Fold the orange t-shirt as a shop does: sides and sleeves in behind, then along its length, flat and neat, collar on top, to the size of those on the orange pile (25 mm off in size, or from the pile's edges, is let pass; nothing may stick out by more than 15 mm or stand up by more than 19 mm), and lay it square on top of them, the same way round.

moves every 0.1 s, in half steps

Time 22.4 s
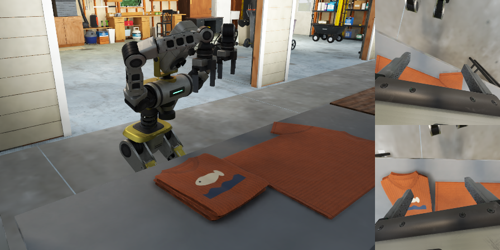C522 R515592571500600501561500579110e445555561 L545595638500600500562500579110e553558708

hold
B500500502
B500500506
B500500513
B500500520
B500500527
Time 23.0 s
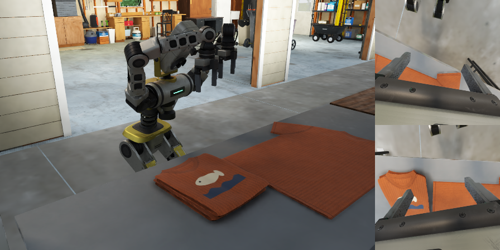C522 R518592573500600501558500581110e449555561 L546594641500600500559500581110e551558711

B500500533
L500500502 B500500539
R502500502 B500500545
B500500551
B500500556
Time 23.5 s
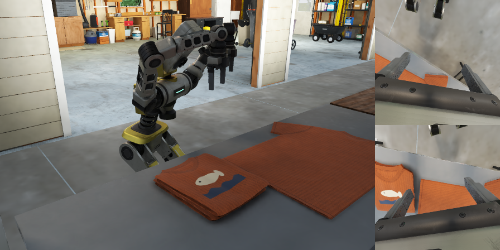C522 R530592583500600501545500589110e464555560 L547594655500600500545500589110e541558724

B500500560
B500500565
B500500569
B500500573
B500500576
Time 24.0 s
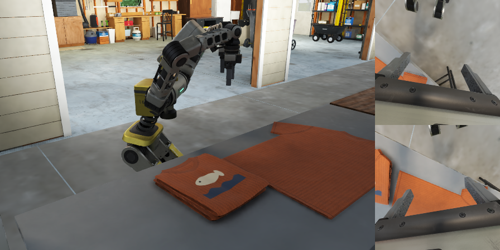C522 R547592602499600500521500598110e488555564 L545595676500600500522500598110e522558742

B500500579
B500500581
B500500583
B500500584
B500500584
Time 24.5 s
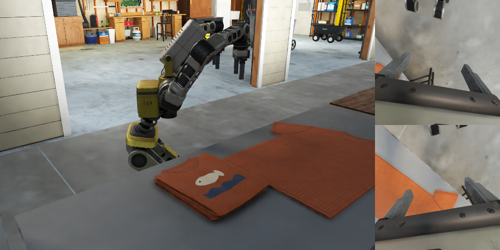C522 R560592631499600500490500600110e516555576 L536595700500600500491500600110e493558756

B500500584
B500500584
B500500584
B500500582
B500500580
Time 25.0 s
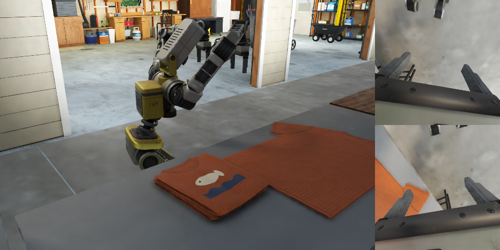C522 R563592663499600500460500591110e538555597 L518595721500600500460500592110e461558761

B500500577
B500500574
B500500571
B500500568
B500500563
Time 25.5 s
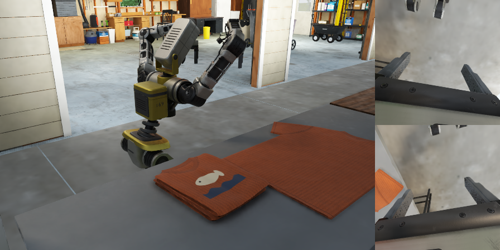C522 R558592690499600500436500577110e552555620 L498594734500600500436500577110e432558757

B500500558
B500500553
B500500547
B500500542
B500500536
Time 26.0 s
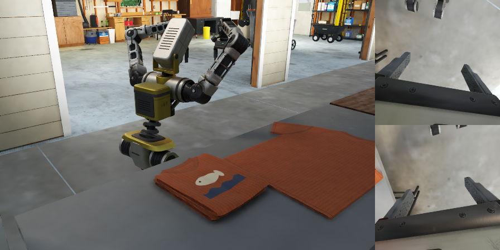C522 R549592708499600500422500563110e557555639 L483594740500600500423500563110e413558749

B500500530
B500500523
R502500498 B500500516
L502500500 B500500510
B501500504
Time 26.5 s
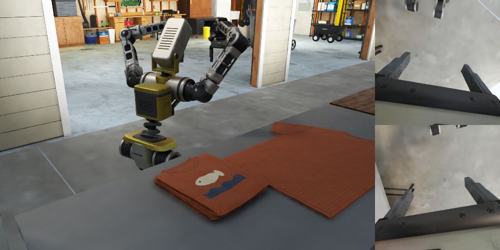C522 R545592715499600500417500556110e559555646 L476594741500600500418500557110e406558745

B508500501
B521500500
B536500500
B548500500
B556500501
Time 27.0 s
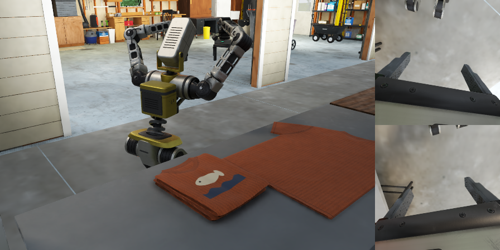C522 R553592726500600500417500556110e567555657 L484594753500600500418500557110e414558756

B560500501
B560500501
B556500500
B548500500
B538500500
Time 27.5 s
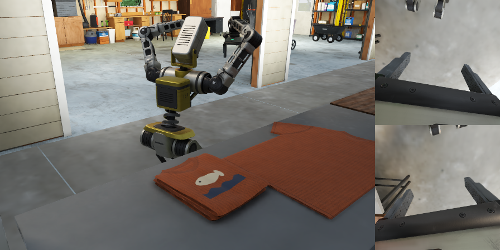C522 R570592752499600500417500556110e584555683 L501595779500600500418500557110e431558781

B526500501
B512500500
B502500498
B498500492
B499500486
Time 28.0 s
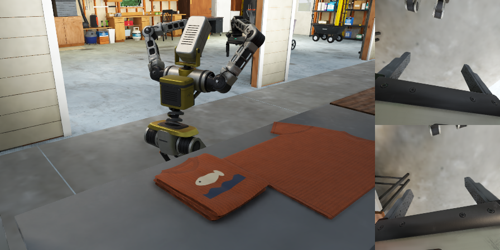C522 R574592757499600500418500557110e588555688 L506594784500600500418500557110e436558788

B500500479
B501500473
B501500466
R502500498 L502500500 B500500460
B500500455
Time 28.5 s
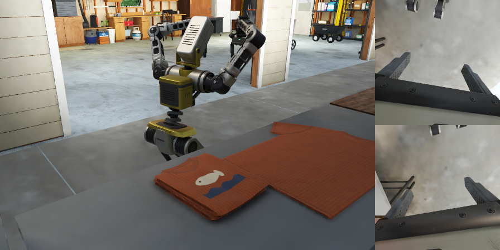C522 R580592747499600500425500566110e586555677 L515595782500600500425500566110e446558793

B500500450
B500500444
B500500439
B500500435
B500500431
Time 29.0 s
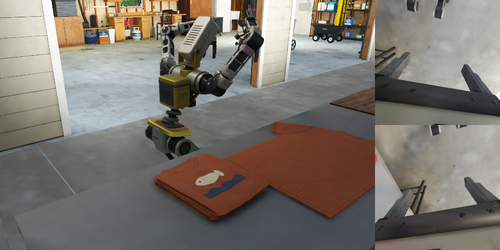C522 R589592726499600500441500580110e579555657 L532594774500600500441500581110e468558801

B500500427
B500500424
B500500422
B500500420
B500500418
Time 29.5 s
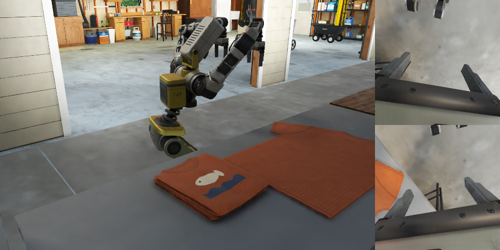C522 R592592697499600500466500594110e563555634 L552595759500600500467500594110e497558803

B500500416
R500500498 B500500415
B500500415
B500500416
B500500417
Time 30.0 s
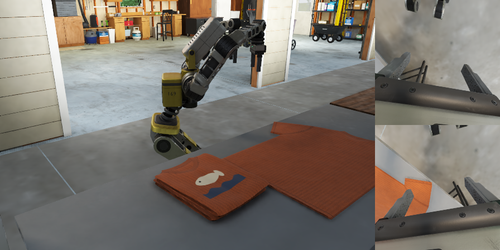C522 R586592665500600501498499600110e538555614 L568595737500600500498500600110e530558796

B500500418
B500500419
B500500421
B500500424
B500500428
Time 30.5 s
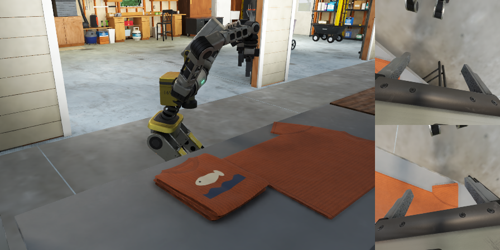C522 R571592638500600501528499596110e511555604 L576595712500600500528500596110e557558780

B500500432
R500500502 B500500436
B500500440
B500500445
B500500450
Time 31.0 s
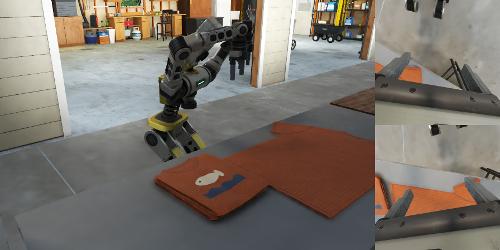C522 R556592623500600501548500588110e487555602 L576595694500600500548500587110e574558762

B500500455
B500500461
R502500500 B500500467
B500500474
B500500480
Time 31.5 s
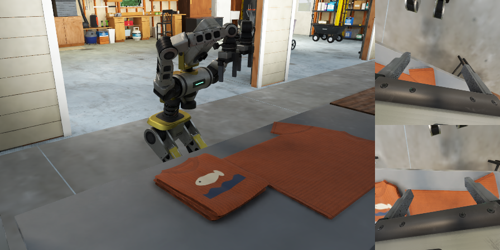C522 R543592613500600501561500579110e474555604 L574594680500600500562500579110e582558750

B500500486
R500500502 L500500502 B500500493
hold
hold
hold
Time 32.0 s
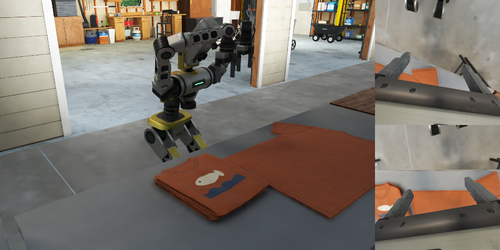C522 R541592612500600501563500577110e472555604 L574594678500600500564500577110e583558748

hold
R501504494500506500460 L505504497500496500460
R499508486500512500460 L511508493500492500460
R497512480500516500460 L514510491500488500460
R497512476500518500480 L514512489500486500473
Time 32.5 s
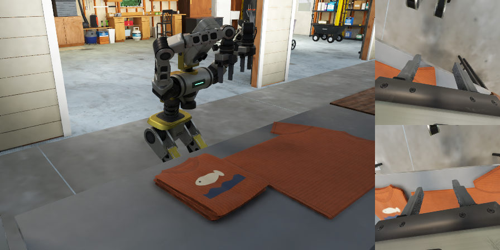C522 R541594609500600501570500571051e471556603 L576596677500600500558500581055e584558747

R498514474500520500500 L516512488500484500500
R500514471500522500500 L517514486500482500500
R499516469500524500500 L521516485500482500500
R497518468500526500500e496516481 L523518484500480500500e517514486
R496520464500528500500 L523518483500478500500e517514486
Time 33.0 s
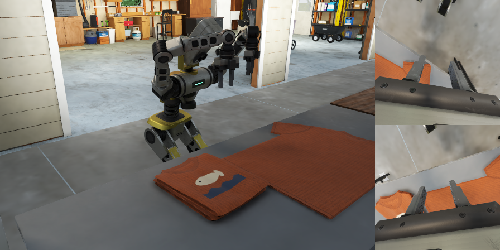C522 R540598602500600501583500556050e470558600 L581600674500600500545500589050e586560744

R497520462500528500500 L525518482500478500500
R497520462500530500500 L525520482500476500500
R497522460500532500500e496516482 L527522482500474500500
R498524457500534500500e497522476 L530522479500474498500
R498524455498536500500 L530522479500474498500
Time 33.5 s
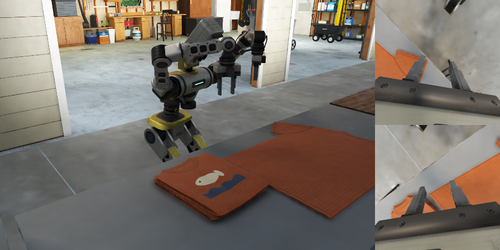C522 R540605589500600501597500526050e469562595 L589606668500600500521500598050e588561740

R496524456498536500500 L530522479500472500500
R496524454500536498500 L530522479500472500500
R497526451500536498500e500522482 L530524477500472500500
R498526453500536500500e502524481 L530524477498472500500
R498524453500536500500e503518485 L530524479500472500500
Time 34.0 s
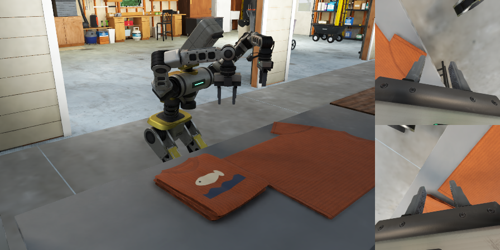C522 R539612577500600501600500491050e469567591 L597613662500600500494500600050e589562734

R496524456500536500500e504514489 L530522479500472498500e515518478
R496524456500536500500e503518487 L530522479500474498500
R498524455498536500500e504524483 L530524481500474500500
R496524456498534500500 L528522479500474500500
R496524458500532500500 L528522479500474500500
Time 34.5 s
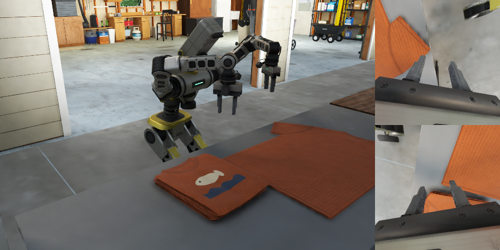C522 R538618565500600500591500459050e470572587 L605619656500600501469499595050e592566728

R499520461500532500500e505524487 L527520482500476500500e510516479
R497520462500530500500 L525520482500476500500e514522482
R498520464500528500500 L525518482498478500500e512520483
R498518466498526500500 L523518484500480500500
R497518470498524500500 L521516485500482498500
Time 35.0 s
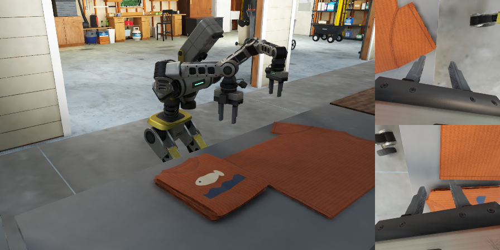C522 R538623555500600500577500436050e472577585 L612624652500600501450499587050e595570722

R498516472500524498500 L519514485500482498500
R498514474500522498500e506518490 L518512488500484500500
R499512476500518500500e506520490 L514512489500486500500
R497510480500516500500 L512512491500488500500
R498508484500512500500 L511508493500490500500
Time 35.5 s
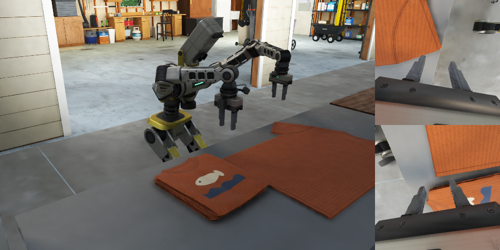C522 R537627548500600500564500423050e474581583 L616627649500600500439499579050e595572718

R500506490500508500500 L507504496
L502502498500498500500
hold
L500500500
R500502500 L500502500
R500510500 L502510500
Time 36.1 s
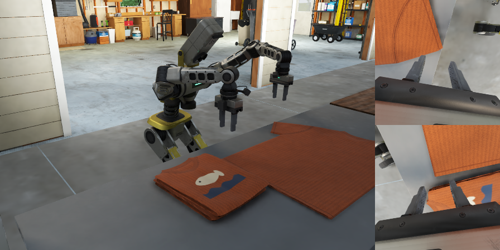C522 R537628548500600500562500422050e475581583 L617628648500600500437500578050e596573717

R502522498 L502522498
R503532495 L503532497
R503540495 L503540497
R503546495 L505546497
R503550493e497530486 L505550495
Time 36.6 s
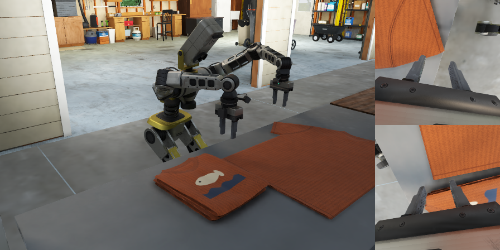C522 R538637547500600500562500422050e474585581 L618637647500600500437499578050e598577716

R502554491 L505554495
R502556491 L505556495
R503554495 L505554495e516534496
R503552495 L505552495e518540498
R503548493 L505548495
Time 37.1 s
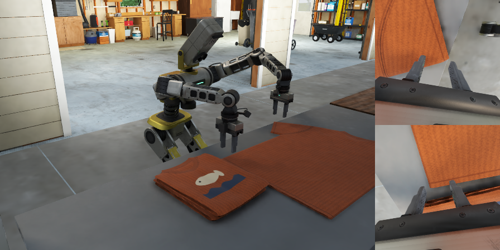C522 R538651545500600500562500422050e475592578 L619651646500600501437499578050e602585715

R503542493 L503542495
R501534496 L503534497
R501526496 L503526497
R500516498 L502514500
hold
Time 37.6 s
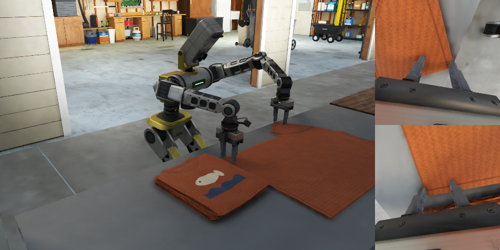C522 R539660543500600500562500422050e476596577 L620660645500600500437499578050e603589714

hold
hold
R500504500 L500504500
R500508500 L500508500
R500510500 L500512500
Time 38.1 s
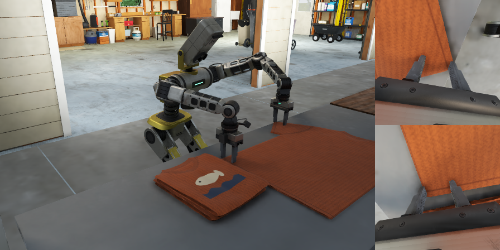C522 R539661544500600500562500422050e476596577 L620661645500600500437500578050e603589714

R500510500 L500510500
hold
L500502500
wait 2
R502504500 L500504500
R502506500 L500506500
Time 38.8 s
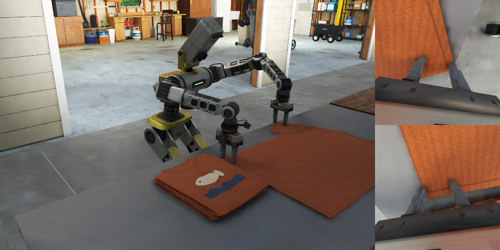C522 R539662544500600500562500422050e476597577 L620662645500600500437500578050e603590714

L500506500
R500504500
L500506500500500500500
hold
R500504500500498500497 L500506500500500500497
hold
R500504500500500500497 L500504500500500500497
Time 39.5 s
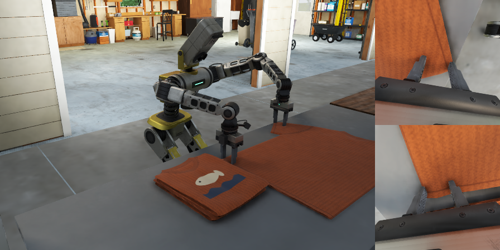C522 R539662544501600500563499422045e476597577 L620662645500600500437500578045e603590714

hold
R500504500500500502497 L500504500500500500497
hold
R500504500500500500497 L500504500500500500497
hold
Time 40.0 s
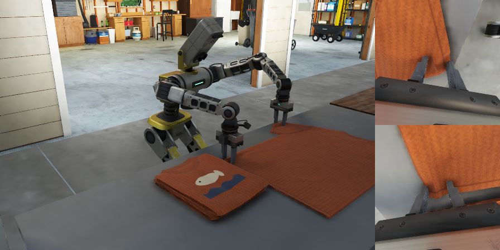C522 R539662544500600499563499422039e476597577 L620662645500600500437500578039e603590714

R500504500502500500497 L500504500500500500497
hold
R498504500500500502497 L500504500502500500497
hold
R500504500500500500497 L500504500500500500497
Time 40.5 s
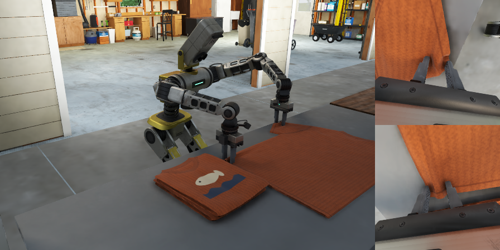C522 R539662544500600500563500422031e476597577 L620662645500600500437500578031e603590713

hold
R500504498500500502497 L500504500500500500497
hold
R498504500500500500497 L500504502500500500497
hold
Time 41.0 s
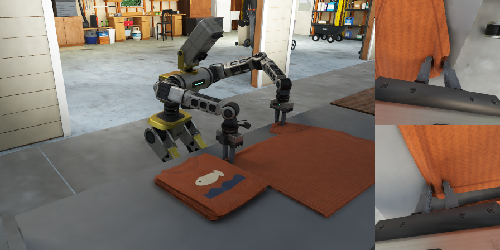C522 R539662544500600500563499422025e476597577 L620662645500600500437500578026e603590714

R500504500500500500497 L502504500500500500497
hold
R500504500502500502497 L500504500502500500497
hold
R498504500500500500497 L500504500500500500497
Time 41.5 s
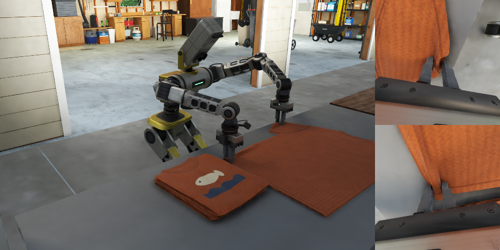C522 R539662544500600500563500422017e476597577 L620662645500600500437500578018e603590713

hold
R500504500500500500497 L500504502500500500497
hold
R500504500500500502497 L500504500500500500497
hold
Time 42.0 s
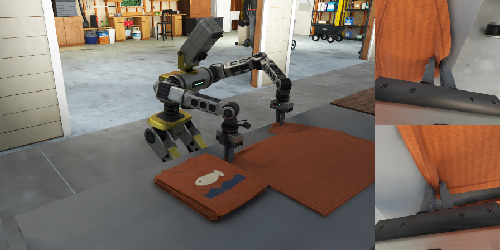C522 R539662544500600500563500422012e476597577 L620662645500600500437500578013e603590714

R498504500500500500497 L500504500500500500497
hold
R500504498500500500497 L500504502502502500497
hold
L502504500500500502497
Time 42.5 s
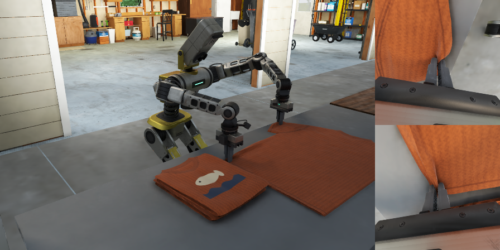C522 R539662544501600500563499422005e476597577 L620662645500600500438500578003e603590714

hold
hold
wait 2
L500504502500500500507
hold
hold
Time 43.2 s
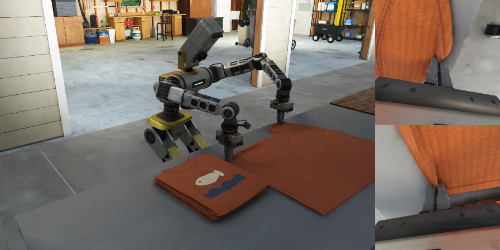C522 R539662544501600500563499422005e476597577 L620662645500600499438500578004e604590714

L500504500502500500500
hold
hold
R498500502500500502497 L499500504500500500492
R495494507 L497496507
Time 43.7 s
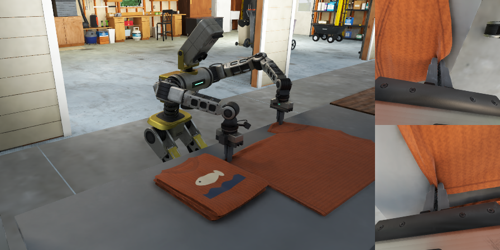C522 R539662544500600500563500422004e476597577 L619662646500600500437500578003e604590714

R494488510 L496490509
R492486510 L494486512
R493486514 L493486514e497482513
R491488516 L491488516
R490492519 L490490519
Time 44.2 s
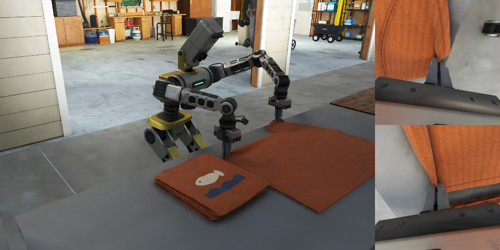C522 R536659547500600500562500422004e472595577 L617658649500600500437500578003e603587718

R488494521 L489494523
R487496525 L487494525
R486496528 L486494528
R486496530 L484494528
R485496532502500500500 L484494530
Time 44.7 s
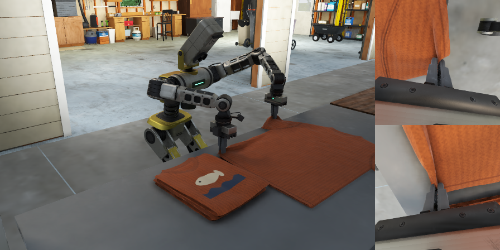C522 R533657555500600500563500422004e466593577 L614657656500600500437500578003e604584725

R483498535 L483496535
R481498535 L482496537
R480498537 L480496537e505508542
R480496539 L480496539e506510544
R481498541e471510500 L481498541
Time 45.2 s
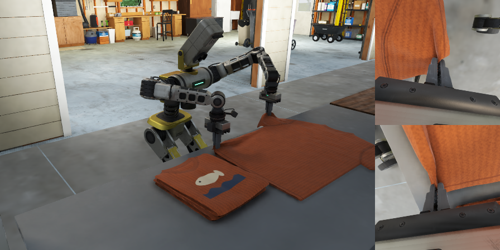C522 R528657565500600500563500422004e458593578 L608656667500600500437500578003e605585736

R479498542e471512500 L481496541
R479500542e474504504 L479498542
R481498541 L479498542
R481500541 L481498541
R480500539 L483498541
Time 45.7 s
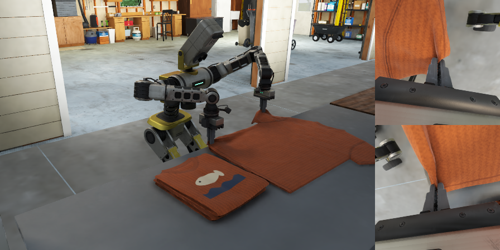C522 R522656576500600500563500422004e451595578 L603655678500600500438500578003e603585748

R480500537 L482500539
R482500537 L481500535
R485500532 L483500533e500522535
R486500530 L486500530
R488500527 L488500527
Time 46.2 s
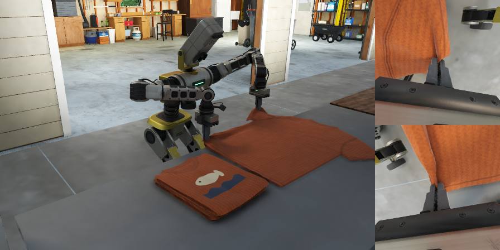C522 R518656585500600500562500422004e446596579 L598655687500600500437500578003e602589758

R488500521 L488500521
R494500512 L494500512
L499500504
hold
hold
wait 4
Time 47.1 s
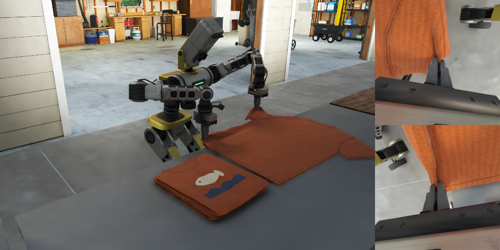C522 R516656587500600500562500422004e445597579 L597655689500600500437500578003e602590761

R500496500 L502488498
R502494498502500502500 L503476495502500502500
R503492497505500503500 L506468492
R503492495505500505500 L508466490503500503500
R503490495505500505500 L511462487503500503500
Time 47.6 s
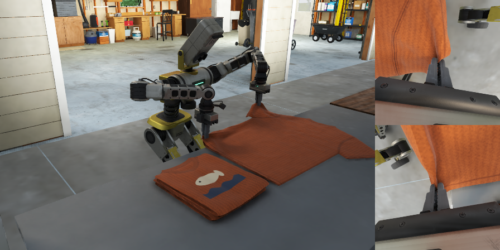C522 R517654587497600503562504422004e446596579 L599648687498600502437497578003e602588759

R505488493505500505500 L512458483504500501500
R506488492505500505500 L516456480504500501500
R506488492507500505500 L517454478505500503500
R508488492508500506500 L520454473505500505500
R508490490508500506500 L523454468505500503500e497474460
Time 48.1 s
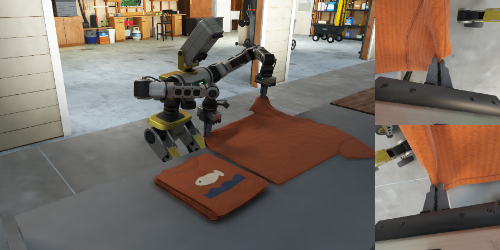C522 R519651584492599510562512423004e451594579 L604635681495600506437492578003e602583751

R509490488508500506500 L529456465505500503500e496474454
R509488486510500506500 L532454460505500503500e496478448
R511490485508500508500 L535458455505500503500e496482439
R511494485508500506500 L538464452505500503500e495486435
R511496485508500506500 L537474455505500503500
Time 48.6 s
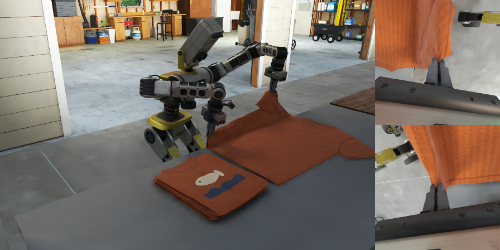C522 R522649581486598517561522424004e457592578 L613624669492599510438487577003e601577735

R511496485508500506500 L537482455505500503500
R511498487508500506500 L537488455503500503500
R511500487507500505500 L535490457503500503500
R509500488505500505500 L532492460504500501500
R508500488505500503500 L530494462504500501500
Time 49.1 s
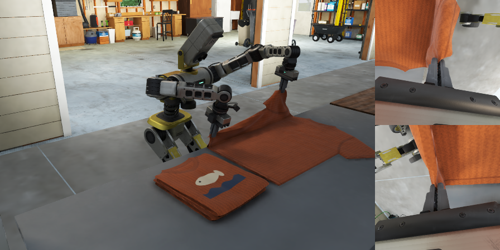C522 R525648577481596523560530425004e464592578 L622621659489598514438482577003e599579717

R508500490505500503500 L527496465502500502500
R506500492505500503500 L526498469502500502500
R505500493503500503500 L523498474502500502500
R505500493503500503500 L516500480
L508500488
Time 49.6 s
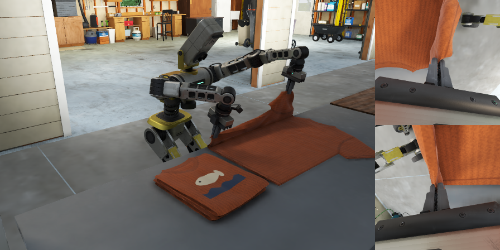C522 R526648575479594527559534427004e468592578 L628621651487598516439479576003e594584700

hold
hold
hold
hold
hold
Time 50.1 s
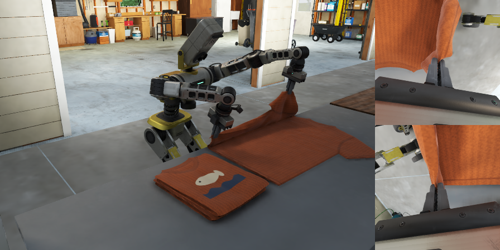C522 R526648575479594527559534427004e468592578 L628621650487598516439480576003e594584698

hold
R500500502 L501500504 B501500499
R499500504 L499500506 B502500498
R497500505e497492503 L495500507 B503500497
R497498507500498500500 L494500510 B505500496
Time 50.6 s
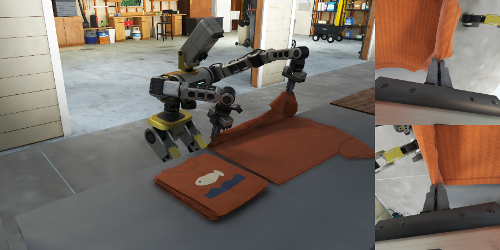C522 R526648575479594527558534426004e468591578 L628621650488598516439480577003e595584700

R496498509 L493500514500498502500 B506500495
R496500511 L491500516 B507500494
R495500513500498500500 L490498521500498500500e510484533 B508500493
R495500515 L489498523500498500500e509482539 B510500492
R496500517502498500500 L490500527e511486540 B511500491
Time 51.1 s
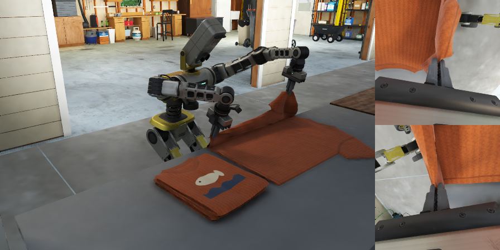C522 R525648575479594527558534426004e466591576 L628620649487598516440479577003e601580703

R496500519502496500500 L488502529500496500500 B511500490
R497500521500496500500 L487500534500496500500 B512500490
R497500521500496500500 L486498536500496502500 B513500489
R499502521500496502500 L486500538500496502500 B514500488
R497500523500496502500 L487500540502496500500 B515500487
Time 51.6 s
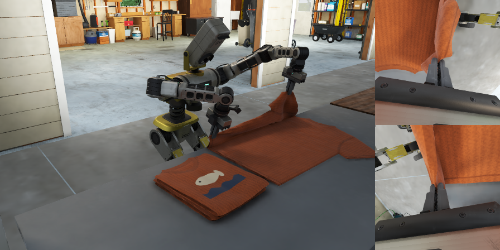C522 R524648575479594527557534426004e465591573 L627621649487598516440479578003e610578707

R498500527500496500500 L485500542500496500500 B515499487
R498500527500494500500 L486500544500494502500 B516499487
R498500527502494500500 L484498547500494502500 B516500486
R498500527502496500500 L486500548502494500500e502494553 B517500486
R498500529500496500500 L484500549502494500500 B517500486
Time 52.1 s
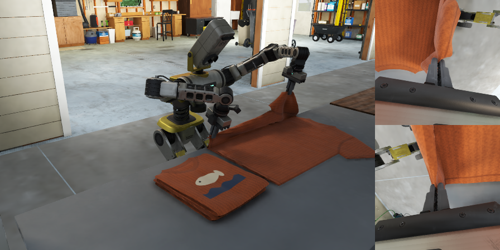C522 R524648575479594527557534425004e464590569 L628621648488598517440479577003e619577709

R498500529500494500500 L484500547500494500500 B517500485
R500500529500494500500 L484500549 B516500485
R500500529500494500500 L485500551500496502500 B517500486
R498500529500494500500 L485500551500494502500 B517500486
R500500527500494502500 L486500548502492500500 B516499486
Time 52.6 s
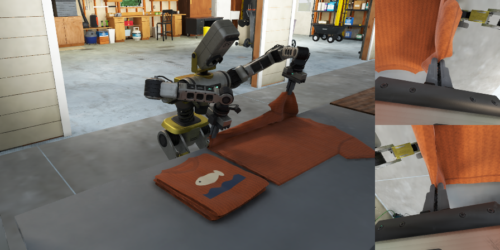C522 R524648575479594527557534425004e464590565 L628621648487598516440479578003e628579711

R500500527500494502500 L486498546502494500500 B516499486
R500500527502494500500 L486500546500496500500 B516500487
R502500526502494500500 L488500546500494502500e498510546 B515500487
R501500524500496500500 L488500546500494502500e495508542 B514500488
R501500522500496500500e505488503 L487498542500496500500 B513500488
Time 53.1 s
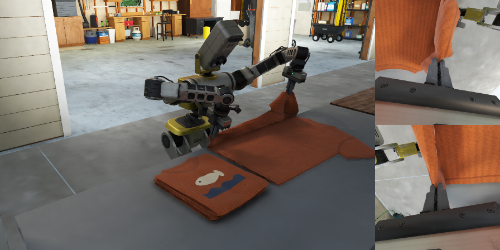C522 R525648575479594527557534426004e464589561 L628621649487598516440479577003e635582711

R501500522500494500500 L489500540500496500500 B513500489
R501498520 L490500537502494500500 B512500490
R502500518500496500500 L491500533 B511500491
R502500518500496500500 L491500531500496502500 B510500491
R502500516500496500500 L492500528500496502500 B509500492
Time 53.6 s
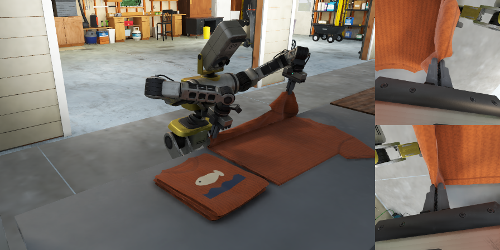C522 R525648575479594527558534426004e465587558 L628621649487598516440479577003e640587710

R503500512502496500500 L494500526500496500500 B508500493
R502500510 L495500524 B507500494
R502500510500498502500 L496500519500498500500 B505500496
R504500507 L497500515 B504500497
R503500505500498500500 L497500513502498500500 B503500498
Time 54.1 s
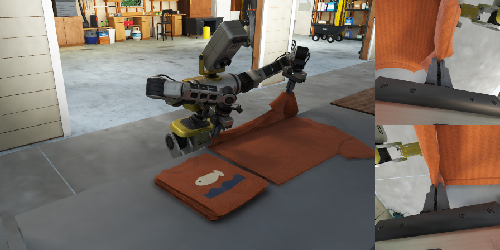C522 R526648575478594527558535426004e467586556 L628621651487598516439479577003e643590710

R502500502
R502500500500498500500 L499498504500498500500
hold
L500500502
R500500500
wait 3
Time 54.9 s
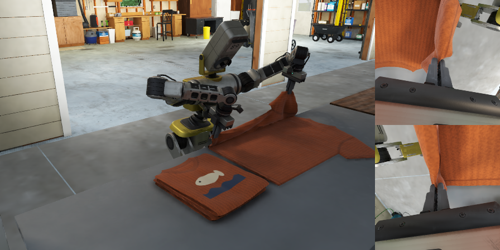C522 R527648575478594527559534427004e467586556 L628621651487598516438479576003e643591710

hold
hold
R502500498502500502500 L506502492
R503500495503500503500 L511504485
R503502495505500503500 L515506478
R503502495505500505500 L519508475
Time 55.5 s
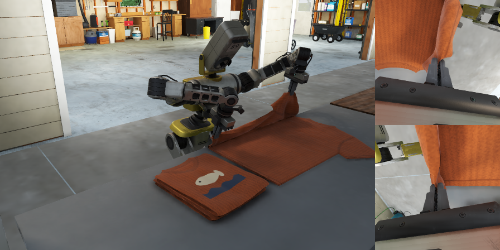C522 R527648574477593529558537428004e469587555 L631622648487598516438479576003e643590708

R503502493507500505500 L520510471
R505504493507500505500 L522514468
R504504491508500506500 L525516468
R506504490508500506500 L527520465
R506504492508500506500 L527524465503500503500
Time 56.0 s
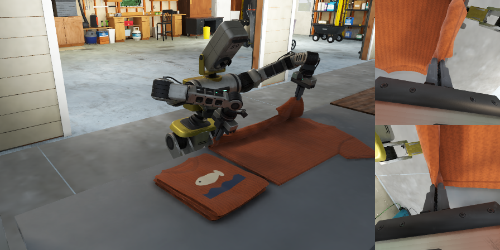C522 R529649572472590535556545430004e473588554 L637625640487598516438479576003e644588701

R506504492508500508500 L527524465505500505500
R508506492510500508500 L529528465510500508500
R508506490510500508500 L527534465515500511500e502490444
R506506490510500508500 L525538468515500511500
R506508492510500506500 L524540470515500511500
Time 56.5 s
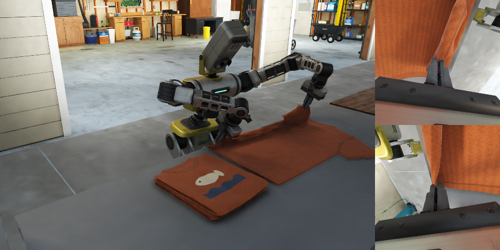C522 R531651570465583543552555435004e479590553 L645635630478593528441464573003e646586687

R506508492508500506500 L520542473515500511500
R505508495508500506500 L517540476515502513500
R503508495508500506500 L516540480515500513500
R503508495508500506500 L515540484515500511500
R503508495505500505500 L511538487515500511500
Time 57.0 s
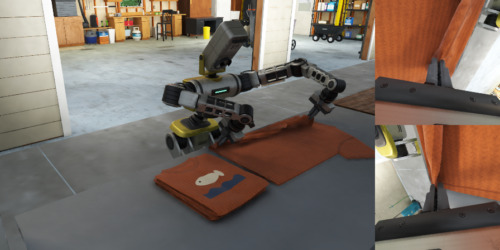C522 R532653568461578549549563439004e484593551 L650646624467585541447448567003e646591672

R503506495505500503500 L509534488515500511500
R502506498505500503500 L508532490512500509500
R502506498505500503500 L506530492510500508500
R502506498505500503500 L505526495508500506500
R502504500503500503500 L503520495507500505500
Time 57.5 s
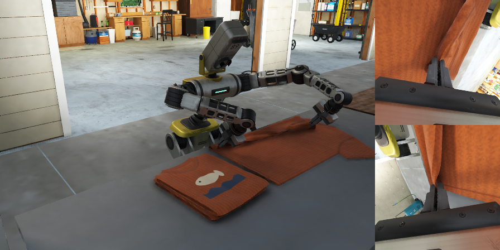C522 R532655567458575552547567442004e486595551 L651654622460578549451437561003e645598661

R500502500 L502512498505500503500
hold
hold
hold
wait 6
R500500500500500500528 L500500500500500500529
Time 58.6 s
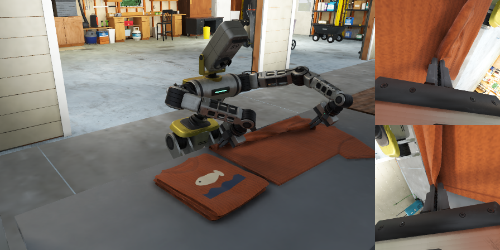C522 R532655567458574552547567442004e487595551 L651655621460577550452436560003e645599659

hold
hold
hold
hold
R503500497 L503500497e496494491
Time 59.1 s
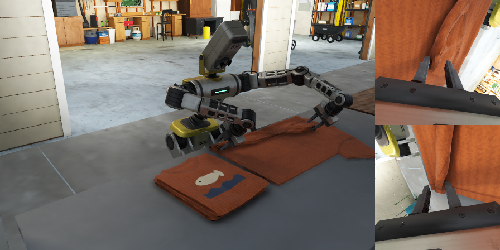C522 R532655567458575552547567442032e487595551 L652655621460577550452436560032e645599659

R508500490 L508500490e491494479
R513500485 L513500485e487496470
R514502482 L514502480e481496461
R517500478 L517500478e474496449
R520500473 L519498475e469500444
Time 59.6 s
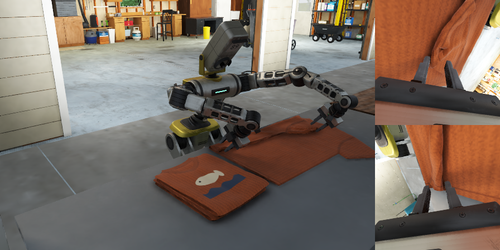C522 R536655562458574552547567442032e491596551 L656655617460577550452436560032e640598650

R522498472 L514498480e474502457
R522496472 L506500490
R516496480500500500500
hold
hold
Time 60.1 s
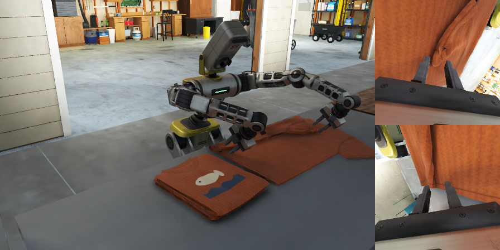C522 R540654558458574552546567442032e497597551 L657655615460577550452436560032e637599644

hold
R497498503497500497491 L498496502496506499500
R495496505493500495500 L497492503489512498500
R492492510490500492492 L493486504483516498500e518468541
R490490510488500491500 L493486504481518498500e518470553
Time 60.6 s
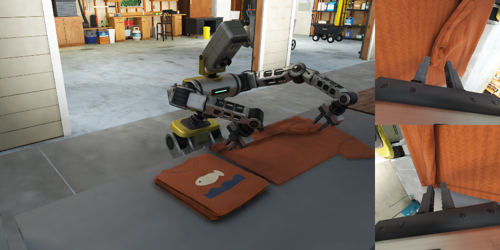C522 R539653559461579548550561439015e493595551 L656653615465582546457442570032e639594649

R489486513487500489493 L491482506477520499500e519470557
R489486515485500487500e461472507 L489480505475524499500e520476559
R489486515485500487500e461472509 L489480505475526498500e518484560
R489486513485500489500 L490480502475524498500e515488556
R489488513485502489500 L490480502477522497500e509484549
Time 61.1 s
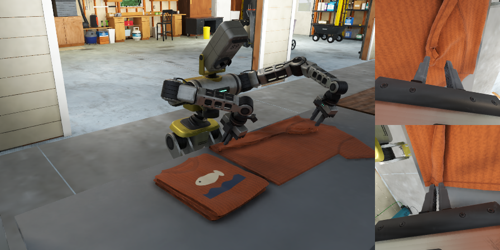C522 R536649563471589536556546431007e483589553 L653648616476591533474462589032e643588665

R491488512487500489500 L490482502479520499500
R492490510490500492503 L493486504483516498500
R495492505492500494503 L494490501487512499500
L498496500494508499500
R498500500500500500497 L500498500
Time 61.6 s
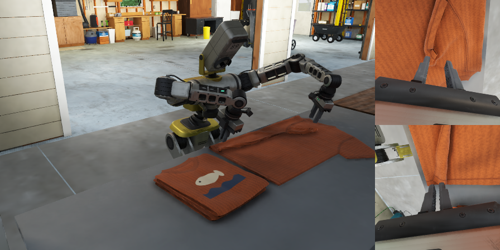C522 R534647565477593529558537428003e476586554 L652645617481595524485473595032e644585673

hold
R500500500500500500500
hold
hold
R498500502498500500500 L497500503498504500540
R497500505498500498500 L493500504496512501540
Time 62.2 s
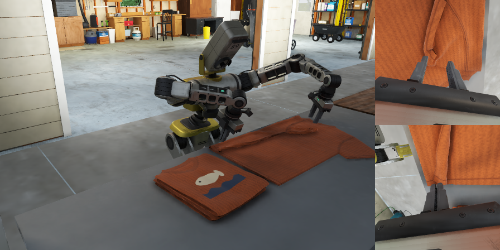C522 R534648565477593529558537427002e476586554 L651645617482595524487474596056e644585674

R494500508497500497500 L491500506496516501539
R494502508495500497500 L491502506496518499500
R494502508495500497500 L491502506494520499500
R492500510495500495500 L489500507494524499500
R492500510495500495500 L489500507494526499500
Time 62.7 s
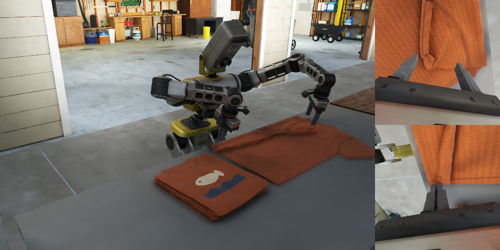C522 R532648567480595525559531426002e472586555 L648645619487597522506478597079e645586678

R492502510495500495500 L487502507494528499500
R492502510495500495500 L487504507492530502500
R490502510493500495500 L485502507492530502500e500498518
R490502510493500495500 L488502509492532500500
R490502510492500494500 L487504507492534500500
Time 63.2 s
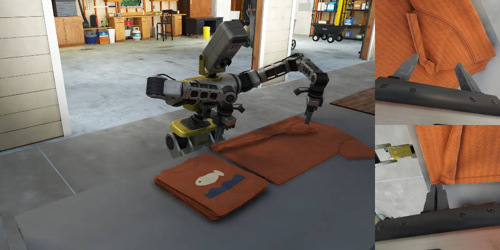C522 R530648570484597519561525424002e467586556 L645646621492598519531485594079e645586683

R492504510492500494500 L487506507490534500500
R494504510492500494500 L487506507490536500500
R494504508493500495500 L489504507490538500500
R494504508492500494500 L489506505492538500500
R494504508492500494500 L489506505492536500500e502506518
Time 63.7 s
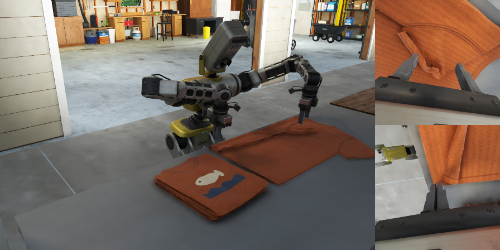C522 R528649572491599511562515423002e462586558 L642648623498599511564493577079e646589688

R493504506492500494500 L490506502490536500500e500504518
R495506505492500494500 L492508502490536500500
R497506505492500494500 L492508502490536500500
R497506503493500495500 L492508502492536500500
R497506503493500495500 L494508499492534500500
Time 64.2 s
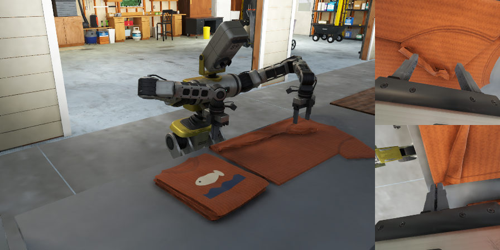C522 R527651574496600504562506422002e458587559 L639649623500600502586499551079e647591693

R498508502495500495500 L494510499494526499500
R498510502497500497500 L496514501498518498500
R498514502 L496518501500512500500
R498518502498500498500e500500500 L497520503500510502500
R498518502 L498520502500508500500
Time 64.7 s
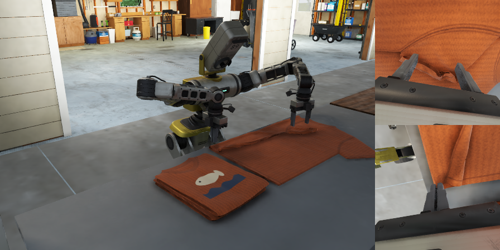C522 R526655574499600501563502422002e457588559 L638654623500600500593500537079e648594695

R498518502 L498520500500508500500
R500518500500500498500 L498522500500508500500
R500516500 L498520500500508500500
R500514500 L498516500500506500500
R500512500498500500500 L500512500500504500500
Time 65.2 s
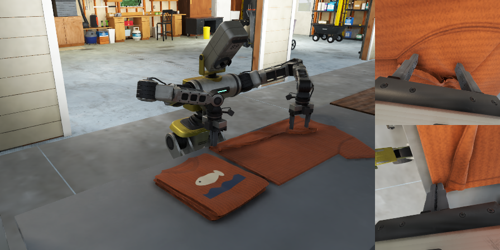C522 R526659574500600501562501422002e457590558 L638659623500600500595500531079e648595694

L500508500
R500502500
hold
hold
R503500495 L503498495
R506500490 L504498489e499492488
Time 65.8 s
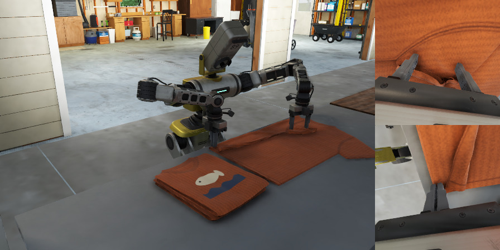C522 R526660574500600500563500422002e458590558 L638659623500600500595500531079e648596694

R509500488 L505500485e498488484
R513500485 L504500483
R514500482 L505500478
R516500480 L507500476
R515500478 L507500476
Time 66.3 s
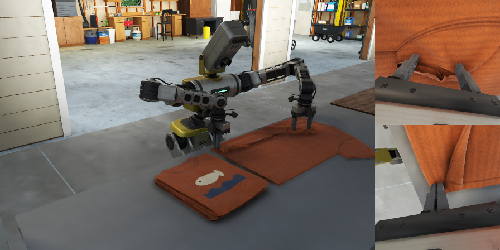C522 R530660570500600500563500422002e461590557 L639659618500600500595500531079e648593689

R517500478 L507500476
R518500480 L507500476
R516500480 L507500476
R514500482 L508500480
R512500483e508494498 L506500482
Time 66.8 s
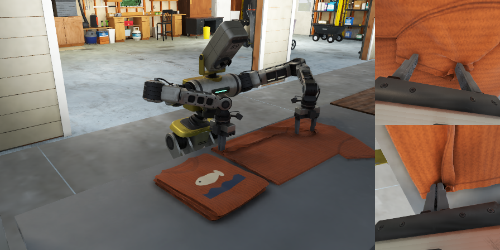C522 R534660564500600500563500422002e464590555 L641659612500600500595500531079e648593683

R511500485e510492500 L505500485
R509498488 L503500487
L503500493
hold
hold
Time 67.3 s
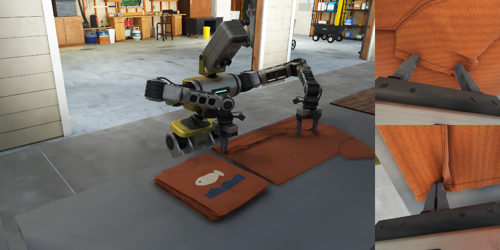C522 R536659562500600500563500422002e466589555 L642659609500600500595500531079e648592680

L500500500
hold
R500498500 L502498498
R500496500 L501498496
R500494500 L501498494
R502494498 L502498491
R502494498 L504498489
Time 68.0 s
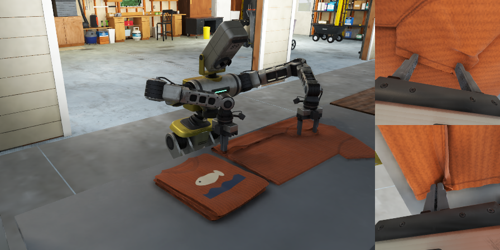C522 R536658562500600500563500422002e466588555 L643659608500600500595500531079e647592679

R503496497 L503498487
R506498492 L505498485
R509500488 L504500481
R514500482 L505500478
R519500475 L507500476
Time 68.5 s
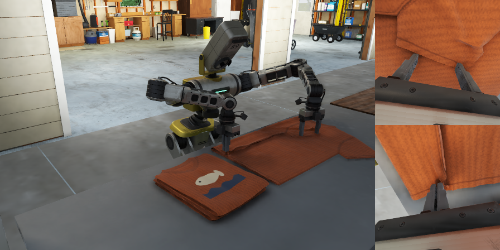C522 R538658559500600500563500422002e468588555 L644659603500600500595500531079e647592674

R522502470 L508500473e494496473
R524502470 L508500473e492494475
R522500472 L509498475
R521496475 L510496479500496500500
R517488478 L509488484500490500500
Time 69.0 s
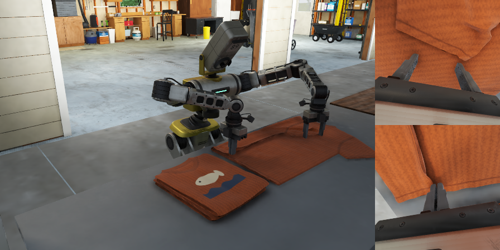C522 R544658551500600500563500422002e474589554 L646658596500600500595500532079e645592668

R516480480 L509478486500486500500
R514470482 L509468486500486500500
R512466483 L509464486500486500500
R511464485 L508464488500488500500
R509466488 L506466490500490498500
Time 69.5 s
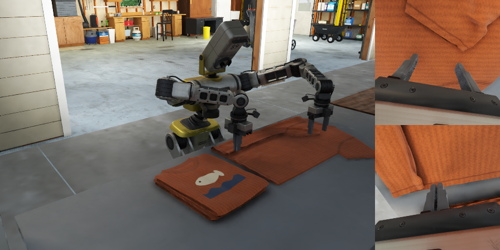C522 R548650547500600500563500422002e477587554 L649650593500600500590500544079e644589664

R510470490e507486505 L505470493500492498500
R506476492e507486505 L505474495500494500500
R503488495e503492503 L503486497500496500500
hold
hold
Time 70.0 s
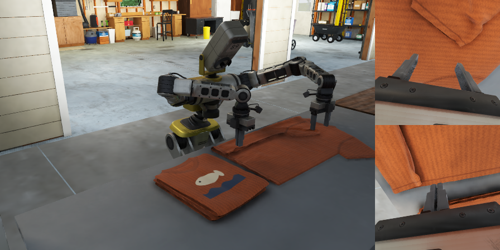C522 R550645545500600500563500422002e478584555 L650645591501600500588499548079e642587663

hold
B505500494
B518500480
B534499462
R499504496 L499504494 B546498449
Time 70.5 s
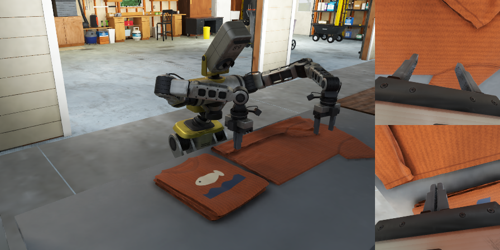C522 R545645535500600500556500417002e476584552 L649645574501600500591500541079e646587650

B550497445
B545498450
B533499463
B516500482
L501496504
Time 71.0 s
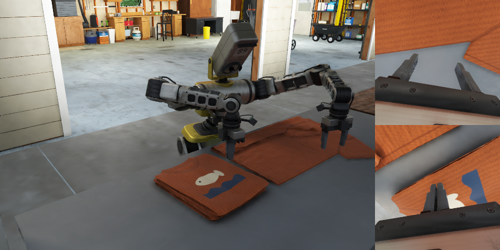C522 R536645517500600500545500410002e469584543 L644645541501600501596499528079e652587613

R503496503 L503496505
hold
hold
hold
R504500499500500500534 L504500501500494500491
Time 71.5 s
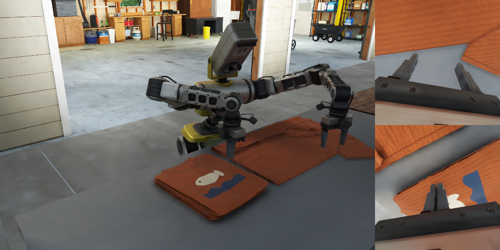C522 R537645518500600500545500411005e469584543 L644645543501600500596499529079e652587615

R510502498500498500500 L511502504500488500500
R514502497 L515502505500484500500
R513502495500498500500 L517502504500482500491
R515502494 L519502504500480500500
R517502494500498500500 L522502505500478500491
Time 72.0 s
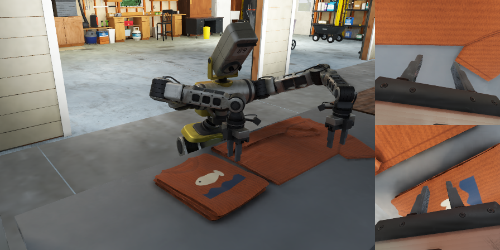C522 R541645517500600500546500411036e473584542 L649645544500600500590500544053e653588616

R519502494500498500500 L524502505500476500500
R519502496500496500500 L526502506500474500491
R521502493 L526504506500472500500
R523502493500496500500 L528504506500470500492
R525504492 L530502507500468500500e501496506
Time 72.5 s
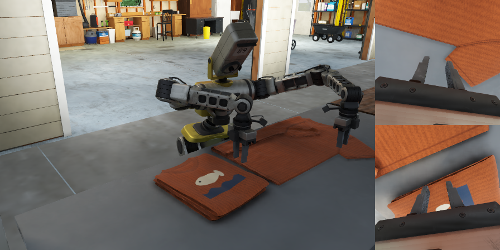C522 R547646515500600500549501413036e479585540 L656646546500600500575500566035e655589618

R525504492500496500500 L530502507500466500500
R525502492 L530502507500466500500
R527502492500496498500 L533504509500464500500
R529504491500496500500 L535504508500464500500
R528504489498496500500 L535504508500464500500
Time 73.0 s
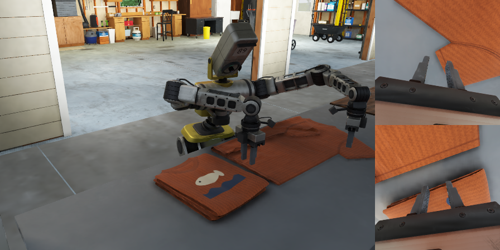C522 R554647513500600500552501415036e486586539 L665647548500600500549500587035e656589619

R528502489498496500500 L535504508500462500500
R529502491500496500500 L535502508500462500500e507514505
R529504491500496500500 L535502508500462500500
R529504491500496500500 L537506508500462500500
R529502491500496498500 L537504508500462498500
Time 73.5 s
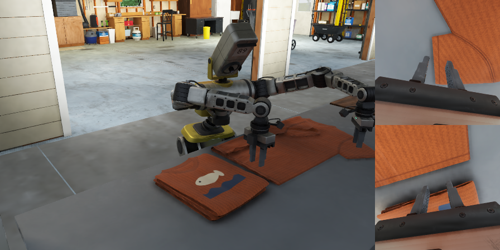C522 R562648511500600500555500417036e495588539 L675648550500600500515500599035e657592620

R529504491500496498500 L535504508500462498500
R528504489500496500500 L533502509500464500500
R526502490500496500500 L532504507500464500500
R525502492500496500500 L532504507500466500500
R525504492500496500500 L530502507500468500500
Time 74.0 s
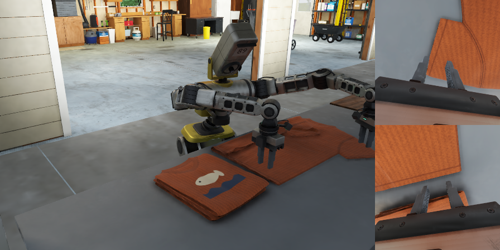C522 R569649509500600500558500419036e503590539 L684649553500600500481500598035e658594620

R525504492 L530502507500468500500
R523502493498496500500 L528502506500468500500
R521502493 L526502506500470500500
R521502493500496500500 L526502506500474500500
R519502494 L524502505500476500500
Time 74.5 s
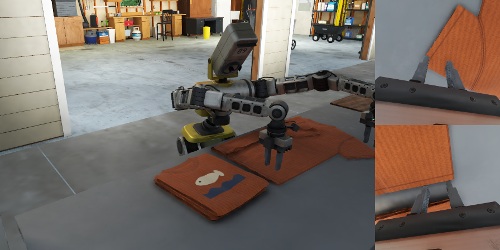C522 R575649507500600500561500421036e511592540 L691649555500600500454500589035e658596619

R519502494 L521502503500478498500
R517502494500498500500 L519502504500480498500
R514502497 L517502504500480500500
R512502497500498498500 L515502503500482500500
R509500496 L513502503500486500500
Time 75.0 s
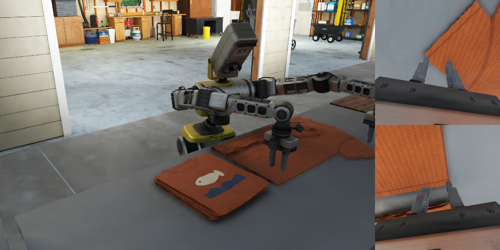C522 R579650506500600500562500422036e516594541 L696650556500600500440500580035e657597617

R505500497
hold
hold
R500510498 L502508500
R497520497 L502520500
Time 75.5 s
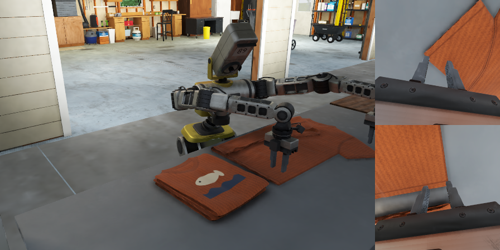C522 R579651505501600500562500422036e517595542 L697651556500600500438500578035e657598616

R495530497 L504530499
R495532497 L504532499
R497532497 L504532499
R497530495 L502530500
R497524497 L500524500
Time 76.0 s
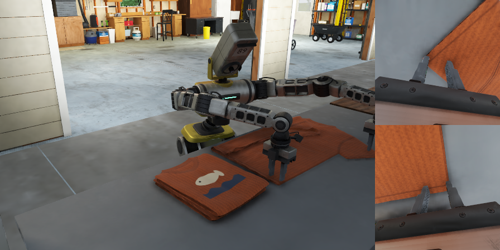C522 R578660504500600500562500422036e516599540 L697660556500600500438500578035e658602616

R498518498 L500518500
R500514500 L500514500
R500512500 L500510500
L500506500
R500504500
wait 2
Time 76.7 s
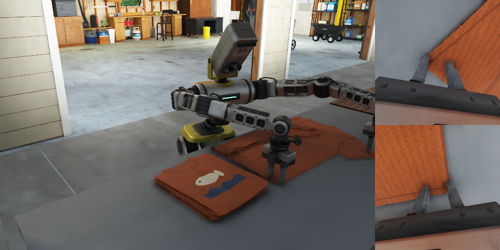C522 R578662504501600500562500422036e516601540 L697662556500600500438500578036e658603616

R500504500500498502497 L500506500500500500497
hold
R502502500500500500497 L500506500500500500497
hold
R502502500500500500497 L500506500502500500497
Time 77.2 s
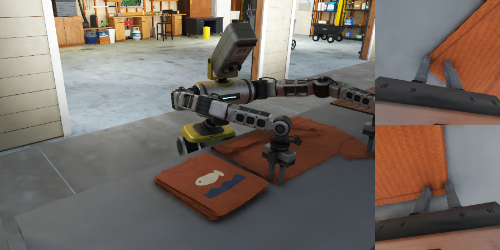C522 R578662504500600500563500422031e516601540 L697662556500600499437501578030e658603617

hold
R502504500500500500497 L500506500500500500497
hold
R502502500500500498497 L502506500500500502497
hold
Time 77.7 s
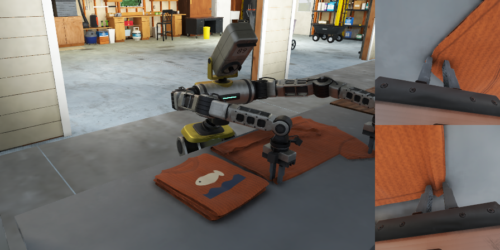C522 R578662504500600500563500422022e516601540 L697662556500600499437500578022e658603616

R500504498500500500497 L500506500502500500497
hold
R500504498500500500497 L500506500500500500497
hold
R502504500500500500497 L500506500500500500497
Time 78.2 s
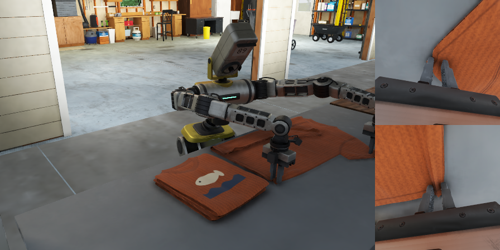C522 R578662504500600500563500422017e516601540 L697662556500600499437501578017e658603616

hold
R502504500500500500497 L502506500502500500497
hold
R500504498500500500497 L500506500500500500497
hold
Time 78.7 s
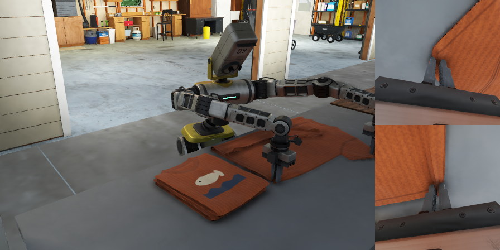C522 R578662504500600500563500422008e516601540 L697662556501600500437501578009e658603616

R502502498500500500497 L500506500500500502497
hold
R500504500
hold
hold
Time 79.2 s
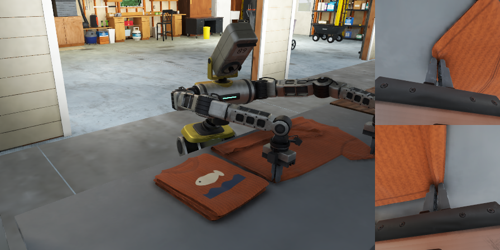C522 R578662504500600500563500422005e516601540 L697662556500600499437500578005e658603616

R502504500500500500507
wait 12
R500498500500500500492 L500498500502500500497
R500494500e498488502 L500490500
R498488502 L498482500
R498484502 L498476502
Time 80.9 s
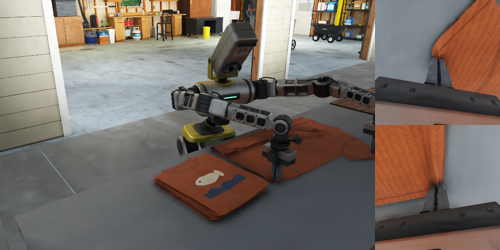C522 R578661504500600500563500422004e516599540 L697660556500600500437500578003e658602616

R498484502 L497474505
R498484502 L495472505
R497484505 L495468507498500498500
R497484505 L495464507
R495484505498500498500 L492458510498500498500
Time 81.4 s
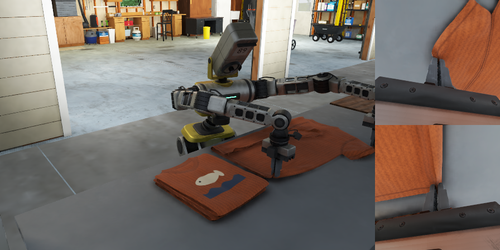C522 R578657505500600500563500422004e515596540 L696651557501600499437501578003e659598620

R495484505497500497500 L487456515498500498500e505470532
R494484508497500497500 L486452520495500497500
R494486510498500498500 L484450520495500497500
R494486508496500499500 L481450523495500497500
R492486508497500497500 L479452525497500497500
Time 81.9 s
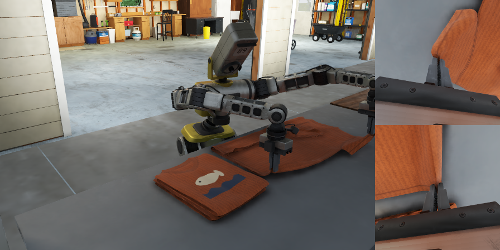C522 R576652507502600497563496422004e509592540 L692638562504600495437506578003e661591631

R492486510497500497500 L476456530495500497500
R490488510 L475458532495500497500
R491488514498500498500 L474460537495500497500
R491488512498500498500 L470462538497500497500
R489490513498500498500 L468466538495500497500e503496551
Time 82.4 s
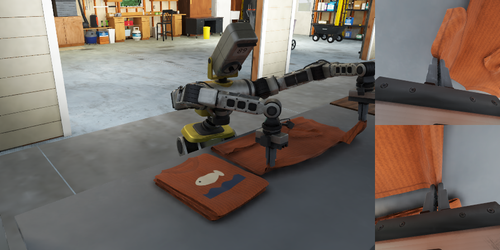C522 R574649510505600494563492422004e504589539 L685627571507599491438512577003e663589644

R489492515498500498500 L468472540495500497500
R489492515498500498500 L468476540497500497500
R491494512497500497500 L468480540498500498500
R489496513497500497500 L468482540498500498500
R489496515497500497500 L468484540498500498500
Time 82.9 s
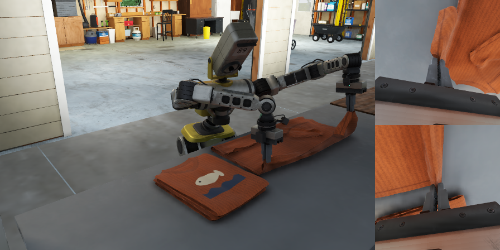C522 R571647514507599492562489422004e498586540 L676620582510599487438516577003e663592656

R491496512 L470488540497500497500
R491496512496500499500 L472492537498500498500
R490498510496500499500 L471496535498502498500
R490500510498500498500 L471498535498500498500
R492502510500500498500 L475500532498500498500
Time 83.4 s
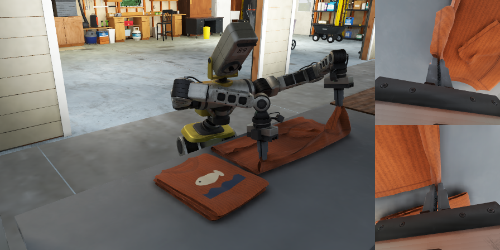C522 R568646517509599489562486423004e493584540 L668618592513598485439520576003e664598665

R492500510498500498500 L476502530498500498500
R494500508498500498500 L478504530498500498500
R494500508 L480504527498500498500
R494502508500500498500 L481504523498500498500
R495502507 L482504520
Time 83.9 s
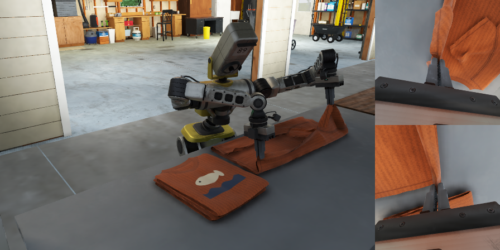C522 R566646520510599487561484423004e490584540 L662619600515597482439523576003e664604670

R495502505 L486504520
R497502505498500500500 L489506515500500498500
L492504508
L497500503
hold
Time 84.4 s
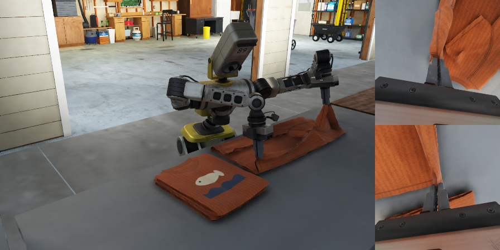C522 R565647521511599486561483423004e489583540 L659620603516597481439524576003e663607672

hold
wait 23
R498500498
B499500501
L500500498 B499500503
R498498500 L499500496498502500500 B500500504
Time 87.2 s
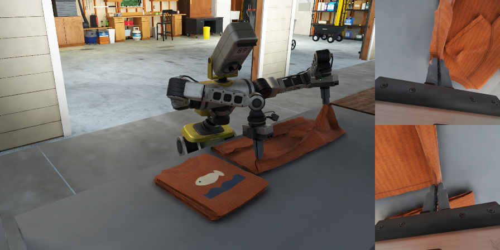C522 R566647521511599487562483423004e489583540 L659620604516597481439524575003e663607673

R496500499 L499500494 B500500505
R493500497500502500500 L499500494 B500500506
R491500498 L498500492500502500500 B500500507
R491500498500502500500 L497500488 B500500508
R489500496500502500500 L497500486500502500500 B500500509
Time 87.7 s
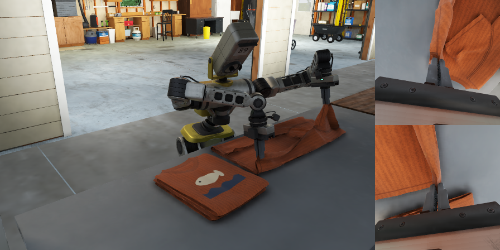C522 R567647521511599487563483424004e490583539 L660620605515597481438524575003e663606675

R487498497500504498500 L495500487500504500500 B500500511
R485500495500504498500e489492505 L494500485500504500500 B499500512
R485500495500504500500e487492505 L494500483500504500500 B499500513
R481500496500504500500 L496500481500504500500 B499500513
R478500495500506500500 L495500477500506500500 B500500514
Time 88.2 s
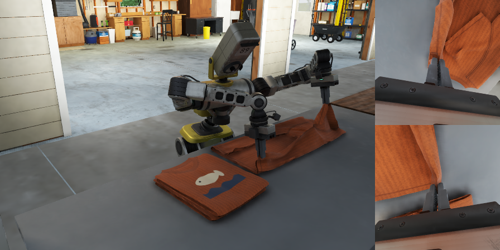C522 R568647521512598487563482424004e490583538 L660620606515597482438524574003e661603678

R478500493500506500500 L493500477500506500500 B500500516
R478500493500504500500 L492500475500506500500 B500500517
R476500493500506500500 L494500473498506500500 B499500517
R473500492500506500500 L493498471498506498500 B499500518
R471500490500506502500 L491498471500506498500 B499500519
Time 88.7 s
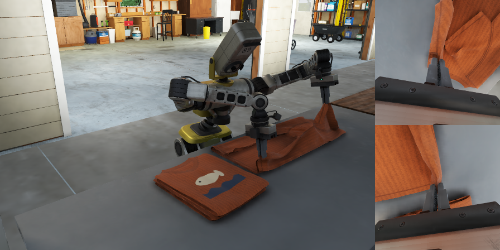C522 R569647522512598487564482425004e491583535 L660620607516597481437525574003e659598682

R469500491500508502500 L491498469500508500500 B500500520
R470500493500508500500 L490500467500508500500 B500500521
R470500493500508500500 L490500465500508500500 B499500521
R467500491500508500500 L490500463500508500500 B499500522
R465500490498508500500 L490500463498508500500 B499500522
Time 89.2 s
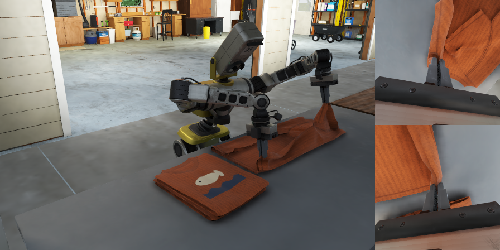C522 R570647522511598487564483425004e492584532 L660620608516597482437524574003e656592685

R465500490498508500500 L491500461498508500500e498474474 B499500523
R465500490500508500500 L491500461500508500500 B499500523
R462500488500508500500 L489498461500508500500 B499500524
R462500488500510500500 L489500460500510500500 B500500524
R463500490500510500500e464500506 L489500460500510498500 B500500525
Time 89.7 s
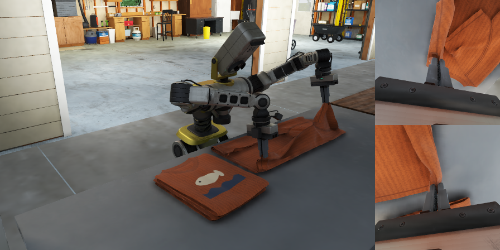C522 R570647522512598487565482426004e492585529 L661620608516597482436524573003e652586688

R462500488500510500500 L490500457500510498500 B499500525
R460500489500510500500 L488500458498510500500 B499500525
R458500489500510500500 L488498456498510500500 B499500525
R458500487500508500500 L488500456500510500500 B499500525
R460500487500510500500 L488500456500510500500 B499500525
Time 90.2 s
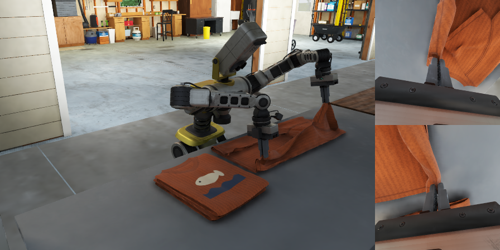C522 R570647522512598487565482426004e492587526 L661620609516597482436524573003e648582689

R460500489500510500500 L488500456500510500500 B499500524
R460500489500510502500 L490500457500508500500e500482463 B499500524
R458500489500510500500 L488498458500508500500 B499500525
R460500489500510500500 L488500458498510500500 B499500525
R460500489500508500500 L490500457498510500500 B500500524
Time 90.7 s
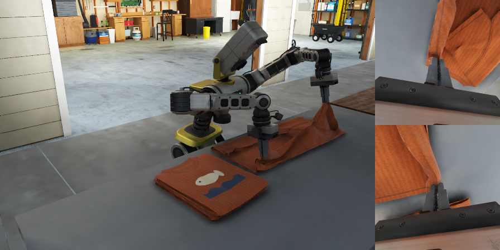C522 R571647522512598487565483426004e492591523 L661620609516597482436524573003e644579690

R460500487500510500500 L490500457500510498500 B500500524
R460500487500510500500 L488500458500510498500 B499500523
R462500488500510500500 L488500458500510500500 B499500523
R463500490498508500500 L489498460500510500500 B499500522
R463502490498508502500 L491500459500508500500 B499500522
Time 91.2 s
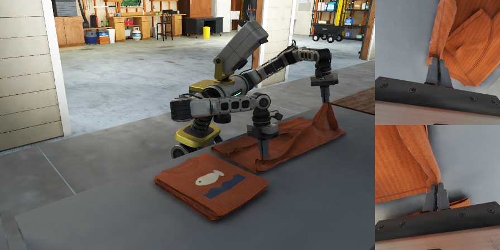C522 R570647522512598487565482426004e492597521 L661620609516597482436524573003e641577689

R463500490500508500500 L489500461500508500500e496490466 B499500521
R465498490500508500500 L489500461500508500500 B500500521
R467500489500510500500 L489498461498508498500 B500500520
R469500489500508500500 L492500463498508500500 B499500519
R467500491500508500500 L492500467500508500500 B499500518
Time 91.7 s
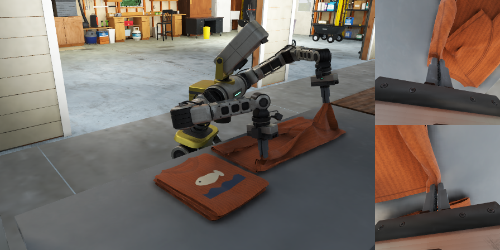C522 R570647522512598487565482426004e493604519 L661620608516597481436524573003e637576688

R467500491500508500500 L490500467500508500500 B499500518
R469500491500508500500 L490500467500508500500 B500500517
R472500492500506500500 L491500469500508500500 B500500516
R473500492500506500500 L491500469500506498500 B499500514
R473500492500506502500 L493500471500506500500 B499500513
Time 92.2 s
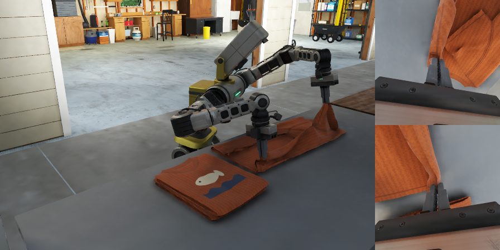C522 R569647522512598487564483425004e494610518 L660620607516597482437524574003e634576687

R476500493500506500500 L492500475500506500500 B500500513
R480500494498506500500 L495500477500506500500 B500500512
R480500494498506500500 L495500479 B500500511
R480500494500504500500 L493500479500504500500e496494481 B499500509
R482500494500504500500 L494500481500504500500 B499500508
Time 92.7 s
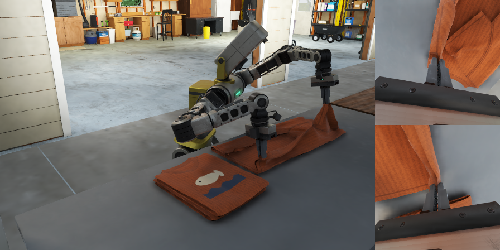C522 R568647521511598487563482425004e494615518 L660620606515597482437524574003e632576685

R483500496500504500500 L494498483500504498500 B500500507
R485500497 L496498484498504498500 B500500506
R489500496500502500500 L499500486 B500500505
R491500496500502500500 L498500490500502500500 B500500504
R491500498500502500500e497514503 L496500493 B500500503
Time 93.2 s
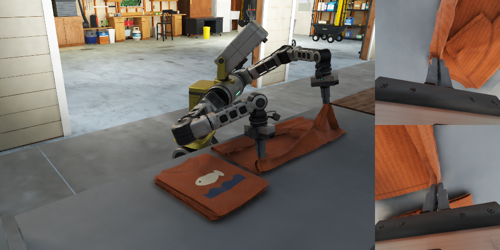C522 R567647521511598487563483424004e494618519 L660620605516597481438525575003e631576684

R493500497500502500500e500512502 L498500492500502500500
R491500498500502500500 L498500490500502500500
R497500497500502500500 L502500491500502500500 B498500498
R507500496 L509502494 B495500496
R515500494 L514500497 B493500494
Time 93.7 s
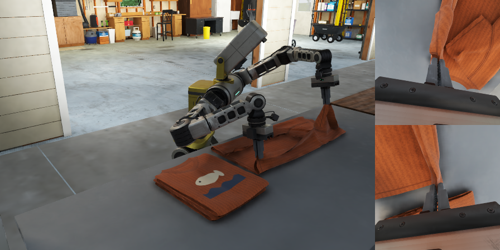C522 R565647520511598487561483423004e493620519 L659620603515597481440524576003e630576682

R521500495500498500500 L518500500500498500500 B491500492
R529500493 L523500501 B489500491
R536500494500496500500 L525498502500498500500 B488500490
R539500493 L530498505500496500500 B487500488
R543500492500496500500 L534500505500496500500 B486500487
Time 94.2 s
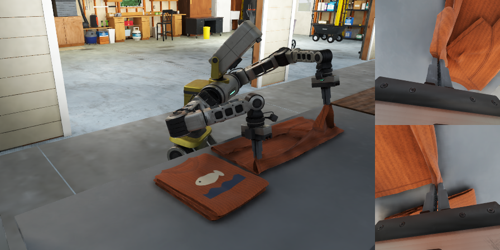C522 R563647520510599487560483422004e489612521 L659620601515597481440524577003e626578679

R547498491500496498500 L534502507500496498500 B484500487
R550498493500494498500 L535500508500494498500 B484500486
R550500493498494500500 L535500510500494500500 B485500486
R550500493500494500500 L535500510500494500500 B485500487
R550500495 L536500512500494500500 B486500488
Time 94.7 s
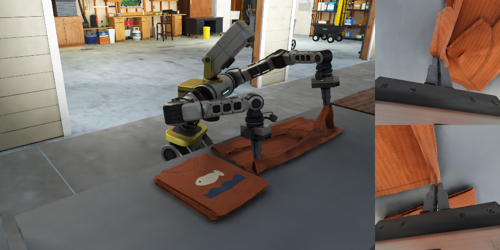C522 R563647519510599487560483422004e486601524 L658620600515597481440524577003e621580676

R546498496500496498500 L532498513 B487501488
R542500495498494500500 L529500512500496500500 B488501490
R536500498500494500500e533474501 L525502513500494500500 B490500491
R533500499500496498500 L521500512e498498500 B492500493
R526498498 L516500509500498500500 B494500495
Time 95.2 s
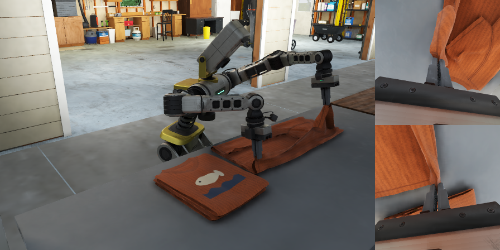C522 R564647520511598486561482422004e486594528 L659620602515597481440524577003e617582674

R518500500500498500500 L510498510500496498500 B496500497
R513500501500496500500 L506500509
R509500502 L504500507
R507500503 L504500507
R505500503 L501498506
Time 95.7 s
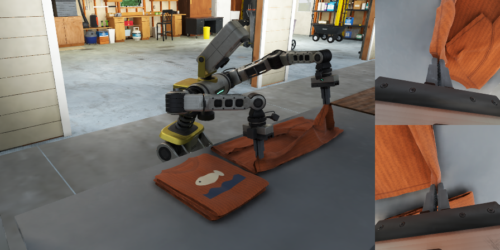C522 R566647521511598487562483423004e487593528 L659620604516597481439524576003e617581676

L500498502
L500500500
hold
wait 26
R498500502498500498500 L495502507498500498500
R495502505495500497500 L489506515495500497500
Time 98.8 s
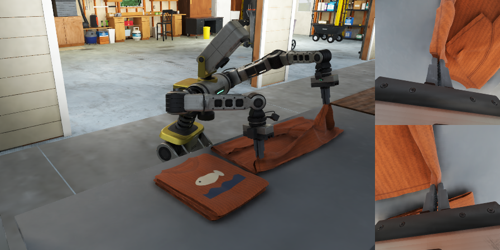C522 R566647521512598486562482423004e487593528 L659620604516597481440525576003e617581678

R492502508495500495500e485518497 L484508520495500495500
R492504510495500495500e483524496 L482510520493500495500
R490506509492500494500e479520499 L481514523493500495500
R490504510490500494500 L480516527490500494500
R490504510490500494500 L478520528490500494500
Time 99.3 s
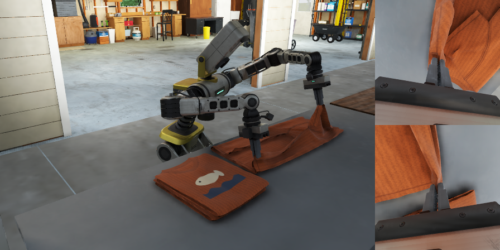C522 R563648523517596480560474425004e483597528 L654624610521594474441533574003e619580692

R491506512490500492500 L478522530490500492500
R491508512490500492500 L478526528490500492500
R491506512490500492500 L476528530488500492500
R490508510488500491500 L476534530488500491500
R491508512488500491500 L476538530488500491500e495514559
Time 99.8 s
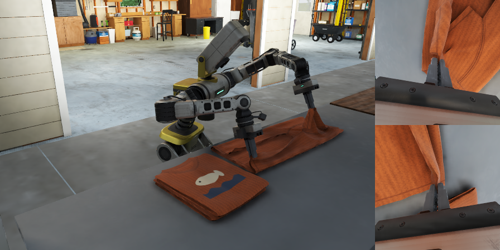C522 R561650527524592470558462428004e477601528 L648631618529589465444546569003e619584709

R490510510488500491500 L478542528488500491500e494516553
R492510510490500490500 L481542525488500491500
R492510510490500492500 L484540520488500491500
R494510510490500492500 L486538518488500492500
R495510507490500492500 L489536515490500492500
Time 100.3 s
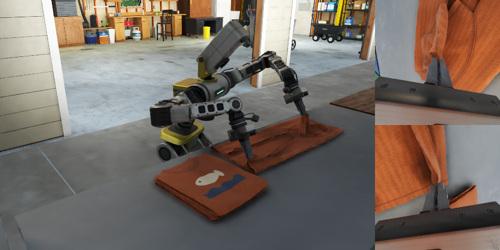C522 R559652529531586461554450433004e472606529 L642642624536581454449558563003e618589721

R495508505490500492500 L491536512492500494500
R495508505490500494500 L492532508492500494500
R497508505493500495500 L494528508492500494500
R497508503495500495500 L497524507493500495500
R498506502495500495500 L497522505495500495500e500510508
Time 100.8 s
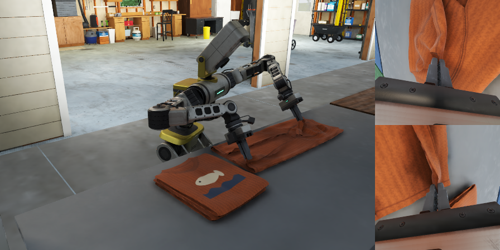C522 R557655531536581455551442437004e470608529 L641650627541576449453566559003e618596726

R498504502495500495500 L497518503495500497500
R498504502495500497500 L498514500495500497500
L500510500
R500502500
hold
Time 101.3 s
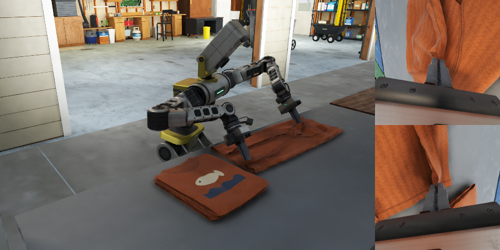C522 R557656531538579452549439438004e470609530 L640654627543573447454568557003e618597727

hold
hold
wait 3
R500500500503500503500 L500500500500500500527
R500500500508500506500 L498500502
R502498498512500509500 L492500510
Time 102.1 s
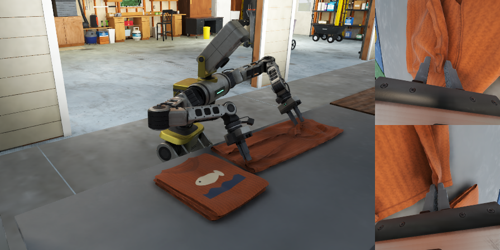C522 R557656531535582455551443436004e470608529 L640653628542573447454568557030e618597727

R502498500515500511500 L486500518502500502500
R500500500518500514500 L485498522505500503500
R500502498520500516500 L483496522507500505500
R500500498520500516500 L486492518510502506500
R500500500520500516500 L490488510514506507500
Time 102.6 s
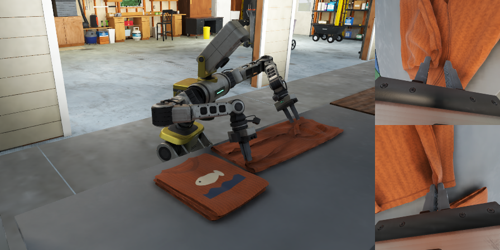C522 R557655531523593471558463428004e474605528 L636652633539578451452563562030e616597731

R500500500520500514500 L495482507521508510500
R500500500517500512500 L497476505523508509500
R500498500513500511500 L497476503520508508500e499464478
R500498500510500510500 L496478501516508507500e497468480
L498486500509504504500e499486488
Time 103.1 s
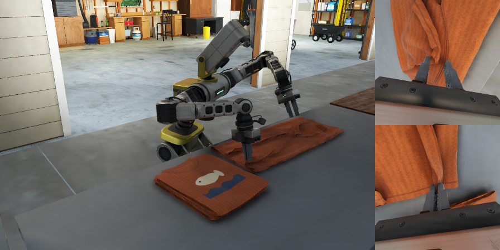C522 R557655531513598483561479424004e479602528 L635646634530588463453547575030e615589726

R500500500502500502500
hold
hold
hold
R500500500500500500540 L501500496504506501500
R500500500500500500540 L504498491509512502500
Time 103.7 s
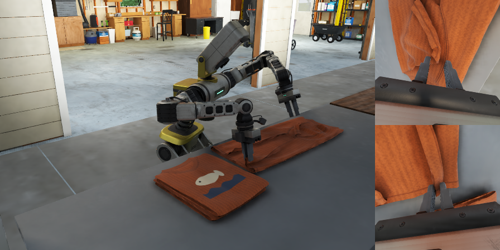C522 R557655531513598484561479424028e479602528 L635646633528589464455545577030e616589725

R502500498503500503540 L505496485513516503500
R503498497507500505513 L504496483515520505500
R507496494510500508500 L508496480518524506500
R508496492512500509500 L510494479520526506500
R509498494515500511500 L509494477520528508500
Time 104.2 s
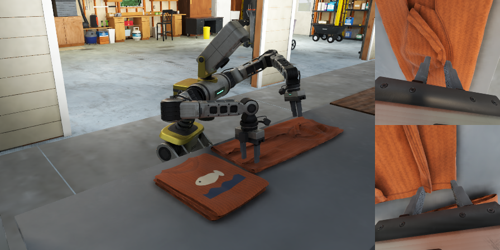C522 R559654530507599492562490422055e483600527 L637645628517595475471529591030e619586715

R507500496515500513500 L509494477520528508500
R505500497515500513500 L510494479520528506500
R504504499517500512500 L510494479520528506500
R502508500518500514500 L508494480520524506500
R502510500515500513500 L508494482517522504500
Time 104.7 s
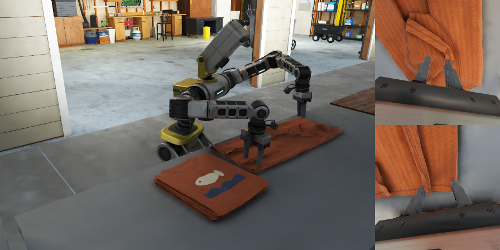C522 R560655529494599508562510422055e491598527 L639643622506599490494510599030e621585700

R500510500512500509500 L508496488513518503500e499492459
R500508502510500508500 L506496490509514504500
L503496495506508501500
R500502500 L502500498502502500500
hold
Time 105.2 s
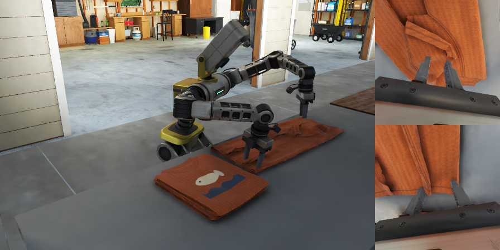C522 R560657529489598513562517423055e495597526 L640642621503600496502504600030e621584693

L500500500
L500500500500500500540
L503504495500506500540
L506508490502512502540
L509512486502516502514
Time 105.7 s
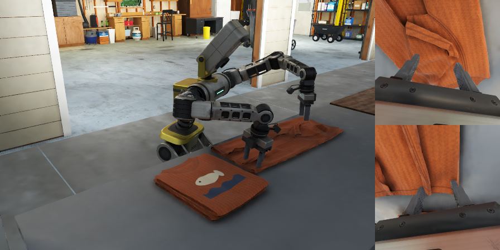C522 R560657529489599513562517423055e494597526 L641644619502600497508503600080e621585692

L510514481502520502500
L510516481502524502500
L509520484504526501500
L508522488504528501500
L506524490502528502500
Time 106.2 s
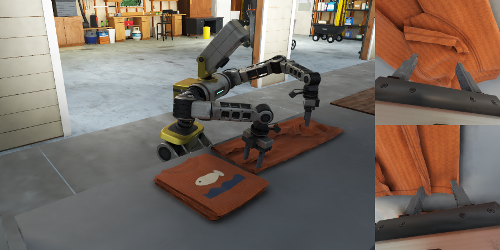C522 R560657529489599513562517423055e494597526 L644649615500600500532500595080e622589685

L505524495502518502500
L502526498500508500500
L500526498500504500500
L500524500500504500500
L500520500
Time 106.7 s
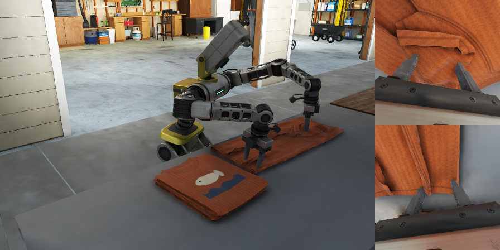C522 R560657529489599513562517423055e494597526 L644655614500600500539500592080e623593683

L500514500500502500500e500500498
L500508500
hold
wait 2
R498500502 L498500502
R495500505 L495500503
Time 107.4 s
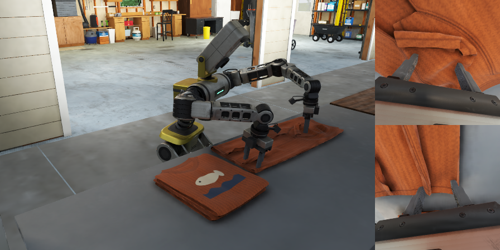C522 R560657529489599513562517423055e494598526 L644657615500600500539500592080e623593683

R494500508 L491500504
R494500508 L489500505
R494502510 L489500505
R492502510 L487500505
R491500512 L485500506
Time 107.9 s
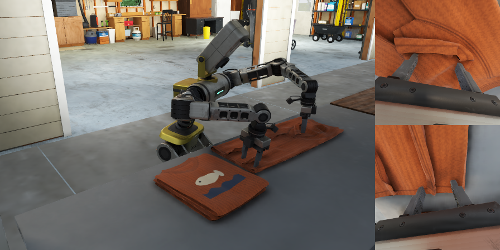C522 R558657532489599513562517423055e492598526 L641657616500600500539500592080e623593685

R489500513 L483500506
R489500515 L483500508
R487502515 L481500508
R486502518 L479500509
R486500518 L479500509
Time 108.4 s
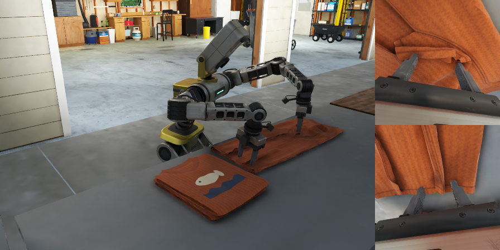C522 R555657536489599513562517423055e489599526 L636657618500600500539500592080e623592688

R485500522 L478500511
R481500525502500502500 L476500512
R478500528 L476500512e497488513
R476500530502500502500 L474500512
R476498530 L472500513
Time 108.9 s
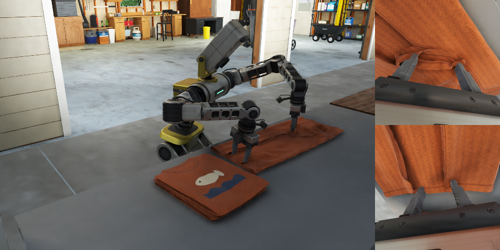C522 R549657543488598514562518423055e484601527 L629657621500600500539500592080e623590692

R478498530502500502500 L474498512
R479498525 L476498512
R484498520502500502500 L476500510
R489498513 L477500507
R495496507500500500500 L481498506
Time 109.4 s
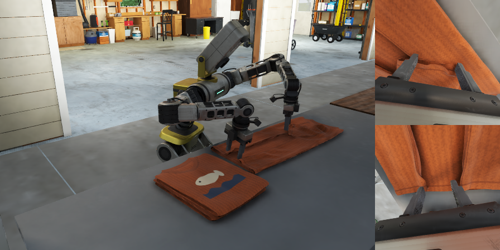C522 R544657549487598516561520424055e480602527 L622657624500600500539500592080e623589695

R498492502498500498500 L482490504
R500486500495500497500 L482484504
R502478498495500495500e493488504 L484480504
R502474498495500497500 L486476501
R503472497495500497500 L485472499
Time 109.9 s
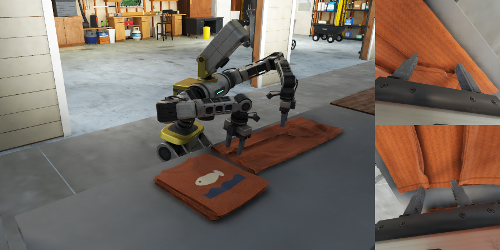C522 R544652549490599512562515423055e479601528 L618652625500600500539500592080e622586696

R503472497495500497500 L487470499
R502472498497500497500 L490472500
R502474498497500497500 L492474500
R502478498 L492478500e492484500
R503482497498500498500 L494482499
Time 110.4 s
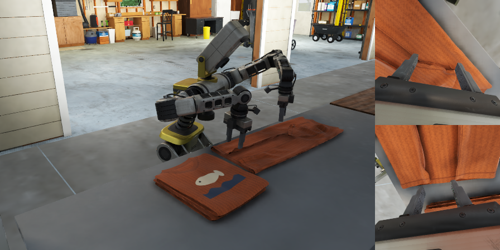C522 R545645548493599509562511423055e479599528 L615645624500600500539500592080e620583696

R502490498
L500496500
L500500500
hold
L504500499500500500491
L520500499500502500500
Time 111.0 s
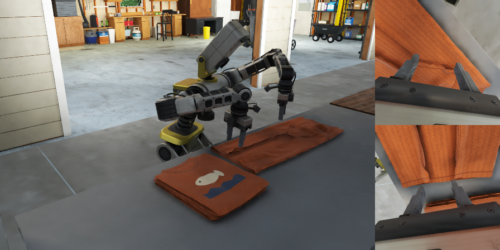C522 R545644548494599508562511422055e479599528 L615644624500600500539500592071e620582696

L541502499500506500491
L557502497500508500500
L567500495500510500491
L575502495500510500500
L581504496500512498491e505512487
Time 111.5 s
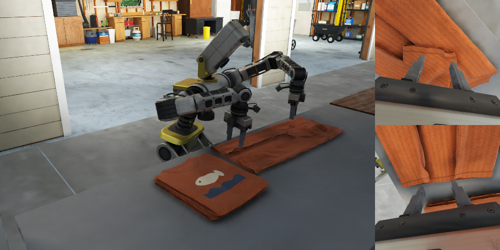C522 R545644548494599508562511422055e479599528 L631644624499600500546500589053e622586695

L583504495500514498500e504510483
L585502495500514498491
L581506496500516500500
L577508495500516500491
L567508495500516498500
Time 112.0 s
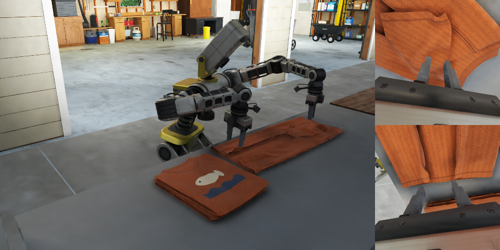C522 R545644548494599508562511423055e479599528 L653645623499600500558501581026e623591688

L556508495500516498492
L540510497500516498500
L528512498500516500500
L518514498500512500500
L510516498
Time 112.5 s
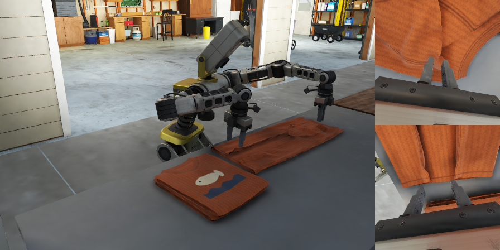C522 R545644548494599508562511422055e479599528 L663648622499600500569501572018e624595682

L505520497500504498500
L506524499
L504526499500502500500
L504524499500502500500e501506496
L502524500500504500500e500502498
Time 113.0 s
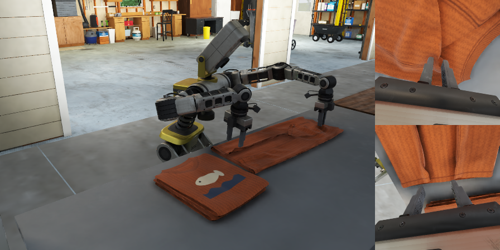C522 R545644548493599508562511422055e479599528 L665655621500600500571500571018e624598682

L500522500e502506500
L500518500
L502514500
L502508500
L500504500500502500500
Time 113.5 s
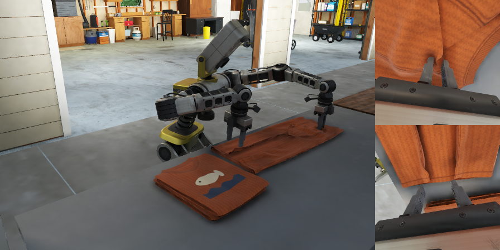C522 R545644548493599508562511423055e479599528 L665659621500600500572500570018e625600681

hold
hold
hold
L494488499
L485474499
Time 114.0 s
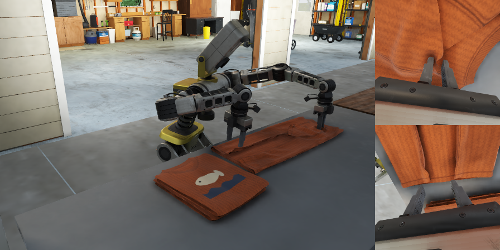C522 R545644548493599508562511423055e479599528 L664657621500600500572500569018e625599682

L479460497
L474454496
L472454496
L475454498
L479460497
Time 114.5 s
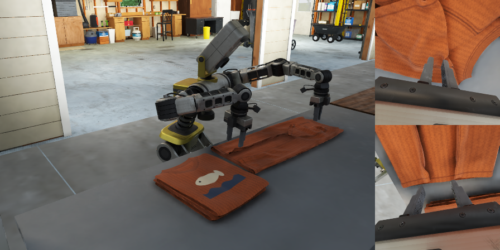C522 R545644548493599508562511422055e479599528 L657645620500600500572500569018e623593684

L483470496
L489484498
hold
hold
hold
Le498492498
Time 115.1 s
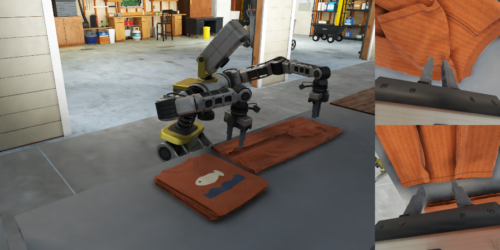C522 R545644548493599508562511423055e479599528 L655642620500600500572500569018e623591685

hold
R500502500e500490500 Le500490500
Re500484498 Le502488502
Re500480498 L500502500e505484503
R500502500e498478498 Le505482503
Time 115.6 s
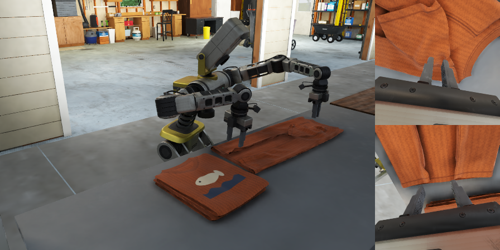C522 R545644548493599508562511422055e479596528 L655642620500600500572500569018e623588685

Re498474498 Le505480503
Re500472498 Le504478501
Re500472498 Le504478501
Re500472498 Le504480501
Re502472498 Le504480501
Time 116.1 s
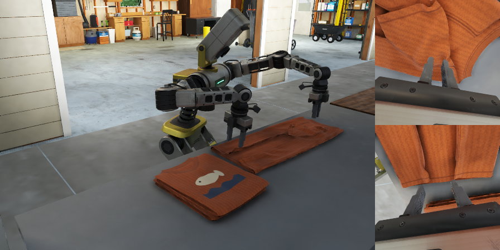C522 R545644548493599508562511422055e479588528 L655643620500600500572500569018e624582685

Re502470498 Le504478499
R500500500e502468498 L500500500e504476499
Re503468497 Le504478499
Re504474499 Le502482500
R500498500e502480500 Le502488500
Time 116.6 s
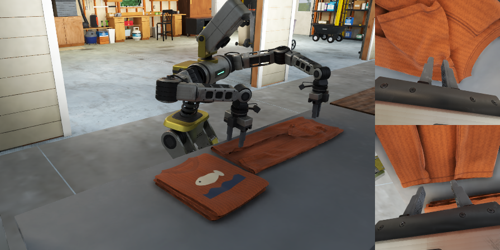C522 R545644548493599508562511422055e479580527 L655643620500600500572500569018e625576685

Re502486500 L500498500
hold
hold
hold
hold
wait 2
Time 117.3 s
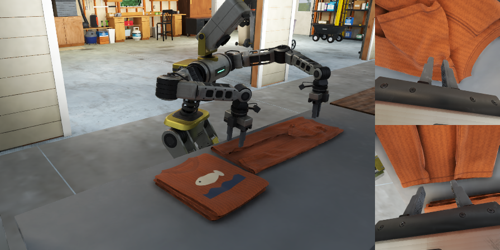C522 R545644548493599508562511422055e480578527 L655643620500600500572500569018e626575685

B500500494
B500500479
B500500461
R498500498 L499500496 B500500448
B500500444
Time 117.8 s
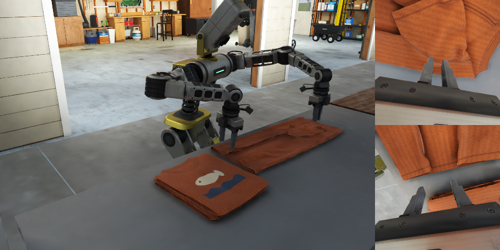C522 R534644545494599509554511416055e467578531 L651643606500600500579500561018e628575673

L498500498 B500500449
B500500462
L500500502 B500500480
R502500502
L503500503
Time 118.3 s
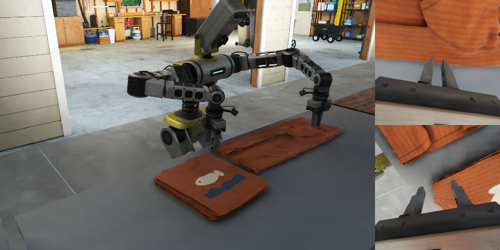C522 R521644543496599509544510411055e452578538 L644643590500600500586500551018e630575659

hold
hold
hold
R510500498500504500491 L485500499500500500527
R519500496498510500500 L471500498500498500500
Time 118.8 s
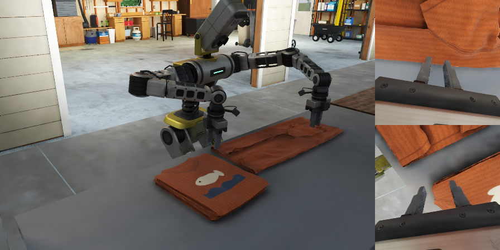C522 R523644543496599509542510410046e454578537 L643643590500600500586500552041e630575660

R527500492498512500495 L462500496
R529500491498514500500 L458500497500498500500
R533500490498516498500 L452500497500498500500
R535500490498516498500 L448500496500498500500
R538500487498518498500 L443500494500496500500
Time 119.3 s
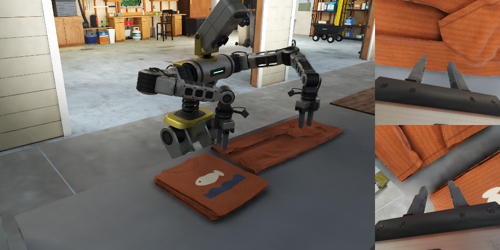C522 R532644541497600508529508405046e462575534 L630643589500600500584500554045e630574660

R540500487498520498500 L439498493
R540500489498522500500 L435498492500496502500e491484486
R542500488498524500500 L431500493
R544500486496524499500 L429500494500496500500
R542502486496524499500 L428500492500496500500
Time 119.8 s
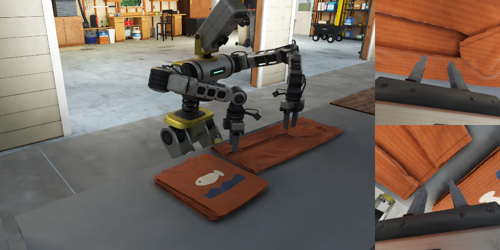C522 R543644537498600506507506400046e473572532 L612642587500600500582500557045e627571656

R540502487496526499500e538486497 L426500490500496500500
R540502487496528499500 L424500489500496500500
R536500488496528499500 L423498487500496500500
R533502490498528498500 L423500487500496502500
R529502491496530499500 L425500486500496502500e470490460
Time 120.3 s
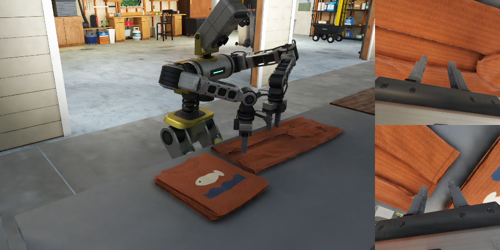C522 R553645534500600503481503402046e483570532 L591643583500600500580500560045e622569647

R525502492496530501500 L425500484500494500500
R519502492496528501500 L426500482
R515502493498526498500 L429500484500498500500
R511502495498524498500 L430502483
R510504498500524500500 L432504483
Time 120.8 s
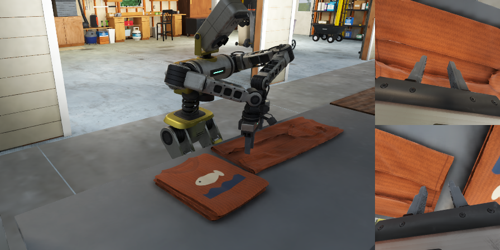C522 R558645533500600500457500410046e488569532 L571643579500600500578499562045e613568636

R509506496500522500500 L434506482
R507506496500522500500 L436508482e459500464
R505506497500520500500 L438510481
R505506497500520500500 L443510482
R505508497500518500500 L445510484
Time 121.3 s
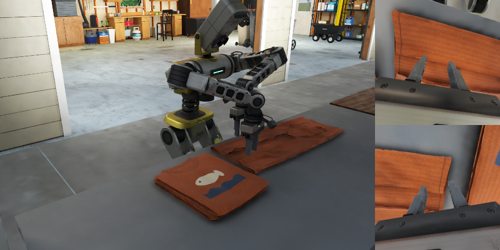C522 R560647532500600500440500420046e491570532 L555645574500600500578499562045e602569626

R506508499500518500500 L449510483
R504506499500518500500 L453510484
R504506499500516500500 L458512485
R502506500500514500500e507494503 L460510485
R502506500500514500500 L464510486
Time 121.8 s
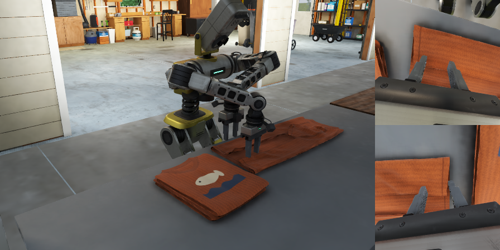C522 R561649531500600500428500430046e493570532 L543648569500600500578500562045e592573619

R502504500500512498500 L468508487
R500506500500510500500 L473508488
R500504498500510500500 L475508489
R500502500500508500500 L480506492e490526492
R500502500 L488502494e499526496
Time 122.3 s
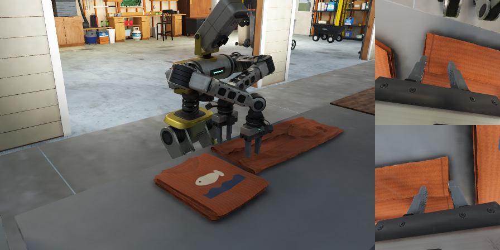C522 R561650531500600500422500437046e493569532 L536650567500600500578500562045e586577616

R500502500500502500500 Le500512498
hold
hold
R500508500 L500510500
R500518500 L500520500
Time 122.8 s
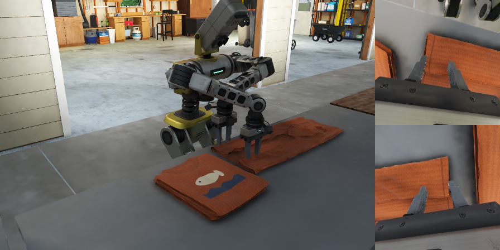C522 R561651531500600500422500438046e493570532 L536651566500600500578500562045e586579616

R500526500 L500526500e504526499
R500528500 L502528500e506530501
R500528500 L502528500500498500500e504528501
R500526500 L500526500e502528500
R500524500 L498522500e502526500
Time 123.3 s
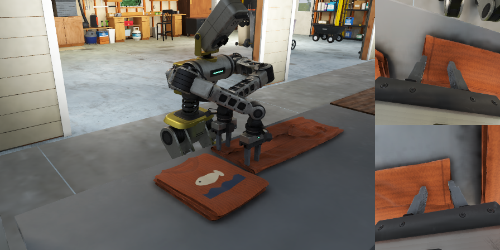C522 R561658531500600500422500438046e495573532 L536658566500600500578500563045e586586615

R502520500e505518497 L500520500e500520502
R500516500e499522496 L500516500e500516500
R500512500e497518497 L500510500
R500508500 L500508500
R500506500
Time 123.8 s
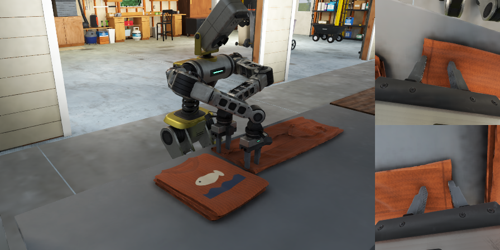C522 R561662531500600500422500438046e495577531 L536661566500600500578500563045e586590615

hold
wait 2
R500504500500500500497 L500506500500500500497
hold
R500504500500500500497 L502504502500500500497
hold
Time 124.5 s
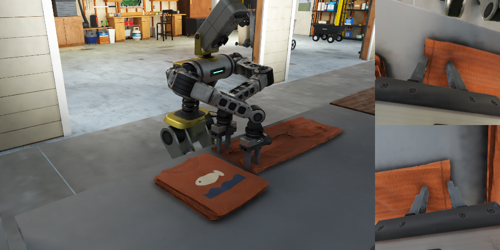C522 R561662531500600499422500438041e495577531 L536661566500600499578501563039e586590615

R498504500502500500497 L500506500502500500497
hold
R500506498500500500497 L500504500500500500497
hold
R498504500500500500497 L502506502502500500497
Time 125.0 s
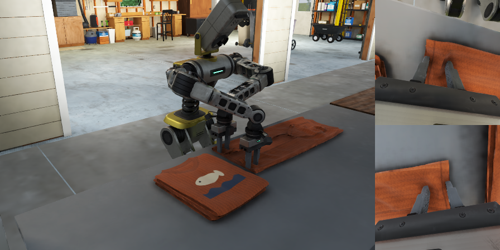C522 R561662531500600500422500438033e495577531 L536661566499600499578501563032e586590615

hold
R498506500500500502497 L500504500500500500497
hold
R500506500500500500497 L502506500502500498497
hold
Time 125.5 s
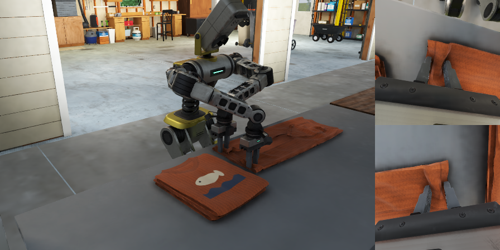C522 R561662532500600499422500438028e495577531 L536661566500600500578500563027e586590615

R498506498502500500497 L500504502500502500497
hold
R498506498500500502497 L502506500500500500497
hold
R498506500500500500497 L502504500502500500497
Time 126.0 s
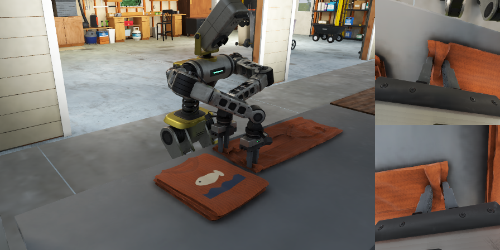C522 R561661531500600500422500438021e495577531 L536661566500600499578501563020e586590615

R498506498500500500500
R498506498500500502497 L500506500500500500497
hold
R498506500500500500497 L500506500502500500497
hold
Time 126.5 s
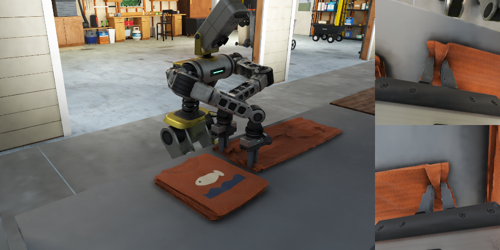C522 R561661532500600500422500438016e495577531 L536661566499600500578501563016e586590615

R498506498500500500497 L500504502500500500497
hold
R498506498500500502497 L502506500500500500497
hold
R498506498500500502497
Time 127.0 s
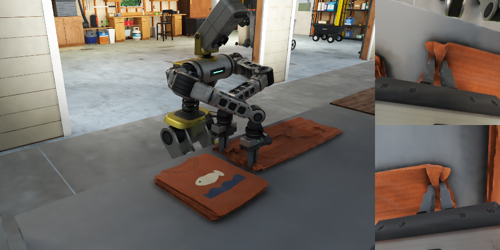C522 R561661531500600500422500438012e495577531 L536661566499600499578501563013e587590615

hold
hold
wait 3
R500500500500500500495 L502500502502500498493
R500494502500500500495 L502494502502500498493
R503488503500500500495 L503488503500500500500
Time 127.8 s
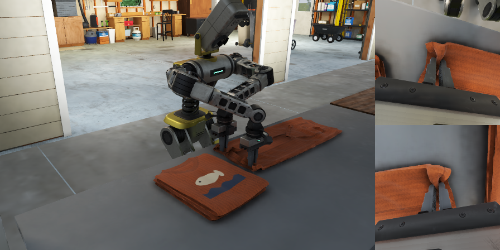C522 R561661532500600500422500438008e495577531 L536661566500600500578500563008e587590615

R505482503 L505482503
R507480505 L507480503
R507478505 L507480505
R507476505 L505478505
R508474506 L505474505
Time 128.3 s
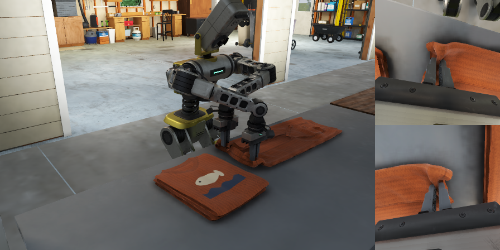C522 R563655533500600500422500438008e495575531 L538655568500600500578500563008e589587616

R508472506 L507472505
R510470506 L510470506
R510468506 L510468506
R510466506 L510466506
R510464506 L510464506
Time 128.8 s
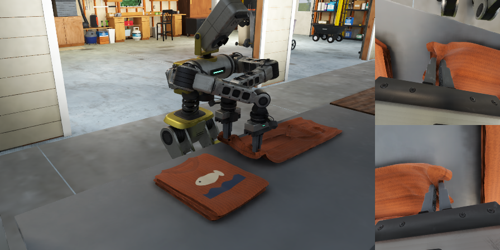C522 R565646535500600500422500438008e496571532 L540646569500600500578500563008e592582618

R510464506 L510462508
R512462508 L510462508
R512460509 L514460509
R515458511 L514458509
R517456512e515474511 L517458511e515472513
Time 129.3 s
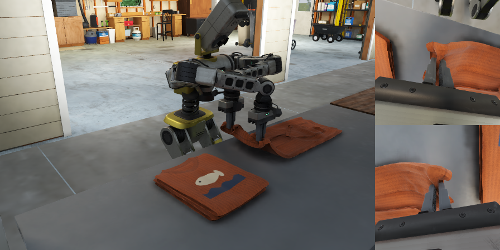C522 R569635537500600500422500438008e498567533 L543635572500600500578500563008e596577621

R520456514 L520456514e518470516
R522456515 L522456517
R527454518 L525454519
R527454520 L527454518
R529454520 L527456520
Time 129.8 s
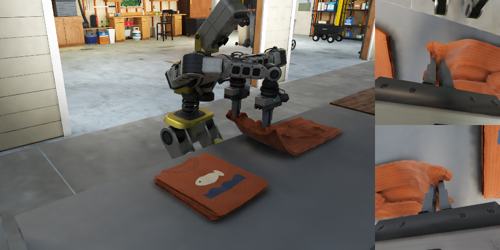C522 R576622542500600501422500438008e503561537 L550622577500600500578500563008e602570626

R530456522 L530458522
R532460523 L530458522
R532462523 L530462522
R532464522 L532464522
R532466523 L532466523
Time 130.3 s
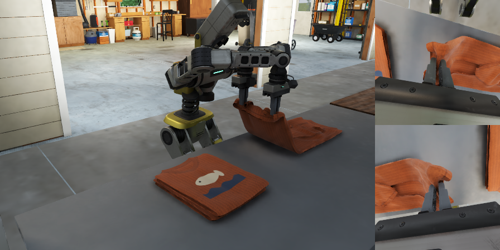C522 R583613548500600501422500438008e511556542 L557613582500600500578500563008e609565633

R534468525 L532466525
R534468525 L532468525
R534470525 L534470525e522482532
R534474525 L534474525
R535476527 L534476525
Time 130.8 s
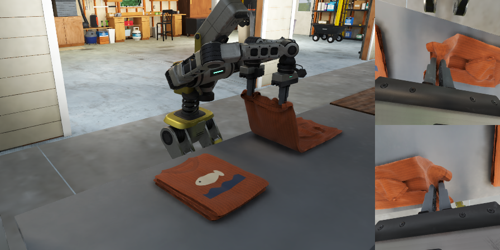C522 R594604555500600501422500438008e521553548 L567604590500600500578500563008e615562641

R534480525 L532480523
R532482525 L532482523
R532484525 L532484523
R532486523 L532486523
R532488523 L530486524e514486536
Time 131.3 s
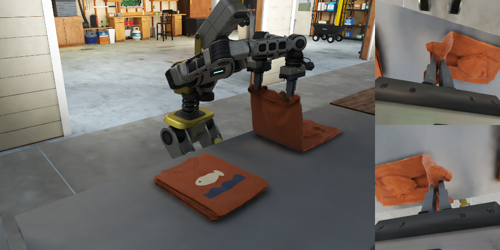C522 R602599562500600501422500438008e530553556 L575599596500600500578500563008e621561650

R532488522 L530488522e511476540
R530488522498500500500 L528488522e510482537
R528490522 L527490520
R527492520 L527492518
R527494518 L524494517
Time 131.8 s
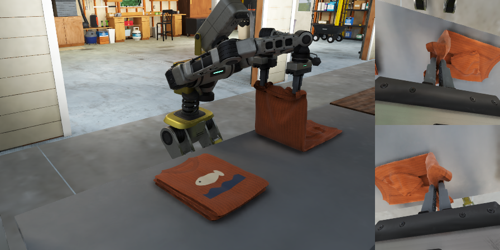C522 R610596568500600500422500437008e539554565 L584596602500600500578500563008e624558659

R524494517 L522494517
R522494515 L522494517
R520496514 L520496516
R518498514 L517498512e504494519
R515498511 L515498511e503490520
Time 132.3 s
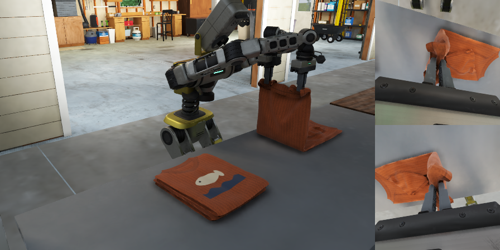C522 R616595572500600500422500438008e545556573 L589595606500600500578500563008e626558665

R508498506 L508498506e501494512
R503500503
hold
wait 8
R500500498
B500500502
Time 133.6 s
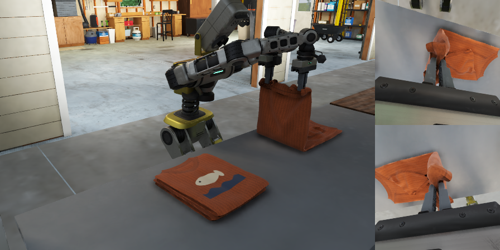C522 R616595573500600500422500437008e546556575 L590595607500600500578500563008e626558666

R497500497 L498500498 B501500504
R495500497500502500500 L496500499500502500500 B501500506
R493500495 L495500497 B502500509
R489500496500502500500 L491498498500502500500 B502500511
R486500493500504500500 L491498496500504500500 B503500513
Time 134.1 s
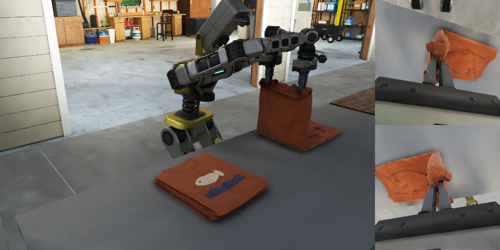C522 R617595574500600500423500437008e547555572 L590595608500600500577500564008e626558668

R483498489 L488500492500506500500 B503500515
R480498486502504500500 L486500491500506500500 B504500517
R478500485502506500500 L486500491500504500500 B504500519
R476500483500508500500 L483500489500506500500 B504500521
R473500482500508500500 L481500488500508500500 B504500522
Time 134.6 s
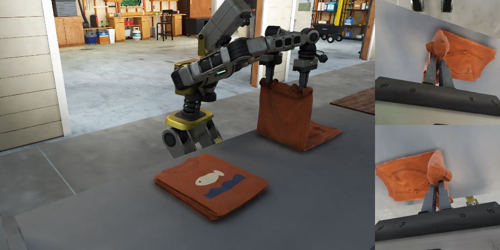C522 R619595576500600500424500435008e548553566 L591595609500600500576500565008e625557670

R470500478500508500500 L480500486500508500500 B504500522
R469500474500508500500 L480500482500508500500 B505500522
R468500475500508500500e466484469 L480500482500508500500 B505500523
R468500475500508500500 L480500482500508500500 B505500524
R468500477500508500500 L478500485500510500500 B505500524
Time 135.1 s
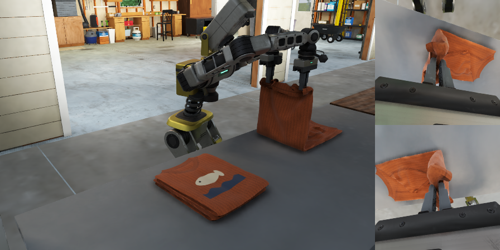C522 R619595577500600500424500435008e550549558 L591595609500600500576500566008e623556672

R468500475500508500500 L478500483500510500500 B505501523
R469500472500510500500 L480500482500508500500 B504501522
R469498472500510500500 L480500482500508500500 B504500521
R469498474500508500500 L478500483500510500500 B504500520
R469500474500508500500 L479500480500508500500 B504500518
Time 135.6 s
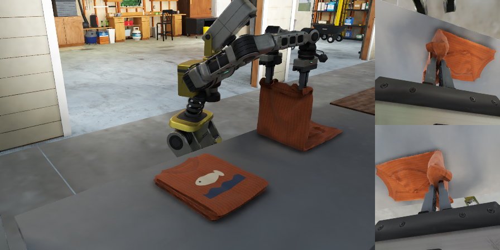C522 R619595576500600500424500435008e551548551 L591595609500600500576500565008e622556673

R472500478500508502500 L484500483500508500500 B503500516
R475500479500506500500 L484498485500508500500 B503500515
R479500480500506500500 L485498487500506500500 B503500513
R482500484500506500500 L487500489500506500500 B502500511
R484500485500506500500 L491500490 B501500508
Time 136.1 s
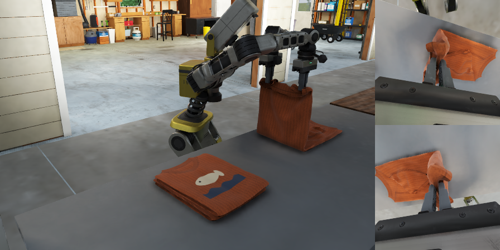C522 R618595575500600500423500436008e552547546 L590595608500600500577500564008e620555672

R487498487500504500500 L492500492500504500500 B501500506
R489500488 L492500494500504500500
R491500490500502500500 L497500495 B501500501
R492500492500504500500 L497500495500502500500 B500500501
R495500495 L495500495 B500500503
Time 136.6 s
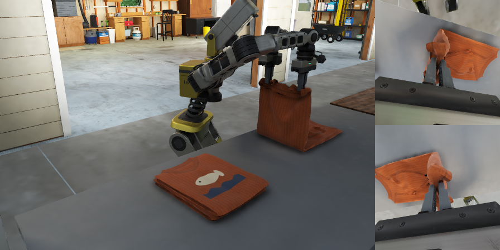C522 R616595573500600500422500438008e551547544 L589595607500600500578500563008e619555671

R495500497 L495500497500502500500 B501500504
R495500497 L496500499500502500500 B502500506
R493500495500502500500 L495500497500502500500 B502500507
R490500494 L493500495500502500500 B501500509
R488498492500502500500 L493498495500504500500 B502500510
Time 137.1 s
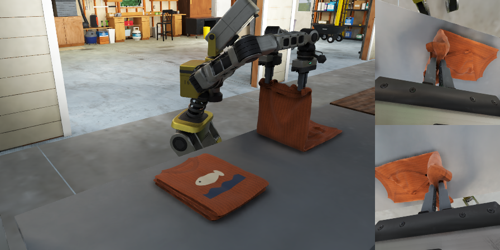C522 R617595574500600500423500436008e552547543 L590595607500600500577500563008e619555672

R488498491500504500500 L491498496500504500500e493490495 B502500511
R485500489502504500500 L490500494500504500500e492492494 B503500512
R483502489502504500500 L488500491500504500500 B503500513
R483500488500504500500 L488500491500504500500 B503500514
R480500486500506500500 L488500491500504500500 B503500515
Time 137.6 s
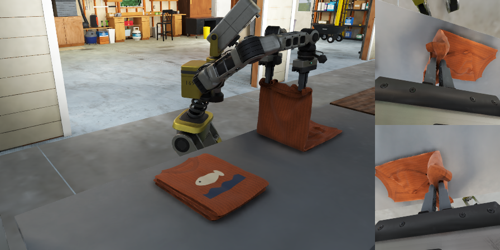C522 R617595575500600500423500436008e554548540 L590595608500600500577500564008e617554673

R478498485500506500500 L486500491500506500500 B503500516
R478500483500506500500 L485500489500506500500 B503500517
R478500483500506500500 L485500487500506500500 B503500517
R478500483500506500500 L485500487500506500500 B503500517
R475500481500506500500 L483500488500508500500 B504500518
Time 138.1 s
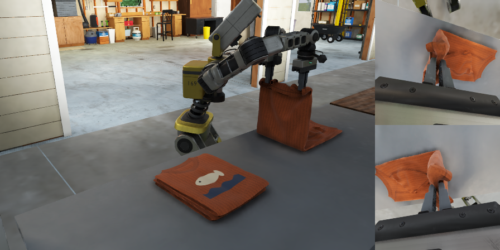C522 R618595575500600500423500436008e557548537 L590595608500600500576500564008e616554675

R475500481500506500500e472496486 L483498488500508500500 B504500518
R477500481500506500500 L485500487500506500500 B504500518
R475500479500508500500 L485500487500506500500 B503500517
R475500479500508500500 L484500485500508500500 B503500517
R475500481500506500500 L482500486500508500500 B503500516
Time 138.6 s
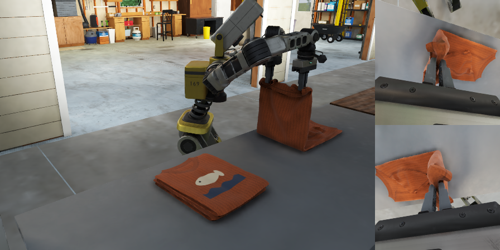C522 R618595575500600500423500436008e559549534 L590595608500600500577500564008e614553675

R475500481500506500500 L483500488500506498500 B504500516
R477500481500506500500 L485500487500506500500 B503500515
R480500482500506500500 L487500487500506500500 B503500515
R480498482500506500500 L485500489500506500500 B503500514
R480500484500506500500 L488500491500506500500 B503500513
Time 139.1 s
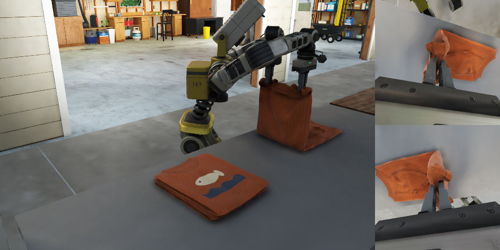C522 R617595575500600500423501436008e561551531 L590595608500600500577500564008e612553675

R482500484500506500500 L490500490500506500500 B502500511
R482500486500506500500 L488500491500506500500 B502500510
R485500487 L488498491500504500500 B502500509
R487500489500504502500 L492500492500504500500 B501500507
R490500490 L494500493 B501500506
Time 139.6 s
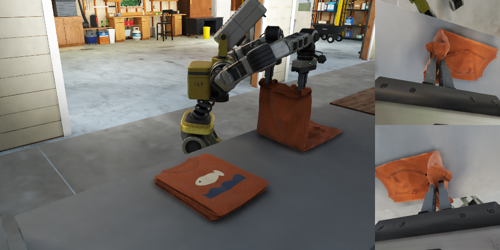C522 R617595574500600500422500437008e562553529 L590595607500600500578500563008e611553675

R490500490500502500500 L492500494500502500500 B501500504
R492500492500502498500 L495500495500502500500 B501500503
R495500495500502500500 L497500497500502500500
R495500497500502500500 L498500498500502500500
R497500497 L500500498
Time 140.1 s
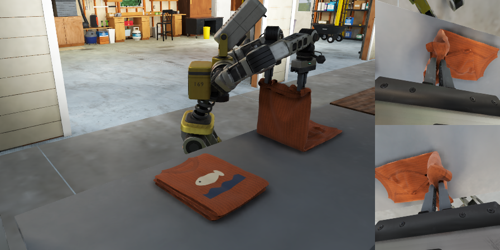C522 R616595573500600500422500438008e561554527 L589595607500600500578500562008e610553675

L500500498
hold
hold
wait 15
R510500508 L510500508
R520500516 L520500516
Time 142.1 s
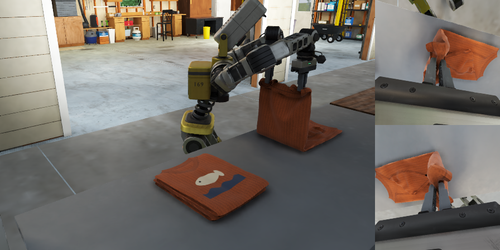C522 R617595574500600500422500438008e562554528 L590595607500600500578500562008e611553675

R530500524 L530500522
R537502526 L534502523
R542502529 L539502528
R544502533 L542502531
R547502534 L545504535
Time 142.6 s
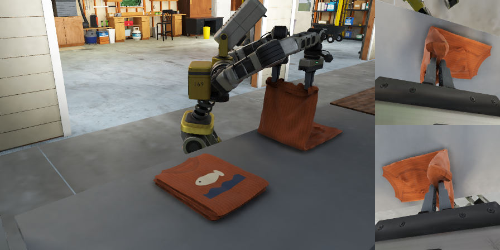C522 R628596582500600500422500438008e571550535 L600596615500600500578500562008e614556683

R549504536 L547504534
R550506538 L549506536
R550508538 L549508536
R549512536 L547512534
R547516534 L544516533
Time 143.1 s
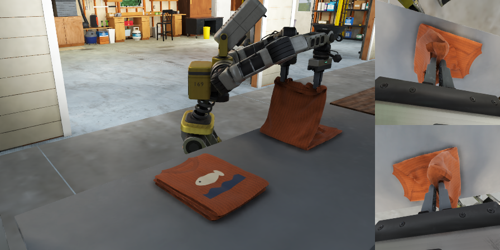C522 R640598591500600500422500438008e583549546 L612598624500600500578500562008e618560694

R542518531 L542518531
R540520530 L538520530
R535520527 L534520525e504510528
R530520522 L530518522
R524516517 L522516517
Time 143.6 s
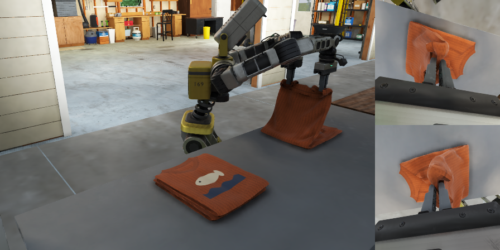C522 R650603599500600500422500438008e592551555 L623603632500600500578500562008e620564702

R520512514 L518514514
R510508508 L510508508
hold
hold
hold
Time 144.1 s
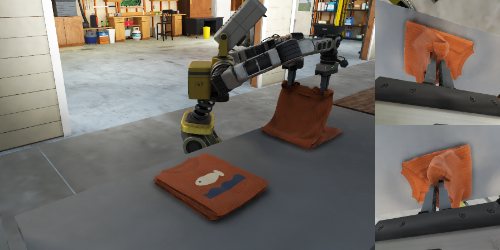C522 R652605600500600500422500438008e594552557 L624605633500600500578500562008e620565704

hold
hold
R499500496 L501500496 B500500502
R498500492 L501500494 B500500506
R498500492 L499500494500502500500 B500500510
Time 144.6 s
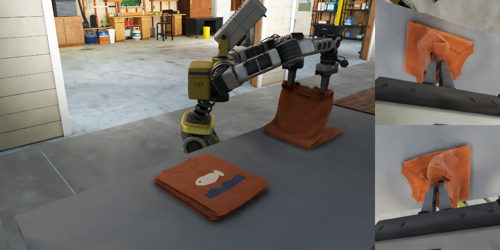C522 R652605601500600500422500437008e594552557 L625605634500600500578500563008e620565704

R496498491500502500500 L499500494 B500500512
R495500487500504500500 L500500490500504500500 B500500514
R494500483500504500500 L499500486500504500500 B500500515
R494500481500504500500e490492490 L497500486500504500500 B500500515
R492500481500504500500 L497500486500504500500 B500500513
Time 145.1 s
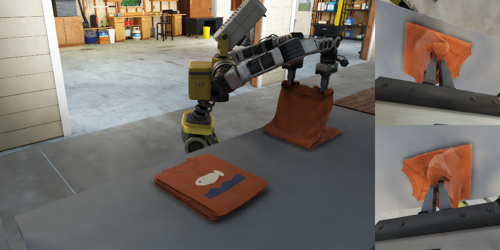C522 R653605603500600500424500435008e597552558 L625605636500600500576500565008e617565706

R494500481500504500500 L498500484500504500500 B500500510
R494500481500504500500 L498498484500504500500 B500500507
R494500485500504500500 L499500488500504500500
R497500486500504500500 L502500489500504500500
R497500488 L502500491
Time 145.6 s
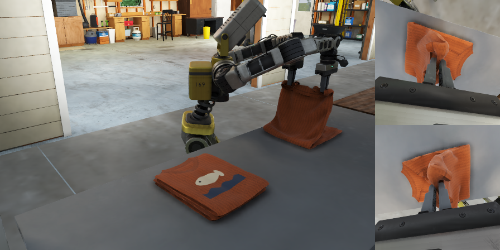C522 R652605601500600500422500437008e597551556 L624605634500600500578500563008e616565704

R498502490500502500500 L501500494500502500500
hold
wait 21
R502500502
R503500503500498500500 L502500502500498500500
R503500505
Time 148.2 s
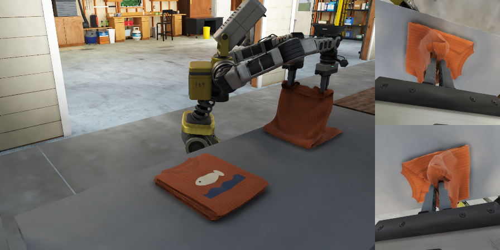C522 R652605601500600500422500437008e596551555 L624605633500600500578500563008e616565703

R503500505 L501502504
R503502505 L501502506
R504502507500498500500 L501502506500498500500
R504502507500496500500 L501500504
R506502507 L503500503500498500500
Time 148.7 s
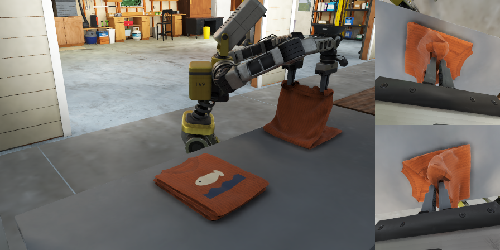C522 R653605602500600500423500436008e597551556 L624605635500600500577500564008e616565705

R506502507502498500500 L503502505500496500500 B500500499
L503502505 B500500497
R503500503500498500500 L501502504 B500500496
R501500504 L498500502 B500500500
R501500504 L500500502
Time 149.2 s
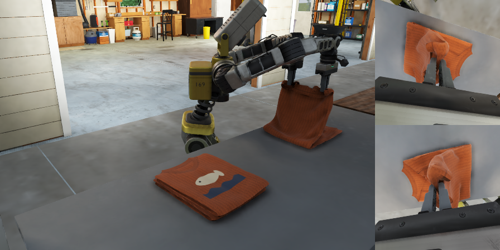C522 R653605603500600500423500436008e597551557 L625605635500600500577500564008e616565706

hold
R502502502
hold
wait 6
R507504503 L507504503
R513510503 L512510506
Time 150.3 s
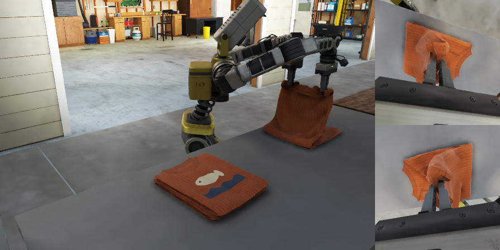C522 R654605604500600500424500435008e598552558 L625605636500600500576500565008e616566706

R515514505 L518514508
R518516506 L521516510
R520518508500500500500 L521518510500502502500
R523520509500502502500 L523520509
R525524511 L525522511
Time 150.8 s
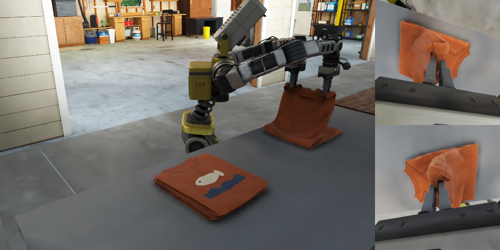C522 R658609606499600500423499436008e601554562 L630609639499600500577501564008e617569708

R525528511500502500500 L525526513
R525528513 L526528515500502500500
R526530515498502500500 L528530516
R526534517 L526534517
R527538518 L526536517498500500500
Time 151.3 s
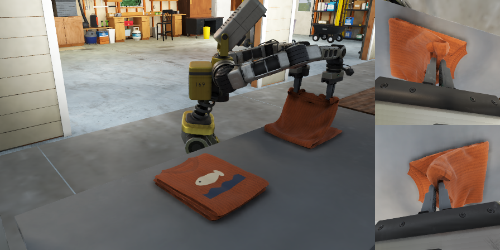C522 R665617610498600499422498437008e606559569 L636617643499600500578501563008e617574711

R529540518500500500500 L527540518498500502500
R529540518498500502500 L527542518
R526544517 L526544517
R524546517 L524544517498500500500
R522546515 L522544515498500502500e500518510
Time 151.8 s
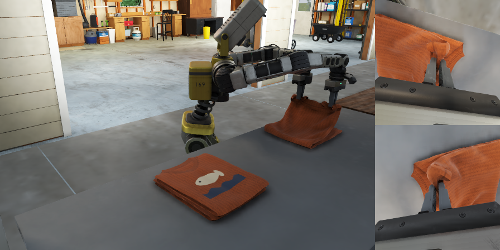C522 R671628615497600498422497437008e612567578 L643628647498600498578503563008e618580715

R522546515498500500500 L520546514
R522548514 L519546512
R519548512 L517548512498500500500
R516544509500500500500 L514546509
R512542508498498502500 L514542507
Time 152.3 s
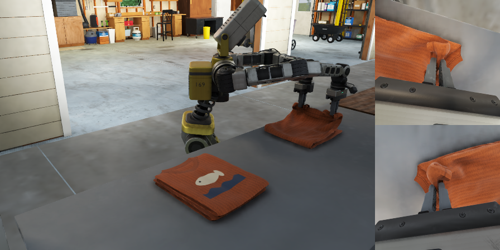C522 R676640618496600497422495438008e615577587 L648641651496600497578505563008e618586717

R509538504 L512536506500500502500
R506534501 L510534506
R504528499 L510530506498500500500
R502526500 L509526504498500500500
R504522499 L509522504
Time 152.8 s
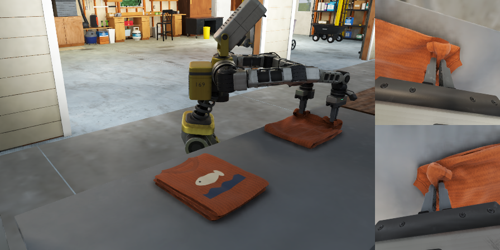C522 R677648619495600496423494437008e615583591 L650649653495600496578506563008e617591717

R502520500498500502500 L507518503
R502518500 L504516501
R502514500 L504514501
hold
hold
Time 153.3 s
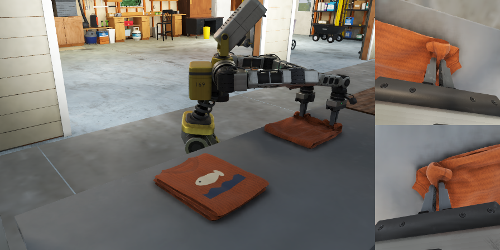C522 R678653619494600496423493437008e615586594 L652653653495600496578506563008e617593717

R500500498
L500500498500500502500
hold
hold
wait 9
R500494500 L500492498
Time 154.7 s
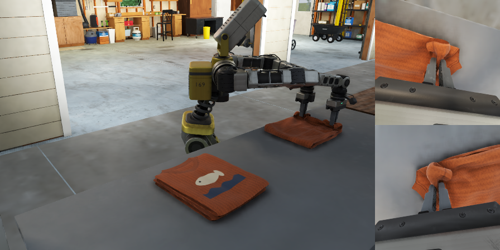C522 R678653619495600496423493437008e615586593 L651653653494600496578507563008e617593717

R500486498 L500484498e499484504
R497478497 L499478496
R497476497 L497476497
R497474495 L495474495
R494474493502500500500 L494472493500500498500
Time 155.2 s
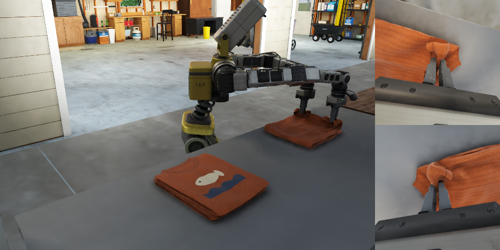C522 R677648618495600495423493437008e615582591 L651648653494600496578507563008e618590717

R490470494 L492470492
R490468492 L490466492502500500500
R488466491 L490464490
R487464489502500500500 L487464487
R485460487 L484462485
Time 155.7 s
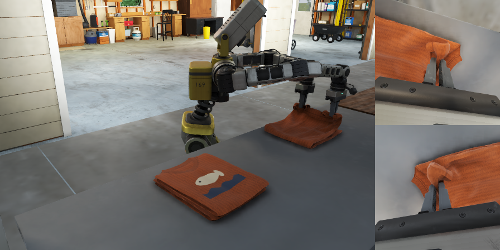C522 R674639616495600496423494437008e614575584 L648639651495600497578506563008e618586716

R480460484502500498500e487458462 L480458484502500498500
R470456478 L472454478
R465450473503500497500 L465450471503500497500
R460452470 L458452471503500497500
R458456471504500499500 L460454470503500497500
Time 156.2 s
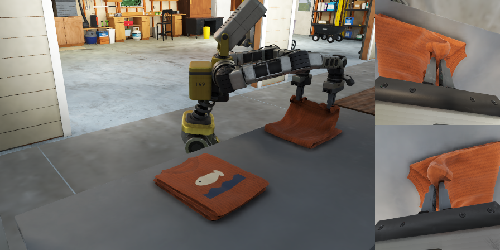C522 R668628611498600498422497437008e609564570 L641628645498600499578503563008e618579713

R466466477503500497500 L468466477503500497500
R478478485 L478478483
R495498495 L494498493e499492496
R509516504498500502500 L509516504498500502500e499502506
R521536512497500505500 L520534514497500503500
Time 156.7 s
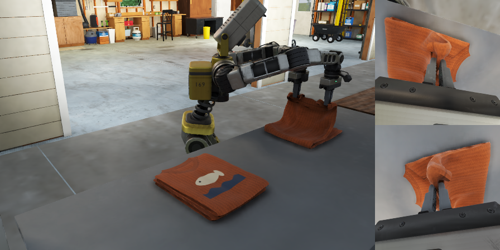C522 R662623607499600499422499437008e606561564 L636623641499600500578501563008e618576711

R526548517 L527548518497500503500
R529554520498500502500 L529554520497500503500
R529554518498500502500 L529554518498500502500
R524550515497500503500 L524550515498500502500
R519544510 L519544512498500502500
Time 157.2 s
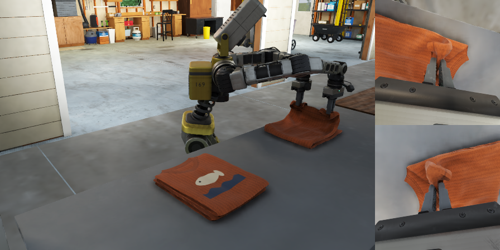C522 R669636612495600497422494437008e612570575 L643637646496600497578505563008e618584715

R514538509498500500500 L514538509498500502500
R512534508498500502500 L512534508498500502500
R512532506498500502500 L510532508497500503500
R510532506498500502500 L510532506
R507530505 L509528504498500502500
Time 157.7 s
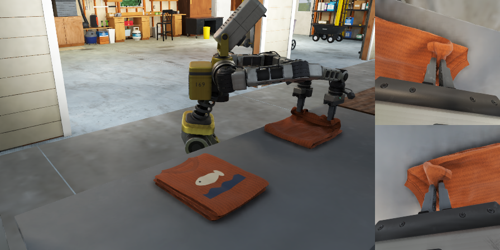C522 R672646614493600495422492437008e614577581 L646646649494600495578508563008e618590716

R507526503498500500500 L507526503
R507522503498500500500 L505524503
R505522503498500502500 L503520503498500502500
R504520501 L502518502
R502516502 L504514499
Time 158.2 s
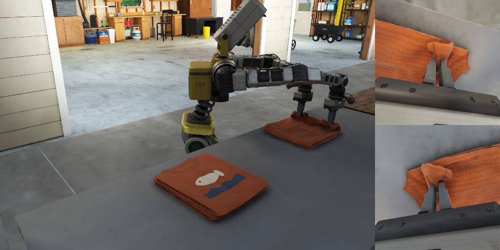C522 R673652615492600494422490438008e615582585 L647652650492600494577510563008e617593717

R502508500498500500500 L502508500e500498500
Le502494498
L500500498
hold
hold
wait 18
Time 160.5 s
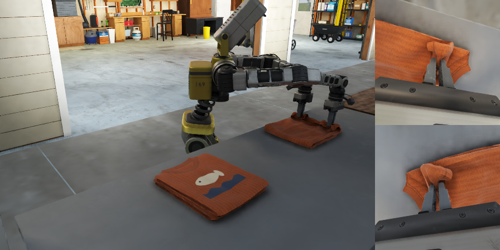C522 R673653615492599493422489438008e615582586 L647653650492600494577510563008e617593717

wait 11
R500490500 L502490500
R500480500502500500500 L502480498
R500472498 L500470498502500498500
R499466496502500498500 L497466497
R497462497503500497500 L497462497502500498500
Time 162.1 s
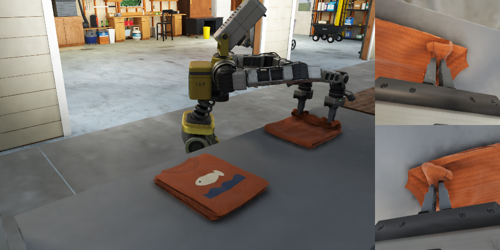C522 R673647615493600494422491438008e615579584 L647647650493600495577509563008e618590717

R495458495503500497500 L497456495503500497500
R492452494 L494452493503500497500
R492448492503500497500 L492448492503500497500
R489444488503500497500 L487444489502500498500
R482442486503500497500 L482440484502500498500e500464490
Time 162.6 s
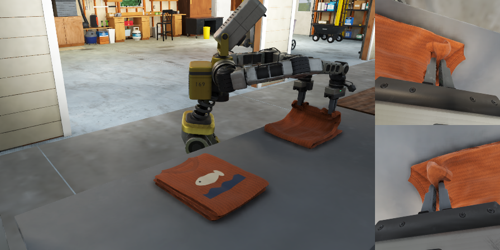C522 R671634613496600497422495437008e612570577 L645634648496600497578505563008e618584715

R471438480503500497500 L472438478503500497500e497458488
R463434472503500497500e468446448 L463436472503500497500
R456434467 L456436467503500497500
R451438464502500498500 L451438464503500497500
R450446462 L450444462
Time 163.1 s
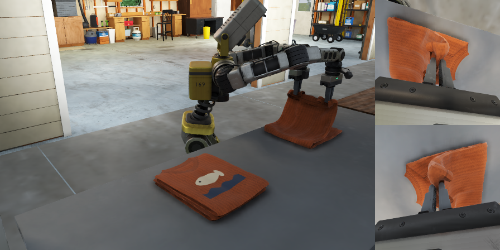C522 R661617606499600499422498437008e604558563 L634618640499600500578501563008e617573710

R450452462502500500500 L450450462502500498500
R450458462502500500500 L450456462
R448462463 L450462462
R450466462 L450466462
R453470464 L450470462
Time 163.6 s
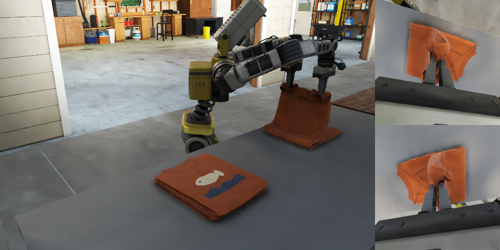C522 R647606596500600500422500437008e592552549 L621606630500600500578500563008e616566701

R453474464 L453474464
R455478465 L455478465e489474468
R460482468 L460482468
R463486472 L465486471
R468490475 L469490474
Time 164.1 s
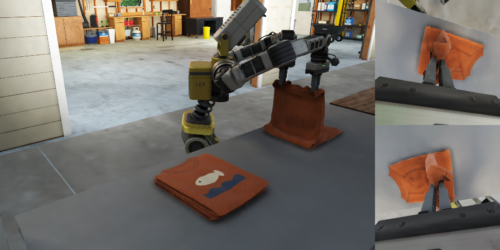C522 R636600587500600500422500437008e582551539 L609600622500600501578500563008e614561692

R475492479 L474492477
R487496487 L485496487
hold
hold
L502500498
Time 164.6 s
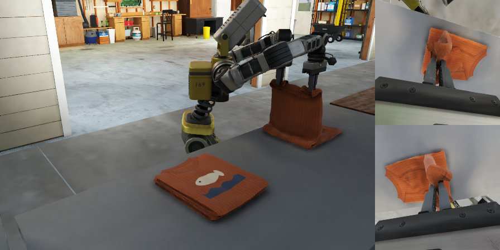C522 R632599585500600500422500437008e579552536 L606599619500600500578500563008e613559689

hold
hold
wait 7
R497496497 L497498495
R490492490 L490494490
R482490486 L484490485
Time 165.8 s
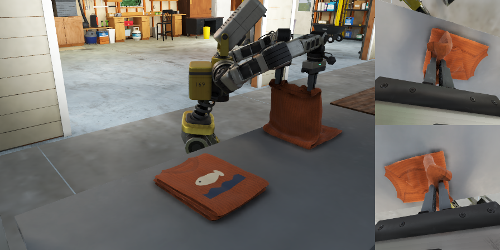C522 R631598584500600500422500437008e578552536 L604599618500600500578500563008e612559688

R480492482 L480490482
R474492477 L472492478
R469494474 L468492475e483476477
R465496471 L465496471e478468476
R460500468 L462500468e479476472
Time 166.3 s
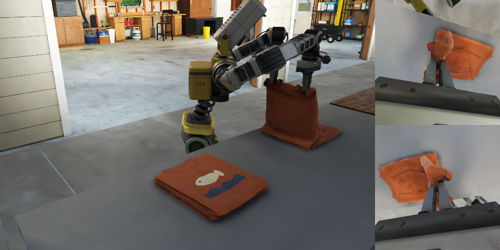C522 R622596577500600500422500437008e571555530 L595596611500600500578500563008e609554682

R457504467 L459506466
R457510467 L457510467
R460512468 L460510468
R462512470 L462512470
R468512475 L468512475
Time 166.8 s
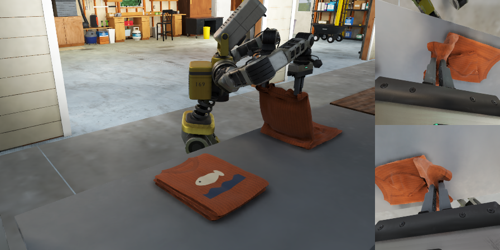C522 R611599569500600500422500437008e560562522 L585599603500600501578500563008e604553672

R475512479 L475512479
R487508487 L487506487
L497502495
hold
hold
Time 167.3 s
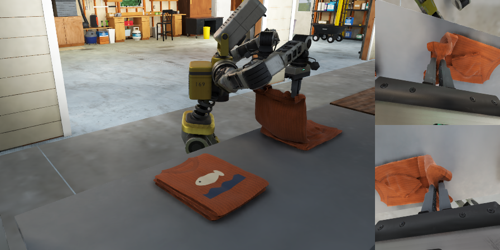C522 R608600566500600500422500437008e557566520 L582600601500600500578500563008e603553669

hold
hold
hold
hold
hold
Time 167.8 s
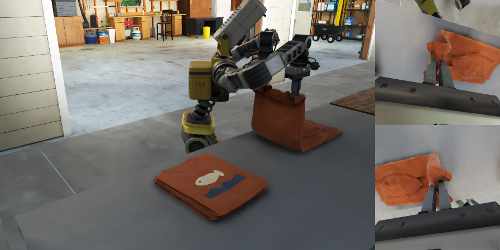C522 R608600566500600500422500437008e557566520 L582600600500600500578500563008e603553669

hold
hold
hold
R502506502 L502506502
R505510503 L504512501
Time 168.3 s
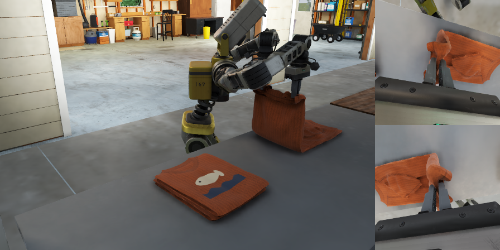C522 R608601567500600500422500437008e557566520 L582601601500600500578500563008e603553669

R507514503 L509514502
R509516504e503494503 L512516506
R514516507 L512516508
R517512511 L514512509
R519508512 L521506512
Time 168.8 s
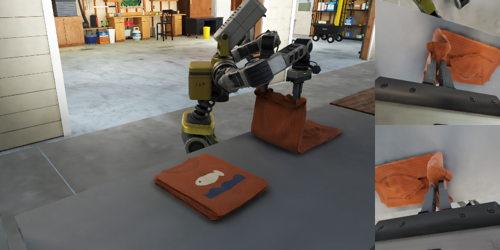C522 R611604569500600500422500437008e559565521 L585604603500600500578500563008e605555671

R524502515 L526502517
R532500522 L532500523
R539498528 L537498528e514498534
R544496531 L544496531e513496538
R546496532 L546496532
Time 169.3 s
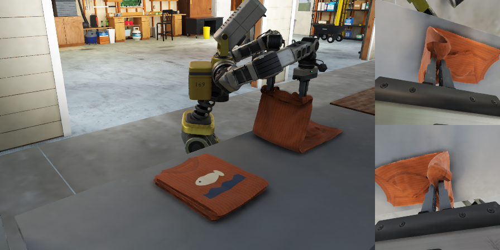C522 R620604576499600500422499437008e567559526 L594604610500600500578500563008e609556679

R547500534 L547498534
R545500535 L545500535
R544504531 L544504533
R544508529 L542508531
R542510529 L541510528
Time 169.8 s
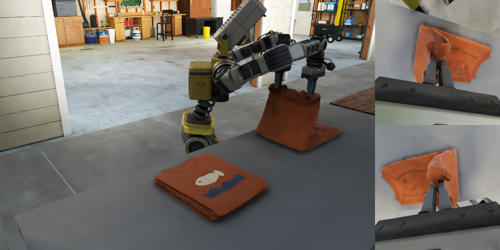C522 R632605585499600500422499437008e579554535 L606605619500600500578500563008e612558689

R539512528e531488530 L539512526
R536514525 L537514526
R534516523 L534516525
R530516522 L532516522
R527514518 L527514518
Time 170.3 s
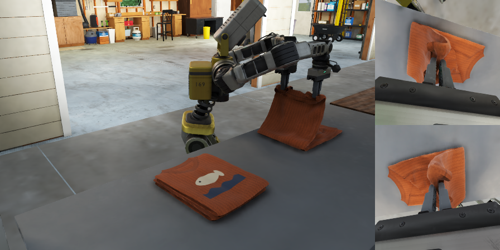C522 R641608591499600500422499437008e587553543 L615608626500600500578500563008e615562697

R524512515 L522512515
R519512512 L519510512
R512506508 L512506506
hold
hold
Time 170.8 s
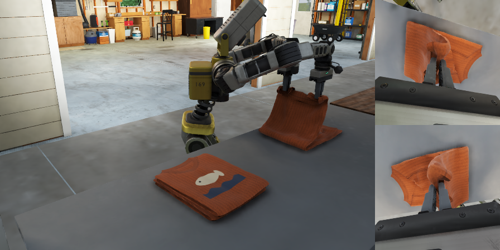C522 R644610594500600500422500437008e590553546 L618610628500600500578500563008e615563699

hold
hold
hold
hold
hold
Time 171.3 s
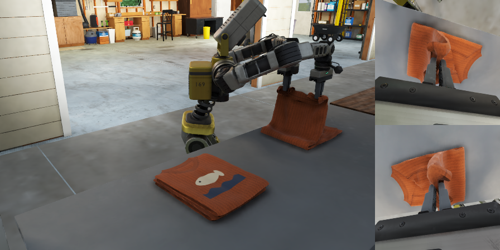C522 R644610594500600500422500437008e590553546 L618610628500600500578500563008e615563699

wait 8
R502502500 L502500500
R507502503 L507500505
R512500508 L514500507
R517500512 L519502510
R522502514 L522504514
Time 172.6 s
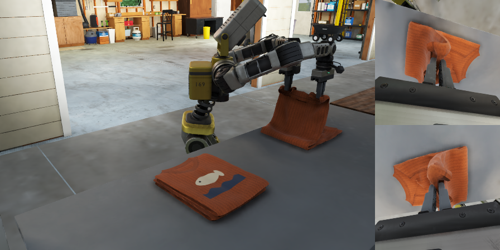C522 R647610596499600500422499437008e592553548 L621610630500600500578500563008e616564701

R524506515 L524504517
R526506517 L527504518
R529508520 L527506518
R529510520 L529510520e500502516
R531516520 L532516522
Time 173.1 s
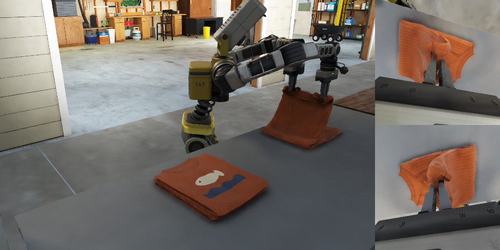C522 R654612601499600500422499437008e598554555 L628612636500600500578500563008e616565706

R532522522 L534522521
R532532523 L534532521
R534540521498500500500 L532540522498500502500
R533544519 L532544522
R531546520 L532546522
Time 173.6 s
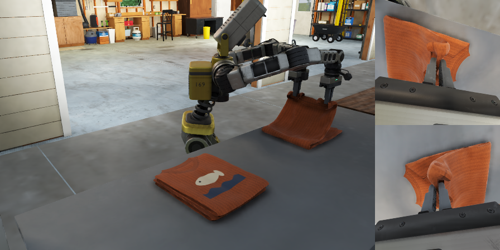C522 R663622608499600499422498437008e605560564 L636622642499600499578501563008e617571711

R529548518498500502500 L529546520498500500500
R526548517 L527546518498500502500
R524548517498500502500 L524548515498500502500
R522546515 L522548514498500502500e501522512
R519546512498500502500 L519546512498500502500e500520510
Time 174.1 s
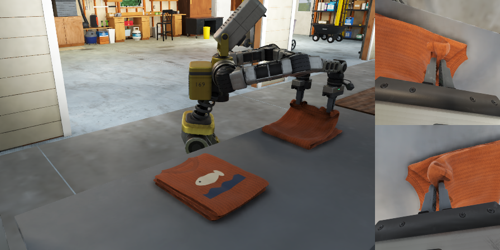C522 R669635612496600497422496437008e611568573 L643635647497600498578504563008e618579715

R517544511498500502500 L517544511498500502500e501522506
R514544509498500502500 L514542509497500503500e501524506
R514542507497500503500 L514540509497500503500e500522508
R512538506 L512538508498500502500
R509536504498500502500 L509536504498500502500
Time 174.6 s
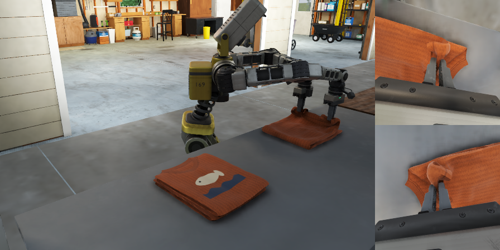C522 R672646615494600495422492438008e614577581 L646646649494600496577507563008e618585716

R507532503498500502500 L507532503498500502500
R507528505 L505528503498500502500
R507524503498500502500 L505524503498500502500
R504522501 L504520501
R502512500498500500500 L502512500498500500500
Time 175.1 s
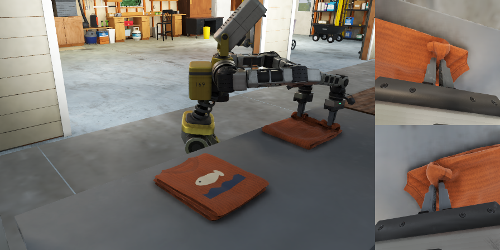C522 R674652616492599494422490438008e615583587 L647652650492600494577510563008e618589716

R500504500 L502504498
hold
hold
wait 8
R502498498502500500540 L500498498502500500540
R502498500503500497540 L500496498503500497540
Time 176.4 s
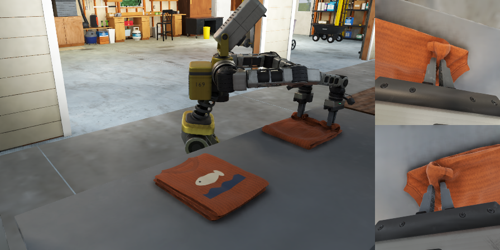C522 R674652616492600494422490438028e615583586 L647653650492600494577510563016e618589717

R502496500505498495540 L500496498505500495540
R502496500505498495522 L502496500505500493524
R502498498506500492500 L502498500506500492500
R500502500510500490500 L500500500510500490500
R500504498511500487500 L499502496511500487500
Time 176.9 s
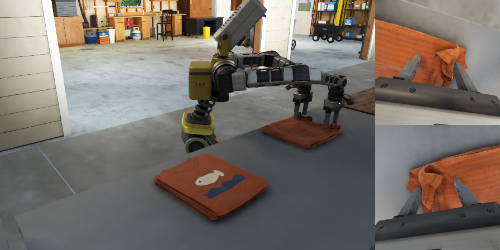C522 R674652616499600499423499437070e614580580 L647652650499600500578501563070e618588715

R498506498509502488500 L499504496509500488500
R497506497508502488500 L497506497508500490500
R499506496508500490500e492486473 L497508497508500490500
hold
R500500498
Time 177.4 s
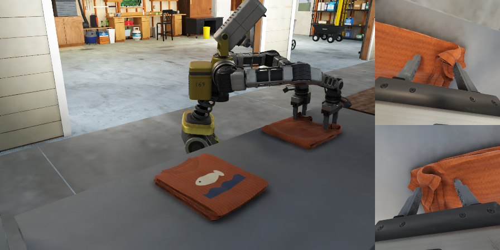C522 R673654616508599506423510438070e613577572 L647654650508599507577489563070e618586713

hold
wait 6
R502500502502500500500 L502500502
R505502503 L505502503502500500500
R507502505502500498500 L507502505502500498500
R510502506503500497500 L510502506503500497500
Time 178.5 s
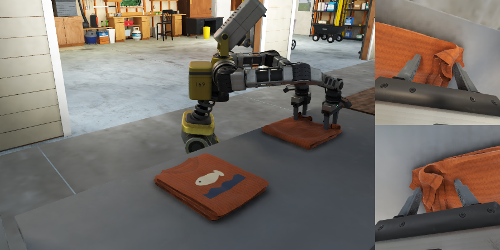C522 R674654616509599507423512438070e613578573 L648654651509599508577488562070e618586713

R512502509503500497500 L512502509503500497500
R513502511503500497500 L514502509503500495500
R515500511503500495500 L517500511503500495500
R517500512505500493500 L517498512505500495500
R520500514505500493500 L520498514505500495500
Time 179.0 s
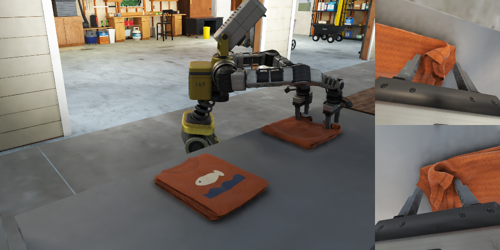C522 R678654620514598511423517438070e614579575 L652654654513598511577483562070e618586713

R520498516505500495500 L520498516505500493500
R520498516505500495500 L520498516505500493500e500488500
R522498515505500495500 L520498514505500495500
R520498514505500495500 L520496514505500495500
R517498512505500495500 L518498514
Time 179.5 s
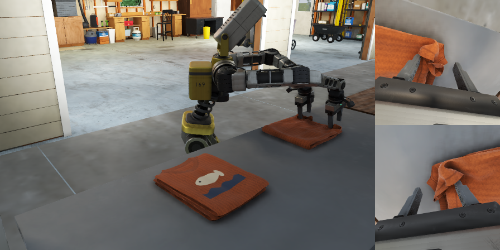C522 R683654624518597515424523439070e614582578 L657654658518597515576476561070e618584714

R515498511 L517498511503500497500
R512498509503500497500 L514498507503500497500
R507498505
hold
R502500500 L500500500
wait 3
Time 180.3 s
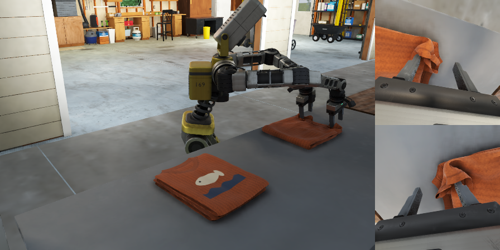C522 R686653625520597517425526439070e615583580 L659653660520597517575474560070e618584714

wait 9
R502502500 L502502500
R502502502500500498500 L502502500502500498500
R502504502502500498500 L502504502
R504504501503500497500 L504504501502500498500
R507506503 L507506503503500497500
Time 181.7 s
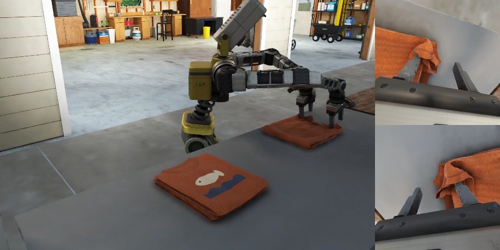C522 R686654626522596518425528440070e615583580 L660654660522596518575472560070e618584714

R507504505502500498500 L507504505503500497500
R510502508503500495500 L510502508503500497500
R514500509505500495500 L512502509503500495500
R518500514505500495500 L517500512505500495500
R522500517505500495500 L522500517505500495500
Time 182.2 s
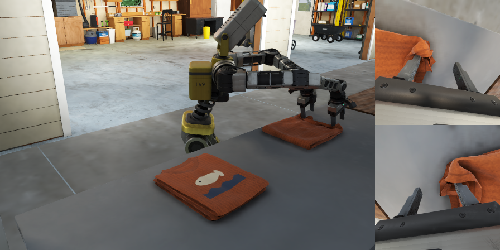C522 R689654628525595520426532441070e615585582 L663654663525595521574468559070e618584714

R525498519505500495500 L525500519505500493500
R527498520505500493500 L527500520505500493500
R527498520505500493500 L527498518505500493500
R524500517505500493500 L524498517505500495500
R518498514507500494500 L518498514507500494500
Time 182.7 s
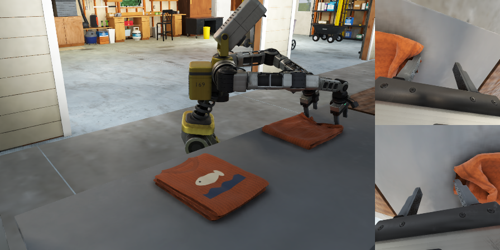C522 R696654634531592525429539442070e615589590 L670654669530592525572461558070e618584715

R512498509505500495500 L512498508505500495500
R505494503502500498500 L504494501
R499488496498500502500 L499488496498500502500
R494480493497500505500 L494480493497500505500
R492474492497500505500 L492474492497500505500
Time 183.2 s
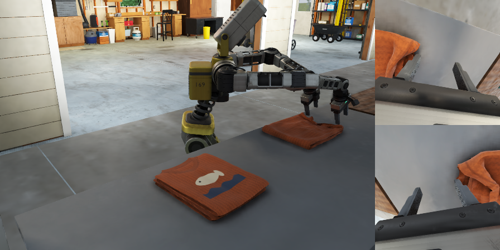C522 R696651634530592525428539442070e615588590 L670651669530592525572461558070e618583715

R490470490497500505500 L490470490497500503500
R489470488497500505500 L487468489497500503500e498476500
R487470489497500503500 L487470489497500505500
R487472489497500503500 L489472488497500505500
R489476488 L490476490
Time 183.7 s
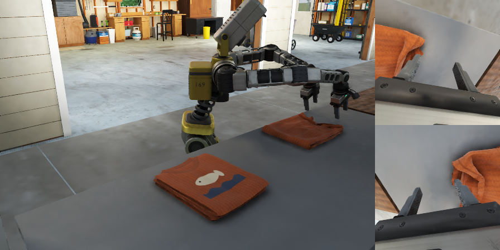C522 R693643632527594522427535441070e615582586 L667643666527594522573465559070e617578715

R491480490498500502500 L490480492498500502500
R494488493 L494488493
hold
R500500498500500502500
hold
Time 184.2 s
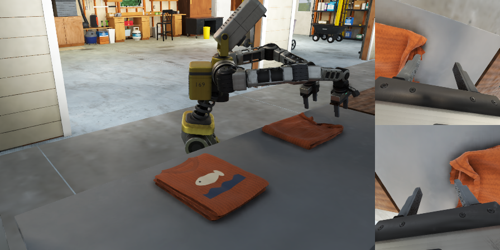C522 R692641631527594522427534441070e615580584 L666641665527594522573466559070e617577715

hold
R491504498498500502500 L495502489496500501500
R480506494499500504500 L493506479494500501500
R475508491497500507500 L492508473492500502500
R475508489498500509500 L491508469490500502500
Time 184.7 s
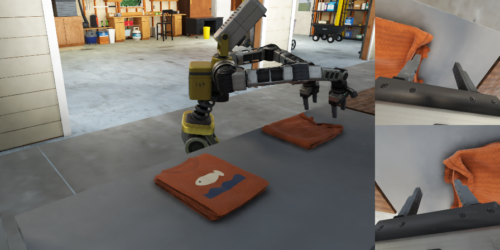C522 R688642630523595520426531440070e615579582 L665642661526595518574469560070e617578715

R471508490498500509500 L490510467488500501500
R471508488498500509500 L488510466488502501500
R469510489496500509500 L488512466488502503500
R469512489496500511500 L490512465486502503500
R471514488496500511500 L490514465486500503500
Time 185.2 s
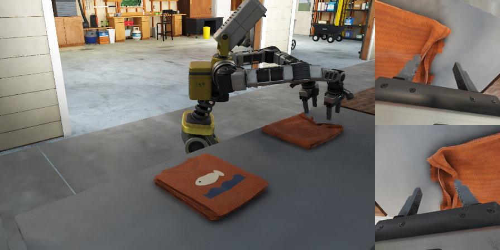C522 R680645627515597518424523440070e614577577 L662645652524597506575477563070e618581714

R471514490496498511500 L490514467486500501500
R473514492497498513500 L491516469484502502500
R477516491497500513500 L492514475482502502500
R484518493495500513500 L494516481482502504500e499514513
R488518494496500511500 L497518486486502503500e498510511
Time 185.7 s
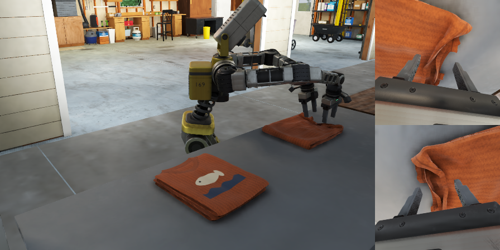C522 R675649625504599514422512438070e614579577 L660649646522597492576488564070e618585715

R493522497497500507500 L499524494490500502500
R498526498497500505500 L500528498495500503500
R500528500 L500528498
R502526498498500502500 L500526498498502502500
R502520500 L502520498
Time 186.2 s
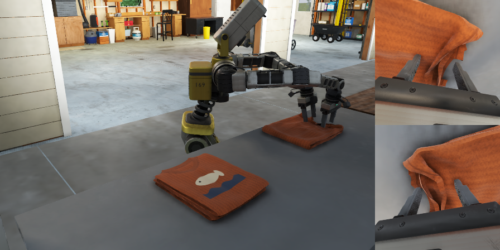C522 R674655625501599512422508438070e615583580 L660656646520597488577492564070e618589716

R502514502 L504512499
R505508503 L505506503502500498500
R509502504503500497500 L508502506503498497500
R514498509505500495500 L512498509503498495500
R517498512505500495500 L517498512505498495500
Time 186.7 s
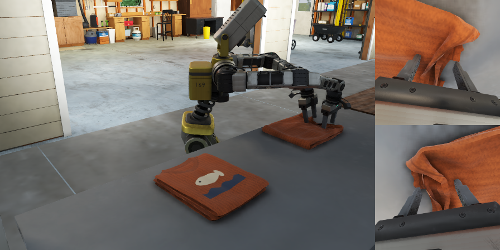C522 R676656627503599514422511438070e615585582 L662657647523597490576489564070e618590716

R520498516505500493500 L522498515505498495500
R522500515505502493500 L522498515505498495500
R522500517505502495500 L522498517505498493500
R522498517505500495500 L522498517505498493500
R522498517506500492500 L524498515506498492500
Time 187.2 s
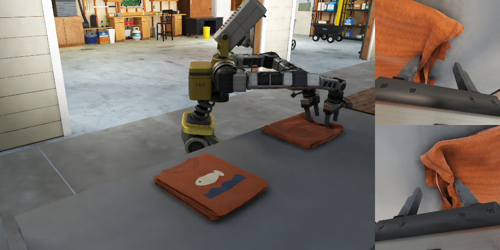C522 R682656631509598518423518439070e615587587 L668656652528596495574482565070e618589717

R524498517506500490500 L524498515506498492500
R525498519508502490500 L524496517508498492500
R525496519508502490500 L525496519508498490500
R524496517508502490500 L524496517508498490500
R525498519508500490500 L525498519508496490500
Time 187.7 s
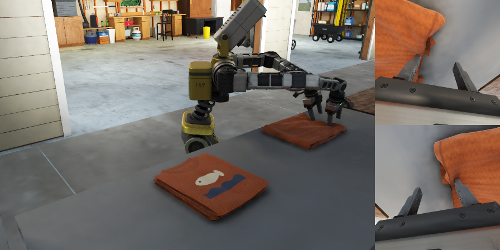C522 R688655636517595525424529442070e615589590 L674656657536593502571472565070e618589716

R524498517510500490500 L522496517508496490500e501490496
R520496516510500490500 L520496514508496490500e501490496
R515494511508502490500 L517494511508498490500e501488494
R500500500500500500500 L500500500500500500500
hold
L502500500
hold
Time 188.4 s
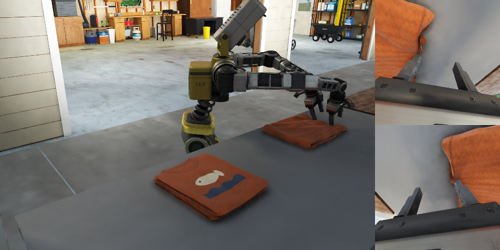C522 R691655638521593528425534443070e615590591 L676655659540591505568466565070e618587716

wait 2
R501494496500500500492 L498494500500500502492
R501488494498500500500 L494486501
R500482492 L493480504501500504500
R498480490497500503500 L490480502501500506500
R497478486497500503500 L486478501501502506500
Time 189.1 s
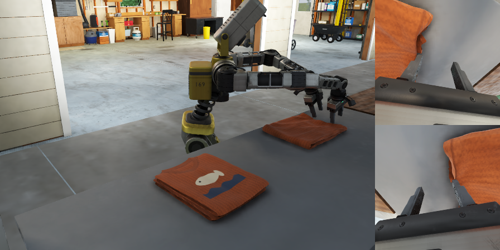C522 R690652637521594527425533443062e615588590 L675652660538592506569468565062e618585717

R495476487497500503500 L484476502501502506500
R494476483496500501500 L482474500501500506500
R490476482496500501500 L479474497501500506500
R487476478495500503500 L476476495501502506500
R484478477495500503500 L474478494502502508500
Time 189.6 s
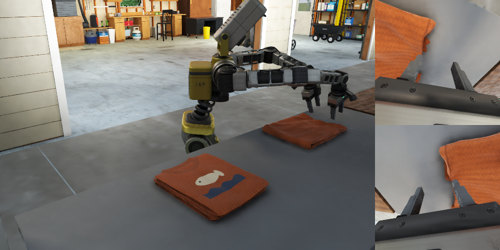C522 R688645633519595523425530441062e615582585 L670645660533594506571471564062e617582719

R480480476495500503500 L469480491500500508500
R475484473495500503500 L466484487500500510500
R470486466493500506500 L459486483501500512500
R462488459492500508500 L451486474501502512500e501484487
R452488453492500508500 L441486468501502512500
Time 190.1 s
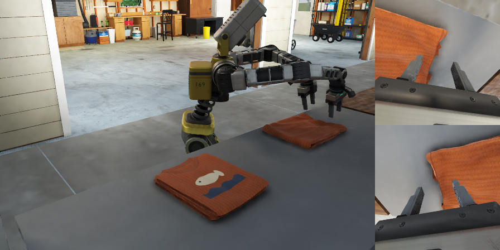C522 R681641625516597517424523440062e613575576 L659641656524597506574477563062e617579718

R445488447491500506500 L434488464499500513500
R440490444491500506500 L429490457499500513500
R436492443492500508500 L426490453501502512500
R433494441492500508500 L427492451499502515500
R436496443492500508500 L430494452499500515500e504496464
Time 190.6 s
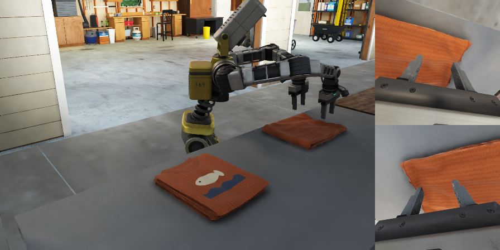C522 R665638610510599510423514438062e606568559 L641638644513599506577486562062e618578712

R441498448494500508500 L432498454499500513500e503494467
R444500451493500506500 L437500457500500508500
R447500455495500505500 L443502458497500507500
R449502458497500505500 L446502459497500507500
R452506460497500505500e467490464 L448504461497500505500
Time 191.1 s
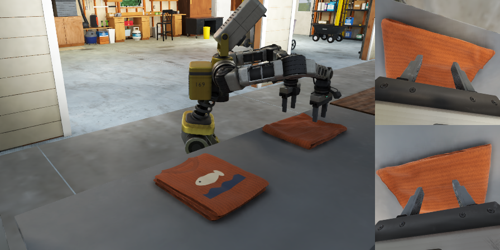C522 R650638598506600505422507438062e597565546 L624638633505600504578493563062e619577703

R454506461497500505500 L450506462
R457506465497500505500 L453506464498500502500
R459508466 L457506465497500505500
R462510468497500503500 L459508466
R465508471 L460510468498500502500
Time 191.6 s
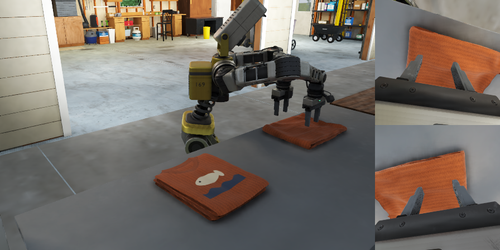C522 R638639588503600502422504438062e588564537 L612639623502600502578497563062e619579694

R467508473499500504500 L465510471498500502500
R469510474499500504500e478516476 L468510475497500503500
R474510477e481522478 L472508476
R477508481498500502500e481518480 L474508477498500502500
R480508482 L477508481
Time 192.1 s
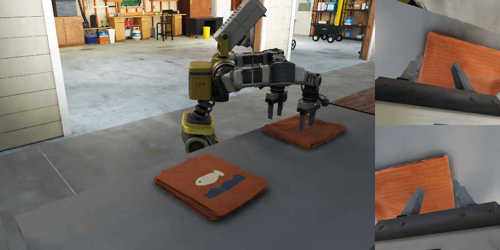C522 R630642582501600501422501438062e582568531 L603641617501600500578499563062e618581687

R484508485 L482508486
R490504492 L490506490
R497502497
R502500498498500500500
hold
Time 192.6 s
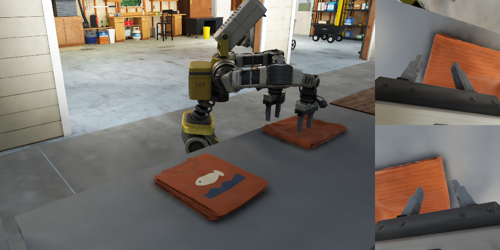C522 R628642580500600500422500438062e580569529 L600642614500600500578500563062e617581684

hold
R502510500500500500494 L504510499498500500494
R502518500 L504518501
R500526502 L504526501
R500530502 L504530501
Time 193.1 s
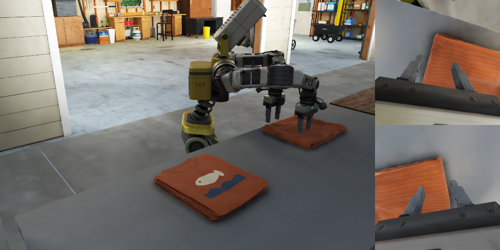C522 R628645580500600500422500438056e581570529 L601645615500600499578500563062e618583685

R500532500 L506532501e500508500
R500534500 L506532501
R500534500 L504530499
R502530500e505522497 L502530500
R502526500 L502528500
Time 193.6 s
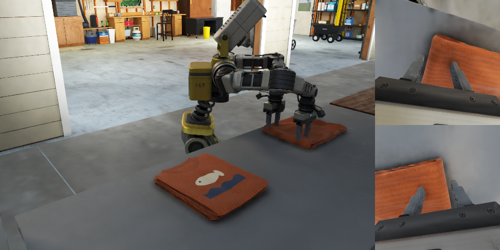C522 R627654580500600500422500438056e583574529 L602653615500600500578500563056e618586684

R502500500 L500500500
hold
hold
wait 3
R504500499 L504500499 B499500500
R508500498 L510500498 B497500500
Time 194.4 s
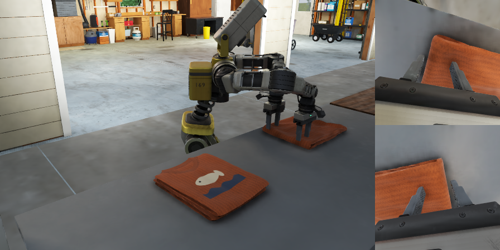C522 R628654580500600500422500438056e583574530 L602653615500600499578500563056e618586685

R512500497 L514500499 B494500500
R516500498 L516500500 B491500500
R520500499 L520500499 B489500500
R527500500 L526500498 B487500500
R529500500 L529500500 B486500500
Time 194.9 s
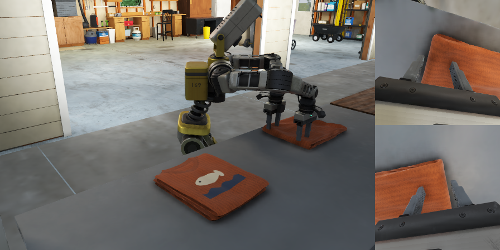C522 R628654580500600500422500438056e580574532 L602653615500600500578500563056e613587685

R529500500 L529500500 B485500500
R529500500 L529500500 B485500501
R528500498 L530500497 B486500501
R528498498 L528500498 B486500500
R526500498 L524500499 B487500500
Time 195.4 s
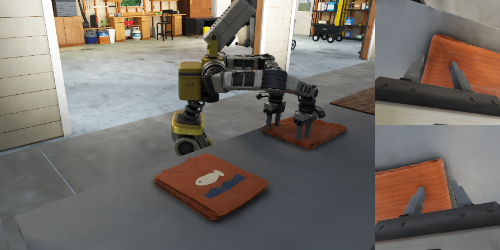C522 R628654580500600500422500438056e577575535 L602654615500600500578500563056e605587686

R522500499 L520498499 B489500500
R518500500 L518500500 B491500500
R514500499 L514500499 B494500500
R508500500 L508500498 B496500500
L504500499
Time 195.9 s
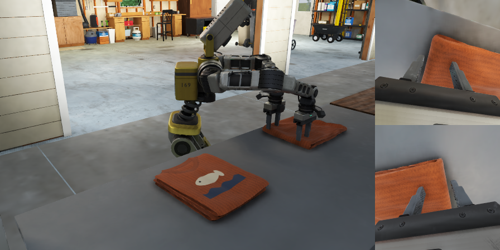C522 R628654580500600500422500437056e575575537 L602653615500600500578500563056e601588686

hold
hold
R500502500 L500504500
R500504500 L500506500
R500508500 L500508502
R500510500 L502510502
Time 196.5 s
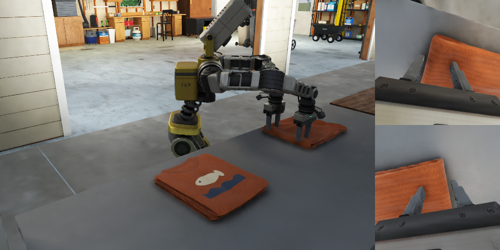C522 R628655580500600500422500437056e575576538 L602655615500600499578500563056e600588687

R500510500 L502512502
R500510500 L500514500502502500500
R500512500 L498512500
R500512500 L500512500500500500500
R500510500 L500510500
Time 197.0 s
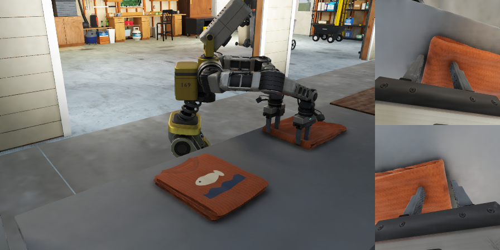C522 R628658580500600500422500438056e575577538 L602658615500600500578500562056e600590686

R500510500 L500510500
R500510500 L500510500
R500510500 L500508500
R500506500 L500506500
R500504500 L500506500
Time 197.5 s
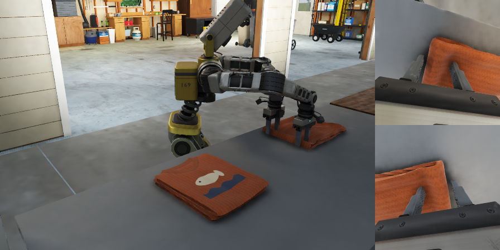C522 R628660580500600500422500438056e576578538 L602660615500600500578500563056e600591686

R500504500
hold
hold
R500502500500500500497 L502502500500500500497
hold
hold
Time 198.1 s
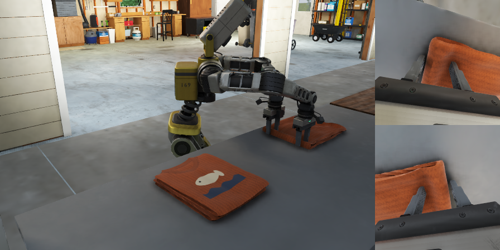C522 R628660580500600500422500437053e576578538 L602660615500600500578500563053e600592686

R500502498500500500497 L500502500500500500497
hold
R500502500500500502497 L498502500500500502497
hold
R500502500498500500497 L500502498498500500497
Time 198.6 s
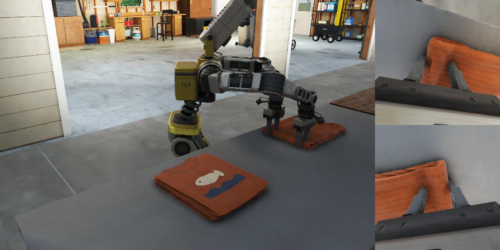C522 R628660580500600500422500438045e576578538 L602660615500600501578499563045e600592686

hold
R500502498500500500497 L498502500500500502497
L498502500500500502500
R500502500500500502497 L500502498500500500497
hold
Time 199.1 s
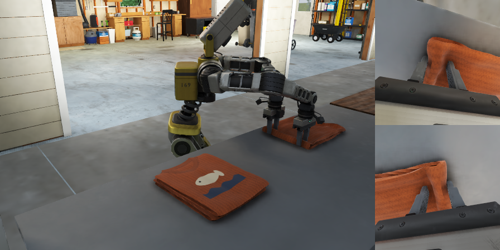C522 R628660580500600500422500437039e576578538 L602660615501600500578499563039e600592686

R500502500500500500497 L500502500500500500497
hold
R500502498500500500497 L498502500498500502497
hold
R500502500500500500497 L500504500500500500497
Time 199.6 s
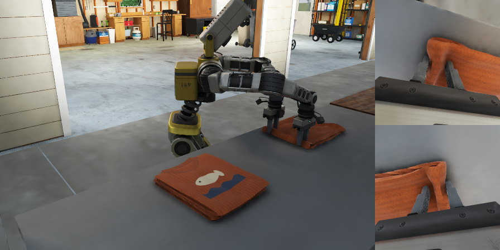C522 R628660580500600500422500437032e576578538 L602660615500600500578500563033e600592686

hold
R500502500500500500497 L500502500500500500497
hold
R500502500500500500497 L500504500500500502497
hold
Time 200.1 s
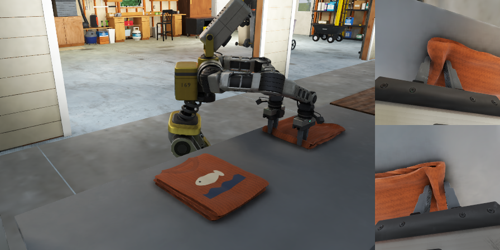C522 R627660580500600500422500437028e576578538 L602660615500600500578500563029e600592686

R502502500500500500497 L500504500500500500497
hold
R500502500500500500497 L500504500500500500497
hold
R502502500500500500497 L500504500500500502497
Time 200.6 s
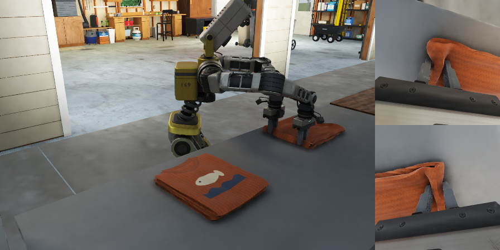C522 R627660580500600500422500437021e576578538 L602660615500600500578500563023e600592686

hold
R502502502500500500497 L500504500500500500497
hold
R500502500500500500497 L500502500500500500497
hold
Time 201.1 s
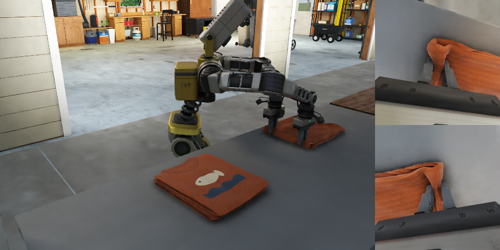C522 R627660580500600500422500437017e576578538 L602660615500600500578500563018e600592686

R502502500500500500497 L500504502500500500497
hold
R502502502500500500497 L500504500500500502497
hold
R502502500500500500497 L500502500500500500497
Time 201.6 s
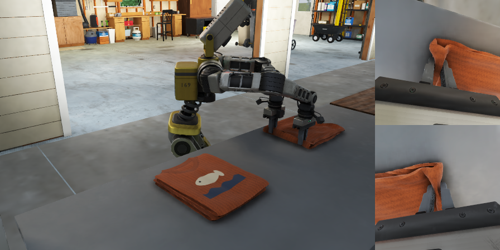C522 R627660580500600500422500437014e576578538 L602660615500600500578500563013e600592686

hold
L500502500500500500497
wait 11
R500498500500500500493 L500500502500500500494
R500494502500500500493 L500494502500500500494
R502490502 L500488502
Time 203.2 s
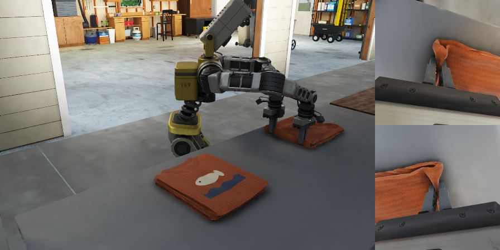C522 R627660580500600500422500437008e576578538 L602660615500600500578500563008e600591686

R502486500 L500486500
R502480500 L500482500
R502476502 L502476502
R505470503502500498500 L505470503502500500500
R505464505 L505464503
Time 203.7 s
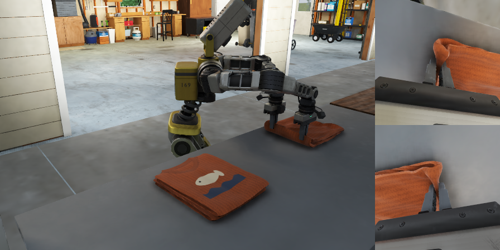C522 R628654581500600500422500437008e575576537 L603654615501600500578499563008e601589687

R508456506502500498500 L505456505502500498500e500470500
R510450506502500498500 L508450508502500498500e499462506
R510444508502500498500 L510446508503500497500e498468502
R510442508503500497500 L510442508503500497500e497468507
R512440509 L512440509
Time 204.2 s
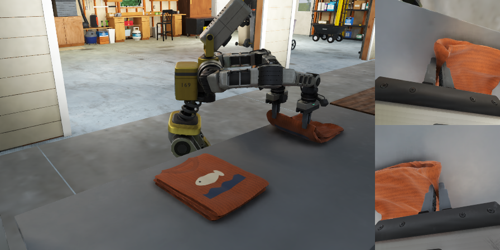C522 R630640583503600502422504437008e573571538 L605640617503600502578496563008e600580688

R512442509502500498500 L512440509502500498500
R512442509501500496500 L512442509503500497500
R512444508503500495500e497476507 L510444508503500497500
R510446510503500497500e498474509 L510446508503500495500
R510448510502500498500 L510448510
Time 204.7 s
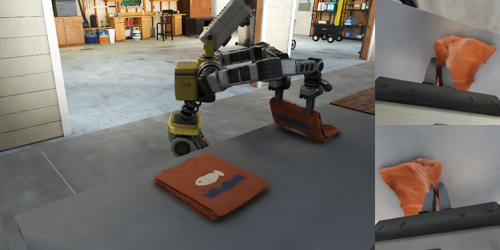C522 R634624585506600505422507437008e573565539 L608624620506600504578493562008e599572689

R510450508502500498500 L510450510503500497500
R512452508503502497500 L510452508503500497500
R510456508 L510456506
R510460506502500498500 L510458506502500498500
R508464506 L510464508
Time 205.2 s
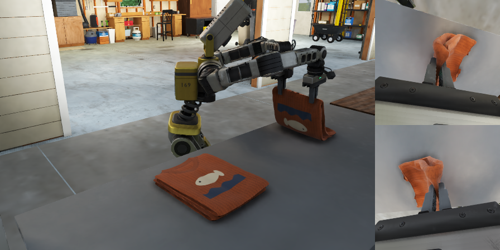C522 R636612587508600507422510438008e573561542 L611612622508599506578490562008e597566690

R508466506502500498500 L507468505502500498500
R505472505502500498500 L505472505502500498500
R505478503 L503478503502500498500
R502486502 L503486503
R502494502500500498500
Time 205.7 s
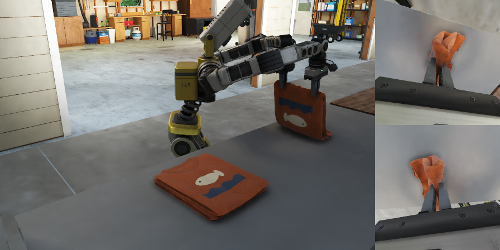C522 R638605589509599508423512438008e574558544 L612605623510599507577488562008e596562690

L500500500
hold
hold
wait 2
R500492500 L500492500e496488499
R500482500502500500500 L500482500502500498500
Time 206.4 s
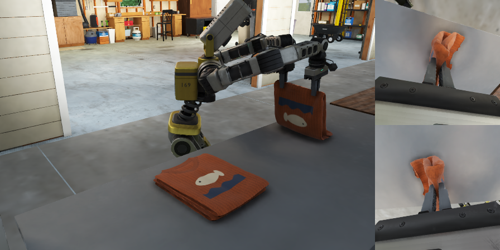C522 R638605589510599507423512438008e574558544 L612605623509599508577488562008e596562690

R500474500502500498500 L500474500
R500472500502500498500 L500470500502500498500e487474495
R500466500503500497500 L500466502503500497500e482464494
R500460500503500497500 L500460500e482466492
R500456500503500495500 L500456500503500497500e482472492
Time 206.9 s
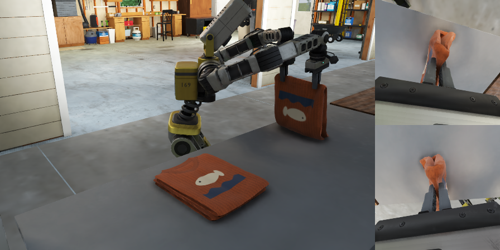C522 R638596588512599510423515438008e572555544 L612596623512599510577485562008e592554688

R500458502 L500456500503500495500e479470490
R498454500501500496500 L500454500503500495500e475464489
R498452500503500495500 L498452500503500495500e475466487
R497452497503500495500 L498452498503500495500e472466486
R497452497503500497500 L497452497503500497500e470466484
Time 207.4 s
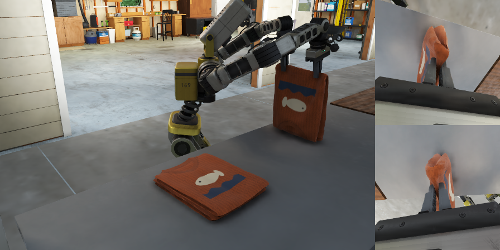C522 R638583588516598512424520439008e571552546 L612583623516598512576480561008e586545685

R495454495503500497500 L495454495503500497500e471470482
R493456495503500495500 L492456494503500495500e469472480
R490460494 L490458494503500495500e469474480
R490462492502500498500 L490460494e473480480
R492466494503500497500 L490466494502500498500
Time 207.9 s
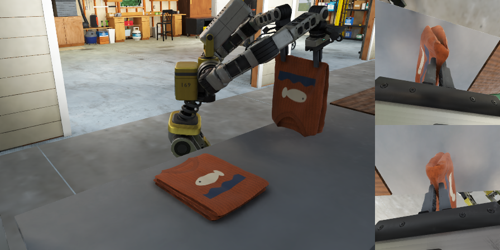C522 R636572587518597515424523439008e568548546 L610572621518597515576477561008e578538679

R492470494503500497500 L492472494503500497500
R492474494502500498500 L492476494503500497500
R493480495 L493480495
R498490498500500498500 L495488497
hold
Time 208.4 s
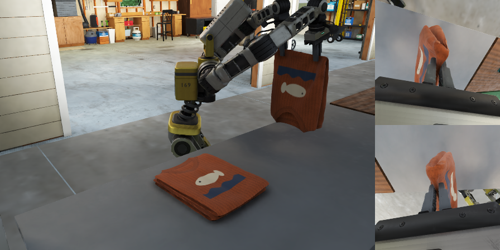C522 R634566586520597516425525439008e567546546 L608566620520597516575474560008e575537675

R500500498
hold
hold
hold
hold
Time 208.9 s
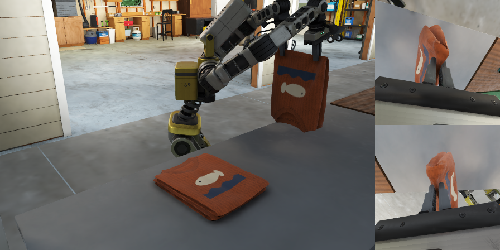C522 R634566585520597516425526439008e567546546 L608566620520597516575474560008e575537675

hold
hold
hold
hold
hold
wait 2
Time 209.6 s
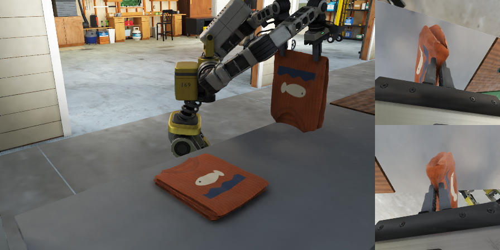C522 R634566585520597516425526439008e567546546 L608566620520597516575474560008e575537675

R497500503500502500500 L499498504500502500500
R491500504500506500500 L498498509500506500500e496488517
R487498505500508500500 L495498513500508500500e493484522
R483498506500508500500 L493500514500508500500e495486524
R481500508500508502500 L493500514500508500500e499490525
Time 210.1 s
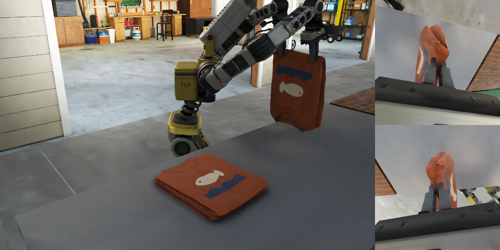C522 R631566586521597515422525443008e565546545 L607566622521597515578474557008e574534679

R481500508500510502500 L493500516500510500500e502492528
R479498509500512500500 L492498518500512500500e503492530
R476498510500514500500 L492498518498514500500e503494532
R474500510500514500500 L492498520498514502500
R472500511498514502500 L491500523500514502500
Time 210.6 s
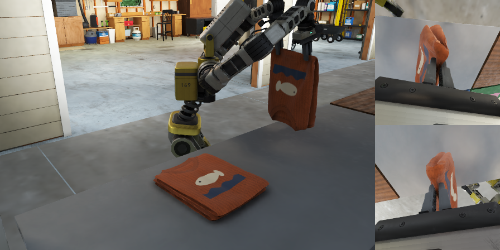C522 R624566589522597512415525453008e562545543 L605566628521597512585476547008e575533688

R472498513498514502500 L491500523500514502500
R471498515500514500500e483488498 L491498523500514500500
R469498515500516500500 L491498523500516500500
R468500513500516502500 L490498521500516502500
R468500513500516502500 L493500522500516502500
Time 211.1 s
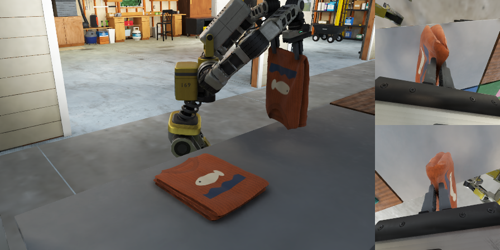C522 R616566593522597508409523466008e558543543 L603565634522597508591477534008e576532696

R469500515500516502500 L493500522500516502500
R469498515500516502500 L491498523500516502500
R469498515498514502500 L490498521500514502500
R471498515498514500500 L492500520500514500500
R473500514500514500500 L492500518498514500500
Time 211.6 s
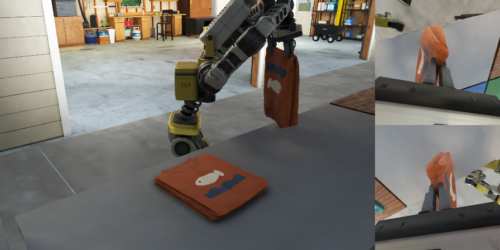C522 R608565597522597504405522479007e555540543 L600565640522597505595477521008e577533704

R473500514500514502500 L492498518498514502500e498500525
R474500514500514502500 L493498516500514502500
R476500514500512502500 L493498514500512502500
R478498511500510500500 L495500513500510502500
R480498511500510500500 L494500512500510500500
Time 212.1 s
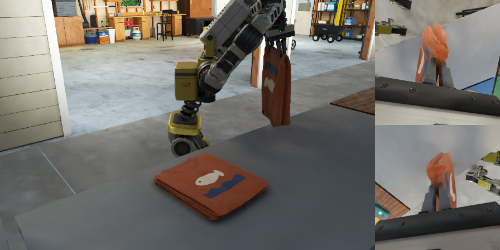C522 R601565601521598502403522490007e552538543 L599565644521598502597479510008e577534710

R482500510500508502500 L494498512500508500500
R486500509500508502500 L496498509500508500500
R489500507500506500500 L497500507500506502500
R493500504 L499500504
L500500502500502500500
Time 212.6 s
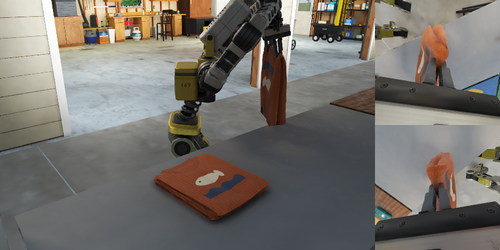C522 R598565602521598501402521495007e551537544 L598565645520598501598480505008e577534713

L500500500
hold
hold
hold
B496500500
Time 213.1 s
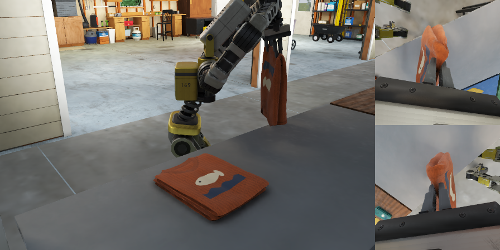C522 R598565602521598501402521495007e551537544 L598565645521598501598479504008e577534713

B488500500
R498498500500502500500 B478500500
B469500500
B461500501
B454500501
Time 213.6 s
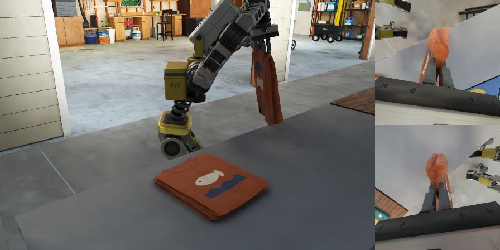C522 R583565603521598501402521496007e539537545 L583565646520598501598480504008e564534713

B447500500
B442500500
B437500501
B434500501
B432500501
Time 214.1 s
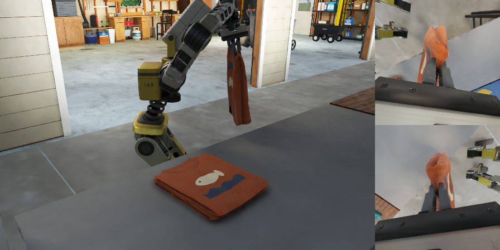C522 R549565604521598501402521495007e507537546 L549565647521598501598479505008e532534715

B431500501
B431500501
B433500500
B436500500
B440500501
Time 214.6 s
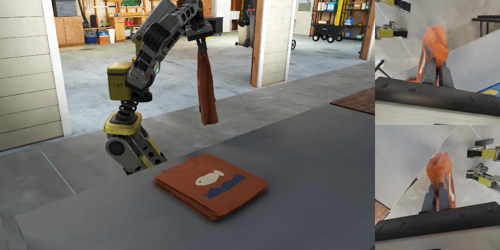C522 R513565606521598501402521495007e470537547 L512565649521598501598479505008e495534716

B445500501
B452500500
B459500500
B467500500
B475500501
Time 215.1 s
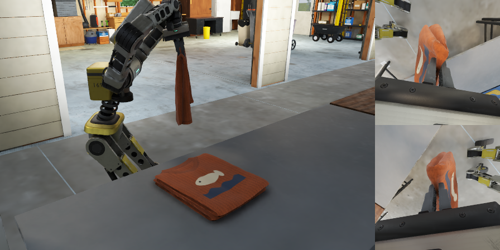C522 R490565606521598501402521495007e445537548 L489565649521598501598479505008e470534717

B484500500
hold
B499500495
B501500486
B500500474
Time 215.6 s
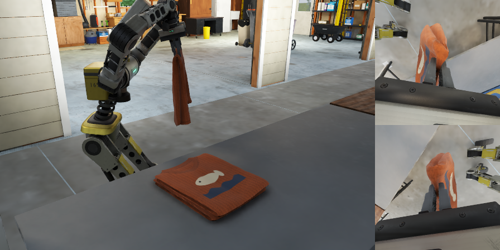C522 R486565604521598500402521498007e439537547 L487565647521598500598479502008e467534716

R498498498 B500500462
B500500452
R500500498 L500500498 B500500444
B499500437
R498500498 B499500430
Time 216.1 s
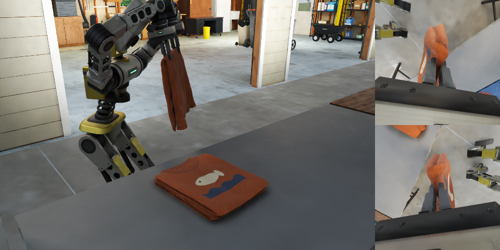C522 R475565588521598496404521518007e419537542 L484565630520598496596479482008e478534702

B500500425
B500500423
B500500422
B500500423
B500500425
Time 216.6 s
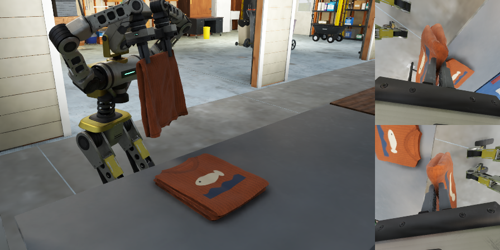C522 R454565569519598491413521545007e387537541 L475565607518598491587479455008e490534678

B500500429
B500500435
B500500443
B500500451
B500500461
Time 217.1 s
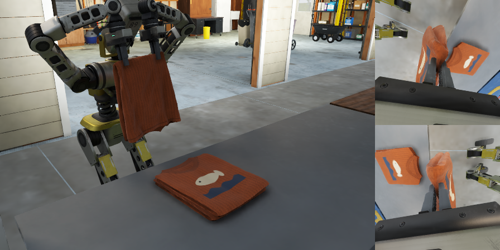C522 R435565560516598487425521563007e363537548 L464565592516598487575479437008e494534657

B500500471
B500500483
R502500502 L502498502
hold
hold
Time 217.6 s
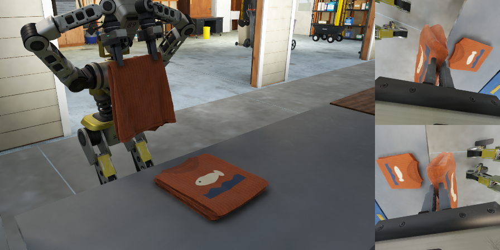C522 R431565559515598486428521566007e357537550 L462565589515598486572479434008e494534651

hold
hold
hold
hold
hold
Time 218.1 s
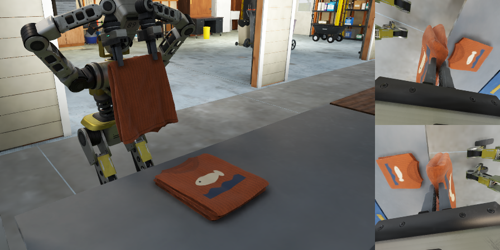C522 R431565559515598486428521566007e357537550 L461565589515598486572479434008e494534652

hold
hold
hold
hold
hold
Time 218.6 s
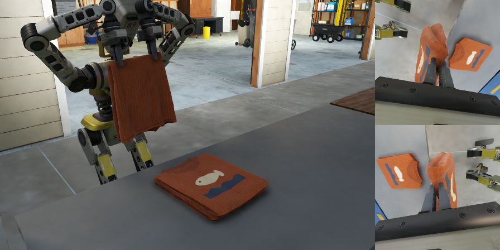C522 R431565559515598486428521566007e357537550 L461565589515598486572479434008e494534652

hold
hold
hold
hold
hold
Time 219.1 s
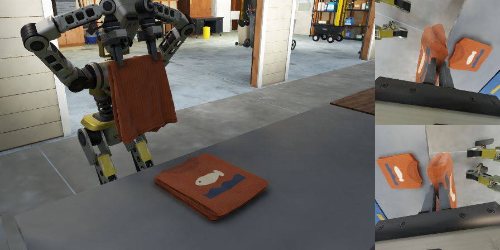C522 R431565559515598486428521566007e357537550 L461565589515598486572479434008e494534652

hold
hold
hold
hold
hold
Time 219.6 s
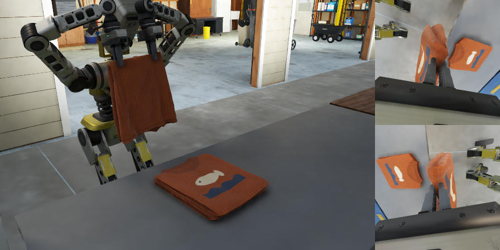C522 R431565559515598486428521566007e357537550 L461565589515598486572479434008e494534652

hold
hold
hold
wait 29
B506500500
B518500499
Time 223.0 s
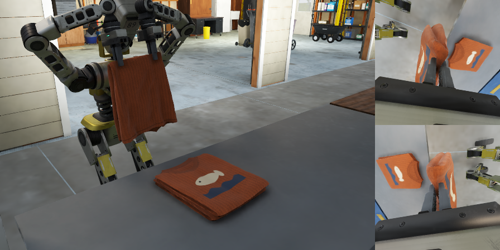C522 R431565558516598486428521566007e358537550 L462565589515598486572479434008e495534651

B533500497
B546500496
B555500496
B558500496
B558500495
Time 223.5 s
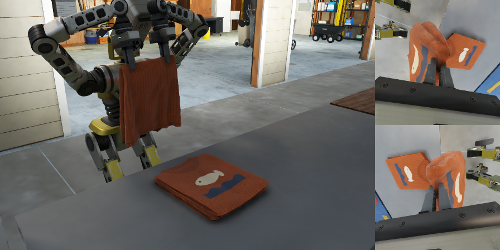C522 R447565540515598486429521567007e373537532 L478565570515598486571479433008e512534632

B553499496
B544499497
B531500498
B516500498
hold
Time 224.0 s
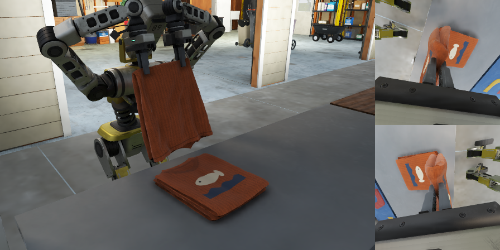C522 R461565523515598486429520568007e386537517 L492565553515598486571480432008e526534615

hold
hold
hold
hold
hold
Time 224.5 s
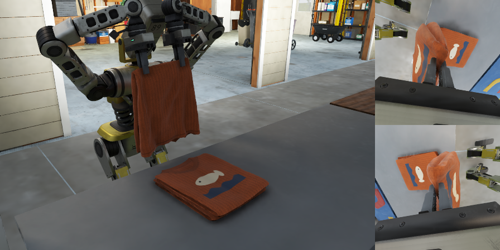C522 R460565524515598486429521568007e386537517 L491565554515598486571479432008e525534615

hold
hold
hold
hold
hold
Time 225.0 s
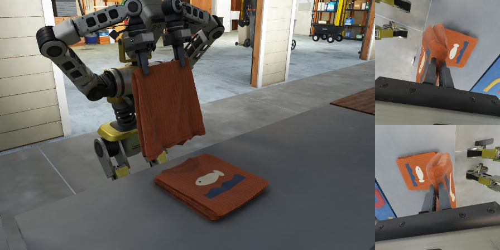C522 R460565524515598486429521568007e386537517 L491565554515598486571479432008e525534615

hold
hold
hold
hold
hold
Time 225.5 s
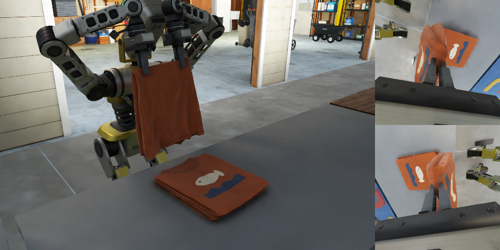C522 R460565524515598486429521568007e386537517 L491565554515598486571479432008e525534615

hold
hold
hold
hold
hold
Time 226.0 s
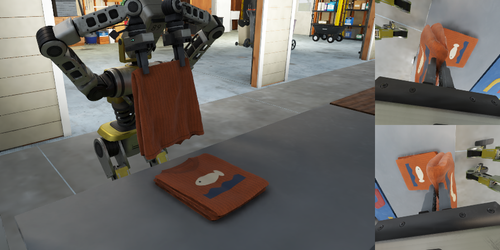C522 R460565524515598486429521568007e386537517 L491565554515598486571479432008e525534615

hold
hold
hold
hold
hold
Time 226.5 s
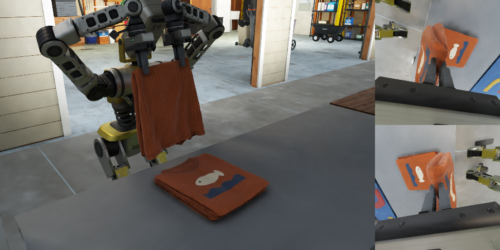C522 R460565524515598486429521568007e386537517 L491565554515598486571479432008e525534615

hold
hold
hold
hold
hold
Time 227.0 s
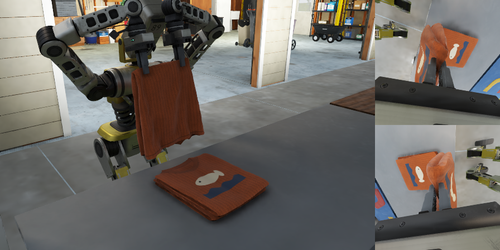C522 R460565524515598486429521568007e386537517 L491565554515598486571479432008e525534615

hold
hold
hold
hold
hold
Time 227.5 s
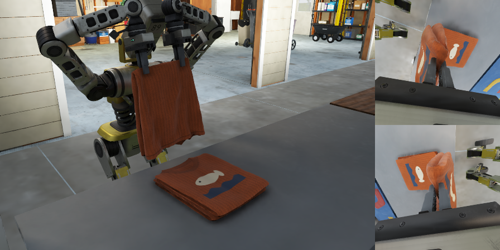C522 R460565524515598486429521568007e386537517 L491565554515598486571479432008e525534615

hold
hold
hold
R500506500 L500506500
R502512500 L502512500
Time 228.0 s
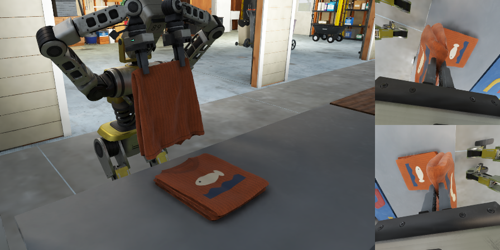C522 R460566524515598486429521568007e386537517 L491565554515598486571479432008e526534615

R502518500 L504518499
R502520500 L504520499
R504520499 L503520497
R503520497502502502500 L505522497502502500500
R505524497 L507524496502502502500
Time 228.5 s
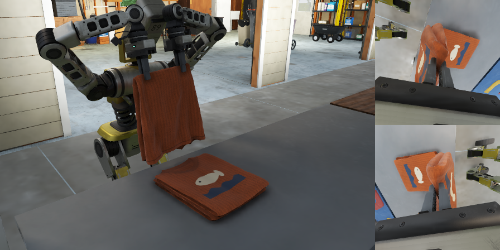C522 R461571524515598486430520568007e386538516 L492571553515598486570480432008e528537615

R507526494 L509526494
R509524494 L509526494
R508524492 L510524491
R510524490500502502500 L512524489
R511524487 L511524487502502502500
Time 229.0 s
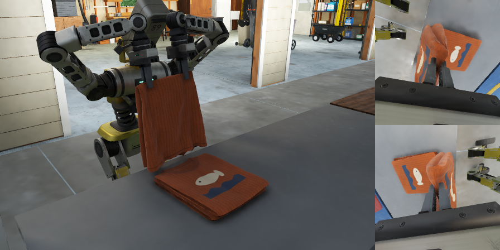C522 R463578522514598487430519569007e387540514 L495578551514598486570481432008e531540613

R515524484 L515524484e505510495
R516524482502500500500 L516524482
R518520480502500502500 L518520480
R520516479 L520518479500500502500
R521514477 L522514479
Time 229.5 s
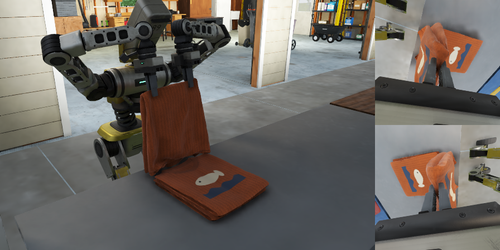C522 R468584517512598488430517569007e391542511 L499584546513598488570482431008e533544611

R521510477500500500500 L521510477
R519510477 L519508477502500500500
R521508477 L521508477
R521508477 L521508477
R521506477 L522508479
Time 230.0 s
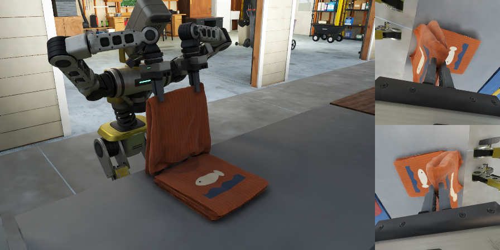C522 R474587510512599488430517569007e396544510 L505586540512599489570483431008e533547608

R519506477e518498500 L520506479
R520504479500500502500 L520504479500500502500
R518502481 L520502479
R518502481 L518502481e494500493
R516502482 L514502482
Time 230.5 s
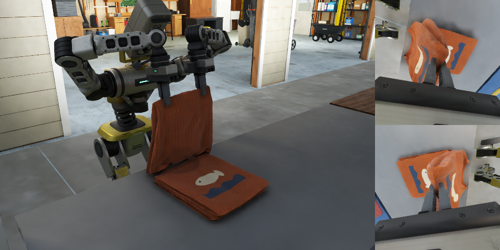C522 R479588505511599489430516569007e402544510 L511588534511599489571484431008e533549605

R512500483 L513500485
R511500485 L513500487
R510500490 L512500489
R507500494 L506500492
hold
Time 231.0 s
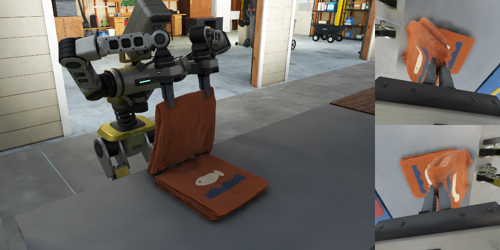C522 R482588501511599488430516569007e405545509 L514588531511599489570484431008e532549603

L500500500
hold
hold
R500498500502500500500
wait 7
R503500495 L503500497
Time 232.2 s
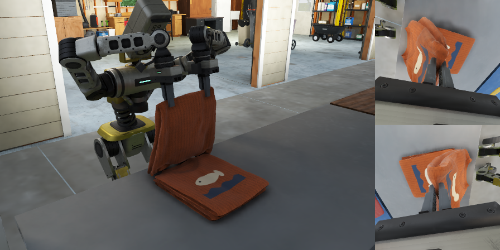C522 R482588501511599489430516569007e405545509 L514588531511599489571484431008e532549603

R508502490 L508500492
R513502487 L513502487
R515502484 L515502484
R516502482 L516502482
R518502480 L518502480
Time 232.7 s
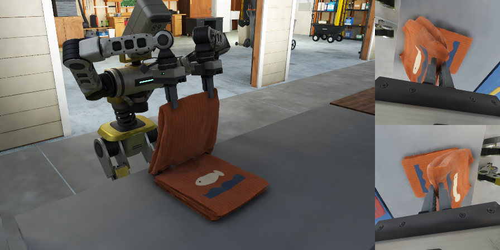C522 R486588498511599489430516569007e408546509 L517588527511599489570484431008e531551601

R520502479 L519502477
R519502477 L521502477
R519502477 L520502479
R520502479 L518502481
R518502481 L518502481
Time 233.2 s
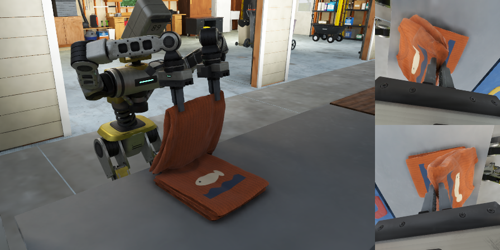C522 R491589492511599489430515569007e415547509 L522589521511599489571484431008e528553596

R514502482 L516502482
R513502485 L513502485
R510500490 L510500490
hold
hold
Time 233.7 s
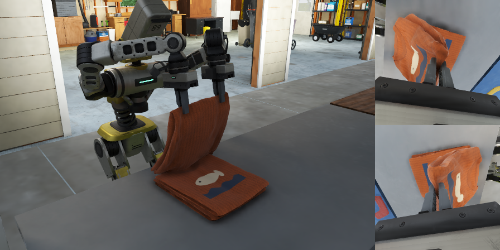C522 R494589489511599489429516569007e418548509 L526589518511599489571484431008e526554593

R500500500
hold
hold
L500500500
hold
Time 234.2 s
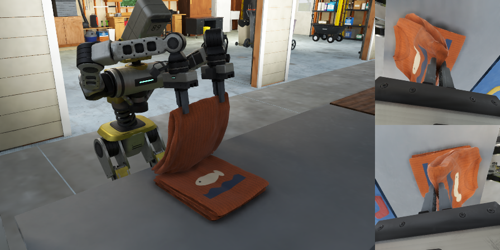C522 R494589489511599489430516569007e418548509 L526589518511599489571484431008e526554593

hold
hold
hold
hold
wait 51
R501500496 L501500496
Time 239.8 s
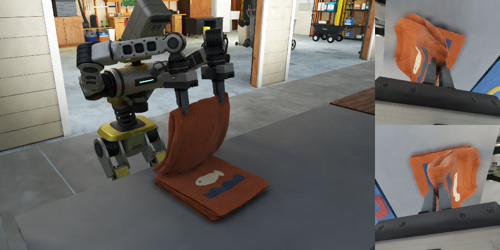C522 R494589488511599489430516569007e418548509 L526589518511599489571484431008e526555593

R503500493 L503500493
R504500491498500498500 L504500491
R506502488 L508502488498500498500
R507504486498500498500 L507504486
R509504484 L509504486497500497500
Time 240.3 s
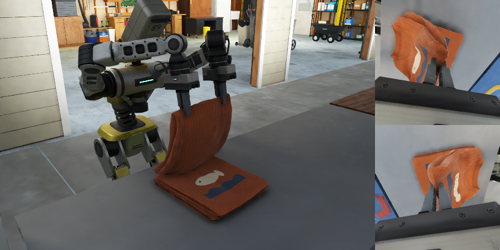C522 R496590485513598488430517569007e420549509 L527590515512599488570483431008e525556591

R511506483498502498500 L511506483e488498491
R511508483497502497500 L512508483497502497500
R512516483495500495500 L512514483495502495500
R514526482495500495500 L515526484495500495500
R514538482494500493500 L517538484495500495500
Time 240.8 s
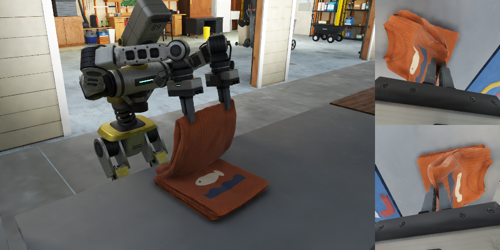C522 R499595481516597484431522569007e422551508 L531595510516597484569477432008e524557589

R515544484494500493500 L515546484494500493500
R513548485495500495500 L513548485494500493500
R514548489495500495500 L514548489495500495500
R512542489495500495500 L512542491495500497500
R508534492 L508532492497500497500
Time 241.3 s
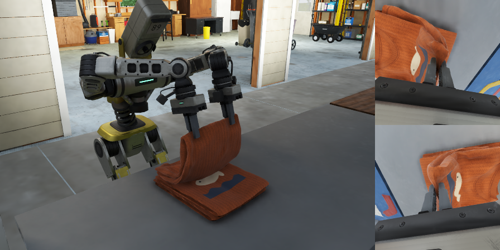C522 R503607477521596480432529567007e421556505 L534607507520596480568471433007e528563590

R503518495 L503518495
hold
hold
hold
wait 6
R500498502 L502498500
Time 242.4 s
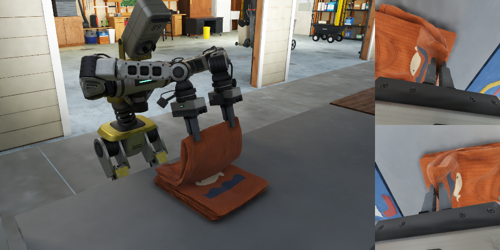C522 R503609477521596480432529567007e421557505 L534609507521596480568471433007e528564589

Re499498504 Le496498501
R500498500e499504506 Le494504501
Re499512506 Le492512500
Re502518508 Le489516498
Re502522508 Le489520498
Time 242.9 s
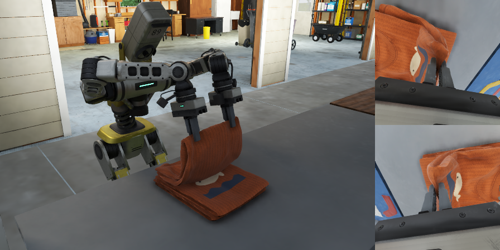C522 R503608477521596480432529567007e422559506 L535609506521596480568471433007e526566589

Re502524508 L500498502e487522499
R500498500e504524509 Le485524497
Re505526511 Le483526496
Re507528511 Le480528494
Re507528511 Le480528492
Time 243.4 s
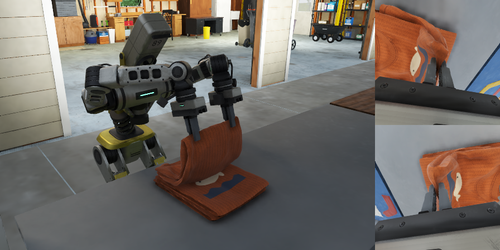C522 R503608477521596480432529567007e423566509 L535608507521596480568471433007e522573588

R500500500e507526511 Le480526492
Re506522509 L500500500e480522494
Re506518507 Le482518494
Re503514505 L500500500e487514495
R500502500 L500502500e493510497
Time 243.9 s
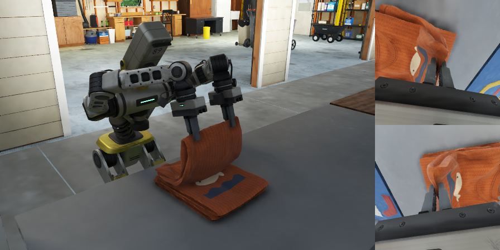C522 R503608477521596480432529567007e425572511 L535608507521596480568471433007e517578586

hold
hold
hold
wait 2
R498500502 L498500502
R495500505 L497500505 B502500500
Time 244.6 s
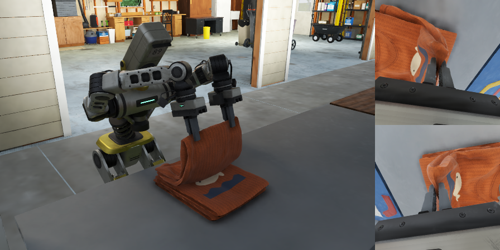C522 R503608478521596480432529567007e425573511 L534609507521596480568471433007e517579586

R493500506 L495500507 B504500500
R493500506 L494500508 B506500500
R492500510 L492500510 B507500500
R489500513 L489498513 B509500500
R487500513 L487500513 B510500500
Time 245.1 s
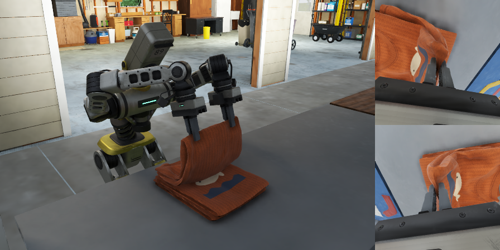C522 R503608477521596480432529567007e424572508 L534608507521596480568471433007e523577587

R487502515 L487500515 B511500500
R486500518 L486500518 B512500500
R484500520 L484500520 B513500500
R482500520 L482500520 B513500500
R480500521 L482500520 B514500500
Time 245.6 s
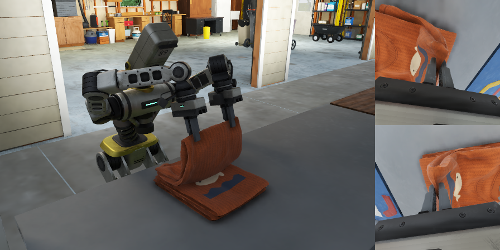C522 R503609477521596480432529567007e422570502 L535609507521596480568471433007e532575587

R481498523 L480500521e511488520 B515500500
R481500523 L481500523e509486521 B516500500
R479502523 L481500523e511490520 B516500500
R479500523 L479500523e512494518 B516500500
R479500523 L477500524e510492518 B517500500
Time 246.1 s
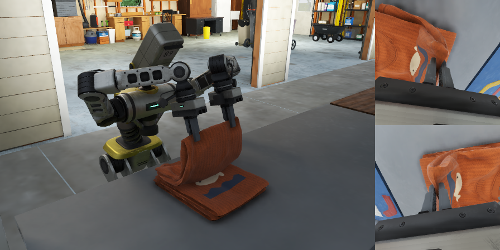C522 R503608477521596480432529567007e421568496 L535609506521596479568470433007e541573586

R479500523 L479500525e508492519 B517500500
R479500525 L481500525e508492519 B517500500
R479500525 L479498525 B516500500
R479500523 L479498523 B516500500
R480500521 L479500523 B516500500
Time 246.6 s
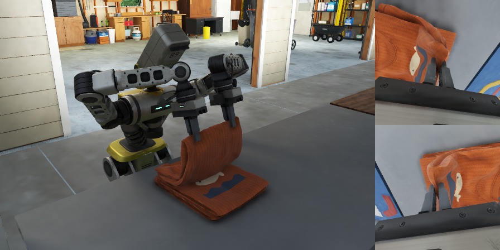C522 R503609477521596480432529567007e421568489 L535608506521596479568470433007e549571584

R480500521 L480502521 B515500500
R483500522 L482500520 B514500500
R482500520 L482498520 B514500500
R484500518 L484500520 B513500500
R485500516 L486500518 B512500500
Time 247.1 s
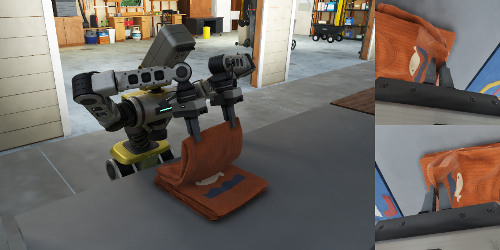C522 R504609476521596480432529567007e421567483 L535609506521596480568471433007e555569581

R485498516 L487500515 B511500500
R487500515 L489500513 B510500500
R489502513 L489500513 B508500500
R490500510 L491500512 B507500500
R492498508 L492500510e500492508 B506500500
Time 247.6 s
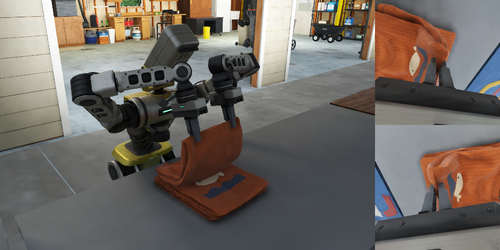C522 R504608476521596480432529567007e421567480 L535609506521596480568471433007e559569579

R495500505 L495500505 B505500500
R497500505 L497498503
B501500500
L498500502
hold
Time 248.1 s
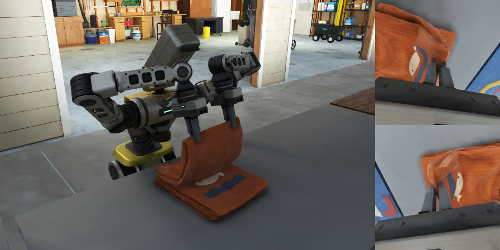C522 R504609476521596480432529567007e422567479 L535609506521596480568471433007e560568578

L500500500
hold
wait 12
R503506497500500502500 L503506497500500502500
R507512494503500503500 L507512494503500503500
R508516490505500503500 L510516491505500503500
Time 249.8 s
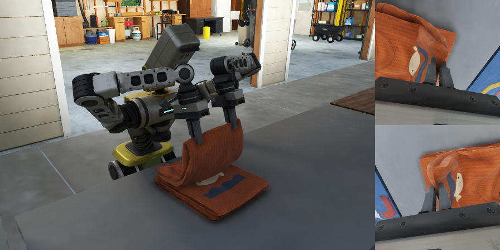C522 R505610476519596481431527567007e423567479 L536610505519596481569473433007e560569578

R508518488505500503500 L508518490505500505500
R509520488505500505500 L509520488505500505500
R513522487506500507500 L513524487505500505500
R515526486506502507500 L515526486506500507500
R517528484506502507500 L515528484508502508500
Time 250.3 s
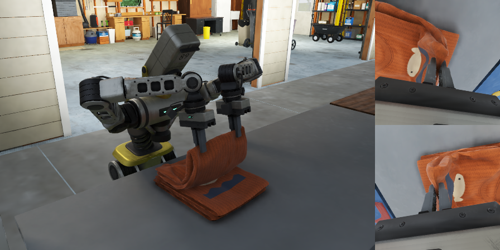C522 R508616472514598486430519569007e428569477 L540617501514598486570481431007e562573574

R517532484508500506500 L516530482508500508500
R516534482508500508500 L516532482508500508500
R518534481510500510500 L518534481509500510500
R518536481511500512500 L520536481510500510500
R518538481511500512500 L520538481513500511500
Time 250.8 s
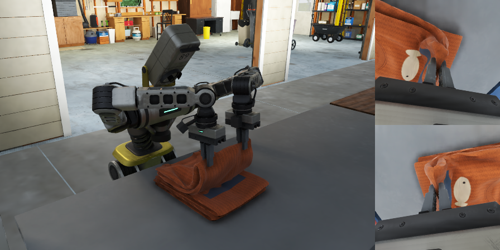C522 R513626467504600495429506570007e438574475 L545626496505600495571494430007e562580568

R520538479513500511500 L518538481513500511500e489526472
R520538481513500511500 L518538481511500512500e489526472
R518536481511500512500 L518536481511500512500e487528470
R516532482510500510500 L517534484510500510500
R515532484510500510500 L515530484510500510500
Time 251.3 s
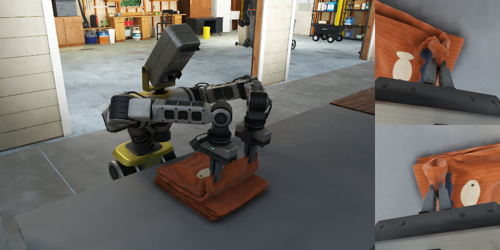C522 R518635463495600506429492570007e450581474 L549635492494600505571508430007e559588561

R513530487508500508500 L513528487508500508500
R513526487506500509500 L513528487508500508500
R511522487506500509500 L514524489508500506500
R510522490508500506500 L512522489508500506500
R510520491505500505500 L510518490506500507500
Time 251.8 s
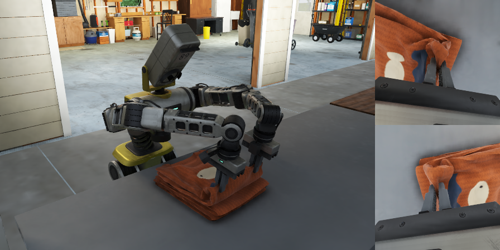C522 R521642459486598514430481569007e460587476 L553642488486598514570520431007e553595553

R508516492505500505500 L506516492505500505500
R507514494505500505500 L507514494505500503500
R505512495503500505500 L505512495505500503500
hold
hold
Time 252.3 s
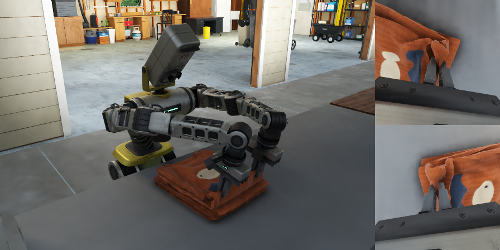C522 R523645458482597517431476568007e466591478 L554645487483597517569524432007e545600547

hold
hold
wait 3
R502502498
hold
hold
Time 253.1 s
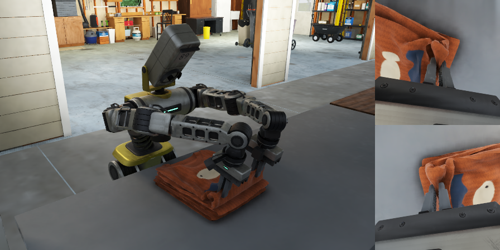C522 R523645457483597516431476568007e467592478 L554645487483597517569524432007e545600547

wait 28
R502500498500500498500 L503500497498500498500
R503500495497500497500 L505500495495500497500
R506500492495500495500 L506500492495500495500
R508500492494500493500 L506502492494502493500
R506502492494500493500 L506502492494502493500
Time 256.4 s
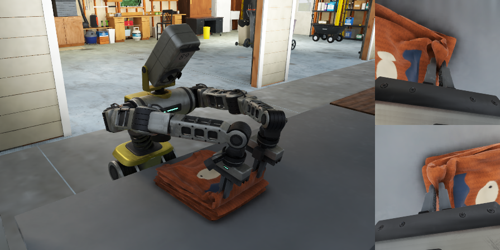C522 R524645456486598513430481569007e465591477 L555645485487598513570519431007e547599548

R505502495495500495500 L507500494495500495500
hold
R502500498
hold
hold
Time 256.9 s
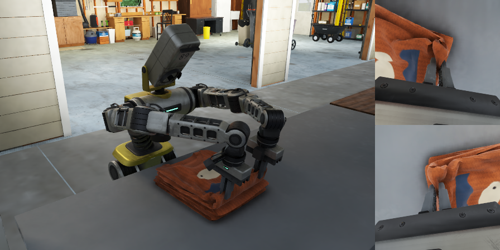C522 R525646455489599511430484569007e465591477 L556645485489599511570516431007e548598549

hold
R500500500497500497540 L500500500498500498540
R500498500495500495540 L500500500495500495540
R500496500492500494540 L502498500492500492540
R500498500492500492520 L500496500492500492520
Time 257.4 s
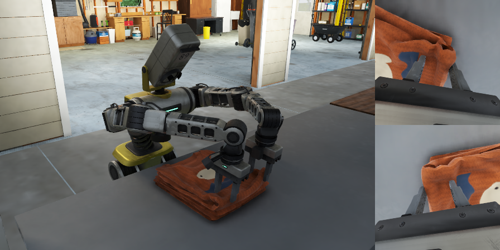C522 R525645455493599507429490570059e462589476 L556645485493600507571509430059e552597552

R498498500491500490500 L500496500492500492500
R500496500491500490500 L500498500492500492500
R500496500492500492500 L500498500492500494500e515484519
R500498500495500495500 L500498500493500495500
L500498500
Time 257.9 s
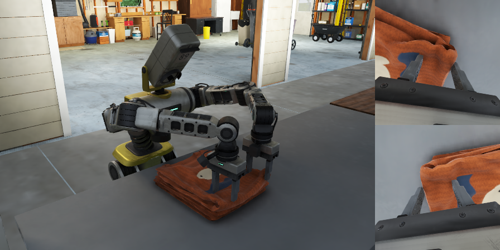C522 R525644455500600500429500570060e455586474 L556645485500600500571500430060e557593557

hold
R500500500500500500500
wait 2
R500496498498500498500 L502496498500500498500
R502492498 L503492497
R503488497498500498500 L503486497497500497500
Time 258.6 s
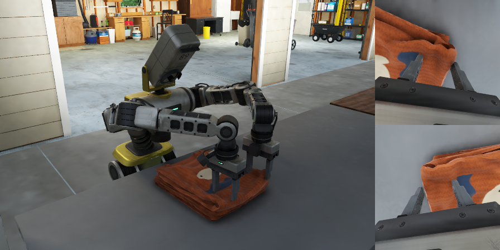C522 R525644455501600499429501570060e455586474 L556644484500600500571500430060e556593557

R505484497498500498500 L503482495
R503478497497500497500 L502478498497500497500
R502474498497500497500 L502476498497500497500
R500470498497500497500 L502470500497500497500
R498466500 L500466502498500498500
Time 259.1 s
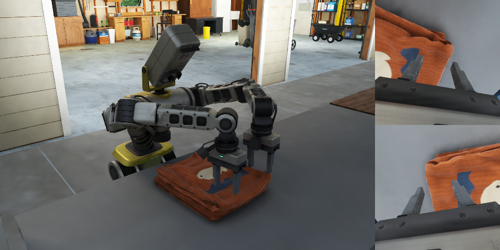C522 R526637454503600497429505570060e454583475 L557637484504600497571495430060e556590557

R489458507498500498500 L495458513498500498500
R478450513e475466506 L489452525
R466446522 L484444537
R459444528500500498500 L479442544
R458444530 L476444547498500498500e516460542
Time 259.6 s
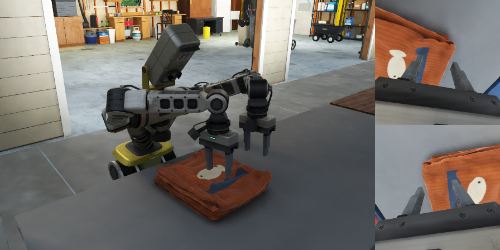C522 R519624458505600495429507570060e446575476 L554624491504600496571494430060e559582564

R456446531 L474448547e511460540
R456454533 L474454547
R458458532 L471458546502500502500
R458462532 L471462546
R459466534500500502500 L471464544
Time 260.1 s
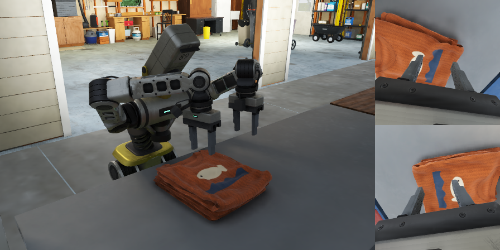C522 R507611467505600495429507570060e434569477 L546611504505600495571493430060e562574574

R460470532 L471468544
R462472531502500502500 L471474542502500502500
R464476531 L474478539e501482524
R467482526 L477480534e499482523
R472486523500500502500 L480484529e500486518
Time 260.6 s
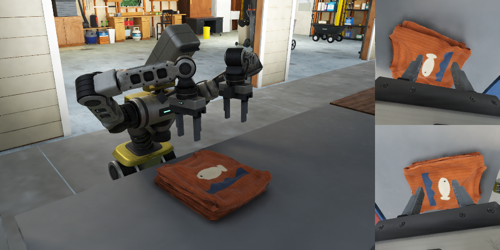C522 R497604475504600496429506570060e424567479 L539604514505600496571494430060e563569581

R478488519 L483488522500500502500
R488492511 L491494512
L497498505
hold
hold
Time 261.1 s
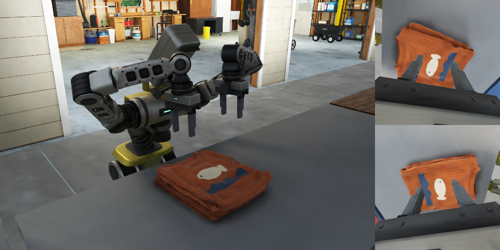C522 R494602478504600496429506570060e422566479 L536602518504600496571495430060e563568583

R509508494500502500460 L506508488500500500460
R519516485500502498460 L513516476500502498460
R526522478498502498461 L520520469498502498460
R528522477498502498500 L519522467498502498479
R531524474498502498500 L522526462497502497500
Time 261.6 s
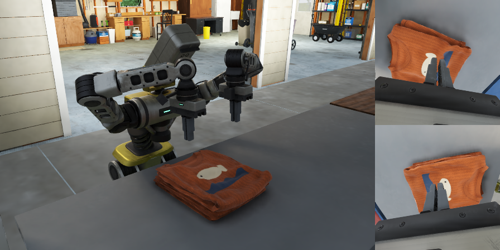C522 R499607474504600495430507571003e426567478 L540606512505600495570493429003e563570579

R534528470497502497500 L523528458497502497500
R536530469497502497500e526506496 L527530455497502497500e495514477
R538532469497502497500e528506498 L529532454497504497500e493514477
R539532466495504497500 L528534453495504497500
R541536466495504495500 L528536451495504497500
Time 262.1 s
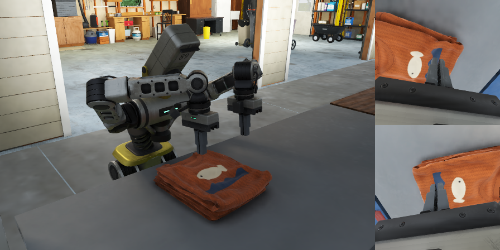C522 R509615465507599492432510573003e434570477 L547615500507599492568489427003e561575572

R541536466495504495500 L530536450495504497500
R541538464497504497500 L530536450495502495500
R541538464495502497500 L530538450495502495500
R539538464495502495500 L528540451495504495500
R539536466495504495500 L528538451495504495500
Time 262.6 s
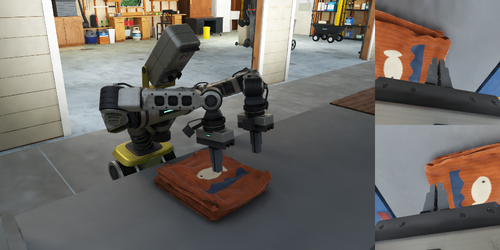C522 R520625456510599488435516574003e444575475 L555625486510599488565484426003e559583563

R539536466495504495500 L528536453495502495500e480522468
R539536464495502495500 L528536453495502495500e476522467
R539536462495500495500 L528534451495502495500e472528465
R537534465495500495500 L526534453495502495500e470532466
R532532470495502495500 L524534460495502497500e471532472
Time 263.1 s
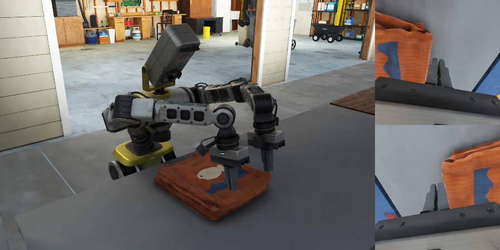C522 R531635446514598484437522574003e454581475 L563635473514598484563478425003e552590554

R524532478495502495500 L516532470495500497500
R517532484495502495500 L512530479495500495500
R508530492 L506530488
R503528497 L502532498
R500530498 L500530500
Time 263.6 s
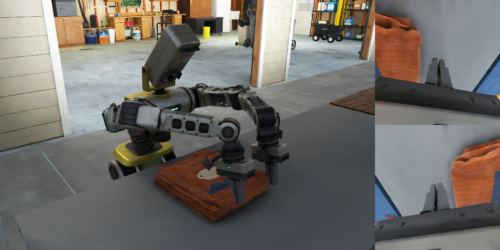C522 R535644443517597480439526575003e457586474 L565644468517597481562475426003e550596551

R498530500 L500528500
R498526502 L500526500
R500524502 L500524502
R500522500 L500520502
R498520500 L498520500
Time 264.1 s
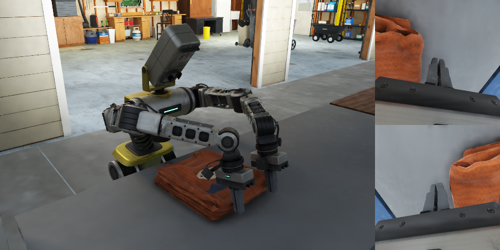C522 R535650443516597480439526575003e457589473 L565650469517597481562474426003e552599551

R498516500 L498518500
R500512502 L498514502
R500508502 L500508502
L500502500
hold
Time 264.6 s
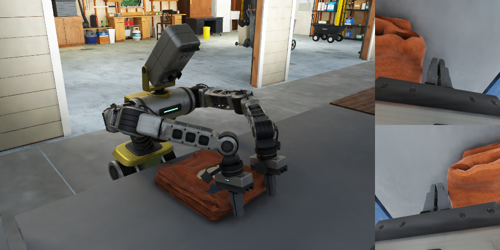C522 R534654443517597480439526575003e456590473 L565654469517597481562474426003e553600552

hold
R498498502 L498498502
R497498503 L495498505
R495498505 L494498508
R494500508 L494500510
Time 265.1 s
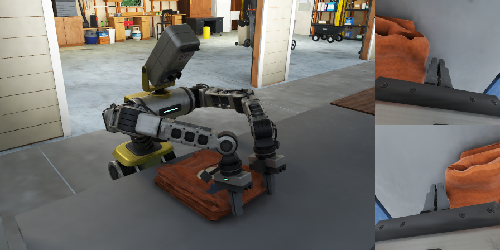C522 R534653444517597480438526575003e456589473 L564653470517597481562474426003e554600553

R494500508 L492500510e511488512
R494500508 L492500510e509486512
R494498508500498500500 L492500510
R494500508 L492500512500498500500
R496500509500498500500 L492498512
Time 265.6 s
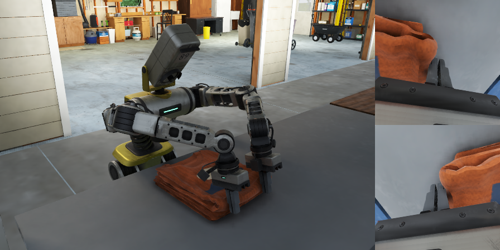C522 R532653446517597480438526574003e453588472 L562653473517597480562474426003e557597555

R496500509500498500500 L494500512500498500500
R496500509500496500500 L494502510500498500500
R495500507 L494500510500496500500
R497500507500498500500 L496500509
R497500507500498500500 L496500509
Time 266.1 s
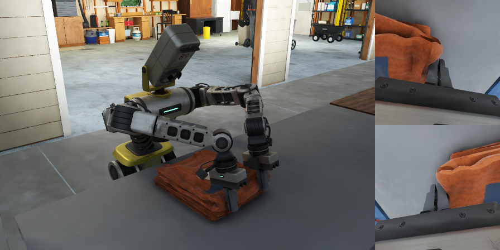C522 R531653448517597481436526572003e452588472 L561653476517597481564474428003e559596558

R499500506 L497500507500498500500
R499500506500498500500 L497500507
L499500506500498500500
R501500504500498500500 L499500506
hold
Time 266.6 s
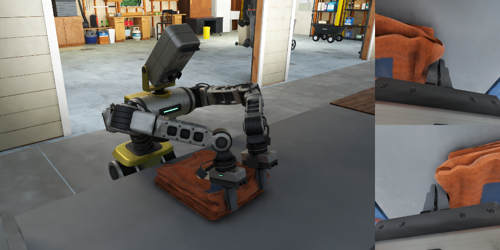C522 R531653450518597481435526571003e451587472 L560653477518597481565474429003e560595559

R500500502 L500500502
hold
L500500502500498500500
hold
L500500500
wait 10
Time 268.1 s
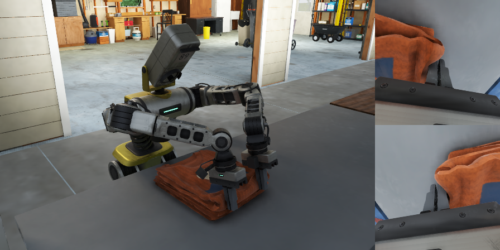C522 R531653450518597481435526571003e451587472 L560653477518597481566474429003e560595559

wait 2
R503498497 L503500497
R505498495 L505498493
R506496492 L506496490
R508492490 L508492490
R508488492 L506488492
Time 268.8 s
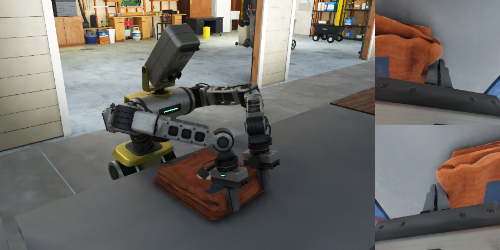C522 R532652448518597481435526571003e453588472 L562652476518597481566474429003e559595558

R505486495 L505484495
R501480496500500502500 L503478497500500502500
R500472498502500502500 L500474500503500503500
R497462503503500503500 L499462504505500503500
R491452504503500503500 L495452507503500503500
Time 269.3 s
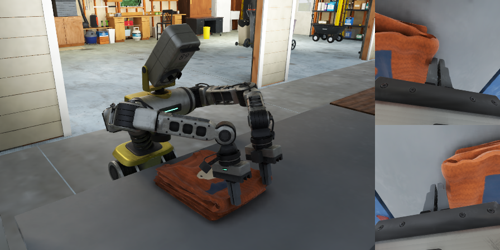C522 R533646447516597482434524572003e454586473 L562646475516597483566477429003e557593557

R489444507505500503500 L494444512503500503500
R487440507505500505500 L495442513505500503500e488468503
R484446510505500505500 L493446516505500505500
R482452512505500503500 L490452519505500505500
R477458517505500505500 L485456524505500503500
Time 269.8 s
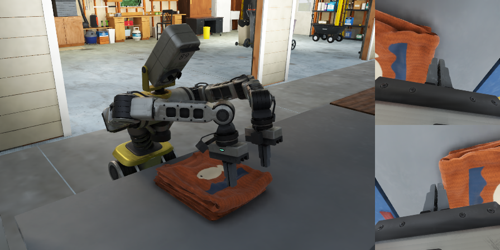C522 R529631450513598487434518572003e452580475 L560631479512598486567482428003e555586558

R470462523503500505500 L480460531505500503500
R464464531503500505500e469472507 L474462539505500505500
R459464536505500505500e463472507 L471466546505500505500
R456468539505500505500e458476504 L466468551505500505500
R452470542505500503500 L463470552505500503500
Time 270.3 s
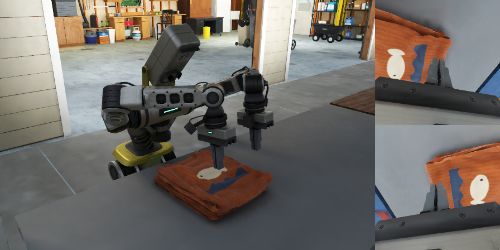C522 R520622457509599490433513573003e443573476 L554622489509599490567487427003e559580565

R451474546505500503500 L461474554505500503500e514474536
R451476546505500503500 L462476556503500505500e514476536
R451480546505500505500 L462480556503500505500e514480534
R453484544 L463482552505500503500
R456486539503500503500 L466486547505500503500
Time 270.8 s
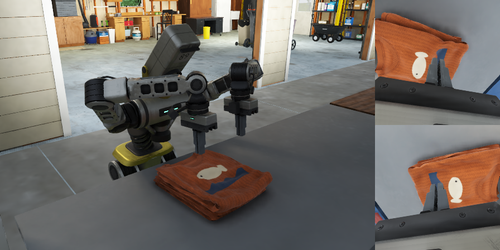C522 R505615470506600494432508573003e431569477 L542615505506600494568492427003e563574575

R461488536503500503500 L467488544
R466492532503500503500 L472490539503500503500
R471494527 L477494532
R483496516502500502500 L486498520
hold
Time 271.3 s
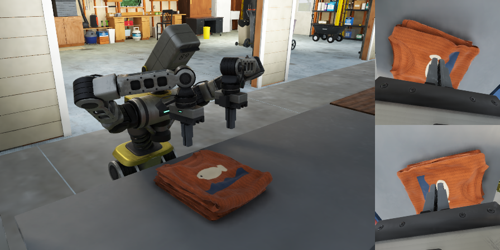C522 R497613478504600496432506573003e424568478 L535612514504600496568494427003e565572580

hold
hold
R495512507500500500540 L497512503502500500540
R489526515500500500540 L492524508502500500540e505502505
R486534518502500500527 L487534513500500502533e508506508
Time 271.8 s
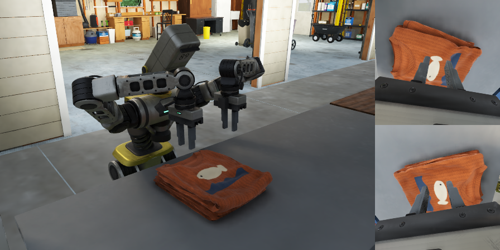C522 R496615480503600496432505573043e422569477 L534615515504600497568495427043e565573580

R484538520502500502500 L486538518500500502500e512510508
R483544522 L484544518e512514506
R482548527500500502500 L482548519502500502500e511514504
R480550527502500502500 L482550520e511514504
R480550527502500502500 L484550520502500502500
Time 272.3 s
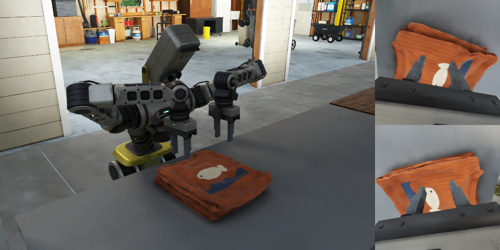C522 R491627486502600498432503573051e418573475 L530627520503600498568497427050e568576582

R479550525502500502500 L484550518
R483550524502500502500e493508495 L483550516503500503500
R486546520502500502500 L487546515
R489540515502500502500 L491542512
R494536508502500502500 L495536505500500502500
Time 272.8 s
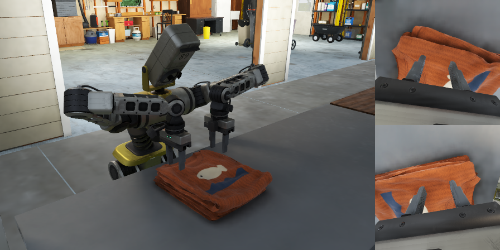C522 R486640492501600499432501574051e417576474 L526640524501600499568499427050e571581581

R497532503 L498532502
R500530502 L500528500
R500526502 L498526500
R500522500 L500524500
R500520498 L500520500
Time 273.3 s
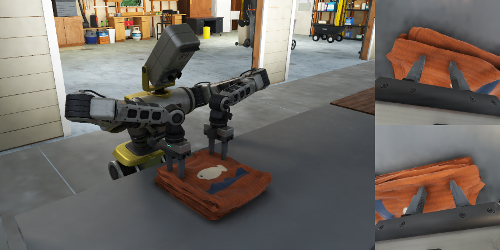C522 R486648492500600500432500574051e418578472 L526648524500600500568500427050e572585580

R500518500 L500516500e497500497
R500514500 L500514500
R500510500 L500510500
R500508500 L500508500
R500506500 L500506500
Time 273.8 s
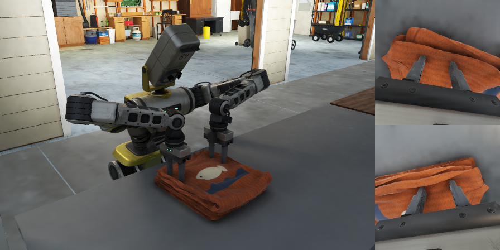C522 R486651492500600500432500574051e419580471 L526651524500600499568500427050e572585579

R500504500
hold
L500502500
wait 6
R500502500 L502502500
R500504500
L500504500
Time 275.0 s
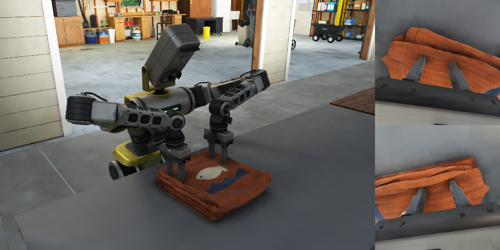C522 R486652492500600500432500574051e419580471 L526652524500600500568500426050e572586579

R500504500
R498504500
R498502500500498500500 L497502503
R496502501 L495502505502498500500
R495502503 L493502506
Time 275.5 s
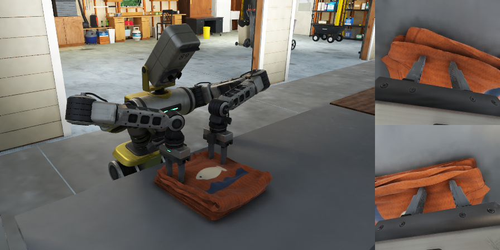C522 R486652493500600500432500573051e419580471 L525652525500600500568500427050e572586579

R493500504 L491500506500498500500
R495500503500498502500 L491500506
R495500503 L493500506
R495502503 L493500506
hold
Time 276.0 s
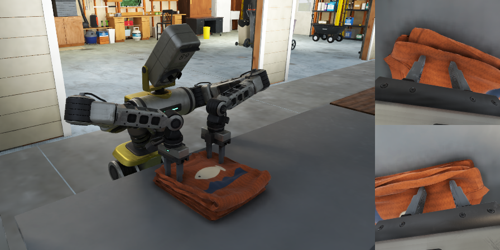C522 R484652493500600500431500572051e418580471 L523652527500600500569500427050e572585579

hold
L500502500
hold
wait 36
R500492500 L500490500500498500500
R500482500 L500480500500496500500
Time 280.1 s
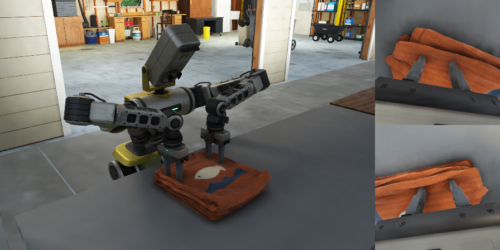C522 R484652494500600500431500572051e418580471 L523651527500600500569500428050e571585579

R502476500 L500472500500496500500
R502474500 L502470500500496500500
R502472500 L502468500500496500500
R503470497 L502466500500494500500
R503468497e496484509 L502468502500494500500
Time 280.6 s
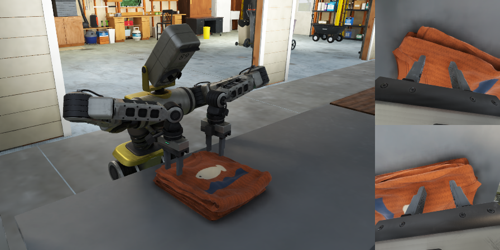C522 R484644493500600500431500572051e416578473 L523643527500600500572500431050e571582581

R503466497 L502470502500494500500
R503466497 L500472502500492502500e496482509
R503466495 L500478502501488504500
R505466493500500498500 L503482505503480505500
R506464490 L506484509504474507500
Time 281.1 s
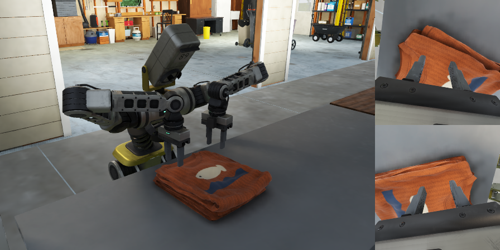C522 R485635492500600500431500572051e415574475 L524636528498600501579502439050e570578583

R508464490 L510484510504472509500
R508464488498500500500 L511486514505472511500
R509462486498502498500 L514486515505472511500
R511462483 L516486517505470511500
R512464481 L519488518505468511500
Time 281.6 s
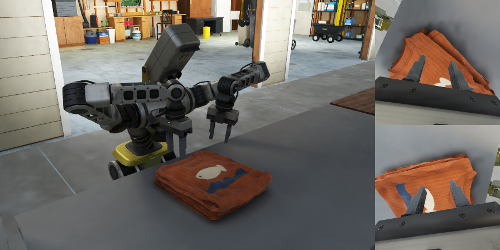C522 R488625488501600499432502573051e416572476 L527632531487599503592513463050e574579590

R512466481 L519490520505468511500e511500539
R511466483498500498500 L517492521505470511500
R511468483 L517494521505470511500
R511470483 L517496519503468512500
R511472485500502500500 L514498515501468514500
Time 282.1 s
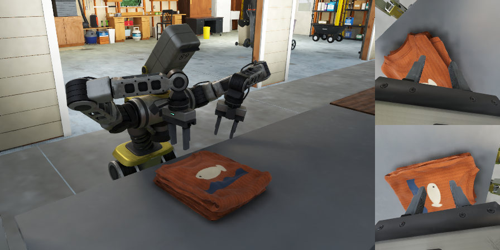C522 R491616484502600498432503573051e418570477 L532630537476597500597524492050e577581601

R508476488 L511500514498470517500
R506478490498500498500 L509502512496472519500
R506480492 L509504510495474522500
R506480492 L509506510493474522500
R506482492 L509508510492474520500
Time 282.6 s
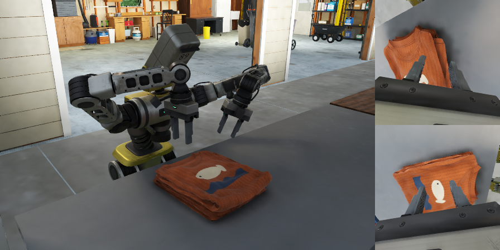C522 R493610481503600497432504573051e420568478 L534631540460591488589542516050e581588614

R505484493 L509508510492474520500
R505486495 L509510510494474518500e502524553
R505486495 L509512510494476518500e497520552
R503486495 L506512509494478518500e497524550
R503488495498500498500 L506514507493478516500
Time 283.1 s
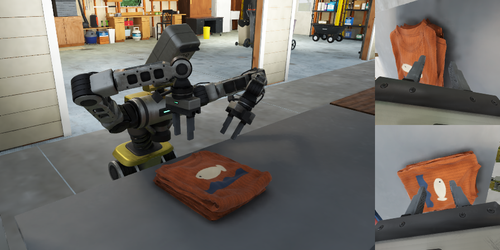C522 R494606479503600497432504573051e422567479 L537634543449581471575558532050e581595629

R503490495 L506514507495480515500
R503492497 L506514509495482515500
R503494497 L506514507495482513500
R502494498 L506514507494484512500
R502496498 L503512505496486511500
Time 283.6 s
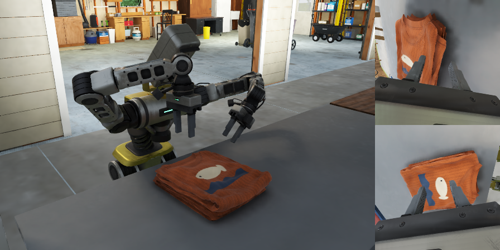C522 R495603479503600496432505573051e423566480 L538637545445572458560569541050e579602639

R502496498 L503512505496486511500
L503510503496488509500
R500498500 L503508503497490507500
R500498500 L502506502
L502502502500498502500
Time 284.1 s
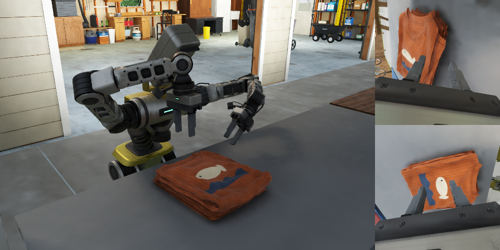C522 R495603478503600496432505573051e423566480 L539640546445567451550574544050e577606645

L500500500
hold
L500500500500500500486
L500504500498500500500
L498508498497500503500
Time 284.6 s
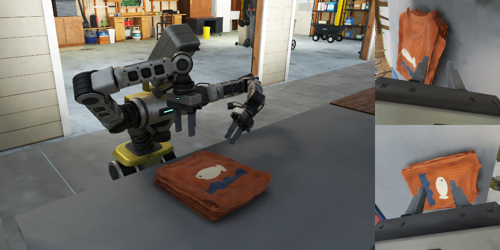C522 R495603478503600496432505573051e423566480 L539640546444567450550575544036e577606645

L498512498497500503500
L498512498497500505500
L495514497495500505500
L495516497495500505500
L495520497495500505500
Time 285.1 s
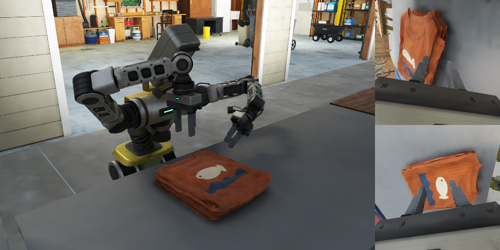C522 R495603478503600496432505573051e423566480 L538644545442562448546578541036e577608646

L497520497494500508500
L497520497494500508500
L497518497494500508500
L495518497495500505500
L495518497495500505500
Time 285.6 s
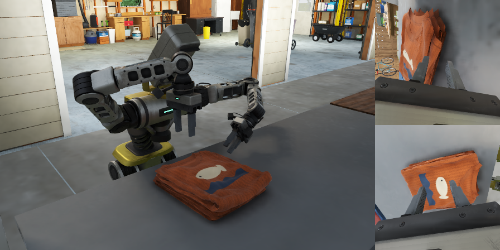C522 R495603478503600496432505573051e423566480 L537649544438555444541583537036e577610646

L495516497495500505500
L497514497495500505500
L498510498497500505500
L500508498
L500504500498500502500
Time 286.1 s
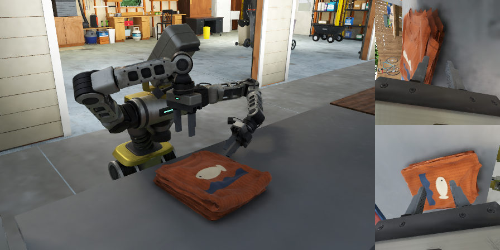C522 R495603478503600496432505573051e423566480 L536652543436551443538586534036e577612646

hold
L500500500
hold
hold
L496500499
L493502497
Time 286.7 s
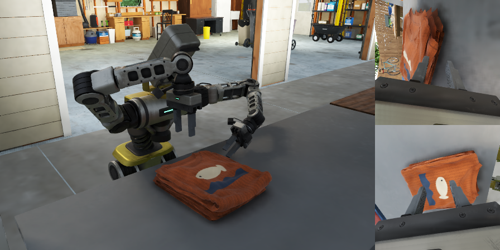C522 R495603478503600496432505573051e423566480 L536653543435550442537587533036e577612646

L491504496
L488504494
L487502495
L486502493
L484502491
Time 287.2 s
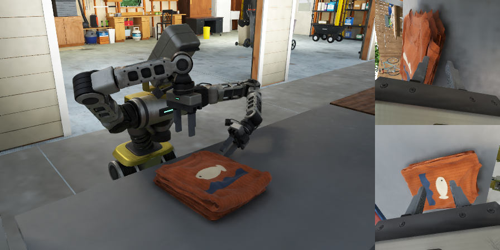C522 R495603478503600496432505573051e423566480 L533653542435550442537587533036e578612644

L482502492
L482500492
L482500492
L484500491
L486500493e505490487
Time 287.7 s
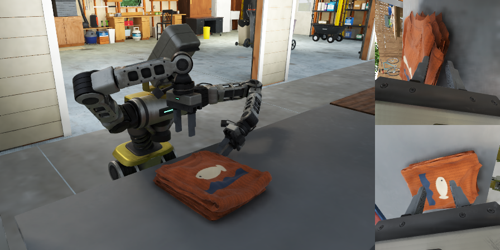C522 R495603478503600496432505573051e423566480 L528654539435550442537587533036e579611640

L488500492
L490502494
L493502497
hold
hold
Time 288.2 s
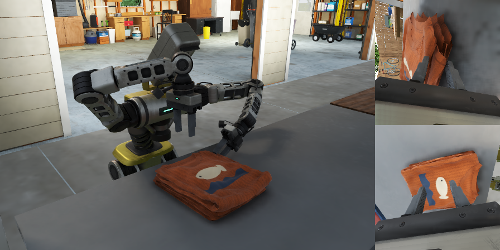C522 R495603478503600496432505573051e423565479 L525654538435550442537587533036e580610638

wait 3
L502500500500500500496
hold
L500498500500500500496
hold
L500500500500500500496
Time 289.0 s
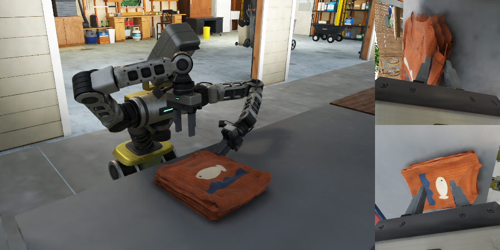C522 R495603478503600496432505573051e423565479 L526654538435550442537587533028e580610638

hold
L500500500500500500496
hold
L500500500500500500496
hold
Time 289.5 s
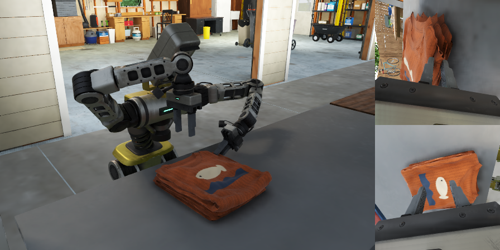C522 R495603478503600496432505573051e423565479 L526654538435550442537587533016e580610638

L500500500500500500496
hold
L500500500500500500496
hold
L500500500500500500497
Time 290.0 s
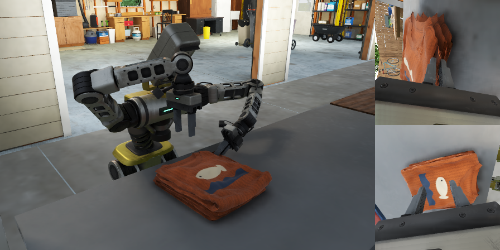C522 R495603478503600496432505573051e423565479 L526654538435550442537587533008e580610638

hold
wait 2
L500498500
hold
L500498500
L500498500
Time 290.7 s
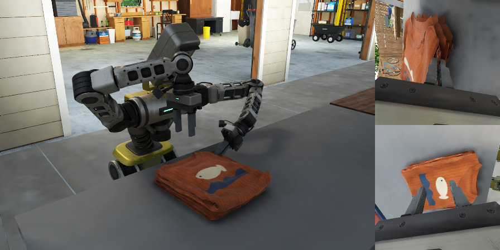C522 R495603478503600496432505573051e423565479 L526653538435550442537587533004e580610638

L500496500
hold
L500498500
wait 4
L500500500500500500504
L498500502
L497500503
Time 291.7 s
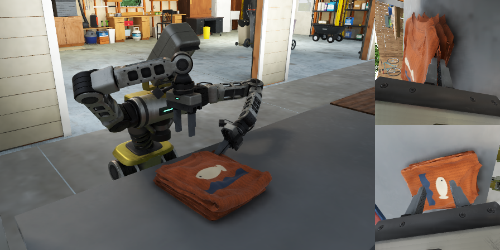C522 R495603478503600496432505573051e423565479 L525653538435550442537587533004e580610638

L497498503
L497498505
L495498507
L494498508
L493498506
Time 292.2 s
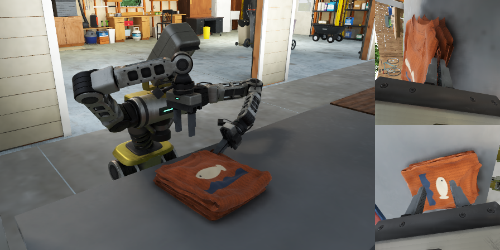C522 R495603478503600496432505573051e423565479 L524652539435550442537587533004e580610639

L493498506
L494498508
L494500508
L494500508
L495498505
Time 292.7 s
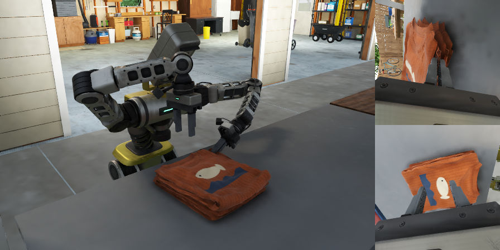C522 R495603478503600496432505573051e423565479 L523652541435550442537587533004e579610641

L495498505
L495498505
L495498505
hold
L498500502
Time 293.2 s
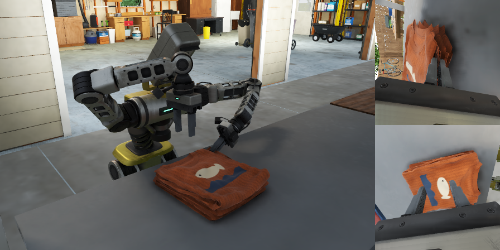C522 R495603478503600496432505573051e423565479 L521651542435550442537587533004e579610642

hold
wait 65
L498500500
L498500498
L495500497
L495500497
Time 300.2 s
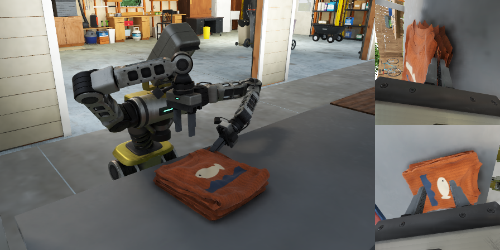C522 R495603478503600496432505573051e423565479 L521651542435550442537587533004e579610641

L493500497
L491500496
L491500496
L491500496
L491500496
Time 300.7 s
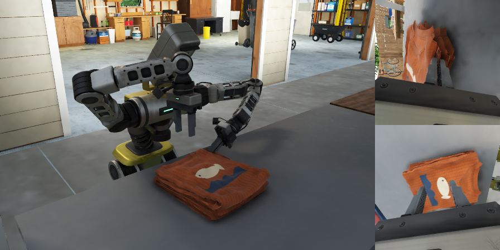C522 R495603478503600496432505573051e423565479 L519651541435550442537587533004e580609639

L490500494
L491500496
L493500495
L493500495
L495500495
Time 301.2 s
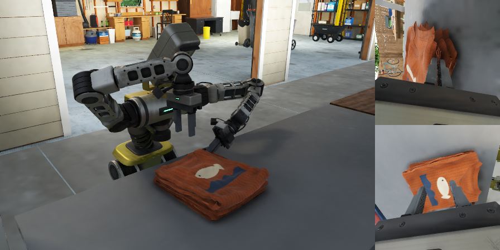C522 R495603478503600496432505573051e423565479 L517652540435550442537587533004e581609636

L495500497
L496500499
hold
hold
hold
hold
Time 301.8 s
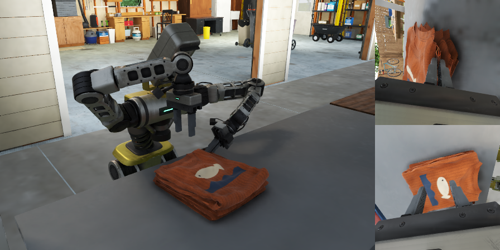C522 R495603478503600496432505573051e423565479 L516652539435550442537587533004e581609635

L500500500500500500510
hold
L500498500
L500496500500502500500
hold
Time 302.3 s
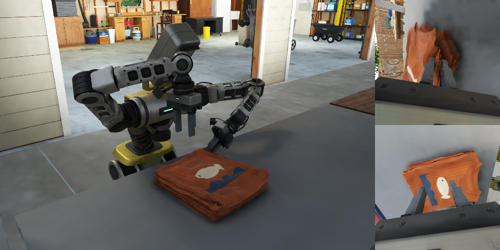C522 R495603478503600496432505573051e423565479 L516651539435550443537587533014e581609635

L498498500
hold
L498498502500502500500
L497498503500506500500
L495500505500508500500
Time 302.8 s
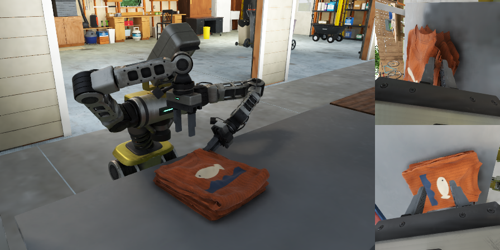C522 R495603478503600496432505573051e423565479 L515651540433550445538587532014e581609635

L494500510500508500500
L491500514500510500500
L488500517500512500500
L488500517500512500500
L488500519500512500500
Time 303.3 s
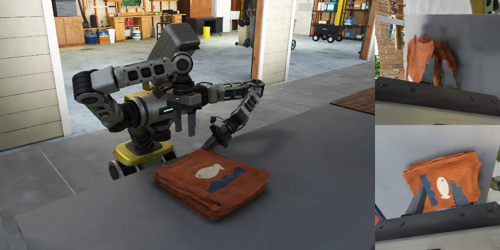C522 R495603478503600496432505573051e423565479 L512651544428550452541587528014e581610635

L488500519500512500500
L488500519500510500500
L491500516500510500500
L498500517500510498500
L504498518502510498500
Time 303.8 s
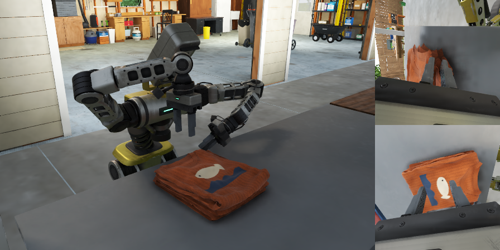C522 R495603478503600496432505573051e423565479 L510651549424550459545586524014e581610637

L509494521502508498500
L515490521502508498500
L519488522503506495500
L520486518503504495500
L520484514503502495500
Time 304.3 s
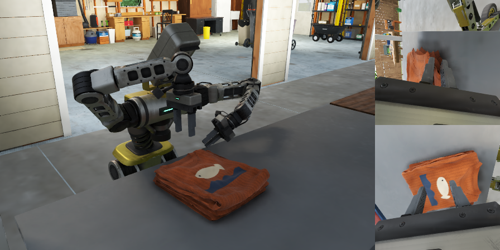C522 R495603478503600496432505573051e423565479 L515647554424554464549584523014e578610642

L519484510503500493500
L520482508503498493500
L518482506503498493500
L517482504503498493500
L517482502503498495500
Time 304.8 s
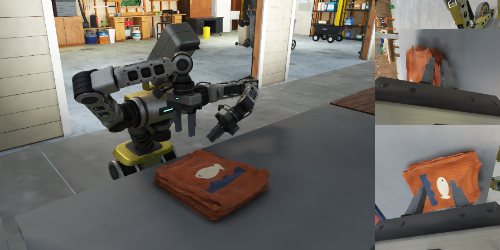C522 R495603478503600496432505573051e423565479 L520642556428560464554580526014e577609646

L515482501503498495500
L512484499
L508492500502498498500
hold
L500500500
hold
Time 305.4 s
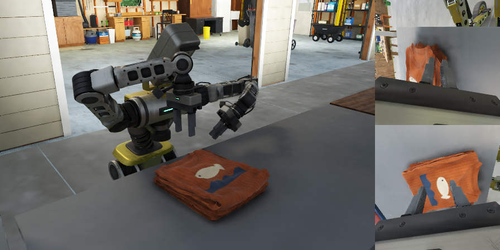C522 R495603478503600496432505573051e423565479 L522640556430562464555579528014e576608647

L500500500500500500520
L498506498498500502500
L495512495
L492518494499500504500
L490520494497500507500
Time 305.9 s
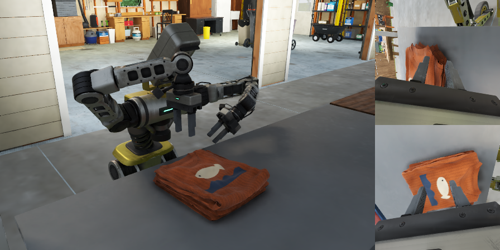C522 R495603478503600496432505573051e423565479 L521642556429560464553580527034e577608646

L488522492495498507500
L488520491495498507500
Re500500502 L485518489497498507500e506498488
L485516487497498507500
L485512487497498505500
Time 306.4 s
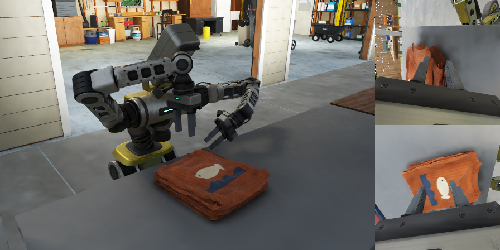C522 R495603478503600496432505573051e423565480 L517648552425553461547585525034e578609643

L485510487
L482508486498500502500
L482506486498500502500
L487504487498498502500
L487502489498498502500
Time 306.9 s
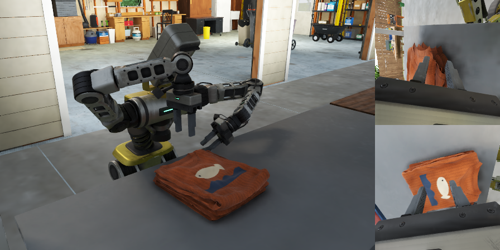C522 R495603478503600496432505573051e423565480 L513649549424551459545586524034e580610638

L490500490
L492500492
L495500495
hold
hold
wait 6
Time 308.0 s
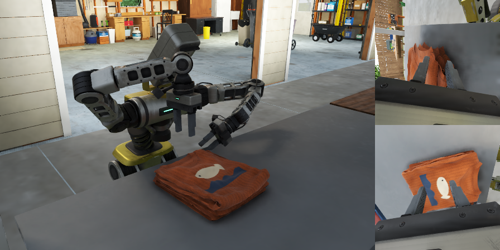C522 R495603478503600496432505573051e423565480 L511650547424551459544586524034e581610635

hold
L500500498
L497498497
L495498497
L495498495
L494498493
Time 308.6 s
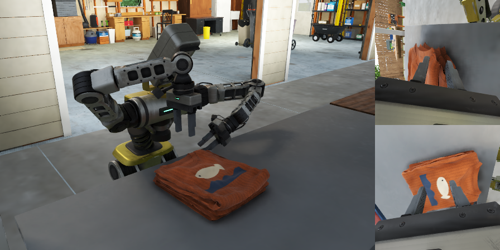C522 R495603478503600496432505573051e423565480 L510649546424551459544586524034e582609634

L492498492
L490500492
L488500492e505490485
L488500491
L488500491
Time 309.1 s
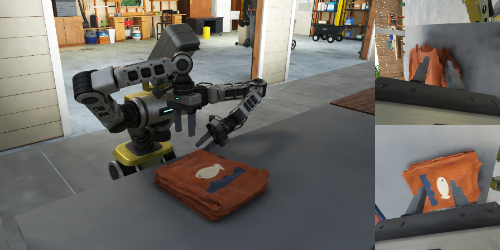C522 R495603478503600496432505573051e423565480 L507649544424551459545586524034e583608629

L490500492
L490500494
hold
hold
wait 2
L500500498500500502496
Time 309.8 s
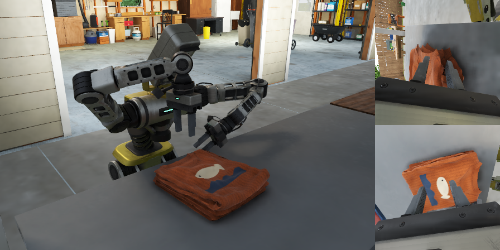C522 R495603478503600496432505573051e423565480 L506649543424551459544586524034e583607627

L500502498
L500502500500500500496
hold
L500500500498500500496
hold
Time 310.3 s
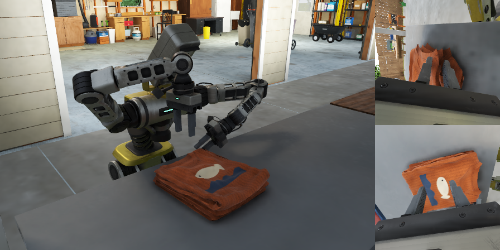C522 R495603478503600496432505573051e423565480 L506649543424550459544586524023e583608627

L500500500500500500496
hold
L500500500500500500496
hold
L500500500500500500496
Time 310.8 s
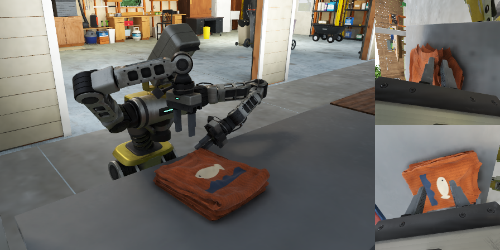C522 R495603478503600496432505573051e423565480 L506649543424550458544587524015e583608627

hold
L500500500500500500497
hold
L500500500500500500497
hold
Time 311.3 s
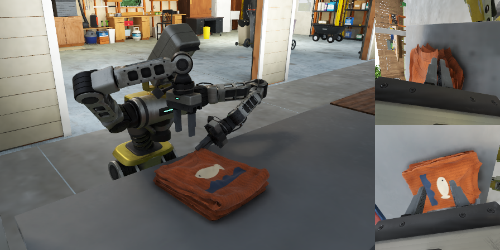C522 R495603478503600496432505573051e423565480 L506649543424550458544587524005e583608627

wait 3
L500502500500500500506
hold
L500504500
hold
hold
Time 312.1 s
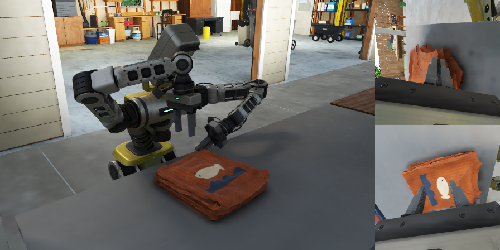C522 R495603478503600496432505573051e423565480 L506650543424550458544587524005e583608627

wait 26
L502500502
L503500503
L505500505
L505500505
L505500505
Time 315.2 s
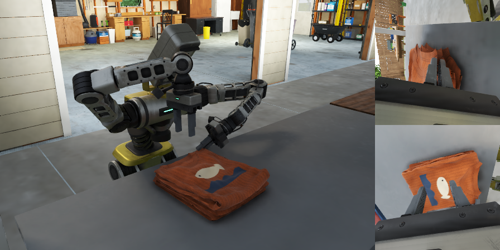C522 R495603478503600496432505573051e423565480 L507650543424550458544587524005e583608629

L505500505
L505500505
L507500505
L507500505
L505500503
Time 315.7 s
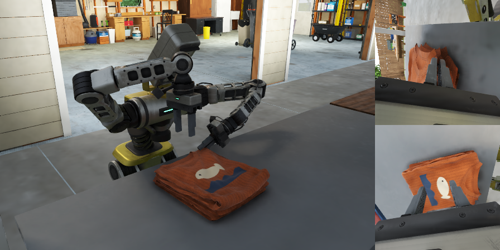C522 R495603478503600496432505573051e423565480 L509650545424550458544587524005e582609631

L503500503
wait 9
L500500500500500500521
hold
hold
hold
hold
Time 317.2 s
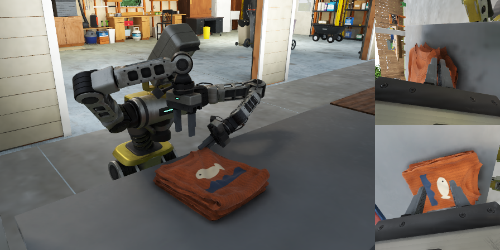C522 R495603478503600496432505573051e423565480 L509650545424550458544587524005e582609632

hold
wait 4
L500498500
hold
L498498502
L497500503
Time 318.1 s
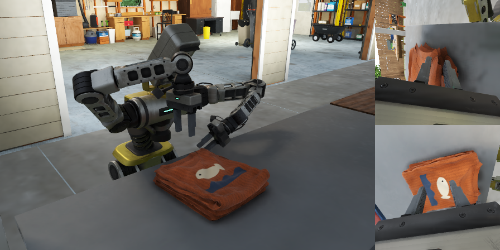C522 R495603478503600496432505573051e423565480 L509649545424550458544587524026e582609632

L497500503
L495500505
L495500507
L497500505
L497500503
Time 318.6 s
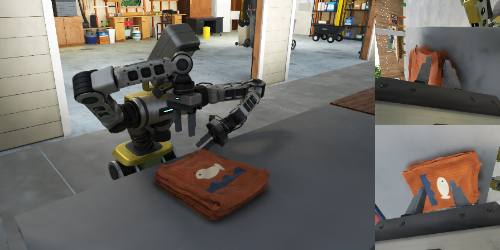C522 R495603478503600496432505573051e423565480 L508649547424550458544587524026e582609633

L496500501
L495500497
L493500495
L492500494
L492500494
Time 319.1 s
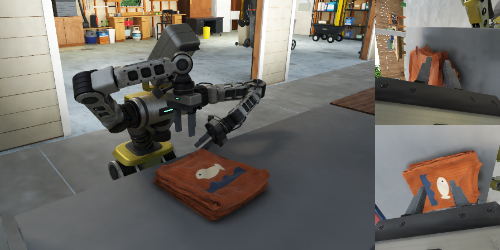C522 R495603478503600496432505573051e423565480 L506649546424550458544587524026e582609631

L492500494
L493500495
L495500495
hold
hold
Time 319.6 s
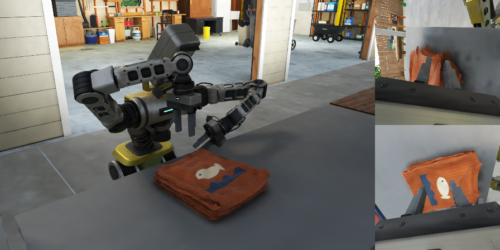C522 R495603478503600496432505573051e423565480 L505649545424550459544587524026e583608628

hold
hold
L498500500500500500496
L498502500
L500502500500500500496
hold
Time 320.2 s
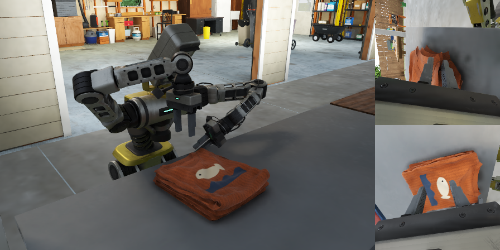C522 R495603478503600496432505573051e423565480 L505650545424550458544587524018e583608628

L500500500500500500496
L500500500
L500500500500500500496
hold
L500500500500500500497
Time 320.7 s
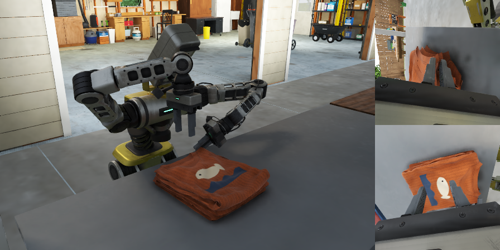C522 R495603478503600496432505573051e423565480 L505650545424550458544587524004e583608628

hold
L500500500500500500497
hold
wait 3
L500502500500500500506
L500504500
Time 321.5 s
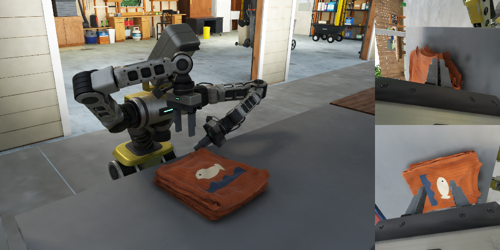C522 R495603478503600496432505573051e423565480 L505650545424550458544587524003e583608628

L500504500
hold
L500502500
hold
hold
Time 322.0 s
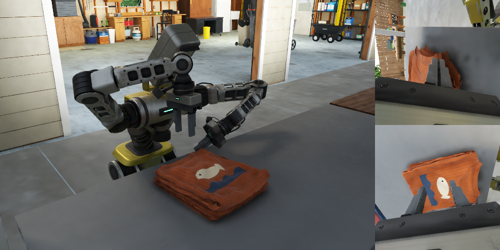C522 R495603478503600496432505573051e423565480 L505651545424550458544587524003e583609628

hold
L502500502500500500504
hold
L505500503
L505500505
L505500505
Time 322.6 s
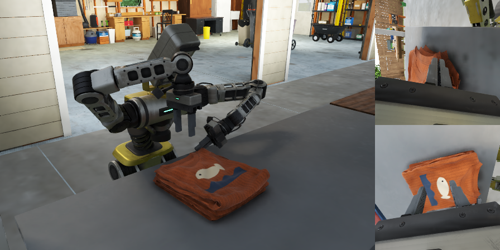C522 R495603478503600496432505573051e423565480 L506651545424550458544587524002e583609630

L506500507
L508500506
L508500506
L508500506
L508500506
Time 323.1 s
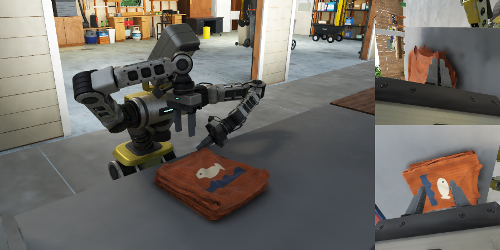C522 R495603478503600496432505573051e423565480 L508651547424550458544587524002e582610633

L505500505
L505500503
L505500503
L503500503
hold
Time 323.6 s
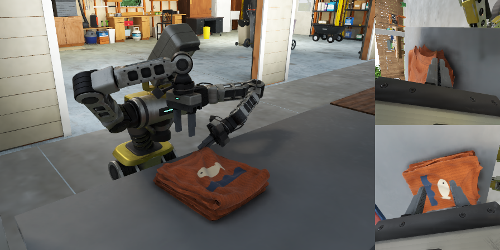C522 R495603478503600496432505573051e423565480 L509651548424550458544587524002e581610635

L500500502
hold
hold
hold
L500502498
L499502496
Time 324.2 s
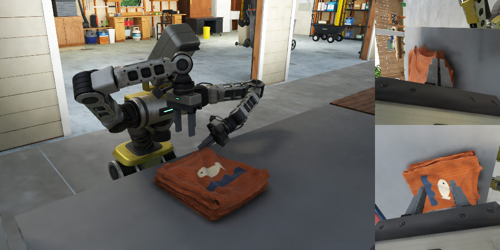C522 R495603478503600496432505573051e423565480 L509651548424550458544587524002e581610635

L497502497e503490493
L497502497e503490493
L497502497e503494495
L499500496e501502496
hold
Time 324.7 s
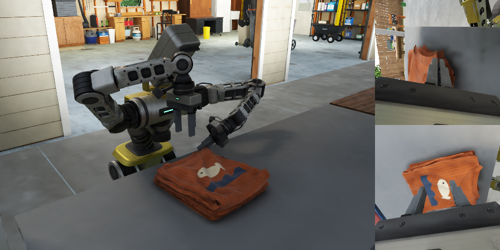C522 R495603478503600496432505573051e423566480 L508651547424550458544587524002e582609633

hold
hold
hold
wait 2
L500500500500500500517
hold
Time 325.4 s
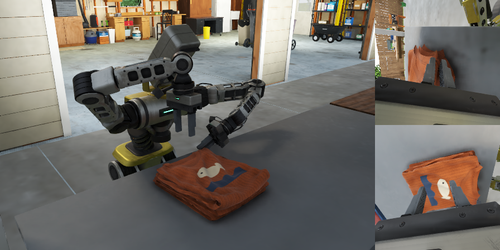C522 R495603478503600496432505573051e423566480 L508651547424550458544587524019e582609633

hold
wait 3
L498498500
hold
L498498502
hold
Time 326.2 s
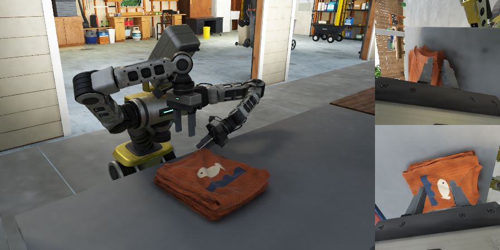C522 R495603478503600496432505573051e423566480 L508651547424550458544587524019e582609633

L497500505500502500500
L495500507500506500500
L494500510500508500500
L494500512500508500500
L493500514500508500500
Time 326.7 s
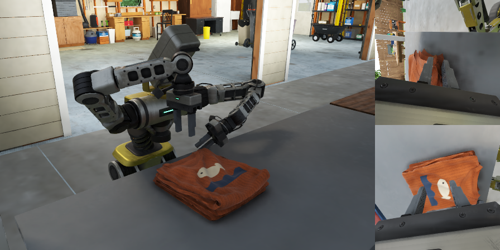C522 R495603478503600496432505573051e423566480 L507651550422550463545587521019e582610633

L495500515500508500500
L499500513500508500500
L507496511502506498500
L515494513503504495500
L522488517503502495500
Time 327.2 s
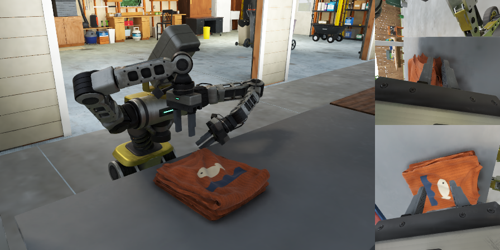C522 R495603478503600496432505573051e423566480 L508650554421552468548585520019e581610636

L527484518503502495500
L526482517503498493500
L525482513503494493500
L525480509505492493500
L526476504504490491500
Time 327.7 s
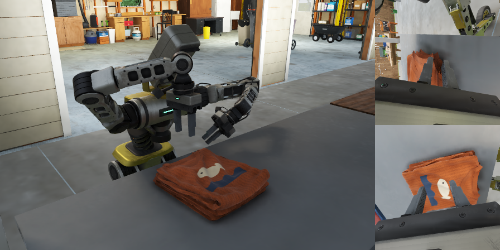C522 R495603478503600496432505573051e423566480 L516644557426558466552581525019e577609644

L527474502504490491500
L526474498505490493500
L525474494505490493500
L527472494505490493500
L527472492505490493500
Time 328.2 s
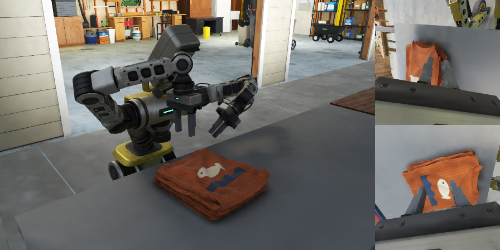C522 R495603478503600496432505573051e423566480 L523637556434565462556576533019e576607647

L524474490503490493500
L521476491503492493500
L519478492503494495500
L517480492503494495500
L515482493
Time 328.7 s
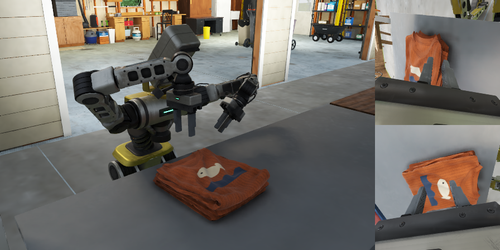C522 R495603478503600496432505573051e423566480 L528631554440569459557572539019e576605646

L507488496500498498500
hold
L500500500
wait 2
R505502503
R510504508500502500500
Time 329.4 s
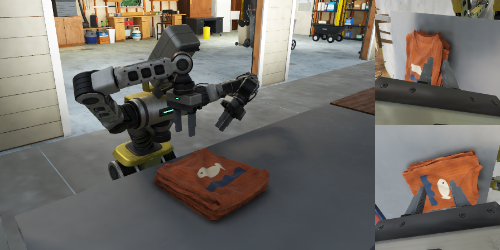C522 R495603478503600496432505573051e424566480 L529630554441569459557572539019e576604646

R517504511
R519504512500502500500
R522506514e516488507
R524506517500502500500
R525506519500504500500
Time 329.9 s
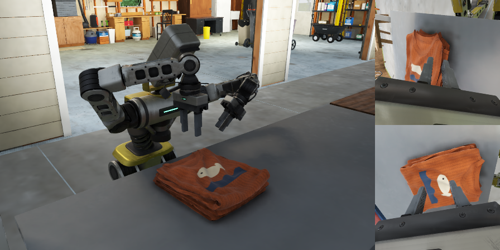C522 R501604482503600496433505574051e428563481 L529630554441569459557572539019e576604646

R527508520
R527508518500504498500
R529508518
R527508518500502500500
R525506519500502500500
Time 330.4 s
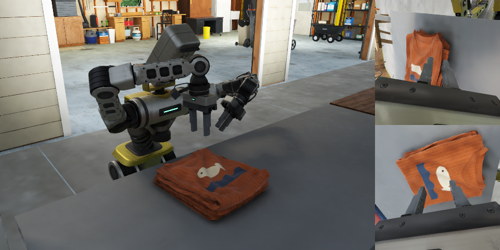C522 R508606487503600496436505576051e435562483 L529630554441569459557572539019e576604646

R522506515500502500500
R522506514500502500500
R517504512500502500500
R512502509
R507502505
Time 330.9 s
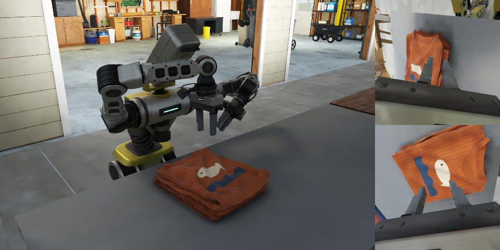C522 R513607491503600495437505578051e440562485 L529630554441569459557572539019e576604646

hold
hold
R503510505500502500500
R506524509500504500500
R509534512500506500500
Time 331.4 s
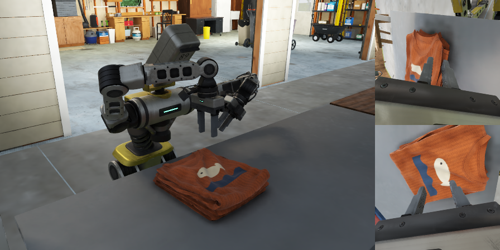C522 R514610492503600496438505579051e441562485 L529630554441569459557572539019e576604646

R509538514500506500500
R510542516500508500500
R510546516502508500500
R510548516502508500500
R510550516500510500500
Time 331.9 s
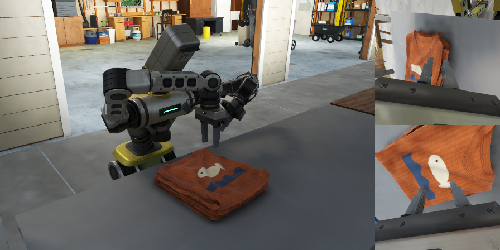C522 R517622497503600496444505583051e445564484 L529630554441569459557572539019e576604646

R507552515500510500500
R505552511500510500500
R502548510500510498500
R500546508500508498500
R497544507500506500500e507498505
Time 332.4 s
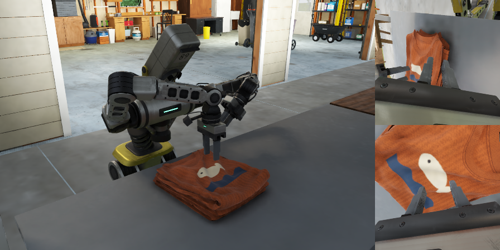C522 R518635500503600495452506588051e448567483 L529630554441569459557572539019e576604646

R497540503500506500500e508486517
R497534503500506500500e507480521
R494530501500506500500e509480521
R496526501500504500500e508484519
R496522501500504500500e508488517
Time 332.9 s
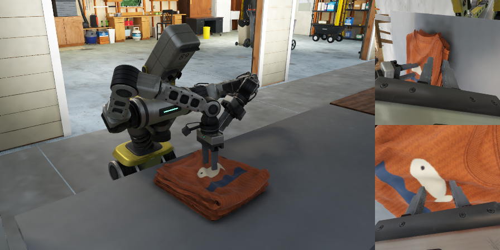C522 R517645500502600495457506590051e451562488 L529630554441569459557572539019e576604646

R496518501e507490513
R496512499500502500500e504492509
R491508496e495494503
R484504493
R480500492
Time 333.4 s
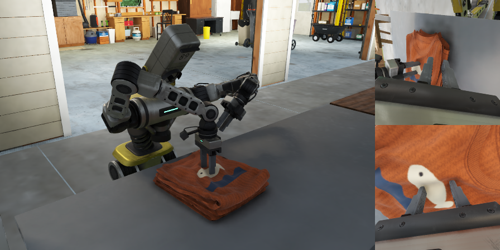C522 R514648500502600495458505591051e450560489 L529630554441569459557572539019e576604646

R477498491
R477500491
R479500490
R479500490
R477500491
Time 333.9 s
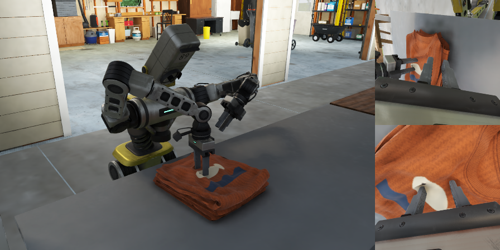C522 R509648497502600495458505591051e444560488 L529630554441569459557572539019e576604646

R477502491
R477502491
R477500491
R475500491
R475500489
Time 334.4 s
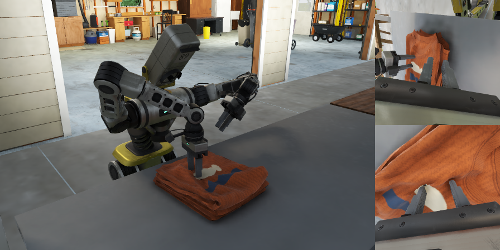C522 R502648495502600495458505591051e438560486 L529630554441569459557572539019e576604646

R475502489500498500500
R475502489
R475502491
R475502491500498500500
R475502489
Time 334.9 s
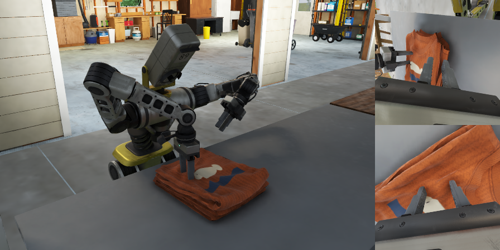C522 R496649492502600495457506590051e431560485 L529630554441569459557572539019e576604646

R475502489
R475502489500498500500
R477500489
R476500487500498500500
R476498485500496502500e468518487
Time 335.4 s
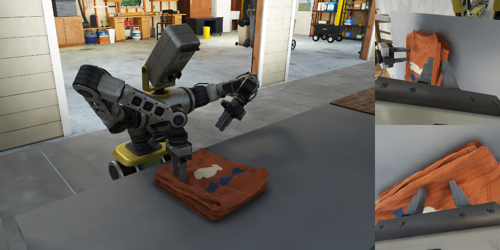C522 R489649489503600495455506589051e423562483 L529630554441569459557572539019e576604646

R474496483500494502500e461528480
R474494483500494500500e458534479
R478490485500492500500e459534481
R485488489500492500500e471526488
R492486492500494500500e480516492
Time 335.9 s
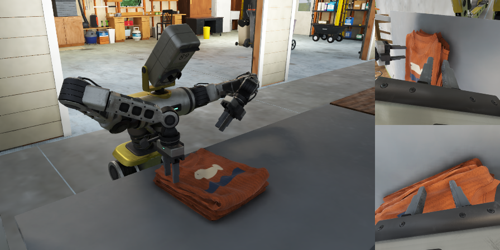C522 R483647484503600496450505586051e413570478 L529630554441569459557572539019e576604646

R499482494500494500500e488512494
R503478493500494500500e495508495
R506472490498492500500e500502500
R509466488498492500500
R513462485500494500500
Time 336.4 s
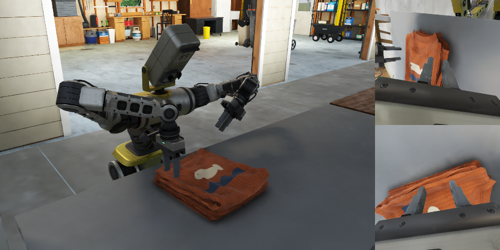C522 R484640482503600495444506583051e411571478 L529630554441569459557572539019e576604646

R514458482500494500500
R516454480500494500500
R519450477500494500500
R521446475500492500500
R521448475500492500500
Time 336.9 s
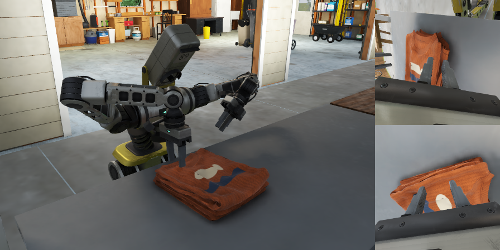C522 R489627476504600496439505579051e414568479 L529630554441569459557572539019e576604646

R513468485
hold
hold
hold
hold
L501496496503498497540
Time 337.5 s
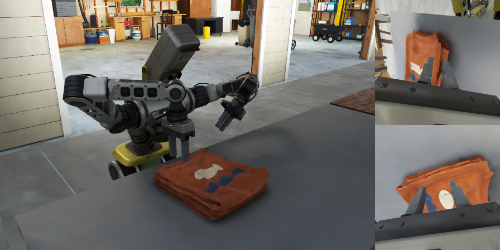C522 R490623474504600496437505578051e416568479 L529630554441569459557572539019e576604646

L502492491505498495540
L503488487505498493540
L503486487506498490512e507474476
L505484485508498490500e507470470
L504484483508498490500e507470466
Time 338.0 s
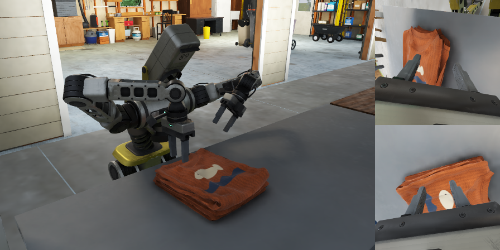C522 R490623474504600496437505578051e416568479 L530627551447576462561565544070e578599640

L504482481509498488500e506464462
L505480478509496488500
L505478478511496487500
L505476476511498485500
L505474476511498485500
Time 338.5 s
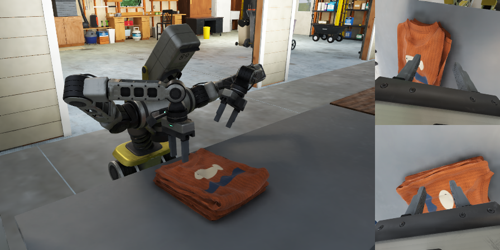C522 R490623474504600496437505578051e416568479 L531621545457585469567553552070e579588628

L507476476511496485500
L507476476511496485500
L505474476511496485500
L505474476511496485500
L507476478511496485500
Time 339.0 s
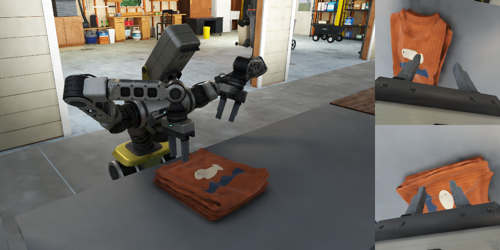C522 R490623474504600496437505578051e416568479 L533614538471593477572537559070e576578616

L507478478511498485500
L505478478511498485500
L504480481509498488500
L504480483508498488500e477470472
L505482485508498490500
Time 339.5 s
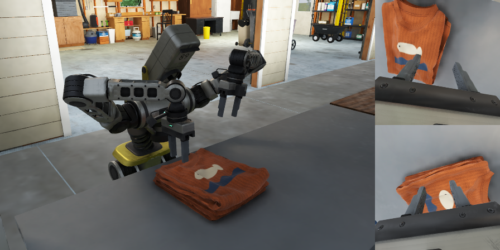C522 R490623474503600496437505578051e416568479 L535608533483598486574522564070e571569606

L503484487506498492500
L504488489505498493500
L502490491505498493500
L501494494
hold
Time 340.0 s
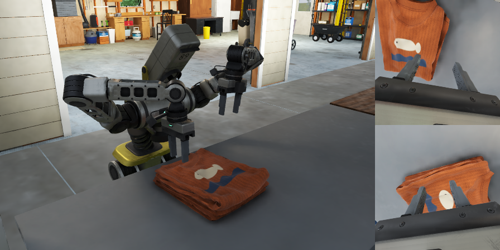C522 R490623474504600496437505578051e416568479 L535605530490599491574514566070e568566601

hold
hold
R508500492500500500472 L503508503497500503494
R519502483 L504518507494500508500
R526502480500498500500 L507524511492500510494
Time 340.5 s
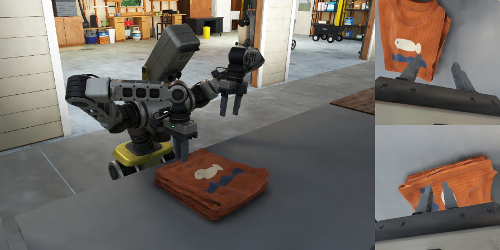C522 R493623472504600496437505578023e418568479 L536607531486598488573519565059e569568603

R528504477 L507526511490500510500
R531506474500498500500 L505528513489500513494
R535508474 L505532513489500513500
R537508473500498500500 L507534515487500515494
R536510471 L507536515486500518500
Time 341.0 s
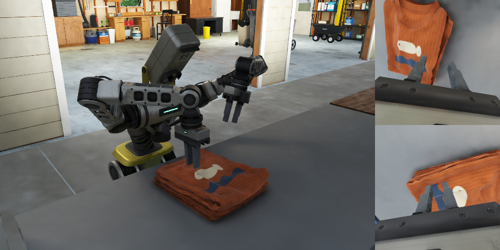C522 R502625465503600497436505577023e427569477 L537616535474594477570535562046e576577613

R538512471498498500500e541502499 L506538515486500518493
R537514473498496500500 L505538513484500518500
R535516475 L505538511482500519500
R536520477500498500500 L503538512482500520500
R534520480500496498500 L500536508482500520500
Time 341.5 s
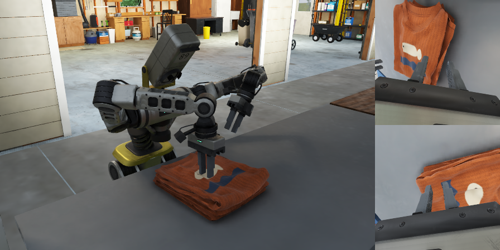C522 R512629458503600496434505575023e439571477 L538626538458582462562557555039e580591626

R531522483 L497536507484500520500
R529526483 L495536505486500518500
R529530485500498500500 L495534503487500515500e497528531
R524530490 L497532503489500513500
R517530494500498500500 L497530503489500513500
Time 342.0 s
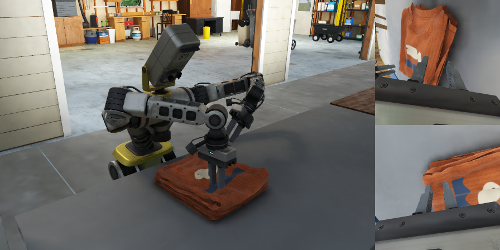C522 R519637455503600496433505574023e447576476 L537636539446570452552572546039e580601636

R509530496 L495530503491500512500
R504528499 L497528503491500512500
R500526500 L497526503490500510500
R498522500 L497522503490500510500
R498522500 L496520501492500510500
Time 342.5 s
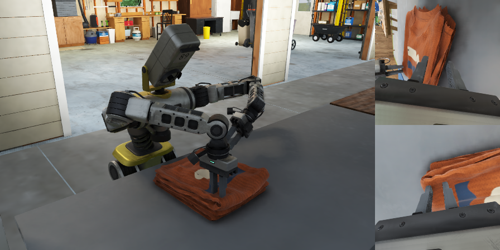C522 R520644455503600496432505573023e449579475 L536642540440558446544581539039e579607641

R500520500 L498518500492500508500
R500518500 L498516500494500508500
R500516500 L498514500494500508500
R500514500500500500497 L498510500495500505500
R500510500500500500490 L498508500497500505500
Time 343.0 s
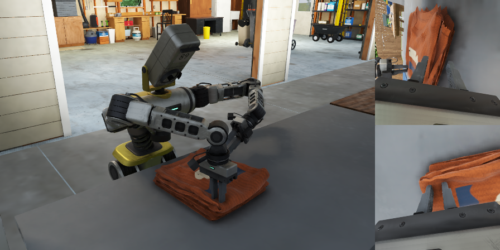C522 R520648455503600496432505573013e449581474 L535646540436551443538586534039e578610643

R500506500
R500502500500500500509
L502500500498500500500
R500500500
L500500500
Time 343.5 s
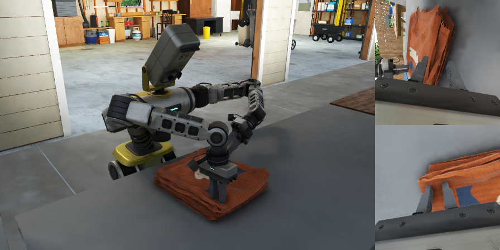C522 R520649455503600496432505573022e449581474 L536647540435550442537587533039e578611643

hold
R500496500
R500492500
R500486500
R498482500
R498478500
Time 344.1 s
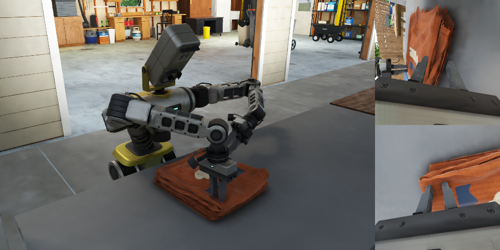C522 R520647455503600496432505573022e449580474 L535647540435550442537587533039e578611643

R498474500
R496468501
R494464501
R487458505
R480454511
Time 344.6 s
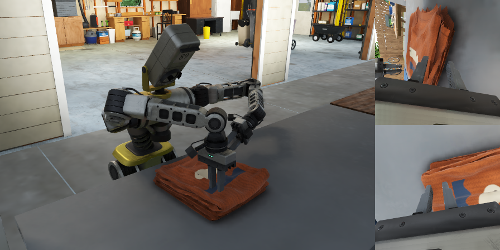C522 R518637455504600496432505573022e446576475 L536647540435550442537587533039e578611643

R473452516
R468452520e466470512
R466452520
R467456518
R471462517
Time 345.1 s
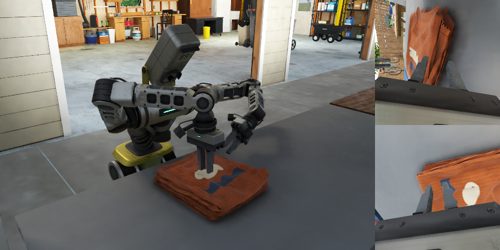C522 R510624460504600496432505573022e437569478 L535647540435550442537587533039e578611643

R476470514
R487484507
R497496503
hold
hold
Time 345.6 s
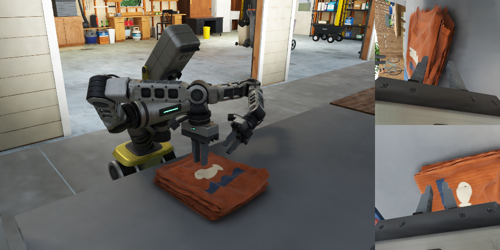C522 R507620462504600496432505573022e434568478 L535647540435550442537587533039e578611643

R513500505
R527502510
R537504516
R539504518
R543504519
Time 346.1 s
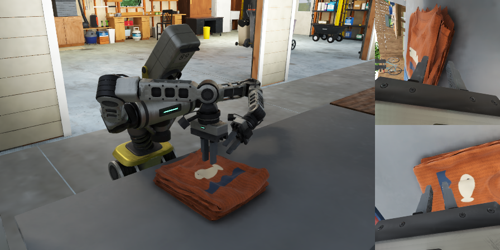C522 R515621466503600496432505573022e441568480 L535647540435550442537587533039e578611643

R548506522
R552508523
R554508522
R555510524
R557512526
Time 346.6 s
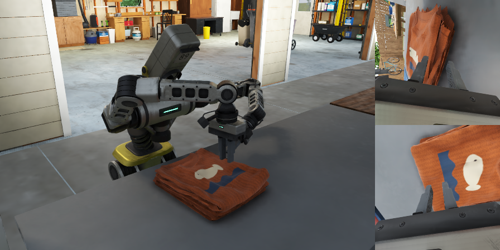C522 R527623471503600496432505573022e454569483 L535647540435550442537587533039e578611643

R558512528
R558514528
R555514526
R553516527
R553518527
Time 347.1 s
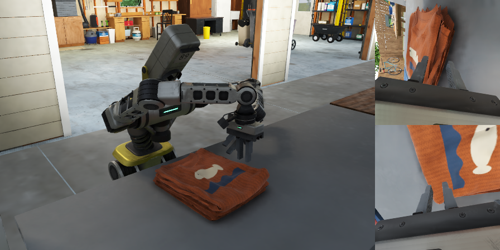C522 R544627480503600497432505573022e469574490 L535647540435550442537587533039e578611643

R553518527
R551520527
R549522528
R545524527
R540526522
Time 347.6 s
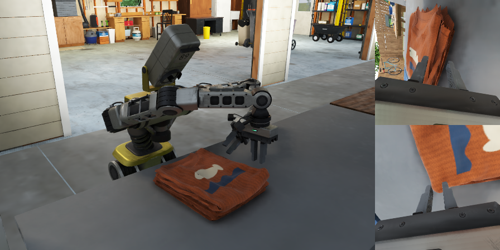C522 R557633487503600497432505573022e483582499 L535647540435550442537587533039e578611643

R525526513
R514526507
R505526503
R502528500
R500526498
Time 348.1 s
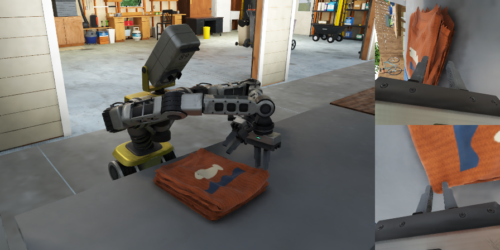C522 R560640489503600496432505573022e487587501 L535647540435550442537587533039e578611643

R500526500
R500524500
R500524500
R500522500
R500518500
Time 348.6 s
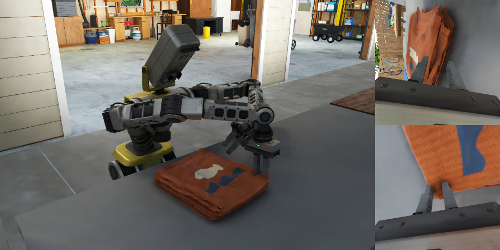C522 R560647489503600496432505573022e486589499 L535647540435550442537587533039e578611643

R500516500
R500514500
R500508500
hold
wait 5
R500494500
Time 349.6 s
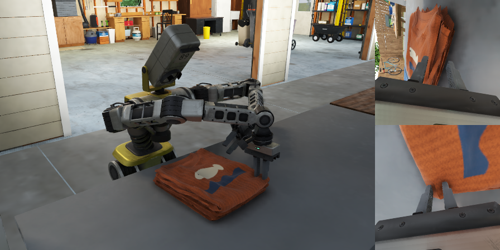C522 R560649489503600496432505573022e486590498 L535647540435550442537587533039e578611643

R498486500
R498480500
R498478500
R498478500
R497478503
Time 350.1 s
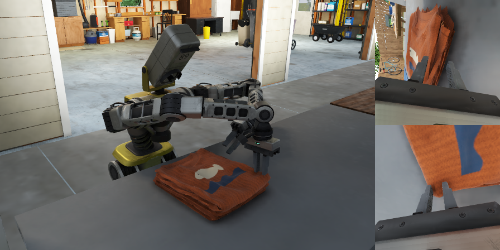C522 R560644489504600496432505573022e486587499 L535647540435550442537587533039e578611643

R495482503
R491486506
R482490512e482472492
R472494523
R462498531
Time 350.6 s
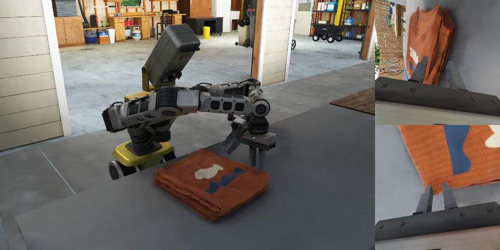C522 R556641492504600496432505573022e482581497 L535647540435550442537587533039e578611643

R455498537
R457498535
R465498528
R478504519
R488508511
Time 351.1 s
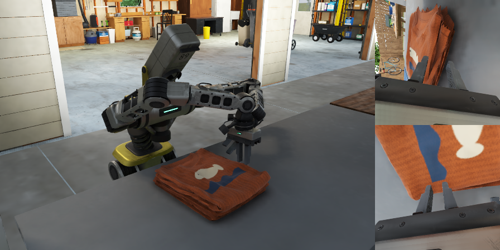C522 R546640500504600496432505573022e473573493 L535647540435550442537587533039e578611643

R493516506
R495522503
R496526501
R498526500
R498522500
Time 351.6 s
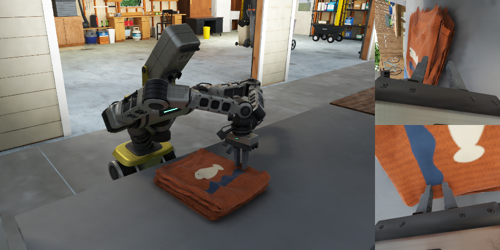C522 R545646501503600496432505573022e473575492 L535647540435550442537587533039e578611643

R500518502
R502510502
R503504503
R505502505
R508502506
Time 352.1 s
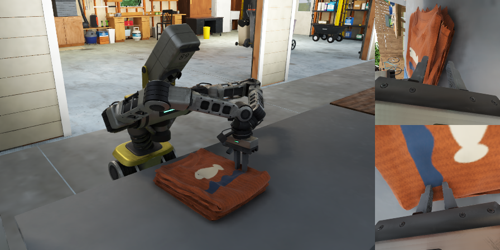C522 R545649501503600496432505573022e474576492 L535647540435550442537587533039e578611643

R510500506
R508500506
R505500505
R505500505
R505498503
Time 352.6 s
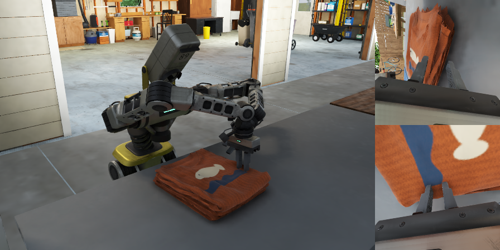C522 R547649503503600496432505573022e476576494 L535647540435550442537587533039e578611643

R502494502
R500490500
R498486500
R498480500
R496476501
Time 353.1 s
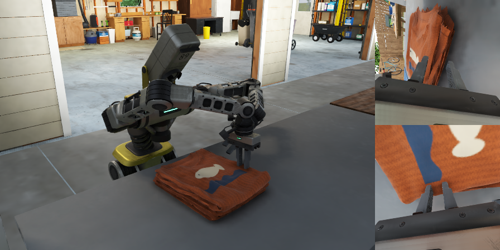C522 R547646503503600496432505573022e475575494 L535647540435550442537587533039e578611643

R496472501
R494468501
R488462501
R480458501
R471456500
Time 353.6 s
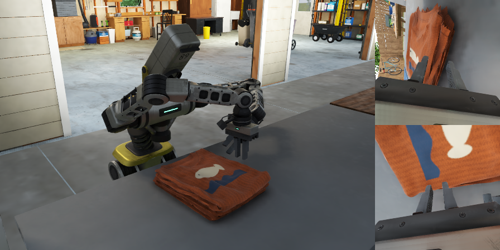C522 R544636503504600496432505573022e472571494 L535647540435550442537587533039e578611643

R467454499
R467456499
R469458501
R473464500
R477472499
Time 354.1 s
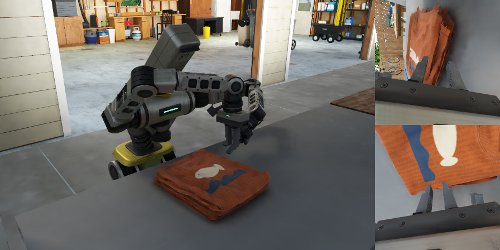C522 R536625503504600496432505573022e463564493 L535647540435550442537587533039e578611643

R488484501
hold
hold
hold
R494504508500500500538
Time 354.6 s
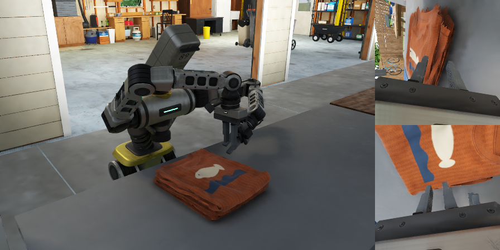C522 R534623503504600496432505573022e461563493 L535647540435550442537587533039e578611643

R488510517
R485512524
R483514526
R480516529
R478518532
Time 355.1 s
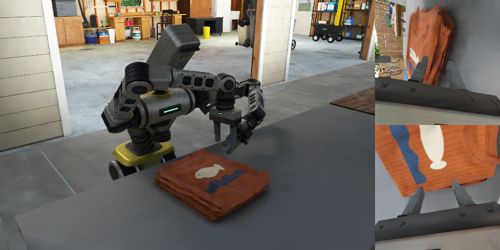C522 R530626510504600496432505573060e459561493 L535647540435550442537587533039e578611643

R479522534
R479524534
R480526531
R482528529e498492509
R485530524
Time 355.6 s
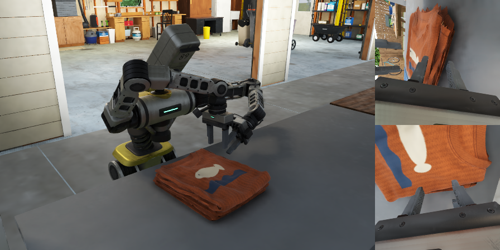C522 R525632517504600496432505573060e458560494 L535647540435550442537587533039e578611643

R488530519
R491530512
R494530508
R495532505
R497530505
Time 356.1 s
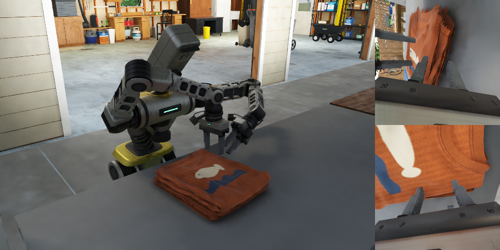C522 R522641522504600496432505573060e459560495 L535647540435550442537587533039e578611643

R497528505
R497528503
R498526502
R498522502
R500518500
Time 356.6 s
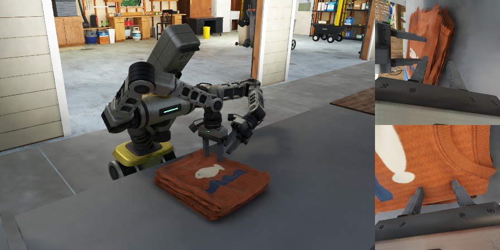C522 R521648522503600496432505573060e462562495 L535647540435550442537587533039e578611643

R500514500
R502508502
hold
R505500503
R507500503
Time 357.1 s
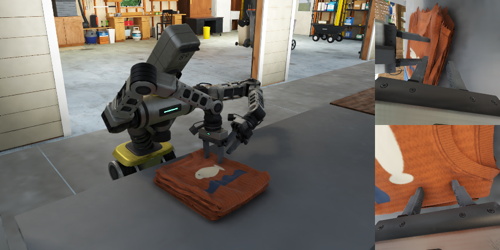C522 R522650523504600496432505573060e463563495 L535647540435550442537587533039e578611643

R509500504
R509500504
R507502505
R507502505
R507500505
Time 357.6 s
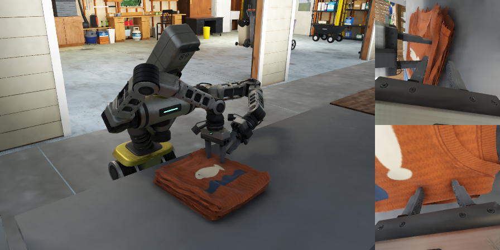C522 R524650524503600496432505573060e465563496 L535647540435550442537587533039e578611643

R507500505
R507500503
R505500503
hold
hold
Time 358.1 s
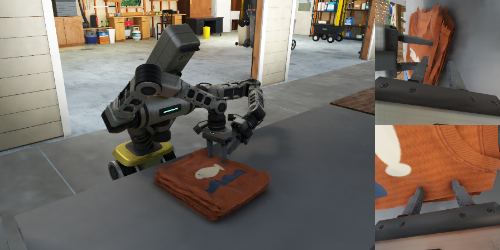C522 R526650525503600496432505573060e466564497 L535647540435550442537587533039e578611643

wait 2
R500494500 L498500500
R500488500 L495502503
R500482498 L493504504
R498480498 L491504504
R498478498 L489504505
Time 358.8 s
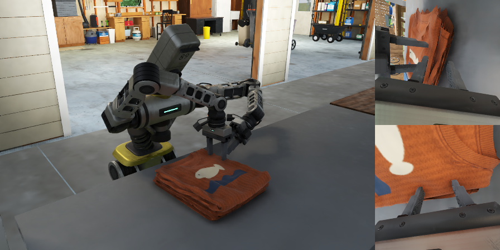C522 R525647525504600496432505573060e465562497 L534647540435550442537587533039e578611643

R496476499 L489504505
R493476497 L489504505
R488476494 L487504505
R477478491 L487506505
R471480488 L487506505
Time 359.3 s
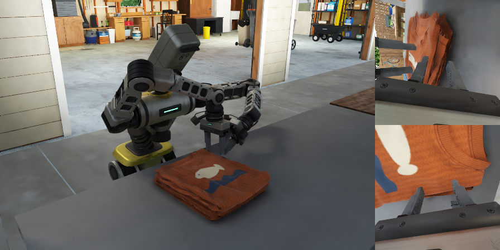C522 R522641523504600496432505573060e460560496 L531648542435550442537587533039e578611644

R464482488 L489504505
R462484488 L491504504
R466488487 L492504502
R473490490 L494502501
L496500499
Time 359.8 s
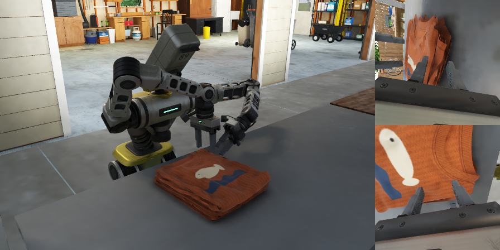C522 R513637520504600496432505573060e450558493 L528649542435550442537587533039e577612644

R496498499 L495500497
L495500495
L492500494
L490500494
L490500494
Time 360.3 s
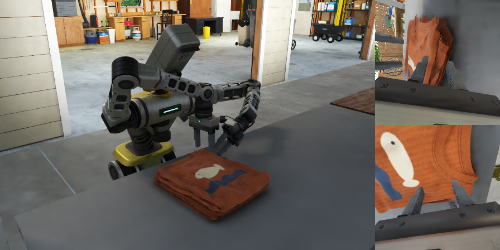C522 R513636520504600496432505573060e449557492 L526649541435550442537587533039e578611643

L490498492
L490498490
L490498492e504490483
L488496492
L488496491
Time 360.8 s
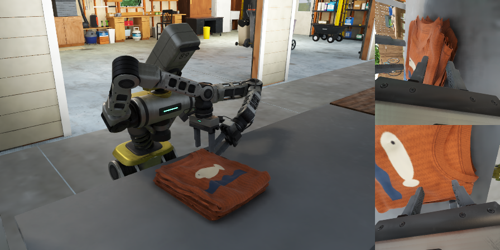C522 R513636520504600496432505573060e450557492 L523649539435550442537587533039e580610639

L490496490
L490496492
L490496492
L490498494
L492500494
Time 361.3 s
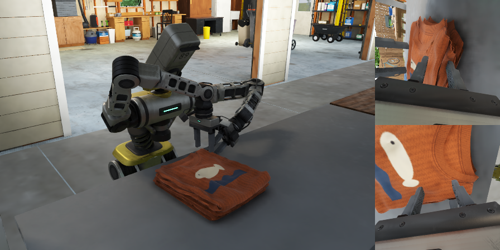C522 R513636520504600496432505573060e450557492 L521648537435550442537587533039e581609635

L492500494
L494500493
L495500495
L495500497
hold
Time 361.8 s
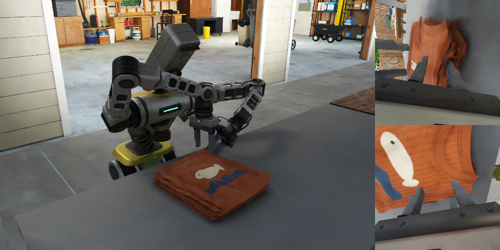C522 R513636520504600496432505573060e450557492 L519648535435550442537587533039e582608633

hold
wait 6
R503502503
R505504511
R506504517
R506506517e511494520
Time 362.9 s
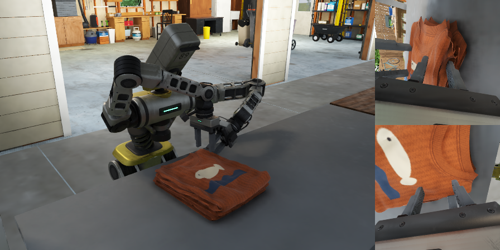C522 R514637522504600496432505573060e451557493 L519648535435550442537587533039e582608633

R508508519e512490526
R508510519e514490526
R508512519e516492523
R507514515e515492521
R505516511e512494518
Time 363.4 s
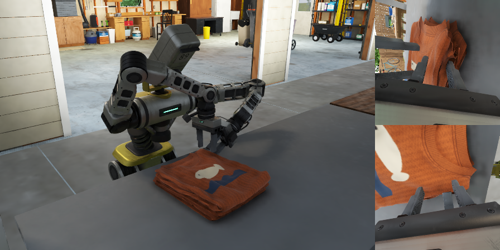C522 R516640527503600496432505573060e455554500 L519648535435550442537587533039e582609633

R502516508e510494516
R503518503
R502520502
R500522502
R500522502
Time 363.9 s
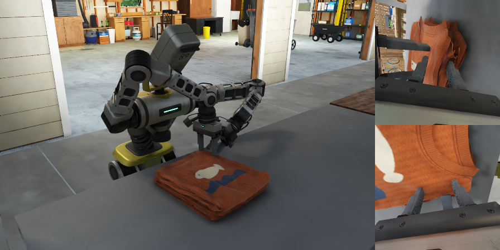C522 R516645528503600496432505573060e458554502 L519648535435550442537587533039e582609633

R500522500
R500520500
R500516500
R500512500
R500506500
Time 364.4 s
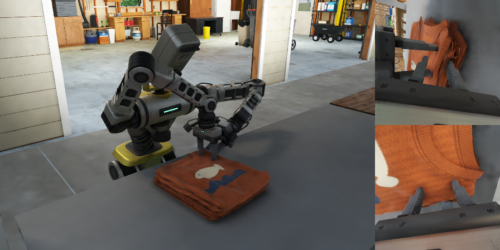C522 R516650528504600496432505573060e461555503 L519648535435550442537587533039e582609633

hold
hold
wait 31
R500494500502500498500
R500488502503500495500
R500484502505500495500
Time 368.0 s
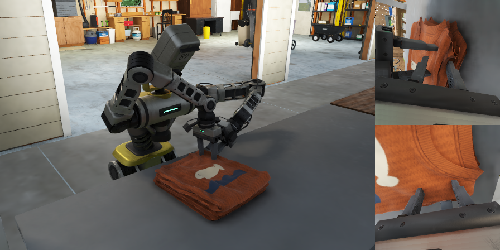C522 R516649528505600497432506573060e459555502 L519648535435550442537587533039e582609633

R503482503505500495500
R503482503506500492500
R503482503506500490500
R501486504508500490500
R503490505510500490500
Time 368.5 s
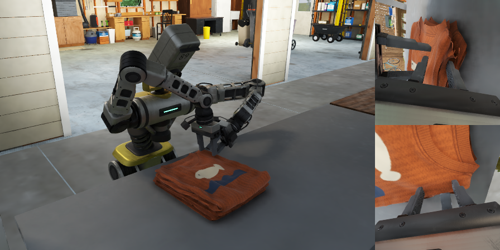C522 R517644529513599503433506574060e454554499 L519648535435550442537587533039e582609633

R510496508511500487500e482498494
R515498513512500483500e486492503 Le500492498
R519498518512500483500e490496500
R521498520512500483500e496498501
R518500516513500485500e496498501
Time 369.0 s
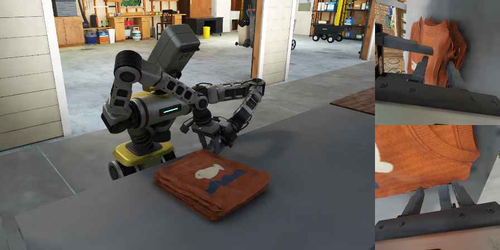C522 R521643533527595515434507575060e451554498 L519648535435550442537587533039e582608633

R513498511511500487500e494498499
R508502506508500490500e498498502
R505510503e504496507
R502516502502500498500e509498510
R500516502e508498508
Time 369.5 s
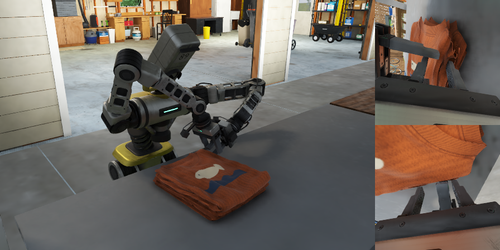C522 R523645535534592520434508575060e451553500 L519648535435550442537587533039e582608633

R500516500502500498500e510498508
R502516500e510498510
R500516500e510498510
R500514500e508498508
R498508498e503498503
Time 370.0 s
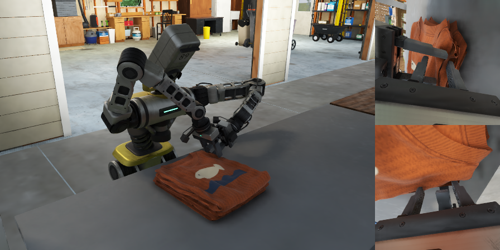C522 R524649535535591521434508575060e454552502 L519648535435550442537587533039e582608633

R495502497502500500500e496500499
R493500495e493498495
R492500494e493500495
R492500492e493500495
R490500492e490500494
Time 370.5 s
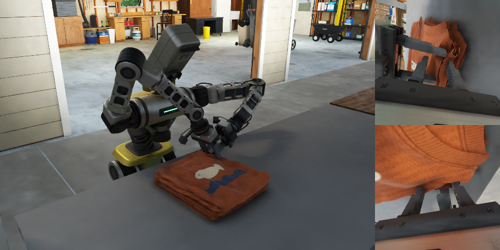C522 R522650533535591522434507575060e452552501 L519648535435550442537587533039e582608633

R488500491e488500494
R488502491e488500494
R487502489e488500492
R487500489e486500491
R485500487e484500491
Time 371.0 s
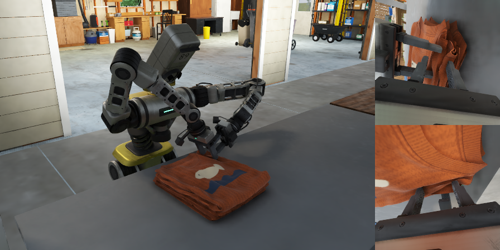C522 R518650531535591522434507575060e448552499 L519648535435550442537587533039e582608633

R485500487e484500491
R485500487498500500500e484500491
R483502488e484500493
R483502488498500502500e485500495
R484500485
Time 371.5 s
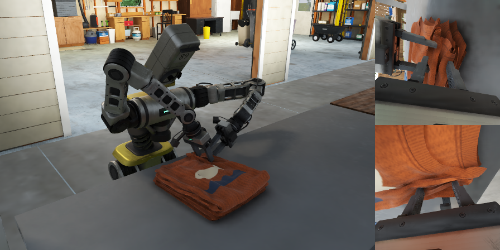C522 R514650527535591521434508575060e444552497 L519648535435550442537587533039e582608633

R484502485498500502500
R483502488
R485500489498500502500
R487500489
R488502491
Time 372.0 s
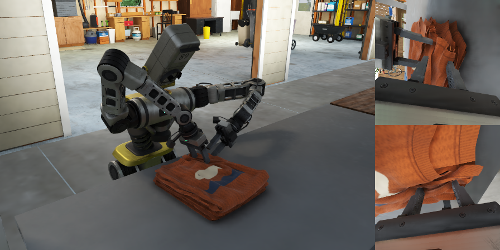C522 R510650524533592520434508575060e440552495 L519648535435550442537587533039e582608633

R488502491
R490500492498500502500
R492500494
hold
hold
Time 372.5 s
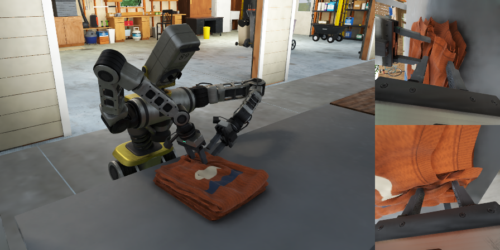C522 R508650522533592520434507575060e437552494 L519648535435550442537587533039e582608633

hold
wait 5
R500494500
R500488500
R500484500
R500482500
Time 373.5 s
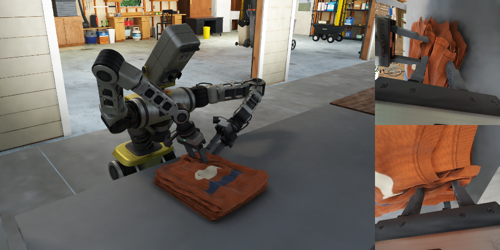C522 R508648522532593520434507575060e436552494 L519648535435550442537587533039e582608633

R500480500
R502478500
R502478502
R502480502
R502484502
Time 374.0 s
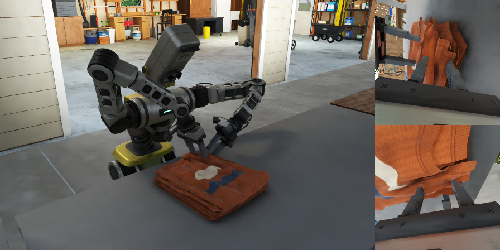C522 R508643522532593519434507575060e432552495 L519648535435550442537587533039e582608633

R505486505
R513486511
R520488516
R527492520
R531494526
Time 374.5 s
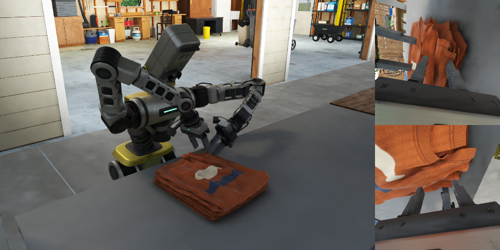C522 R512639526532593519434507575060e435550497 L519648535435550442537587533039e582608633

R530496524
R525500521502500498500
R520504518
R518506516502500498500
R518506514502500498500
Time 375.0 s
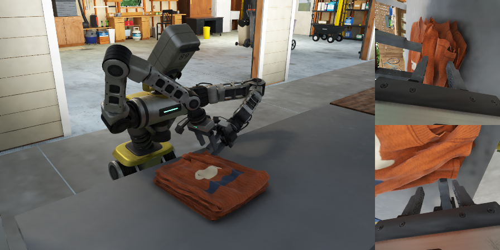C522 R519639531533592520434507575060e443550500 L519648535435550442537587533039e582608633

R515508511502500498500
R512508509502500498500
R508508506502500498500
R505504505
hold
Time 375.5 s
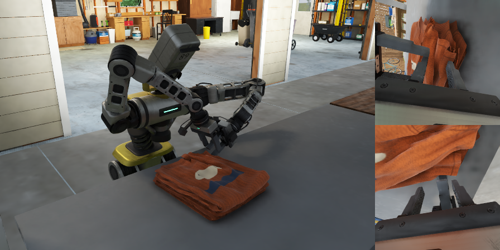C522 R522641534535591521434508575060e446550501 L519648535435550442537587533039e582608633

R500500500
hold
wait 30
R502504502
R505508503
R507510505
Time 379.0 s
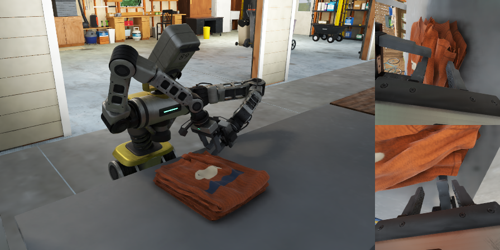C522 R522642534535591521434508575060e447550502 L519648535435550442537587533039e582608633

R507512505502500502500
R507514505
R505516505
R503518503500498500500
R500520502
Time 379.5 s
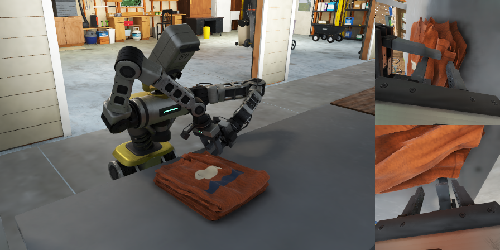C522 R524646535534591522434506575060e452552502 L519648535435550442537587533039e582608633

R500518500
R500518500
R500516498
R498514498
R498512500
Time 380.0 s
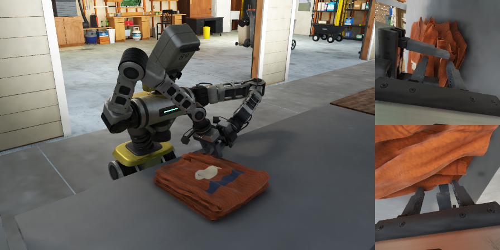C522 R524651535534591523434506575060e454553502 L519648535435550442537587533039e582608633

R500510500
R498506498
R497502497
R495500495
R495500495
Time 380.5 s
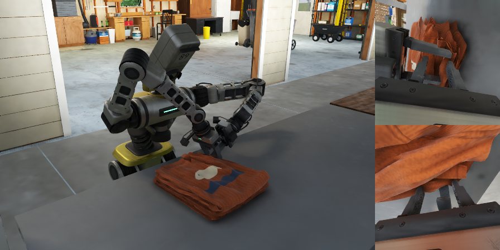C522 R523652534534591523434506575060e455553502 L519648535435550442537587533039e582608633

R492500494
R492500494
R492498494
R492500494
R492500494
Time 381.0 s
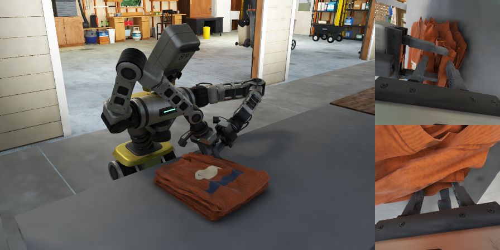C522 R521652533534591523434506575060e453553501 L519648535435550442537587533039e582608633

R492500494e491504486
R492500494e491504488
R493500495
R495500495
R495500497
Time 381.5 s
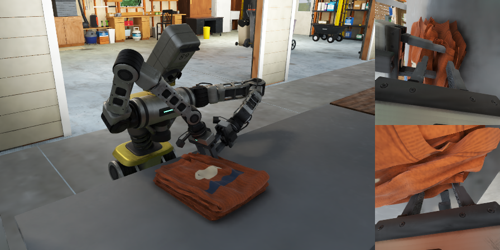C522 R519652531534591523434506575060e451553499 L519648535435550442537587533039e582608633

hold
hold
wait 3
R500498500
R502494500500500502500
R502490502498500502500
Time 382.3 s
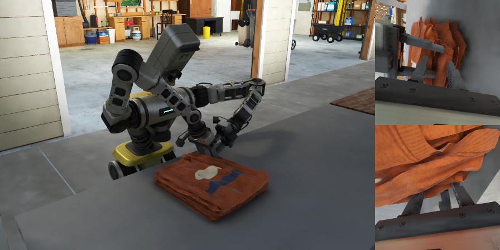C522 R519651531533591523434506575060e450553499 L519648535435550442537587533039e582608633

R502488502498500502500
R502484502498500502500
R500482500498500502500
R498482498497500503500
R498480498495500505500
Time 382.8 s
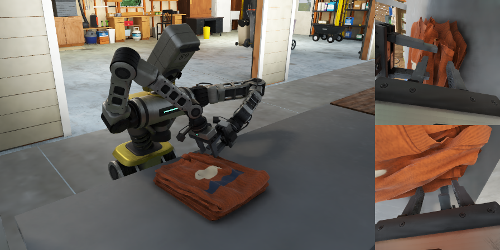C522 R519647531531593520434506575060e448552500 L519648535435550442537587533039e582608633

R497478497495500507500
R495480495495500507500
R492480492495500507500
R492482492495500505500
R494484493495500505500
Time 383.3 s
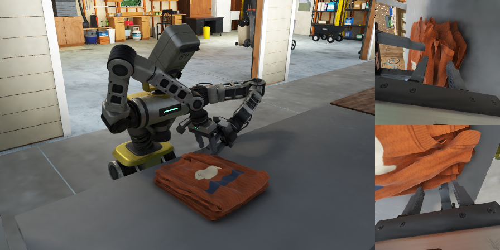C522 R517641529525595516433505574060e446550501 L519648535435550442537587533039e582608633

R495488495497500505500
R497494497498500502500
hold
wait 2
R497496497498500500500 L502500502
R494490493498500502500 L505500503
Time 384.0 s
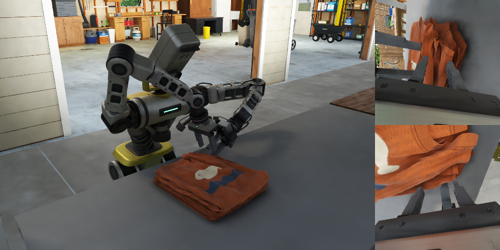C522 R517640529524596514433505574060e445549502 L519648535435550442537587533039e582608633

R492486492497500503500 L507500505
R493484489497500503500 L508498506
R491482488497500503500 L508498508
R490480484497500503500 L508498508
R490480482497500505500 L510496508
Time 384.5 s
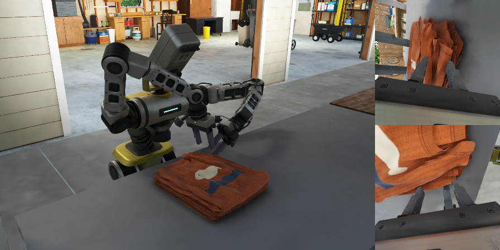C522 R514635525521597512433506574060e441548502 L521648537435550442537587533039e581609636

R487478480495500505500 L510496508
R486476476495500505500 L510496508
R486474474495502505500 L510494510
R486474473495500505500 L510494510502502500500
R486472473495500505500 L509492510502504498500
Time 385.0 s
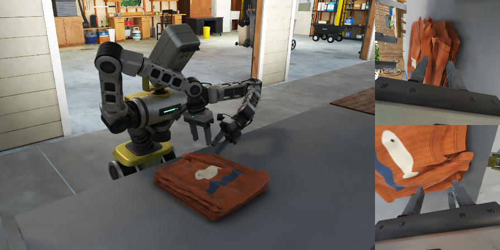C522 R511628519517598507433506574060e436548501 L524646540435550443537587533039e579609640

R485472469495500505500e480506486 L506490515503506495500
R485472469495500505500e482514475 L504488519503508495500
R486472466495500505500e485518471 L501486522503508495500
R486474464494500508500e486516474 L499486523503508497500
R485474462e488510484 L497486521503508497500
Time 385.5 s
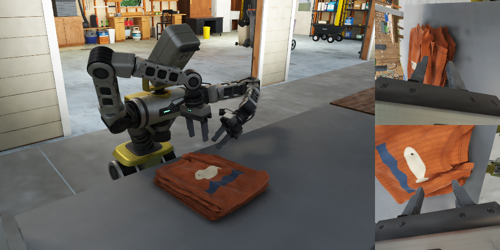C522 R507621510511599503433506574060e431551496 L525643545434554448543584533039e578609644

R486476464495500505500e488506491 L496486517503508495500
R486476464495500505500e491510486 L495484515505508495500
R488478466495500505500e494516481 L494486512503506495500
R490480465497500505500e494512485 L494488508503506495500
R490480467497500505500 L495488507503506497500
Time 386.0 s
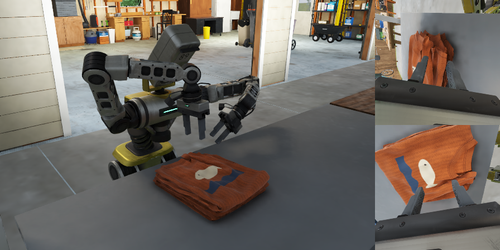C522 R503614500507600499432505573060e428554492 L523639549433559455549581533039e577607644

R491482469497500505500 L495488505503504497500
R492484473497500503500 L495490505502504498500
R493488477497500503500 L497492505502504498500
R494490481e500508490 L498492502502504498500
Re500508490
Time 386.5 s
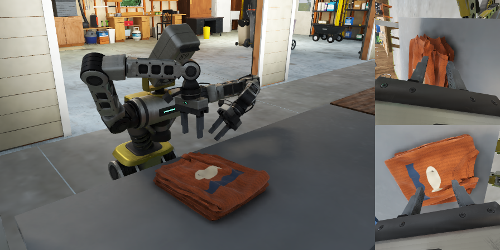C522 R501610493504600496432505573060e427555490 L523636550433561459552579532039e578606643

R499498496
hold
hold
L494504499
L487508499
L485510497
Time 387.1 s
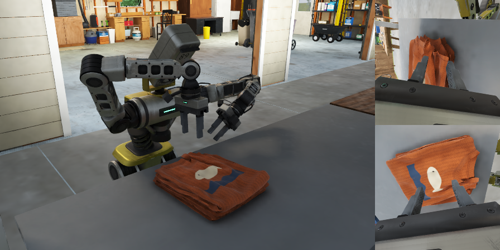C522 R501610493504600496432505573060e427555490 L521637550433561459552579532039e578605642

L483512498
L481512498500502500500
L479512497
L478514495498502500500
L476516495
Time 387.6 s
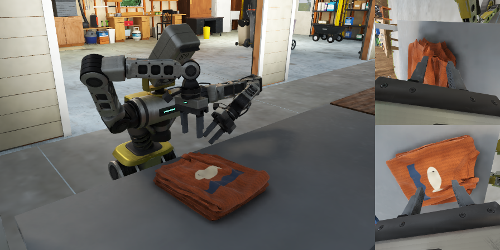C522 R501610493504600496432505573060e427555490 L516640549432561459553579531039e580605638

L476516493500502502500
L475514491
L475514489
L475514489498502500500
L475514487e507488466
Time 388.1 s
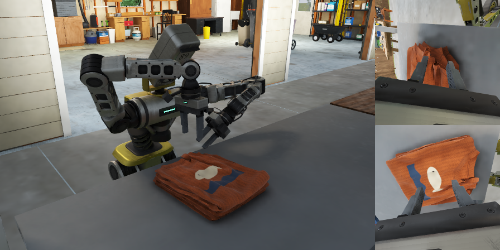C522 R501610493504600496432505573060e427555490 L509644546431560460552580530039e582605631

L476514485500498500500e506486464
L478512485
L478512485500498500500
L478510485500496500500
L478508485
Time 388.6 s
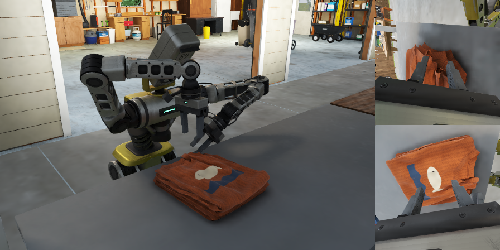C522 R501610493504600496432505573060e427555490 L503648542432560459552580531039e584602621

L480506484500498500500
L482504484500498500500
L482502486
L483502488
L485502487500498500500
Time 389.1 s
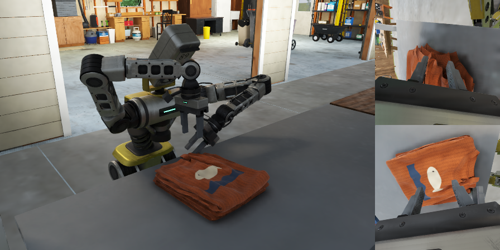C522 R501610493504600496432505573060e427555490 L498649538432560458551580532039e584599612

L485500489e494478473
L488500491
R500500500 L490500490
L490500490
L492500492500498500500
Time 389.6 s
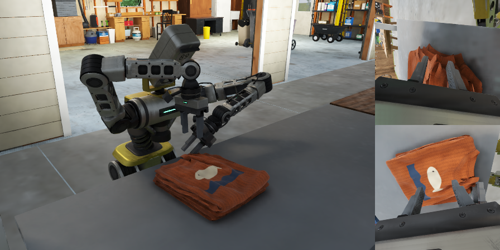C522 R501610493504600496432505573060e427555490 L494649535432560458551580532039e582594605

hold
hold
hold
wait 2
L500500500500500500496
hold
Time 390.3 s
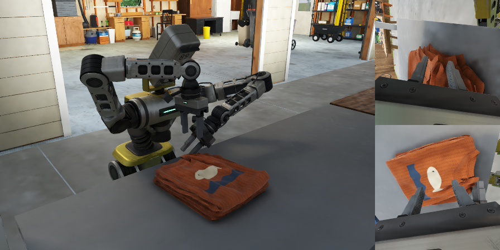C522 R501610493504600496432505573060e427555490 L494649535433560457551580533037e582593604

L500502498498500500496
hold
L500500500500500500496
hold
L500500500500500500496
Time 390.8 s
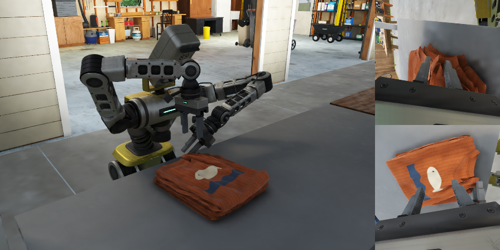C522 R501610493504600496432505573060e427555490 L494649535433560457551580532029e582593604

hold
L500500500500500500496
hold
L500500500500500500496
hold
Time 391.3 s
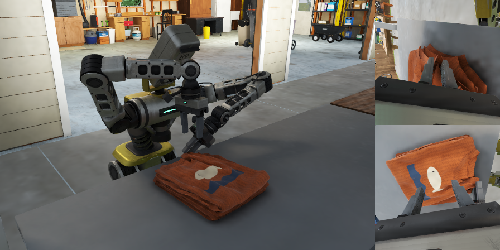C522 R501610493504600496432505573060e427555490 L494649535433560457551580532017e582593604

L500500500500500500496
hold
L500500500500500500497
hold
L500500500500500500497
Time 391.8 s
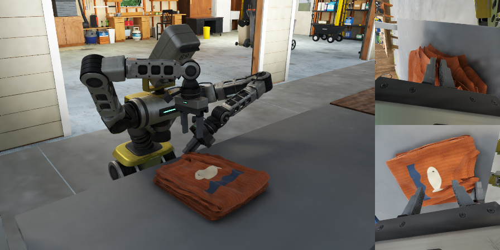C522 R501610493504600496432505573060e427555490 L494649535433560457551580532010e582593604

hold
L500500500500500500497
hold
hold
hold
L502502500
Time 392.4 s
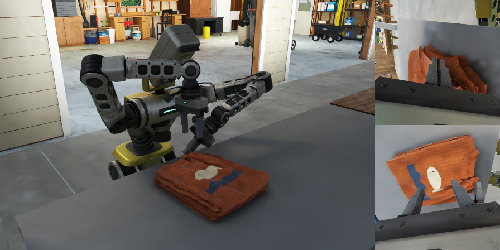C522 R501610493504600496432505573060e427555490 L494649535433560457551580532003e582594604

L502502498500500500506
hold
L502500498
hold
hold
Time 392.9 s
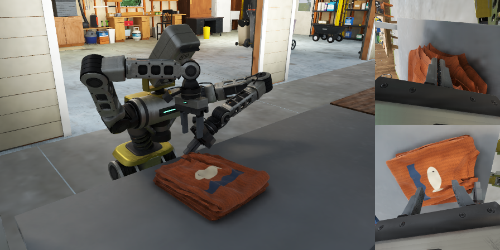C522 R501610493504600496432505573060e427555490 L494649534433560457551580532004e582594604

L500502500
hold
L500500500
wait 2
L500496500500500500504
L500492500
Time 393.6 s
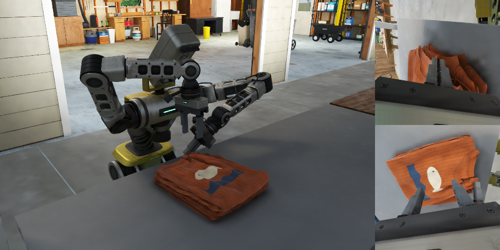C522 R501610493504600496432505573060e427555490 L494649534433560457551580532004e582594604

L500488502
L502486502498502502500
L502486502
L503486503
L503486505498500502500
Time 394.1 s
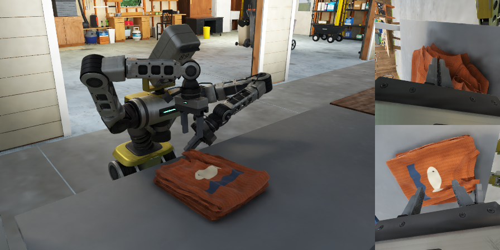C522 R501610493504600496432505573060e427555490 L495646535432559457550581531004e583595607

L505488505498502502500
L505488505499502504500
L508490506499502504500
L509492510498504502500
L510492510497504503500
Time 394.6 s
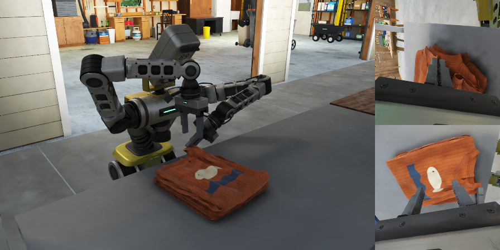C522 R501610493504600496432505573060e427555490 L497643536429556457548583529004e584599612

L511494512497502505500
L513496513499502504500
L513498513499504504500
L513498511
L510500510498502502500
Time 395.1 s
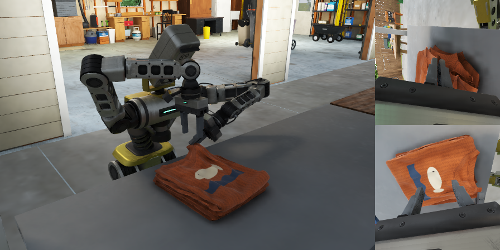C522 R501610493504600496432505573060e427555490 L500641540426553458546585526004e584605620

L509502510498502502500
L510504510
L510506508498500502500
L508506506
L506506507
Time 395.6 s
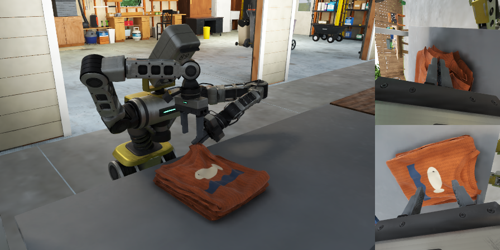C522 R501610493504600496432505573060e427555490 L502643542425551458544586525004e584608625

L506504507500502502500
L505504505
hold
hold
hold
L502502502
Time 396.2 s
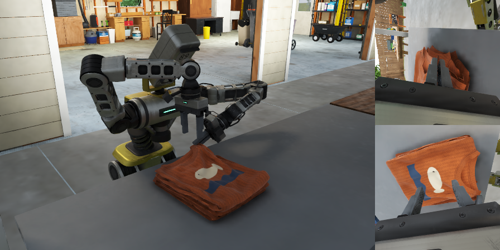C522 R501610493504600496432505573060e427555490 L503643543424550459544587524004e583609627

L502506502
L502508502
L502510502
L502512502
L502512502
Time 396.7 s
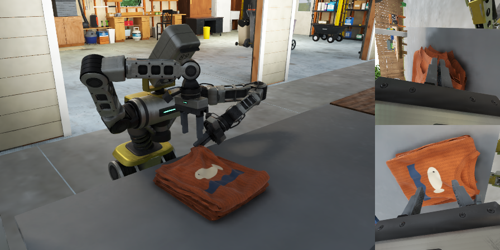C522 R501610493504600496432505573060e427555490 L504646544424550459544587524004e583611628

L503510503
L503510503
L502510502
L502508500
hold
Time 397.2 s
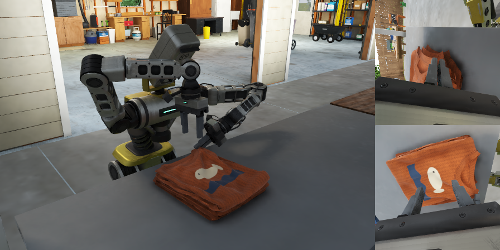C522 R501610493504600496432505573060e427555490 L505648544424550459544587524004e583612629

hold
hold
L500498502498500500526
hold
L500498502500500500500
L502498502
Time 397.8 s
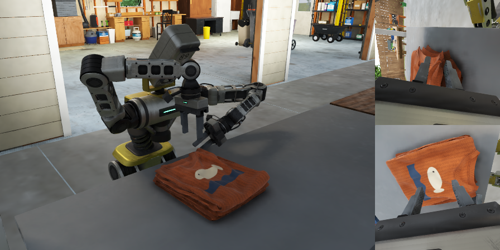C522 R501610493504600496432505573060e427555490 L505648544424550458544587524030e583612629

L502498502
L502498502
L503496503
L503496503
L502498502
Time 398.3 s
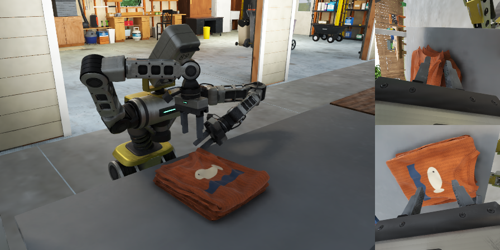C522 R501610493504600496432505573060e427555490 L506647545424550458544587524030e583612631

L502498500
hold
hold
hold
L500500500500500500496
hold
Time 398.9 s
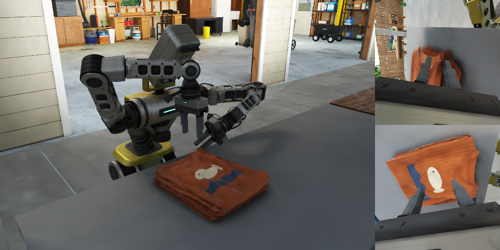C522 R501610493504600496432505573060e427555490 L506647545424550458544587524026e582612631

L500502500500500500496
hold
L500502500500500500496
L500500500
L500500500500500500496
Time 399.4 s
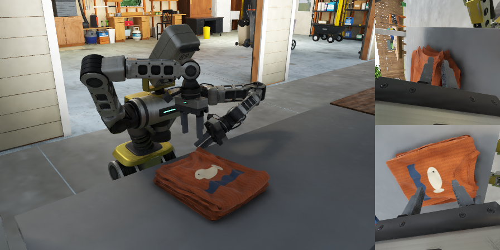C522 R501610493504600496432505573060e427555490 L506647545424550458544587524014e582612631

hold
L500500500500500500496
hold
L500500500500500500497
hold
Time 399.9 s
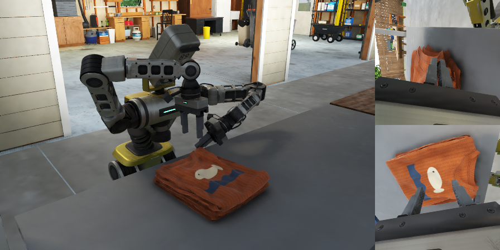C522 R501610493504600496432505573060e427555490 L506647545424550458544587524005e582612631

L500500500500500500497
hold
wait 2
L502502498
L502502498500500500506
L502502500
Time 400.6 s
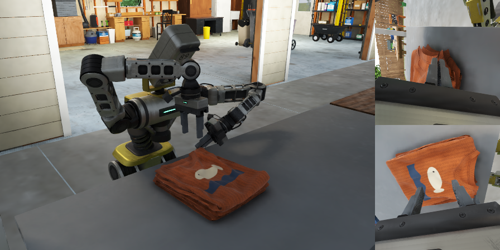C522 R501610493504600496432505573060e427555490 L506648545424550458544587524003e583612631

L500502500
L500502498
L500502498
hold
hold
L500500500500500500504
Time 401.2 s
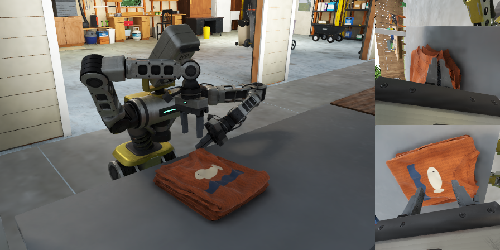C522 R501610493504600496432505573060e427555490 L506648545424550458544587524003e583612630

L502498502
L502494502e500492502
Re500496498 L500490502e500488500
L500490502
L501490504500502500500
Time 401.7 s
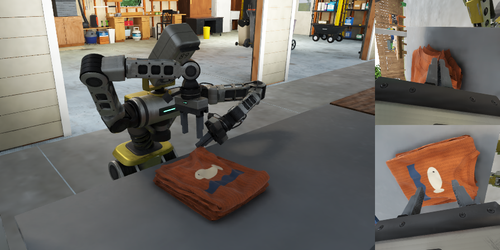C522 R501610493504600496432505573060e427555490 L506646545424550459544587524003e582611631

L501490504
L501492504500502500500
L503492503
L503494505500502500500
L501496506
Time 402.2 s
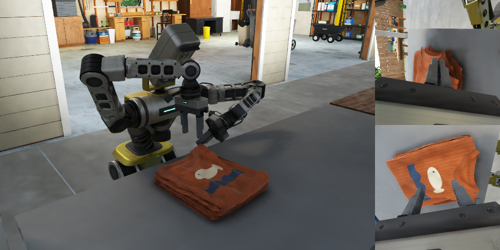C522 R501610493504600496432505573060e427555490 L507644546423550460544587523003e582610632

L501498506500504500500
L502500508
L504500507500502500500
L501500506500502500500
L501500504
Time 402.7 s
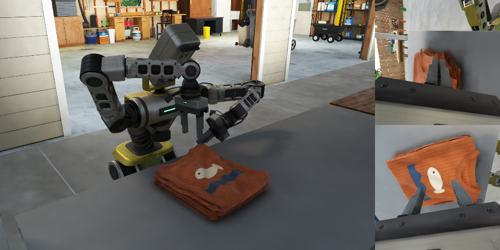C522 R501610493504600496432505573060e427555490 L507644548422550462545587522003e582611634

L501500504500502500500
hold
hold
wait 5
L500502502
L502506502
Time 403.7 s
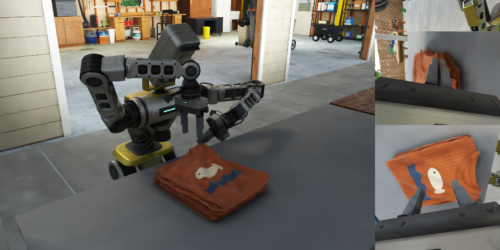C522 R501610493504600496432505573060e427555490 L508644549422550462545587521003e581611634

L502510502
L502510502
L502512502
L502514502
L502512502
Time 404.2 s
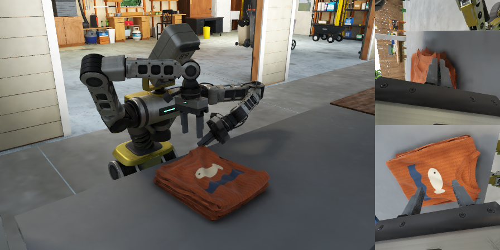C522 R501610493504600496432505573060e427555490 L508647549422550462545587521003e581612635

L502512502
L502510502
L502508502
hold
hold
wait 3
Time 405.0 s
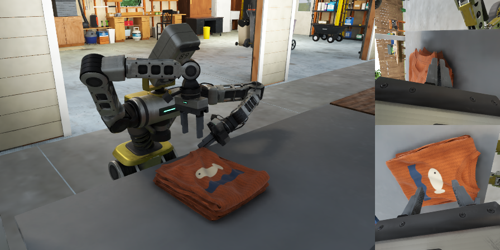C522 R501610493504600496432505573060e427555490 L509649549422550462545587521003e581613635

L500500500500500500527
hold
L500498500
hold
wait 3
L500498500
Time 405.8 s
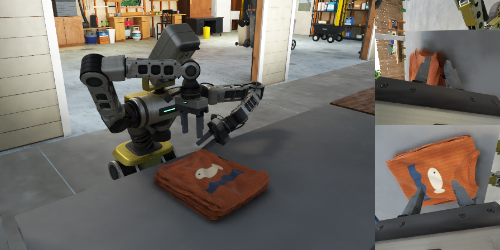C522 R501610493504600496432505573060e427555490 L509649549422550462545587521030e581613635

L498498500
L498500502500502500500
L497500505500504500500
L495500507500504500500
L494502510500504500500
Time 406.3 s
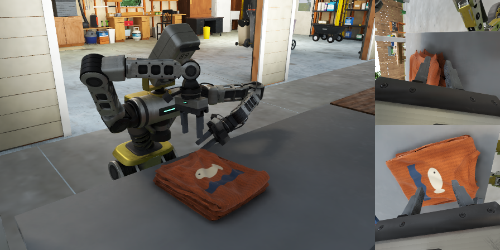C522 R501610493504600496432505573060e427555490 L508649550421550464546587520030e581613635

L495502513502506500500
L497502513502506500500
L498502511500506500500
L505500511500504500500
L515494513502502498500
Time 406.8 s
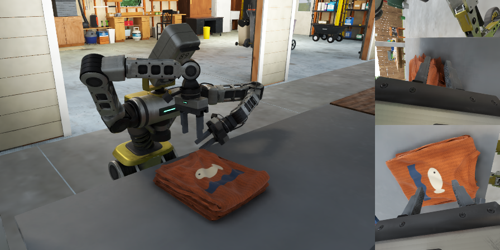C522 R501610493504600496432505573060e427555490 L508649553420550468547586519030e581613637

L522488515503500495500
L526484517503500493500
L526482517503498493500
L525482513504494491500
L524480507506490488500
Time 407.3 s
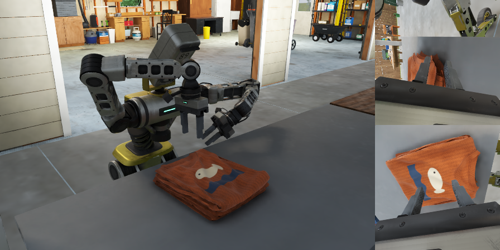C522 R501610493504600496432505573060e427555490 L514645557424556468552583522030e578611644

L525478501506488488500
L526474496506488490500
L527474494506490490500
L527472492506490488500
L526472490506490490500
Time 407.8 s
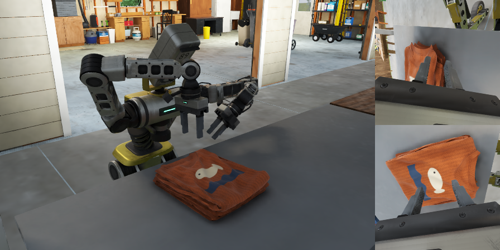C522 R501610493504600496432505573060e427555490 L522638557434566464557575532030e576608646

L526470488506490490500
L524472488504490491500
L524472486503492493500
L520474487503494493500
L518478488505494493500
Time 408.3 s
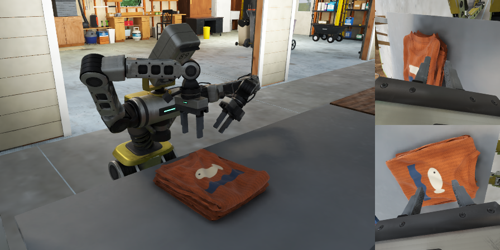C522 R501610493504600496432505573060e427555490 L528630553442572461560569540030e578605643

L516480490503494495500
L512484491502496498500
hold
hold
hold
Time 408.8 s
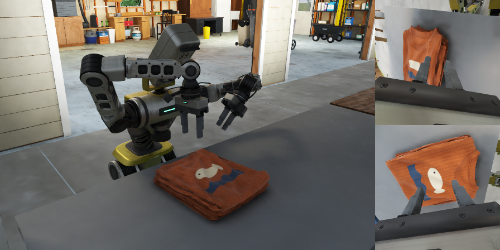C522 R501610493504600496432505573060e427555490 L531627552445574461560567543030e579604641

L499500496499504496530e501490494
L498500490496510493500
L496500484494514491500
L496500484494516491500
L496500482493518489500
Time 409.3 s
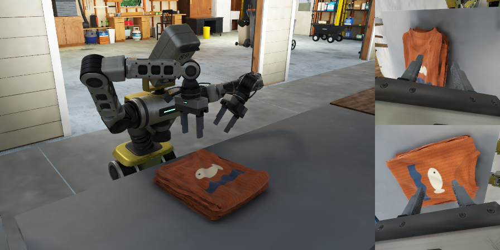C522 R501610493504600496432505573060e427555490 L530627549446576464568565535060e580601637

L497500478493520487500
L497502476493522485500
L497502476491524486500
L494500475491526486500
L496500472490528484500
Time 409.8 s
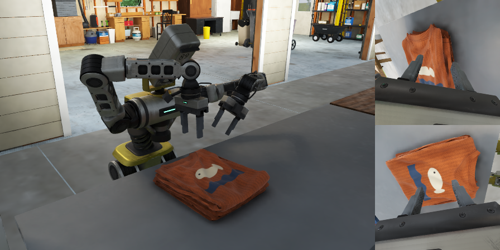C522 R501610493504600496432505573060e427555490 L529628543449580469581557514060e582598626

L495500470490530482500
L495500470490530482500e501482452
L495500468488530482500e498480453
L495500468487530480500
L495502468489530480500
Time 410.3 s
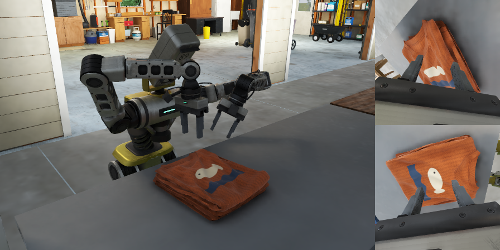C522 R501610493504600496432505573060e427555490 L528628534456586474590541484060e583594612

L497500468490530482500
L497500468488530482500
L495500468488530482500
L495500468490530482500
L495500470490528484500
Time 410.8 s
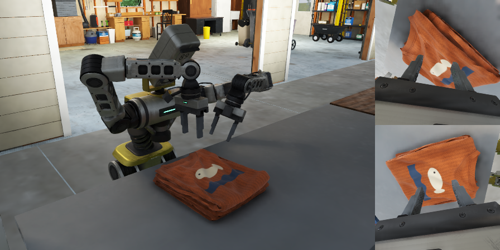C522 R501610493504600496432505573060e427555490 L527628526464590477586523455060e581592600

L496500472490526484500
L498500472490524484500
L498500474491522486500
L497500478493522487500e491490477
L497500480493520489500e491490479
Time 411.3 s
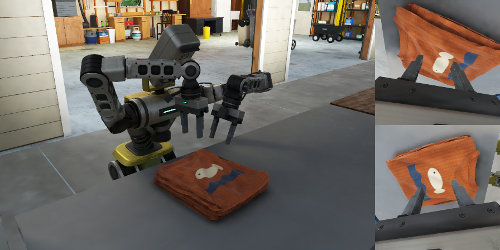C522 R501610493504600496432505573060e427555490 L526628519472593477575507435060e579590592

L498500482493516489500
L498500484494514491500
L497500486494512493500
L498500492497506497500
L500500498
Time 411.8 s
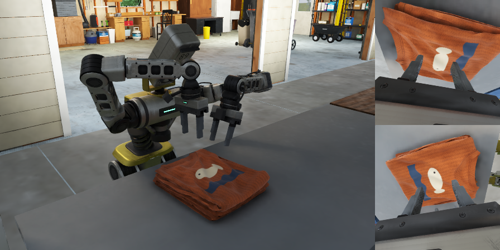C522 R501610493504600496432505573060e427555490 L525628515476594476567498426060e577589588

hold
L500500500500500500500
L500502500500500500515
L502508498
L503514495
L504520491
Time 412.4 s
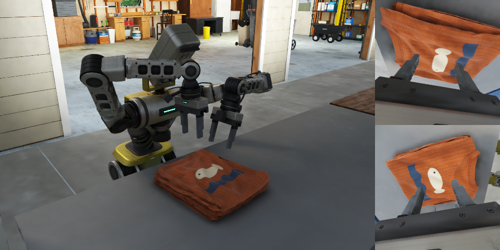C522 R501610493504600496432505573060e427555490 L526630514476594476567499426075e577590587

L506524488498500502500
L508528488
L508528490
L506530490498500500500
L504530491498500502500
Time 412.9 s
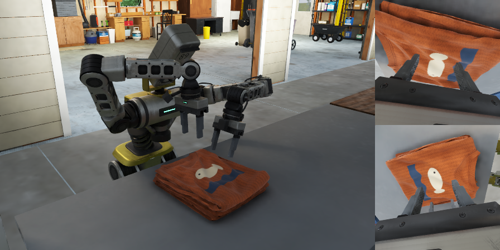C522 R501610493504600496432505573060e427555490 L527638511474593475567499426075e578595586

L503528493498500502500
L501526496e503506503
L500526498498500500500
L500524500
L502522500
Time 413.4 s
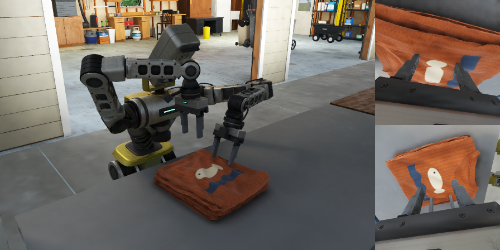C522 R501610493504600496432505573060e427555490 L528645510473593474567498426075e579598587

L502518500
L500514500
L500512500
L500510500
L500508500
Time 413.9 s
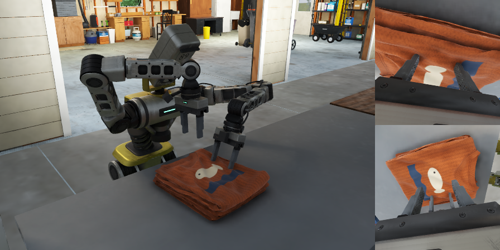C522 R501610493504600496432505573060e427555490 L528648510473593474567498426075e579600587

hold
hold
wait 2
L502500502
L503500503
L505500505
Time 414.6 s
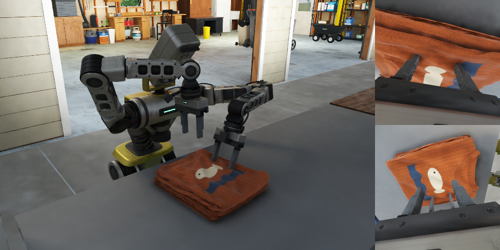C522 R501610493504600496432505573060e427555490 L528648511473593474567498426075e580600587

L505500505
L507502505
L507502505
L508500506
L508500506
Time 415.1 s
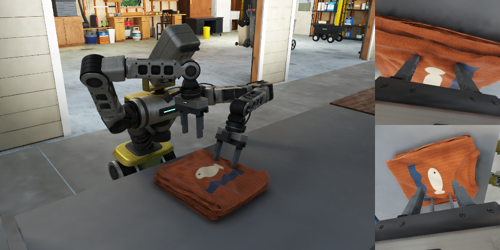C522 R501610493504600496432505573060e427555490 L530649512473593474567498426075e580600589

L507500505
L507500505
L505500505
L505500503
hold
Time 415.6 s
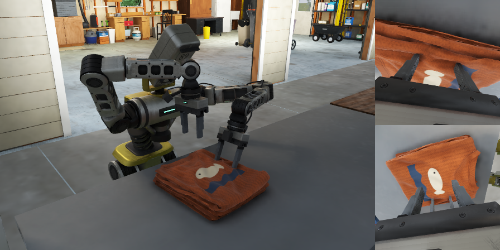C522 R501610493504600496432505573060e427555490 L532649513473593474567498426075e581601591

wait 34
L502500502
L505500503
L505500505
L505500505
L507500505
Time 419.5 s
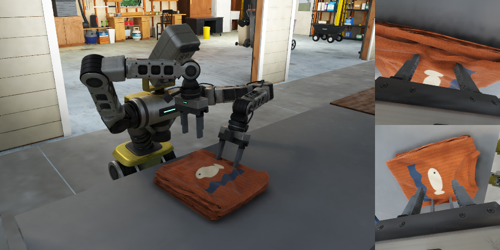C522 R501610493504600496432505573060e427555490 L533649514473593474567498426075e581601592

L507500505
L505500505
L505502505
L507502505
L507500505
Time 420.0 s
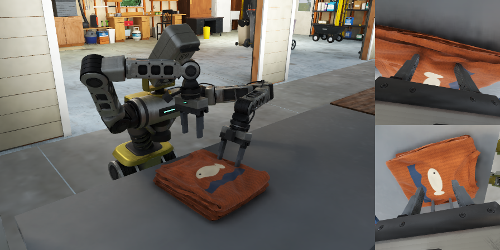C522 R501610493504600496432505573060e427555490 L535649515473593474567498426075e582602594

L505500505
L505500503
L505498503
L505496503502500500500
L502492502
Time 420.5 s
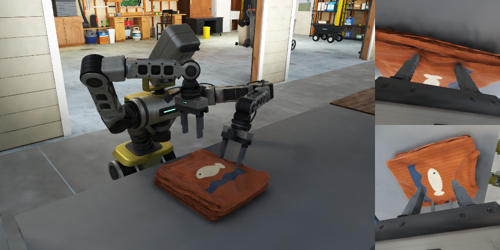C522 R501610493504600496432505573060e427555490 L536648516473593474567499426075e582602595

L502490502502500498500
L502486502
L502484502502500498500
L502482502502500498500
L500478502503500497500e495478497
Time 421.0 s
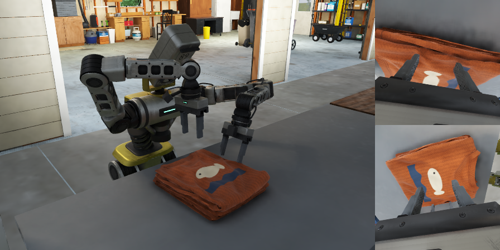C522 R501610493504600496432505573060e427555490 L537644517475594475567498426075e582599595

L498472502505500495500
L497466505508500490500
L495460505508500488500
L491454506508500488500
L487452507510500490500
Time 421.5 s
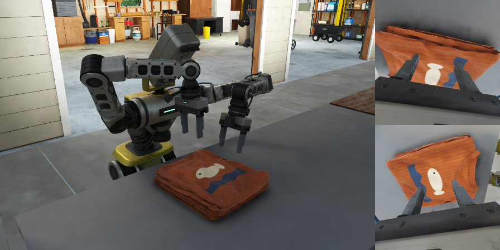C522 R501610493504600496432505573060e427555490 L535635518483597481567497426075e579591591

L487452507510500490500
L491454504509500488500
L492458500508500488500
L493464497508500490500
L495470495508500492500e477470481
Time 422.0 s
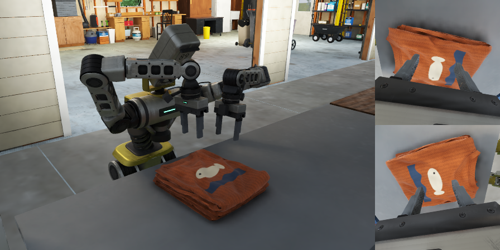C522 R501610493504600496432505573060e427555490 L533623518493599490567497426075e573582585

L492474494506500492500
L490476494506500492500
L493478495506500492500
L495482495505500493500
L495486495503500495500
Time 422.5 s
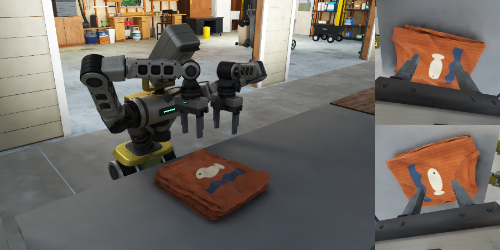C522 R501610493504600496432505573060e427555490 L531616517500600496567497425075e567576580

L495490495503500495500
L497494497
hold
L500500500
hold
hold
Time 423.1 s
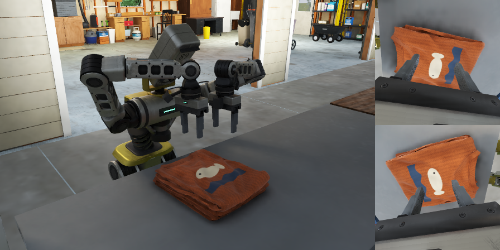C522 R501610493504600496432505573060e427555490 L530615516502600497567496425075e566575578

R497498495
R491498490
R489496486 L500500500
R486494483
R483494481e487514487
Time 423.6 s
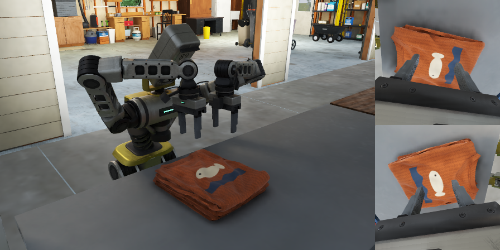C522 R499609490504600496432505573060e424556489 L530615516502600497566496425075e566575578

R483494477e485520481
R482494475e484518483
R480492474
R480492474
R480492474
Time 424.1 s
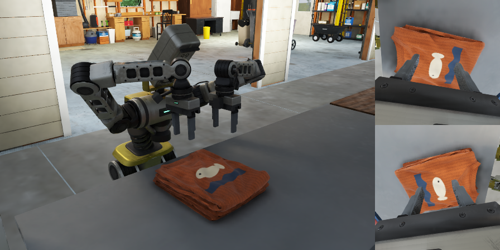C522 R494607483504600497432505573060e420560485 L530615516502600497566496425075e566575578

R480492476
R481494478
R483494479
R485494481
R488496484
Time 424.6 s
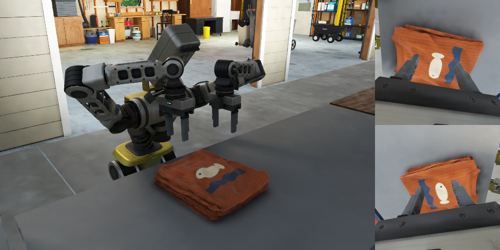C522 R489606477504600497432505573060e415562484 L530615516502600497566496425075e566575578

R491498490
R495498495
hold
hold
hold
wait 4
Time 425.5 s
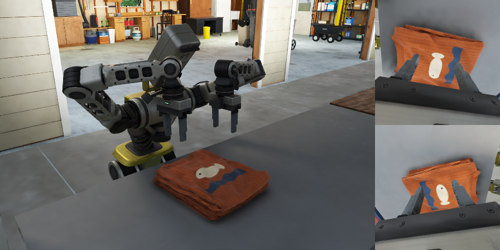C522 R488605476504600496432505573060e414563484 L530615516502600497566496425075e566575578

R507508496500500500470 L508504492500500500493
R514516491 L519510483
R519522485 L526514478500500500493
R521522485 L527514475
R523526483 L530516471500500500493
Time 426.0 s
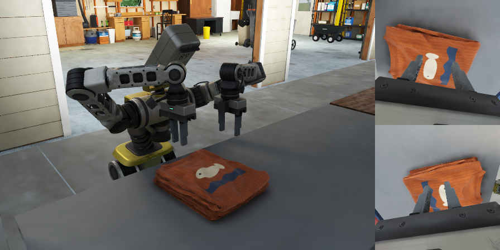C522 R491609473504600497432505573030e418564482 L535617512502600497566496425061e566578576

R524530480 L532520468
R526534480 L536522467500500498493e497510488
R527534482 L536522467e497510488
R529536481 L536522467498500498493e499514486
R529538481 L538526467e499518486
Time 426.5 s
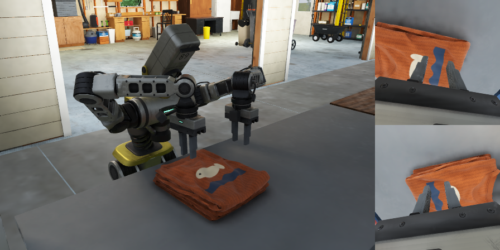C522 R498618468504600496432505573030e425566479 L544623503503600497566496425040e566581572

R529538481 L538528467498500500493e496516484
R527540484 L534528468e496518482
R527540484 L535530472500500498493
R527540486 L533530472
R527540486 L531530472500500498494
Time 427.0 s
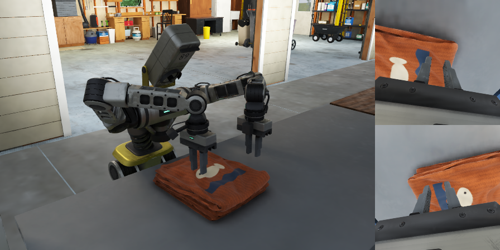C522 R506629464504600497432505573030e433570477 L554631495503600497566495425026e564587567

R526540486 L531530474
R522538489 L526530480
R515536494 L517530486
R508534498 L508528492
R504530499 L503528497
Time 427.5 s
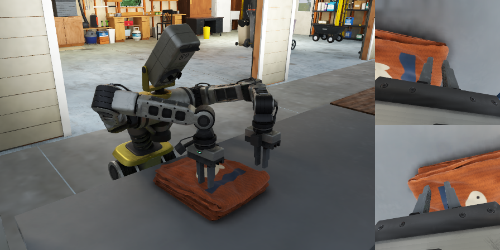C522 R511640461504600496432505573030e438574475 L560639490504600496566495425020e564592564

R500528500 L500526500
R500526500 L500524502
R498524500e500516492 L500524500
R500522500e500518490 L500524500
R500518500e500514492 L500520500
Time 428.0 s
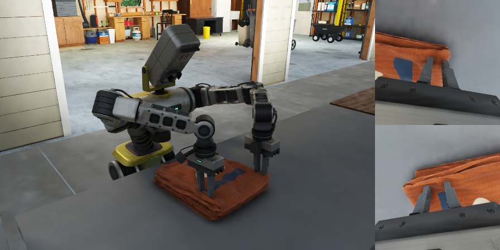C522 R511647461504600496432505573030e439578473 L560646490504600496566495425020e565595564

R500516500 L500516500
R500512500 L500516500
R500510500 L500512500
R500506500 L500506500
L500502500
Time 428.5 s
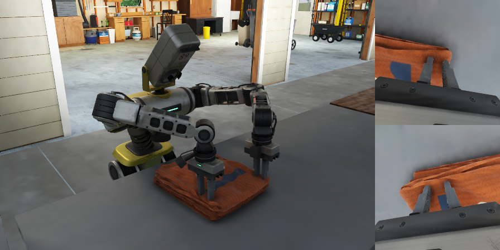C522 R511649461504600496432505573030e439579472 L560649490504600496566495425020e566597564

hold
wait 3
R500498500 L500496500
R500492500 L500492500
R500488500 L500486500e496486501
R500484500 L500484500
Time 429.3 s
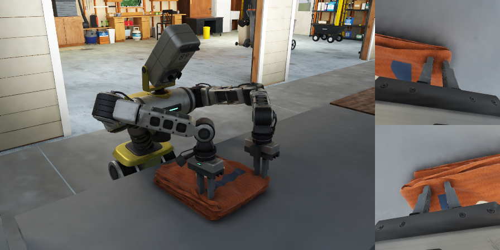C522 R511648461504600496432505573030e439579472 L560648490504600496566495425020e565595564

R500480500 L500480500
R500478500 L498476500
R500474500 L498474500
R498470500 L498472500
R497468503 L499466504
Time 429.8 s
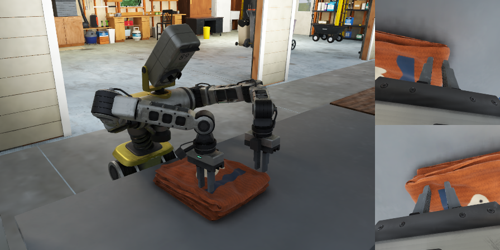C522 R511642461504600496432505573030e438577473 L560642490504600496566495425020e564592564

R495464505 L497464507
R491460512 L495462515
R484458518 L493460522
R477454524 L489456531
R473452527 L484456538e511470532
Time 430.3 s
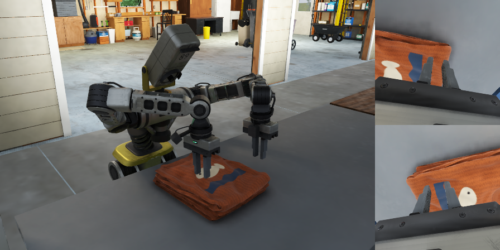C522 R507630465504600496432506573030e433572475 L558631495504600496566494425020e565587568

R470452529 L483456543
R466454532 L482458545
R467456534 L482458547500500502500
R467456534 L482460547
R468458532 L484464545
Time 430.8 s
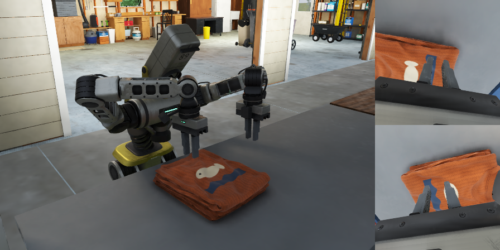C522 R500619473504600496432506573030e424567479 L554620506504600496566495425020e569581578

R472464529 L485468540
R475470524 L487472534
R480474521 L488478527e501484522
R489486513e492488510 L493486516
hold
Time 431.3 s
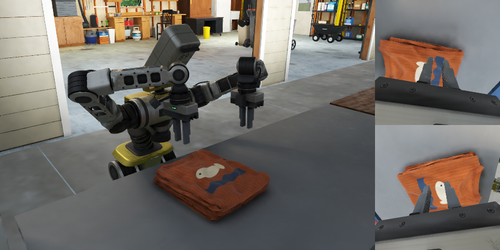C522 R492610480504600496432506573030e419565481 L550612516504600496566495425020e570577584

hold
hold
R496496499500500500540 L501496506500500500540
R489492498500500500540 L501492512500500500540
R483488498500500500540 L502488518500500500540
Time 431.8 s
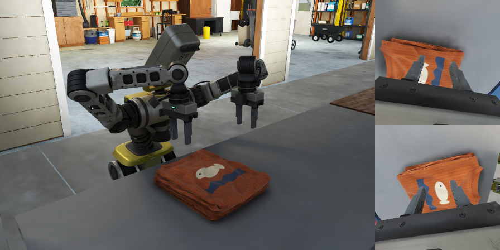C522 R492609479504600496432505573068e418564482 L550611517503600496566495425060e570577585

R481486496500500500540 L503486522500500500540
R479486497500500500532 L503482524500500500536
R476484495 L502480526
R472482496 L502480528e500484529
R472480496 L503478532e497476533
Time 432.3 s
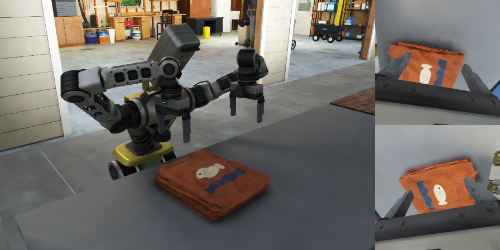C522 R485605478504600496432505573110e412565482 L551607524503600496566495425110e571574591

R470480496 L504476534e497480533
R470478495 L504476534e501488531
R468480495 L506476534e499486531
R468478495 L504476534e493480534
R470480496 L503476532e495484532
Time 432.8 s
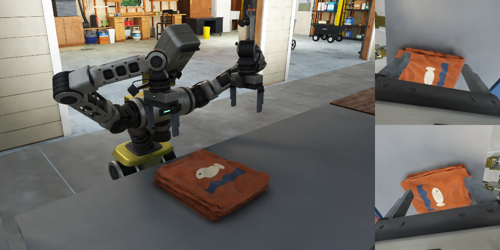C522 R477599477504600496432505573110e406566483 L552600533503600496566495425110e570569600

R472480494 L505478532e498490529
R474482496 L505480530e496488530
R474484496 L502480528e492484528
R477484497 L501480524e493488524
R481486496 L503484522e496496519
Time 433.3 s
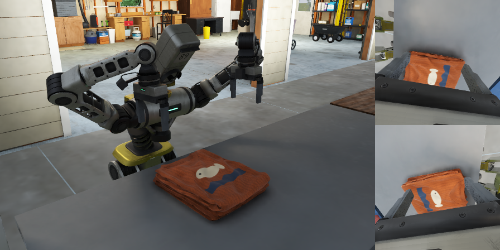C522 R470595476504600496432505573110e401568484 L552594541504600496566495425110e569566608

R485490497 L504488518
R487492499 L501490514
R491494498 L500494508
R498498498
hold
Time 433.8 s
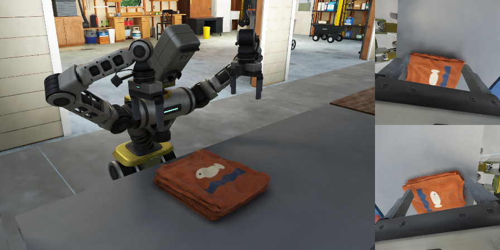C522 R467593475504600496432505573110e400568485 L553592544503600496566495425110e569566610

hold
hold
hold
hold
hold
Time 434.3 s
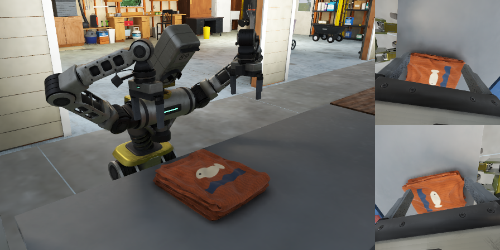C522 R467593475504600496432505573110e400568484 L553592544503600496566495425110e569566610

hold
hold
hold
hold
hold
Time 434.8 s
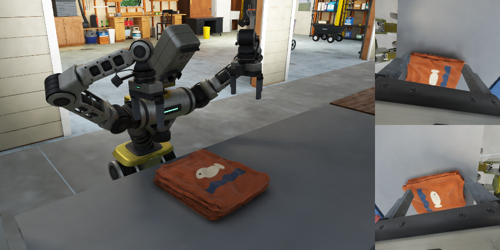C522 R467593475504600496432505573110e400568484 L553592544503600496566495425110e569566610

done
